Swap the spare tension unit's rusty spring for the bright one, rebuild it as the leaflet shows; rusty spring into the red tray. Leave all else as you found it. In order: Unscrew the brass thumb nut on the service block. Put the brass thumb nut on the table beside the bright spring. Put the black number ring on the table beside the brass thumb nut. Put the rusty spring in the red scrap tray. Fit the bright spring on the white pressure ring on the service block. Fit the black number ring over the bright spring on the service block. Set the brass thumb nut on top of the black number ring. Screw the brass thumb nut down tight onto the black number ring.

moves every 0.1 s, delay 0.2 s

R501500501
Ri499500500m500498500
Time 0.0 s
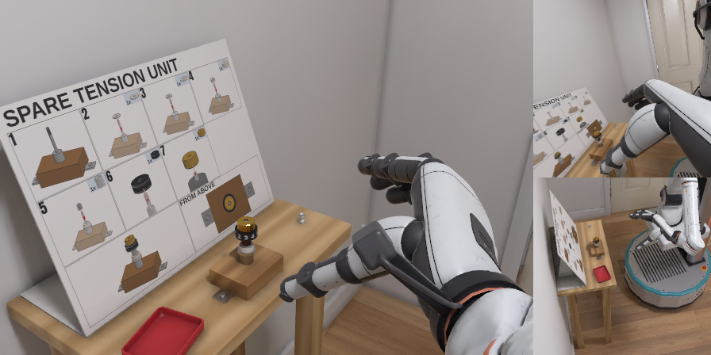C528 R518577368448550569557461572136t521485675i530648677m506649678r482650673l460647646e602517366

Ri497500500m500473498r500485502l500497502
R500499501i494500500m501437479r501441491l502469509
Ri493500499m502424446r502417458l509424494
Rm503447440r503431425l510415454
Rm502479458r502470436l506447436
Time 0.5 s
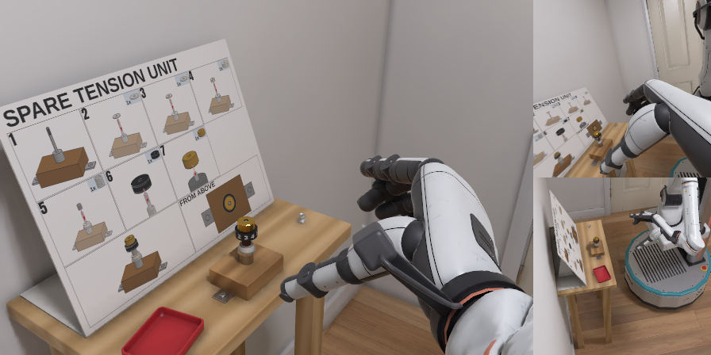C528 R518577368448550569557461572109t521484675i524647677m507583653r483587660l464607654e602517366

Rm501495485l501488453
Rm500498491r501500492l500502479
Ri500501500m500500494r501500497l501501493
R498499504498502499500t500506501i500496500m500500495l501500496
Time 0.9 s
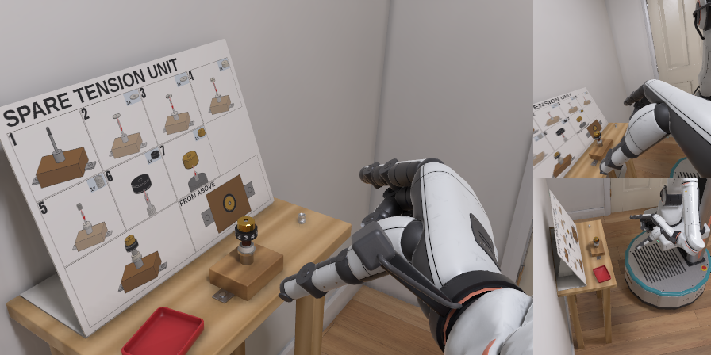C528 R518577368448550569557461572097t521484675i522643678m509562610r486557596l469555589e602517366

R495497509495504497500t500511501i500490500l501500498
R491496514491507495500t500513501i500488500
R488495519489508495500t500513500i500489500
R487495521488509494500t500512500i500488500
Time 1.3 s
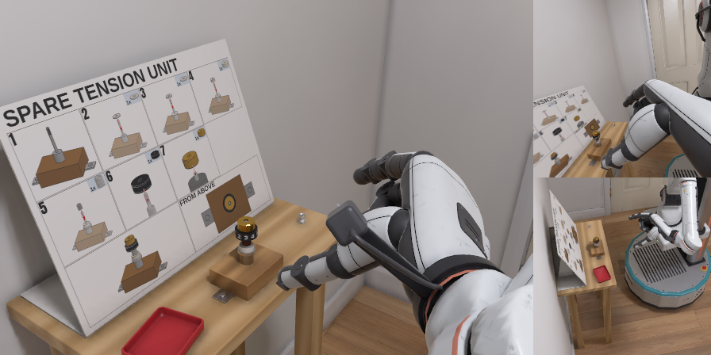C528 R516576372454557568560464571081t522495677i522633678m509562606r486557594l470555585e601517368

R487496522487509494500t500512500i500488500
R487497522487508494500t500513500i500489500
R487498522487507495500t500512500i500488500
R488499521488506495500t500511500i500488500
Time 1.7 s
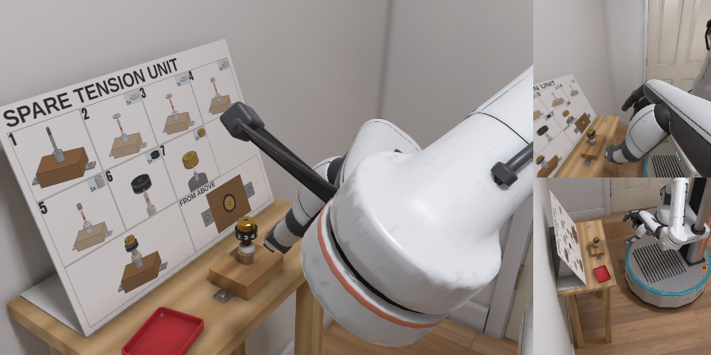C528 R511576381470574560567471569057t522511677i522618678m509562606r486557594l470555585e597518371

R488501522488505495500t500510500i500488500
R488503522488505495500t500510500i500488500
R487505523488505495500t500510500i500495500
R488507523488504495500t500510500i499495500
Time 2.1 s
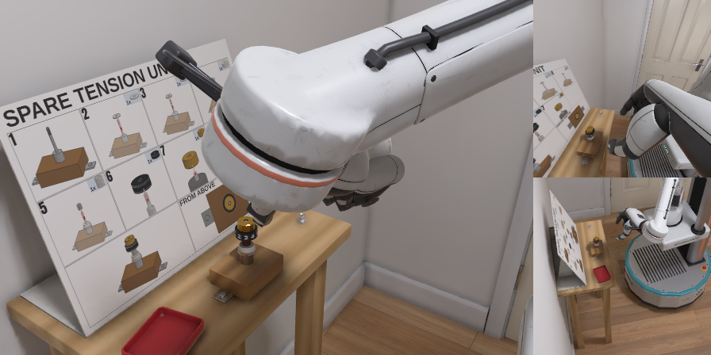C528 R506578389481586548571479567036t522525677i522603678m509562605r486557594l470555585e592519374

R488508523488503496500t500502500i500494499l500500499
R488509523488503496500t500511498i501483497m500500497r500501497l500501497
R489511522488503496500t500503500i500499500m500501500r499500500l500501500
R489513522488503496500t500510499i500494499m500500499r500500499l500500499
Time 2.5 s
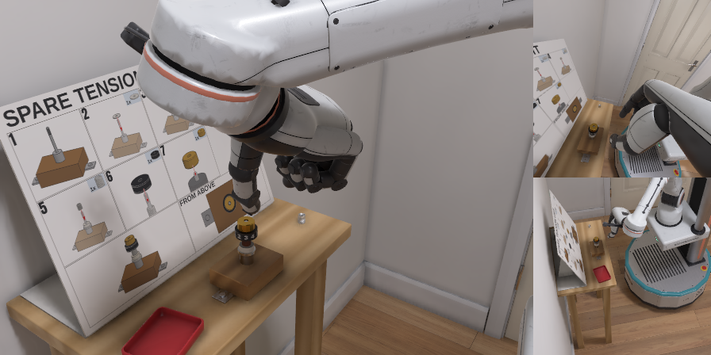C528 R501582398491595531574485565022t522533676i522593677m509561604r486557593l470555584e586521378

R489514523488502497500t500497501i499508501m500500502r500500502l500499501
R489515523488502497500
R489516523487502498500
R491514520489501499500
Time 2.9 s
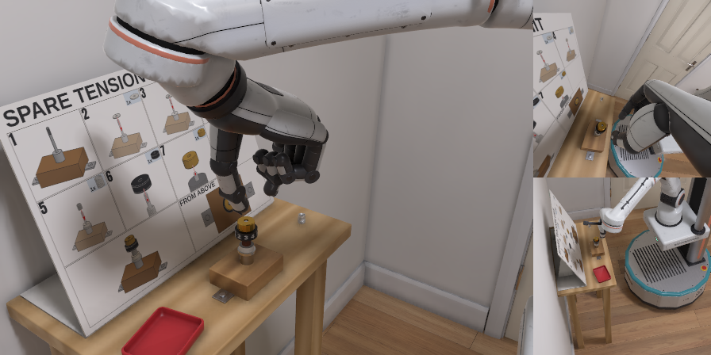C528 R496590407498599513577493564020t522537676i522595678m509562605r486557594l469555584e578524384

R493511516492501499500
R497506508496500500500
R500501504
R502498500500500501500
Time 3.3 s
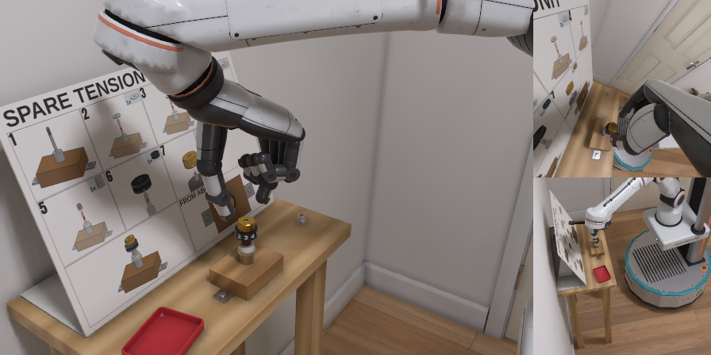C528 R493595413501600500578499563023t522535677i522597678m509562605r486557594l469555584e573527388

hold
hold
R501503501
R501508501
R502511500
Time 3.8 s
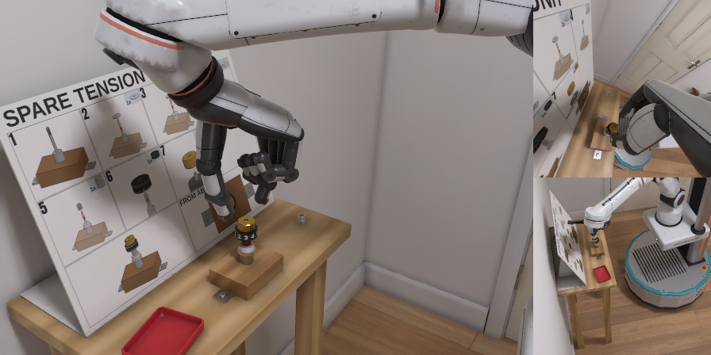C528 R493595413500600500578500563023t522535677i522597678m509562605r486557594l469555584e574527388

R502510500
R502508500
R501505501t500502500
R501503500500499500500t500506500i500496500
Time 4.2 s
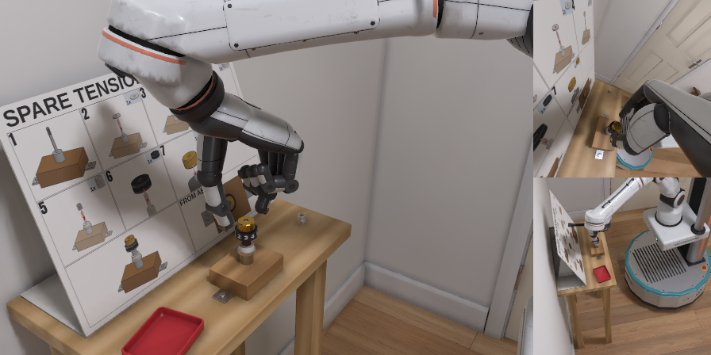C528 R493600413500600500578500563023t522535677i522597678m509562605r486557594l469555584e573527388

R501501500500498500500t500506500
R502499500t500505500
Rt499504500i499496500
Rt499504500i499496500
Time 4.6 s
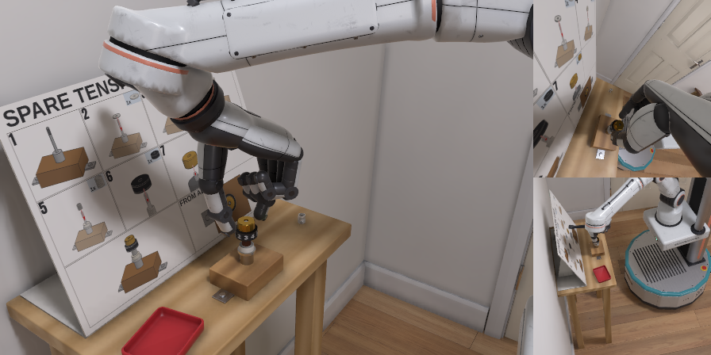C528 R493602413500600500577500564016t522540677i522594678m509561605r486557594l469555584e574527388

Rt500504500i500496500
Rt500504500i500495500
Rt500504500i500495500
Rt500499500i500495500
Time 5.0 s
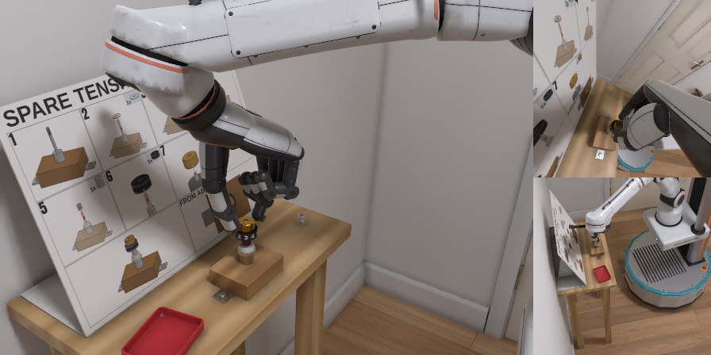C528 R493601413500600500577500564009t521545677i522590678m509561605r486557594l469555584e574527388

Rt500503499i500498499r500500499
Rt501507498i501494498m500500497r500500497l501501498
Rt501511497i501491497m500499495r500500496l501501496
Rm500500495r500500496
Rt501510497m500500495r500500496l501501496
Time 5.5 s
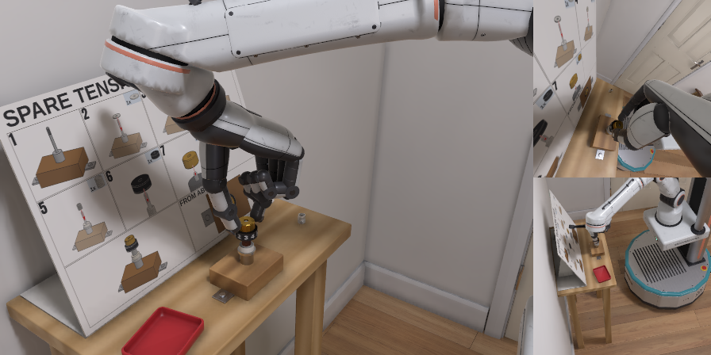C528 R493601413500600500577500564007t521546677i522587678m509562604r486557592l470556583e574527388

Rm500500495r500500496l501501497
R502498501m500500496r500500496l501501497
Rm500500496r500501496l500501497
Rm500500496r499501496l500501497
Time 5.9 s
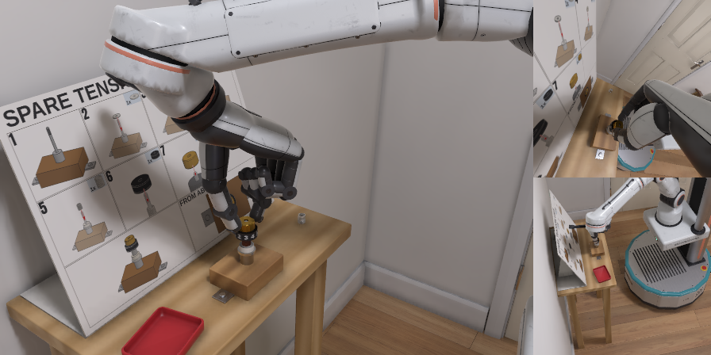C528 R493601413500600500577500564006t521547676i522587678m509562597r486557587l470557578e574527388

R502498501
Rm500500496r499501497l500501497
R502498501500495500500
R501498501500477500500m500501497r500502498l500501498
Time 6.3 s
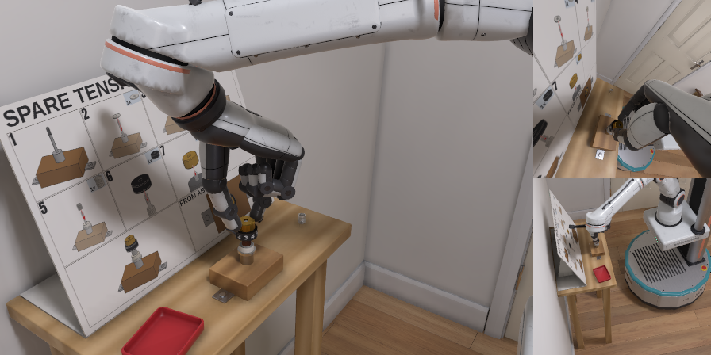C528 R493601413500600500577500564007t521546676i522587678m509562593r486558583l470558575e574527388

R502498501500460501500
R502497501500453501500
R501497501501450501500i501492498m500501499r499502499
R501498501501450501500
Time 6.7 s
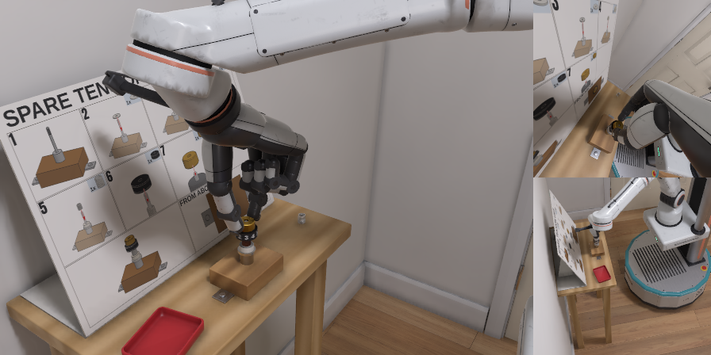C528 R493602413501600499545500589007t522546676i522586678m509563590r486559580l469559572e588519386

R502497500501450501500
R502498500501451502500
R502498501500451502500
R502498501500456502500
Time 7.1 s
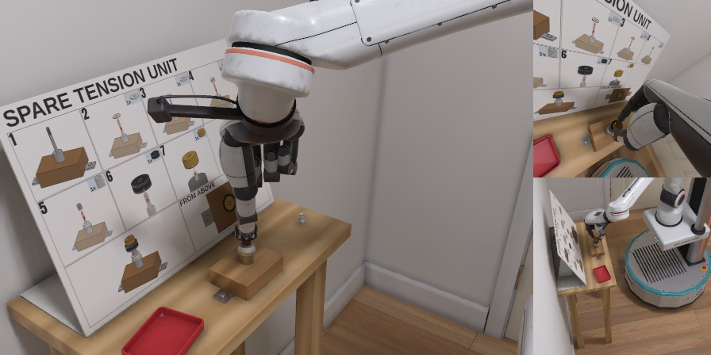C528 R493602413502600500472501596008t522546676i522586678m509564589r485561580l469559572e610513388

R502498501500463502500
R502498501500468502500
R502498502500471502500
R502498502500475502500
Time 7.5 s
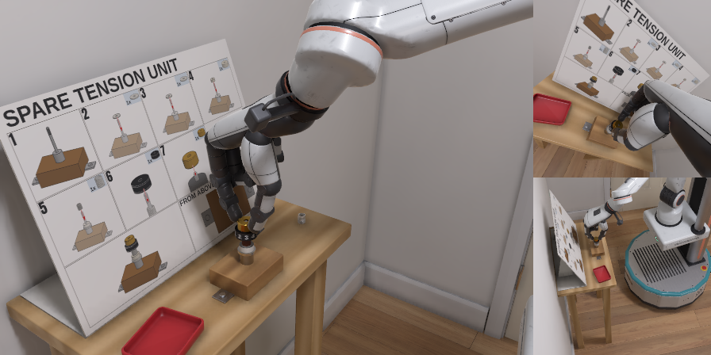C528 R493602413502600500421501561008t522546676i522587678m510564589r485561580l469559572e623512388

R502499502499477501500
R501498502499479501500t498510497
R501498502500480501500
R501499502500480501500
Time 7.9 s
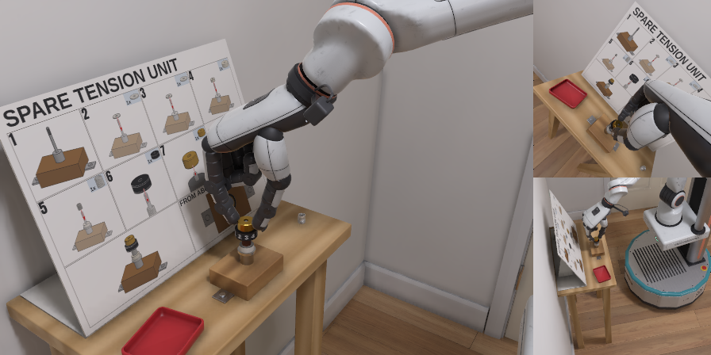C528 R493602413501600500404501528007t523547676i522587678m510564589r485561580l469559572e624512388

R501499502499479500500
R501499502499478500500
R501499502499476501500
R501499502500473501500t498509498i502490497
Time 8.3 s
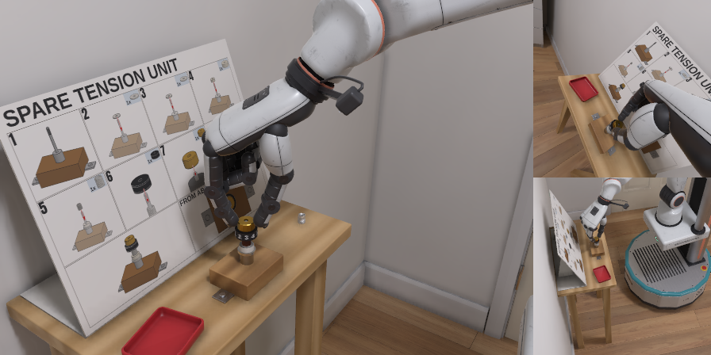C528 R493601413501600500400501497007t522547676i522587678m510564589r485561580l469559572e621512389

R500499503500471500500
R500500503499468499500
R501500502499465499500
R501500502499462499500
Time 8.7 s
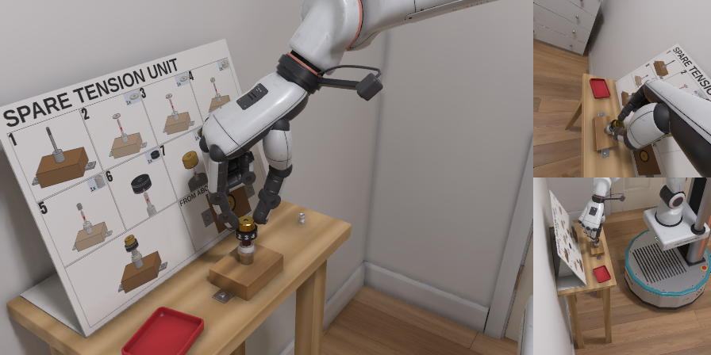C528 R493601413500600501410500457007t522547676i522588678m509564589r485561580l469559572e612513393

R500500502499458499500
R500500502499456499500
R500500502500456499500
R500500501500465498500
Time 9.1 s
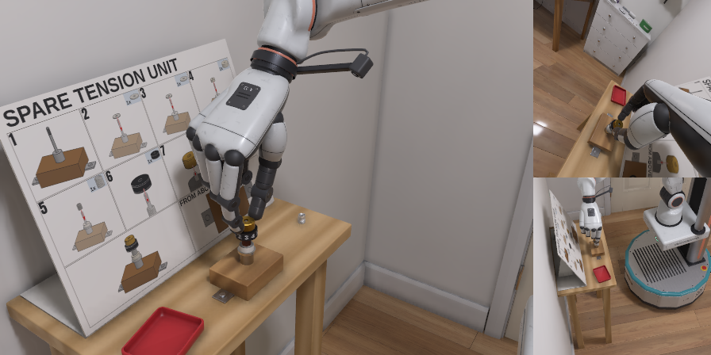C528 R493601413499600501450500413007t521548676i522588678m509564589r485561580l469559572e596517401

R500500501499482498500
R500500501499495498500
hold
hold
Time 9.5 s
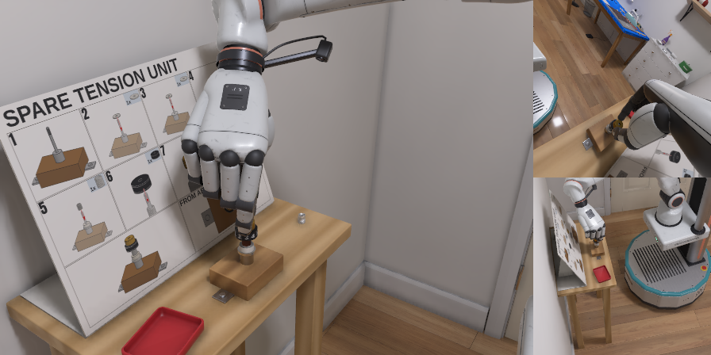C528 R493601413499600500488500401007t521548676i522588678m509564589r485561580l469559572e586522405

R501500501500499500500t500504499i501494498
R501500500500501500500t500501500i500499500
R501500500500517500500t500499500i500501500
R501500500500535500500t500499500i500502500
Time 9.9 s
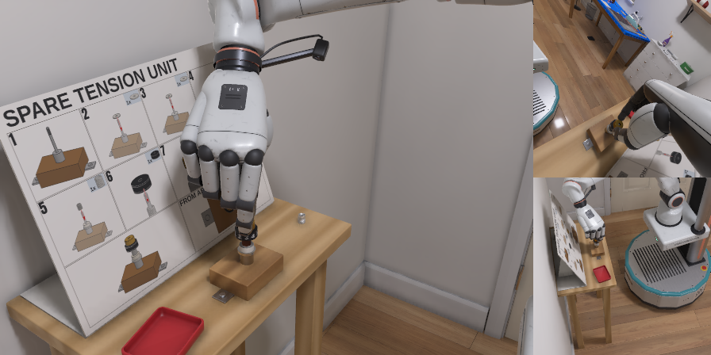C528 R493601413500600500489500401007t521548676i522589678m509564589r485561580l469559572e586522405

R502499500500543501500t500498500i500502500
R502498500500544502500t500497500i499502500
R502498500500542502500t500491500i499507500m500500503r500498503l500499502
R501498499500540502500t500491500m500498510r500499505l501497507
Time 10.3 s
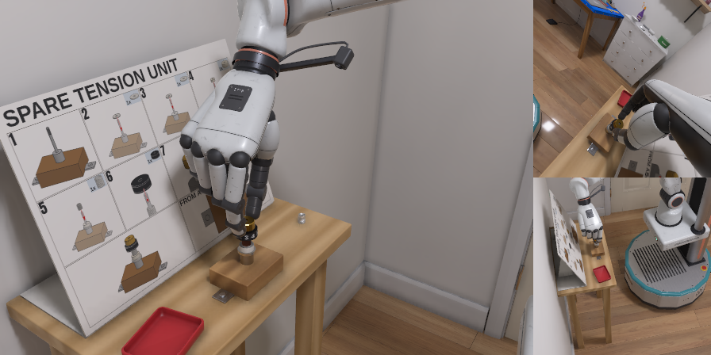C528 R493602413502600500442501419011t521545677i522591678m509564589r485561580l469559572e601515399

R501498499501536503500m500499507r501496507l501498505
R501497499501532503500t501497500i500501500m500497507r500498508l502497505
R501497499501528502500m499498506r500499507l501498504
R501498500501526501500l501498504
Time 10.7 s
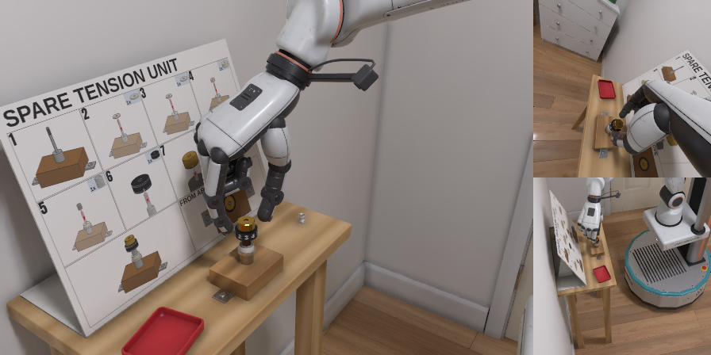C528 R493602413501600499407501464022t521536677i521598678m510562597r486557586l469557578e616512391

R501499499501524501500r500500503
R501499499501522501500m500501503r500500502l500500502
R501498499501521501500l500501502
R500498500501520501500
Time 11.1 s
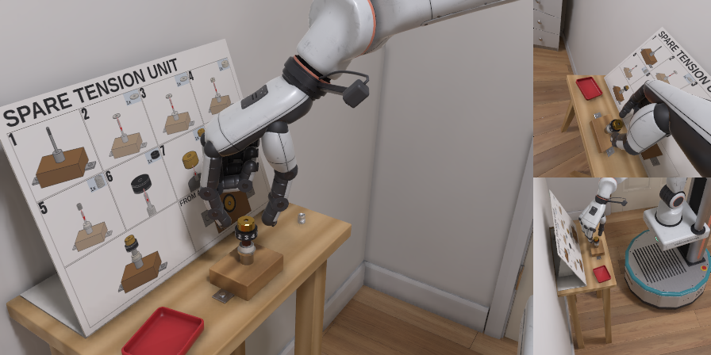C528 R493602413501600499400501502022t522536677i522599678m509560602r486557593l470554582e623512388

R500499500501520501500m500502502
R501499499501521500500
R501499499500523500500m500501501
R500499499500526500500
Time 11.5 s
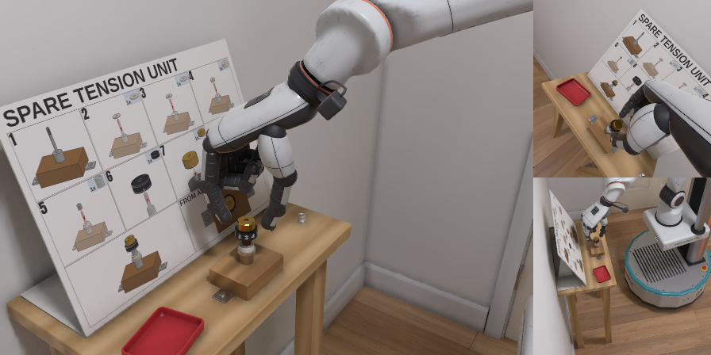C528 R493602413500600499406500533023t522536677i522598678m509561605r486557594l470555584e625512388

R500499500501529500500
R500499500501533500500
R500500500500540499500
R499499500500545499500
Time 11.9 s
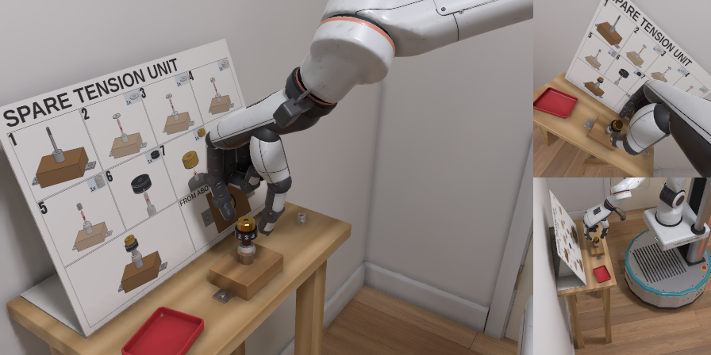C528 R494601413499600499427500568023t522536677i522598678m509562605r486557594l470555584e621512388

R499500500501548499500
R500501500501549498500i500498500
R500501500500549498500t500505500i500494500
R500501500499549498500
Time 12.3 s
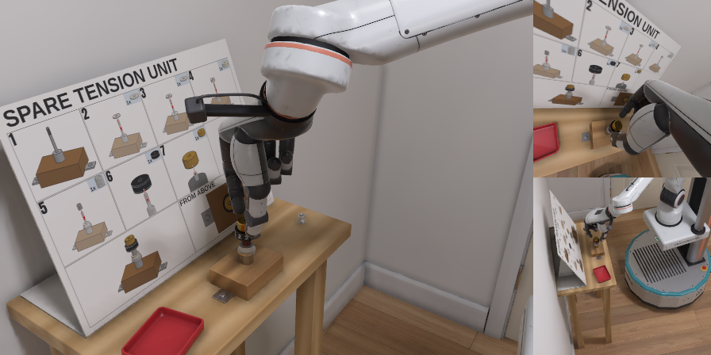C528 R493601413498600500487500599023t522536677i522598678m509562605r486557594l470555584e602514387

R501501500499549498500i500494500
R501502500499550498500t500504500i500494500
R501502499499540499500t500504500i500494500
R500502499499521499500i500493500
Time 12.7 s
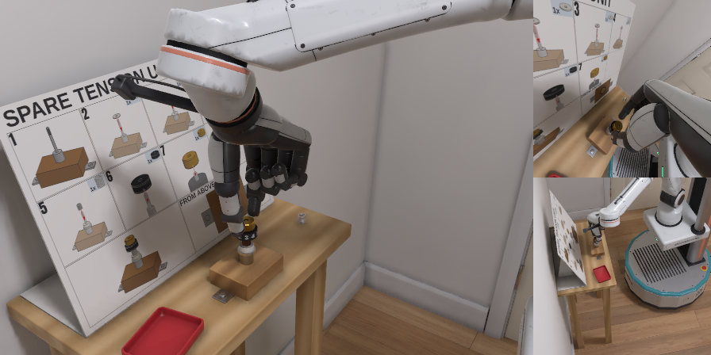C528 R493601413499600500557500582015t522540677i522592679m509562605r486557594l470555584e580523387

R501500500499506499500t499504500i500496499
Rt499504500i500498499
Rt500501500i501495499
R501499500500490500500t500504498i501491498m500500499r500500499l501500499
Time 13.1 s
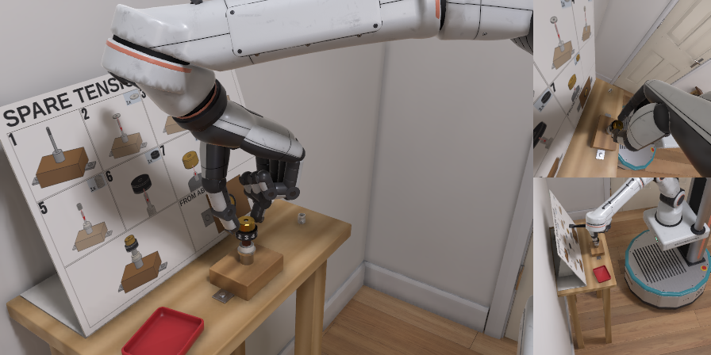C528 R493601413500600500578500563009t522544677i522587679m509562605r486557594l470555584e574527388

R502499500500471500500t501507498i502487497m500499495r500500496l501501496
R502498500500457500500t501509497i502487496
R501498499501452500500m500500495r500500496l501501496
R501498499501450501500m500500495r500500496l501501497
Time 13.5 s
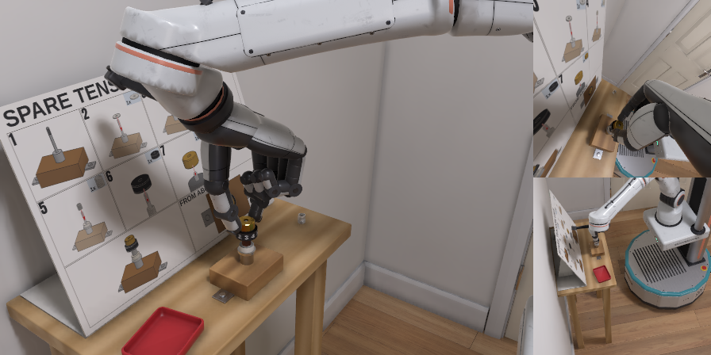C528 R493602413500600499557500582008t522544676i522585679m509562602r486557591l470556582e583521386

R502498499500451501500i501489497r500501496l501501497
R502498499500451501500m500500496r500501496l500501497
R502498499500450502500t499510498m500500496r500501496l500501497
R502498500500452502500
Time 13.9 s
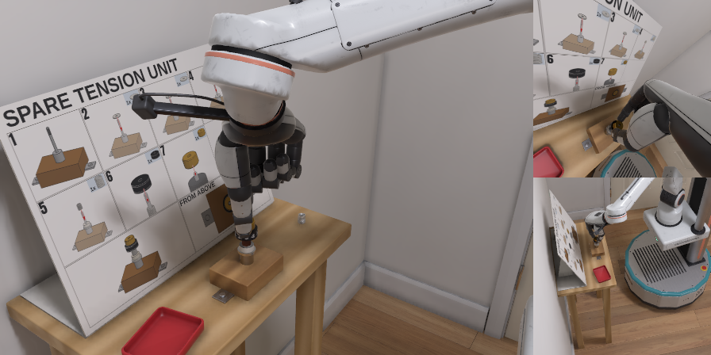C528 R493602413502600500486501599007t523545676i522585678m509562597r486558586l470557577e606514387

R503498500500458502500t499509498m500500496r500501496l500501497
R503499500500464502500
R503499500500469502500m500501497r499501497l500501498
R503499501499472502500
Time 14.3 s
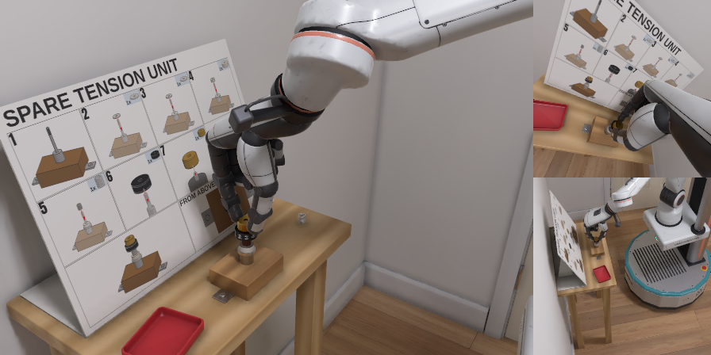C528 R493602413502600500427501568007t523545676i522586679m509562592r486559582l469558574e621512388

R502499501499475501500m500502498r499502499
R502499501499478501500
R502499501499479501500
R502499502500480501500
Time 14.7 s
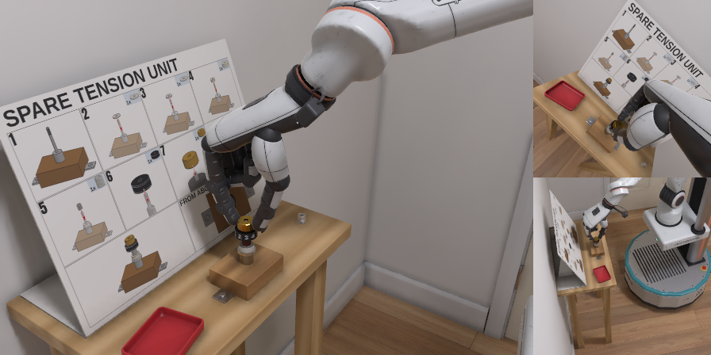C528 R493602413501600500406501533008t523545676i522586679m509564590r485560580l469559572e624512388

R502499502500480501500
R502500502499479500500
R502500502499477500500
R502500502499476500500
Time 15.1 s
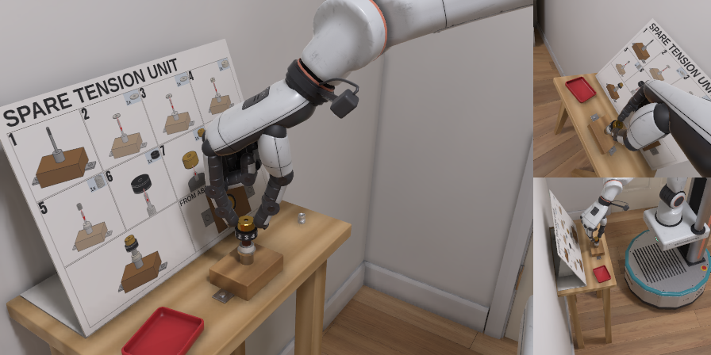C528 R493602413500600501400500503008t523546676i522586679m509564589r485561580l469559572e622512389

R502500501499474500500
R502500502499471500500
R502500502500467499500
R501500502500463499500
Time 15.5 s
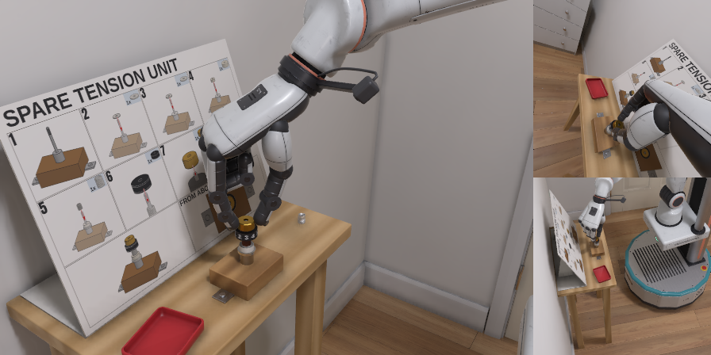C528 R493601413500600501406500465008t523546676i522586679m509564589r485561580l469559572e615512392

R501501502499460499500
R501501502499459499500
R501501502500456498500
R501501502500456498500t498507498r500501499
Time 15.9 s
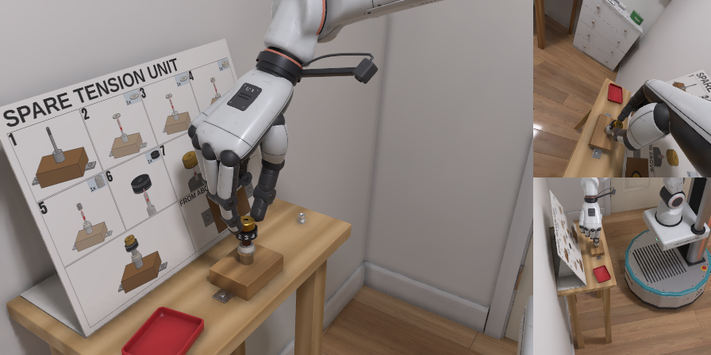C528 R493601413499600501440500420008t523546676i522586679m509564589r485561580l469559572e599516400

R501501502499468498500t499503499i501495498
R501501502499487498500t501500500i500501500r500499500
R501501502500509498500t500499500r500499500
R501500501500531498500t500498500i500501500
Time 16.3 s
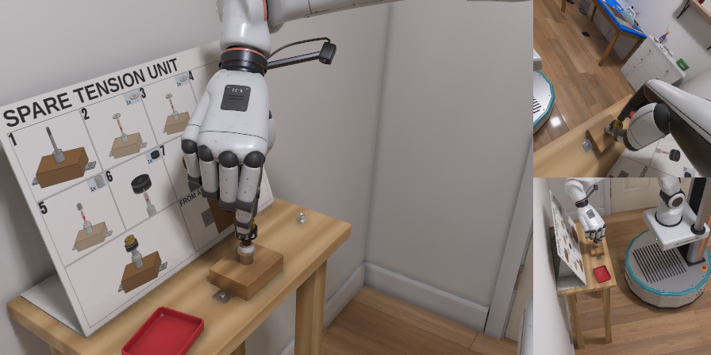C528 R493601413498600500489500401009t522545676i522587679m509564589r486561580l469559572e586522405

R502499501499542500500t500497500i500501500
R502498501500544501500t500496500i499503500
R502498501500544502500t499491500i499510499m500497505r500498506l501498505
R501498500500541502500i499511498m500499505r500499505l500498504
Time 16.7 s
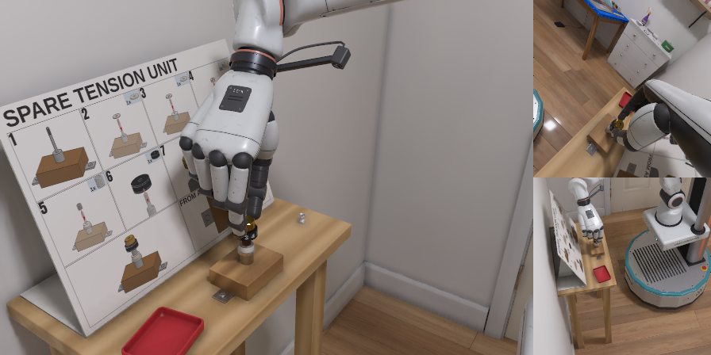C528 R493602413502600500446500416013t523543676i522590679m509564589r486560580l469559572e600516399

R501497500501537502500t499496500i500506499m499499510r500498510l501498508
R501497499501534502500i501500500m499500506
R502498499501531503500i500498500m500501506r500499507l500500504
R502499500501527502500i500498500m500500503r500500503l500500502
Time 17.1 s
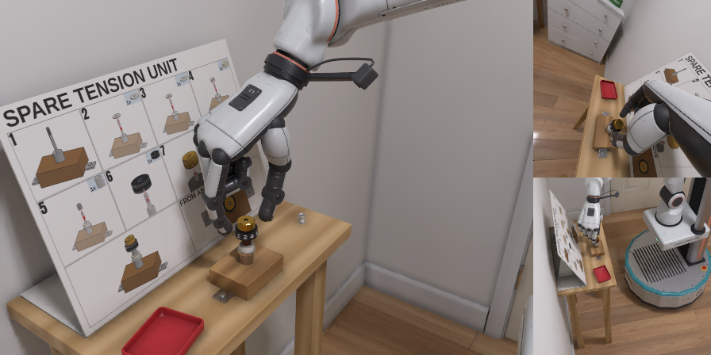C528 R493602413502600499408501460024t521535676i521600678m509562598r486558589l469556579e614512392

R501498500501524501500m500500503r500500502l500500502
R500498500501523501500m500500503
R501498499501522501500m500500503l501499502
R501498499501521501500m500500503
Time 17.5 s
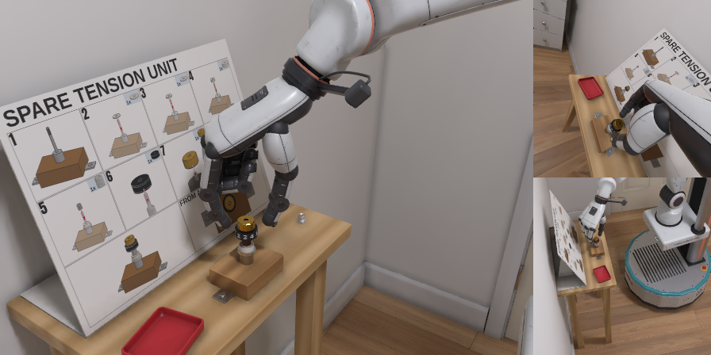C528 R493602413501600499400501499023t521536676i522599678m509562602r486557593l469556583e622512389

R500498500501520501500
R500499500501520500500
R500499500501522500500
R501499500501525500500
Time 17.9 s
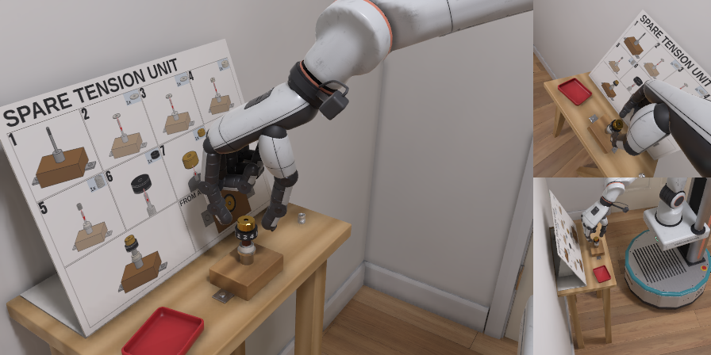C528 R493602413500600499405501531023t521536676i522599678m509562605r486557594l470555584e625512388

R500499500501529500500
R500498500501532500500
R500499500500537500500
R500499500500544500500
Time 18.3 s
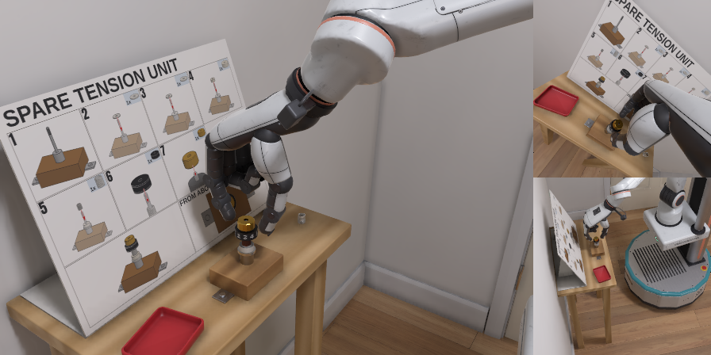C528 R493602413500600499424501565023t521536676i522599678m509562605r486557594l470555584e621512388

R499500500501548499500
R499500500501550499500
R500501500500549498500t500503500i500496500
R501501500499549498500t500504500
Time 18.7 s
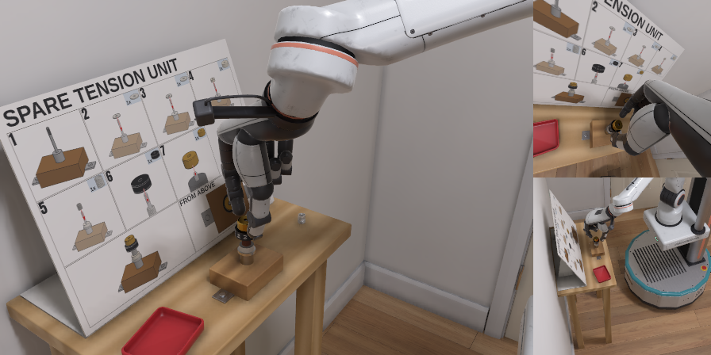C528 R493601413499600500482500598023t521536676i522598678m509562605r486557594l470555584e604514387

R500501500499549498500i500495500
R500501501499549498500t500503500i500495500
R501502501499545499500t500503500i500495500
R501502500499526499500t500503500i500495500
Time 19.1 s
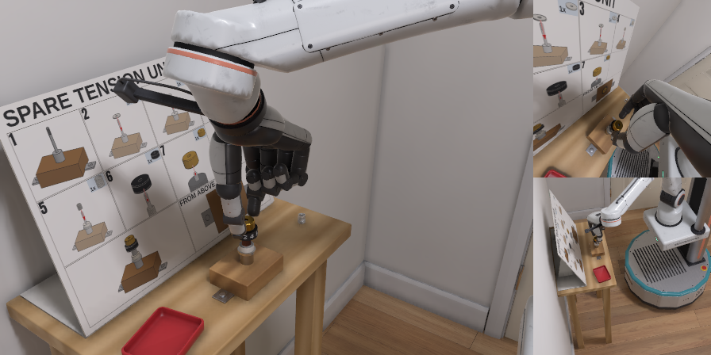C528 R493601413499600500553501585017t522539676i522594678m509562605r486557594l470555584e580523387

R501500500500509499500t500503500i500495500
Rt500503500i500495500
Rt499503500i500494500
R501500500499499500500t500503500i500499499
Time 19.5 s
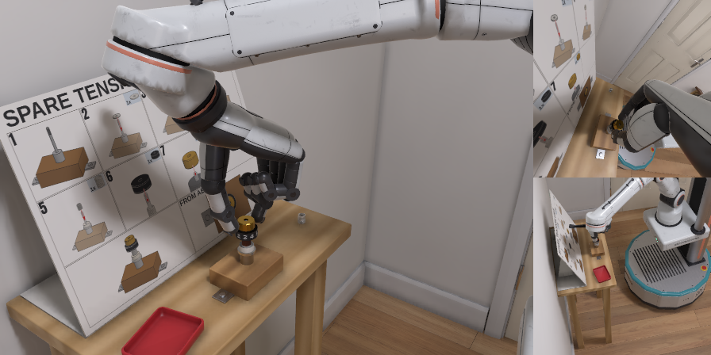C528 R493602413500600501578500563011t522543676i522589678m509562605r486557594l470555584e574527388

R501499500500485500500t500499500i501496499
R501499500500465500500t500503499i501493498m500500499r500500499l500500499
R502498500500453500500t500507498i501489497m500499495r500500496l501500496
R501497500501451501500t501509498i502488497
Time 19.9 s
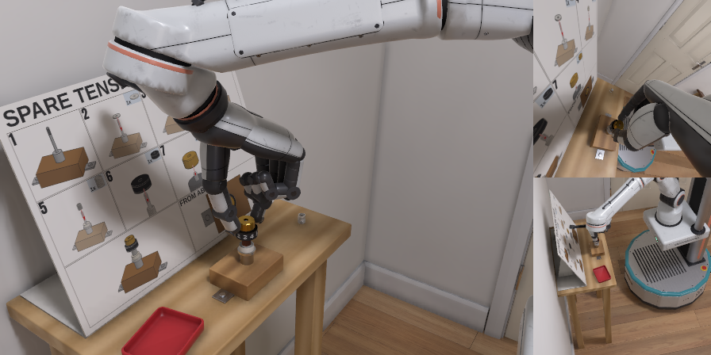C528 R493602413500600500567500574010t522544676i522588678m509562605r486557594l470555584e580523387

R501497500501451501500i502489497m500500495r500500496l501501496
R502497499500451501500m500500495r500500496l501501496
R502497499500451502500i501490497r500500496
R502497499500450502500t500509498m500500496r500501496l500501497
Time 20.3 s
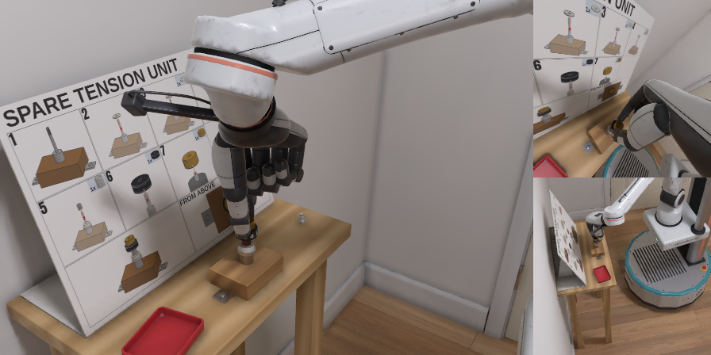C528 R493602413502600500500500600008t522545676i522585678m509562600r486557589l470556580e601515387

R502497500500453502500m500500496r500501496l500501497
R502497500500460502500
R502498500500465502500m500500496r499501496l500501497
R502498500500470502500
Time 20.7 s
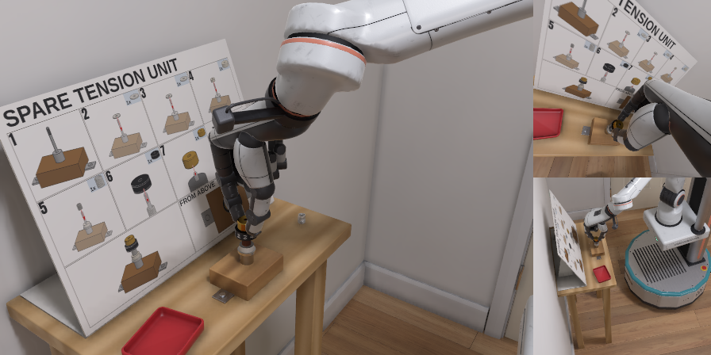C528 R493602413502600500434502575007t522545676i522586678m509562594r486557584l470558575e620512388

R503498501499473502500m500501497r499502498l500501498
R502498501499476502500
R502498501499478501500t499507498m500502498r500502499l500501499
R502498501500480501500
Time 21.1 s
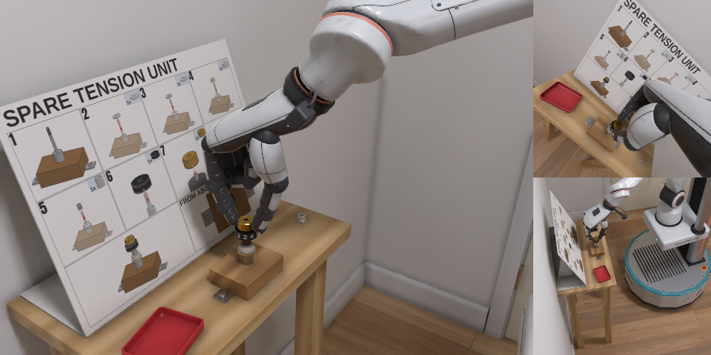C528 R493602413501600500408501539007t522546676i522586678m510563590r486559580l469559573e624512388

R502498501500481501500
R502498502499480500500
R502499502499479500500
R502499502499477500500
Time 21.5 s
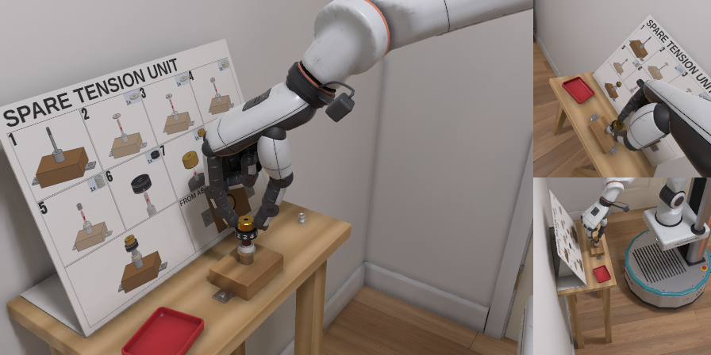C528 R493602413500600501400500508008t522546676i522586678m510565589r486560580l469560572e623512388

R502498502499475500500
R502499502499472500500
R501499501499469500500
R501499502499466500500
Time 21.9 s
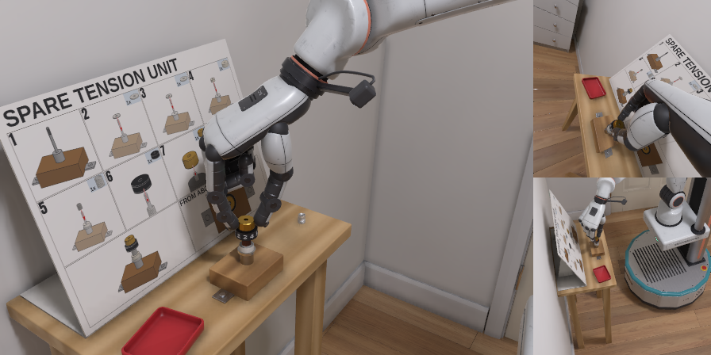C528 R493602413500600501404500472008t522546676i522587679m510565589r486560580l469560572e616512391

R501499502499463499500
R501499502500460499500
R501500502500458499500
R501500502499456498500
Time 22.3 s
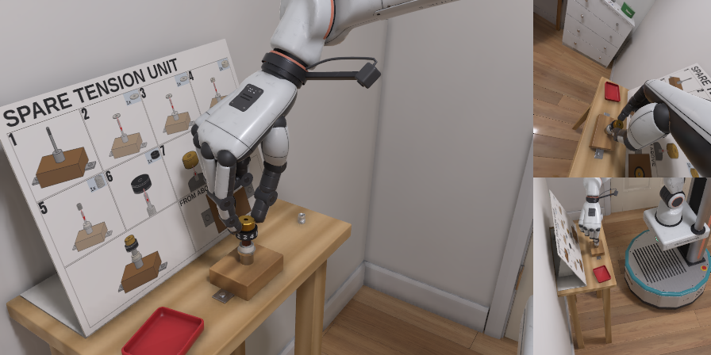C528 R493602413499600501431500427008t522546676i522587678m510564589r486560580l469560572e602515398

R501499502499459497500t499505499i502491498r500501499
R501500502500473498500t500502499i501497499r500501500
R501500502500492498500t500499500i500501500r500499500
R501499501499516498500i499501500r500499500
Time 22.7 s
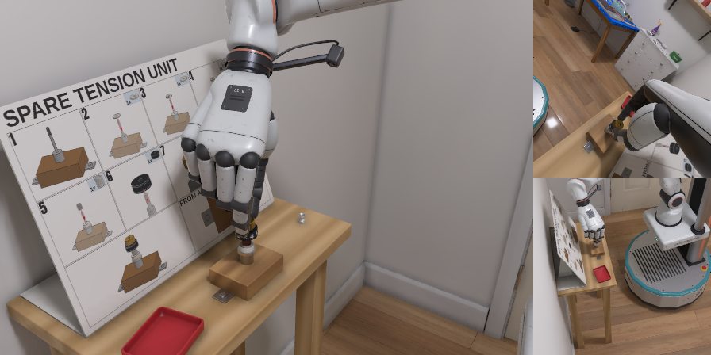C528 R493602413498600500486500401008t522546676i522587679m510564589r486561580l469560572e587522404

R501499501499535499500t500498500i499501500
R502498501500544500500t500497500i499502500
R502498501500544501500t500494500i499506499m500499502r500500502l500499502
R502498500500543502500t500491501i500510499m499501505r500499502
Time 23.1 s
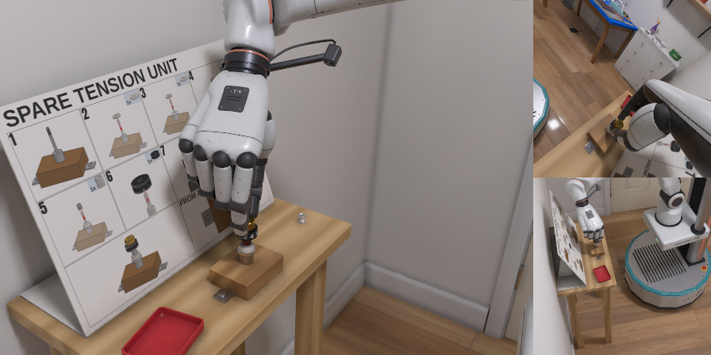C528 R493602413501600500457500410012t522544676i521590679m510564589r486560580l469560572e596517401

R502498500501540503500t500494500i500507499m499499507r500498508l501497507
R502497499501536503500i500503500m499498511l501498504
R501497500501532502500t500499500l501498507
R501498500501530502500i500499500m500501505r500500503l501499506
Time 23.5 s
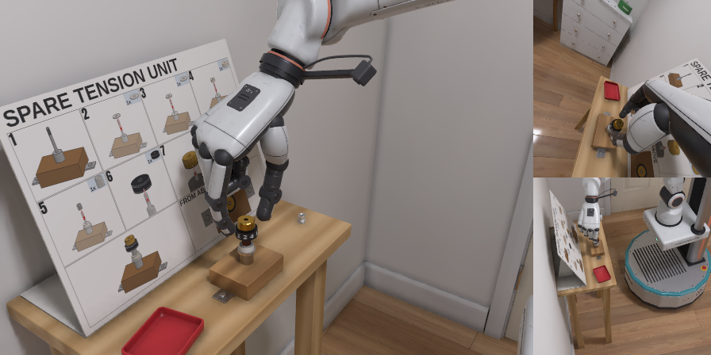C528 R493602413502600499412501452024t522536676i521599678m509564595r486558585l469557577e613513393

R501499499501527502500m500500503r500500503
R501498499501524501500m500500503r500500503
R501498499501522501500r500500503l500500501
R501498500501521501500m500500502r500500503
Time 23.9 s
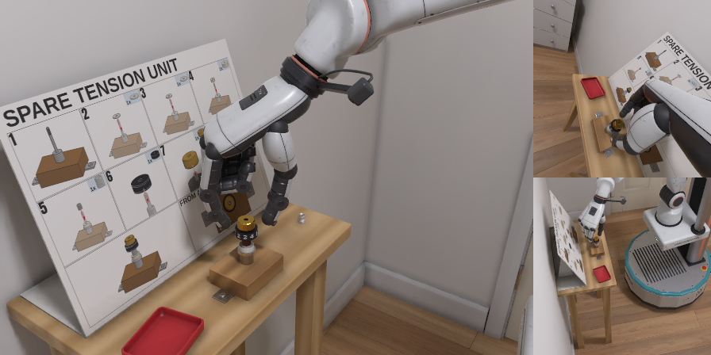C528 R493602413501600499400501494024t521535677i521599678m509562603r486558590l470555583e621512389

R501498500501520501500
R500499500501520500500
R500499499500521500500
R500499499500523500500
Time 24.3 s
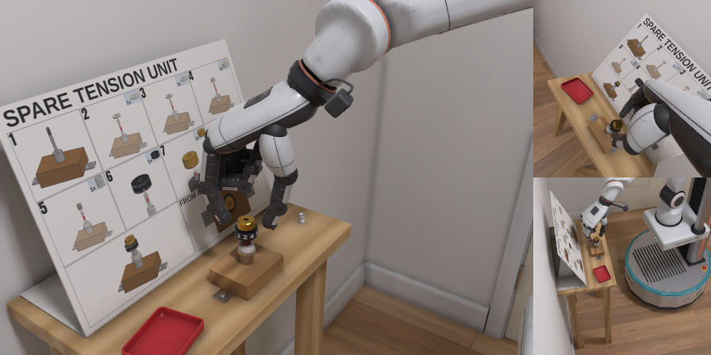C528 R493602413500600499403501525024t521535677i522599678m509561605r486557593l469555584e625512388

R501499500501525500500
R500499500501530500500
R500499500501533500500
R500499500501539500500
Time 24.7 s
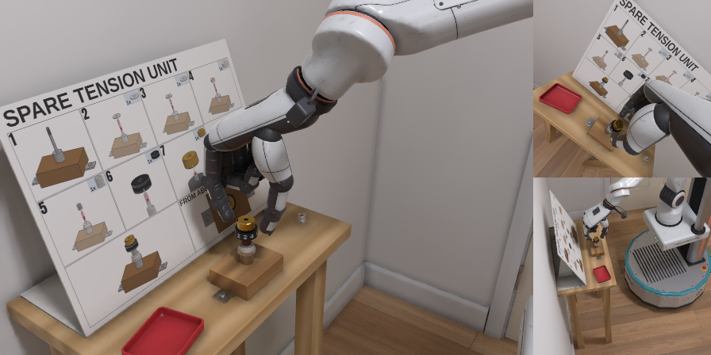C528 R493602413500600499419501558024t521535677i522599678m509561605r486558594l469555584e623512388

R500499500501546499500
R500500500500548499500
R500501500500549499500
R500501501500549498500t500505500i500495500
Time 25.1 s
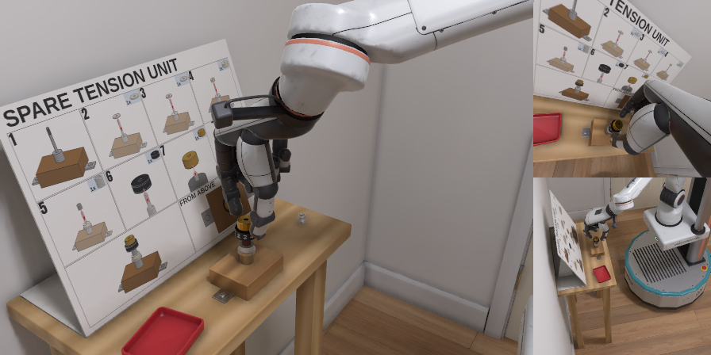C528 R493601413499600499469500595024t521535677i522599678m509561605r486558594l469555584e608513387

R500501500500550498500
R501501500499549498500t500505500i500495500
R501501500499549499500t500504500i500495500
R501501500499540499500t500504500i500495500
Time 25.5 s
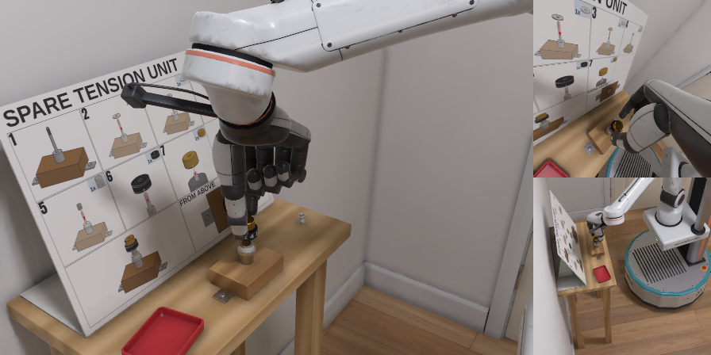C528 R493601413499600500542500591017t522539677i522595678m509561605r486558594l469555584e584521386

R500502500499521498500t500504500i500495500
Rt499504500i500494500
Rt499504500i500494500
R502499500t499500500i500498500
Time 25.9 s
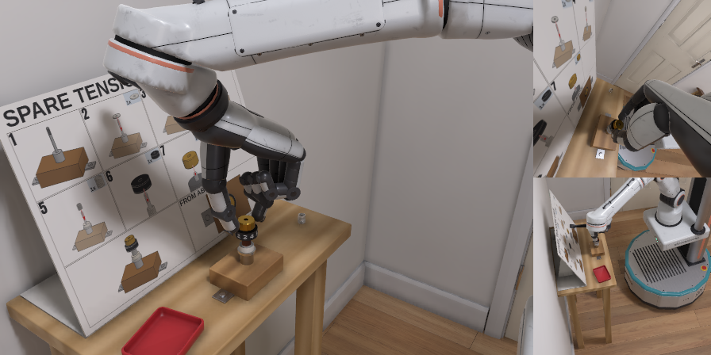C528 R493602413500600500578500562010t522544677i522590678m509562605r486558594l469555584e574527388

Rt500504498i500495498m500500499r500500499
R501499500500498500500t501508497i501492497m500500496r500500496l501501497
R502499500500481500500t501510497i502490497m500500495l501501496
R502498500500462501500m500500495r500500496
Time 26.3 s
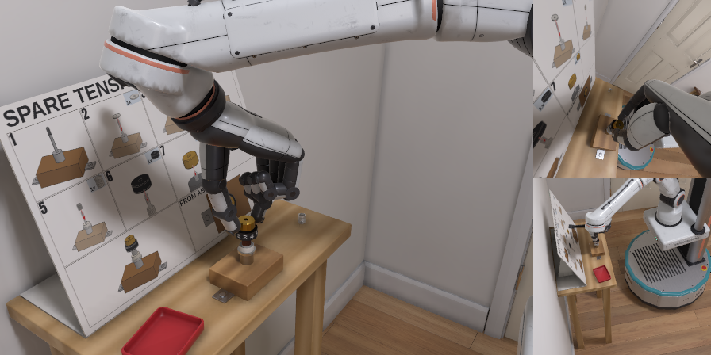C528 R493602413500600500577500564008t522545676i522587678m509562604r486558592l470556583e574527388

R502497500500452501500m500500495r500500496l501501497
R501497500501451501500m500500496r499500496l501501497
R501497500501451501500m500500496r499501496l501501497
R502497500501450501500m500500496r500501496l500501497
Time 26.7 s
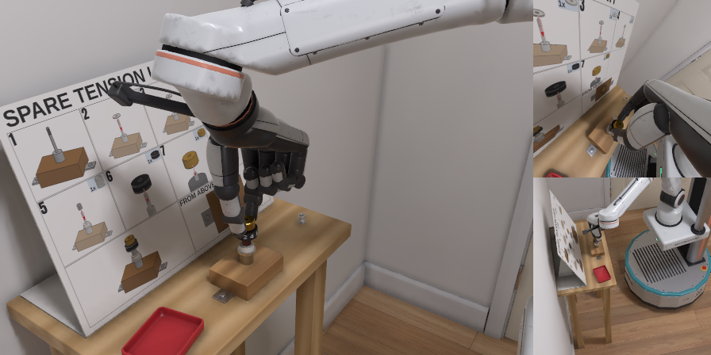C528 R493602413501600500524500597007t522545676i523586678m509562597r486558587l470557578e591518386

R502497500500451502500
R502497500500451502500m500500496r500501496l500501497
R502497501500454502500
R502497501500462502500m500501497r499501497l500501497
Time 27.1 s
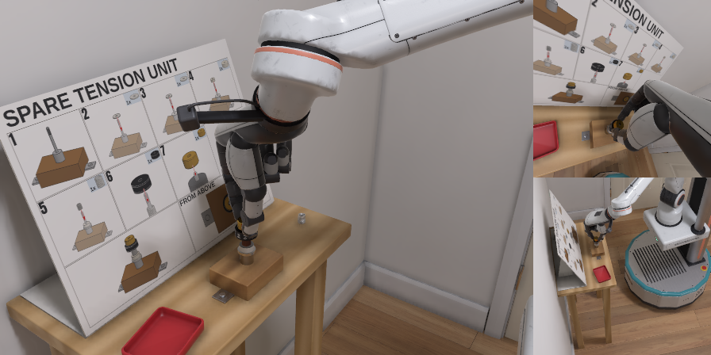C528 R493602413502600500450501587007t522546676i523587678m509562593r486558583l470558575e614512388

R502497501500467502500
R502498501499471502500m500501498r499502499
R502498501499474502500
R502498502499477502500
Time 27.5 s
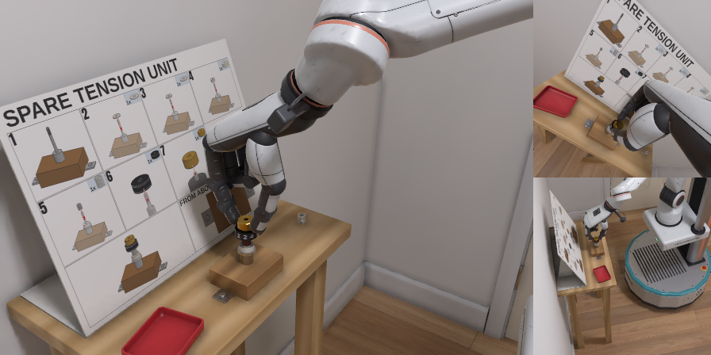C528 R493602413502600500413501550008t523546676i523587678m509563590r486560580l469560572e623512388

R501498502499479501500
R501498502500480501500
R501498501500480501500
R501498501499479501500
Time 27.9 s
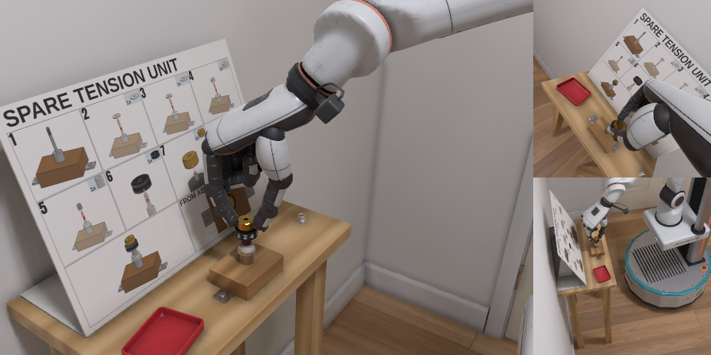C528 R493602413501600501402501518008t523546676i523587678m509564589r485561580l469560572e624512388

R501498502499478500500
R501498502499477500500
R501498502499475500500
R501498502499472500500
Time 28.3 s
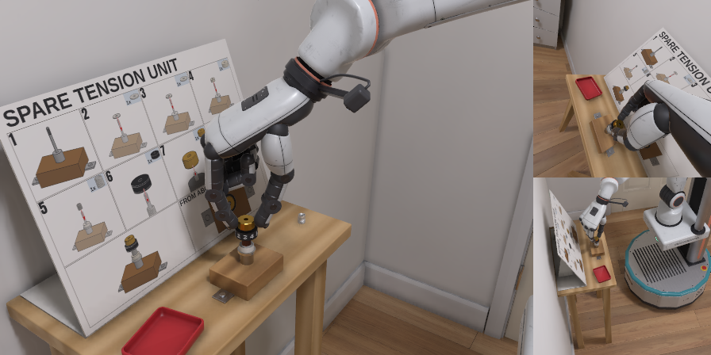C528 R493602413501600501401501485008t523546676i523587678m509564589r485561580l469560572e620512389

R501499501499469500500
R501499501499465500500
R501499502499462499500
R501499502499459499500
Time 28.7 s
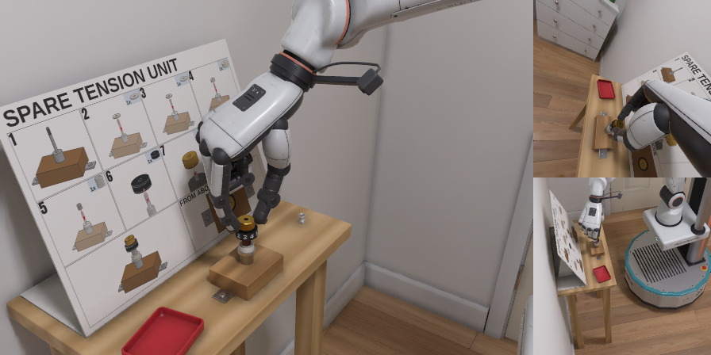C528 R493602413499600501418500442008t523547676i523588678m509564589r485561580l469560572e610513394

R501499501500458499500t499507498i501489497r500501499
R500499501500456498500
R500499501499460498500t499505499i501493498
R500499501499477498500t500501500i501499500r500499500
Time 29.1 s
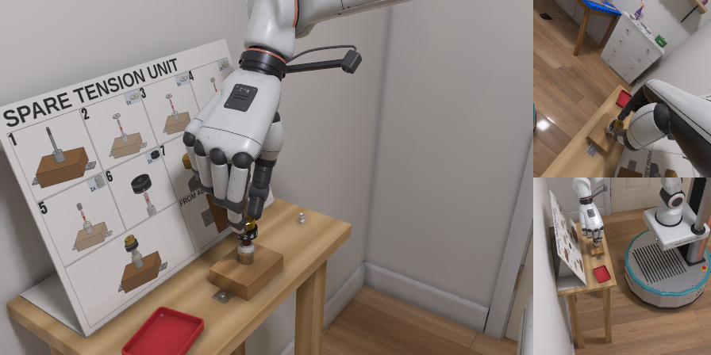C528 R493601413498600501469500405008t522546676i522587678m509564589r486561579l469560572e592519402

R501499501500498498500t500499500i500501500
R501499501500520498500i500502500
R501499501499537499500t500498500i500502500
R502498501499544501500t500498500i500502500
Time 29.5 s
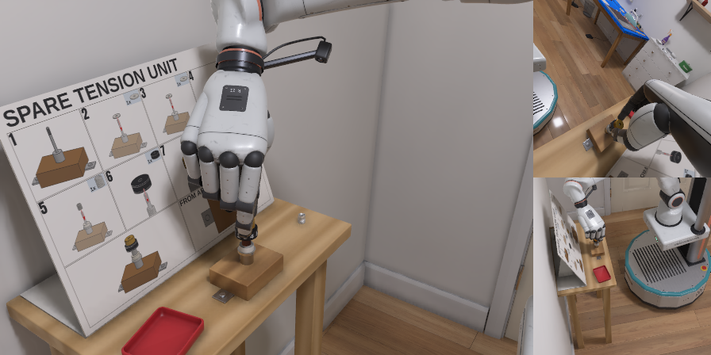C528 R493602413500600500477500403010t523545676i522590679m509564589r486560580l469560572e589520404

R502498501500544502500t500493500i499507500m500500503r500499502l500499502
R501498500500543502500t499492500i499507499m500496506r500496505l501496504
R501497499500539502500m500498510r500498508l500499506
R502497499501536502500m500500509r500499506l501499504
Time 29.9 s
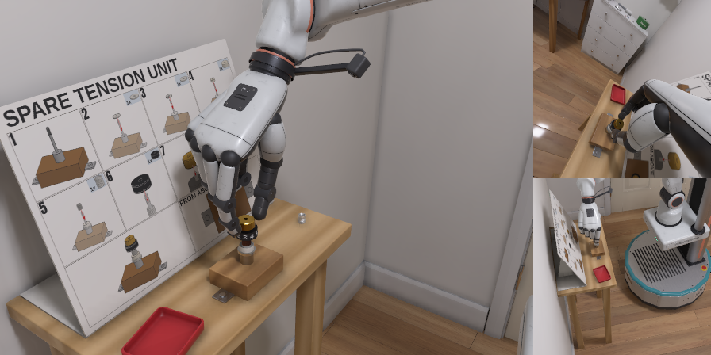C528 R493602413502600499423501437019t522539676i522596678m509562592r486558582l469558574e606514396

R502498500501532502500m500500505r500500504l500501505
R501498500501528502500t500499500m500500503r500500503l501498506
R501498500501526502500m499500503r500500503
R501498499501524502500m499500503r500500503l501499503
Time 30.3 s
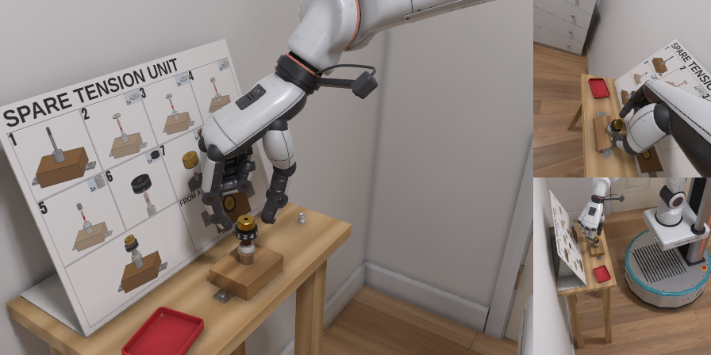C528 R493602413501600499402501481022t522536676i522598678m509561601r486557589l469557581e618512390

R501498499501522501500m500500503r500500503
R500498500501520500500m500501503r500500503
R500498500501520501500
R501499500501521501500
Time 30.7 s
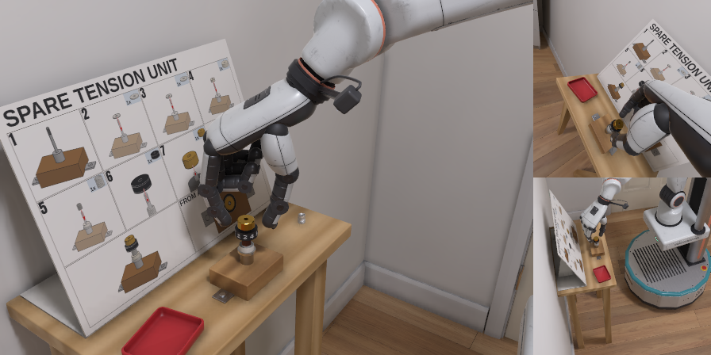C528 R493601413501600499401501515023t522535676i522598678m509561604r486557593l470556584e624512388

R501499499501522500500
R500499499501523500500
R500499500501526500500
R500498500501530500500
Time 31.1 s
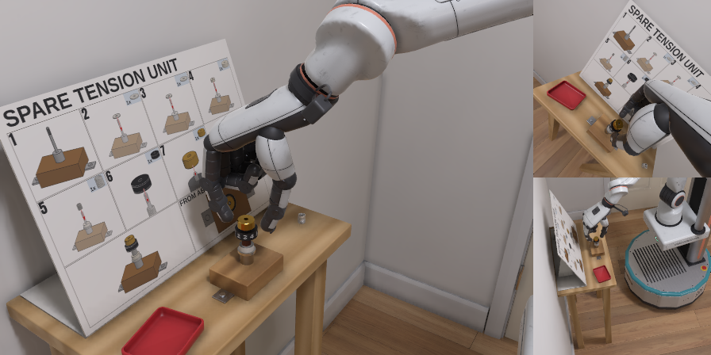C528 R493602413500600499412501547023t522535676i522598678m509562605r486557594l470556584e625512388

R500498500501534500500
R500500500500540499500
R500500501500546499500
R499500501500549499500
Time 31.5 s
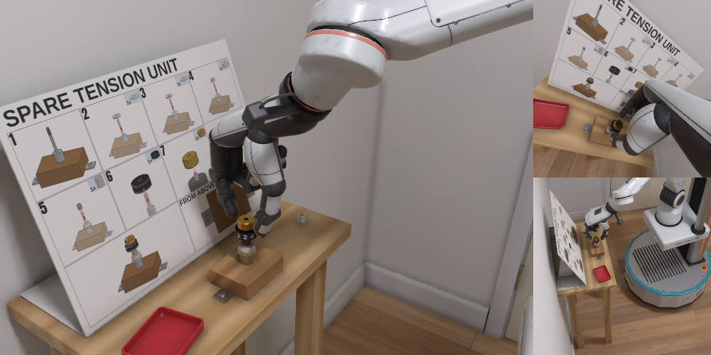C528 R494601413499600499447501585023t522535676i522598678m509562605r486557594l470556584e617512388

R500500500500550499500
R500501500500550498500t500504500i500497500
R500501500500549498500
R501501500499550498500i500497500
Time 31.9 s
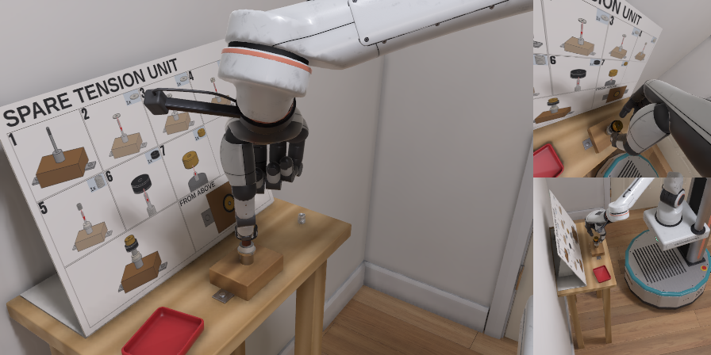C528 R493601413498600500518501598022t522536676i522598678m509562605r486557594l470556584e595516386

R501501500499549498500t499503500i499496500
R500501501499537498500
R500502500499516499500t500503500i500496500
Rt500503500i500496500
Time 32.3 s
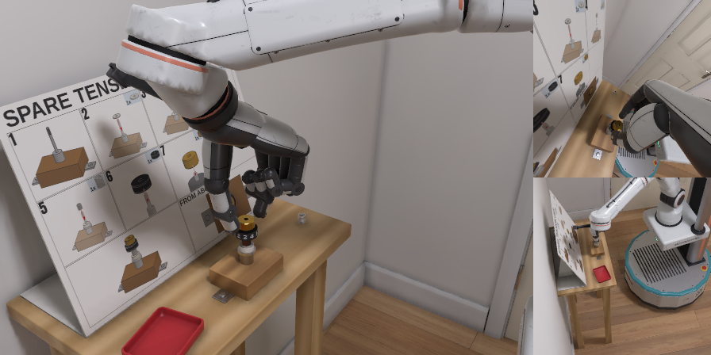C528 R493601413499600501576500565016t521541676i521594678m509562605r486557594l470556584e575526388

R502499500i500496500
Rt500503500i500496500
R501499501500495499500i500495500
R502498501500477500500t500503500i500495500
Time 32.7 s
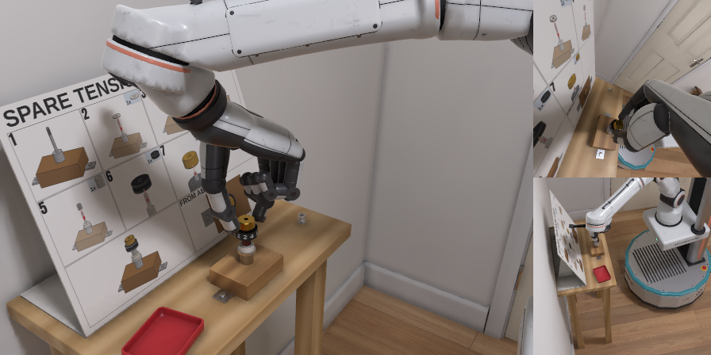C528 R493602413500600500578500563010t521544676i522590678m509562605r486557594l470556584e574527388

R502498500500460500500t500499500i500499500
R502497500500452501500t500503499i501496498m500500498r500500498l500500499
R501498500501450501500t500508498i501493498m500499495r500500496l501500496
R501497500501451501500t500509498i501491497r500500496l501501496
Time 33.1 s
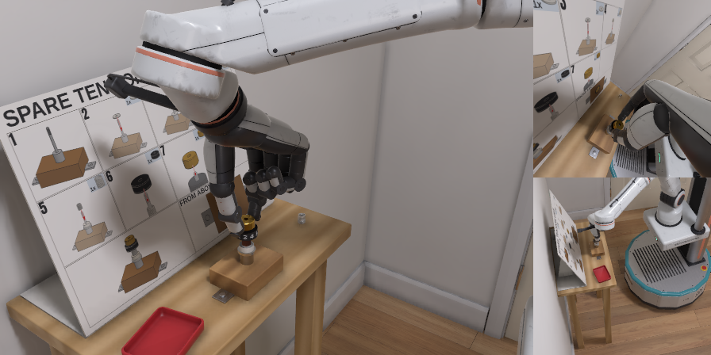C528 R493602413501600499537500593009t522544676i522587678m509562605r486557594l470556584e587520386

R502497499501451501500m500500495r500500496l501501496
R502497500500451502500t500509498i501491498m500500495r500500496l501501496
R502497500500451502500r500500496
R502497500500456502500m500500496r500501496l500501497
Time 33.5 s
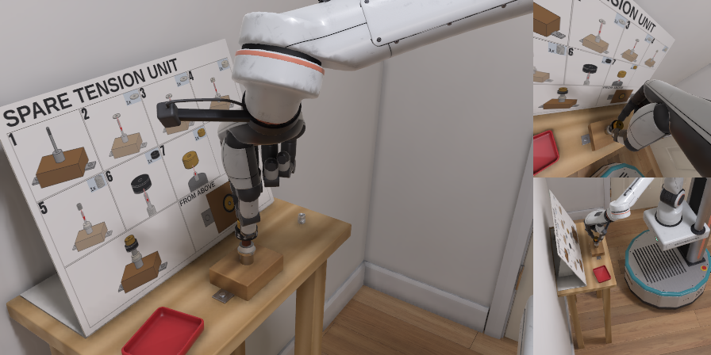C528 R493602413502600500464501593007t522545676i522586678m509562599r486557588l470557579e610513388

R503497500500463502500t501509498m500500496r500501496l500501497
R503498501500467502500
R502498501499471502500m500500496r499501497l500501497
R502497501499475501500
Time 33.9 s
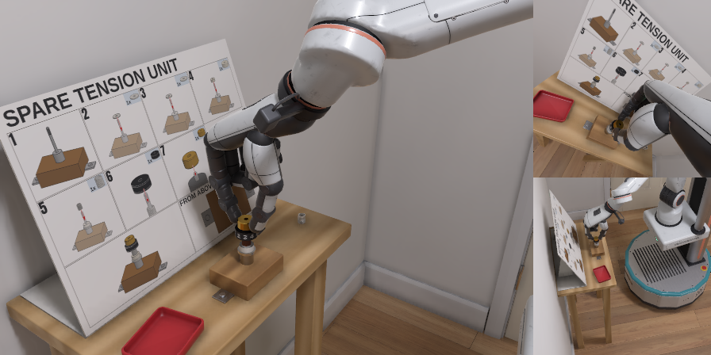C528 R493602413502600501418501557007t522546676i522587678m509562594r486557583l470558575e623512388

R502498501499478501500t500508498i502490497m500501497r499502498l500501498
R502498501499479501500
R501498502500480501500m500502498r500502499
R501498501500480501500
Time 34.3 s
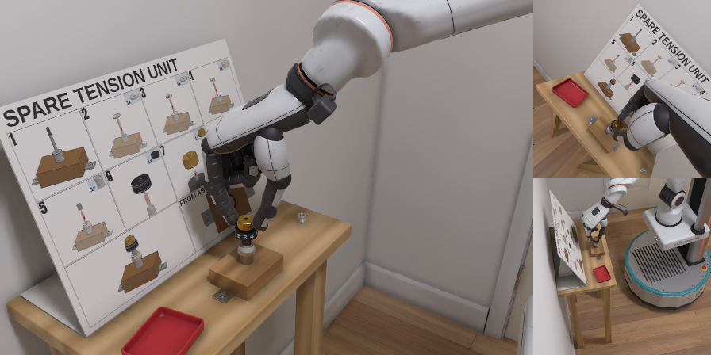C528 R493602413501600500403501524007t522546676i522587678m509563590r486559581l469559573e624512388

R502498501499479501500t499508498r500502499
R502499502499479500500
R501499502499477500500
R501498501499474500500
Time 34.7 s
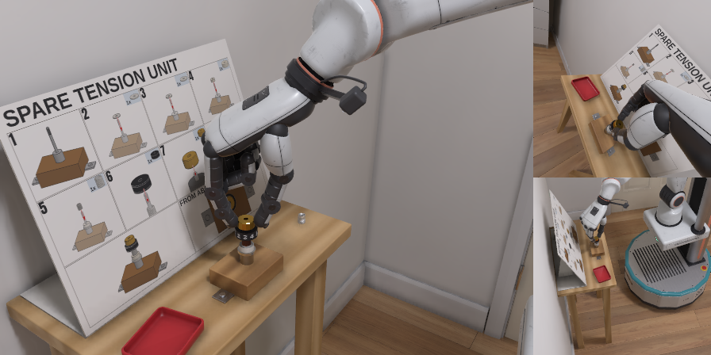C528 R493602413500600501400500493008t522547676i522587678m509564589r486561580l469559572e621512389

R501498502499471500500
R501499502499468500500
R501499502499464499500
R501499501499461499500
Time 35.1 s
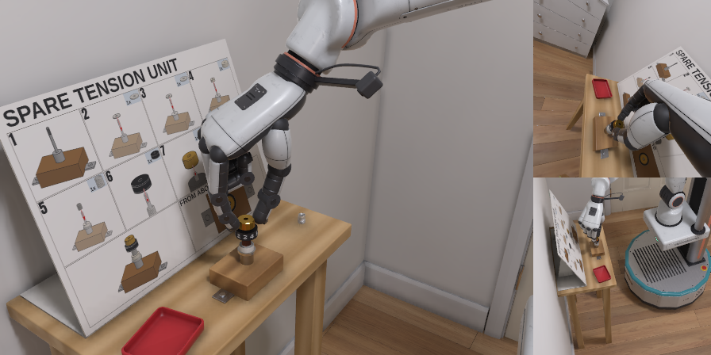C528 R493601413499600501413500452008t522546676i522587678m509564589r486561580l469559572e613513393

R501499502499459499500
R501499502499457498500
R501499501500456498500
R501499501500464498500t500504499i500494498
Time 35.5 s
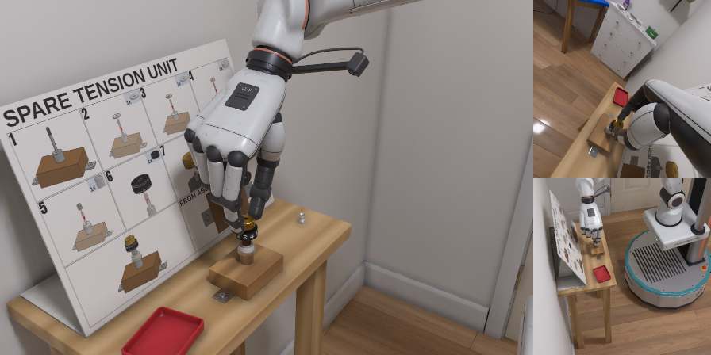C528 R493601413499600501457500410008t522547676i522587678m509564589r486561580l469559572e596517401

R500499501499481498500t500501500i500499500
R500499501499502498500t500499500i500501500
R501499501500525499500t500498500i500501500
R502499501500539500500t500498500i500502500
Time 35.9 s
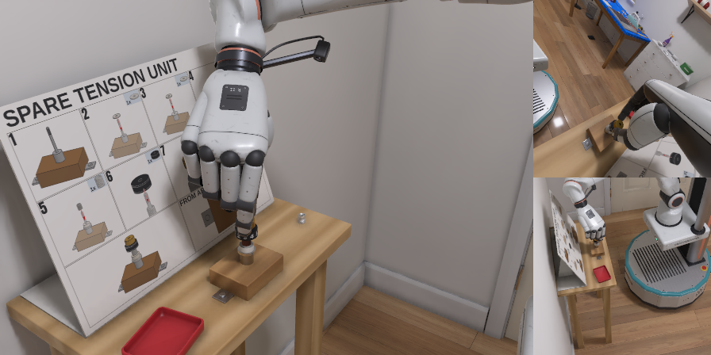C528 R493601413499600500485500401009t522546677i522589679m509564589r486561580l469559572e587521405

R502498501499544501500t500497500i500502500
R501498500499544501500t500492500i500508499m500500503r500499502l500499502
R502498500500541502500t499492500i499508499m500498509r500500505l501497508
R502498499501538502500t500494500i499506500m500499506r500498505l500499506
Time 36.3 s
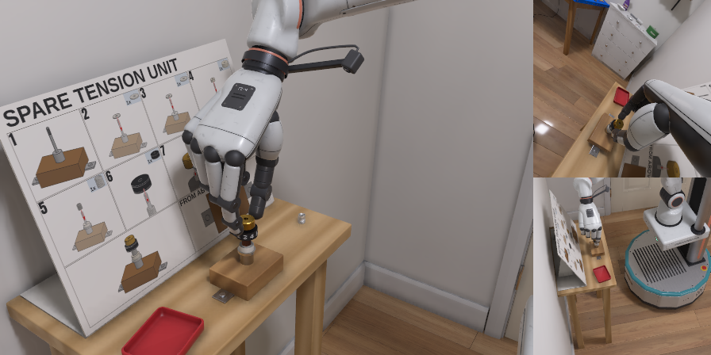C528 R493601413502600499430501428016t522541677i522593678m509564590r486561580l469559573e603515398

R502497499501535502500i499501500m499498511r500497509l500499503
R501497500501531502500t500499500l501498504
R501498500501527502500i500499500m500500507r500499507l502498504
R501499499501525502500r500500503l501499505
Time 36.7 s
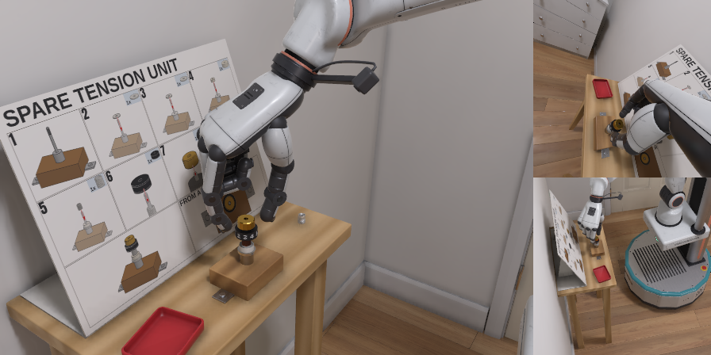C528 R493601413502600499404501473023t521536677i521599678m509561602r486557590l469556579e617512391

R501499500501523501500m500501502r500500502
R501498500501522501500
R501498499501521501500
R501498499501520501500
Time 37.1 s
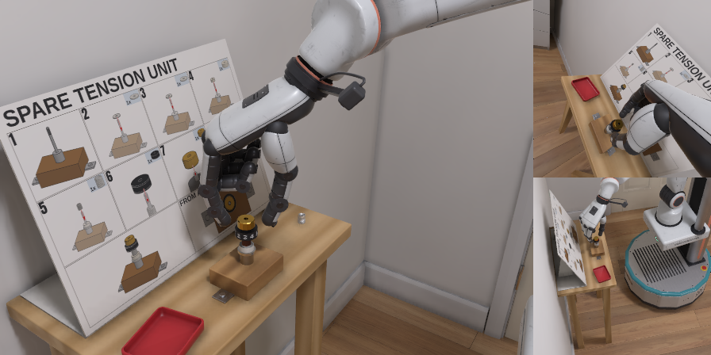C528 R493601413501600499400501510023t521535677i521598678m509562605r486557594l470555584e623512388

R501499499501520500500
R500499500501522500500
R500499500501524500500
R500499500500526500500
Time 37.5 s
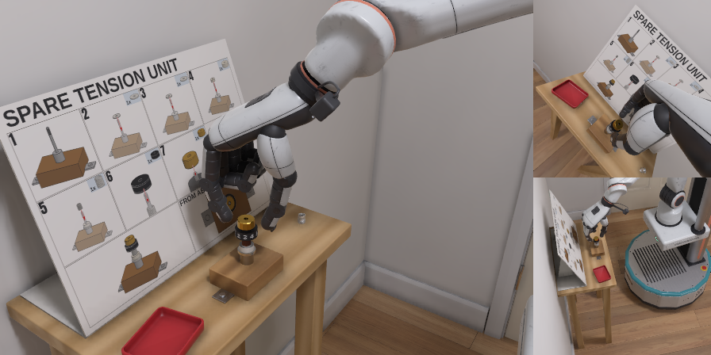C528 R493601413500600499409500541023t521535677i521598678m509562605r486557594l470555584e625512388

R500499500500531500500
R500500500501536499500
R500500500501542499500
R500500500500547499500
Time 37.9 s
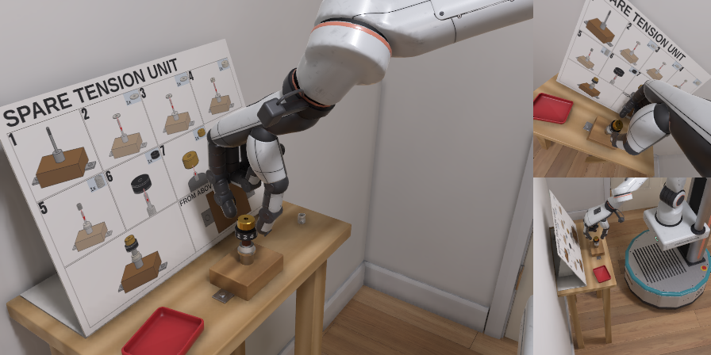C528 R493601413499600499436501577023t521535677i521598678m509562605r486557594l470555584e620512388

R500500500500549499500
R500500500500549498500t500503500i500497500
R500501501500549498500t500505500i500494500
R501501500500550498500
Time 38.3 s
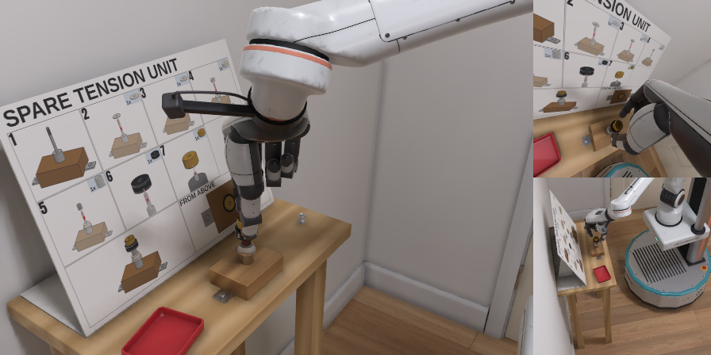C528 R493601413498600499503501600023t521536677i522598678m509562605r486557594l470555584e600515387

R501501500499549498500t500504500i500494500
R501502500499547498500t500504500i500494500
R501502501499533498500t500504500i500494500
R500501500499514499500t500504500i501494500
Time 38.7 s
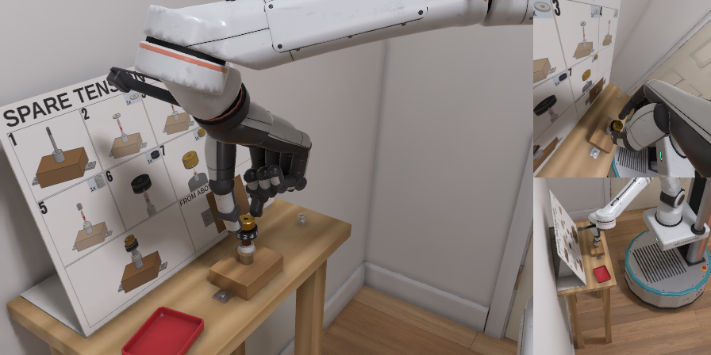C528 R493601413499600501570500572013t522542677i522591678m509562605r486557594l470555584e578524387

Rt500504500i501494500
Rt500504500i500499499
R502500500499498499500t500502499i500494498
R502500500500483499500t500506498i501491497m500500497r500500497l500501498
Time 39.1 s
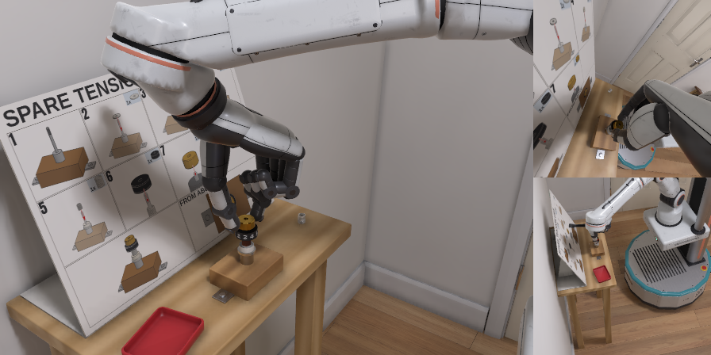C528 R493601413499600500578500563009t522545677i522587679m509562605r486557594l470555584e574527388

R502499500500464500500t500509497i501487497m500499495r500500496l501501496
R502498500500453501500t500510497r500500496
R501498500501451501500i502490497m500500495r500500496l501501496
R501498499501450501500m500500496r500500496l501501497
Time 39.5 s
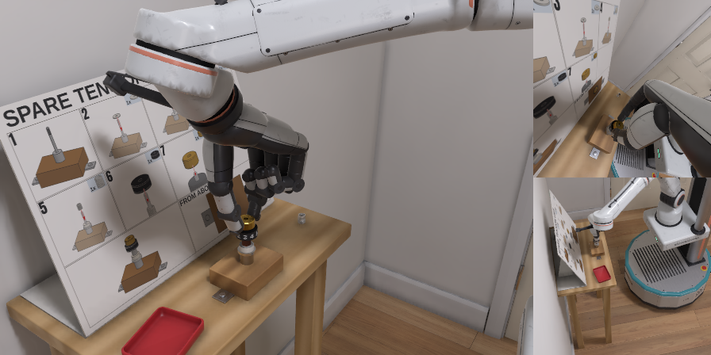C528 R493601413501600499543500590007t522545676i522585678m509562601r486557590l470556581e585520386

R502498499500450501500m500500496r500501496l501501497
R502498500500450502500m500500496r500501496l500501497
R502498500500451502500
R502498500500454502500m500500496r499501496l500501497
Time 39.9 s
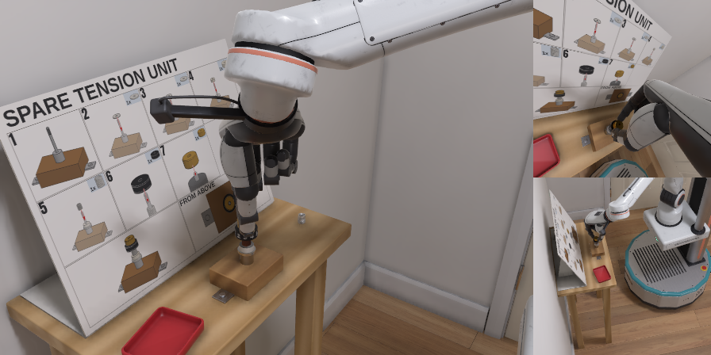C528 R493602413502600500470501595007t522545676i523585678m509562596r486558585l470557577e608513387

R502498500500460502500m500500496r499501496l500501497
R503498500500466502500
R503498501500471502500i501489497m500501497r500502498l500501498
R502498501499474502500
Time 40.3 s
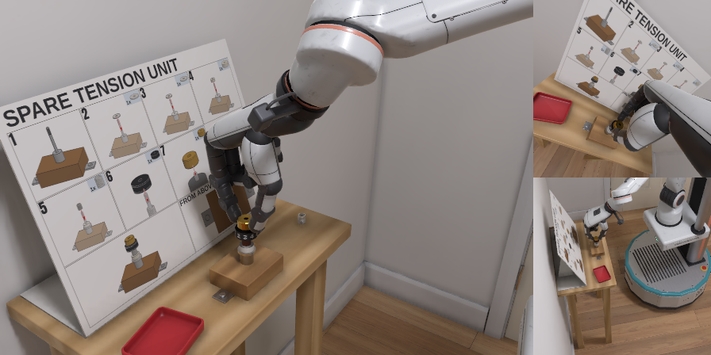C528 R493601413502600500420501560007t522546676i523586678m509563592r486559581l469559573e622512388

R502498501499477501500
R502498502499478501500
R502499502499479501500
R502499502500479501500
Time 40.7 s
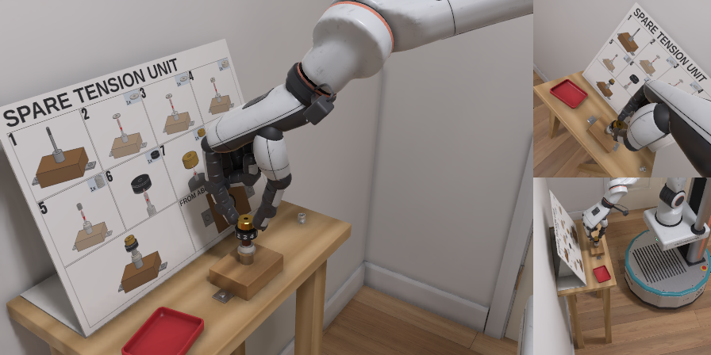C528 R493601413501600500404501527008t522546676i522587679m509563590r486560580l469560572e624512388

R502499501500480500500
R502499501499479500500
R502499502499477500500
R501499502499475500500
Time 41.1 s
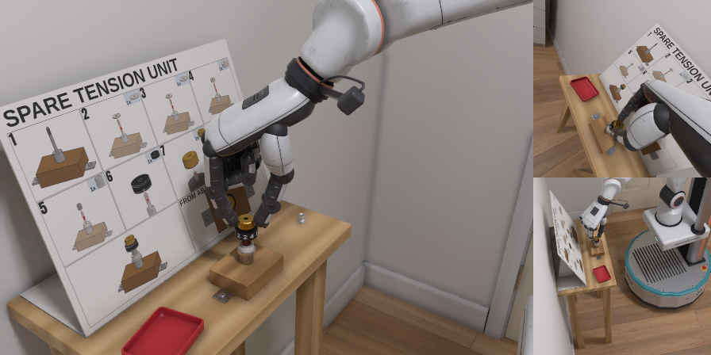C528 R493601413500600501400501495007t523546676i522587679m509563590r486560580l469560572e622512389

R501499502499472500500t498507498m500501499r499501499
R501499502499469500500
R501500502499466499500
R501500502499463499500
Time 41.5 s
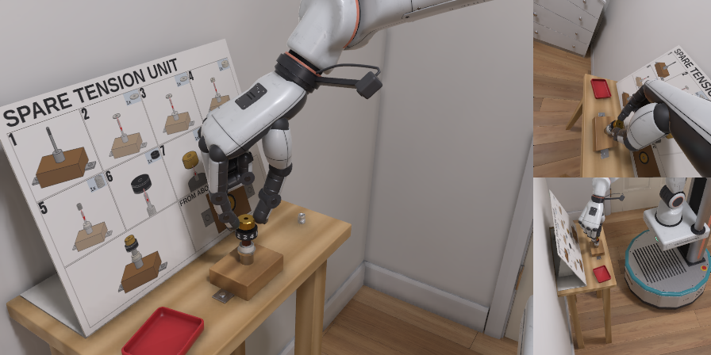C528 R493601413499600501411500454008t522546676i522587679m509564589r485561579l469560572e613513392

R501500502499459499500
R501500502500458499500
R501500502500457498500
R501500502500460498500t499505499i501491498
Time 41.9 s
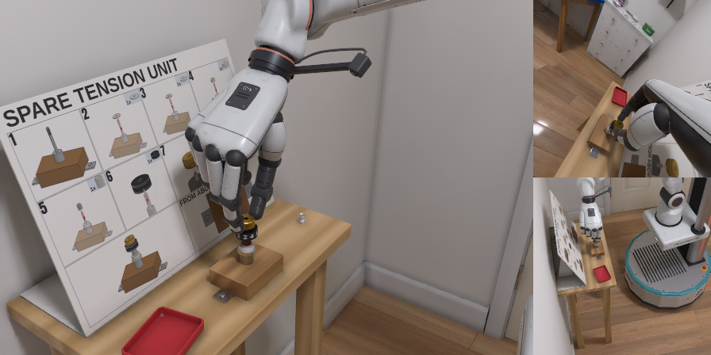C528 R493601413498600501453500412008t522546676i522587679m509564589r485561579l469560572e597517400

R500500502499475498500t500502500i500497500
R500500502499494498500t500499500i500501500
R501500502500519498500t500499500i500501500
R501500501500537499500t500498499i500502499
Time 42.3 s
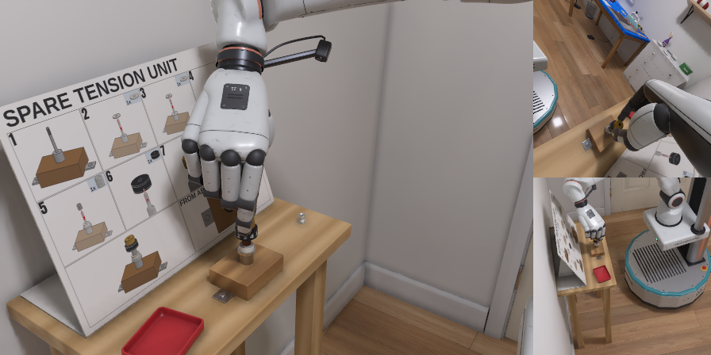C528 R493601413499600500488499401009t522545676i522588679m509564589r485561579l469560572e586522405

R502498501500543500500t500497500i500501499
R502498501500544501500t500493500i499507499m500500503r500499502l500499502
R501498500500542502500t500491501i499510499m500498507r500498506l501498505
R501497499500540503500t500494501m500498511r500498505l502496506
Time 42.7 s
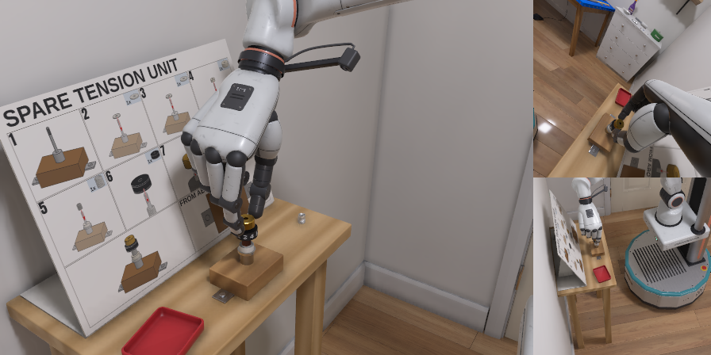C528 R493602413502600500435501424015t522542676i522592678m509564589r485560580l469559572e601515399

R502497499501536503500i500502500m499499505r500498509l501499506
R502497500501532502500t500499500m499500503l500499503
R501498500501529502500m500500503r500499506l500500502
R501498500501527502500m500501505l500500502
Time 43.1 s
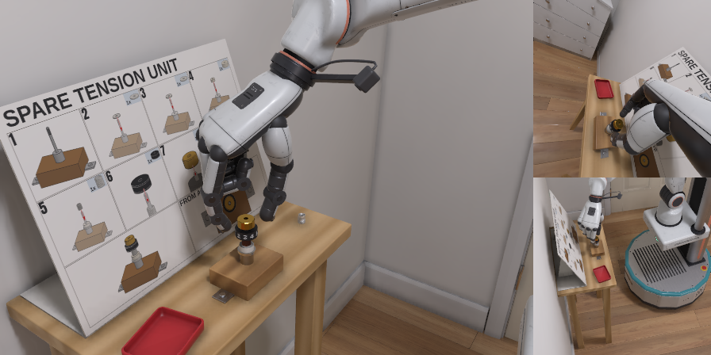C528 R493601413502600499405501470024t521536677i521599678m509562598r486557590l469557580e616512391

R501498499501524501500m500500503r500500503l501500502
R500498499501522501500m500500503l501500502
R500499499501521501500i500499500m500500503l501500502
R501498499501520501500l500500502
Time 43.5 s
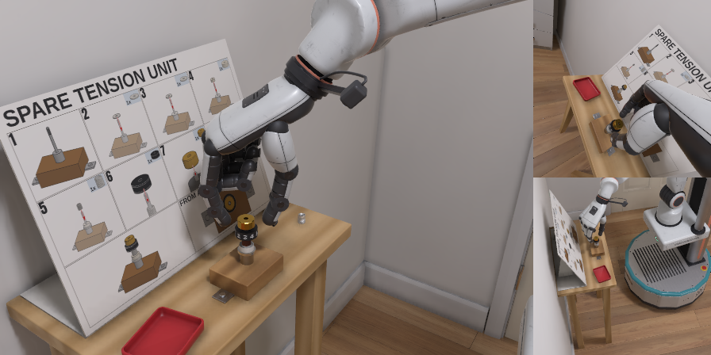C528 R493601413501600499400501507024t521535677i521599678m509562602r486557593l469556582e623512388

R501499500501521500500m500500502
R501499500501521500500l501499501
R500498499501523500500l501499501
R500498499500526500500
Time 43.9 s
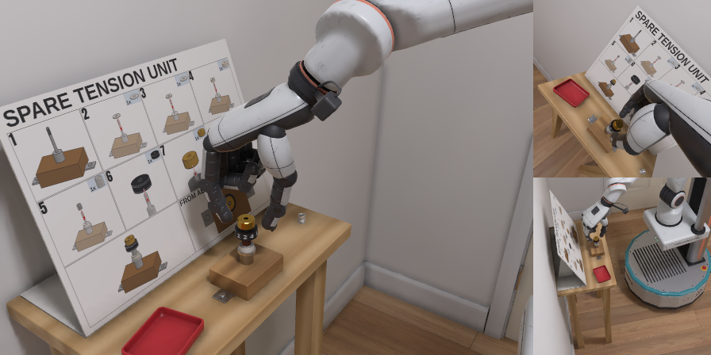C528 R494601413501600499407501538024t521535677i521599678m509562605r486557594l469556584e625512388

R500499500500530500500
R500499501501534500500
R499499500501540500500
R500500500501545499500
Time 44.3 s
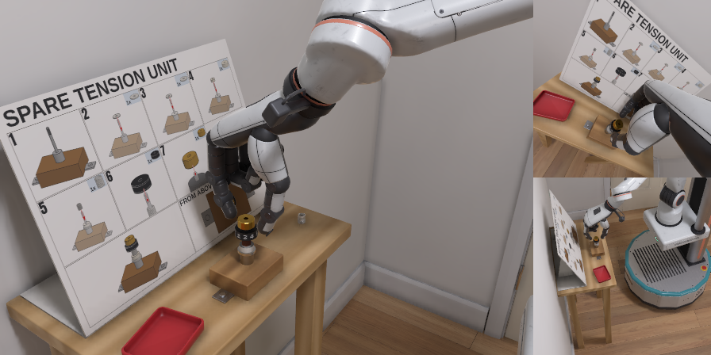C528 R494601413500600499433501574023t521535677i521599678m509562605r486557594l470555584e621512388

R500500500501549499500
R500500500500550499500t500501500i500499500
R500501500500550499500t500505500i500495500
R500501500499549498500
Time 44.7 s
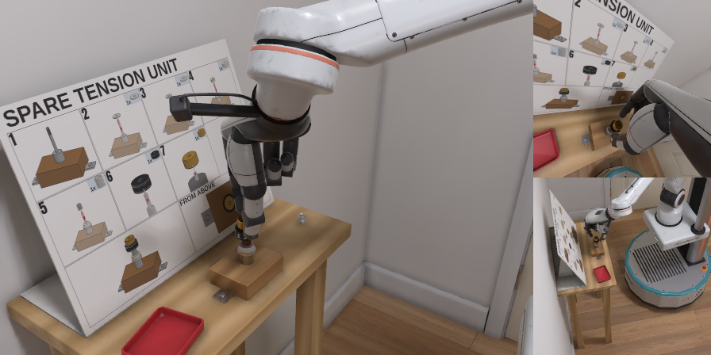C528 R493601413498600500498500600023t521535677i521598678m509562605r486557594l470555584e602515387

R500501500499549498500t500504500i500495500
R501501501499549498500t500504500i500495500
R501502500499538498500t500504500i500495500
R500501500499519499500t500504500i500494500
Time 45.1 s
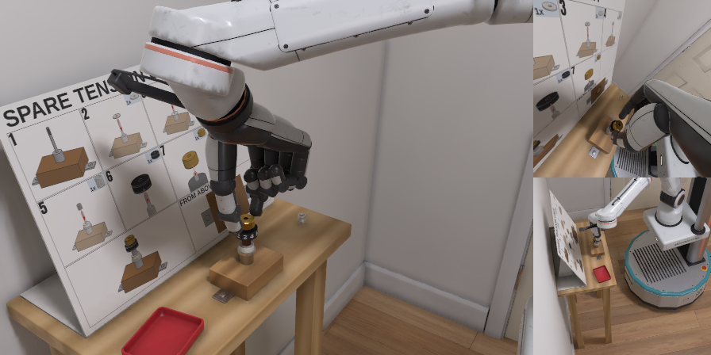C528 R493601413499600500566500575015t522541677i522593678m509562605r486557594l470555584e579524387

Rt499504500i500494500
Rt500504500i500499500
Rt499500500i501497499
R502500500500489500500t500503499i501494498m500500499r500500499l500500499
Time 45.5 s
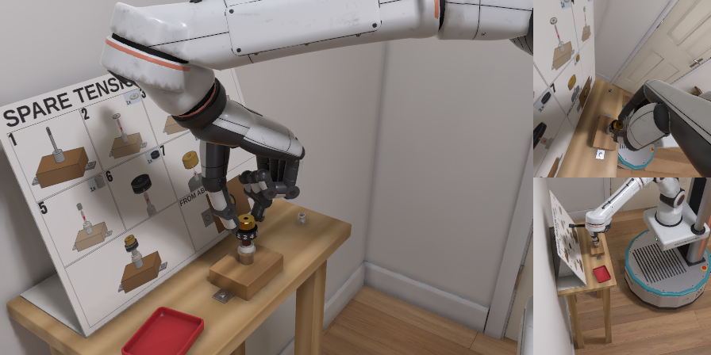C528 R493601413500600500578500563009t521545677i522588679m509562605r486557594l470555584e574527388

R502499501500469500500t500507498i501490497m500499495r500500496l501500496
R502497500500455500500i501492498l501501496
R501497500501451500500m500500495r500500496l501501496
R501497499501450501500t500506498i501494499m500500495r500500496l501501496
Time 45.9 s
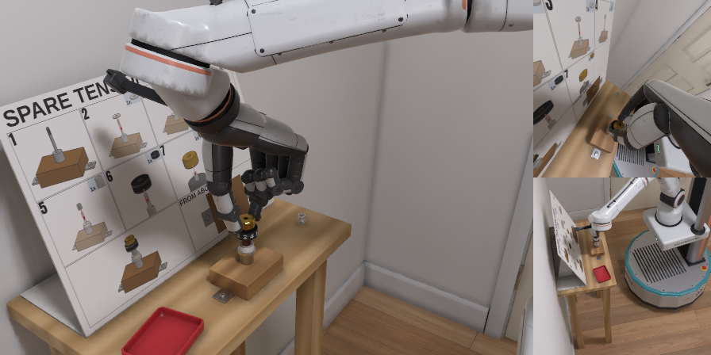C528 R493602413501600499548500588008t522544677i522586678m509561602r486557591l470556581e584521386

R501497499500451502500r500500496
R502497500500451502500t500507498m500500496r500501496l500501497
R502497500500451502500m500500496r500501496l500501497
R502497500500453502500t500506498m500500496
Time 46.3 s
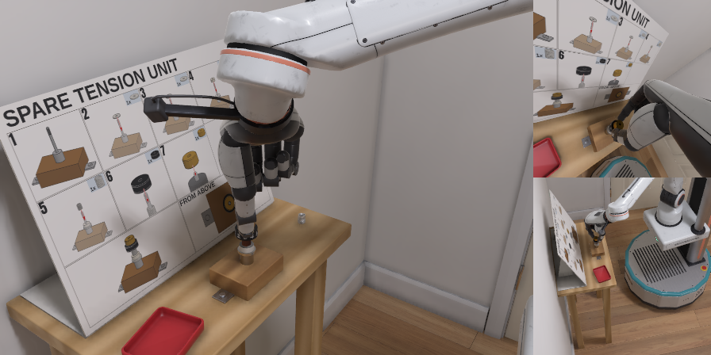C528 R493602413502600500475501597008t522545676i522586678m509562596r486557586l470557577e606514387

R502497500500458502500m500501497r500501497l500501498
R502498500500464502500
R502498500500469502500t500505499m500501498r499502498
R502498501499473502500
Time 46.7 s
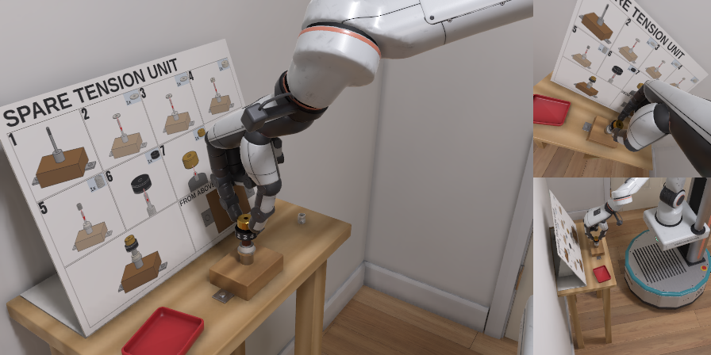C528 R493602413502600500422501562008t522545676i522587679m510563592r486558582l469558574e621512388

R502498501499476502500
R502498501499478501500
R502498501499480501500
R501499501499480501500
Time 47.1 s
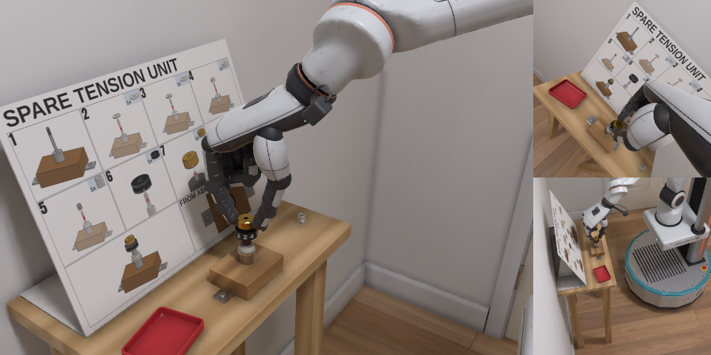C528 R493601413501600501404501528008t523546676i522587679m510563591r485559581l469558574e625512388

R501499501499479501500
R501499501499479500500
R502499501499478500500
R502499501499476500500
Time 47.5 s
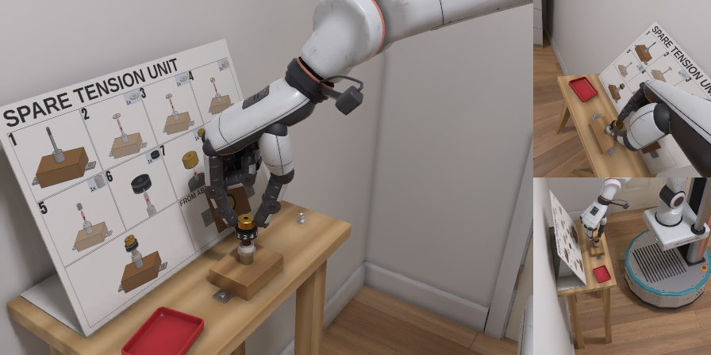C528 R493601413501600501400501497008t523546676i522587679m510563591r485559581l469558574e622512389

R501499501499473500500
R501499501499470500500
R501499501499467500500
R501500501499463499500
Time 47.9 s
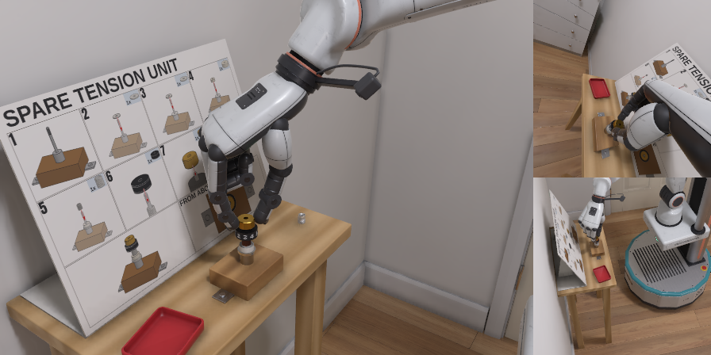C528 R493601413500600501409500458008t523546676i522588679m510563591r485559581l469558574e614512392

R501500501499460499500
R501500501499458499500
R501500501500457498500
R501500501500458498500t499503499i501493498r500501500
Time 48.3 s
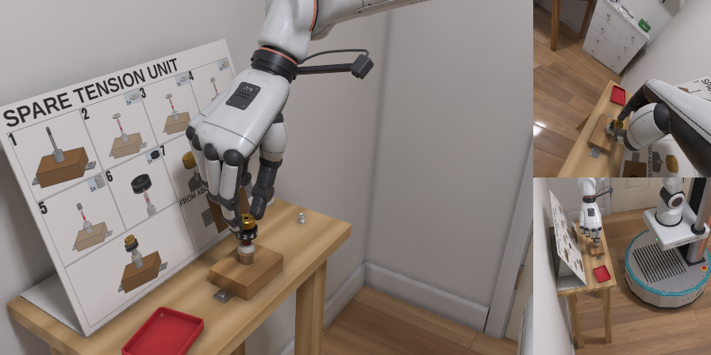C528 R493601413498600501449500414008t522546676i522587679m510563591r485559581l469558574e598516400

R501500501499471498500t500501500i501497499
R500500501499486498500t501500500i500501500r500499500
Rt501499500r500499500
Rt500498500i499502500
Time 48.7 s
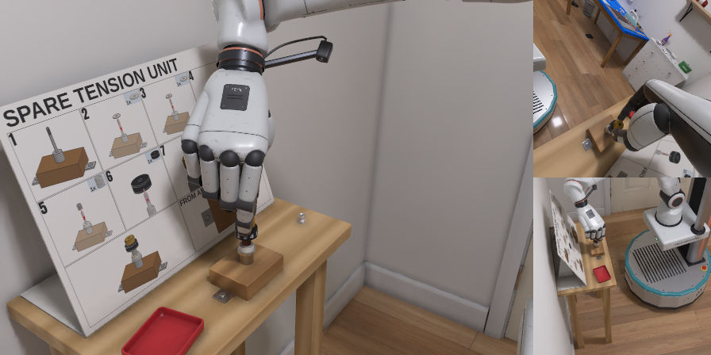C528 R493601413498600500490500400009t522545676i522588679m510563591r486560582l469558574e586522405

Rt500497500i500502500
Rt500495500i499505500m500500501l500500501
Rt500491500i500509499m500497505r500499503l500499502
R502498500499504500500t499494500i499507499m500496506r500498509l501496505
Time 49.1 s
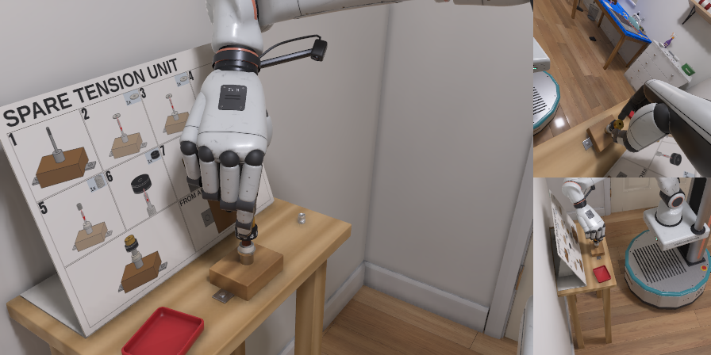C528 R493601413500600500490500400014t522542676i522591679m510563591r486559582l469558574e585522405

R502497501497515502500m499499509r500499508l501498507
R502496502494527503500m499501508r500500506
R503495503490539504500t500499500m499502506r500500503l500501504
R503495504487547504500i500499500m500500503r500500503
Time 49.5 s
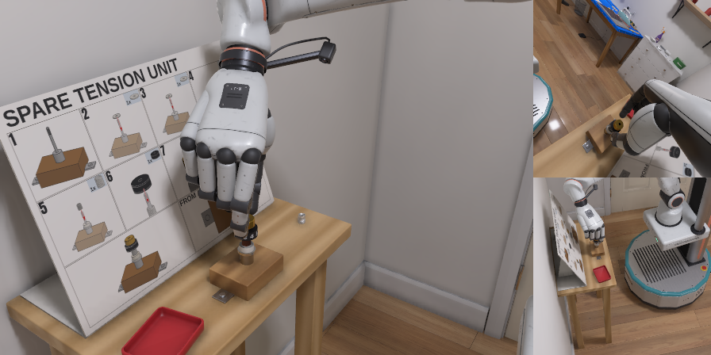C528 R493601413498600496469495405022t521536676i521599678m509560601r486557590l469556581e591520404

R504494504485550503500m500501503l501500502
R504495503484549503500
R505496503483548503500l501499501
R505497503482549503500
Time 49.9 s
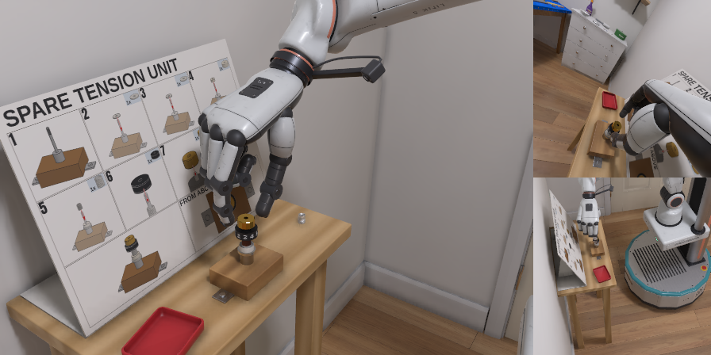C528 R493599413487597479415478451023t521535676i521599678m509561605r486557593l470556584e611513396

R505497502481547503500
R506498501481545503500
R506499501480542503500
R506500501480539504500
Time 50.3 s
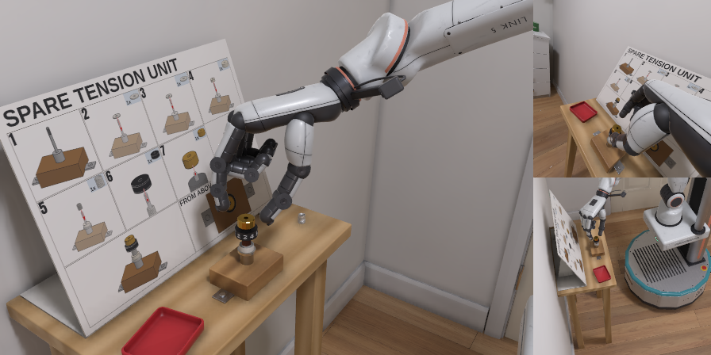C528 R494598414466588468407473525024t521535676i521599678m509562605r486557593l470555584e630512384

R505501500481537505500
R505501499482534504500
R505502498483531504500
R504502498484530504500
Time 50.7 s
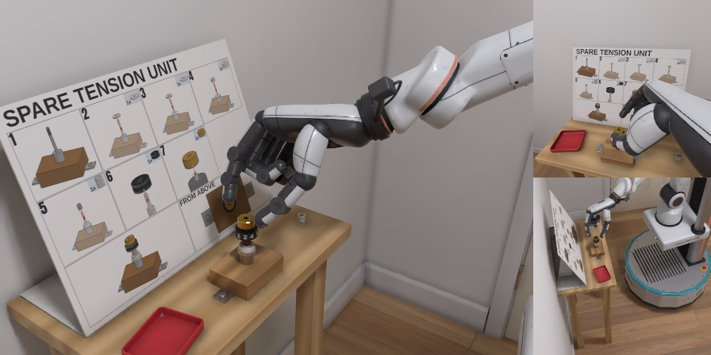C528 R494597414442575468438484576024t521535676i521599678m509562605r486557593l470555584e644514381

R503503497485529505500
R502503496486529505500
R502504496489528505500
R501505495492527505500
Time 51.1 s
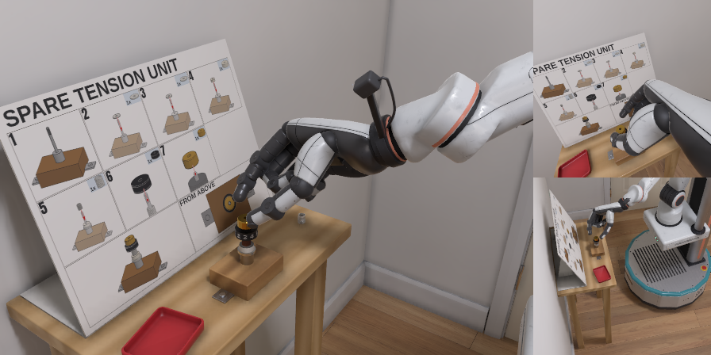C528 R495597414425564483479501598024t521535676i521599678m509562605r486557593l470555584e646515387

R500505495495526505500
R499505494498526505500
R498505493503524506500
R498505493507522506500
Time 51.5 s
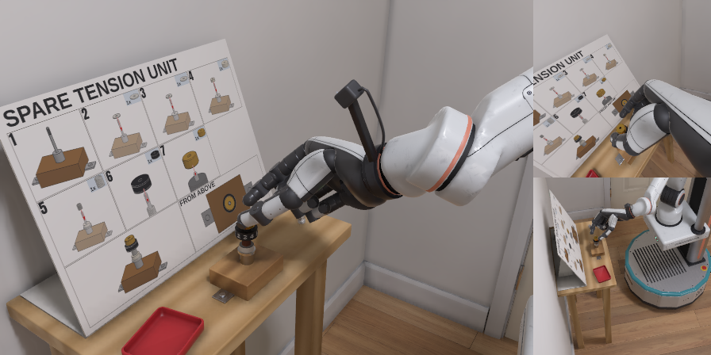C528 R496599414418557510519509598024t521535676i521599678m509562605r486557593l470555584e633512390

R498504495508517505500
R499503496507512504500
hold
R500500500502501501500
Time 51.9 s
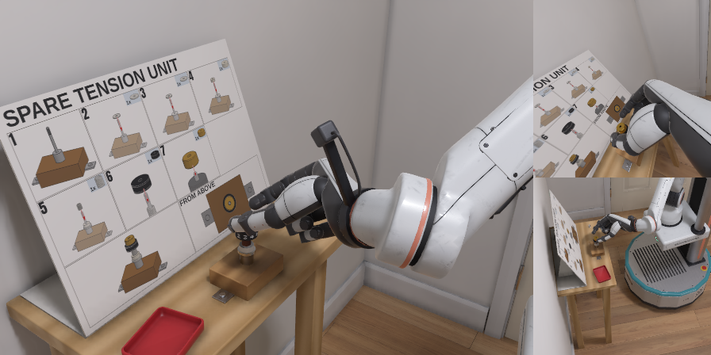C528 R495600413421548538543501590024t521535676i521599678m509562605r486557593l470555584e613513385

hold
hold
R501502501t500502500i500497500
R501504501t500504500i500495500
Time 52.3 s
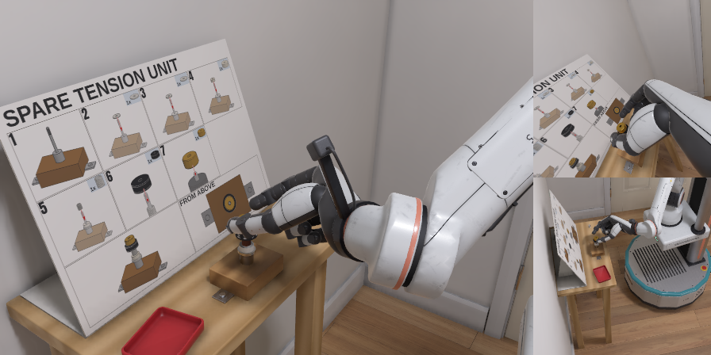C528 R495600413421547539544500590024t521535676i521599678m509562605r486557593l470555584e612513384

R501504501
R501503500t500503500i500495500
Rt500503500i500495500
Ri500495500
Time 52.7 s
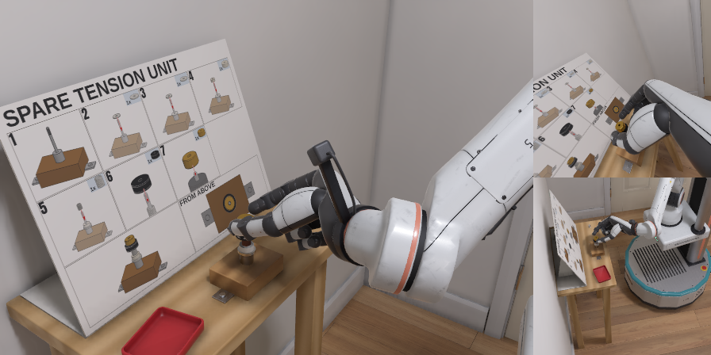C528 R495602413421547539544500590017t522539676i522594678m509562605r486557593l470555584e611513384

Rt500503500i500495500
Rt499503500i500495500
Rt499503500i500495500
Rt500503500i501494500
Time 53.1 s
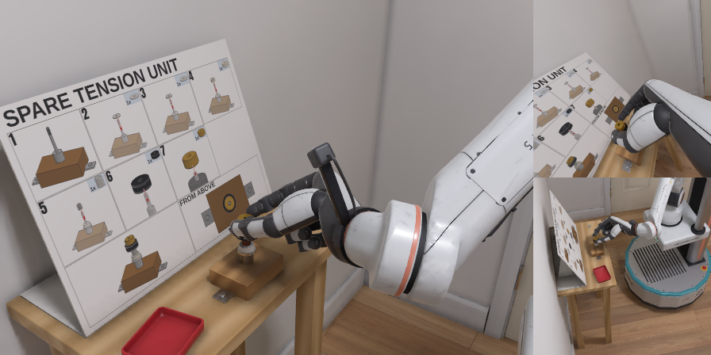C528 R495602413421547539544500590011t522542676i522588678m509562605r486557593l470555584e610513383

Rt500499500i500498499
R500500501t501503499i501495498m500500499r500500499l500500499
R500499501t501507498i501492497m500499495r500500496l501500496
R501495500
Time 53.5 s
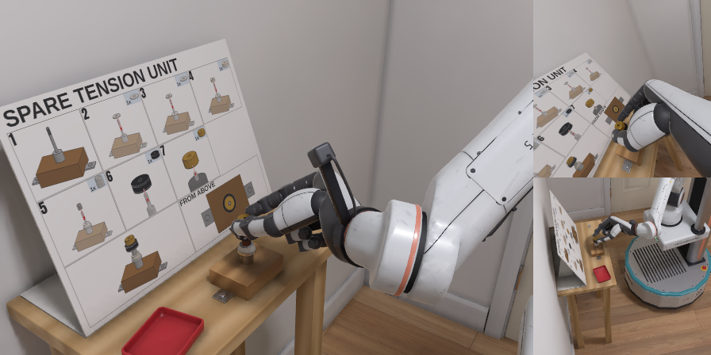C528 R495602413421547539544500590010t521543676i522586678m509562605r486557593l470555584e610513383

R501490500m500500495r500500496l501501496
R501484502500501500500m500500495r500500496l501501496
R504482505500502500500r500500496
R513490514499505500500m500500496r500501496l500501497
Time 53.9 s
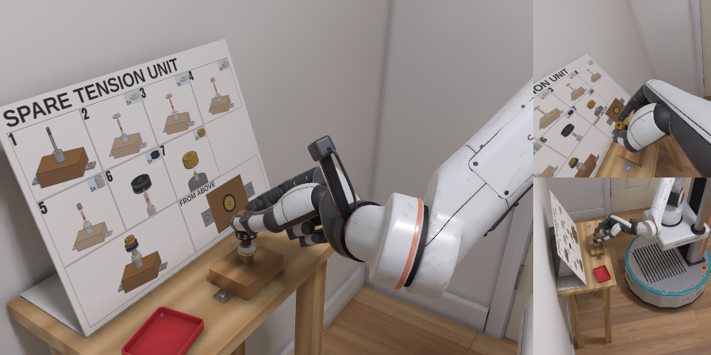C528 R495598413421547540545500590008t521544676i522585678m509562599r486557588l470556579e613513384

R522500524500508501500m500500496r500501496l500501497
R527511530500510501500
R529520532500512500500m500500496r499501496l500501497
R529524534500514500500
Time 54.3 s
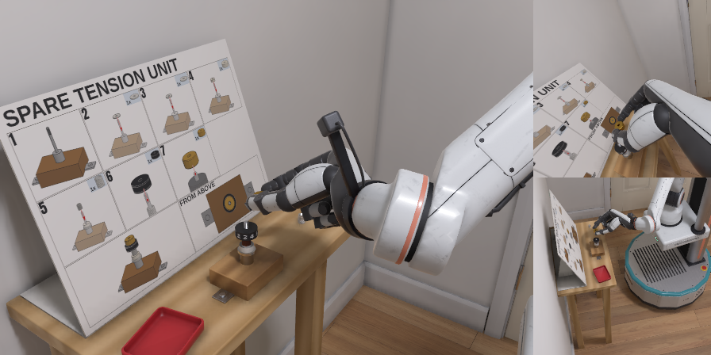C528 R504598422425547547553501585008t521544676i522585678m509562594r486558583l470557575e617512386

R529524533500514500500m500501497r499502498l500501498
R529524533500514499500
R528524532500513499500m500502498r500502499l500501499
R522526526500511500500
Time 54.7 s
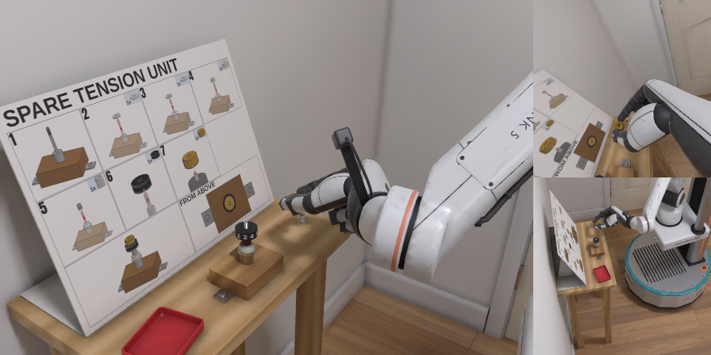C528 R517608437436547561569501573009t521544676i522585678m509563590r486559580l469559572e612513386

R516528518500508500500
R508525509500506499500
R503519503
R501513501
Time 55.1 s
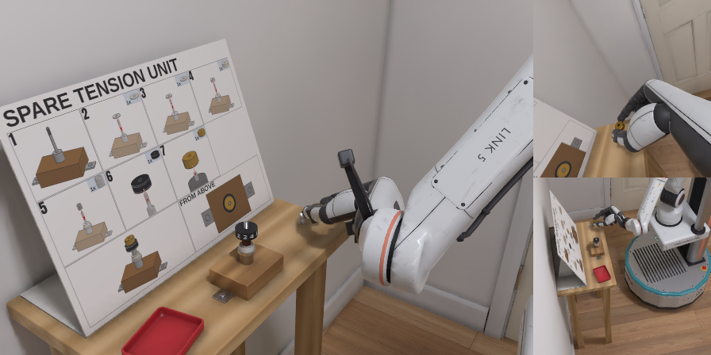C528 R525620445444547568577500564009t521544676i522585678m509564589r486560580l469559572e602514386

R501508500500501500500
R501504500
hold
hold
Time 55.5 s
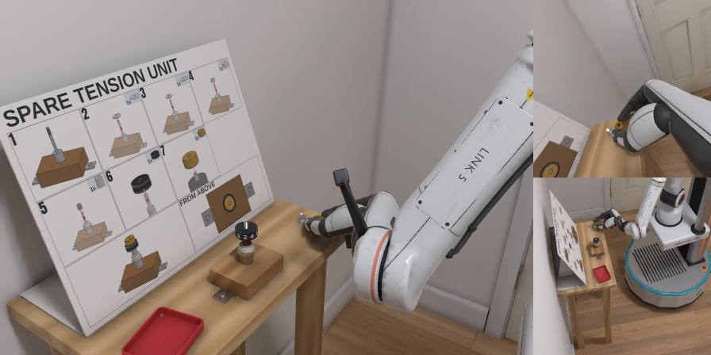C528 R525624445445547569578500562009t521544676i522585678m509564589r486560580l469559572e597516385

hold
hold
hold
R500500500
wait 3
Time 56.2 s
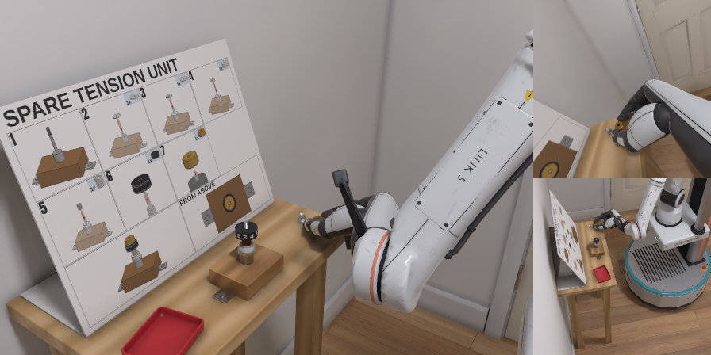C528 R525624445445547569578500562009t522544676i522585678m509564589r486560580l469559572e597516385

R501500501500499500500t500503499i500497499
R501500501500498500500t499500500i500499500
Rt500499500i500501500
Rt500498500i500502500
Rt500497500i500502500
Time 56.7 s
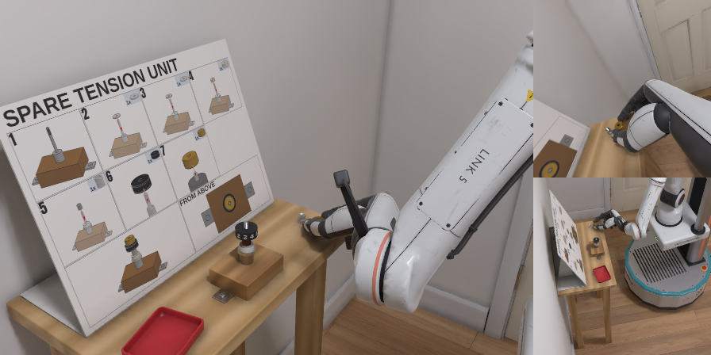C528 R525624446444547568577500564010t522543676i522586678m509564589r486560580l469559572e598516385

Rt500497500i500503500
Rt499491500i499510500m500497504r500499502l501498505
Rt499490501m500499505r500497509l500498504
Rm499499511l501497508
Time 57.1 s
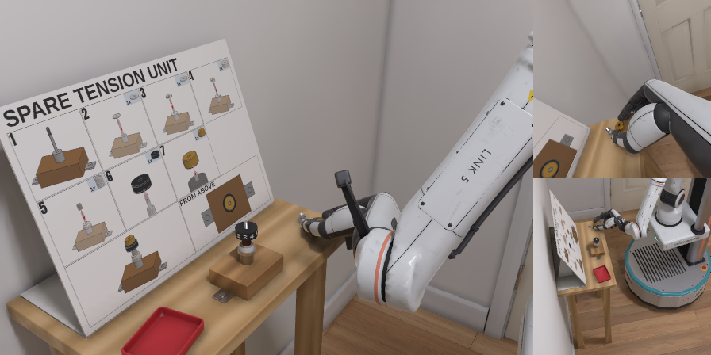C528 R525624445444547568577500564015t522540676i522589678m509564589r486560580l469559572e598516385

R501499500m499501507r500499504l501499504
R501493500t499494500i500503500m500500504r500500503
R501484500500499500500t499494500m500500503r500500503l500500502
R498474495500497500500t499500500m500500503
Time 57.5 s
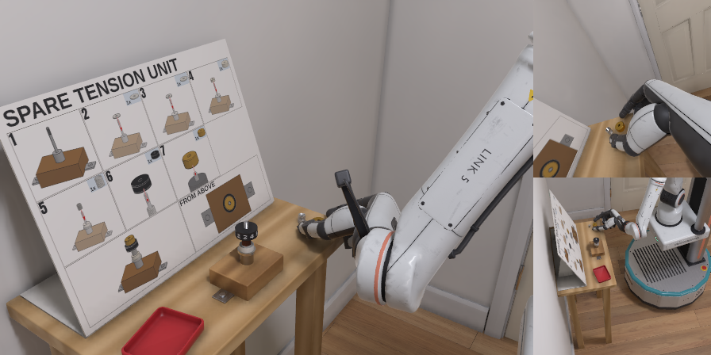C528 R525624445444547568577500564028t522531677i521598678m509562599r486557588l469556579e599515385

R493468486500494500500t500505500m500500503r500500503l500500502
R487471474500491500500m500500503r500500503l501500502
R482479465500489500500m500500503l501500502
R479484461500487501500l501500502
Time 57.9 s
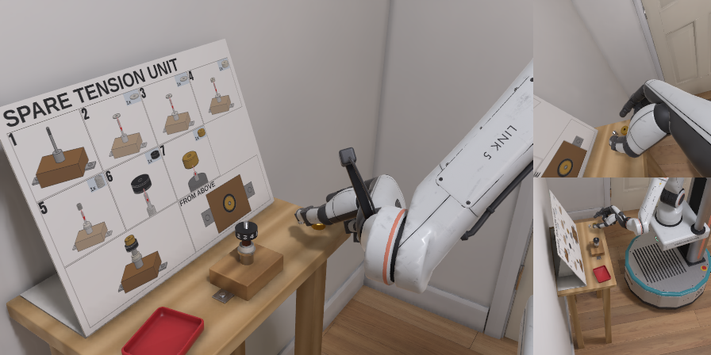C528 R522612441439547564573500569029t521531677i521601678m509562602r486557592l469556582e612513386

R478486459500486501500
R478486460500486500500m500500501
R478487460500486500500
R475492469500488501500
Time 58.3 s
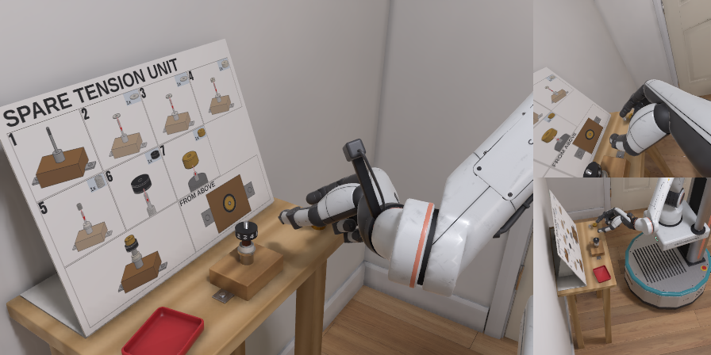C528 R513605423429547552559500581027t521532677i521601678m509562605r486557594l470556584e616512385

R472499481500491501500
R474506494500494500500
R481508503t500502500i500498500
R488507506499498501500t500506500i500494500
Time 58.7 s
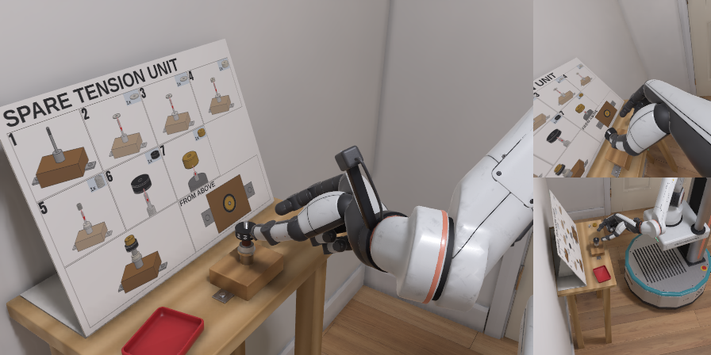C528 R501603411422547541547500588027t521532677i521601678m509562605r486557594l470556584e611513383

R493505505
R496502502t500505500i500494500
Rt500505500i500494500
R501500501t500505500i500494500
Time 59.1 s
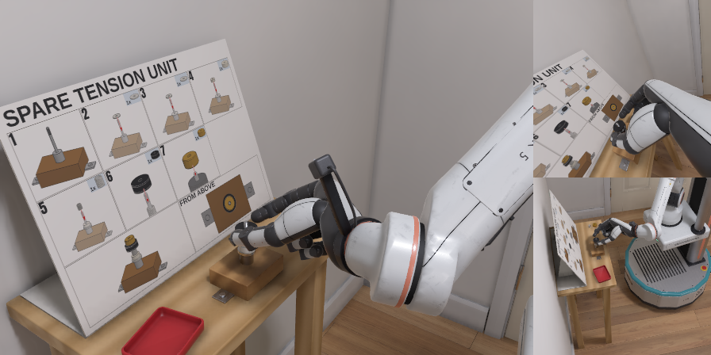C528 R495606413421547539545500590019t521538677i522595678m509562605r486557594l470556584e608513383

Rt500505500i500494500
Rt500501499i500497499
Rt500505498i500495498m500500498r500500498l500500499
Rt500507498i501493498m500499495r500500496l500500496
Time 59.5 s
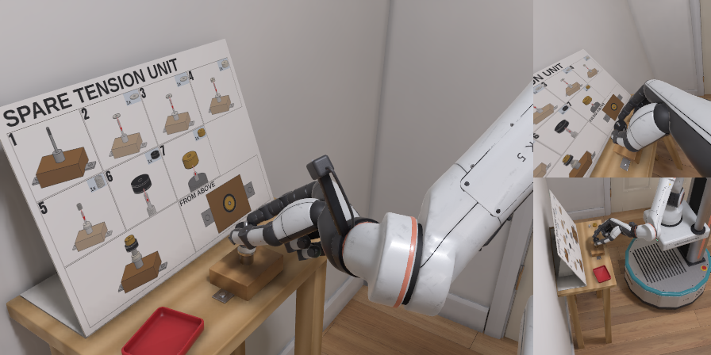C528 R495606413421547539544500590013t522541677i522590679m509562605r486557594l470556584e608513383

Rr500500496l501500496
Rm500500495r500500496l501501496
Rm500500495r500500496l501501497
Rr500500496l500501497
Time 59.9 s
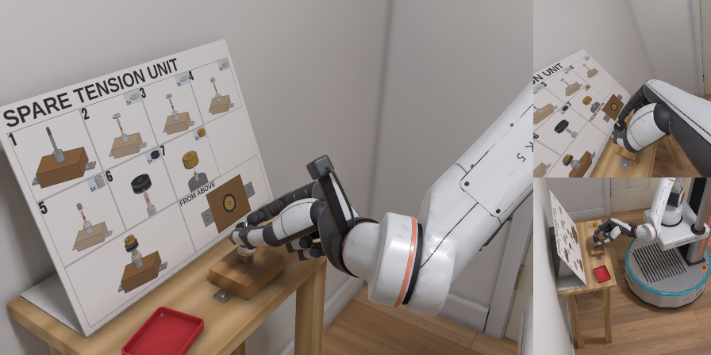C528 R495606413421547539544500590012t522541677i522589678m509561601r486557590l470556580e608513383

R501495501m500500496r500501496l500501497
R501490501m500500496r500501496l500501497
R501486501
R501484500m500501497r499502498l500501498
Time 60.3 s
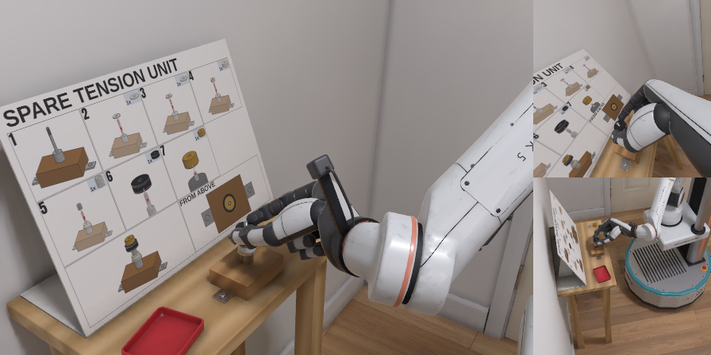C528 R495605413421547539544500590013t521541677i522589678m509562595r486558585l470558576e609513383

R501482501
R503480503501501500500
R512487510500504500500
R523500519500506500500
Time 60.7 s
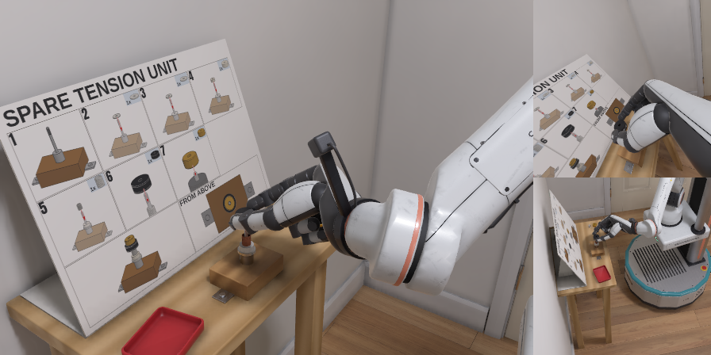C528 R495598413421547539544500590013t521541677i522589678m510563592r486559582l469559574e614512385

R531513526500507500500
R533522528500509501500
R530529526500510500500
R528534524500511500500
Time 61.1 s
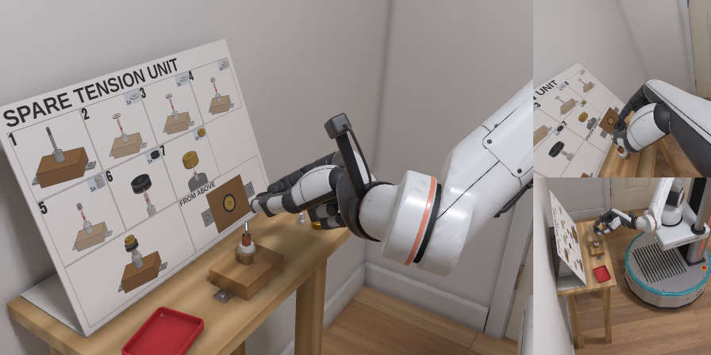C528 R506599422425547546552501585013t521541677i522589678m510563592r486560582l469559574e619512387

R522535518500509500500
R514535512500507499500
R507530506500505499500
R503524502
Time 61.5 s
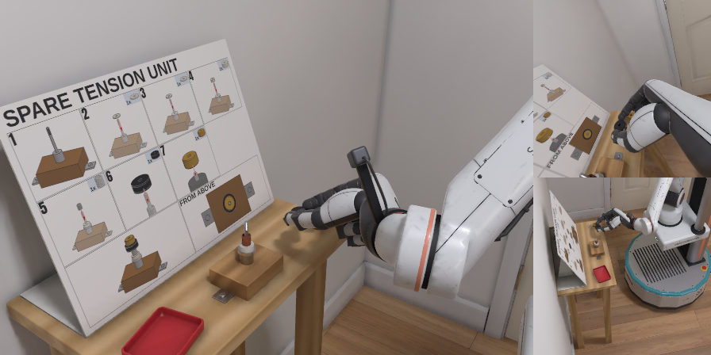C528 R517614431431547555563501578013t521541677i522589678m510563592r486560582l469559574e609513385

R501515500
R501509500500501500500
R500504501
R500502501499500499500
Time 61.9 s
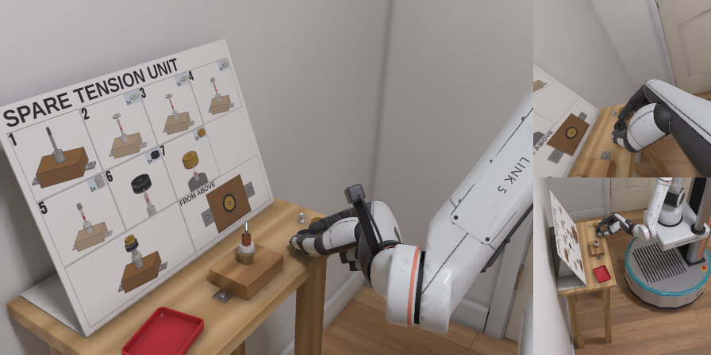C528 R519623432433546558566500576013t521541677i522589678m510563592r486560582l469559574e601515382

hold
R501499500
Rt501506499i500495499r500501499
Rt500502499i500498499
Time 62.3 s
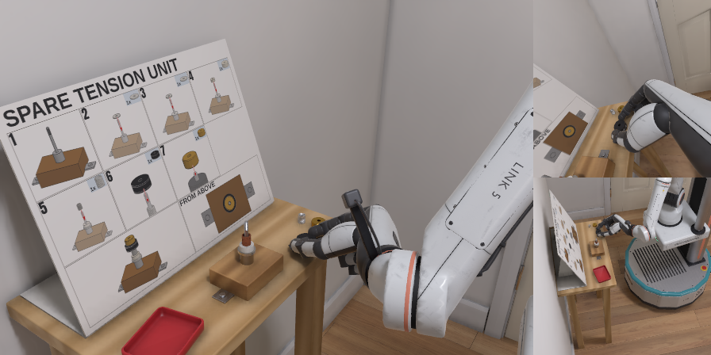C528 R518624432434547558566500575013t521541677i522589678m510563592r486560582l469559574e601515383

R501499501500499500500t500499500i501500500r500499500
Ri500501500r500499500
R501500501500499500500t500498500i500502500
Rt500498500i499502500
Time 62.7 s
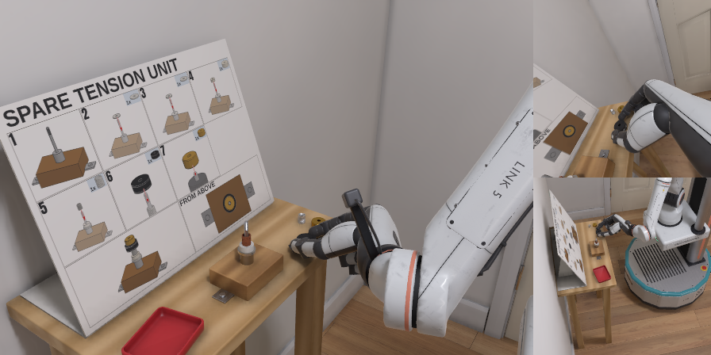C528 R519624432433547558565500576015t521540677i522590678m510563592r486559582l469559574e601515383

Rt500496500i500504500
Rt500492500i500509500m500499506r500499503l500500503
Rm500499507r500496505l500500505
Rm499500505r500499508l500499505
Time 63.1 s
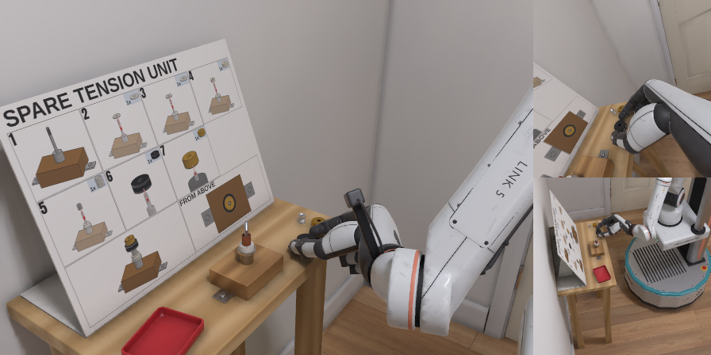C528 R519624432433547557565500576020t521537677i522594678m510563592r486559582l469559574e602515383

Rm499500508r500500506l500499504
R501495500r500501505l501497505
R501486500i499499500m500499505r500500503l501498505
R498476497499498499500t500501500m500500502r500500503
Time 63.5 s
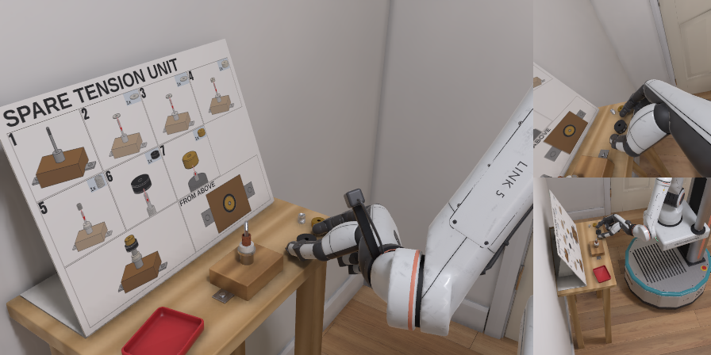C528 R519624432433547557565500576028t521531676i522601678m509561602r486557590l469558580e602515383

R494468492498496497500m500501501
R488466483497494495500m500501501
R481472472496491494500
R477478467495490493500t500501500i500497499
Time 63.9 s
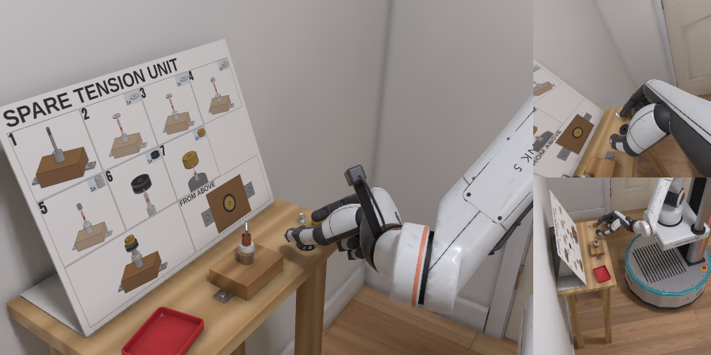C528 R517613429432551553561499579028t521532676i521601678m509561605r486557594l469556584e615512386

R475480466495490493500t500502500i500496499m500500498r500500498l501500498
R473487472496491494500i500498500m500500501r499500500l501500500
R473499484497493495500i500499500m500501500r500500499
R476508496498495497500t500502500i500498500m500500498r500500499l500500499
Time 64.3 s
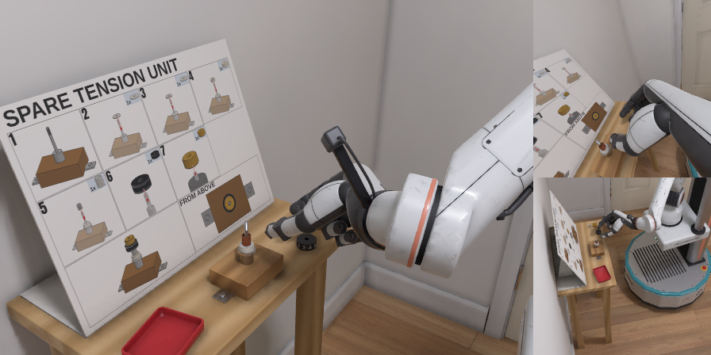C528 R506604414432562539550500587025t522533676i521598678m509562604r486557593l470556583e617512386

R482511503499497499500t500501500i500499500m500500501r500500501l500500501
R489510505499498500500t500502500i500498500m500500499r500500499l500500499
R494506504t500504500i500496500m500500502r500500501l500500501
R498503503
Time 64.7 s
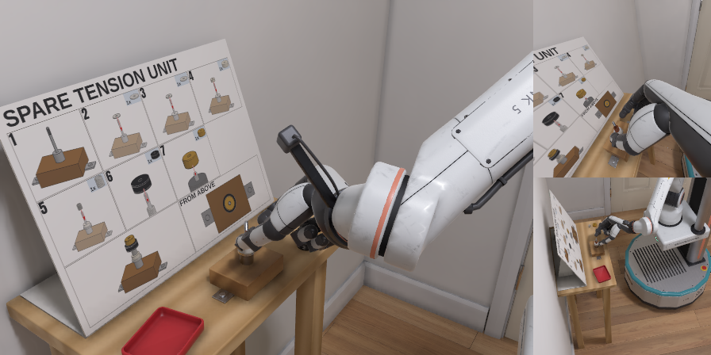C528 R496607412433566534545499589023t522535677i522597678m509561604r486557593l470556584e611513384

R500501501t500504500i500496500
Rt500504500i500496500
Ri500496500
Rt500504500i500495500
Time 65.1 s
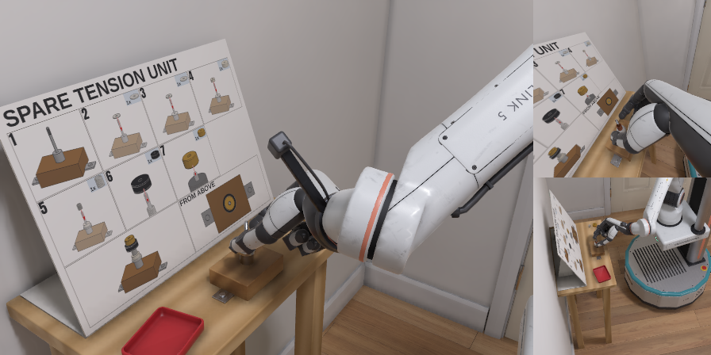C528 R495609413433566533544500590016t522540677i522593678m509561605r486557593l469556584e610513384

Rt499504500i500495500
Rt499504500i500495500
Rt499504500i500495500
Rt500504500i500495500
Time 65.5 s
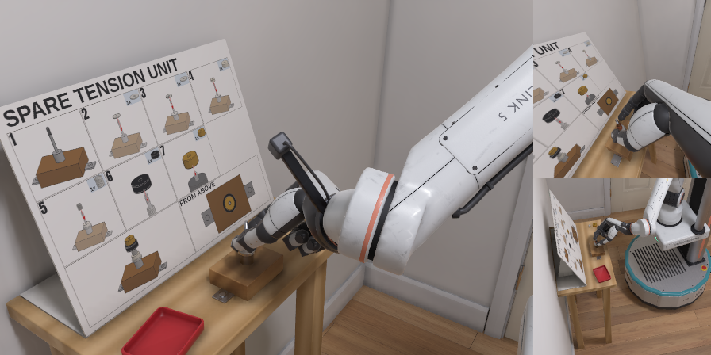C528 R495609413432566533544500590009t522544677i522587678m509561605r486557593l469556584e610513384

Rt500504500i500495500
Rt500504500i501495500
Rt500504500i501494500
Rt500502499i500497499m500500499
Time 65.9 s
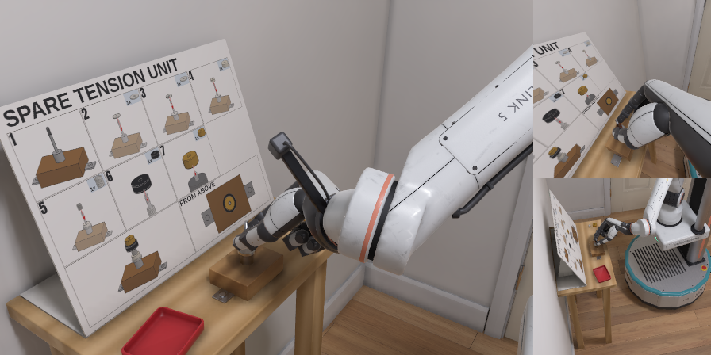C528 R495609413432566533544500590001t521549677i522582679m509562605r486557593l469556584e610513384

R500496501m500500497r500500498l501500498
R501488501m500500496r500501497l501500497
R501482501r500501496
R501479501
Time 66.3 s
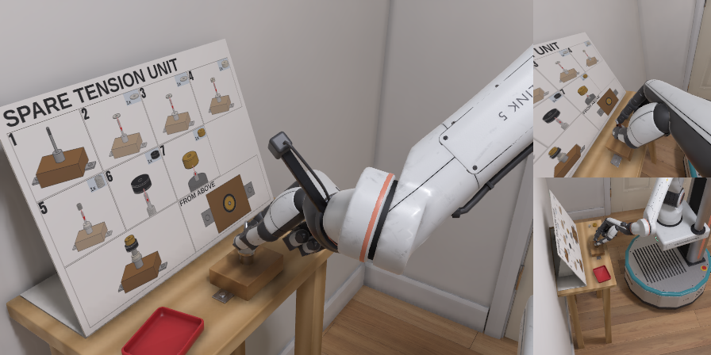C528 R495608413432566533544500590001t521549676i523580678m509562603r486557592l470556583e611513384

R501479501m500500498l500500499
R501478500
R496480494500499501500
R487486484500497500500
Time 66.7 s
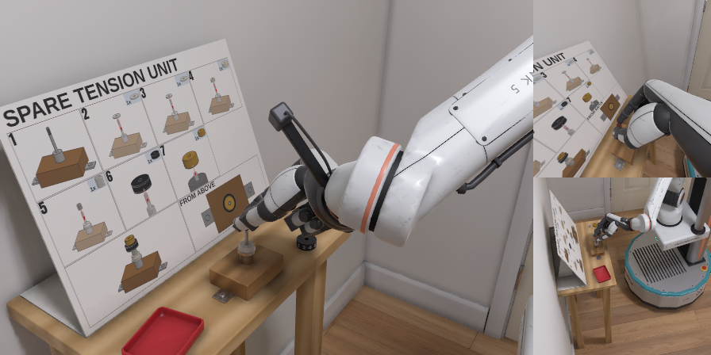C528 R495599413433566533544500590001t521549676i523580678m509562601r486558589l470556581e616512386

R479497475501495500500
R474510468500493500500
R472520465500492501500
R472522465500491501500
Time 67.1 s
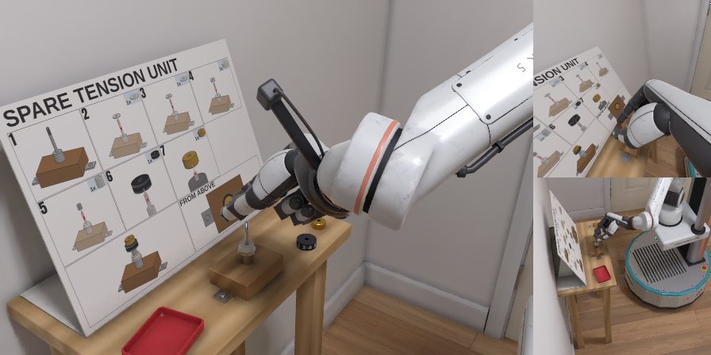C528 R488595404431566530539500592001t521549676i523580678m509562600r486558589l469556581e610513383

R473522465500491501500
R474522465499491501500
R478523471499492501500
R484525479499493500500
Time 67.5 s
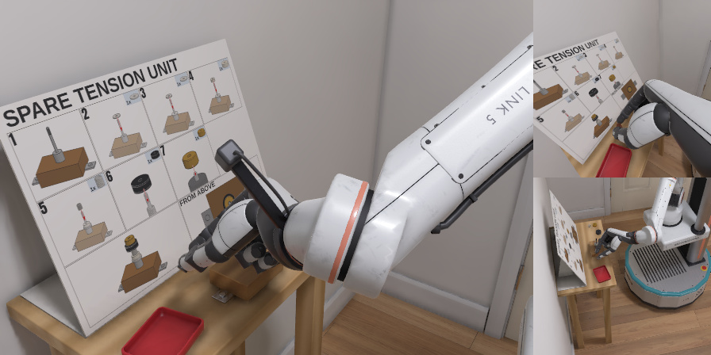C528 R475605389428566522528499596001t521549676i523580678m509562600r486558589l469556581e597517377

R490524487499495500500
R496519495499497501500
R500512499500498501500
hold
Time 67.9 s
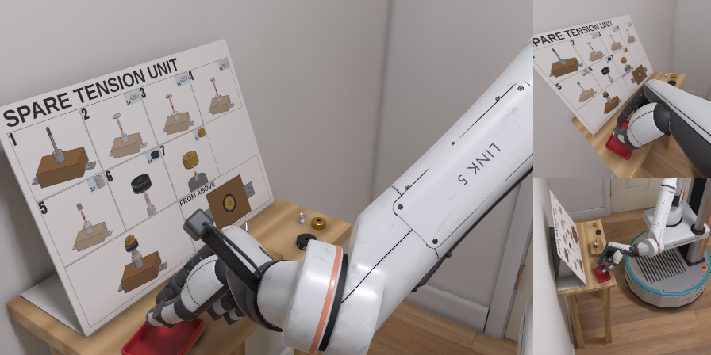C528 R468615380426566516521500598001t521549676i523580678m509562600r486558589l469556581e590520373

hold
hold
hold
R501503501
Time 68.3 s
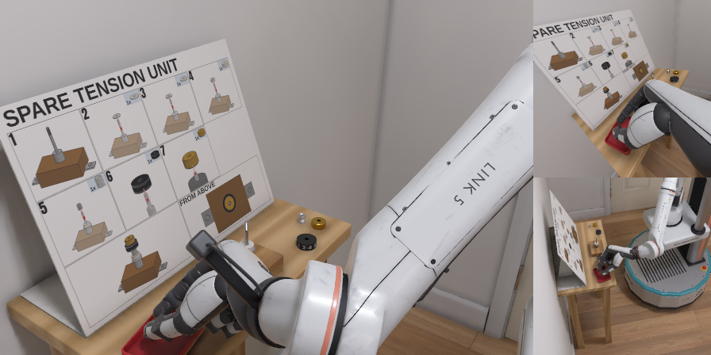C528 R469618380426565515520500598001t521549676i523580678m509562600r486558589l469556581e590520372

R501507500
R501508500
R501507500
R501505501
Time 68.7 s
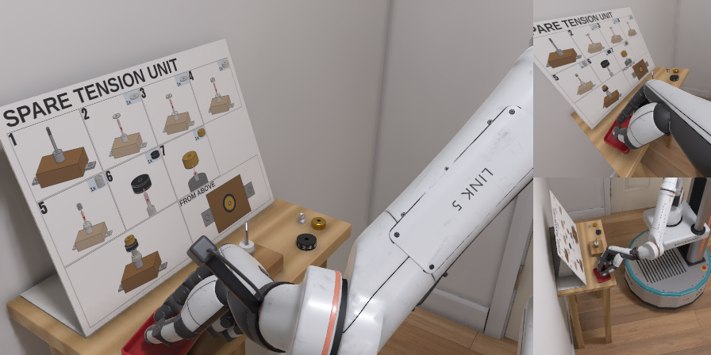C528 R469620380426565515520500598001t521549676i523580678m509562600r486558589l469556581e589521372

R500503501
hold
hold
Rt501503499r500500499l501500499
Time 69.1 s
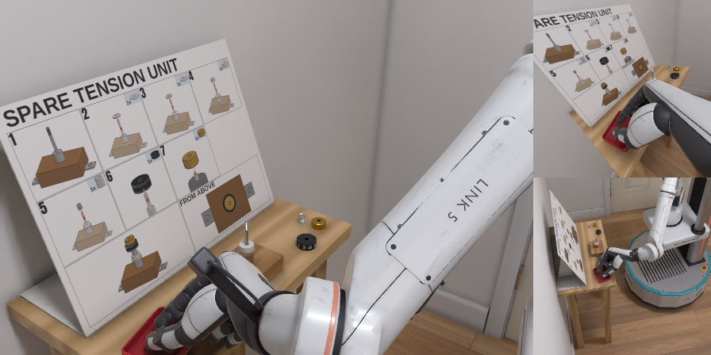C528 R468622380426565515520500598001t521549676i523580678m509562600r486558589l469556581e588521371

hold
Rt501502500i500499500
R501499500500499500500t500501500r500500501l500500501
R501500501500498500500t500499500i500500499
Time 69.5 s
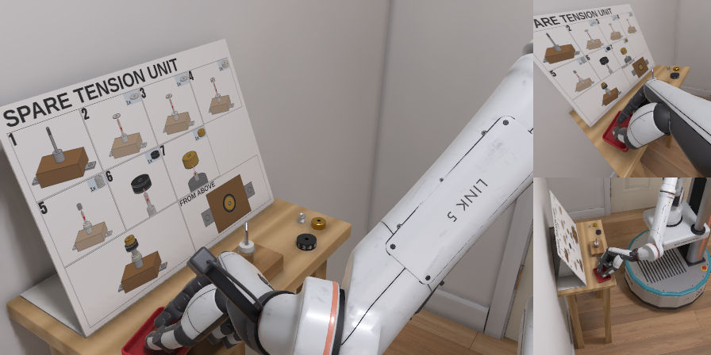C528 R468622380426566515520500598001t522549676i523581678m509562600r486558588l470556580e588521371

Rt500498500i500501500
R501499501t500498500i500502500
Rt500497500i500503500
Rt500496500i499507500m500500502r500500501l500500501
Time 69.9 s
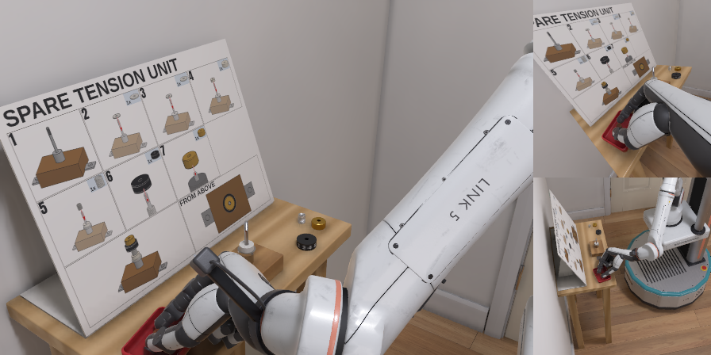C528 R468622380426566514518500598003t521547676i523582678m509562600r486558590l469556581e588521372

Rt500498500m500500503r500500502l500500502
Rm500500503r500500503
R501497500t500499500i499503500m499500503l501500502
R501489500t500493500i499508500r500500502
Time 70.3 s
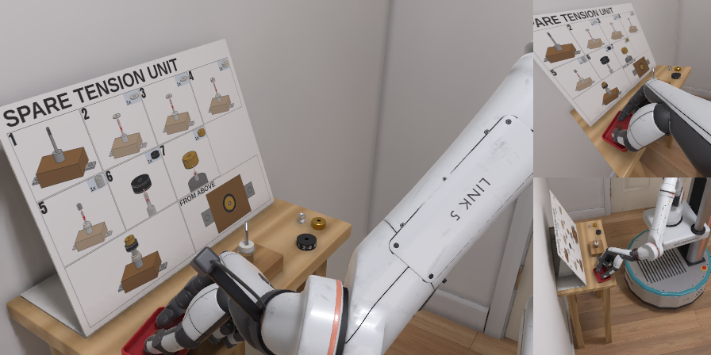C528 R469622380426566514518500598009t521544676i522588678m509562603r486558592l469556583e588521372

R502479501t500491500i499509500
R504468504499502500500i500508500m500500501l500500501
R507460509499504500500
R513460519500505500500
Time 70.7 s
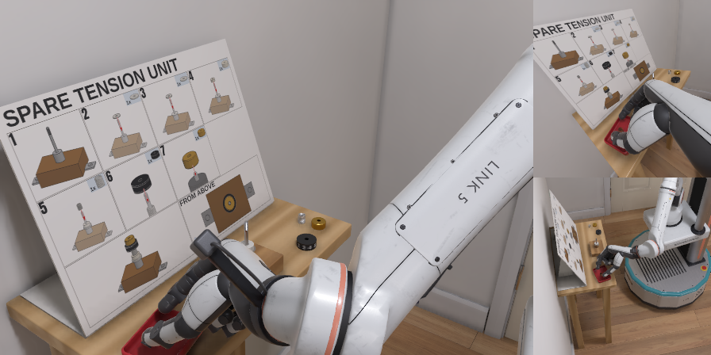C528 R469614380426565514519500598022t521536676i522596678m509562605r486558593l470556584e593519374

R520465528500506500500
R525477536500507500500
R527487540500508500500
R529494542501509500500
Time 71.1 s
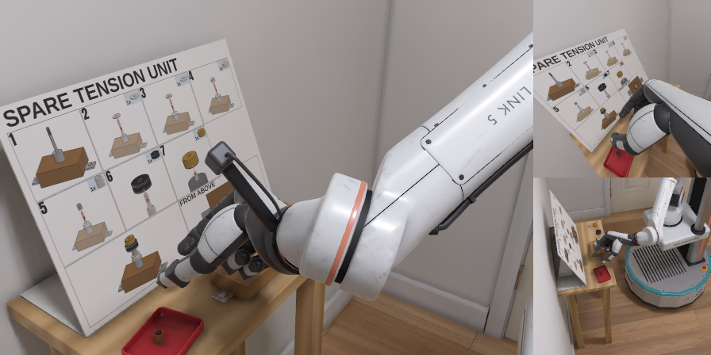C528 R477599391427566520527501596023t521535676i522598678m509562606r486558593l470556585e604514380

R530495542501510500500
R530496543501510500500
R529497543500510499500
R529497543500510499500
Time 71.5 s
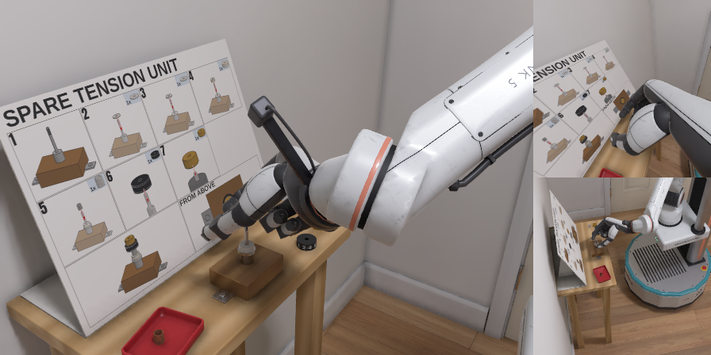C528 R490597410430565529539501592023t521535676i522598678m509562606r486558594l470556585e614512385

R530497543501510499500
R530497543501510500500
R530499543500510500500
R529506542500510499500
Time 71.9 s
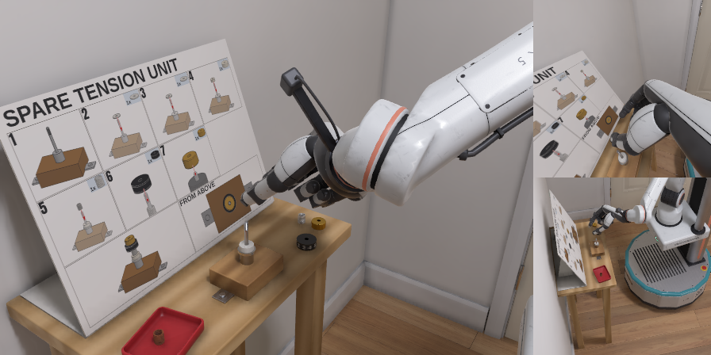C528 R503595428434565538550501586023t521535676i522598678m509562606r486558594l470556585e623512388

R527515539501509499500
R522527533501508500500
R518536526501507500500
R511538516501506499500
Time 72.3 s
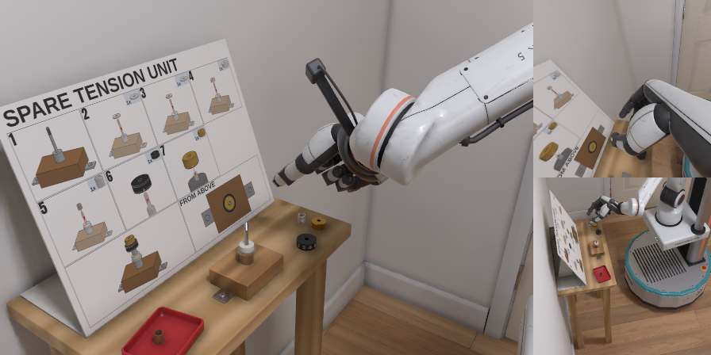C528 R514601445439566545560501580023t521535676i522598678m509562606r486558594l470556585e626512388

R506535508500505499500
R503527503
R502518501500502500500
R501509500
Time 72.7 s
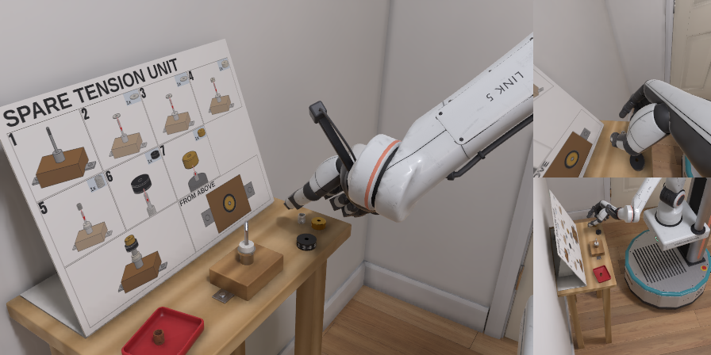C528 R518616450443566549565500576023t521535676i522598678m509562606r486558594l470556585e616512388

hold
hold
R501500501
R501501501
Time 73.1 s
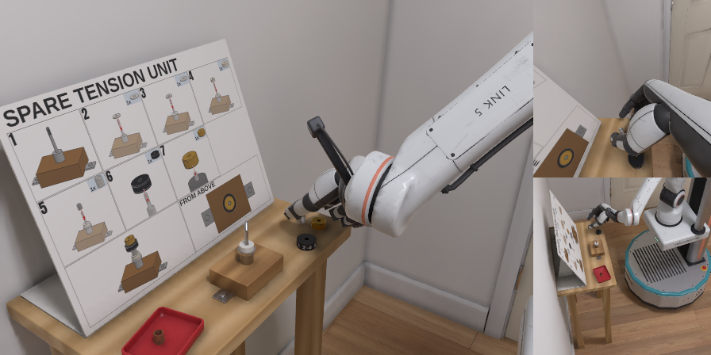C528 R518618449443566550566500575023t521535676i522598678m509562606r486558594l470556585e613512388

R501504500
R500507499t500503500i499497500
R500508499t500506500i499495500
R500507500i500495500
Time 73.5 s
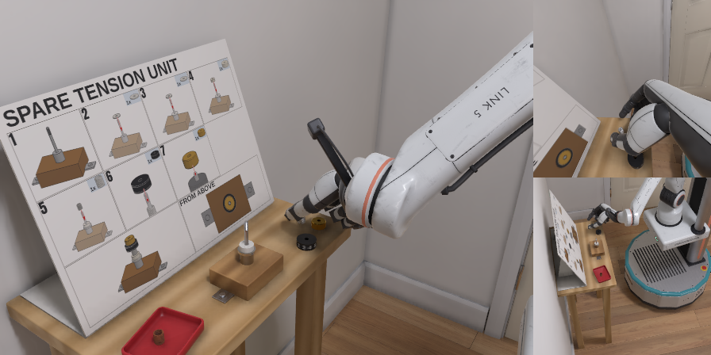C528 R518620449443566550566500575023t521536676i522597678m509562606r486558594l470556585e612513388

R501505501t500504500i500494500
R501504501t500504500i500494500
R501502500i500494500
Rt500503500i501494500
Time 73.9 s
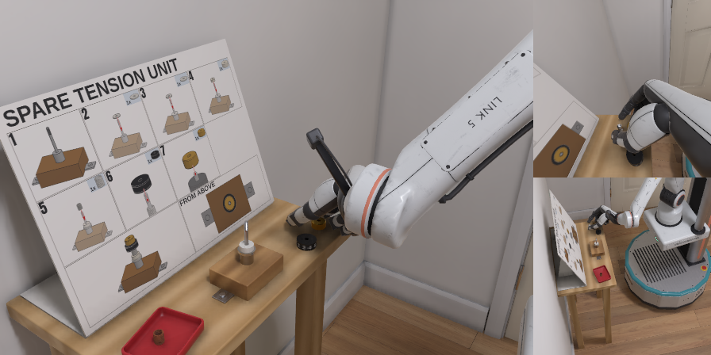C528 R518623450443566550566500575013t521542676i522590678m509562606r486558594l470556585e609513388

Rt500504500i501494500
Rt500504500i501494500
Rt500504500i501494500
Rt500504500i501494500
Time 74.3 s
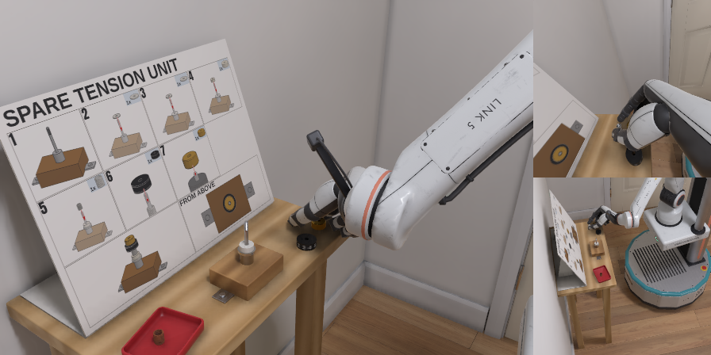C528 R518623449443566550566500575004t522547676i523583679m509562606r486558594l470556585e609513388

Rt499504500i500494500
Rt500502499i500496498m500500499r500500499l501500499
Ri500497498m500500497r500500497l501500498
Rm500500496l500500497
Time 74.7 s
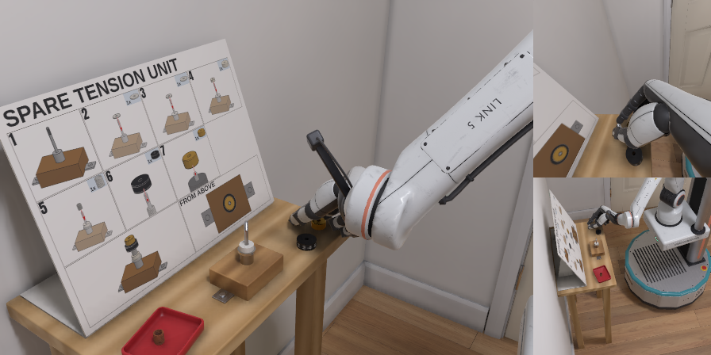C528 R518623449443566550566500575001t521548677i523579679m509562605r486558593l470556584e609513388

Rm500500496r500500497l500500497
R500495500
R500489500
R500482498500499500500
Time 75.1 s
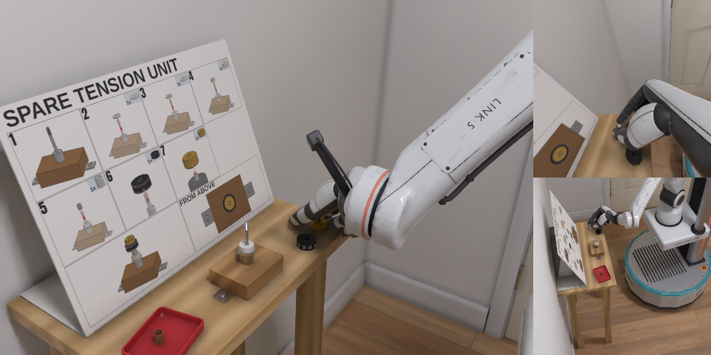C528 R518622449443566550566500575002t521548676i523579678m509562601r486557590l470556581e610513388

R498477495500498500500
R492473485500496500500
R485473475500494500500
R481475468500493500500
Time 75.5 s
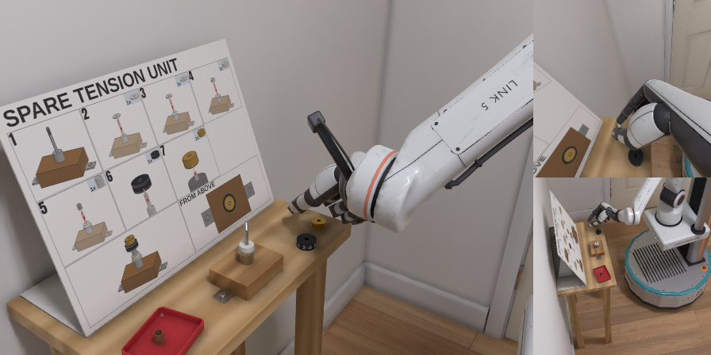C528 R516613446442566547563500577002t521548676i523579678m509562601r486557590l470556581e617512388

R479478466500492500500
R477478464500492501500
R478480464500492501500
R479480465500492500500
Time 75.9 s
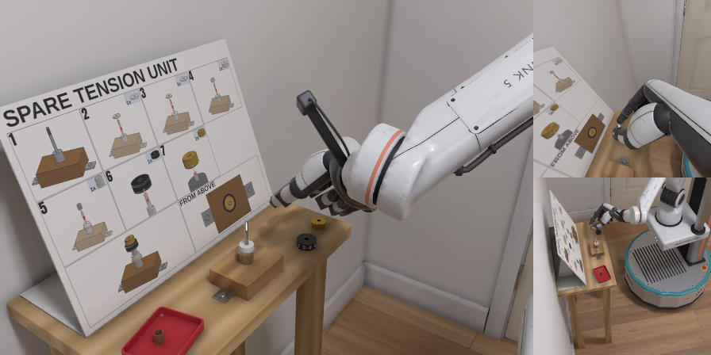C528 R506603431437566541555500584002t521548676i523579678m509562601r486557589l470556581e620512388

R481482468500493500500
R484488473500494501500
R487495479
R492502488499497501500
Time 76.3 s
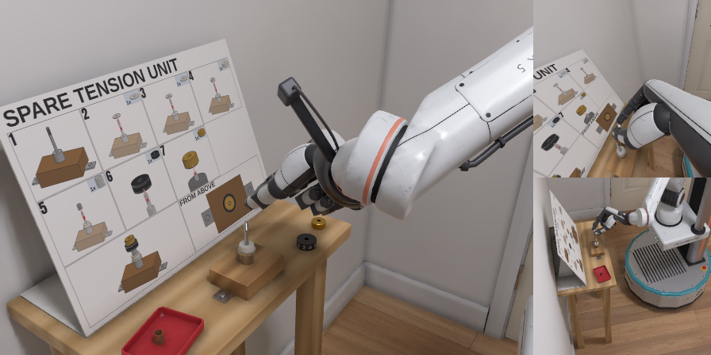C528 R498596417434566536547499588002t521548676i523579678m509562601r486557589l470556581e618512387

R497507495
R500506499
R500502500500499500500
R501500501
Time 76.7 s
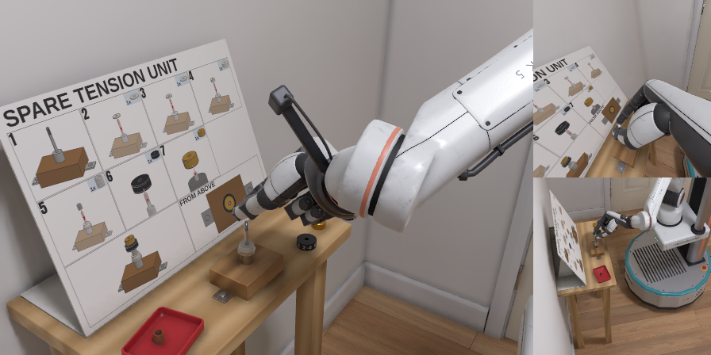C528 R495598413432566534545500589002t521547676i523579678m509562601r486557589l470556581e616512386

hold
hold
hold
R500501500
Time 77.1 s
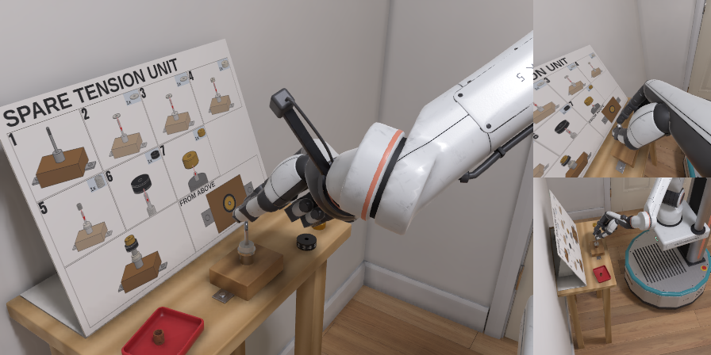C528 R495598413432566533544500590002t521547676i523579678m509562601r486557589l470556581e616512386

R500502500
R500504500
R501505501
R501506501
R501507500
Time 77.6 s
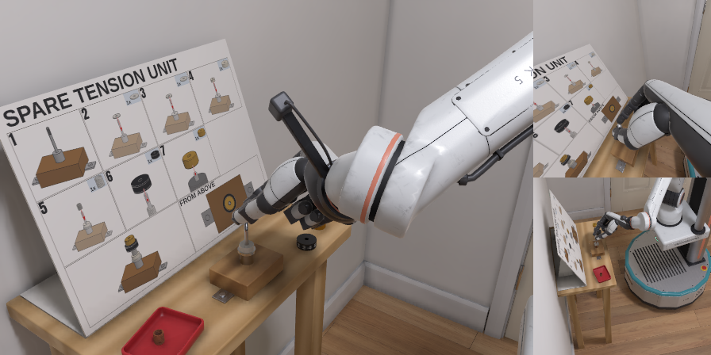C528 R495599413432566533544500590002t521547676i523579678m509562601r486557589l470556581e615512386

R500510500
R500512501
R501513501
R502512500
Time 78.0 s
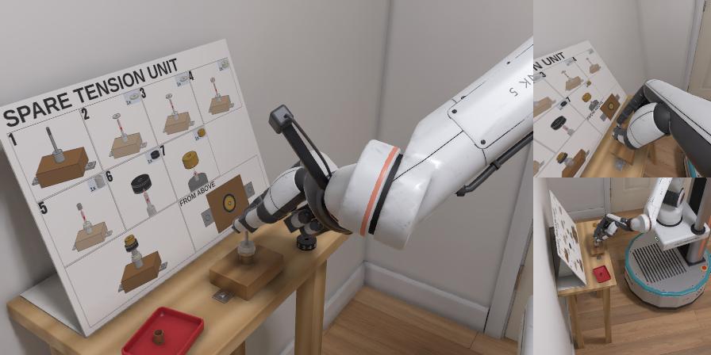C528 R495603413432566533544500590002t521547676i523579678m509562601r486557589l470556581e612513385

R501509500
R500506501
hold
hold
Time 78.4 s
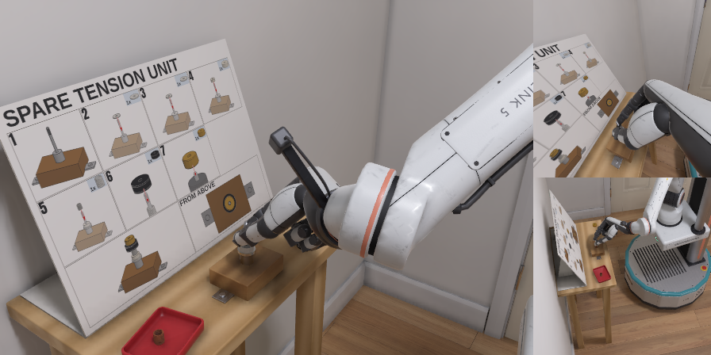C528 R495608413432565533544500590002t521547676i523579678m509562601r486557589l470556581e610513384

hold
R501499500500499500500t500501500i500499500
R501500500500498500500t499500500i500499500
R501500501t500499500i500501500
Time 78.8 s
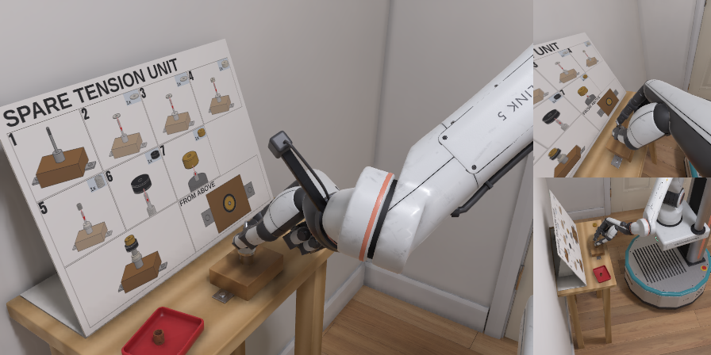C528 R495609413432566533544500590002t521547676i523579678m509562601r486557589l470556581e610513384

Rt500498500i500502500
Rt500498500i499503500
Rt500497500i499503500
Rt501492500i499511500m500500502r500500502l500500502
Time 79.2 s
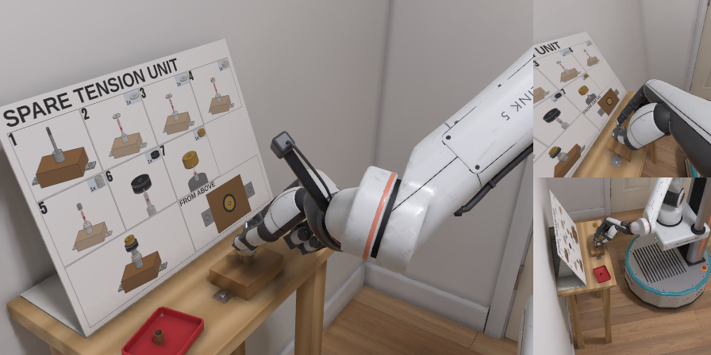C528 R495609413432566532543500590005t521545677i523581678m509562601r486557589l470556581e611513384

Rt501488500i499516500m500500503r500500503
Rt500491500m500500503l500500503
Rt499497500m500500502r500500502
Rt500501500m500500502
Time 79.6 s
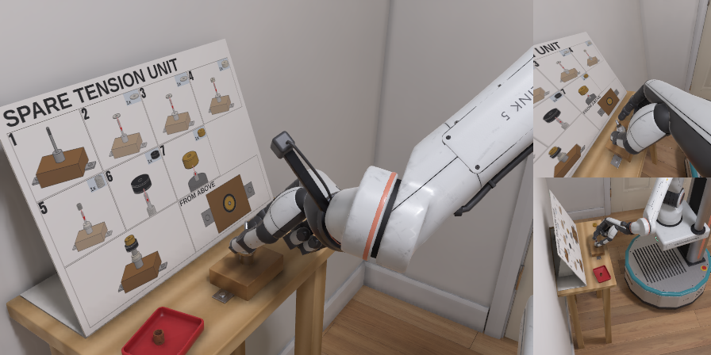C528 R495609413432566532543500590023t522534677i522595678m509562604r486557592l469556583e611513384

R502498500t500501500
R506494498t500498500i500503500
R513489496
R523486498501503502500
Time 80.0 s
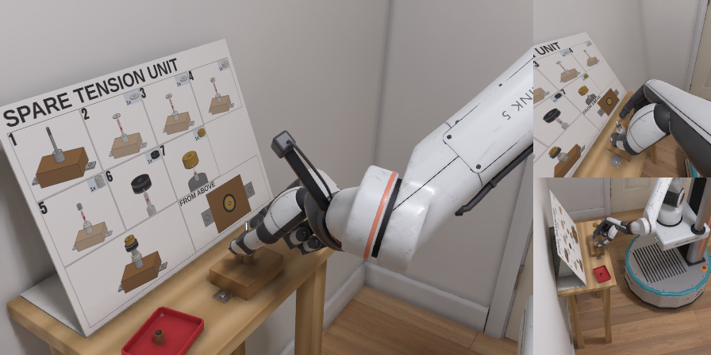C528 R496608413432566532543500590024t521535677i522598678m509562605r486557593l469556584e612513385

R530487504502506504500
R531499517503508506500
R527513530504510507500
R524521535505512507500
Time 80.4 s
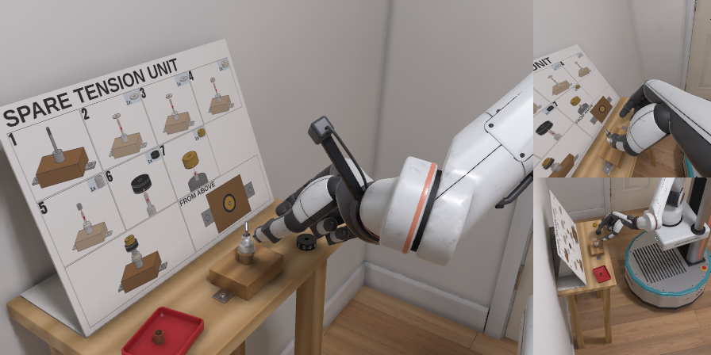C528 R508603415431561539549500587027t521533677i522600678m509562606r486557593l469556584e621512387

R523522534505512507500
R518523527504510506500
R512524518503508504500
R507523510502506503500
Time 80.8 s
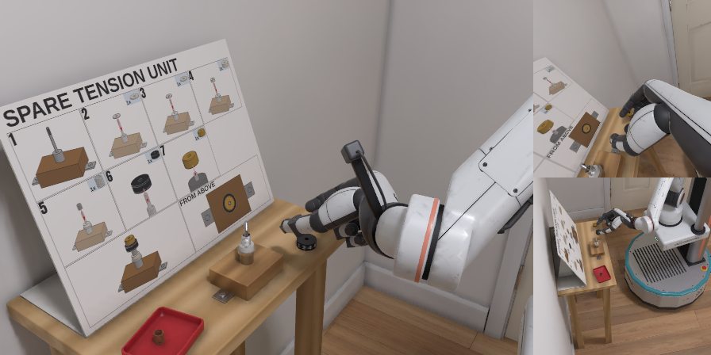C528 R517612429432550553561500579027t521533677i522600678m509562606r486557593l469556584e615512386

R503517504501503502500
R502509501
R501503500500501500500
hold
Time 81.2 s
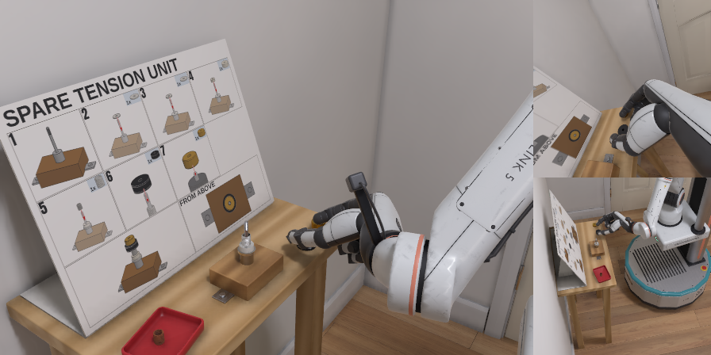C528 R519619432433547558565501576027t521533677i522600678m509562606r486557593l469556584e606514384

hold
R500504501
R500508501t500504500i499496500
R501508501t500506500i499494500
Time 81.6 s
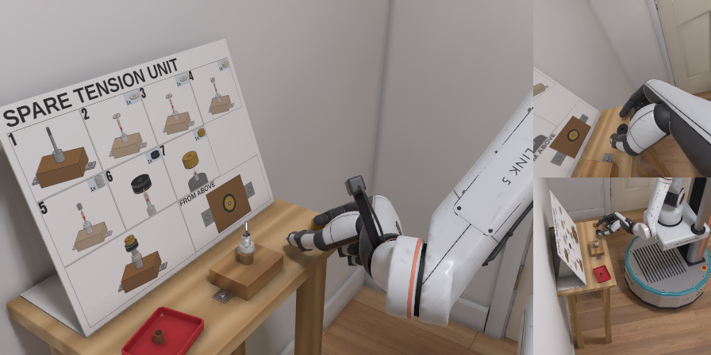C528 R519620432433547558566500575027t521533677i522600678m509562606r486557593l469556584e604514383

R501506500i500494500
R501505500t500505500i500493500
R500504500t500504500i500493500
Rt500504500i500493500
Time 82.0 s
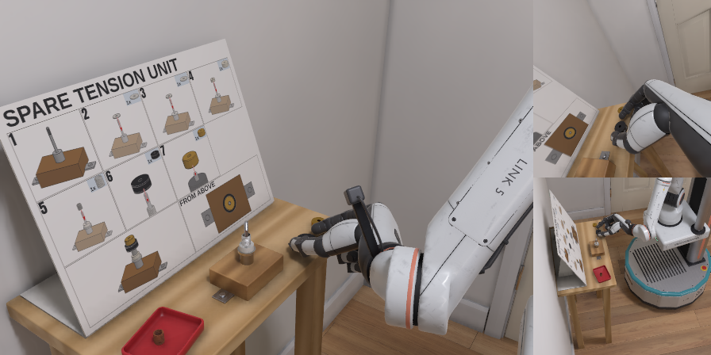C528 R519623432433547558566500575017t521539677i522593679m509562605r486557593l469556584e601515383

Rt500499500i500497499
R501500501t500503499i501494498m500500499r499500499
Rt500505498m500499495r499500496l501500496
Rt500506499i501497499
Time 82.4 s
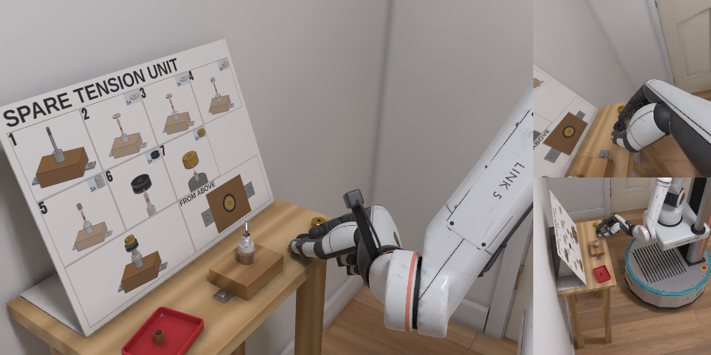C528 R519624432433547558566500575015t522539677i522588678m509562605r486557593l469556584e601515382

Ri500497499m500500495r500500496l501501496
Rm500500496r500501497l500501497
hold
R501499500
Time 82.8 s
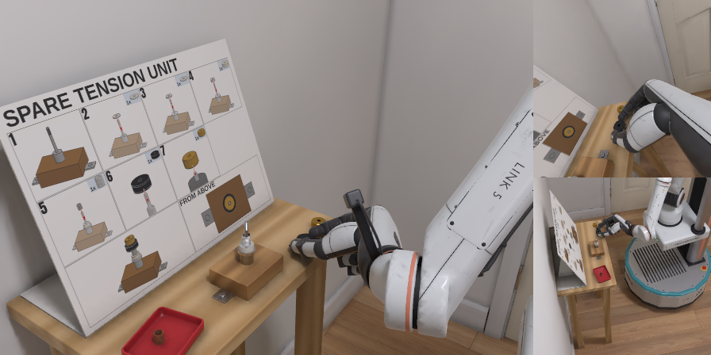C528 R519624432433547558566501575014t522540677i522589678m509562599r486557588l470557579e601515383

R501494500
R500488500
R499480500500498500500
R497473498500497500500
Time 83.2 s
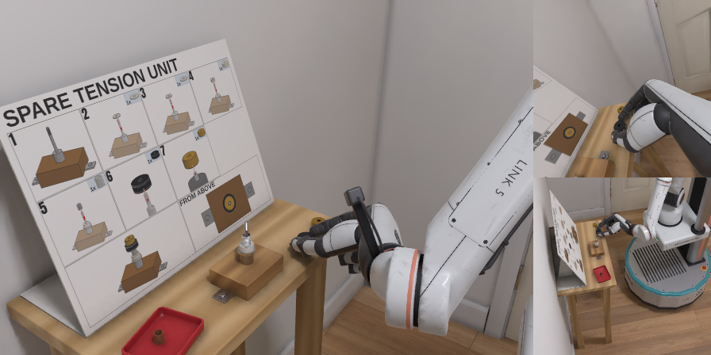C528 R519621432433547558566500575013t521541677i522589678m509562598r486558587l469557578e603514383

R491465493500495500500
R483460486500493500500
R476463480501491500500
R472469476501490500500
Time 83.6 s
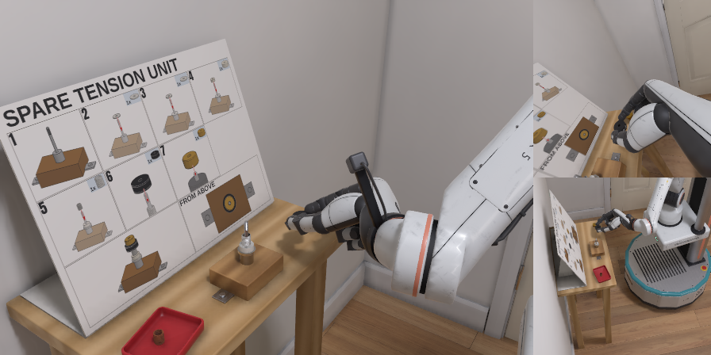C528 R514607428429548553560501580013t521541677i522589678m509562598r486558587l469557578e616512386

R470473476500491501500
R470476476500492501500m500500499r500501499
R475489480500493501500
R482503484500494501500t500505499i500495499m500500498r500501498l501500499
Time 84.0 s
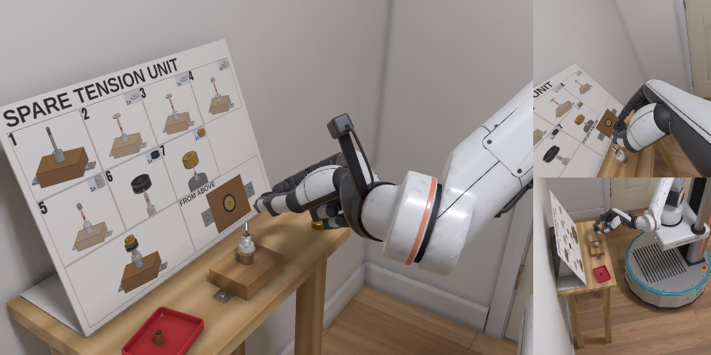C528 R501595417424548543549500587013t521541677i522589678m509562598r486558587l469557578e618512386

R490510491t501506499i501494499m500501498
R497512498m500501497r500501498l501501498
R500508501r500501498l500501498
R501503501500499500500t500504499i500496499l500500499
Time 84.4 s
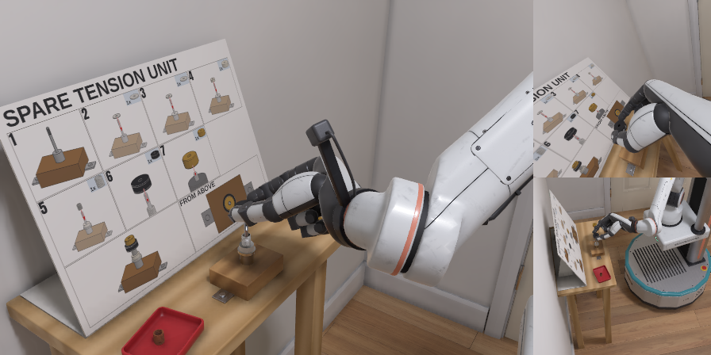C528 R495598413421547540545500589014t522541677i522589678m509563595r486559585l470557577e613513384

Rm500499501r500500501l500499501
hold
Rm500500502l501500501
hold
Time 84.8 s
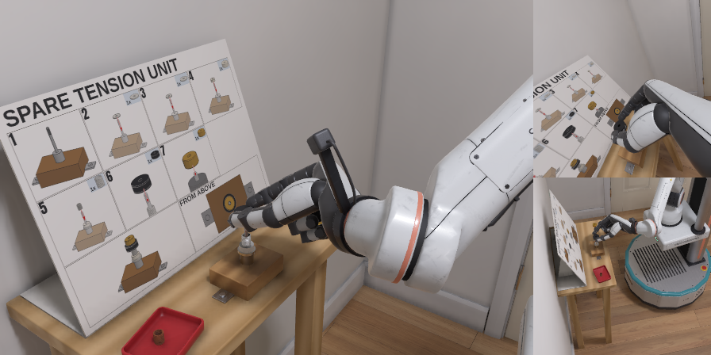C528 R495599413421547539544500590014t521540677i522589678m510562595r486559585l469557577e613513384

R502501501
R502503500
R501504500
R500504501
R501504501
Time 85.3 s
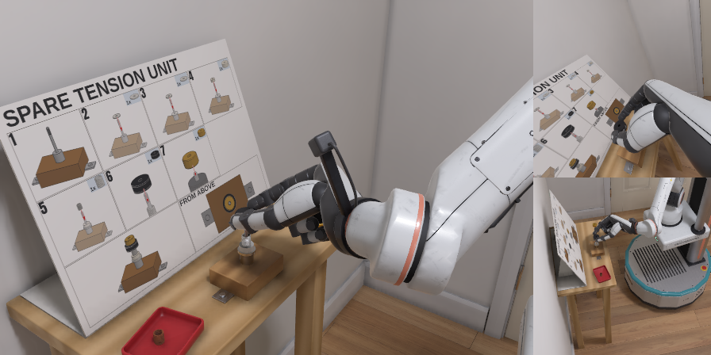C528 R495600413421547539544500590014t521540677i522589678m510563596r486559585l470557577e612513384

R501504500
R501504500
R500504501
R501504501
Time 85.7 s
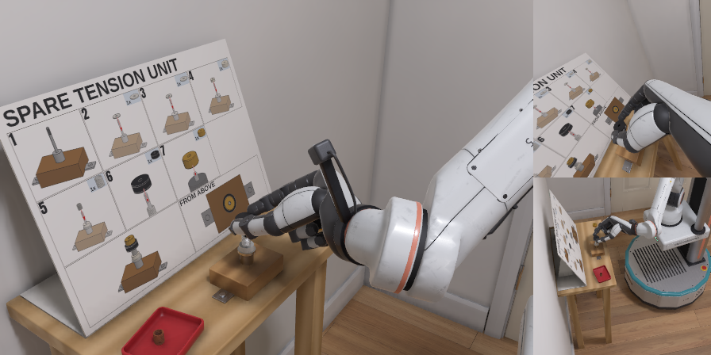C528 R496602413421547539545500590014t521540677i522589678m510563596r486559585l470557577e611513384

R501504500
R501504500
R501504501
R501504501
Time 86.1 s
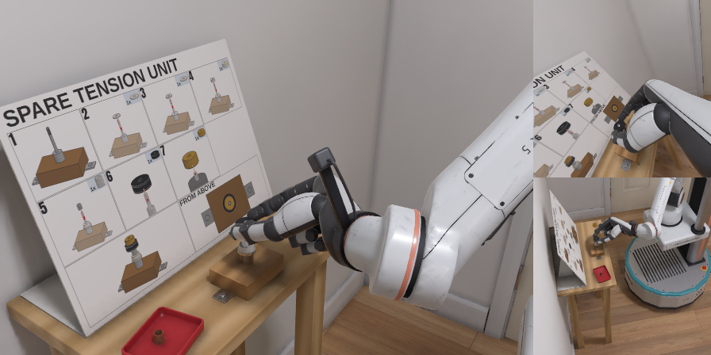C528 R495604413421547539545500590014t521540677i522589678m510563596r486559585l470557577e609513383

hold
hold
hold
R501500500500499500500t500502500i500498500
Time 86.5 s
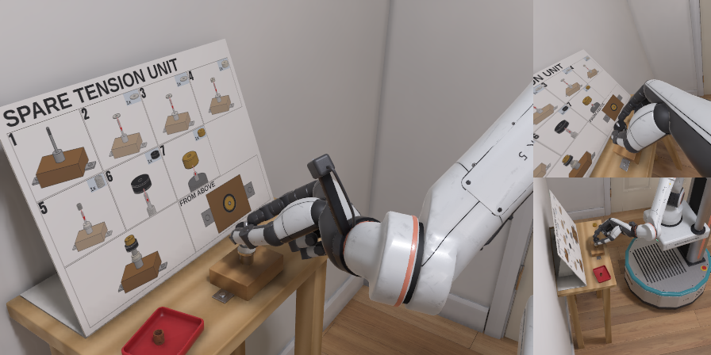C528 R496605413421547539544500590014t521540677i522589678m510563596r486559585l470557577e609513383

R501500501500498500500t499500500i500499500
R501499501t500499500i500501500
Rt500498500i500501500
Rt500498500i499502500
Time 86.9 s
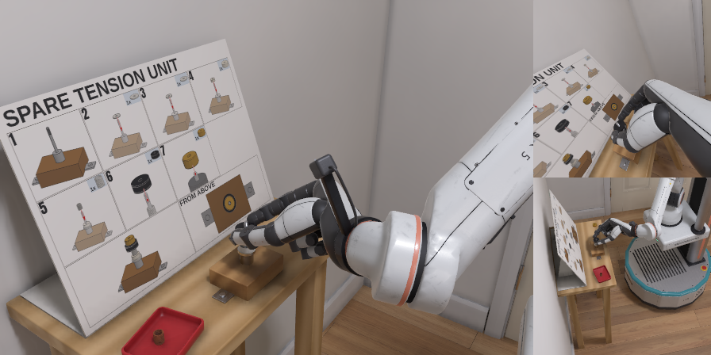C528 R496606413420547538543500590015t521539677i522590679m510563596r486559585l470557577e609513383

Rt500497500i499503500
Rt500492500i500510500m500500503r500500503l500499502
Rt500494500m500498505r500498504l501498504
Rt500497500m499498505r500497505l501498504
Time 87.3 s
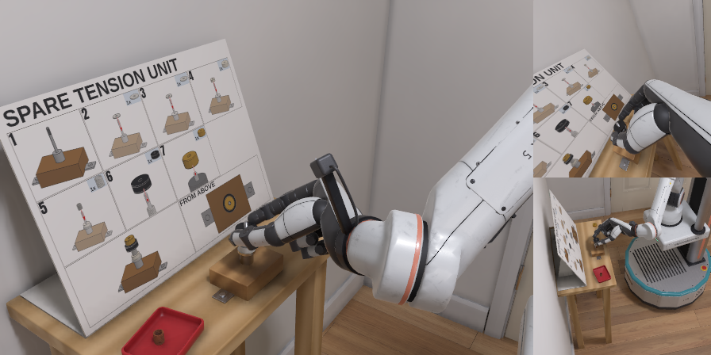C528 R496605413420547538543500590022t521535677i521594679m510563597r486559586l470557578e610513383

Ri500502499m499499505r500498504l501499503
Ri500500499l500500503
R507496498m500501503r500500503
R515492495l500500502
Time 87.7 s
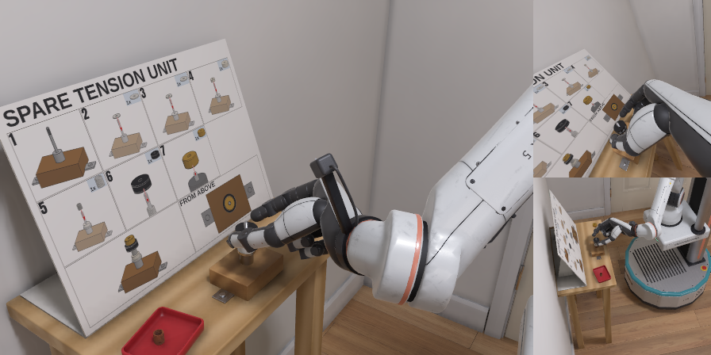C528 R496605413420547538543500590027t521532677i522600678m509561604r486557591l470555582e609513383

R525490498500502500500
R532491505500506500500
R531499520500510500500
R525509534500513500500t500503500
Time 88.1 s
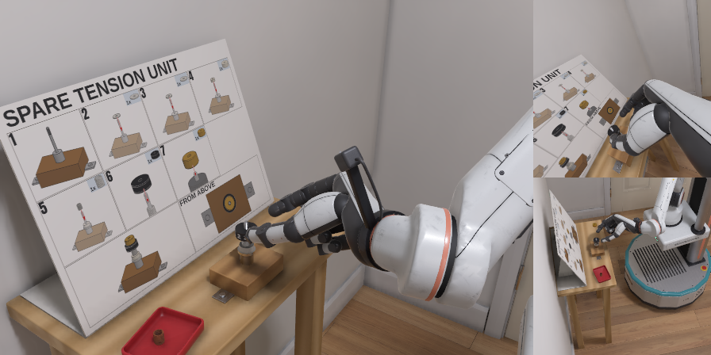C528 R506602412422547541546500589028t521532677i522601678m509562605r486556593l470555584e618512386

R521514542500515500500i500499500
R521515543500516500500t501507499i500495500m500500497r499501498l500501498
R521515543500516500500t500501500i499497500m500500501r499501500l500501500
R519515542500515500500t500503499i500498499m500500501
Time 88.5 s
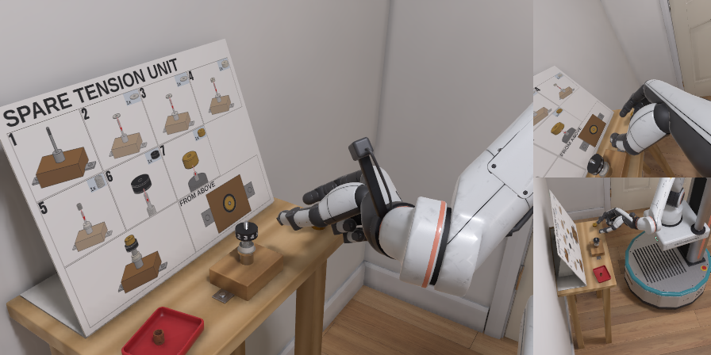C528 R516607429431547555563500578023t521536677i522600678m509562604r486557593l470555584e616512386

R516518535500513500500t500498500i499500500
R512522524500510500500r500500501
R507521514500507500500i500500501
R503518507500504500500i500499500
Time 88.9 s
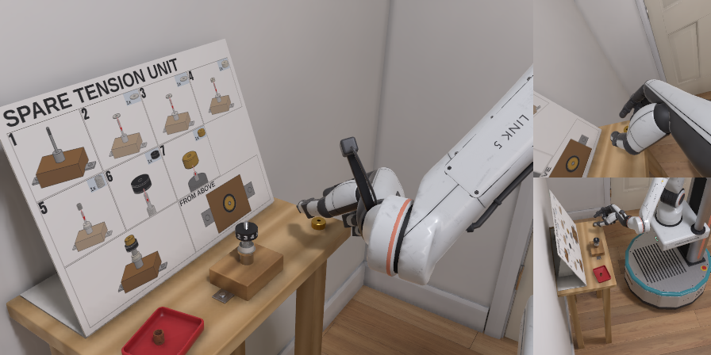C528 R524615444442547566576501566022t521536676i521599678m509561605r486557593l469556584e608513386

R501510502
hold
R501500500
hold
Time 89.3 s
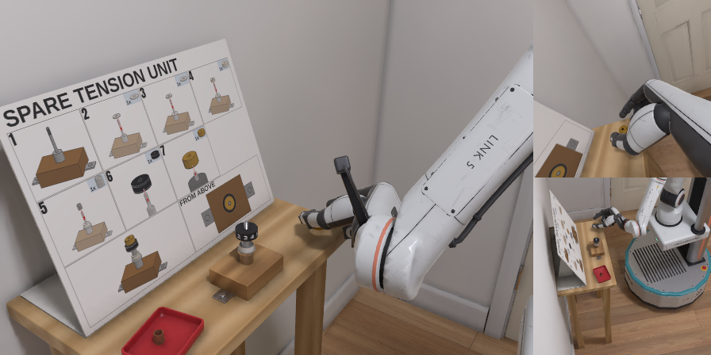C528 R525620445444547569578500563023t521536676i521598678m509561605r486557594l469556584e602515386

hold
R501503501
R501507501t500501500i500498500
R501509500t500504500i500495500
R501507500
R501505500t500504500i500495500
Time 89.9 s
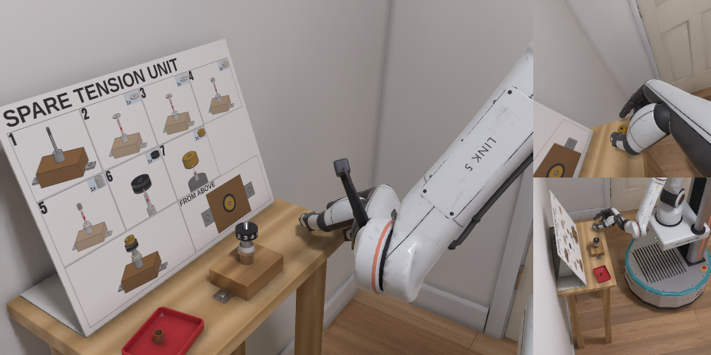C528 R525622446444547569578500563022t522536676i521597678m509561605r486557594l469556584e600515385

R501504500t500503500i500495500
R500502500t500503500i500495500
Rt499503500i500495500
Rt499504500i500494500
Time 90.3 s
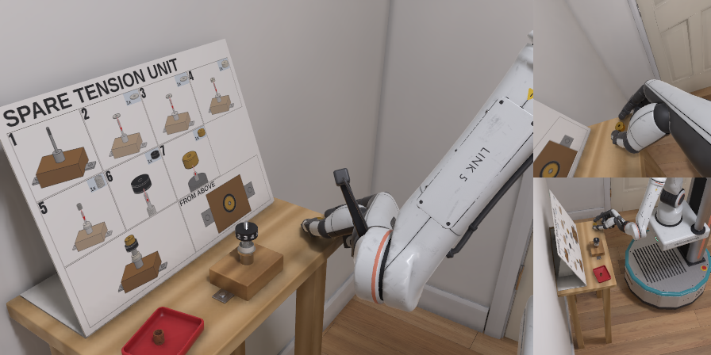C528 R525624445444547569578500563014t522541676i522591678m509562605r486557594l469556584e598516385

R501500501t499504500i500494500
Rt499504500i500494500
Rt499502499i500496499
Rt500506498i501493497m500500497r500500497l501500498
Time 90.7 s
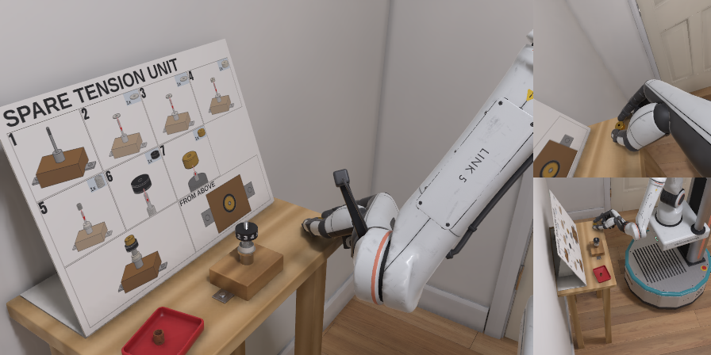C528 R525624445444547569578500563009t522543677i522586679m509562605r486557594l469556584e598516385

Rt500508498i501492497m500499495r500500496l501501496
Rt500509498i501492498m500500495r500500496
R500496501m500500495r500500496l501501496
R500491501m500500495r500500496l501501497
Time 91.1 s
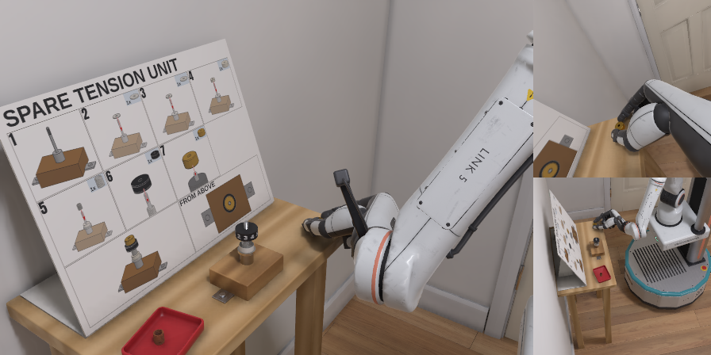C528 R525624445444547569578500563008t522543677i522584678m509561602r486557591l470557581e598516385

R499482499500499500500t500506498i501495498m500500496r500501496l500501497
R497475495500497500500t501504499i501496499m500500496r500501496l500500497
R490471487500494500500t501505499m500501498r500501497
R482470478501491500500r500501499l501500500
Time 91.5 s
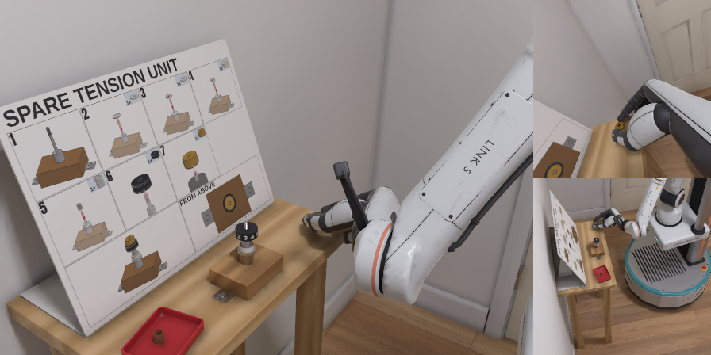C528 R524619445444547568577500564008t521544676i522585678m509562596r486558586l470558577e605514386

R476472472501489500500m500500501r500501501
R473474470500488500500
R472475469500487501500t501506499i500494498
R473476469500486501500i500493498m500500499r499500499
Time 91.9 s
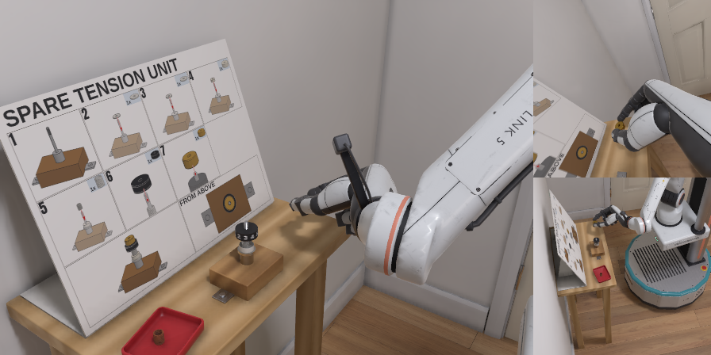C528 R515607434435548559567500574009t522544677i523585679m509562595r486559585l470558577e613512386

R473476469500487501500t501507499i501493498m500501498r499501498l500500499
R474477470500488501500t501508498i501492498m500501497r500501497l500500498
R478489475500490501500t501509498m500501497r500501497l500501497
R483502481500493501500m500500497r500501497l500501497
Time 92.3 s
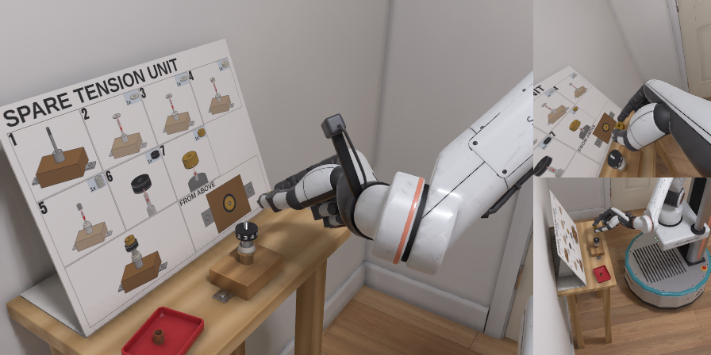C528 R502596420425547547553500585009t522544677i522585679m510563594r486559584l469558576e617512386

R490511489500495500500m500500497r500501497
R496512496
R501508500
Rt502506498i501494498
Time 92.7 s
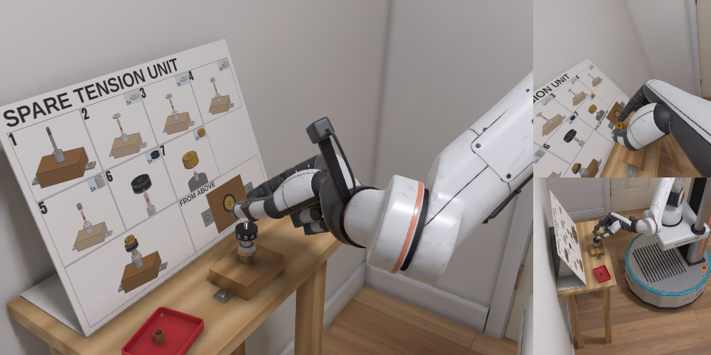C528 R495597413422547540545500589009t522544677i522585679m510564590r486560580l469559573e613513384

R501500501t502504499i501496499m499500502r499500502l501499502
Rt501504499m499499504r500499504l501499503
Rm500499505r500499504l501499503
R501500501r500499503l501499502
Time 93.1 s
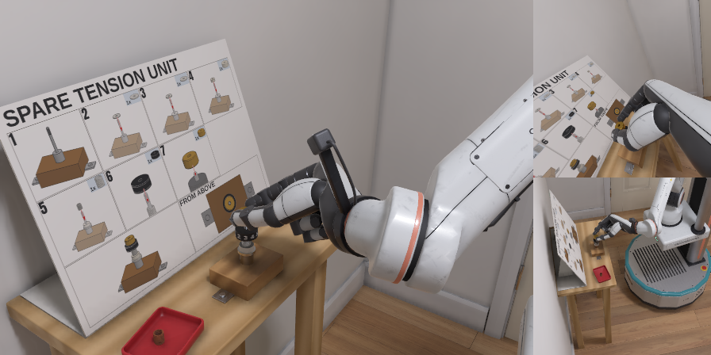C528 R495599413421547539545500589009t523544677i522585679m509563591r486560581l469559574e613513384

R501501501
R501503501
R501505501m500500502r500500501l501500501
R501505501
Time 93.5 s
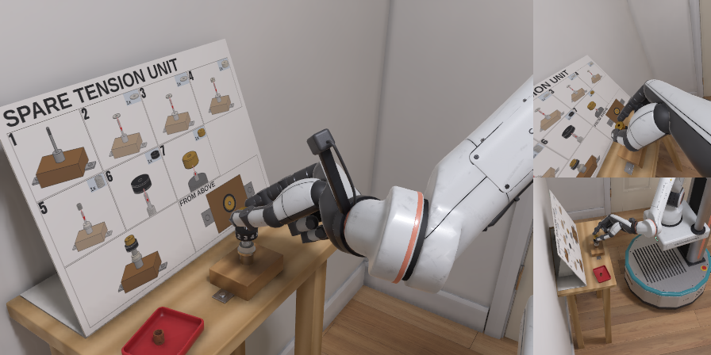C528 R495599413421547539545500589009t522544677i523585679m509562595r486559585l470557577e612513384

R501505500
hold
hold
R500499501
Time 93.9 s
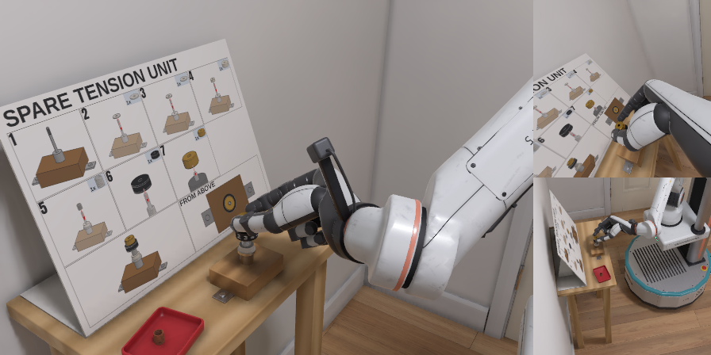C528 R495602413421547539545500589009t522544677i523585679m510562597r486559586l470557578e611513384

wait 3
R501500501500498500500t500503499i500497499
Rt500501500i500499500
Rt500499500i500501500
Rt500498500i500502500
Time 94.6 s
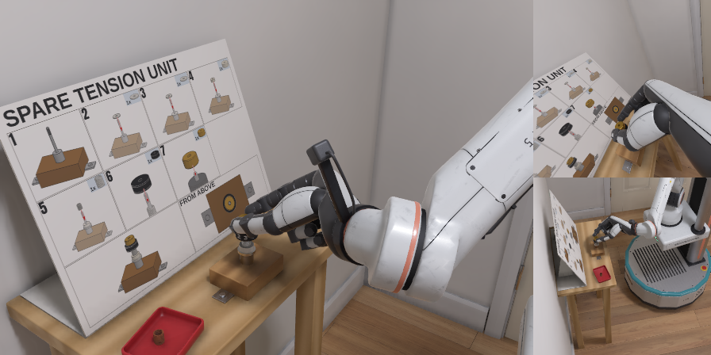C528 R495602413421547538543500590009t522543677i522586679m510562597r486559586l470557578e612513384

Rt500498500i500502500
Rt500497500i500503500
Rt500493500i499509500m500500502r500499502l500499502
Rt500492500i499511499m500499505r500498504
Rt499495500i499508499m499498505r500499506l500500504
Rt499499500m499499505r500500503l500500502
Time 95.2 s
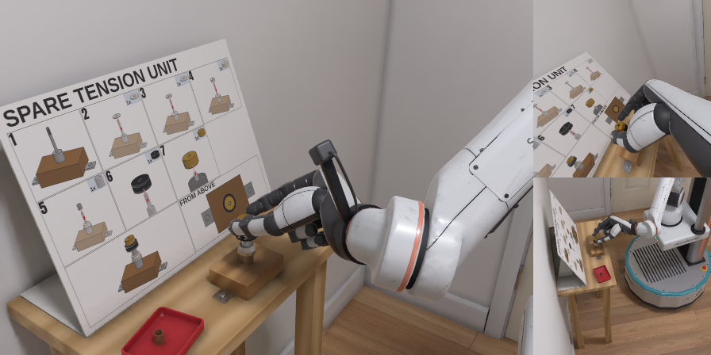C528 R495602413421547538543500590019t522537677i522593679m510562598r486558587l470557579e612513384

R501499501499499500500r500500503l500500502
R501497503496495499500t500501500m500501503r500500503l500500502
R501495505493489497500i500499500
R502494506493483494500l501500502
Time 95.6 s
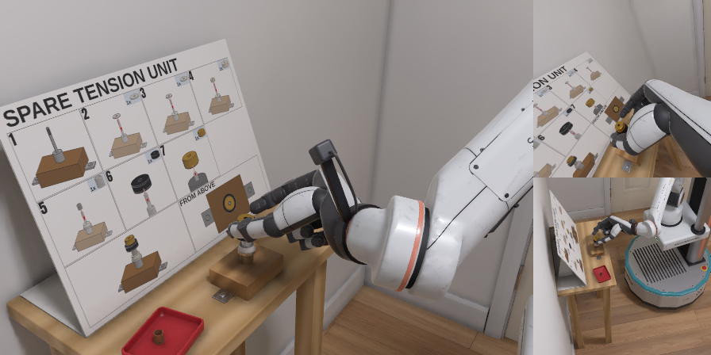C528 R495602413420548536542501591024t521534677i522599678m509561604r486557592l469556582e614512385

R502492506494479493500l501499501
R501492506496476494500l501499501
R501492506500474494500
R501493505505473494500
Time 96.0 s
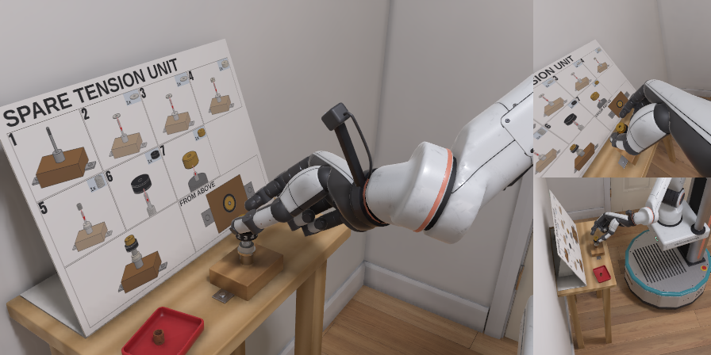C528 R495600414418557509517509598024t521535677i522598678m509562605r486557594l470556584e634512390

R501493505509472494500
R500495504512471494500
R499495504515471495500
R498495503517470495500
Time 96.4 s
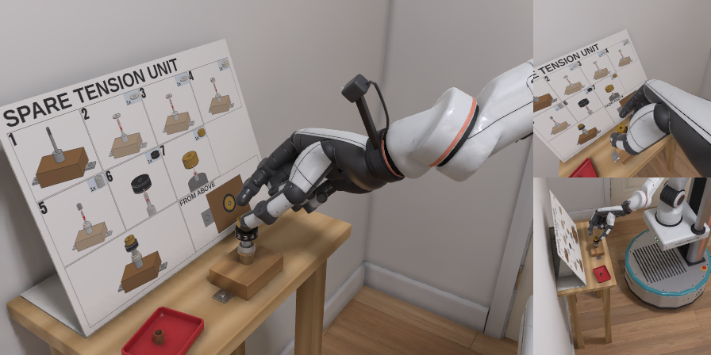C528 R495598414426565481476501597024t521535677i522598678m509562605r486557594l470556584e646515385

R498495502518469495500
R498495502519468496500
R498497501519467496500
R497496501521464497500
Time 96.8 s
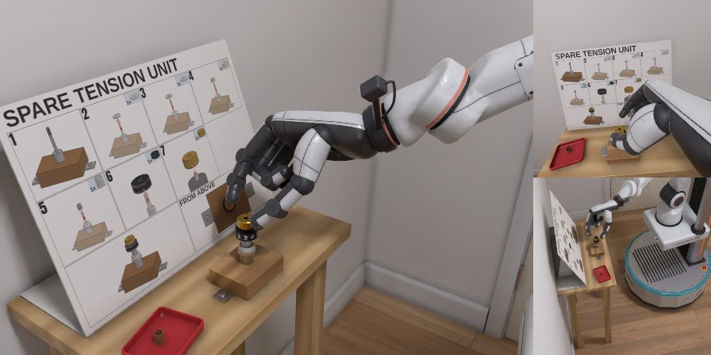C528 R494598414444577469435483574024t521535677i522598678m509562605r486557594l470556584e642514381

R497498500521462497500
R496499499520459497500
R496501499520457498500
R497502499519454499500
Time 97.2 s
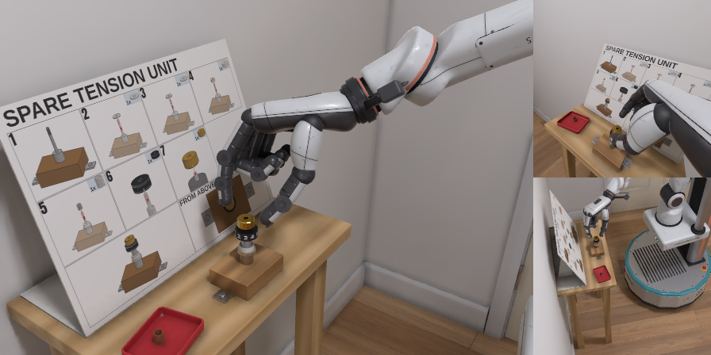C528 R494597414467589470406472521024t521535677i522598678m509562605r486557594l470556584e629512385

R498502498518453499500
R498503498517451498500
R498504498515450498500
R498505498513450497500
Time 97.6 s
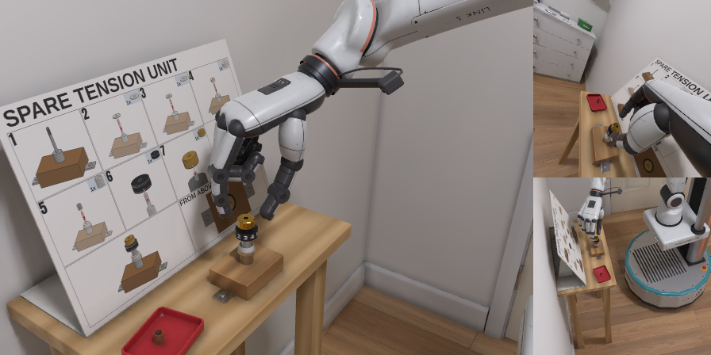C528 R493598413485597483417478449024t521535677i522598678m509562605r486557594l470556584e610513396

R498505497512452496500
R498504498509461495500
R499503498506473495500t500503500i500498500
R500501499503486496500t500505500i500496500
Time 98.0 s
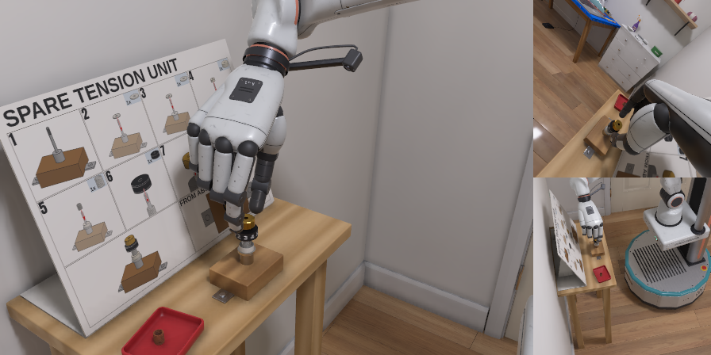C528 R493600413496600497473496404024t521535677i522598678m509562605r486557594l470556584e590520404

R501500499500496498500t500505500i500496500
Rt500505500i500495500
Rt500504500i500495500
Rt500504500i500495500
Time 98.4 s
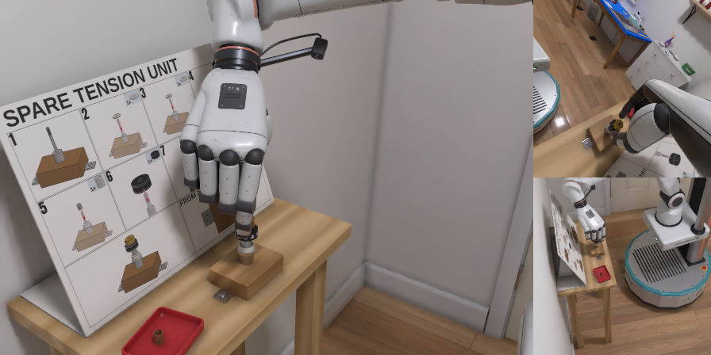C528 R493601413500600500490500401017t522540677i522595678m509562605r486557594l470556584e585522405

Rt500504500i500495500
Rt500504500i500495500
Rt499504500i500495500
Rt500502499i500497499
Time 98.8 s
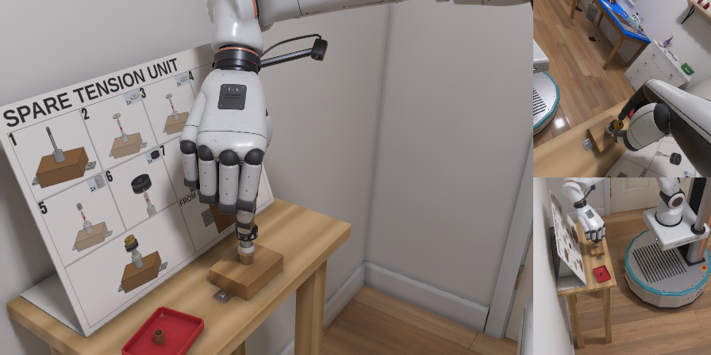C528 R493601413500600500490500401009t522545677i522589678m509562605r486557594l470556584e585522405

Rt500505498i500494498m500500498r500500497l500500498
Rt501509497i501491497m500499495r500500496l501500496
Rt501510497i502490497r500500496
Rm500500495r500500496l501501496
Ri501490497m500500495r500500496l501501496
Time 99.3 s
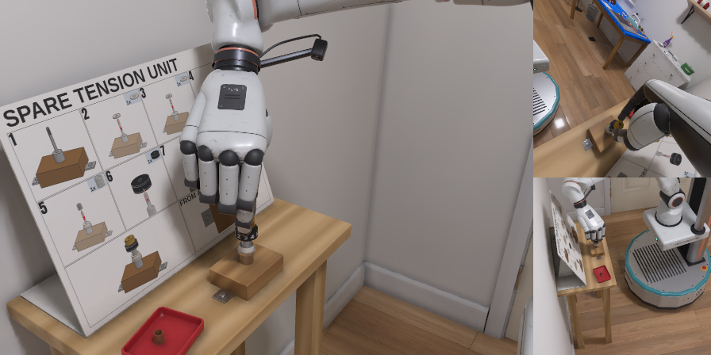C528 R493601413500600499490499401007t522546676i522587678m509561602r486557591l470556581e585522405

Rr500500496
R502498501m500500496r499501496l500501497
Rm500500496r499501496l500501497
hold
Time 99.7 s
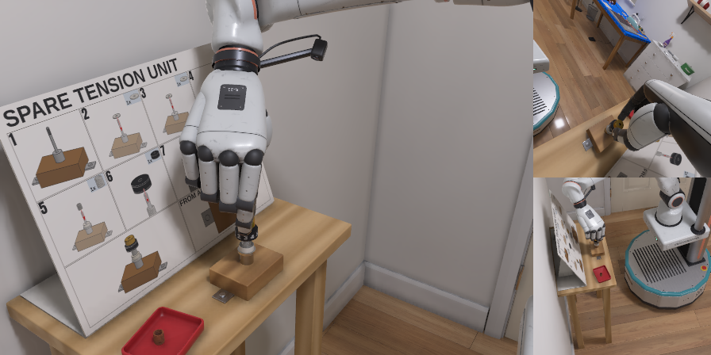C528 R493601413500600499490499401007t522546676i522587678m509561597r487557586l471557577e585522405

Rm500500496r500501497l500501497
hold
R501498500501509500500m500501497r500502498l500501498
R501498500500526500500
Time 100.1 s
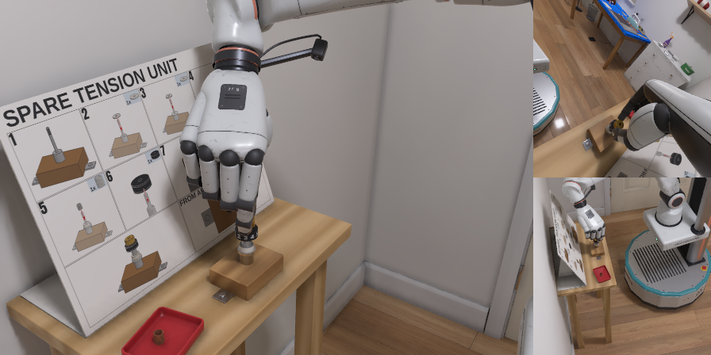C528 R493601413500600499490499401007t522547676i522588678m509562592r486558582l469558573e585522405

R502498501500539501500m500502498r499502498
R502498501500544501500
R501497501500544502500
R501497501501541502500
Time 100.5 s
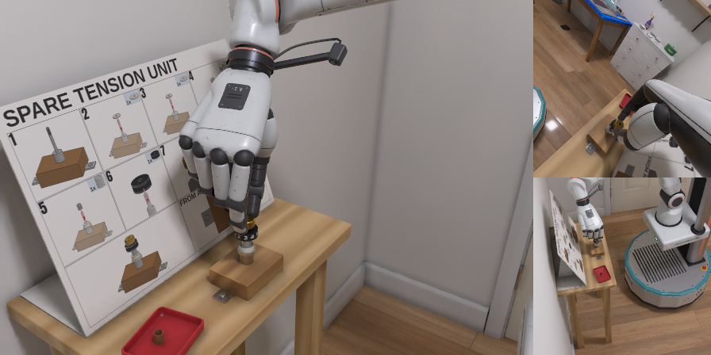C528 R493601413502600500450501414008t522547676i522588678m509564589r486560580l469559572e599516400

R502497500501538502500
R502497500501534503500
R501497500501531503500
R501497500501528502500
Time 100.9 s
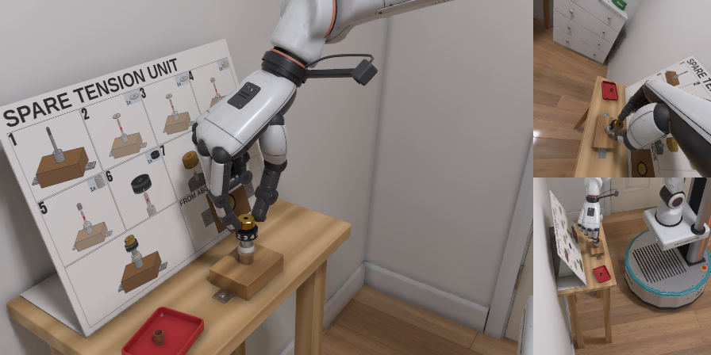C528 R493601413502600499410501457008t522547676i522588678m509564589r485560580l469559572e614512392

R501497500501526501500
R501497500501523501500
R501497500501521501500
R501497500501520501500
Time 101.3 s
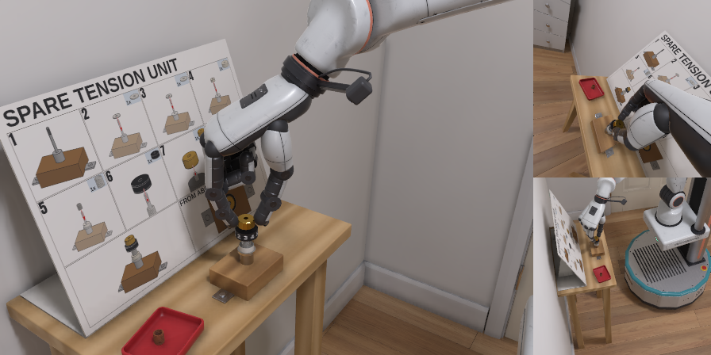C528 R493601413501600499400501497008t522547676i522588678m509564589r485560580l469559572e622512389

R501497500501520501500
R501497500501521500500
R501497500501522500500
R500497500501524500500t499508498r500501499
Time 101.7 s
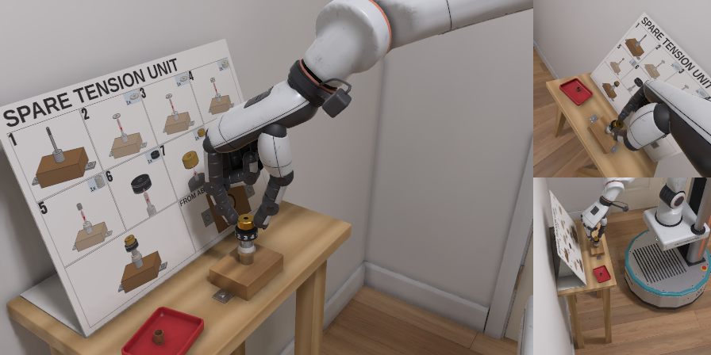C528 R493601413500600499404500528008t522547676i522588678m509564589r485560580l469559572e625512388

R500497500501527500500
R500497500500531500500
R501497500500535500500
R501497500500541499500
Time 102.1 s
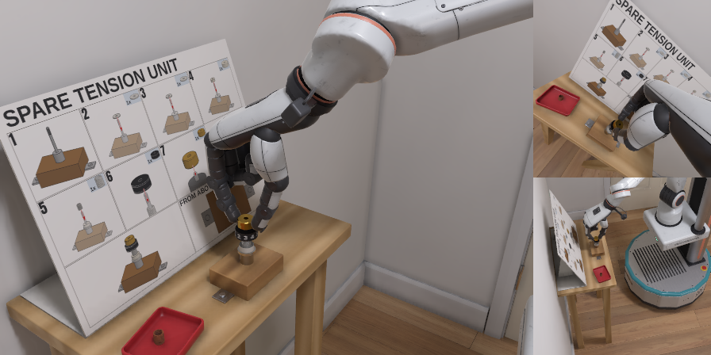C528 R493601413500600499422500562008t521546676i522587678m509564589r486561579l469559572e622512388

R500498500500546499500
R500499500500550498500
R500499500500549498500
R500500500500549498500t502510498
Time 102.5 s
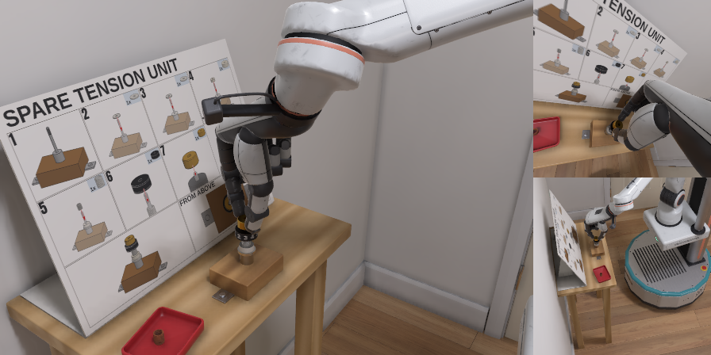C528 R493601413498600499475500597008t520546676i522587678m509564589r486561579l469559572e606514387

R501501500499549498500
R501502500498549498500
R501502500498547498500t502508498i501493498
R501502500499533498500t501503499i501497499
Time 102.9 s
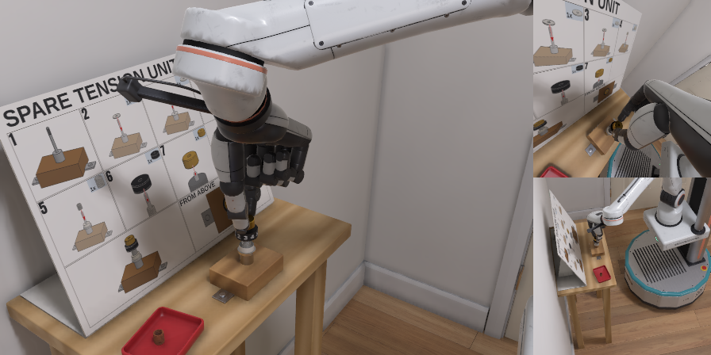C528 R493600413498600501548501588007t520546677i522586678m509564589r486561579l469559572e583522386

Rt500499500i500501500
R501501500499488498500
R501501500499466499500t500498500i499501500
R502500499499455499500t500498500i499502500
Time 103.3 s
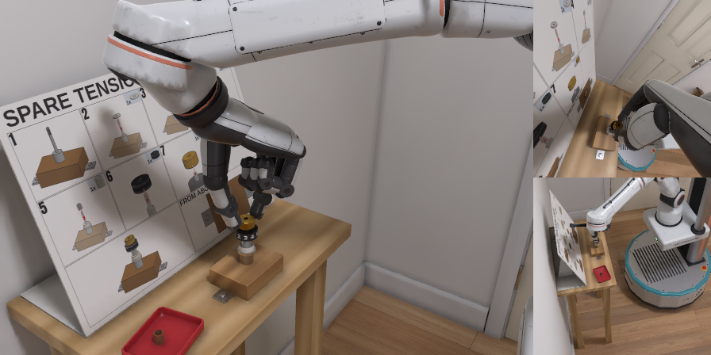C528 R493600413499600501576500566009t520545677i522588678m509564589r486561579l469559572e576525387

R502499499500451500500t500495500i500504500m500500501r500500501l500500501
R502498499500450501500t501490500i500509500m500500503r500499502l500499502
R503498499500450501500t501493500m500498510r500497509l501497507
R503498499500450501500m500499506r500498506l501498505
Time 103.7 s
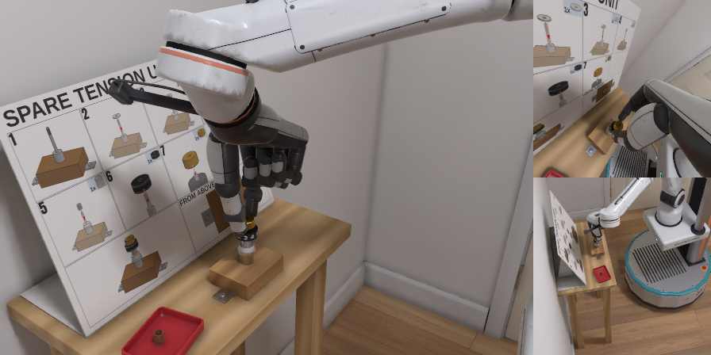C528 R493601413501600500518500598015t520541677i522591678m510564589r486561580l469559572e596516386

R502499499500450501500m499499510l501498508
R502499500500452501500m499500508r500498505
R503499500500459502500l501499505
R503499500499466502500m500500503r500499504
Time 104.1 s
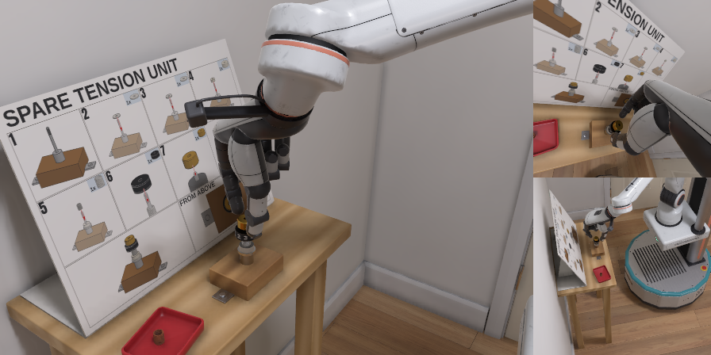C528 R493601413502600500446501584023t521535677i522598678m509562600r486558587l469556581e617512388

R502499500499471502500m500500502r500500503
R501499501500473501500r500501502l500500501
R501499502500476501500r500501502
R501499502499478501500
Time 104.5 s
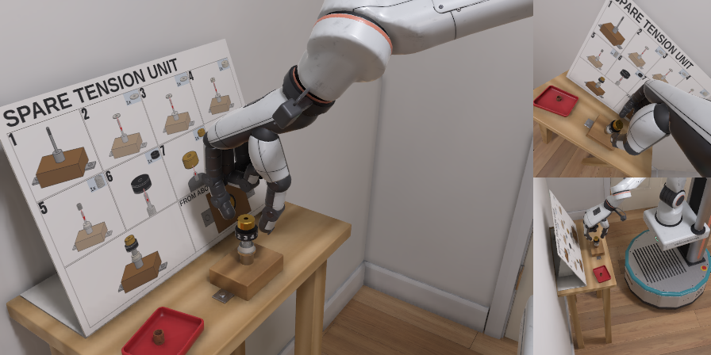C528 R493601413501600500412501548024t521535677i522598678m509562605r486556593l470555584e624512388

R501499501499479501500
R501499501499480501500
R501500500499479500500
R501500500499478500500
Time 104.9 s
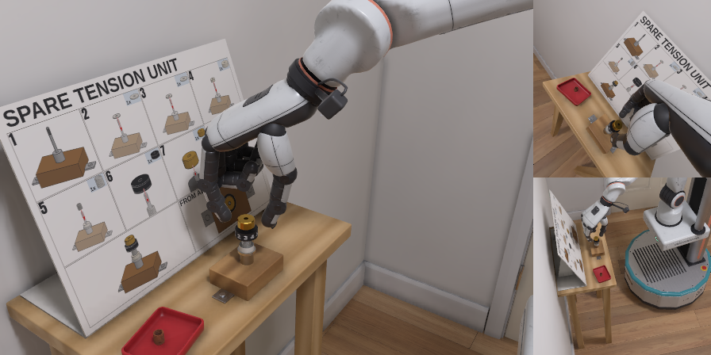C528 R493601413501600501401500516024t521535677i522598678m509562605r486557594l469555585e624512388

R501500501499477500500
R501500501499476500500
R500500500499473500500
R500500500498470500500
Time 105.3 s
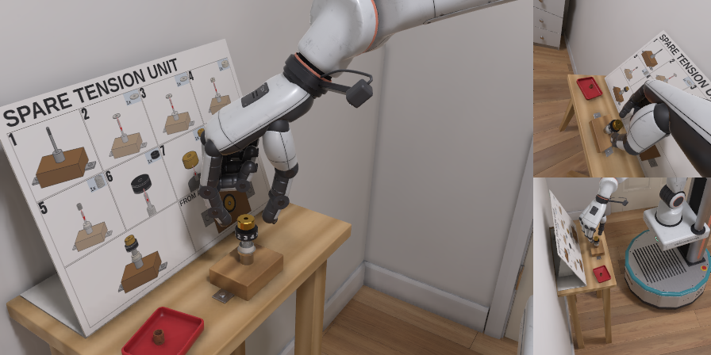C528 R494601413500600501402501483024t521535677i522598678m509562605r486557594l469555585e619512390

R500500501499466500500
R500500501499463499500t500502500
R500500500499460499500t500505500i499496500
R500500500499457498500
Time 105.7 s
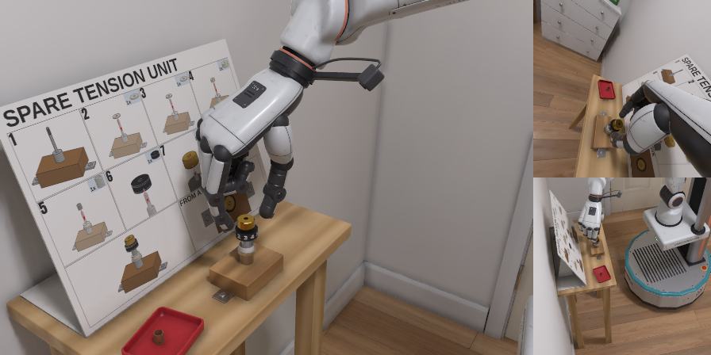C528 R493601413499600502420500439023t521535677i522598678m509562605r486557594l469555585e607514396

R500500500499455498500t501505500i500495500
R500500500499456498500t500504500i500495500
R500500499498471498500t500504500i500495500
R500500499498488498500t500504500i500495500
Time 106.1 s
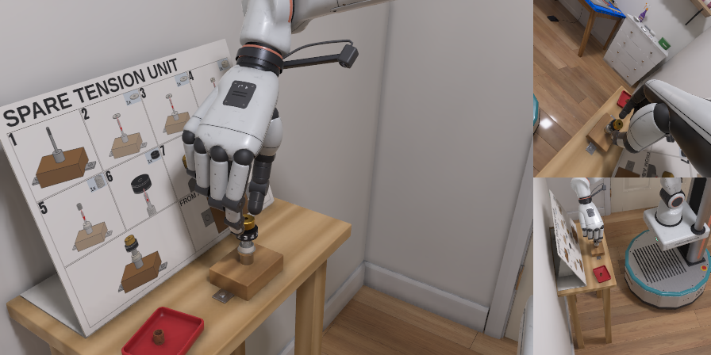C528 R493601413498600502473501404016t521541677i522594678m509562605r486557594l469555585e589520404

Rt500504500i500495500
Rt500504500i500494500
Rt500504500i500500499
Rt500502499i500496499r500500499
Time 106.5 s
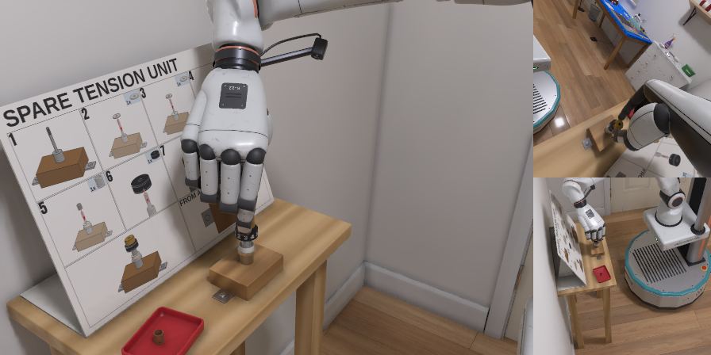C528 R493601413499600500491500400009t521545677i522589679m509562605r486557594l469555585e585522405

Rt500506498i501492498m500500497r500500497l501501497
R501500500t501509497i502488497m500499495r500500496l501501496
Rr500500496
Rm500500495r500500496l501501496
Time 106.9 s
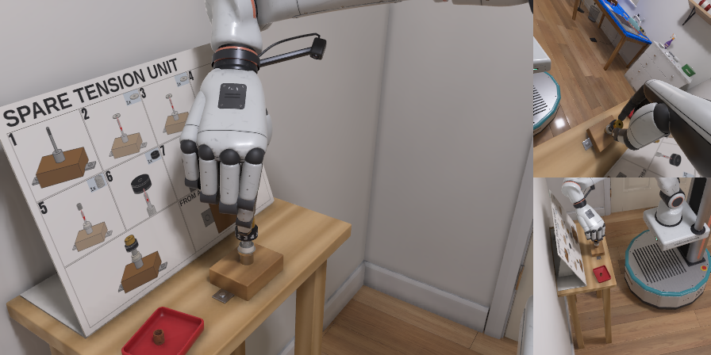C528 R493601413500600499491499400007t521546676i522588678m509562604r486557592l470556583e585523405

Ri501490497m500500495r500500496
Rr500501496l501501497
R502500501501507500500m500500496r500501496l500501497
R502500501500524500500m500500496r500501496l500501497
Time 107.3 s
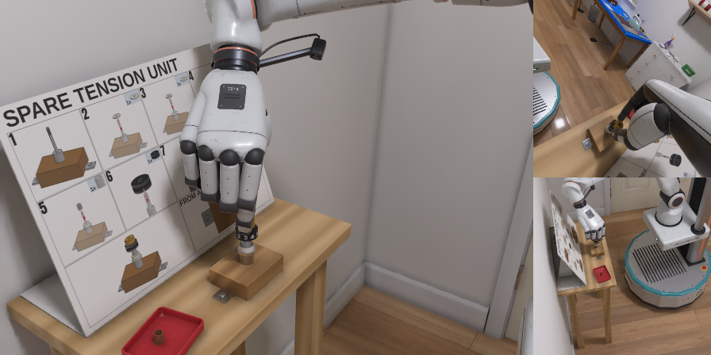C528 R493601413500600499491499400007t522547676i522587678m509562598r486557587l470557578e585523405

R501499501500538501500
R501499501500544501500m500500496r499501497l500501497
R502499501500544502500
R502499501500542502500m500501497r499502498l500501498
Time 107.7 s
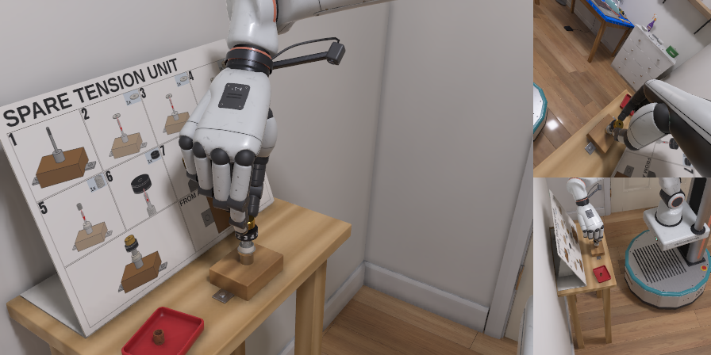C528 R493601413501600500453501412006t521547676i522587678m509562594r486558583l470558575e598517400

R502499500501539502500
R502499500501535502500m500502498r500502498
R502499500501531502500
R501499500501528502500
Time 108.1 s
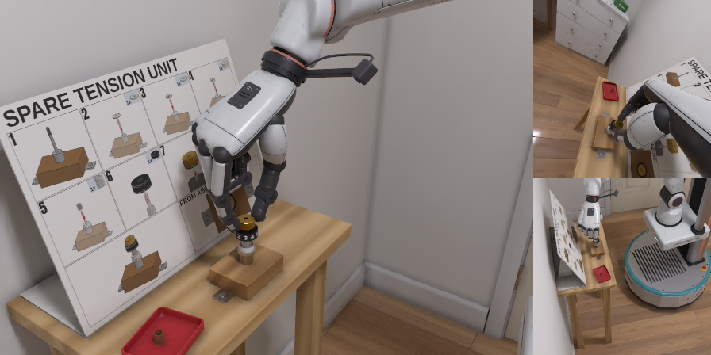C528 R493601413502600499411501455007t521547676i522587678m509563590r486560580l469559573e614512392

R501499501501526502500
R501499501501524501500
R501498500501522501500
R501499500501521501500
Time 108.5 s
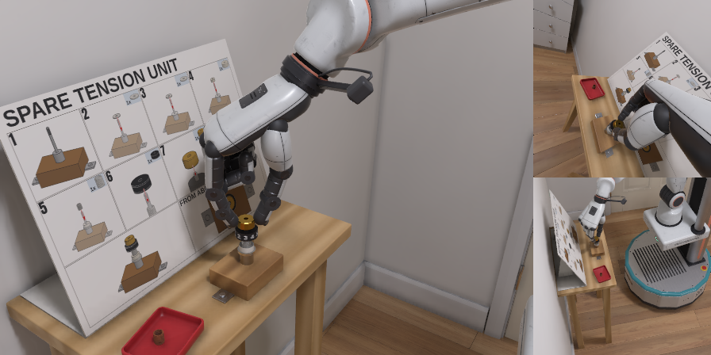C528 R493601413501600499400501496008t522547676i522587678m509564589r486561579l469559572e622512389

R501499500501520500500
R501499500501520500500
R501499500501521500500
R501499500500524500500
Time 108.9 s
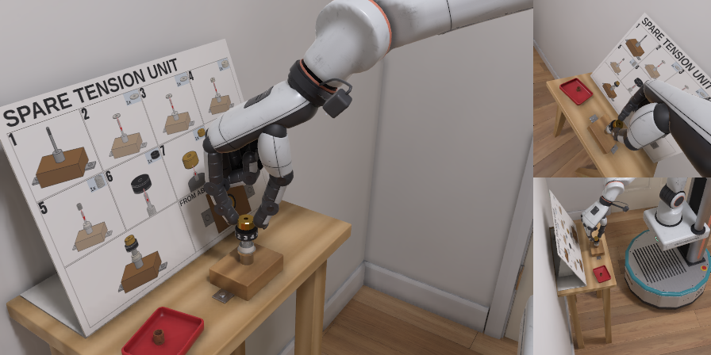C528 R493601413500600499404501527008t522547676i522587678m509564589r486561579l469559572e625512388

R500499500500526500500
R500499500500530500500
R500499500500535500500
R500499500500541499500
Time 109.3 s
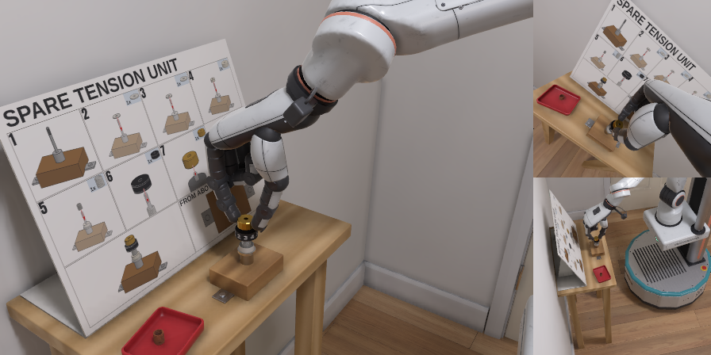C528 R493601413500600499420500561008t521547676i522587678m509564589r486561579l469559572e623512388

R500499500500546499500
R500499500500549499500
R500500500500550498500
R500500500500550498500
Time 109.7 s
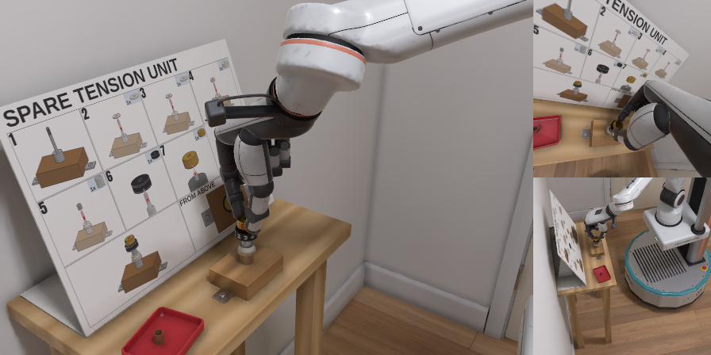C528 R493601413498600499473500596008t521546676i522587678m509564589r486561579l469559572e607513387

R501500500499549498500
R501500501499549498500
R501501501498548498500i501493498
R501501500498535498500t501504499i501497499
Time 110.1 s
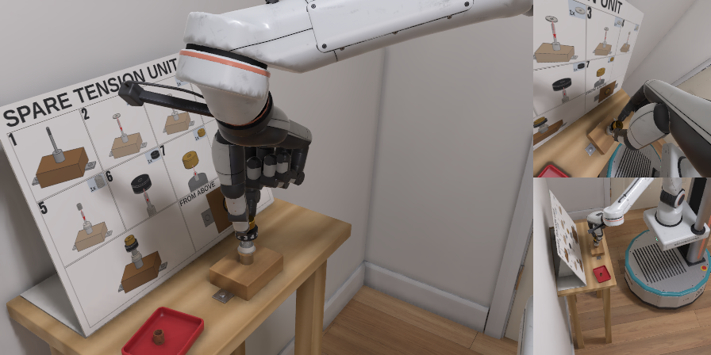C528 R493601413498600501546500589008t521546676i522586678m509564589r486561579l469559572e583521386

R501500500498515499500t501500500i500501500
R501500500499490499500t501499500i500501500
R501500500499466499500t500498500i499502500
R502499499500453499500t500498500i499502500
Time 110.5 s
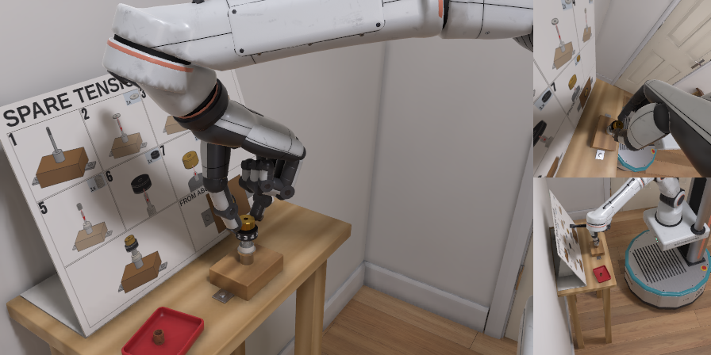C528 R493601413499600501576500565010t520545677i522588678m509564589r486561579l469559572e576526387

R502498499500450500500t500496500i500503500
R501498499500450501500t500491500i500508500m500498507r500500504l501498505
R501499499500450501500t501493500m500499505r500498505l500498504
R502499499500450501500m500498510r500497510l501497508
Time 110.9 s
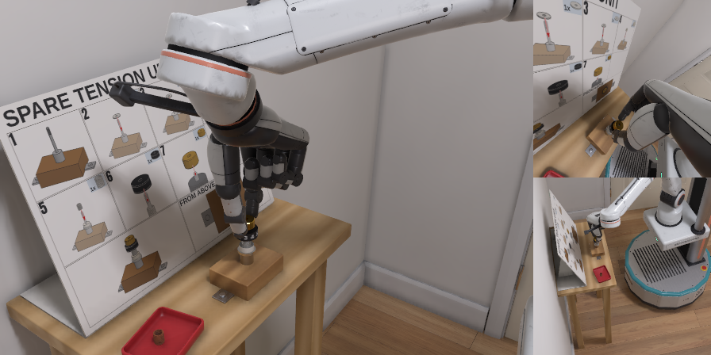C528 R493601413501600500518500598015t521541677i522591678m509564589r486561579l469559572e596516386

R503498500500450501500m499500506r500499506l500499505
R503498500500453502500i500501500m499501506r500500505l500500504
R502498500500461502500m500500503r500500503l500500502
R502499500499466502500m500500503r500500503l501500502
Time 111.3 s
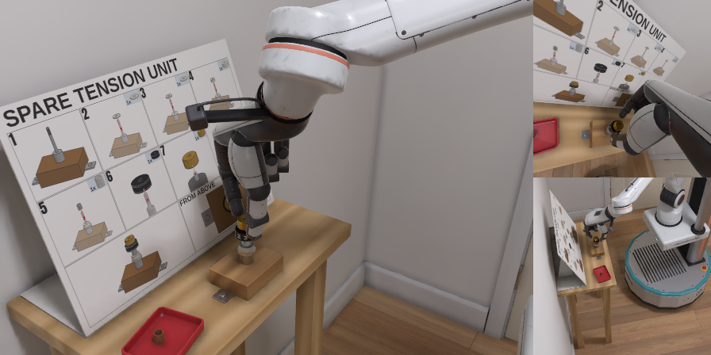C528 R493601413502600500446501584023t521535677i522598678m509562599r486558589l469556581e617512388

R502499500499470501500m500500503r500500503l501500502
R502499501499473501500m500500503r500499502l501500502
R501498502499476501500l500499502
R501499502499478502500m500500502
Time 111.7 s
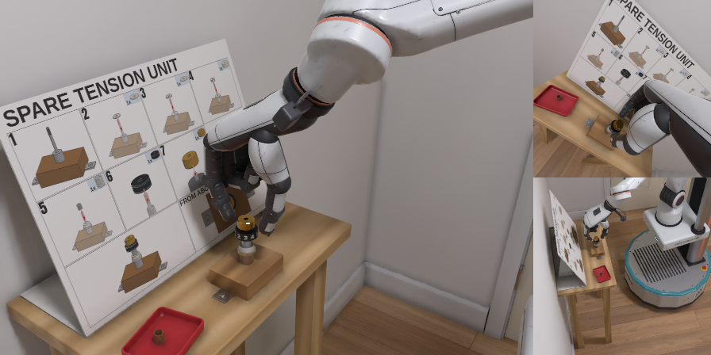C528 R493601413502600501412501548024t521535677i522598678m509562603r486558593l470556583e624512388

R501499501499480501500
R500499501500480501500
R500499501499479501500l501500500
R501500501499479500500
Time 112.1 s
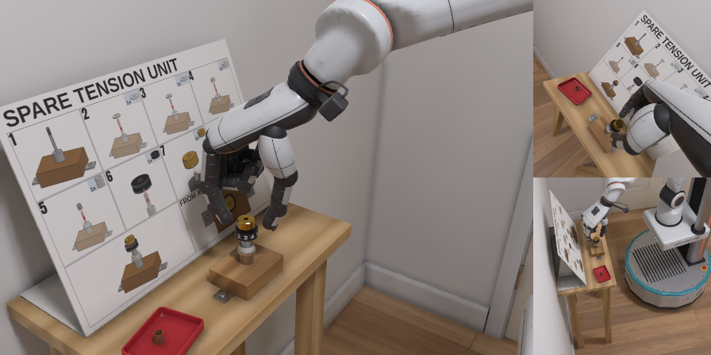C528 R493601413501600501401501516024t521535677i522598678m509562605r486557594l469555585e624512388

R501500501499477500500
R500499501499475500500
R500499501499473500500
R500499500499471500500
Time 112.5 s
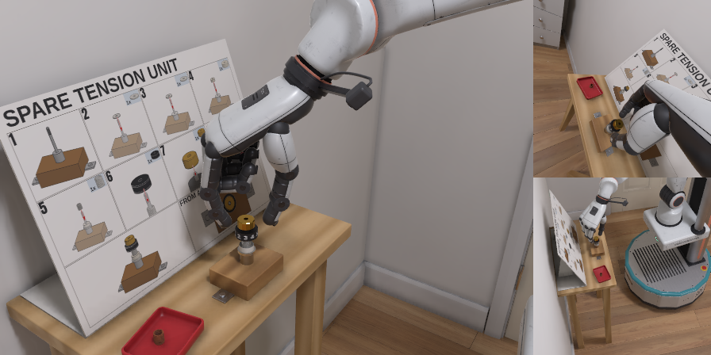C528 R494601413500600501402501482024t521535677i522598678m509562605r486557594l470555585e619512390

R500500500499467500500
R500500501499463499500t500502500i500499500
R500500501499459499500t500505500i500495500
R500500501499458499500t500505500
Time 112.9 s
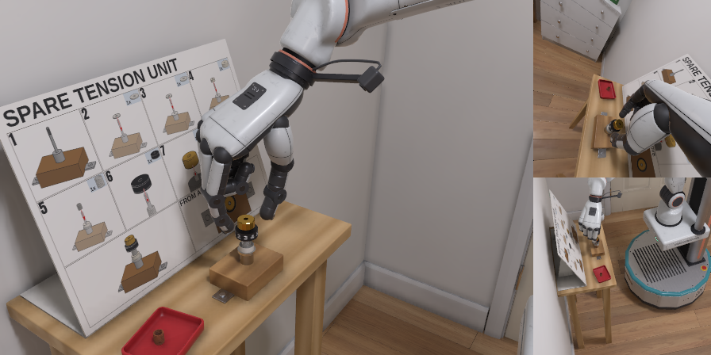C528 R493601413499600502421501439024t521535677i522598678m509562605r486557594l470555585e607514396

R500500500499456498500t500504500i500495500
R500500500499457497500t500504500i500495500
R500500500499470498500t500504500i500495500
Rt500504500i500495500
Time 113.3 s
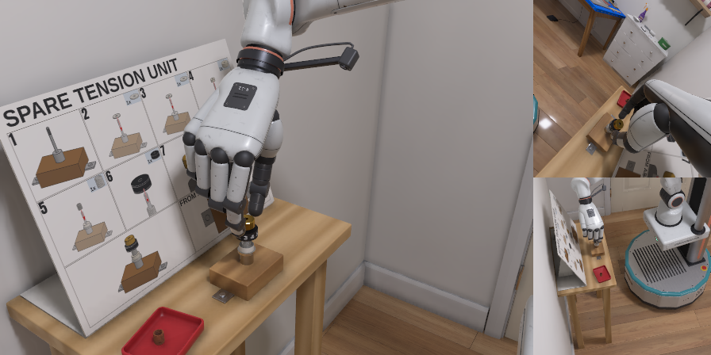C528 R493601413498600501473501404016t522540677i522593678m509562605r486557594l470555585e589520404

R501499500499498498500t499504500i499499500
Rt499504500
Rt500504500
R501499500500502500500t500501499i500496499
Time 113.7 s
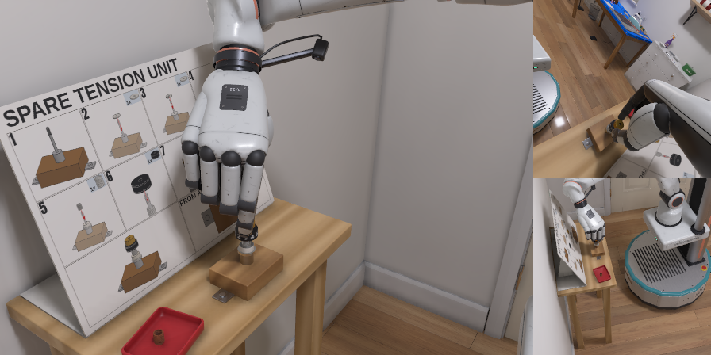C528 R493601413500600500491500400009t521545677i522590679m509562605r486557594l470555585e585522405

R501499500500515500500t500504498i501492498m500500498r500500498l500500498
R501499500500533500500t501508497i502489497m500499495r500500496l501500496
R501499501500542501500t501509498i501489497r500500496
R502498501500544502500t502509498m500500495r500500496l501501496
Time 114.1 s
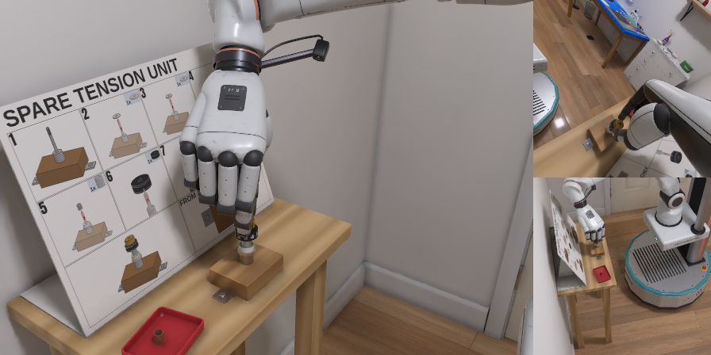C528 R493601413501600500476500403007t521546676i522588678m509562604r486557592l470555584e591519403

R502498501500543503500m500500495r500500496l501501496
R502498500500541503500r500500496
R502498500501537502500m500500496r500501496l500501497
R501498500501534502500m500500496r499501496l500501497
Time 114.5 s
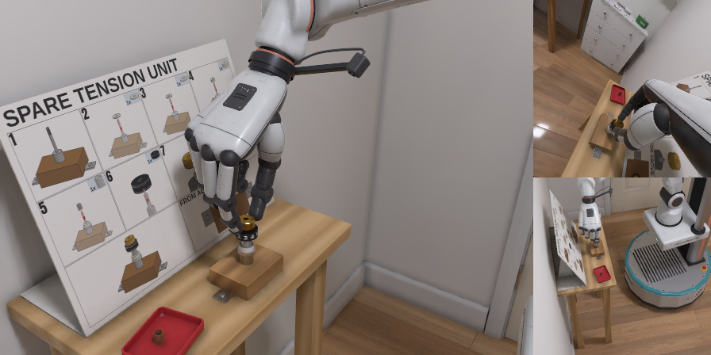C528 R493602413502600499422501437006t521547676i522588678m509562598r486557587l471556578e608513395

R501498500501530502500
R501498501501527502500m500500496r499501497l500501497
R501498500501525502500
R501498500501522501500m500501497r500502498l500501498
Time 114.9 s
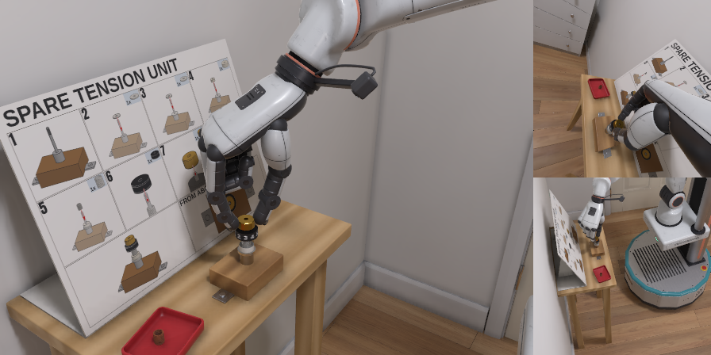C528 R493602413501600499402501482006t521547676i522588678m509562593r486558583l470557575e619512390

R501498500501521501500
R501498500501520501500m500502498r500502499l500501499
R501498500501520500500
R500498500501521500500
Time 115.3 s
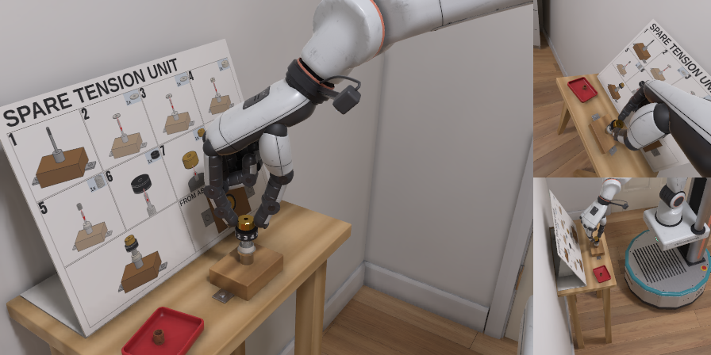C528 R493602413500600499401500516007t521547676i522588678m510563590r486559580l469559573e625512388

R500498500501523500500
R501498500500525500500
R501498500500528500500
R500498500501531500500
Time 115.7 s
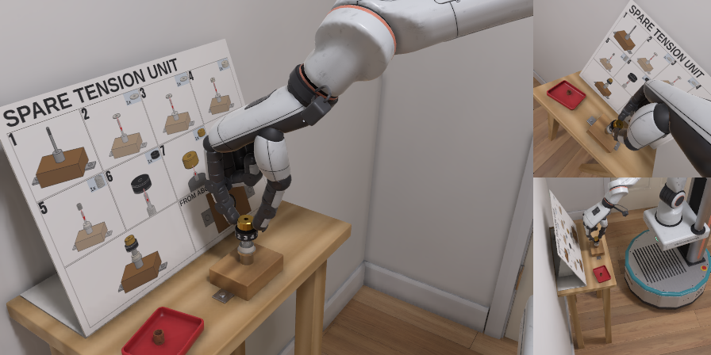C528 R493602413500600499412501548008t521547676i522588678m510564589r486560580l469559572e624512388

R500498500501538499500
R500498500500544499500
R500499500500549499500
R500499500500549499500
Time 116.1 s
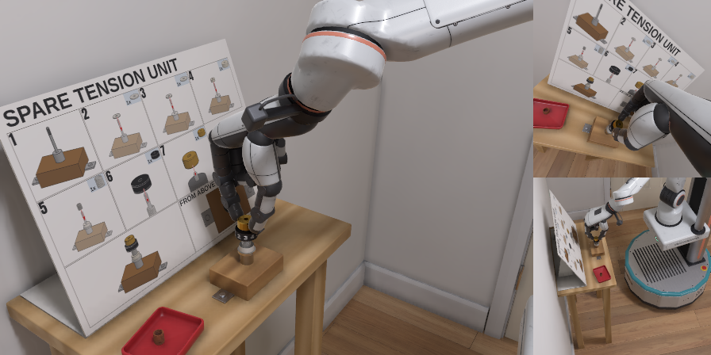C528 R493602413499600499447500585008t521546676i522587678m510564589r486560580l469559572e614512388

R500499500500549499500
R500499500499550498500
R500500501498550498500t503511497i501493498r499501499
R501500501498550498500
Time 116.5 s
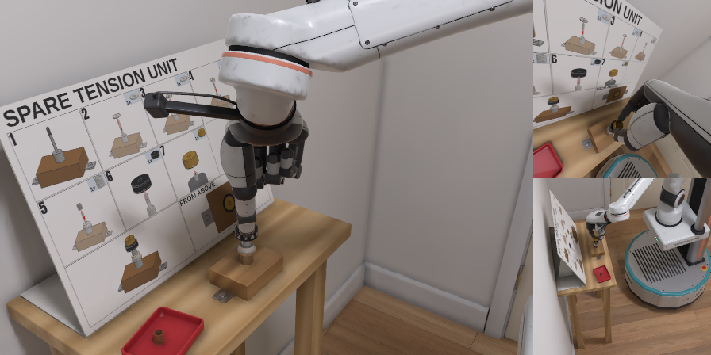C528 R493601413498600501519500598008t520546676i522587678m510564589r486560580l469559572e592518386

R501500500499543498500t502507499i501495499
R501501500499526499500t500502500i500499500r501500500
R501501500498504499500t500499500i500501500
R502500500498477499500t501498500i500501500
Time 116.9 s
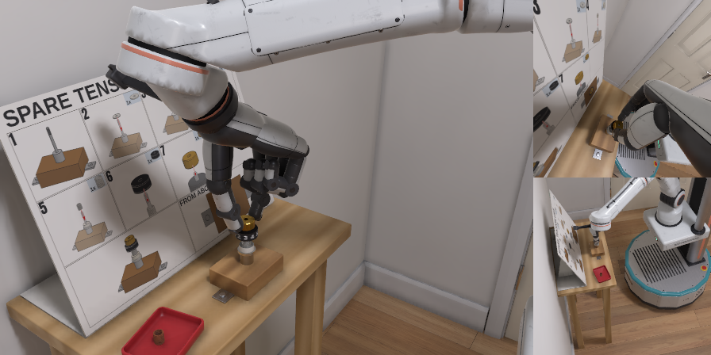C528 R493601413499600501576500565008t520546677i522587678m510564589r485561579l469559572e575526387

R502500500500458499500t501498500i500502500
R502498499500451500500t500498500i500502500
R501498499500449500500t499493500i499507500m500500503r499499502l500499502
R502498500500450500500t500492500i499508500m500495506r500495505l501496504
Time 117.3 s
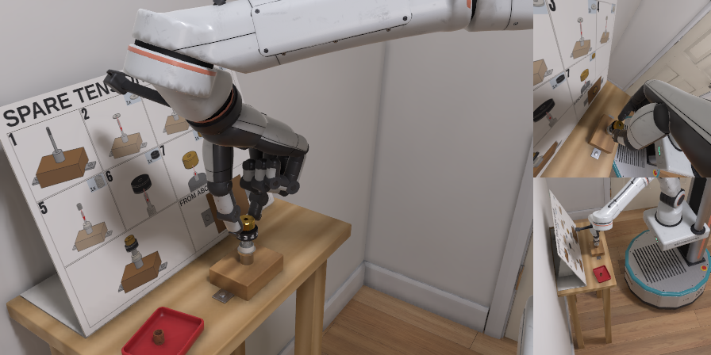C528 R493602413500600500545500589012t521543677i522589678m510564589r486561580l469559572e588519386

R502499499500450501500m499499507r500497508l500499506
R502499499500451502500m499499511r500499505l501499504
R503499499500451502500r500500504l500501505
R503498500500456501500m500500507r500500503l501498506
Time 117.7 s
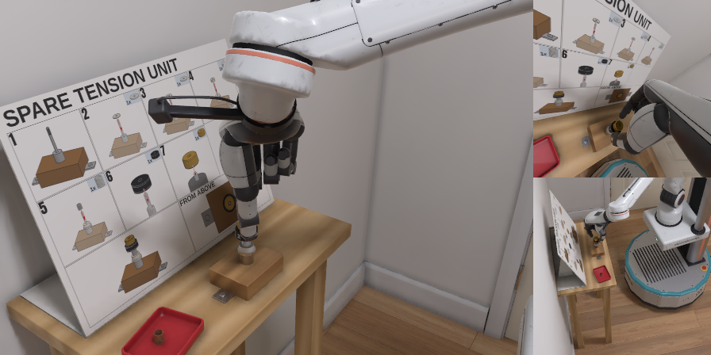C528 R493602413501600500471501596023t521535677i521598678m509562595r486557586l469557577e610513388

R502498501500464502500r500500503
R502499501499469502500t501500500m500501503r500500503l501499503
R502499501499472501500r500500503
R501498501499475501500r500500503
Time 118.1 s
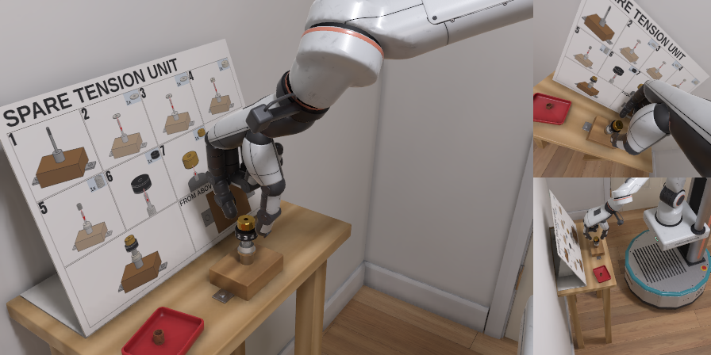C528 R493602413501600501421501561024t521535677i521598678m509561604r486557590l470555583e623512388

R501499501499477501500
R501499501499479501500
R501499501499480501500
R501500501499480501500
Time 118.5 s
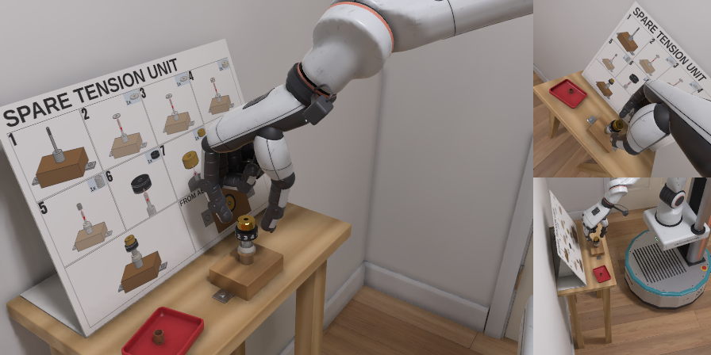C528 R493601413501600501404501527024t521535677i521598678m509562605r486557594l470556584e624512388

R501500501499479500500
R501500501499478500500
R501500500499476500500
R500499500499474500500
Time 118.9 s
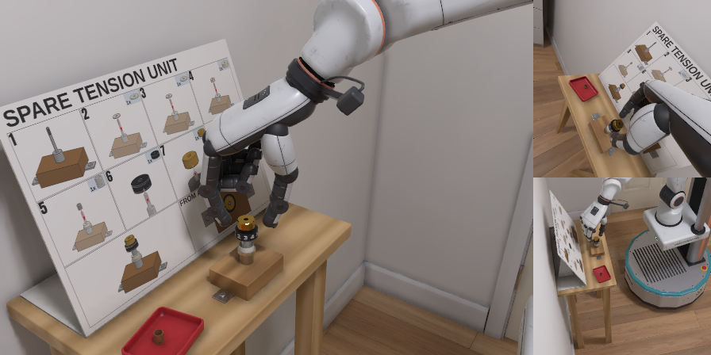C528 R493602413501600501400501496024t521535677i521598678m509562605r486557594l470556584e621512389

R500499501499472500500
R500500501499469500500
R500500500498465500500
R500500500498461499500t500505500i500494500
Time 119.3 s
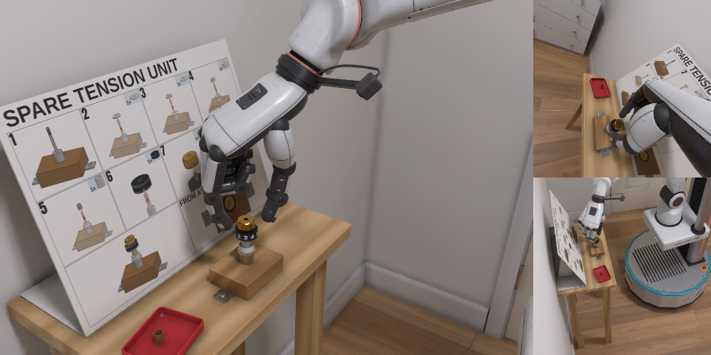C528 R493601413500600502410501457024t521535677i521598678m509562605r486557594l470556584e613513393

R500500500499458499500t500506500
R500500500499456498500t500506500i500494500
R500499500499455498500t500505500i501494500
R500500500499462498500t500505500i501494500
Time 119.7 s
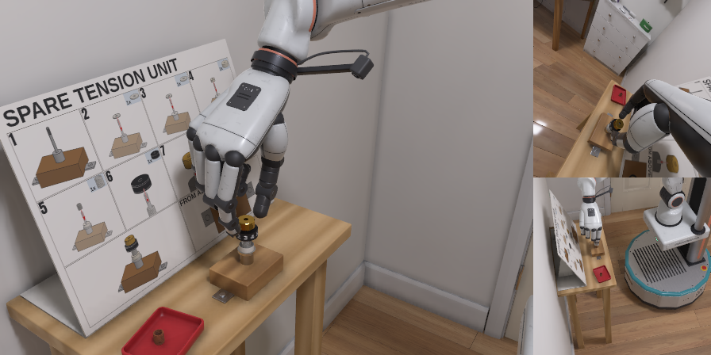C528 R493601413498600502450501413017t522540677i522593678m509562605r486557594l470556584e596517401

R500500499499480498500t500505500i500497500
Rt500505500i500499499
Rt499505500
R500499500499500499500t500502499i500495499
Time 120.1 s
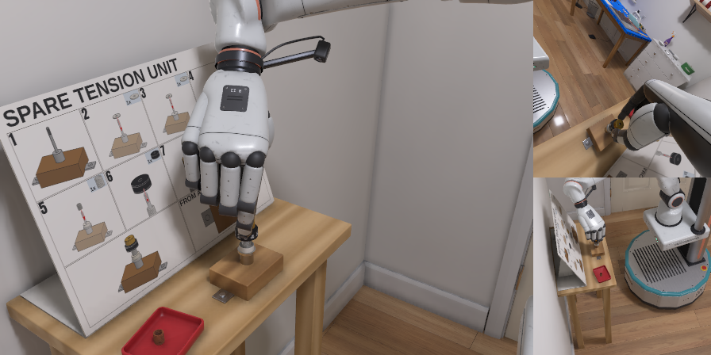C528 R493601413499600501491501400009t522545677i522590679m509562605r486557594l470556584e586522405

Rt501505498i501491498m500499497r499500498l500500499
R501499500t501509497i502487497m500499495r500500496l501500496
R501499500500507500500t500510497r500500496l501501496
R501499501500524500500i501489497m500500495r500500496l501501496
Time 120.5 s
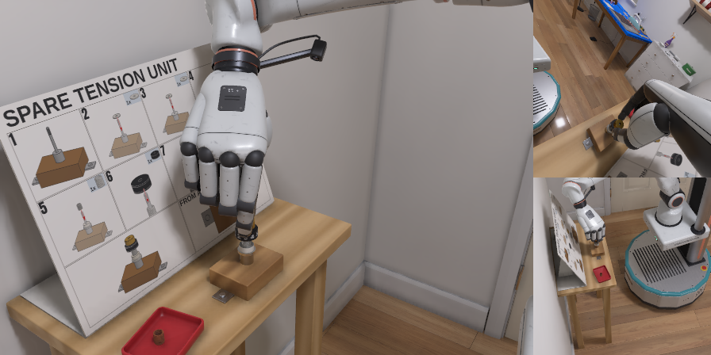C528 R493602413500600500491500400007t522546677i522588678m509562604r486557593l470556584e585523405

R502498501500538501500m500500495r500500496l501501496
R502498501500544502500r500501496
R501498501500543502500t502510497m500500496r500501496l500501497
R501498501500542502500m500500496r499501496l500501497
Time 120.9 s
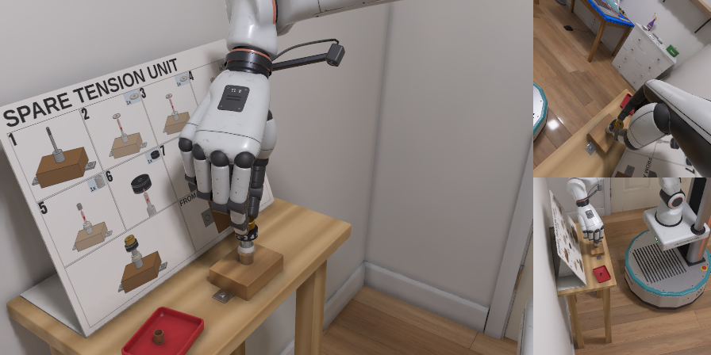C528 R493602413502600500453501412006t520547676i522588678m509562597r486557587l470557578e598517400

R502498501501539503500
R502498500501536503500m500500496r499501497l500501497
R501498501501532502500
R501498501501529501500t502509498m500501497r500502498l500501498
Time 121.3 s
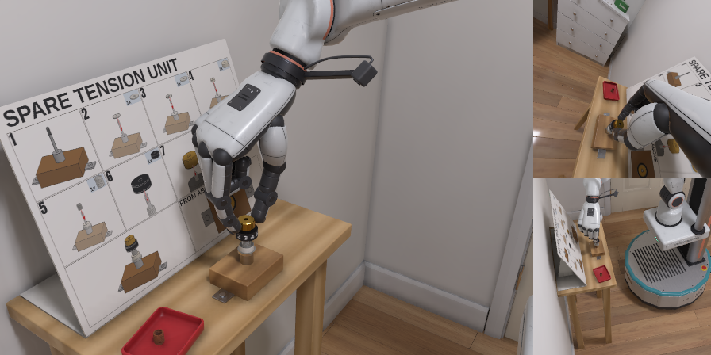C528 R493602413501600499411501455006t521547676i522588678m509562593r486558583l470558575e614512392

R501498500501526502500
R501497500502523502500
R501497500501521501500m500501499r499502499
R501498500501521500500
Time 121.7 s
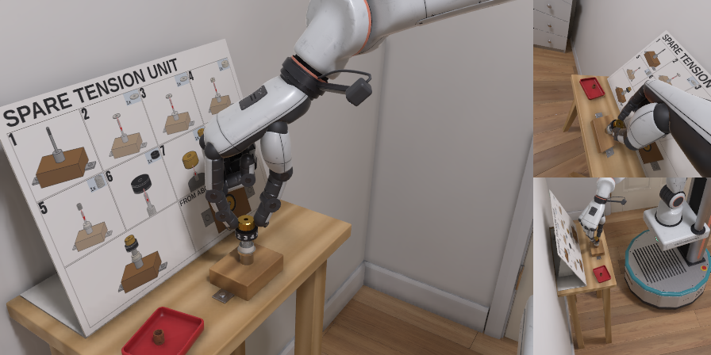C528 R493602413500600499400500496007t522547676i522587678m509563590r486559580l469559572e622512389

R501498500501520500500
R501498500501520500500
R501498500500521500500
R501498500500524500500
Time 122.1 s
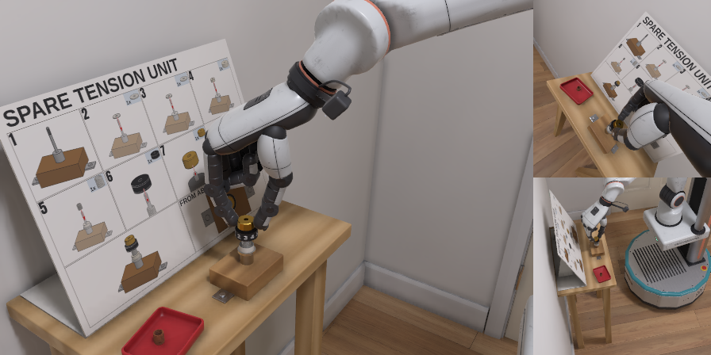C528 R493602413500600499404501527008t522547676i522587678m509564589r485561580l469559572e625512388

R500498500501527500500
R500498500501530500500
R500498500500535500500
R500498500500541500500
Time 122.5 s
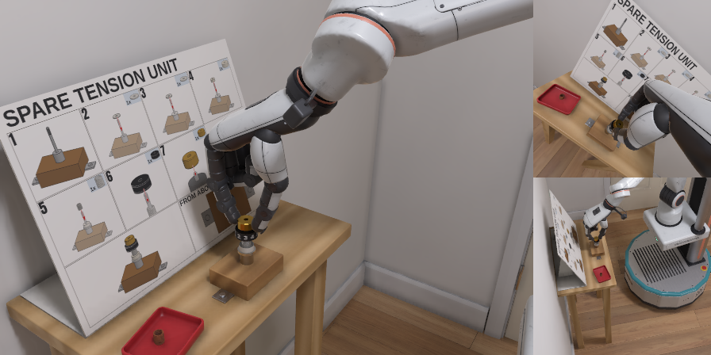C528 R493602413500600499421500561008t522546677i522587678m509564589r485561580l469559572e622512388

R500498500500546499500
R500499500500549498500
R500499500500549498500
R500499500500549498500
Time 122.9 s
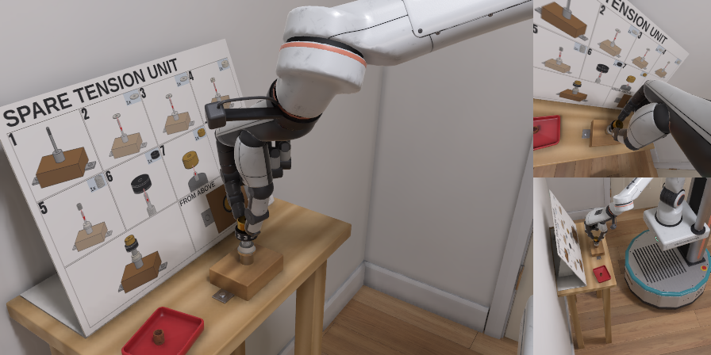C528 R493602413498600499473500596008t521546677i522587678m509564589r485561580l469559572e606514387

R500500500499549498500t502512497i501492498
R501500501499550498500
R501500501498548498500t502510497i501492498
R501501500498534499500t501505499i500496499
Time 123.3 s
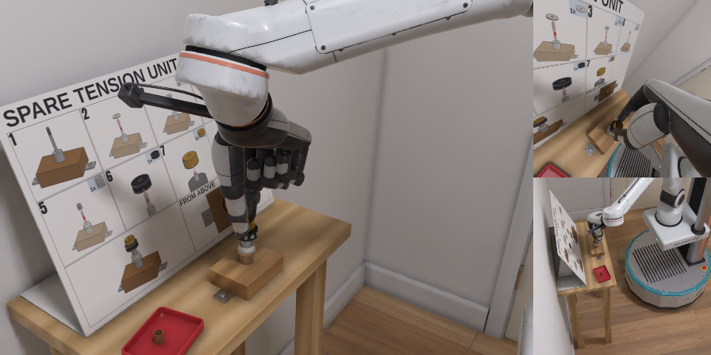C528 R493601413499600501546500589008t521546677i522586678m509564589r485561580l469559572e583522386

R501500500499516499500t501500500i500501500
R501499500499490499500t501498500
R501500500499466499500t501498500i500501500
R502499499499453499500t500498500i500502500
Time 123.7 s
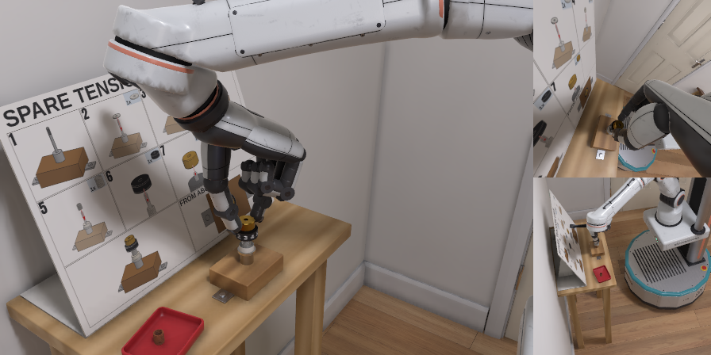C528 R493601413499600501577500564010t520545677i522588678m509564589r485561580l469559572e576526387

R502499499500450500500t500496500i500504500
R502499500500450501500t500491500i500509500m500498507r500499502l501498505
R502499499500449501500i499507500m500499506r500497509l500498504
R502498499500450501500t500496500i499505500m499499510r501498506l500497508
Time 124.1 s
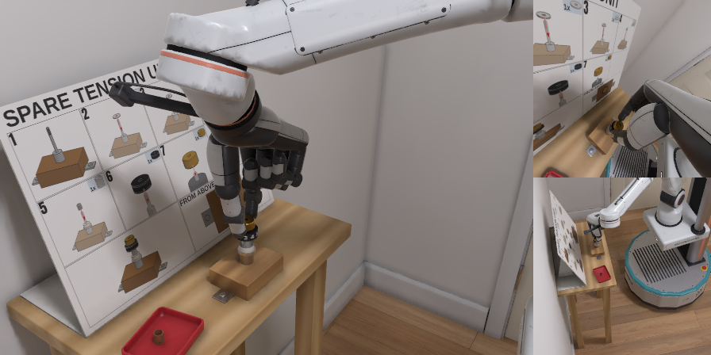C528 R493602413501600500518500598015t521541677i522591678m509564589r485561580l469559572e596516386

R503498499500451501500l500499505
R503498500500454501500m500501506r500500503l501500504
R502499500500460502500m500500503l501500502
R502499500499466502500m500500503r500500503l501500502
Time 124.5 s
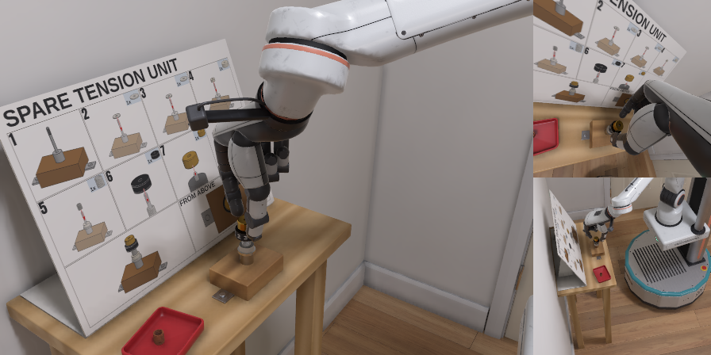C528 R493602413502600500446501584024t521535677i521599678m509562600r486558587l469556580e617512388

R502499500499471502500m500500503r500500503l501500502
R502499501499473501500m500500503r500500503l501500502
R502499501500476501500r500500503
R501500501499479501500r500499502l500499501
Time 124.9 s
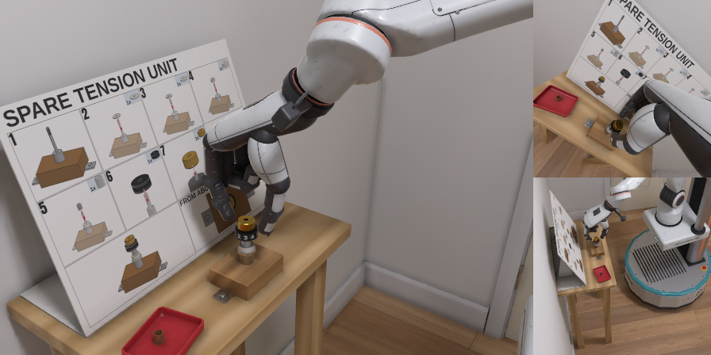C528 R493602413501600500412501548024t521535677i521599678m509562603r486558591l470556583e624512388

R501499501499479501500
R500499502499479501500
R501499501499479501500
R501500500499479500500
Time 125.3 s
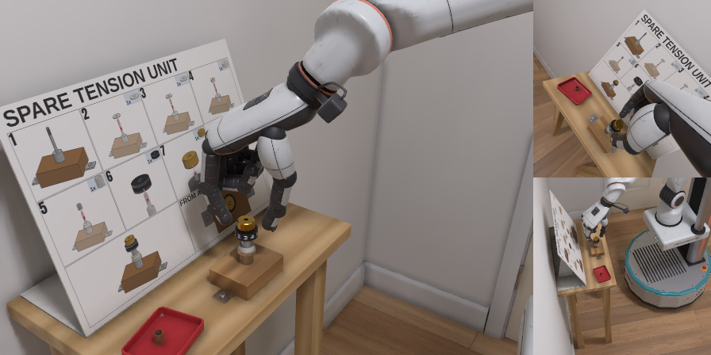C528 R493601413501600501401500516023t521535677i521599678m509562605r486557594l469555585e624512388

R501500500499478500500
R500500501499475500500
R500500501499473500500
R500500501499471500500
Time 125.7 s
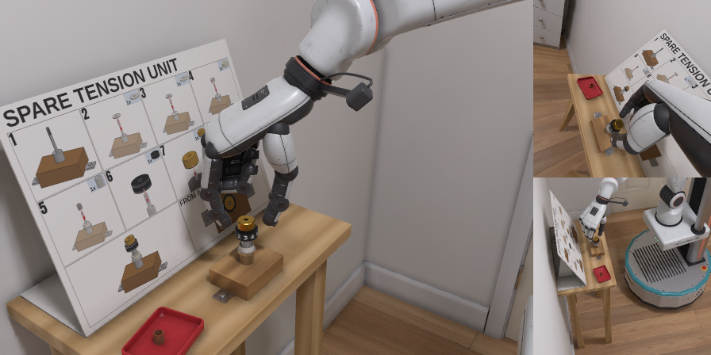C528 R494602413500600501402501482023t521535677i521599678m509562605r486557594l469555585e619512390

R500500500498467499500
R500500500498463499500t500503500i500497500
R500500501499460499500t500506500i500493500
R500500501499457499500t500506500
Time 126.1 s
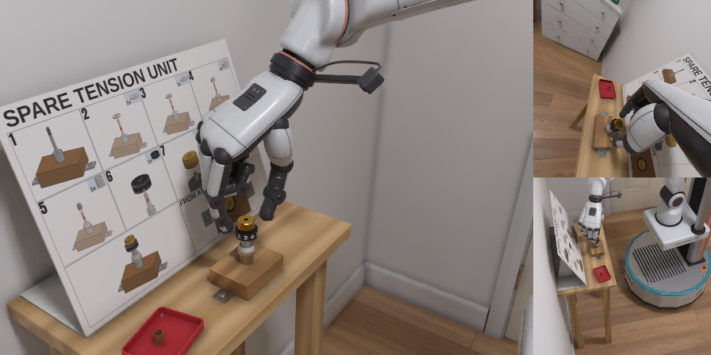C528 R493602413500600501421501439023t521535677i521599678m509562605r486557594l469555585e607514396

R500500500499456498500t500506500i500493500
R500500500499457498500t500505500i500493500
R500500499499471498500t500505500i501493500
R500500500499489498500t500505500i500498499
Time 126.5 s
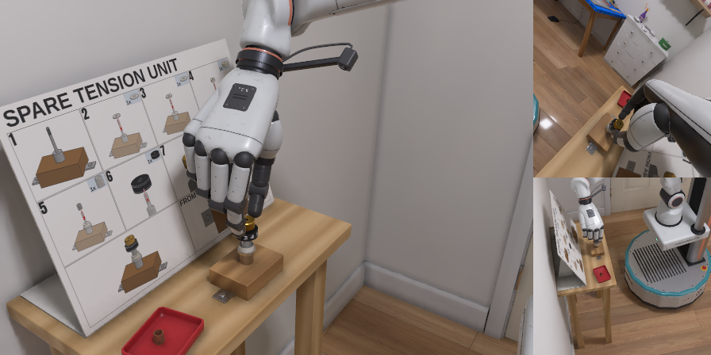C528 R493601413498600501473501404012t521543677i521591679m509562605r486557594l469555585e589520404

R501500501499498498500t500505500
Rt500503499i501492498
R501499500t501506498i502487498m500500497r500501497l501501497
Rt501509497i503484497m500499495r500500496l501501496
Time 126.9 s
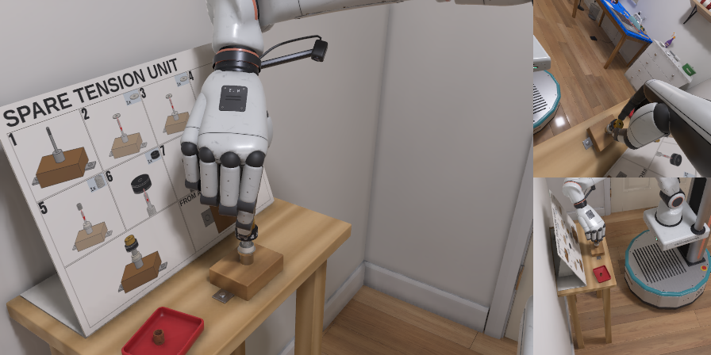C528 R493602413500600500491500400008t521547677i521590679m509562605r486557594l469555585e585523405

Rr500500496
R501499501500507500500i502487496m500500495r500500496l501501496
R502499501500524500500t501510497m500500495r500500496
R502499501500539501500r500501496l501501497
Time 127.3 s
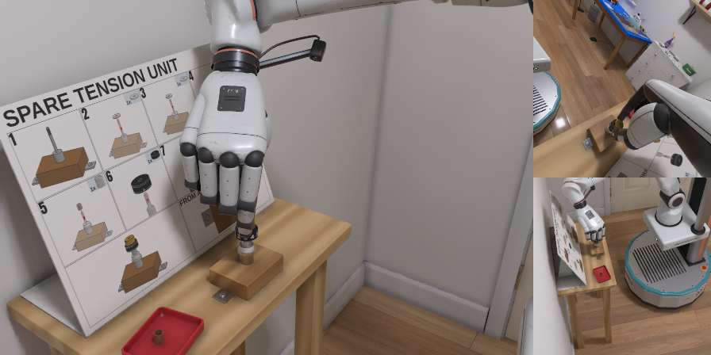C528 R493602413500600500490500401007t521546677i523587679m509561600r486557589l470556581e586522405

R502499501500544502500m500500496r500501496l500501497
R502498501500544502500t503510497m500500496r500501496l500501497
R502498501500542502500
R502498501501538502500m500501496r499501497l500501497
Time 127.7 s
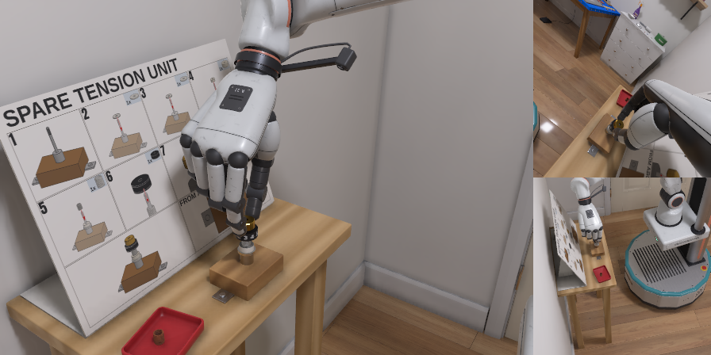C528 R493602413502600499438501421007t520546676i523587679m509562595r486558584l470558576e602515398

R502498501501535503500
R502498500501532503500
R502498500501529502500m500501498r500502498
R501498500501526501500
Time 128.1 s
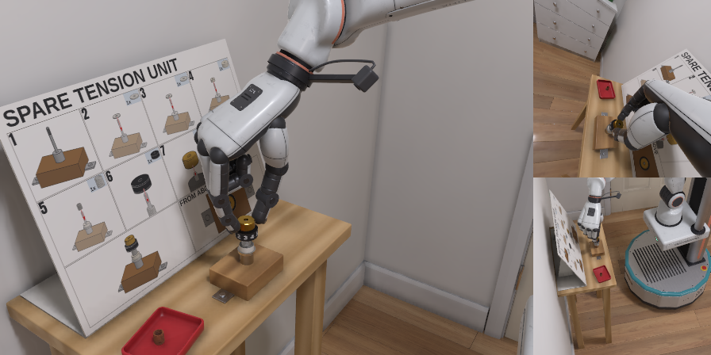C528 R493602413501600499406501466007t521546676i523587679m509563590r486559581l469559573e616512391

R501498500501523501500
R501497500501522501500
R501498500501521501500
R501498500501521500500
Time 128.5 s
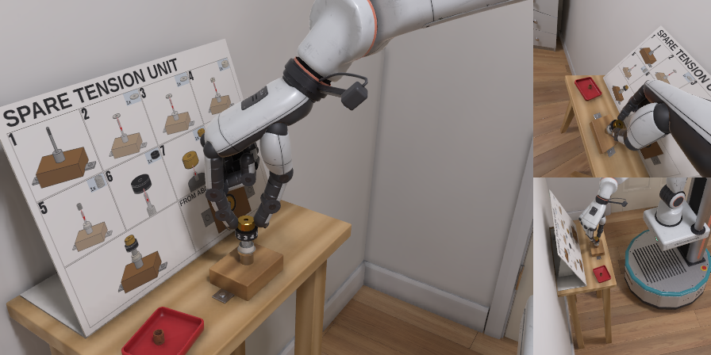C528 R493602413501600499400501504008t521546676i523587679m509564589r486560579l469559573e623512388

R501497500501520500500
R501498500501521500500
R501498500501523500500
R501498499501526500500
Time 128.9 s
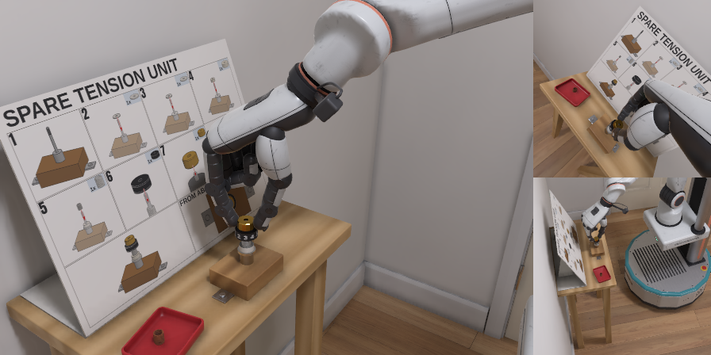C528 R493602413500600499406501535008t521546676i523587679m509564589r486560579l469559573e625512388

R501497500501530500500
R500498500500535500500
R500498500500541500500
R500498500500546499500
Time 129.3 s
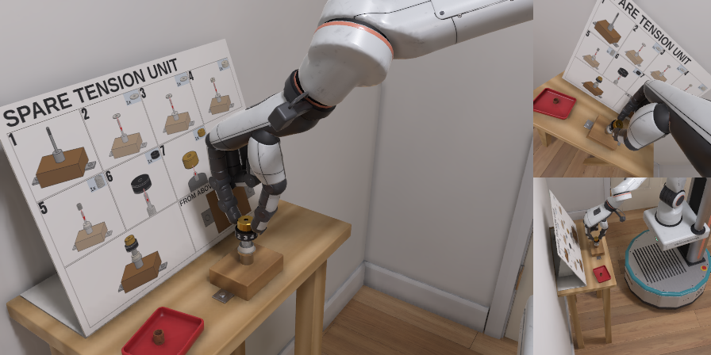C528 R493602413500600499429500571008t521546676i523587679m509564589r486560579l469559573e620512388

R500498500500549499500t503511498i501489497
R500498500500549498500
R500499500500549498500
R500499499499550498500
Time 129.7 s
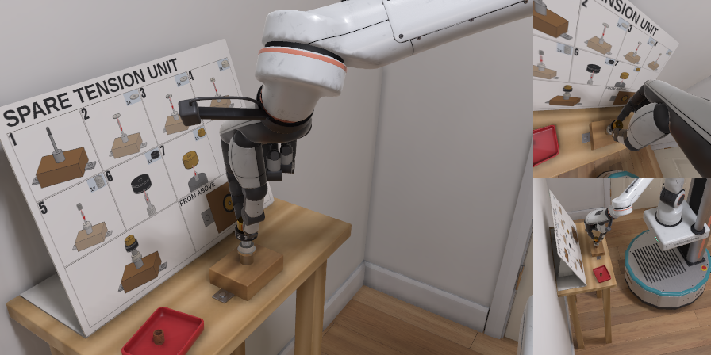C528 R493602413498600499491500600008t521545677i522586679m509564589r486560579l469559573e601515387

R500499500499550498500t504513496
R500500500499548498500t503511497i501491497
R500500500499535499500t501505499i500496499
R500500500499515499500t500499500i500499500
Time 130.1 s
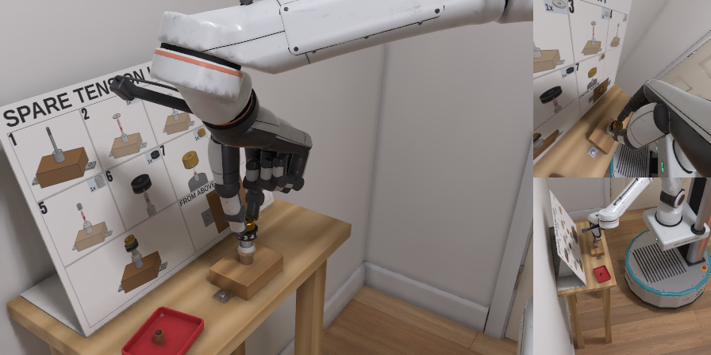C528 R493601413499600501562500579008t521545677i522586679m510564588r486560579l469559573e578524387

R501499501499490499500t500498501i501500500
R501499501499466499500t500497500i500501499
R502498499499453500500t500497500i500502499
R502498498500450500500t500496500i499504500
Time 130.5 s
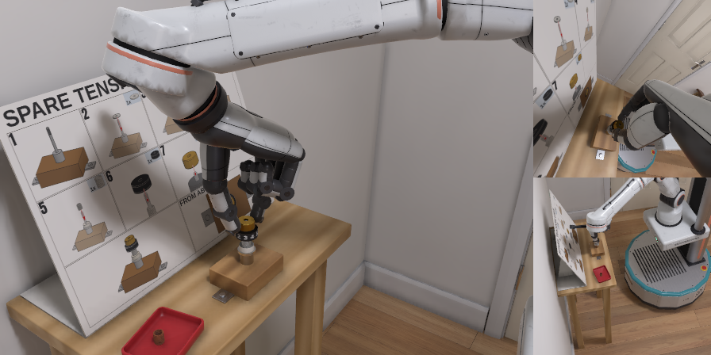C528 R493602413500600501567500574010t521544677i522588679m510564589r486560579l469559573e580523387

R502498499501450501500t500492499i499508500m500499507r500500504l501497503
R502499499500450501500i499508500m500499506r500498505l501497508
R502498499500450501500m499499510r500497510l500499506
R502498500500450501500t500499500m499500505r499499506l500499503
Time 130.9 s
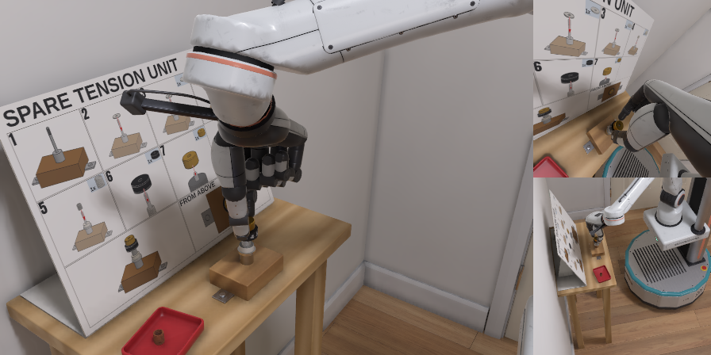C528 R493602413501600500500500600020t521537677i521594678m510563592r486560582l470557574e602515387

R503498500500453502500r499500505l500500502
R502498500500459502500m500500503r500500503l500500502
R502498500500466502500m500500503r500500503l501500502
R502499501499470502500m500500503r500500503l501500502
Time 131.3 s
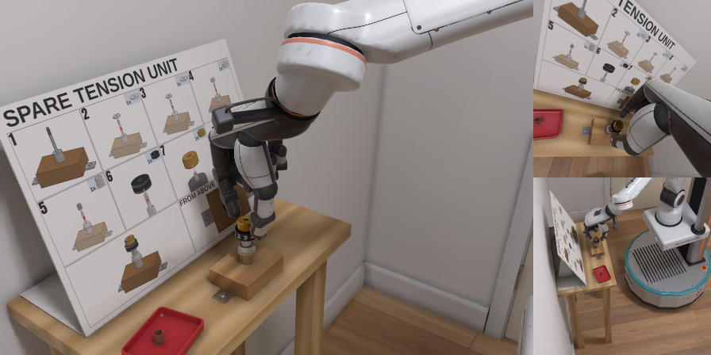C528 R493602413502600500434501575024t521535676i521599678m509562598r485558590l469556580e620512388

R502499501499473501500m500500503r500499502l501500502
R501498501499476501500m500500503l500500502
R501499501499478501500m500500503
R501499501499479501500m500501503l501499501
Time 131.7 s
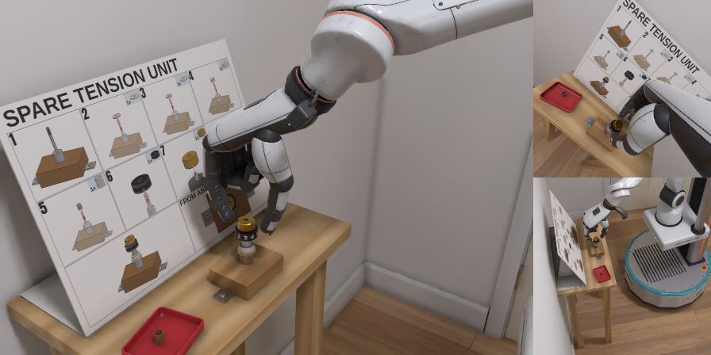C528 R493602413502600500408501539024t521535677i521599678m509561602r486557593l470556583e624512388

R501499501499480501500
R501500501499480501500
R501500501499479501500
R500500501499477500500
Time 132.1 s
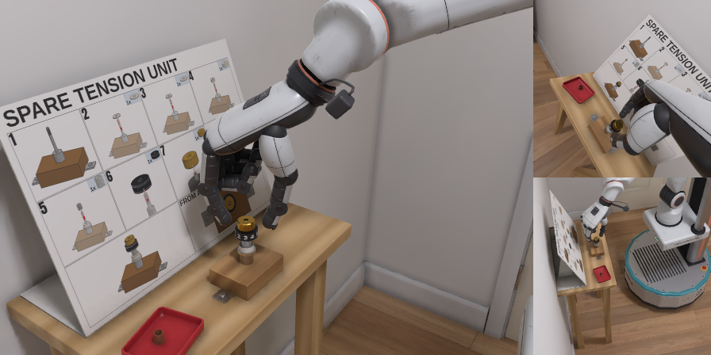C528 R493602413501600501400501508024t521535677i521599678m509562605r486557594l470555584e623512388

R500499501500475500500
R500499500499473500500
R500499500499470500500
R500500501499467500500
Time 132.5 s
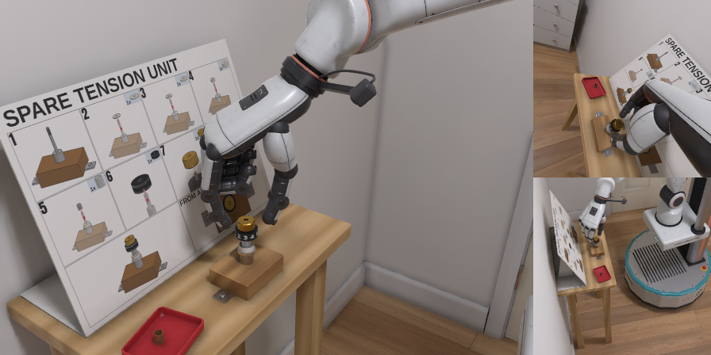C528 R493602413500600501404501473024t521535677i521599678m509562605r486557594l470555584e616512391

R501500501499463499500t500501500i500497500
R500500500499460499500t500505500i500494500
R500500501499458499500i500494500
R500500501499455498500t500504500i500493500
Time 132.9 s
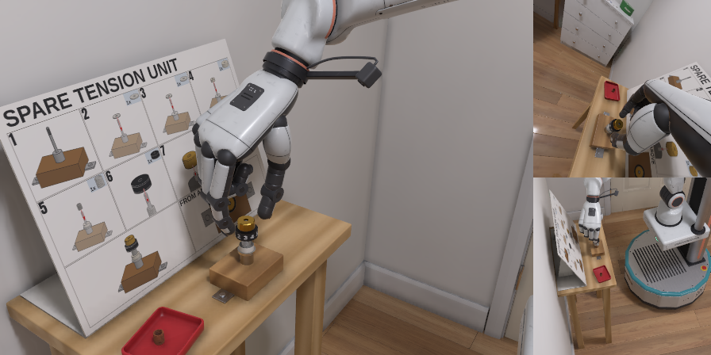C528 R493601413499600502430501428023t521535677i521597678m509562605r486557594l470555584e603515398

R500500500499456498500t500504500i500493500
R500500499499471498500t500504500i501493500
R500500500499488498500t500504500i500499499
Rt500504500i500500499
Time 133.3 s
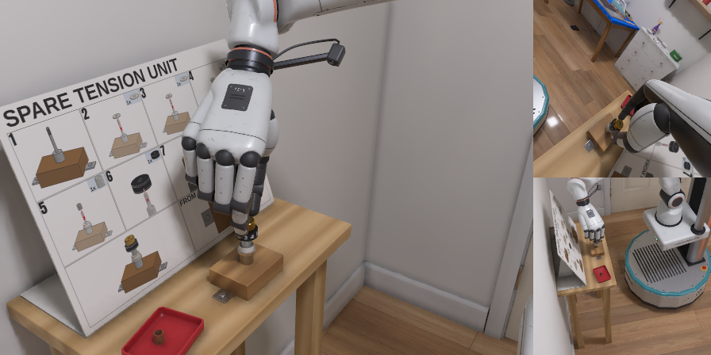C528 R493601413498600501486500401013t521541677i521590679m509562606r486557594l470555584e586522404

Rt500504500
Rt500504500
R502499500500507500500t500504500
R502499500500524500500t500502499i501495499m500499499
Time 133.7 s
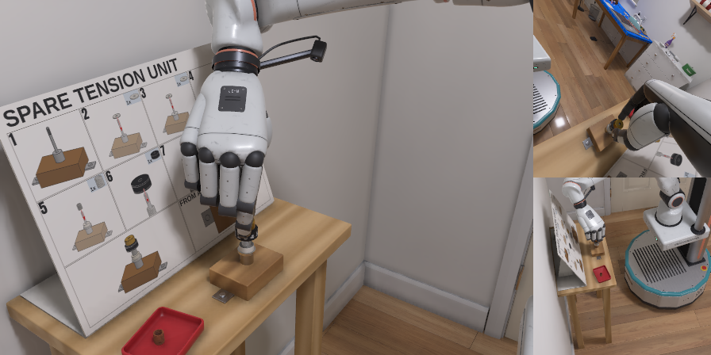C528 R493602413500600500491500400009t521546677i522590678m509562606r486557594l470555584e585523405

R502498500499539500500t501505498i501492498m500499496r500501497l500501498
R501498500499544501500t502509497i502489497m500499495r500500496l501500496
R501498500500543502500i501490497m500500495r500500496l501501496
R502497500501542503500m500500495r500500496l501501496
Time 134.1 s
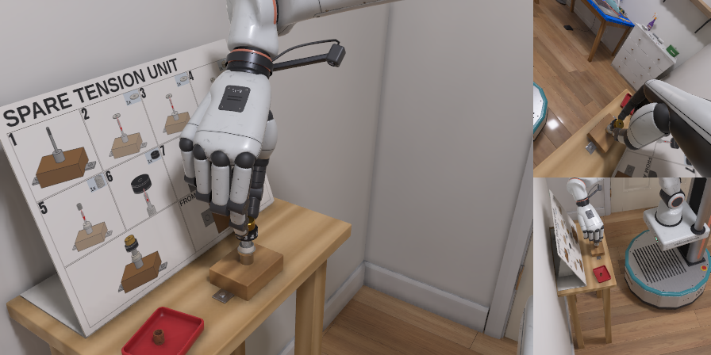C528 R493602413502600499452500412007t521547676i522589678m509562603r486557592l470556583e597517400

R502497500501539503500m500500495r500500496l501501496
R501497500501536503500m500500496r500501496l500501497
R501497500501532502500m500500496r500501496l500501497
R501497500501529502500m500500496r500501496l500501497
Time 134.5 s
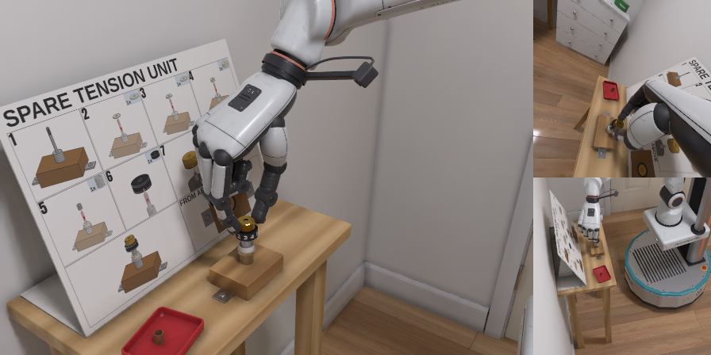C528 R493602413502600499411501455006t522547676i522588678m509562597r486557587l470557578e614512392

R501497500501526502500m500500496r500501496l500501497
R501497501501523501500m500500496l500501497
R501497500501522501500m500501497r499502498l500501498
R501497500501520501500
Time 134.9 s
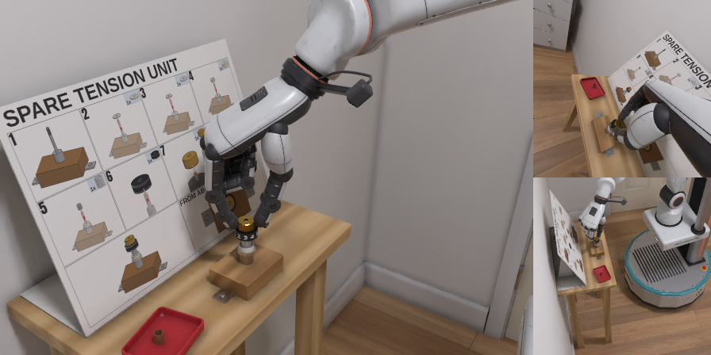C528 R493602413501600499400501496006t522547676i522588678m510562592r486558582l469558574e622512389

R501497500501520501500m500502498r499502499
R500497500501521501500
R500497500501521500500
R500497500500523500500
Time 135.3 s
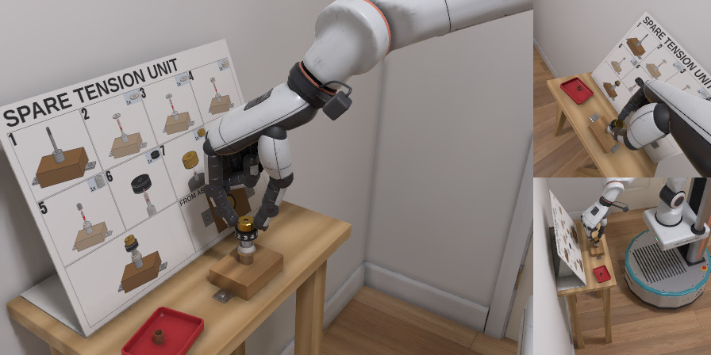C528 R493602413500600499404500527007t522547676i522588678m510564589r486560580l469559572e625512388

R500498500500526500500
R500497500500531500500
R500497500500535500500
R500498500501541499500
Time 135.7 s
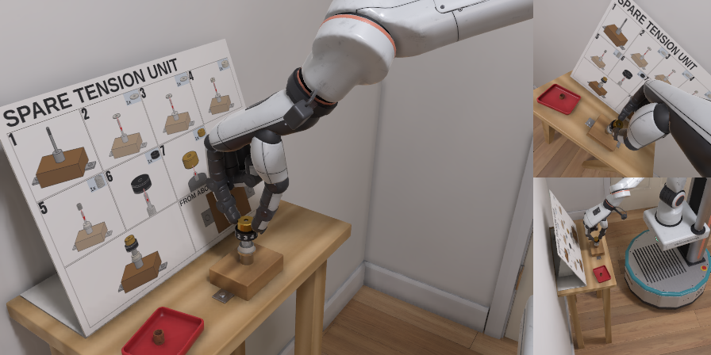C528 R493602413500600499420500560008t522547676i522588678m510564588r486560580l469559572e622512388

R500498500500546499500
R500499500500549499500
R500499500500549498500
R500499500499549498500
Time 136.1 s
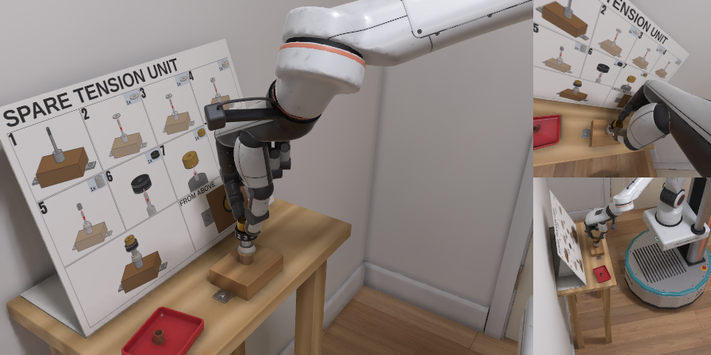C528 R493602413498600499473500596008t521546676i522587677m510564588r486560580l469559572e606513387

R501500501499550498500
R501501501499550498500
R501503500498549498500i501495499r500501499
R501503500498535498500t501504499i500498500
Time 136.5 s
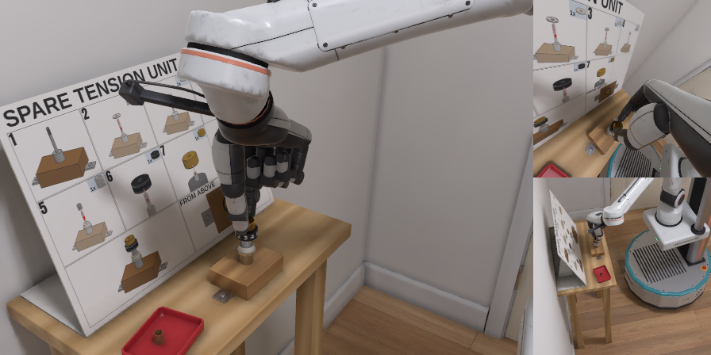C528 R493601413498600501546500589007t521546676i522585677m510564588r486560580l469559572e583521386

R501503500498515498500t500499500i500501500r500499500
R502503500499490498500t501498500r500499500
R502502500499466499500t501497500i500501499
R502501499499453499500t501498500i500502500
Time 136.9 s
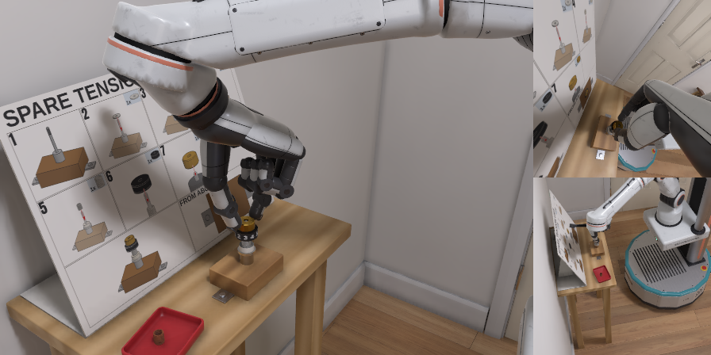C528 R493601413499600501576500565009t520546676i522587677m510564588r486560580l469559572e576526387

R502499498500450500500t500497500i500504500
R502499498500450500500t499491500i499508501m500498507r500499506l501498505
R503499499500450500500i499507501m500499506r500499505l500498505
R503499499500450501500t500495500i499505500m499498510r500498510l501497508
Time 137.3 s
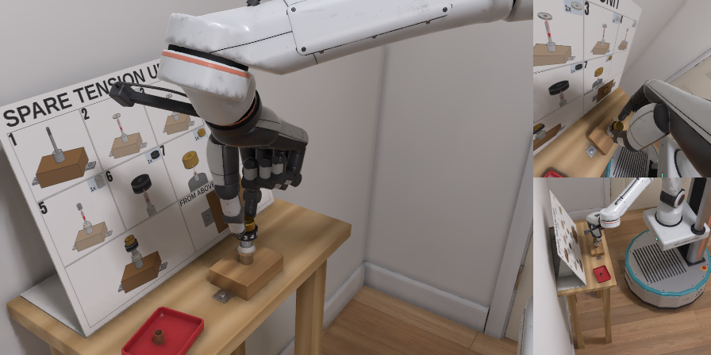C528 R493602413500600500518500598014t521541676i522590677m510564589r486560580l469559572e596516386

R503499499500451501500i500502500m499500505
R503499499500454501500i500501500r500499507l500500504
R503499500499461501500m500500503r500500503l500500503
R503499500499466501500m500500503r500500502
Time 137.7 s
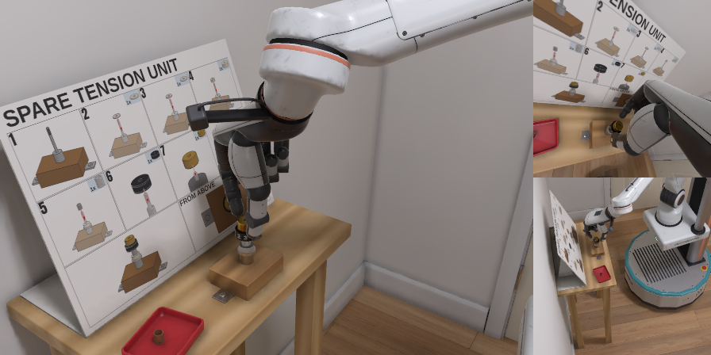C528 R493602413502600501446500584024t521535676i521598678m509562598r486557591l470555581e617512388

R502500501499470502500m500500503l501500502
R502500501499473502500m500500503
R502499501499476501500m500500503l501500501
R502500501499478501500m500500503
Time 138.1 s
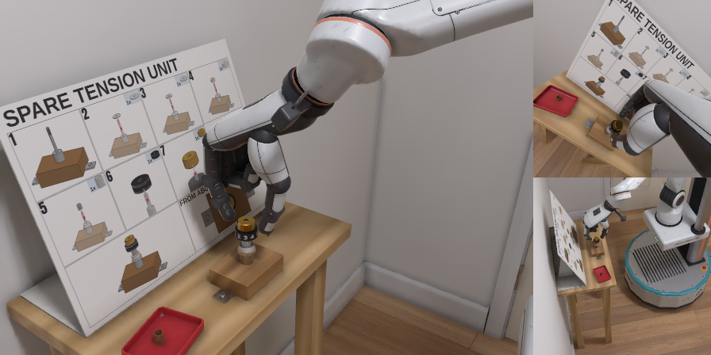C528 R493602413501600501412501548024t521535676i521598678m509562601r486557594l470556584e624512388

R501500501499479501500m500500503
R501500501499480500500
R501499501499480500500
R501500500499479500500
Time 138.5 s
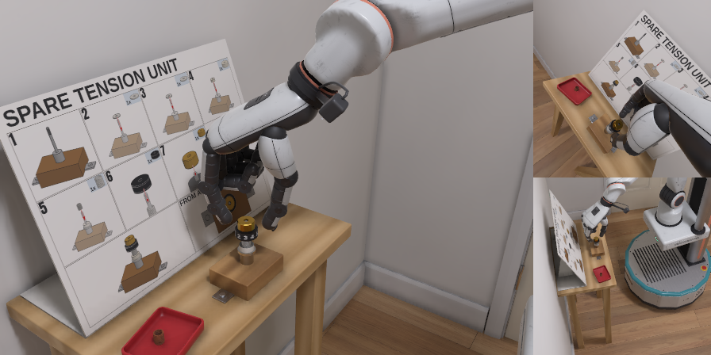C528 R493602413500600501401500516024t521535676i521598678m509561605r486557594l470556584e624512388

R500500500499477500500
R500500501499475500500
R501500501499472500500
R500500500498470500500
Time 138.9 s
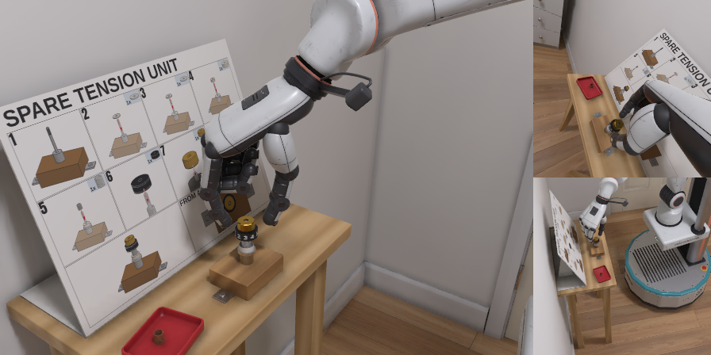C528 R493601413501600501401501483024t521535676i521598678m509561605r486557594l470556584e619512390

R500500500498467500500
R500500501499463499500t500501500i500499500
R500500500499459499500t501504500i500495500
R500501500499457499500
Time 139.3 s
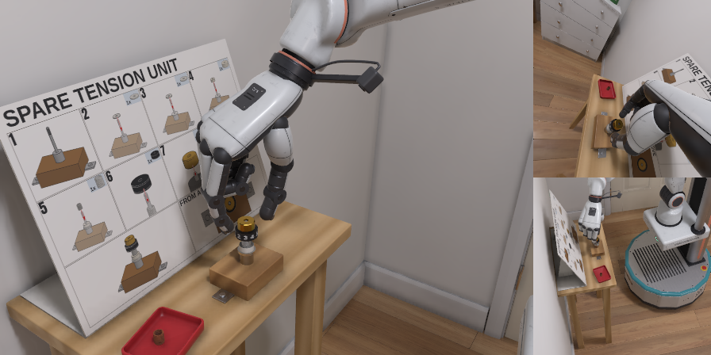C528 R494601413500600501420501440023t521535676i521598678m509561605r486557594l470556584e607514396

R500500500499455499500t500504500i500495500
R500500500498457498500t500503500i500495500
R500500499498471497500t500503500i500495500
R499500499499488498500t500503500i500495500
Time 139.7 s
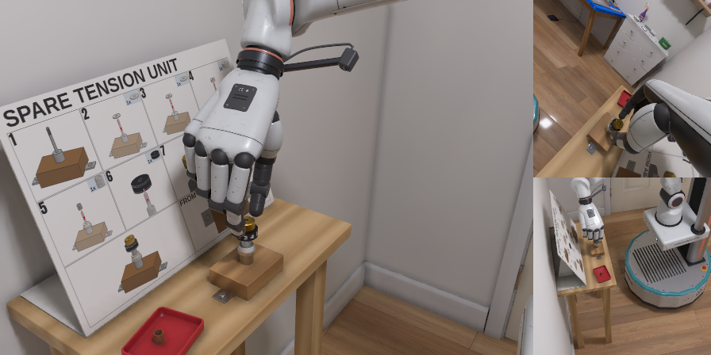C528 R493601413498600502473501404016t522539676i522593678m509561606r486557594l470556584e589520404

Rt500504500i500499500
Rt500504500
Rt500504500
R502499500499509499500t500504500
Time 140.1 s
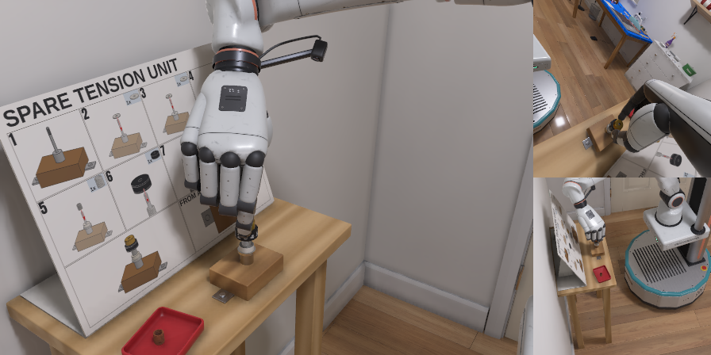C528 R493601413499600500491500400011t522543676i522590679m509561606r486557594l470556584e585522405

R502499500499526500500t500504500
R502499500500539501500t500501499i500496499m500500499
R502498500500544501500t501504498i501492498m500500497r500500498l500500498
R501498500500544502500t501508497i501489497m500499495r500500496l501500496
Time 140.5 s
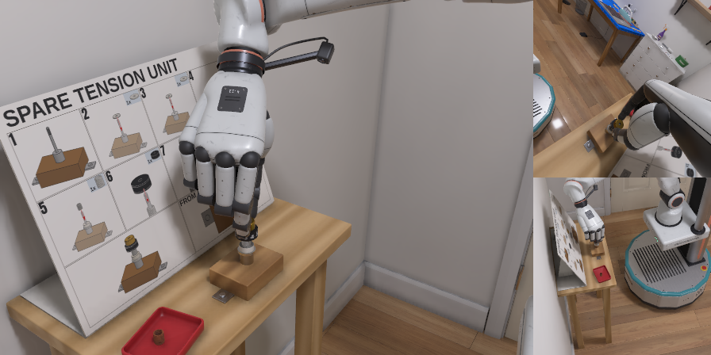C528 R493602413501600500466500406008t521547677i522590678m509562606r486557594l470556584e593518402

R501497500500542503500m500500495r500500496
R502497500501538503500m500500495r500500496l501501496
R502497500501535503500m500500495r500500496l501501496
R501497500501531502500m500500496r500500496
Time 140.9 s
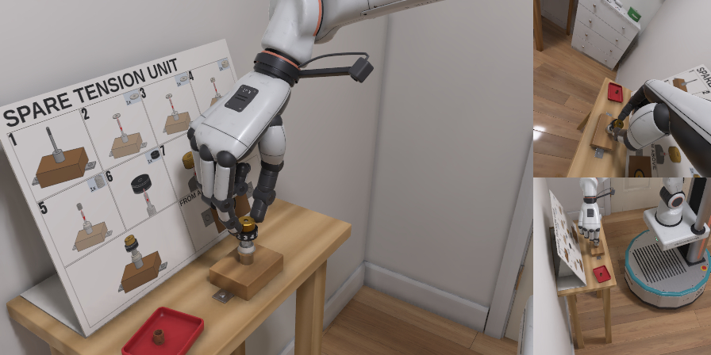C528 R493602413502600499416501445006t522547676i522588678m509562600r486557590l470556581e611513394

R501497500501528502500m500500496r500501496l500501497
R501497500501525502500m500500496r500501496l500501497
R501497501501524501500m500500496r499501496l500501497
R501497501501522501500m500500496r499501497l500501497
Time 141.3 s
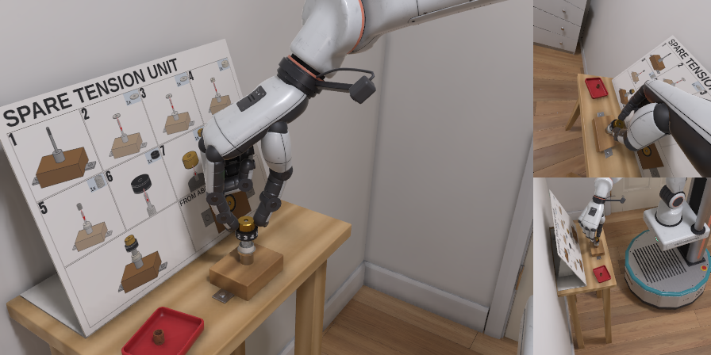C528 R493602413501600499401501488006t522547676i522588678m510562595r486557585l470557576e621512389

R501497500501520501500
R501497500501520501500m500502498r500502498l499501498
R500497500501521500500
R500497500500522500500
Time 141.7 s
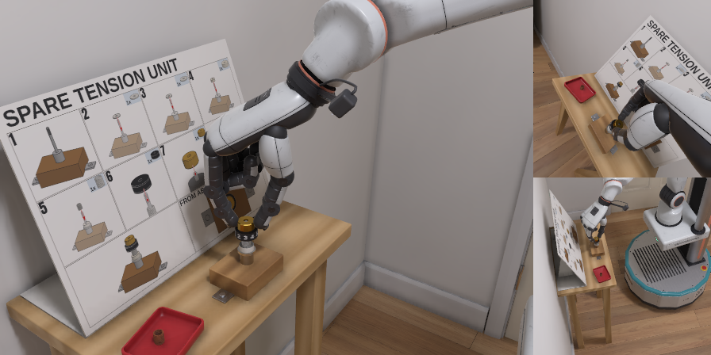C528 R493602413500600499402501521007t522547676i522588678m510562591r486558581l469559573e625512388

R501497500500523500500m499501499r499502499
R501497500501526500500
R500497500501530500500
R500497500500535500500
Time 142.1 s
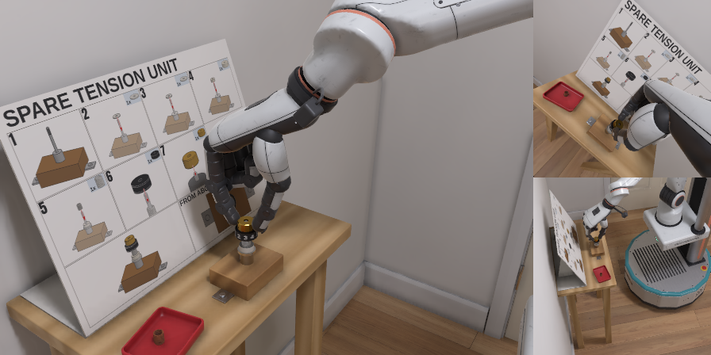C528 R493602413500600499415501552008t522547676i522588678m509564589r486561579l468559572e624512388

R500498500500541500500
R500499500500547499500
R500499500500550498500
R500500500500550498500
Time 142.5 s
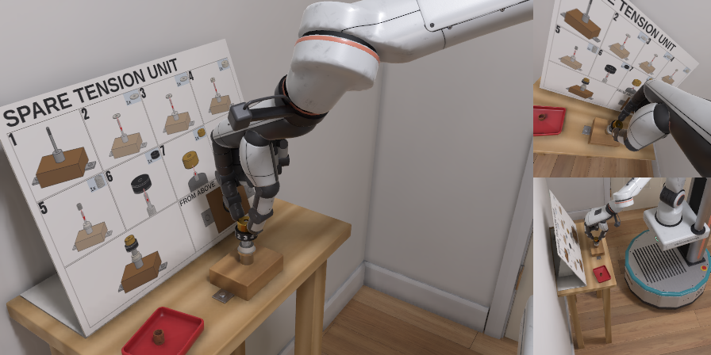C528 R493602413498600499457500590008t521546676i522587678m509564589r485561579l468559572e611513388

R501501500499550498500
R501502500499549498500t502507499i501496499l501500501
R501503500499549498500t502504499i500498499m500499503r500499502l502499502
R502505500498547497500i500499500m500499505r500499503l502499503
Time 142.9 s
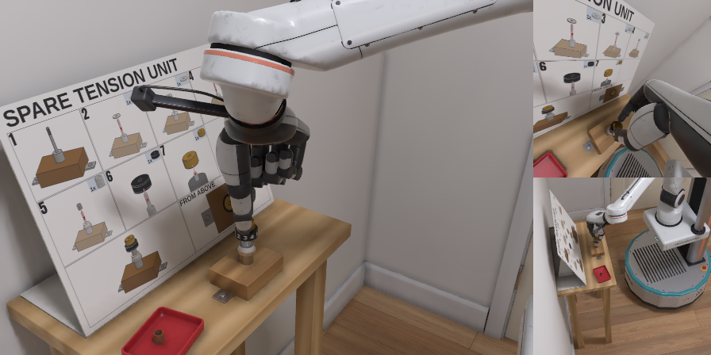C528 R493600413498600500531500595005t520548675i522585677m509564589r485561579l468559572e588519386

R502505500498533498500i500498500m500499505r500499503l501499503
R501505499498514498500t502502500i500498500r500499502l501499503
Rm500500502r500499502
R502504499
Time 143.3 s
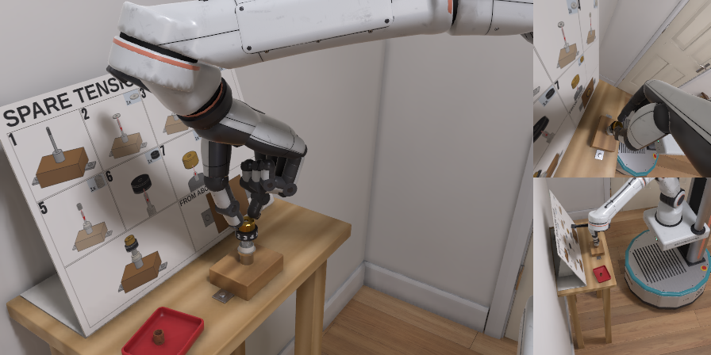C528 R493600413498600502577500564003t521549675i523585677m509563593r485560583l469558575e575526388

R501499500500500500500
Rm500500501
Rt501503500
R502501500i500497500
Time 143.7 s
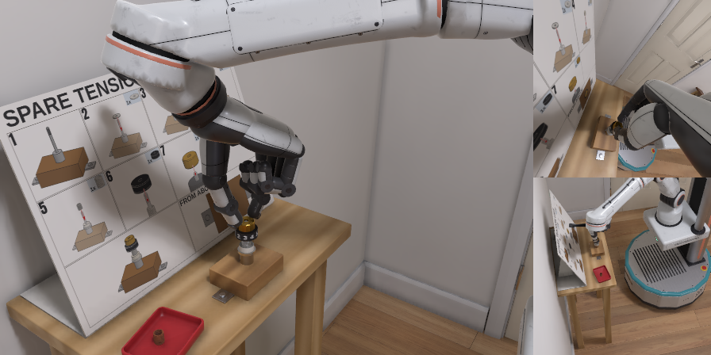C528 R493600413499600502577500563002t522550675i523584677m509563594r486559585l470557576e574527388

hold
R501499500500500500500i500496499
Rt500503499
Rt500503499i501496499
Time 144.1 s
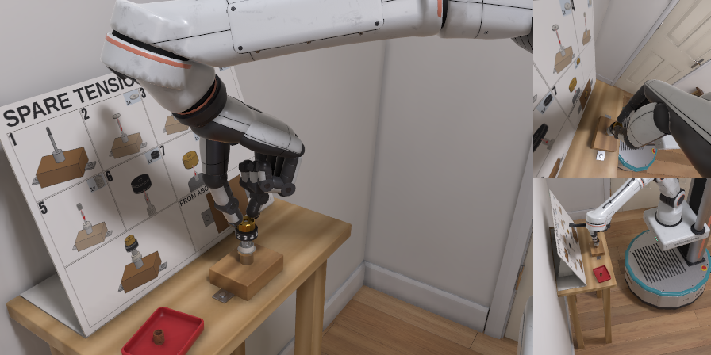C528 R493600414499600502577500563000t522551676i523582677m509563595r486559585l470557576e574527388

Rt500504499i501496499m500500499r500500499
Rm500500498r500501498l500501499
R502503500499501500500t500497500i500502500m500500501r500499500l501500500
R503506499498501499500t499481502i498518502m500500503r500499503l501498503
R503507498t499471503i498526502m500496507r500498509l501497505
R502505499t499468502i498528501m499499509l501497505
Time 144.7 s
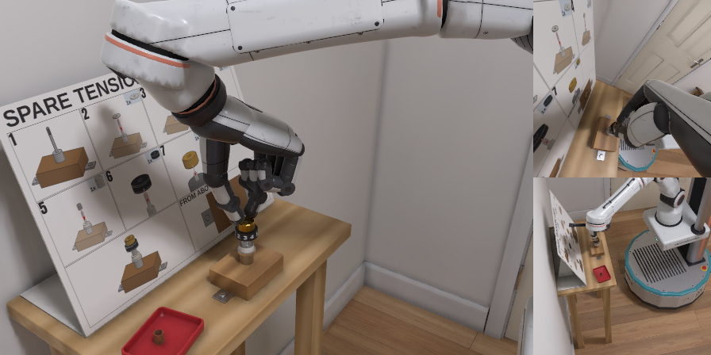C528 R493600414499600502578500563000t522553674i524580676m509563595r486559584l470557576e574527388

R502492500t500482500i499517500r500499506l500500502
R502481500501500502500t500493499i500508500m500502504l501500502
R506477498505498506500
R511478496510497511500l501500502
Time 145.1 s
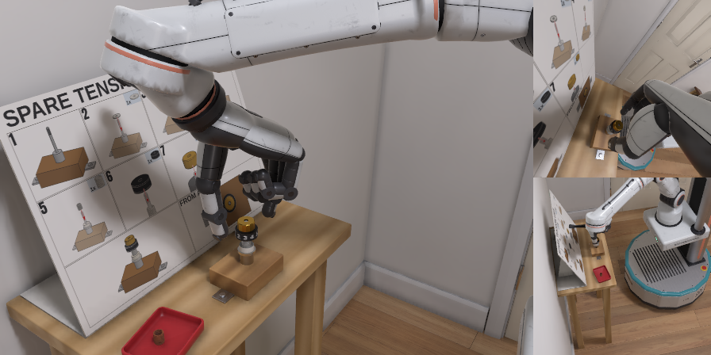C528 R493599413500600501578500563044t521521677i521611678m508561604r486557593l470555582e575526388

R516482495513497513500l500501502
R518487494513496514500
R519492494513496514500
R520494495513496513500
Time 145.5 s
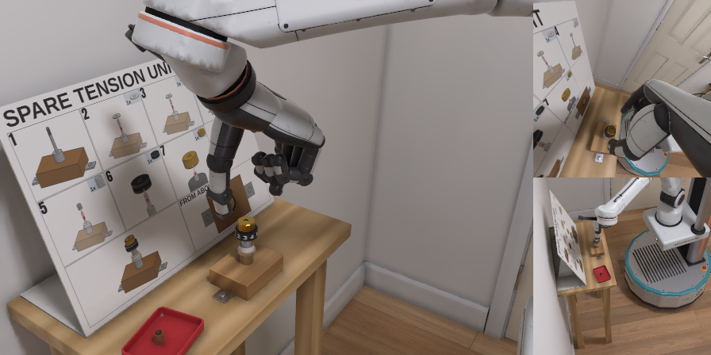C528 R497591412483597516575502566045t521520676i522612678m509562605r486557594l470555584e592518385

R519496495513496513500
R519496495513497513500
R519497495513497513500
R519497495512497512500
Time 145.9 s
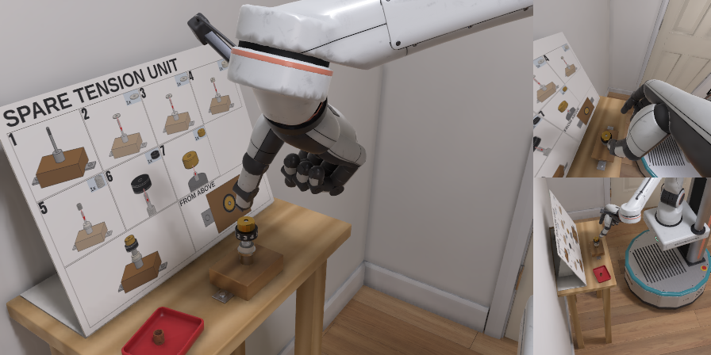C528 R504589410462586533569503572045t521520676i522612678m509562605r486557594l470555584e609513385

R520497496512497512500
R521497496512497513500
R520498496511497511500
R518498497509498508500
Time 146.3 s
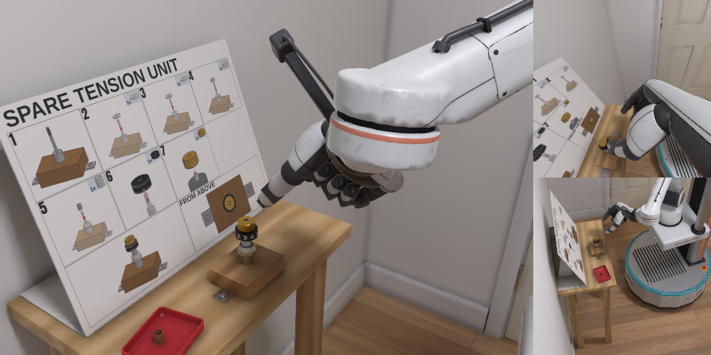C528 R511586409444569546565502576045t521520676i522612678m509562605r486557594l470555584e621512387

R512498498505499505500
hold
hold
hold
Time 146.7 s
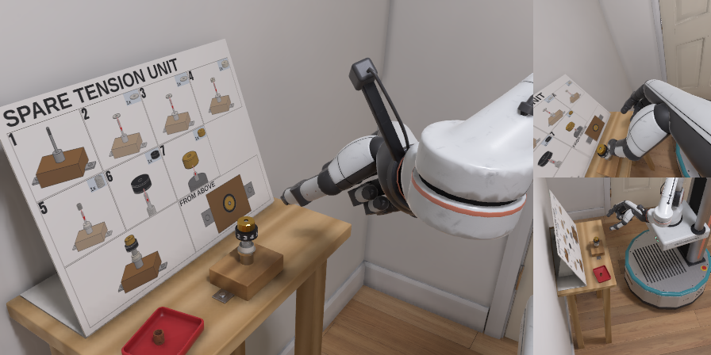C528 R517585407435557551562500579045t521520676i522612678m509562605r486557594l470555584e626512389

hold
hold
hold
hold
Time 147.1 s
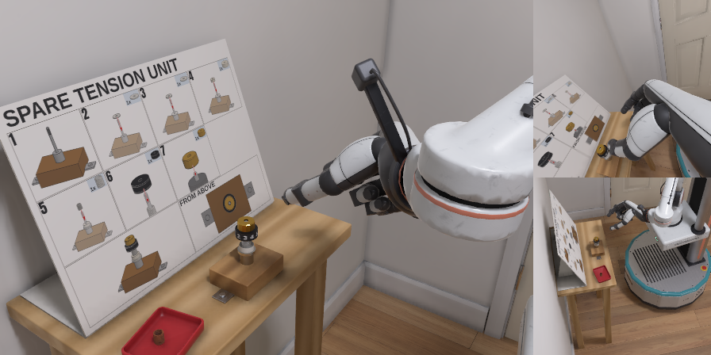C528 R517585408436557551562500578045t521520676i522612678m509562605r486557594l470555584e625512389

hold
hold
hold
hold
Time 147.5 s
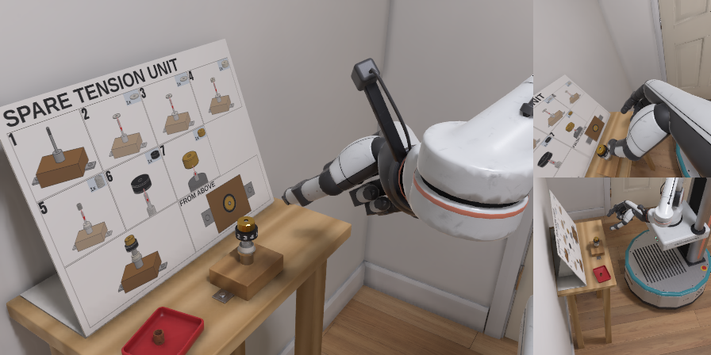C528 R517585408436557551562500578045t521520676i522612678m509562605r486557594l470555584e625512389

hold
hold
hold
hold
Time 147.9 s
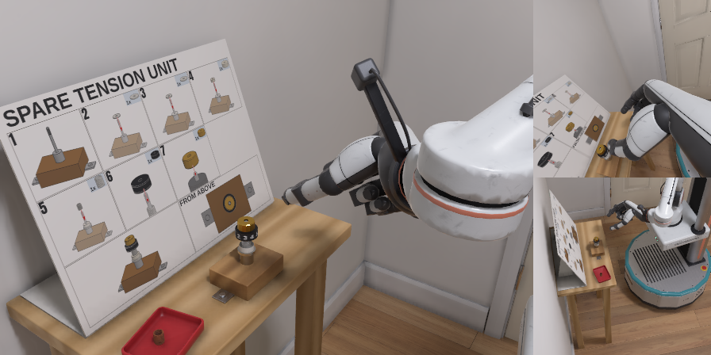C528 R517585408436557551562500578045t521520676i522612678m509562605r486557594l470555584e625512389

done
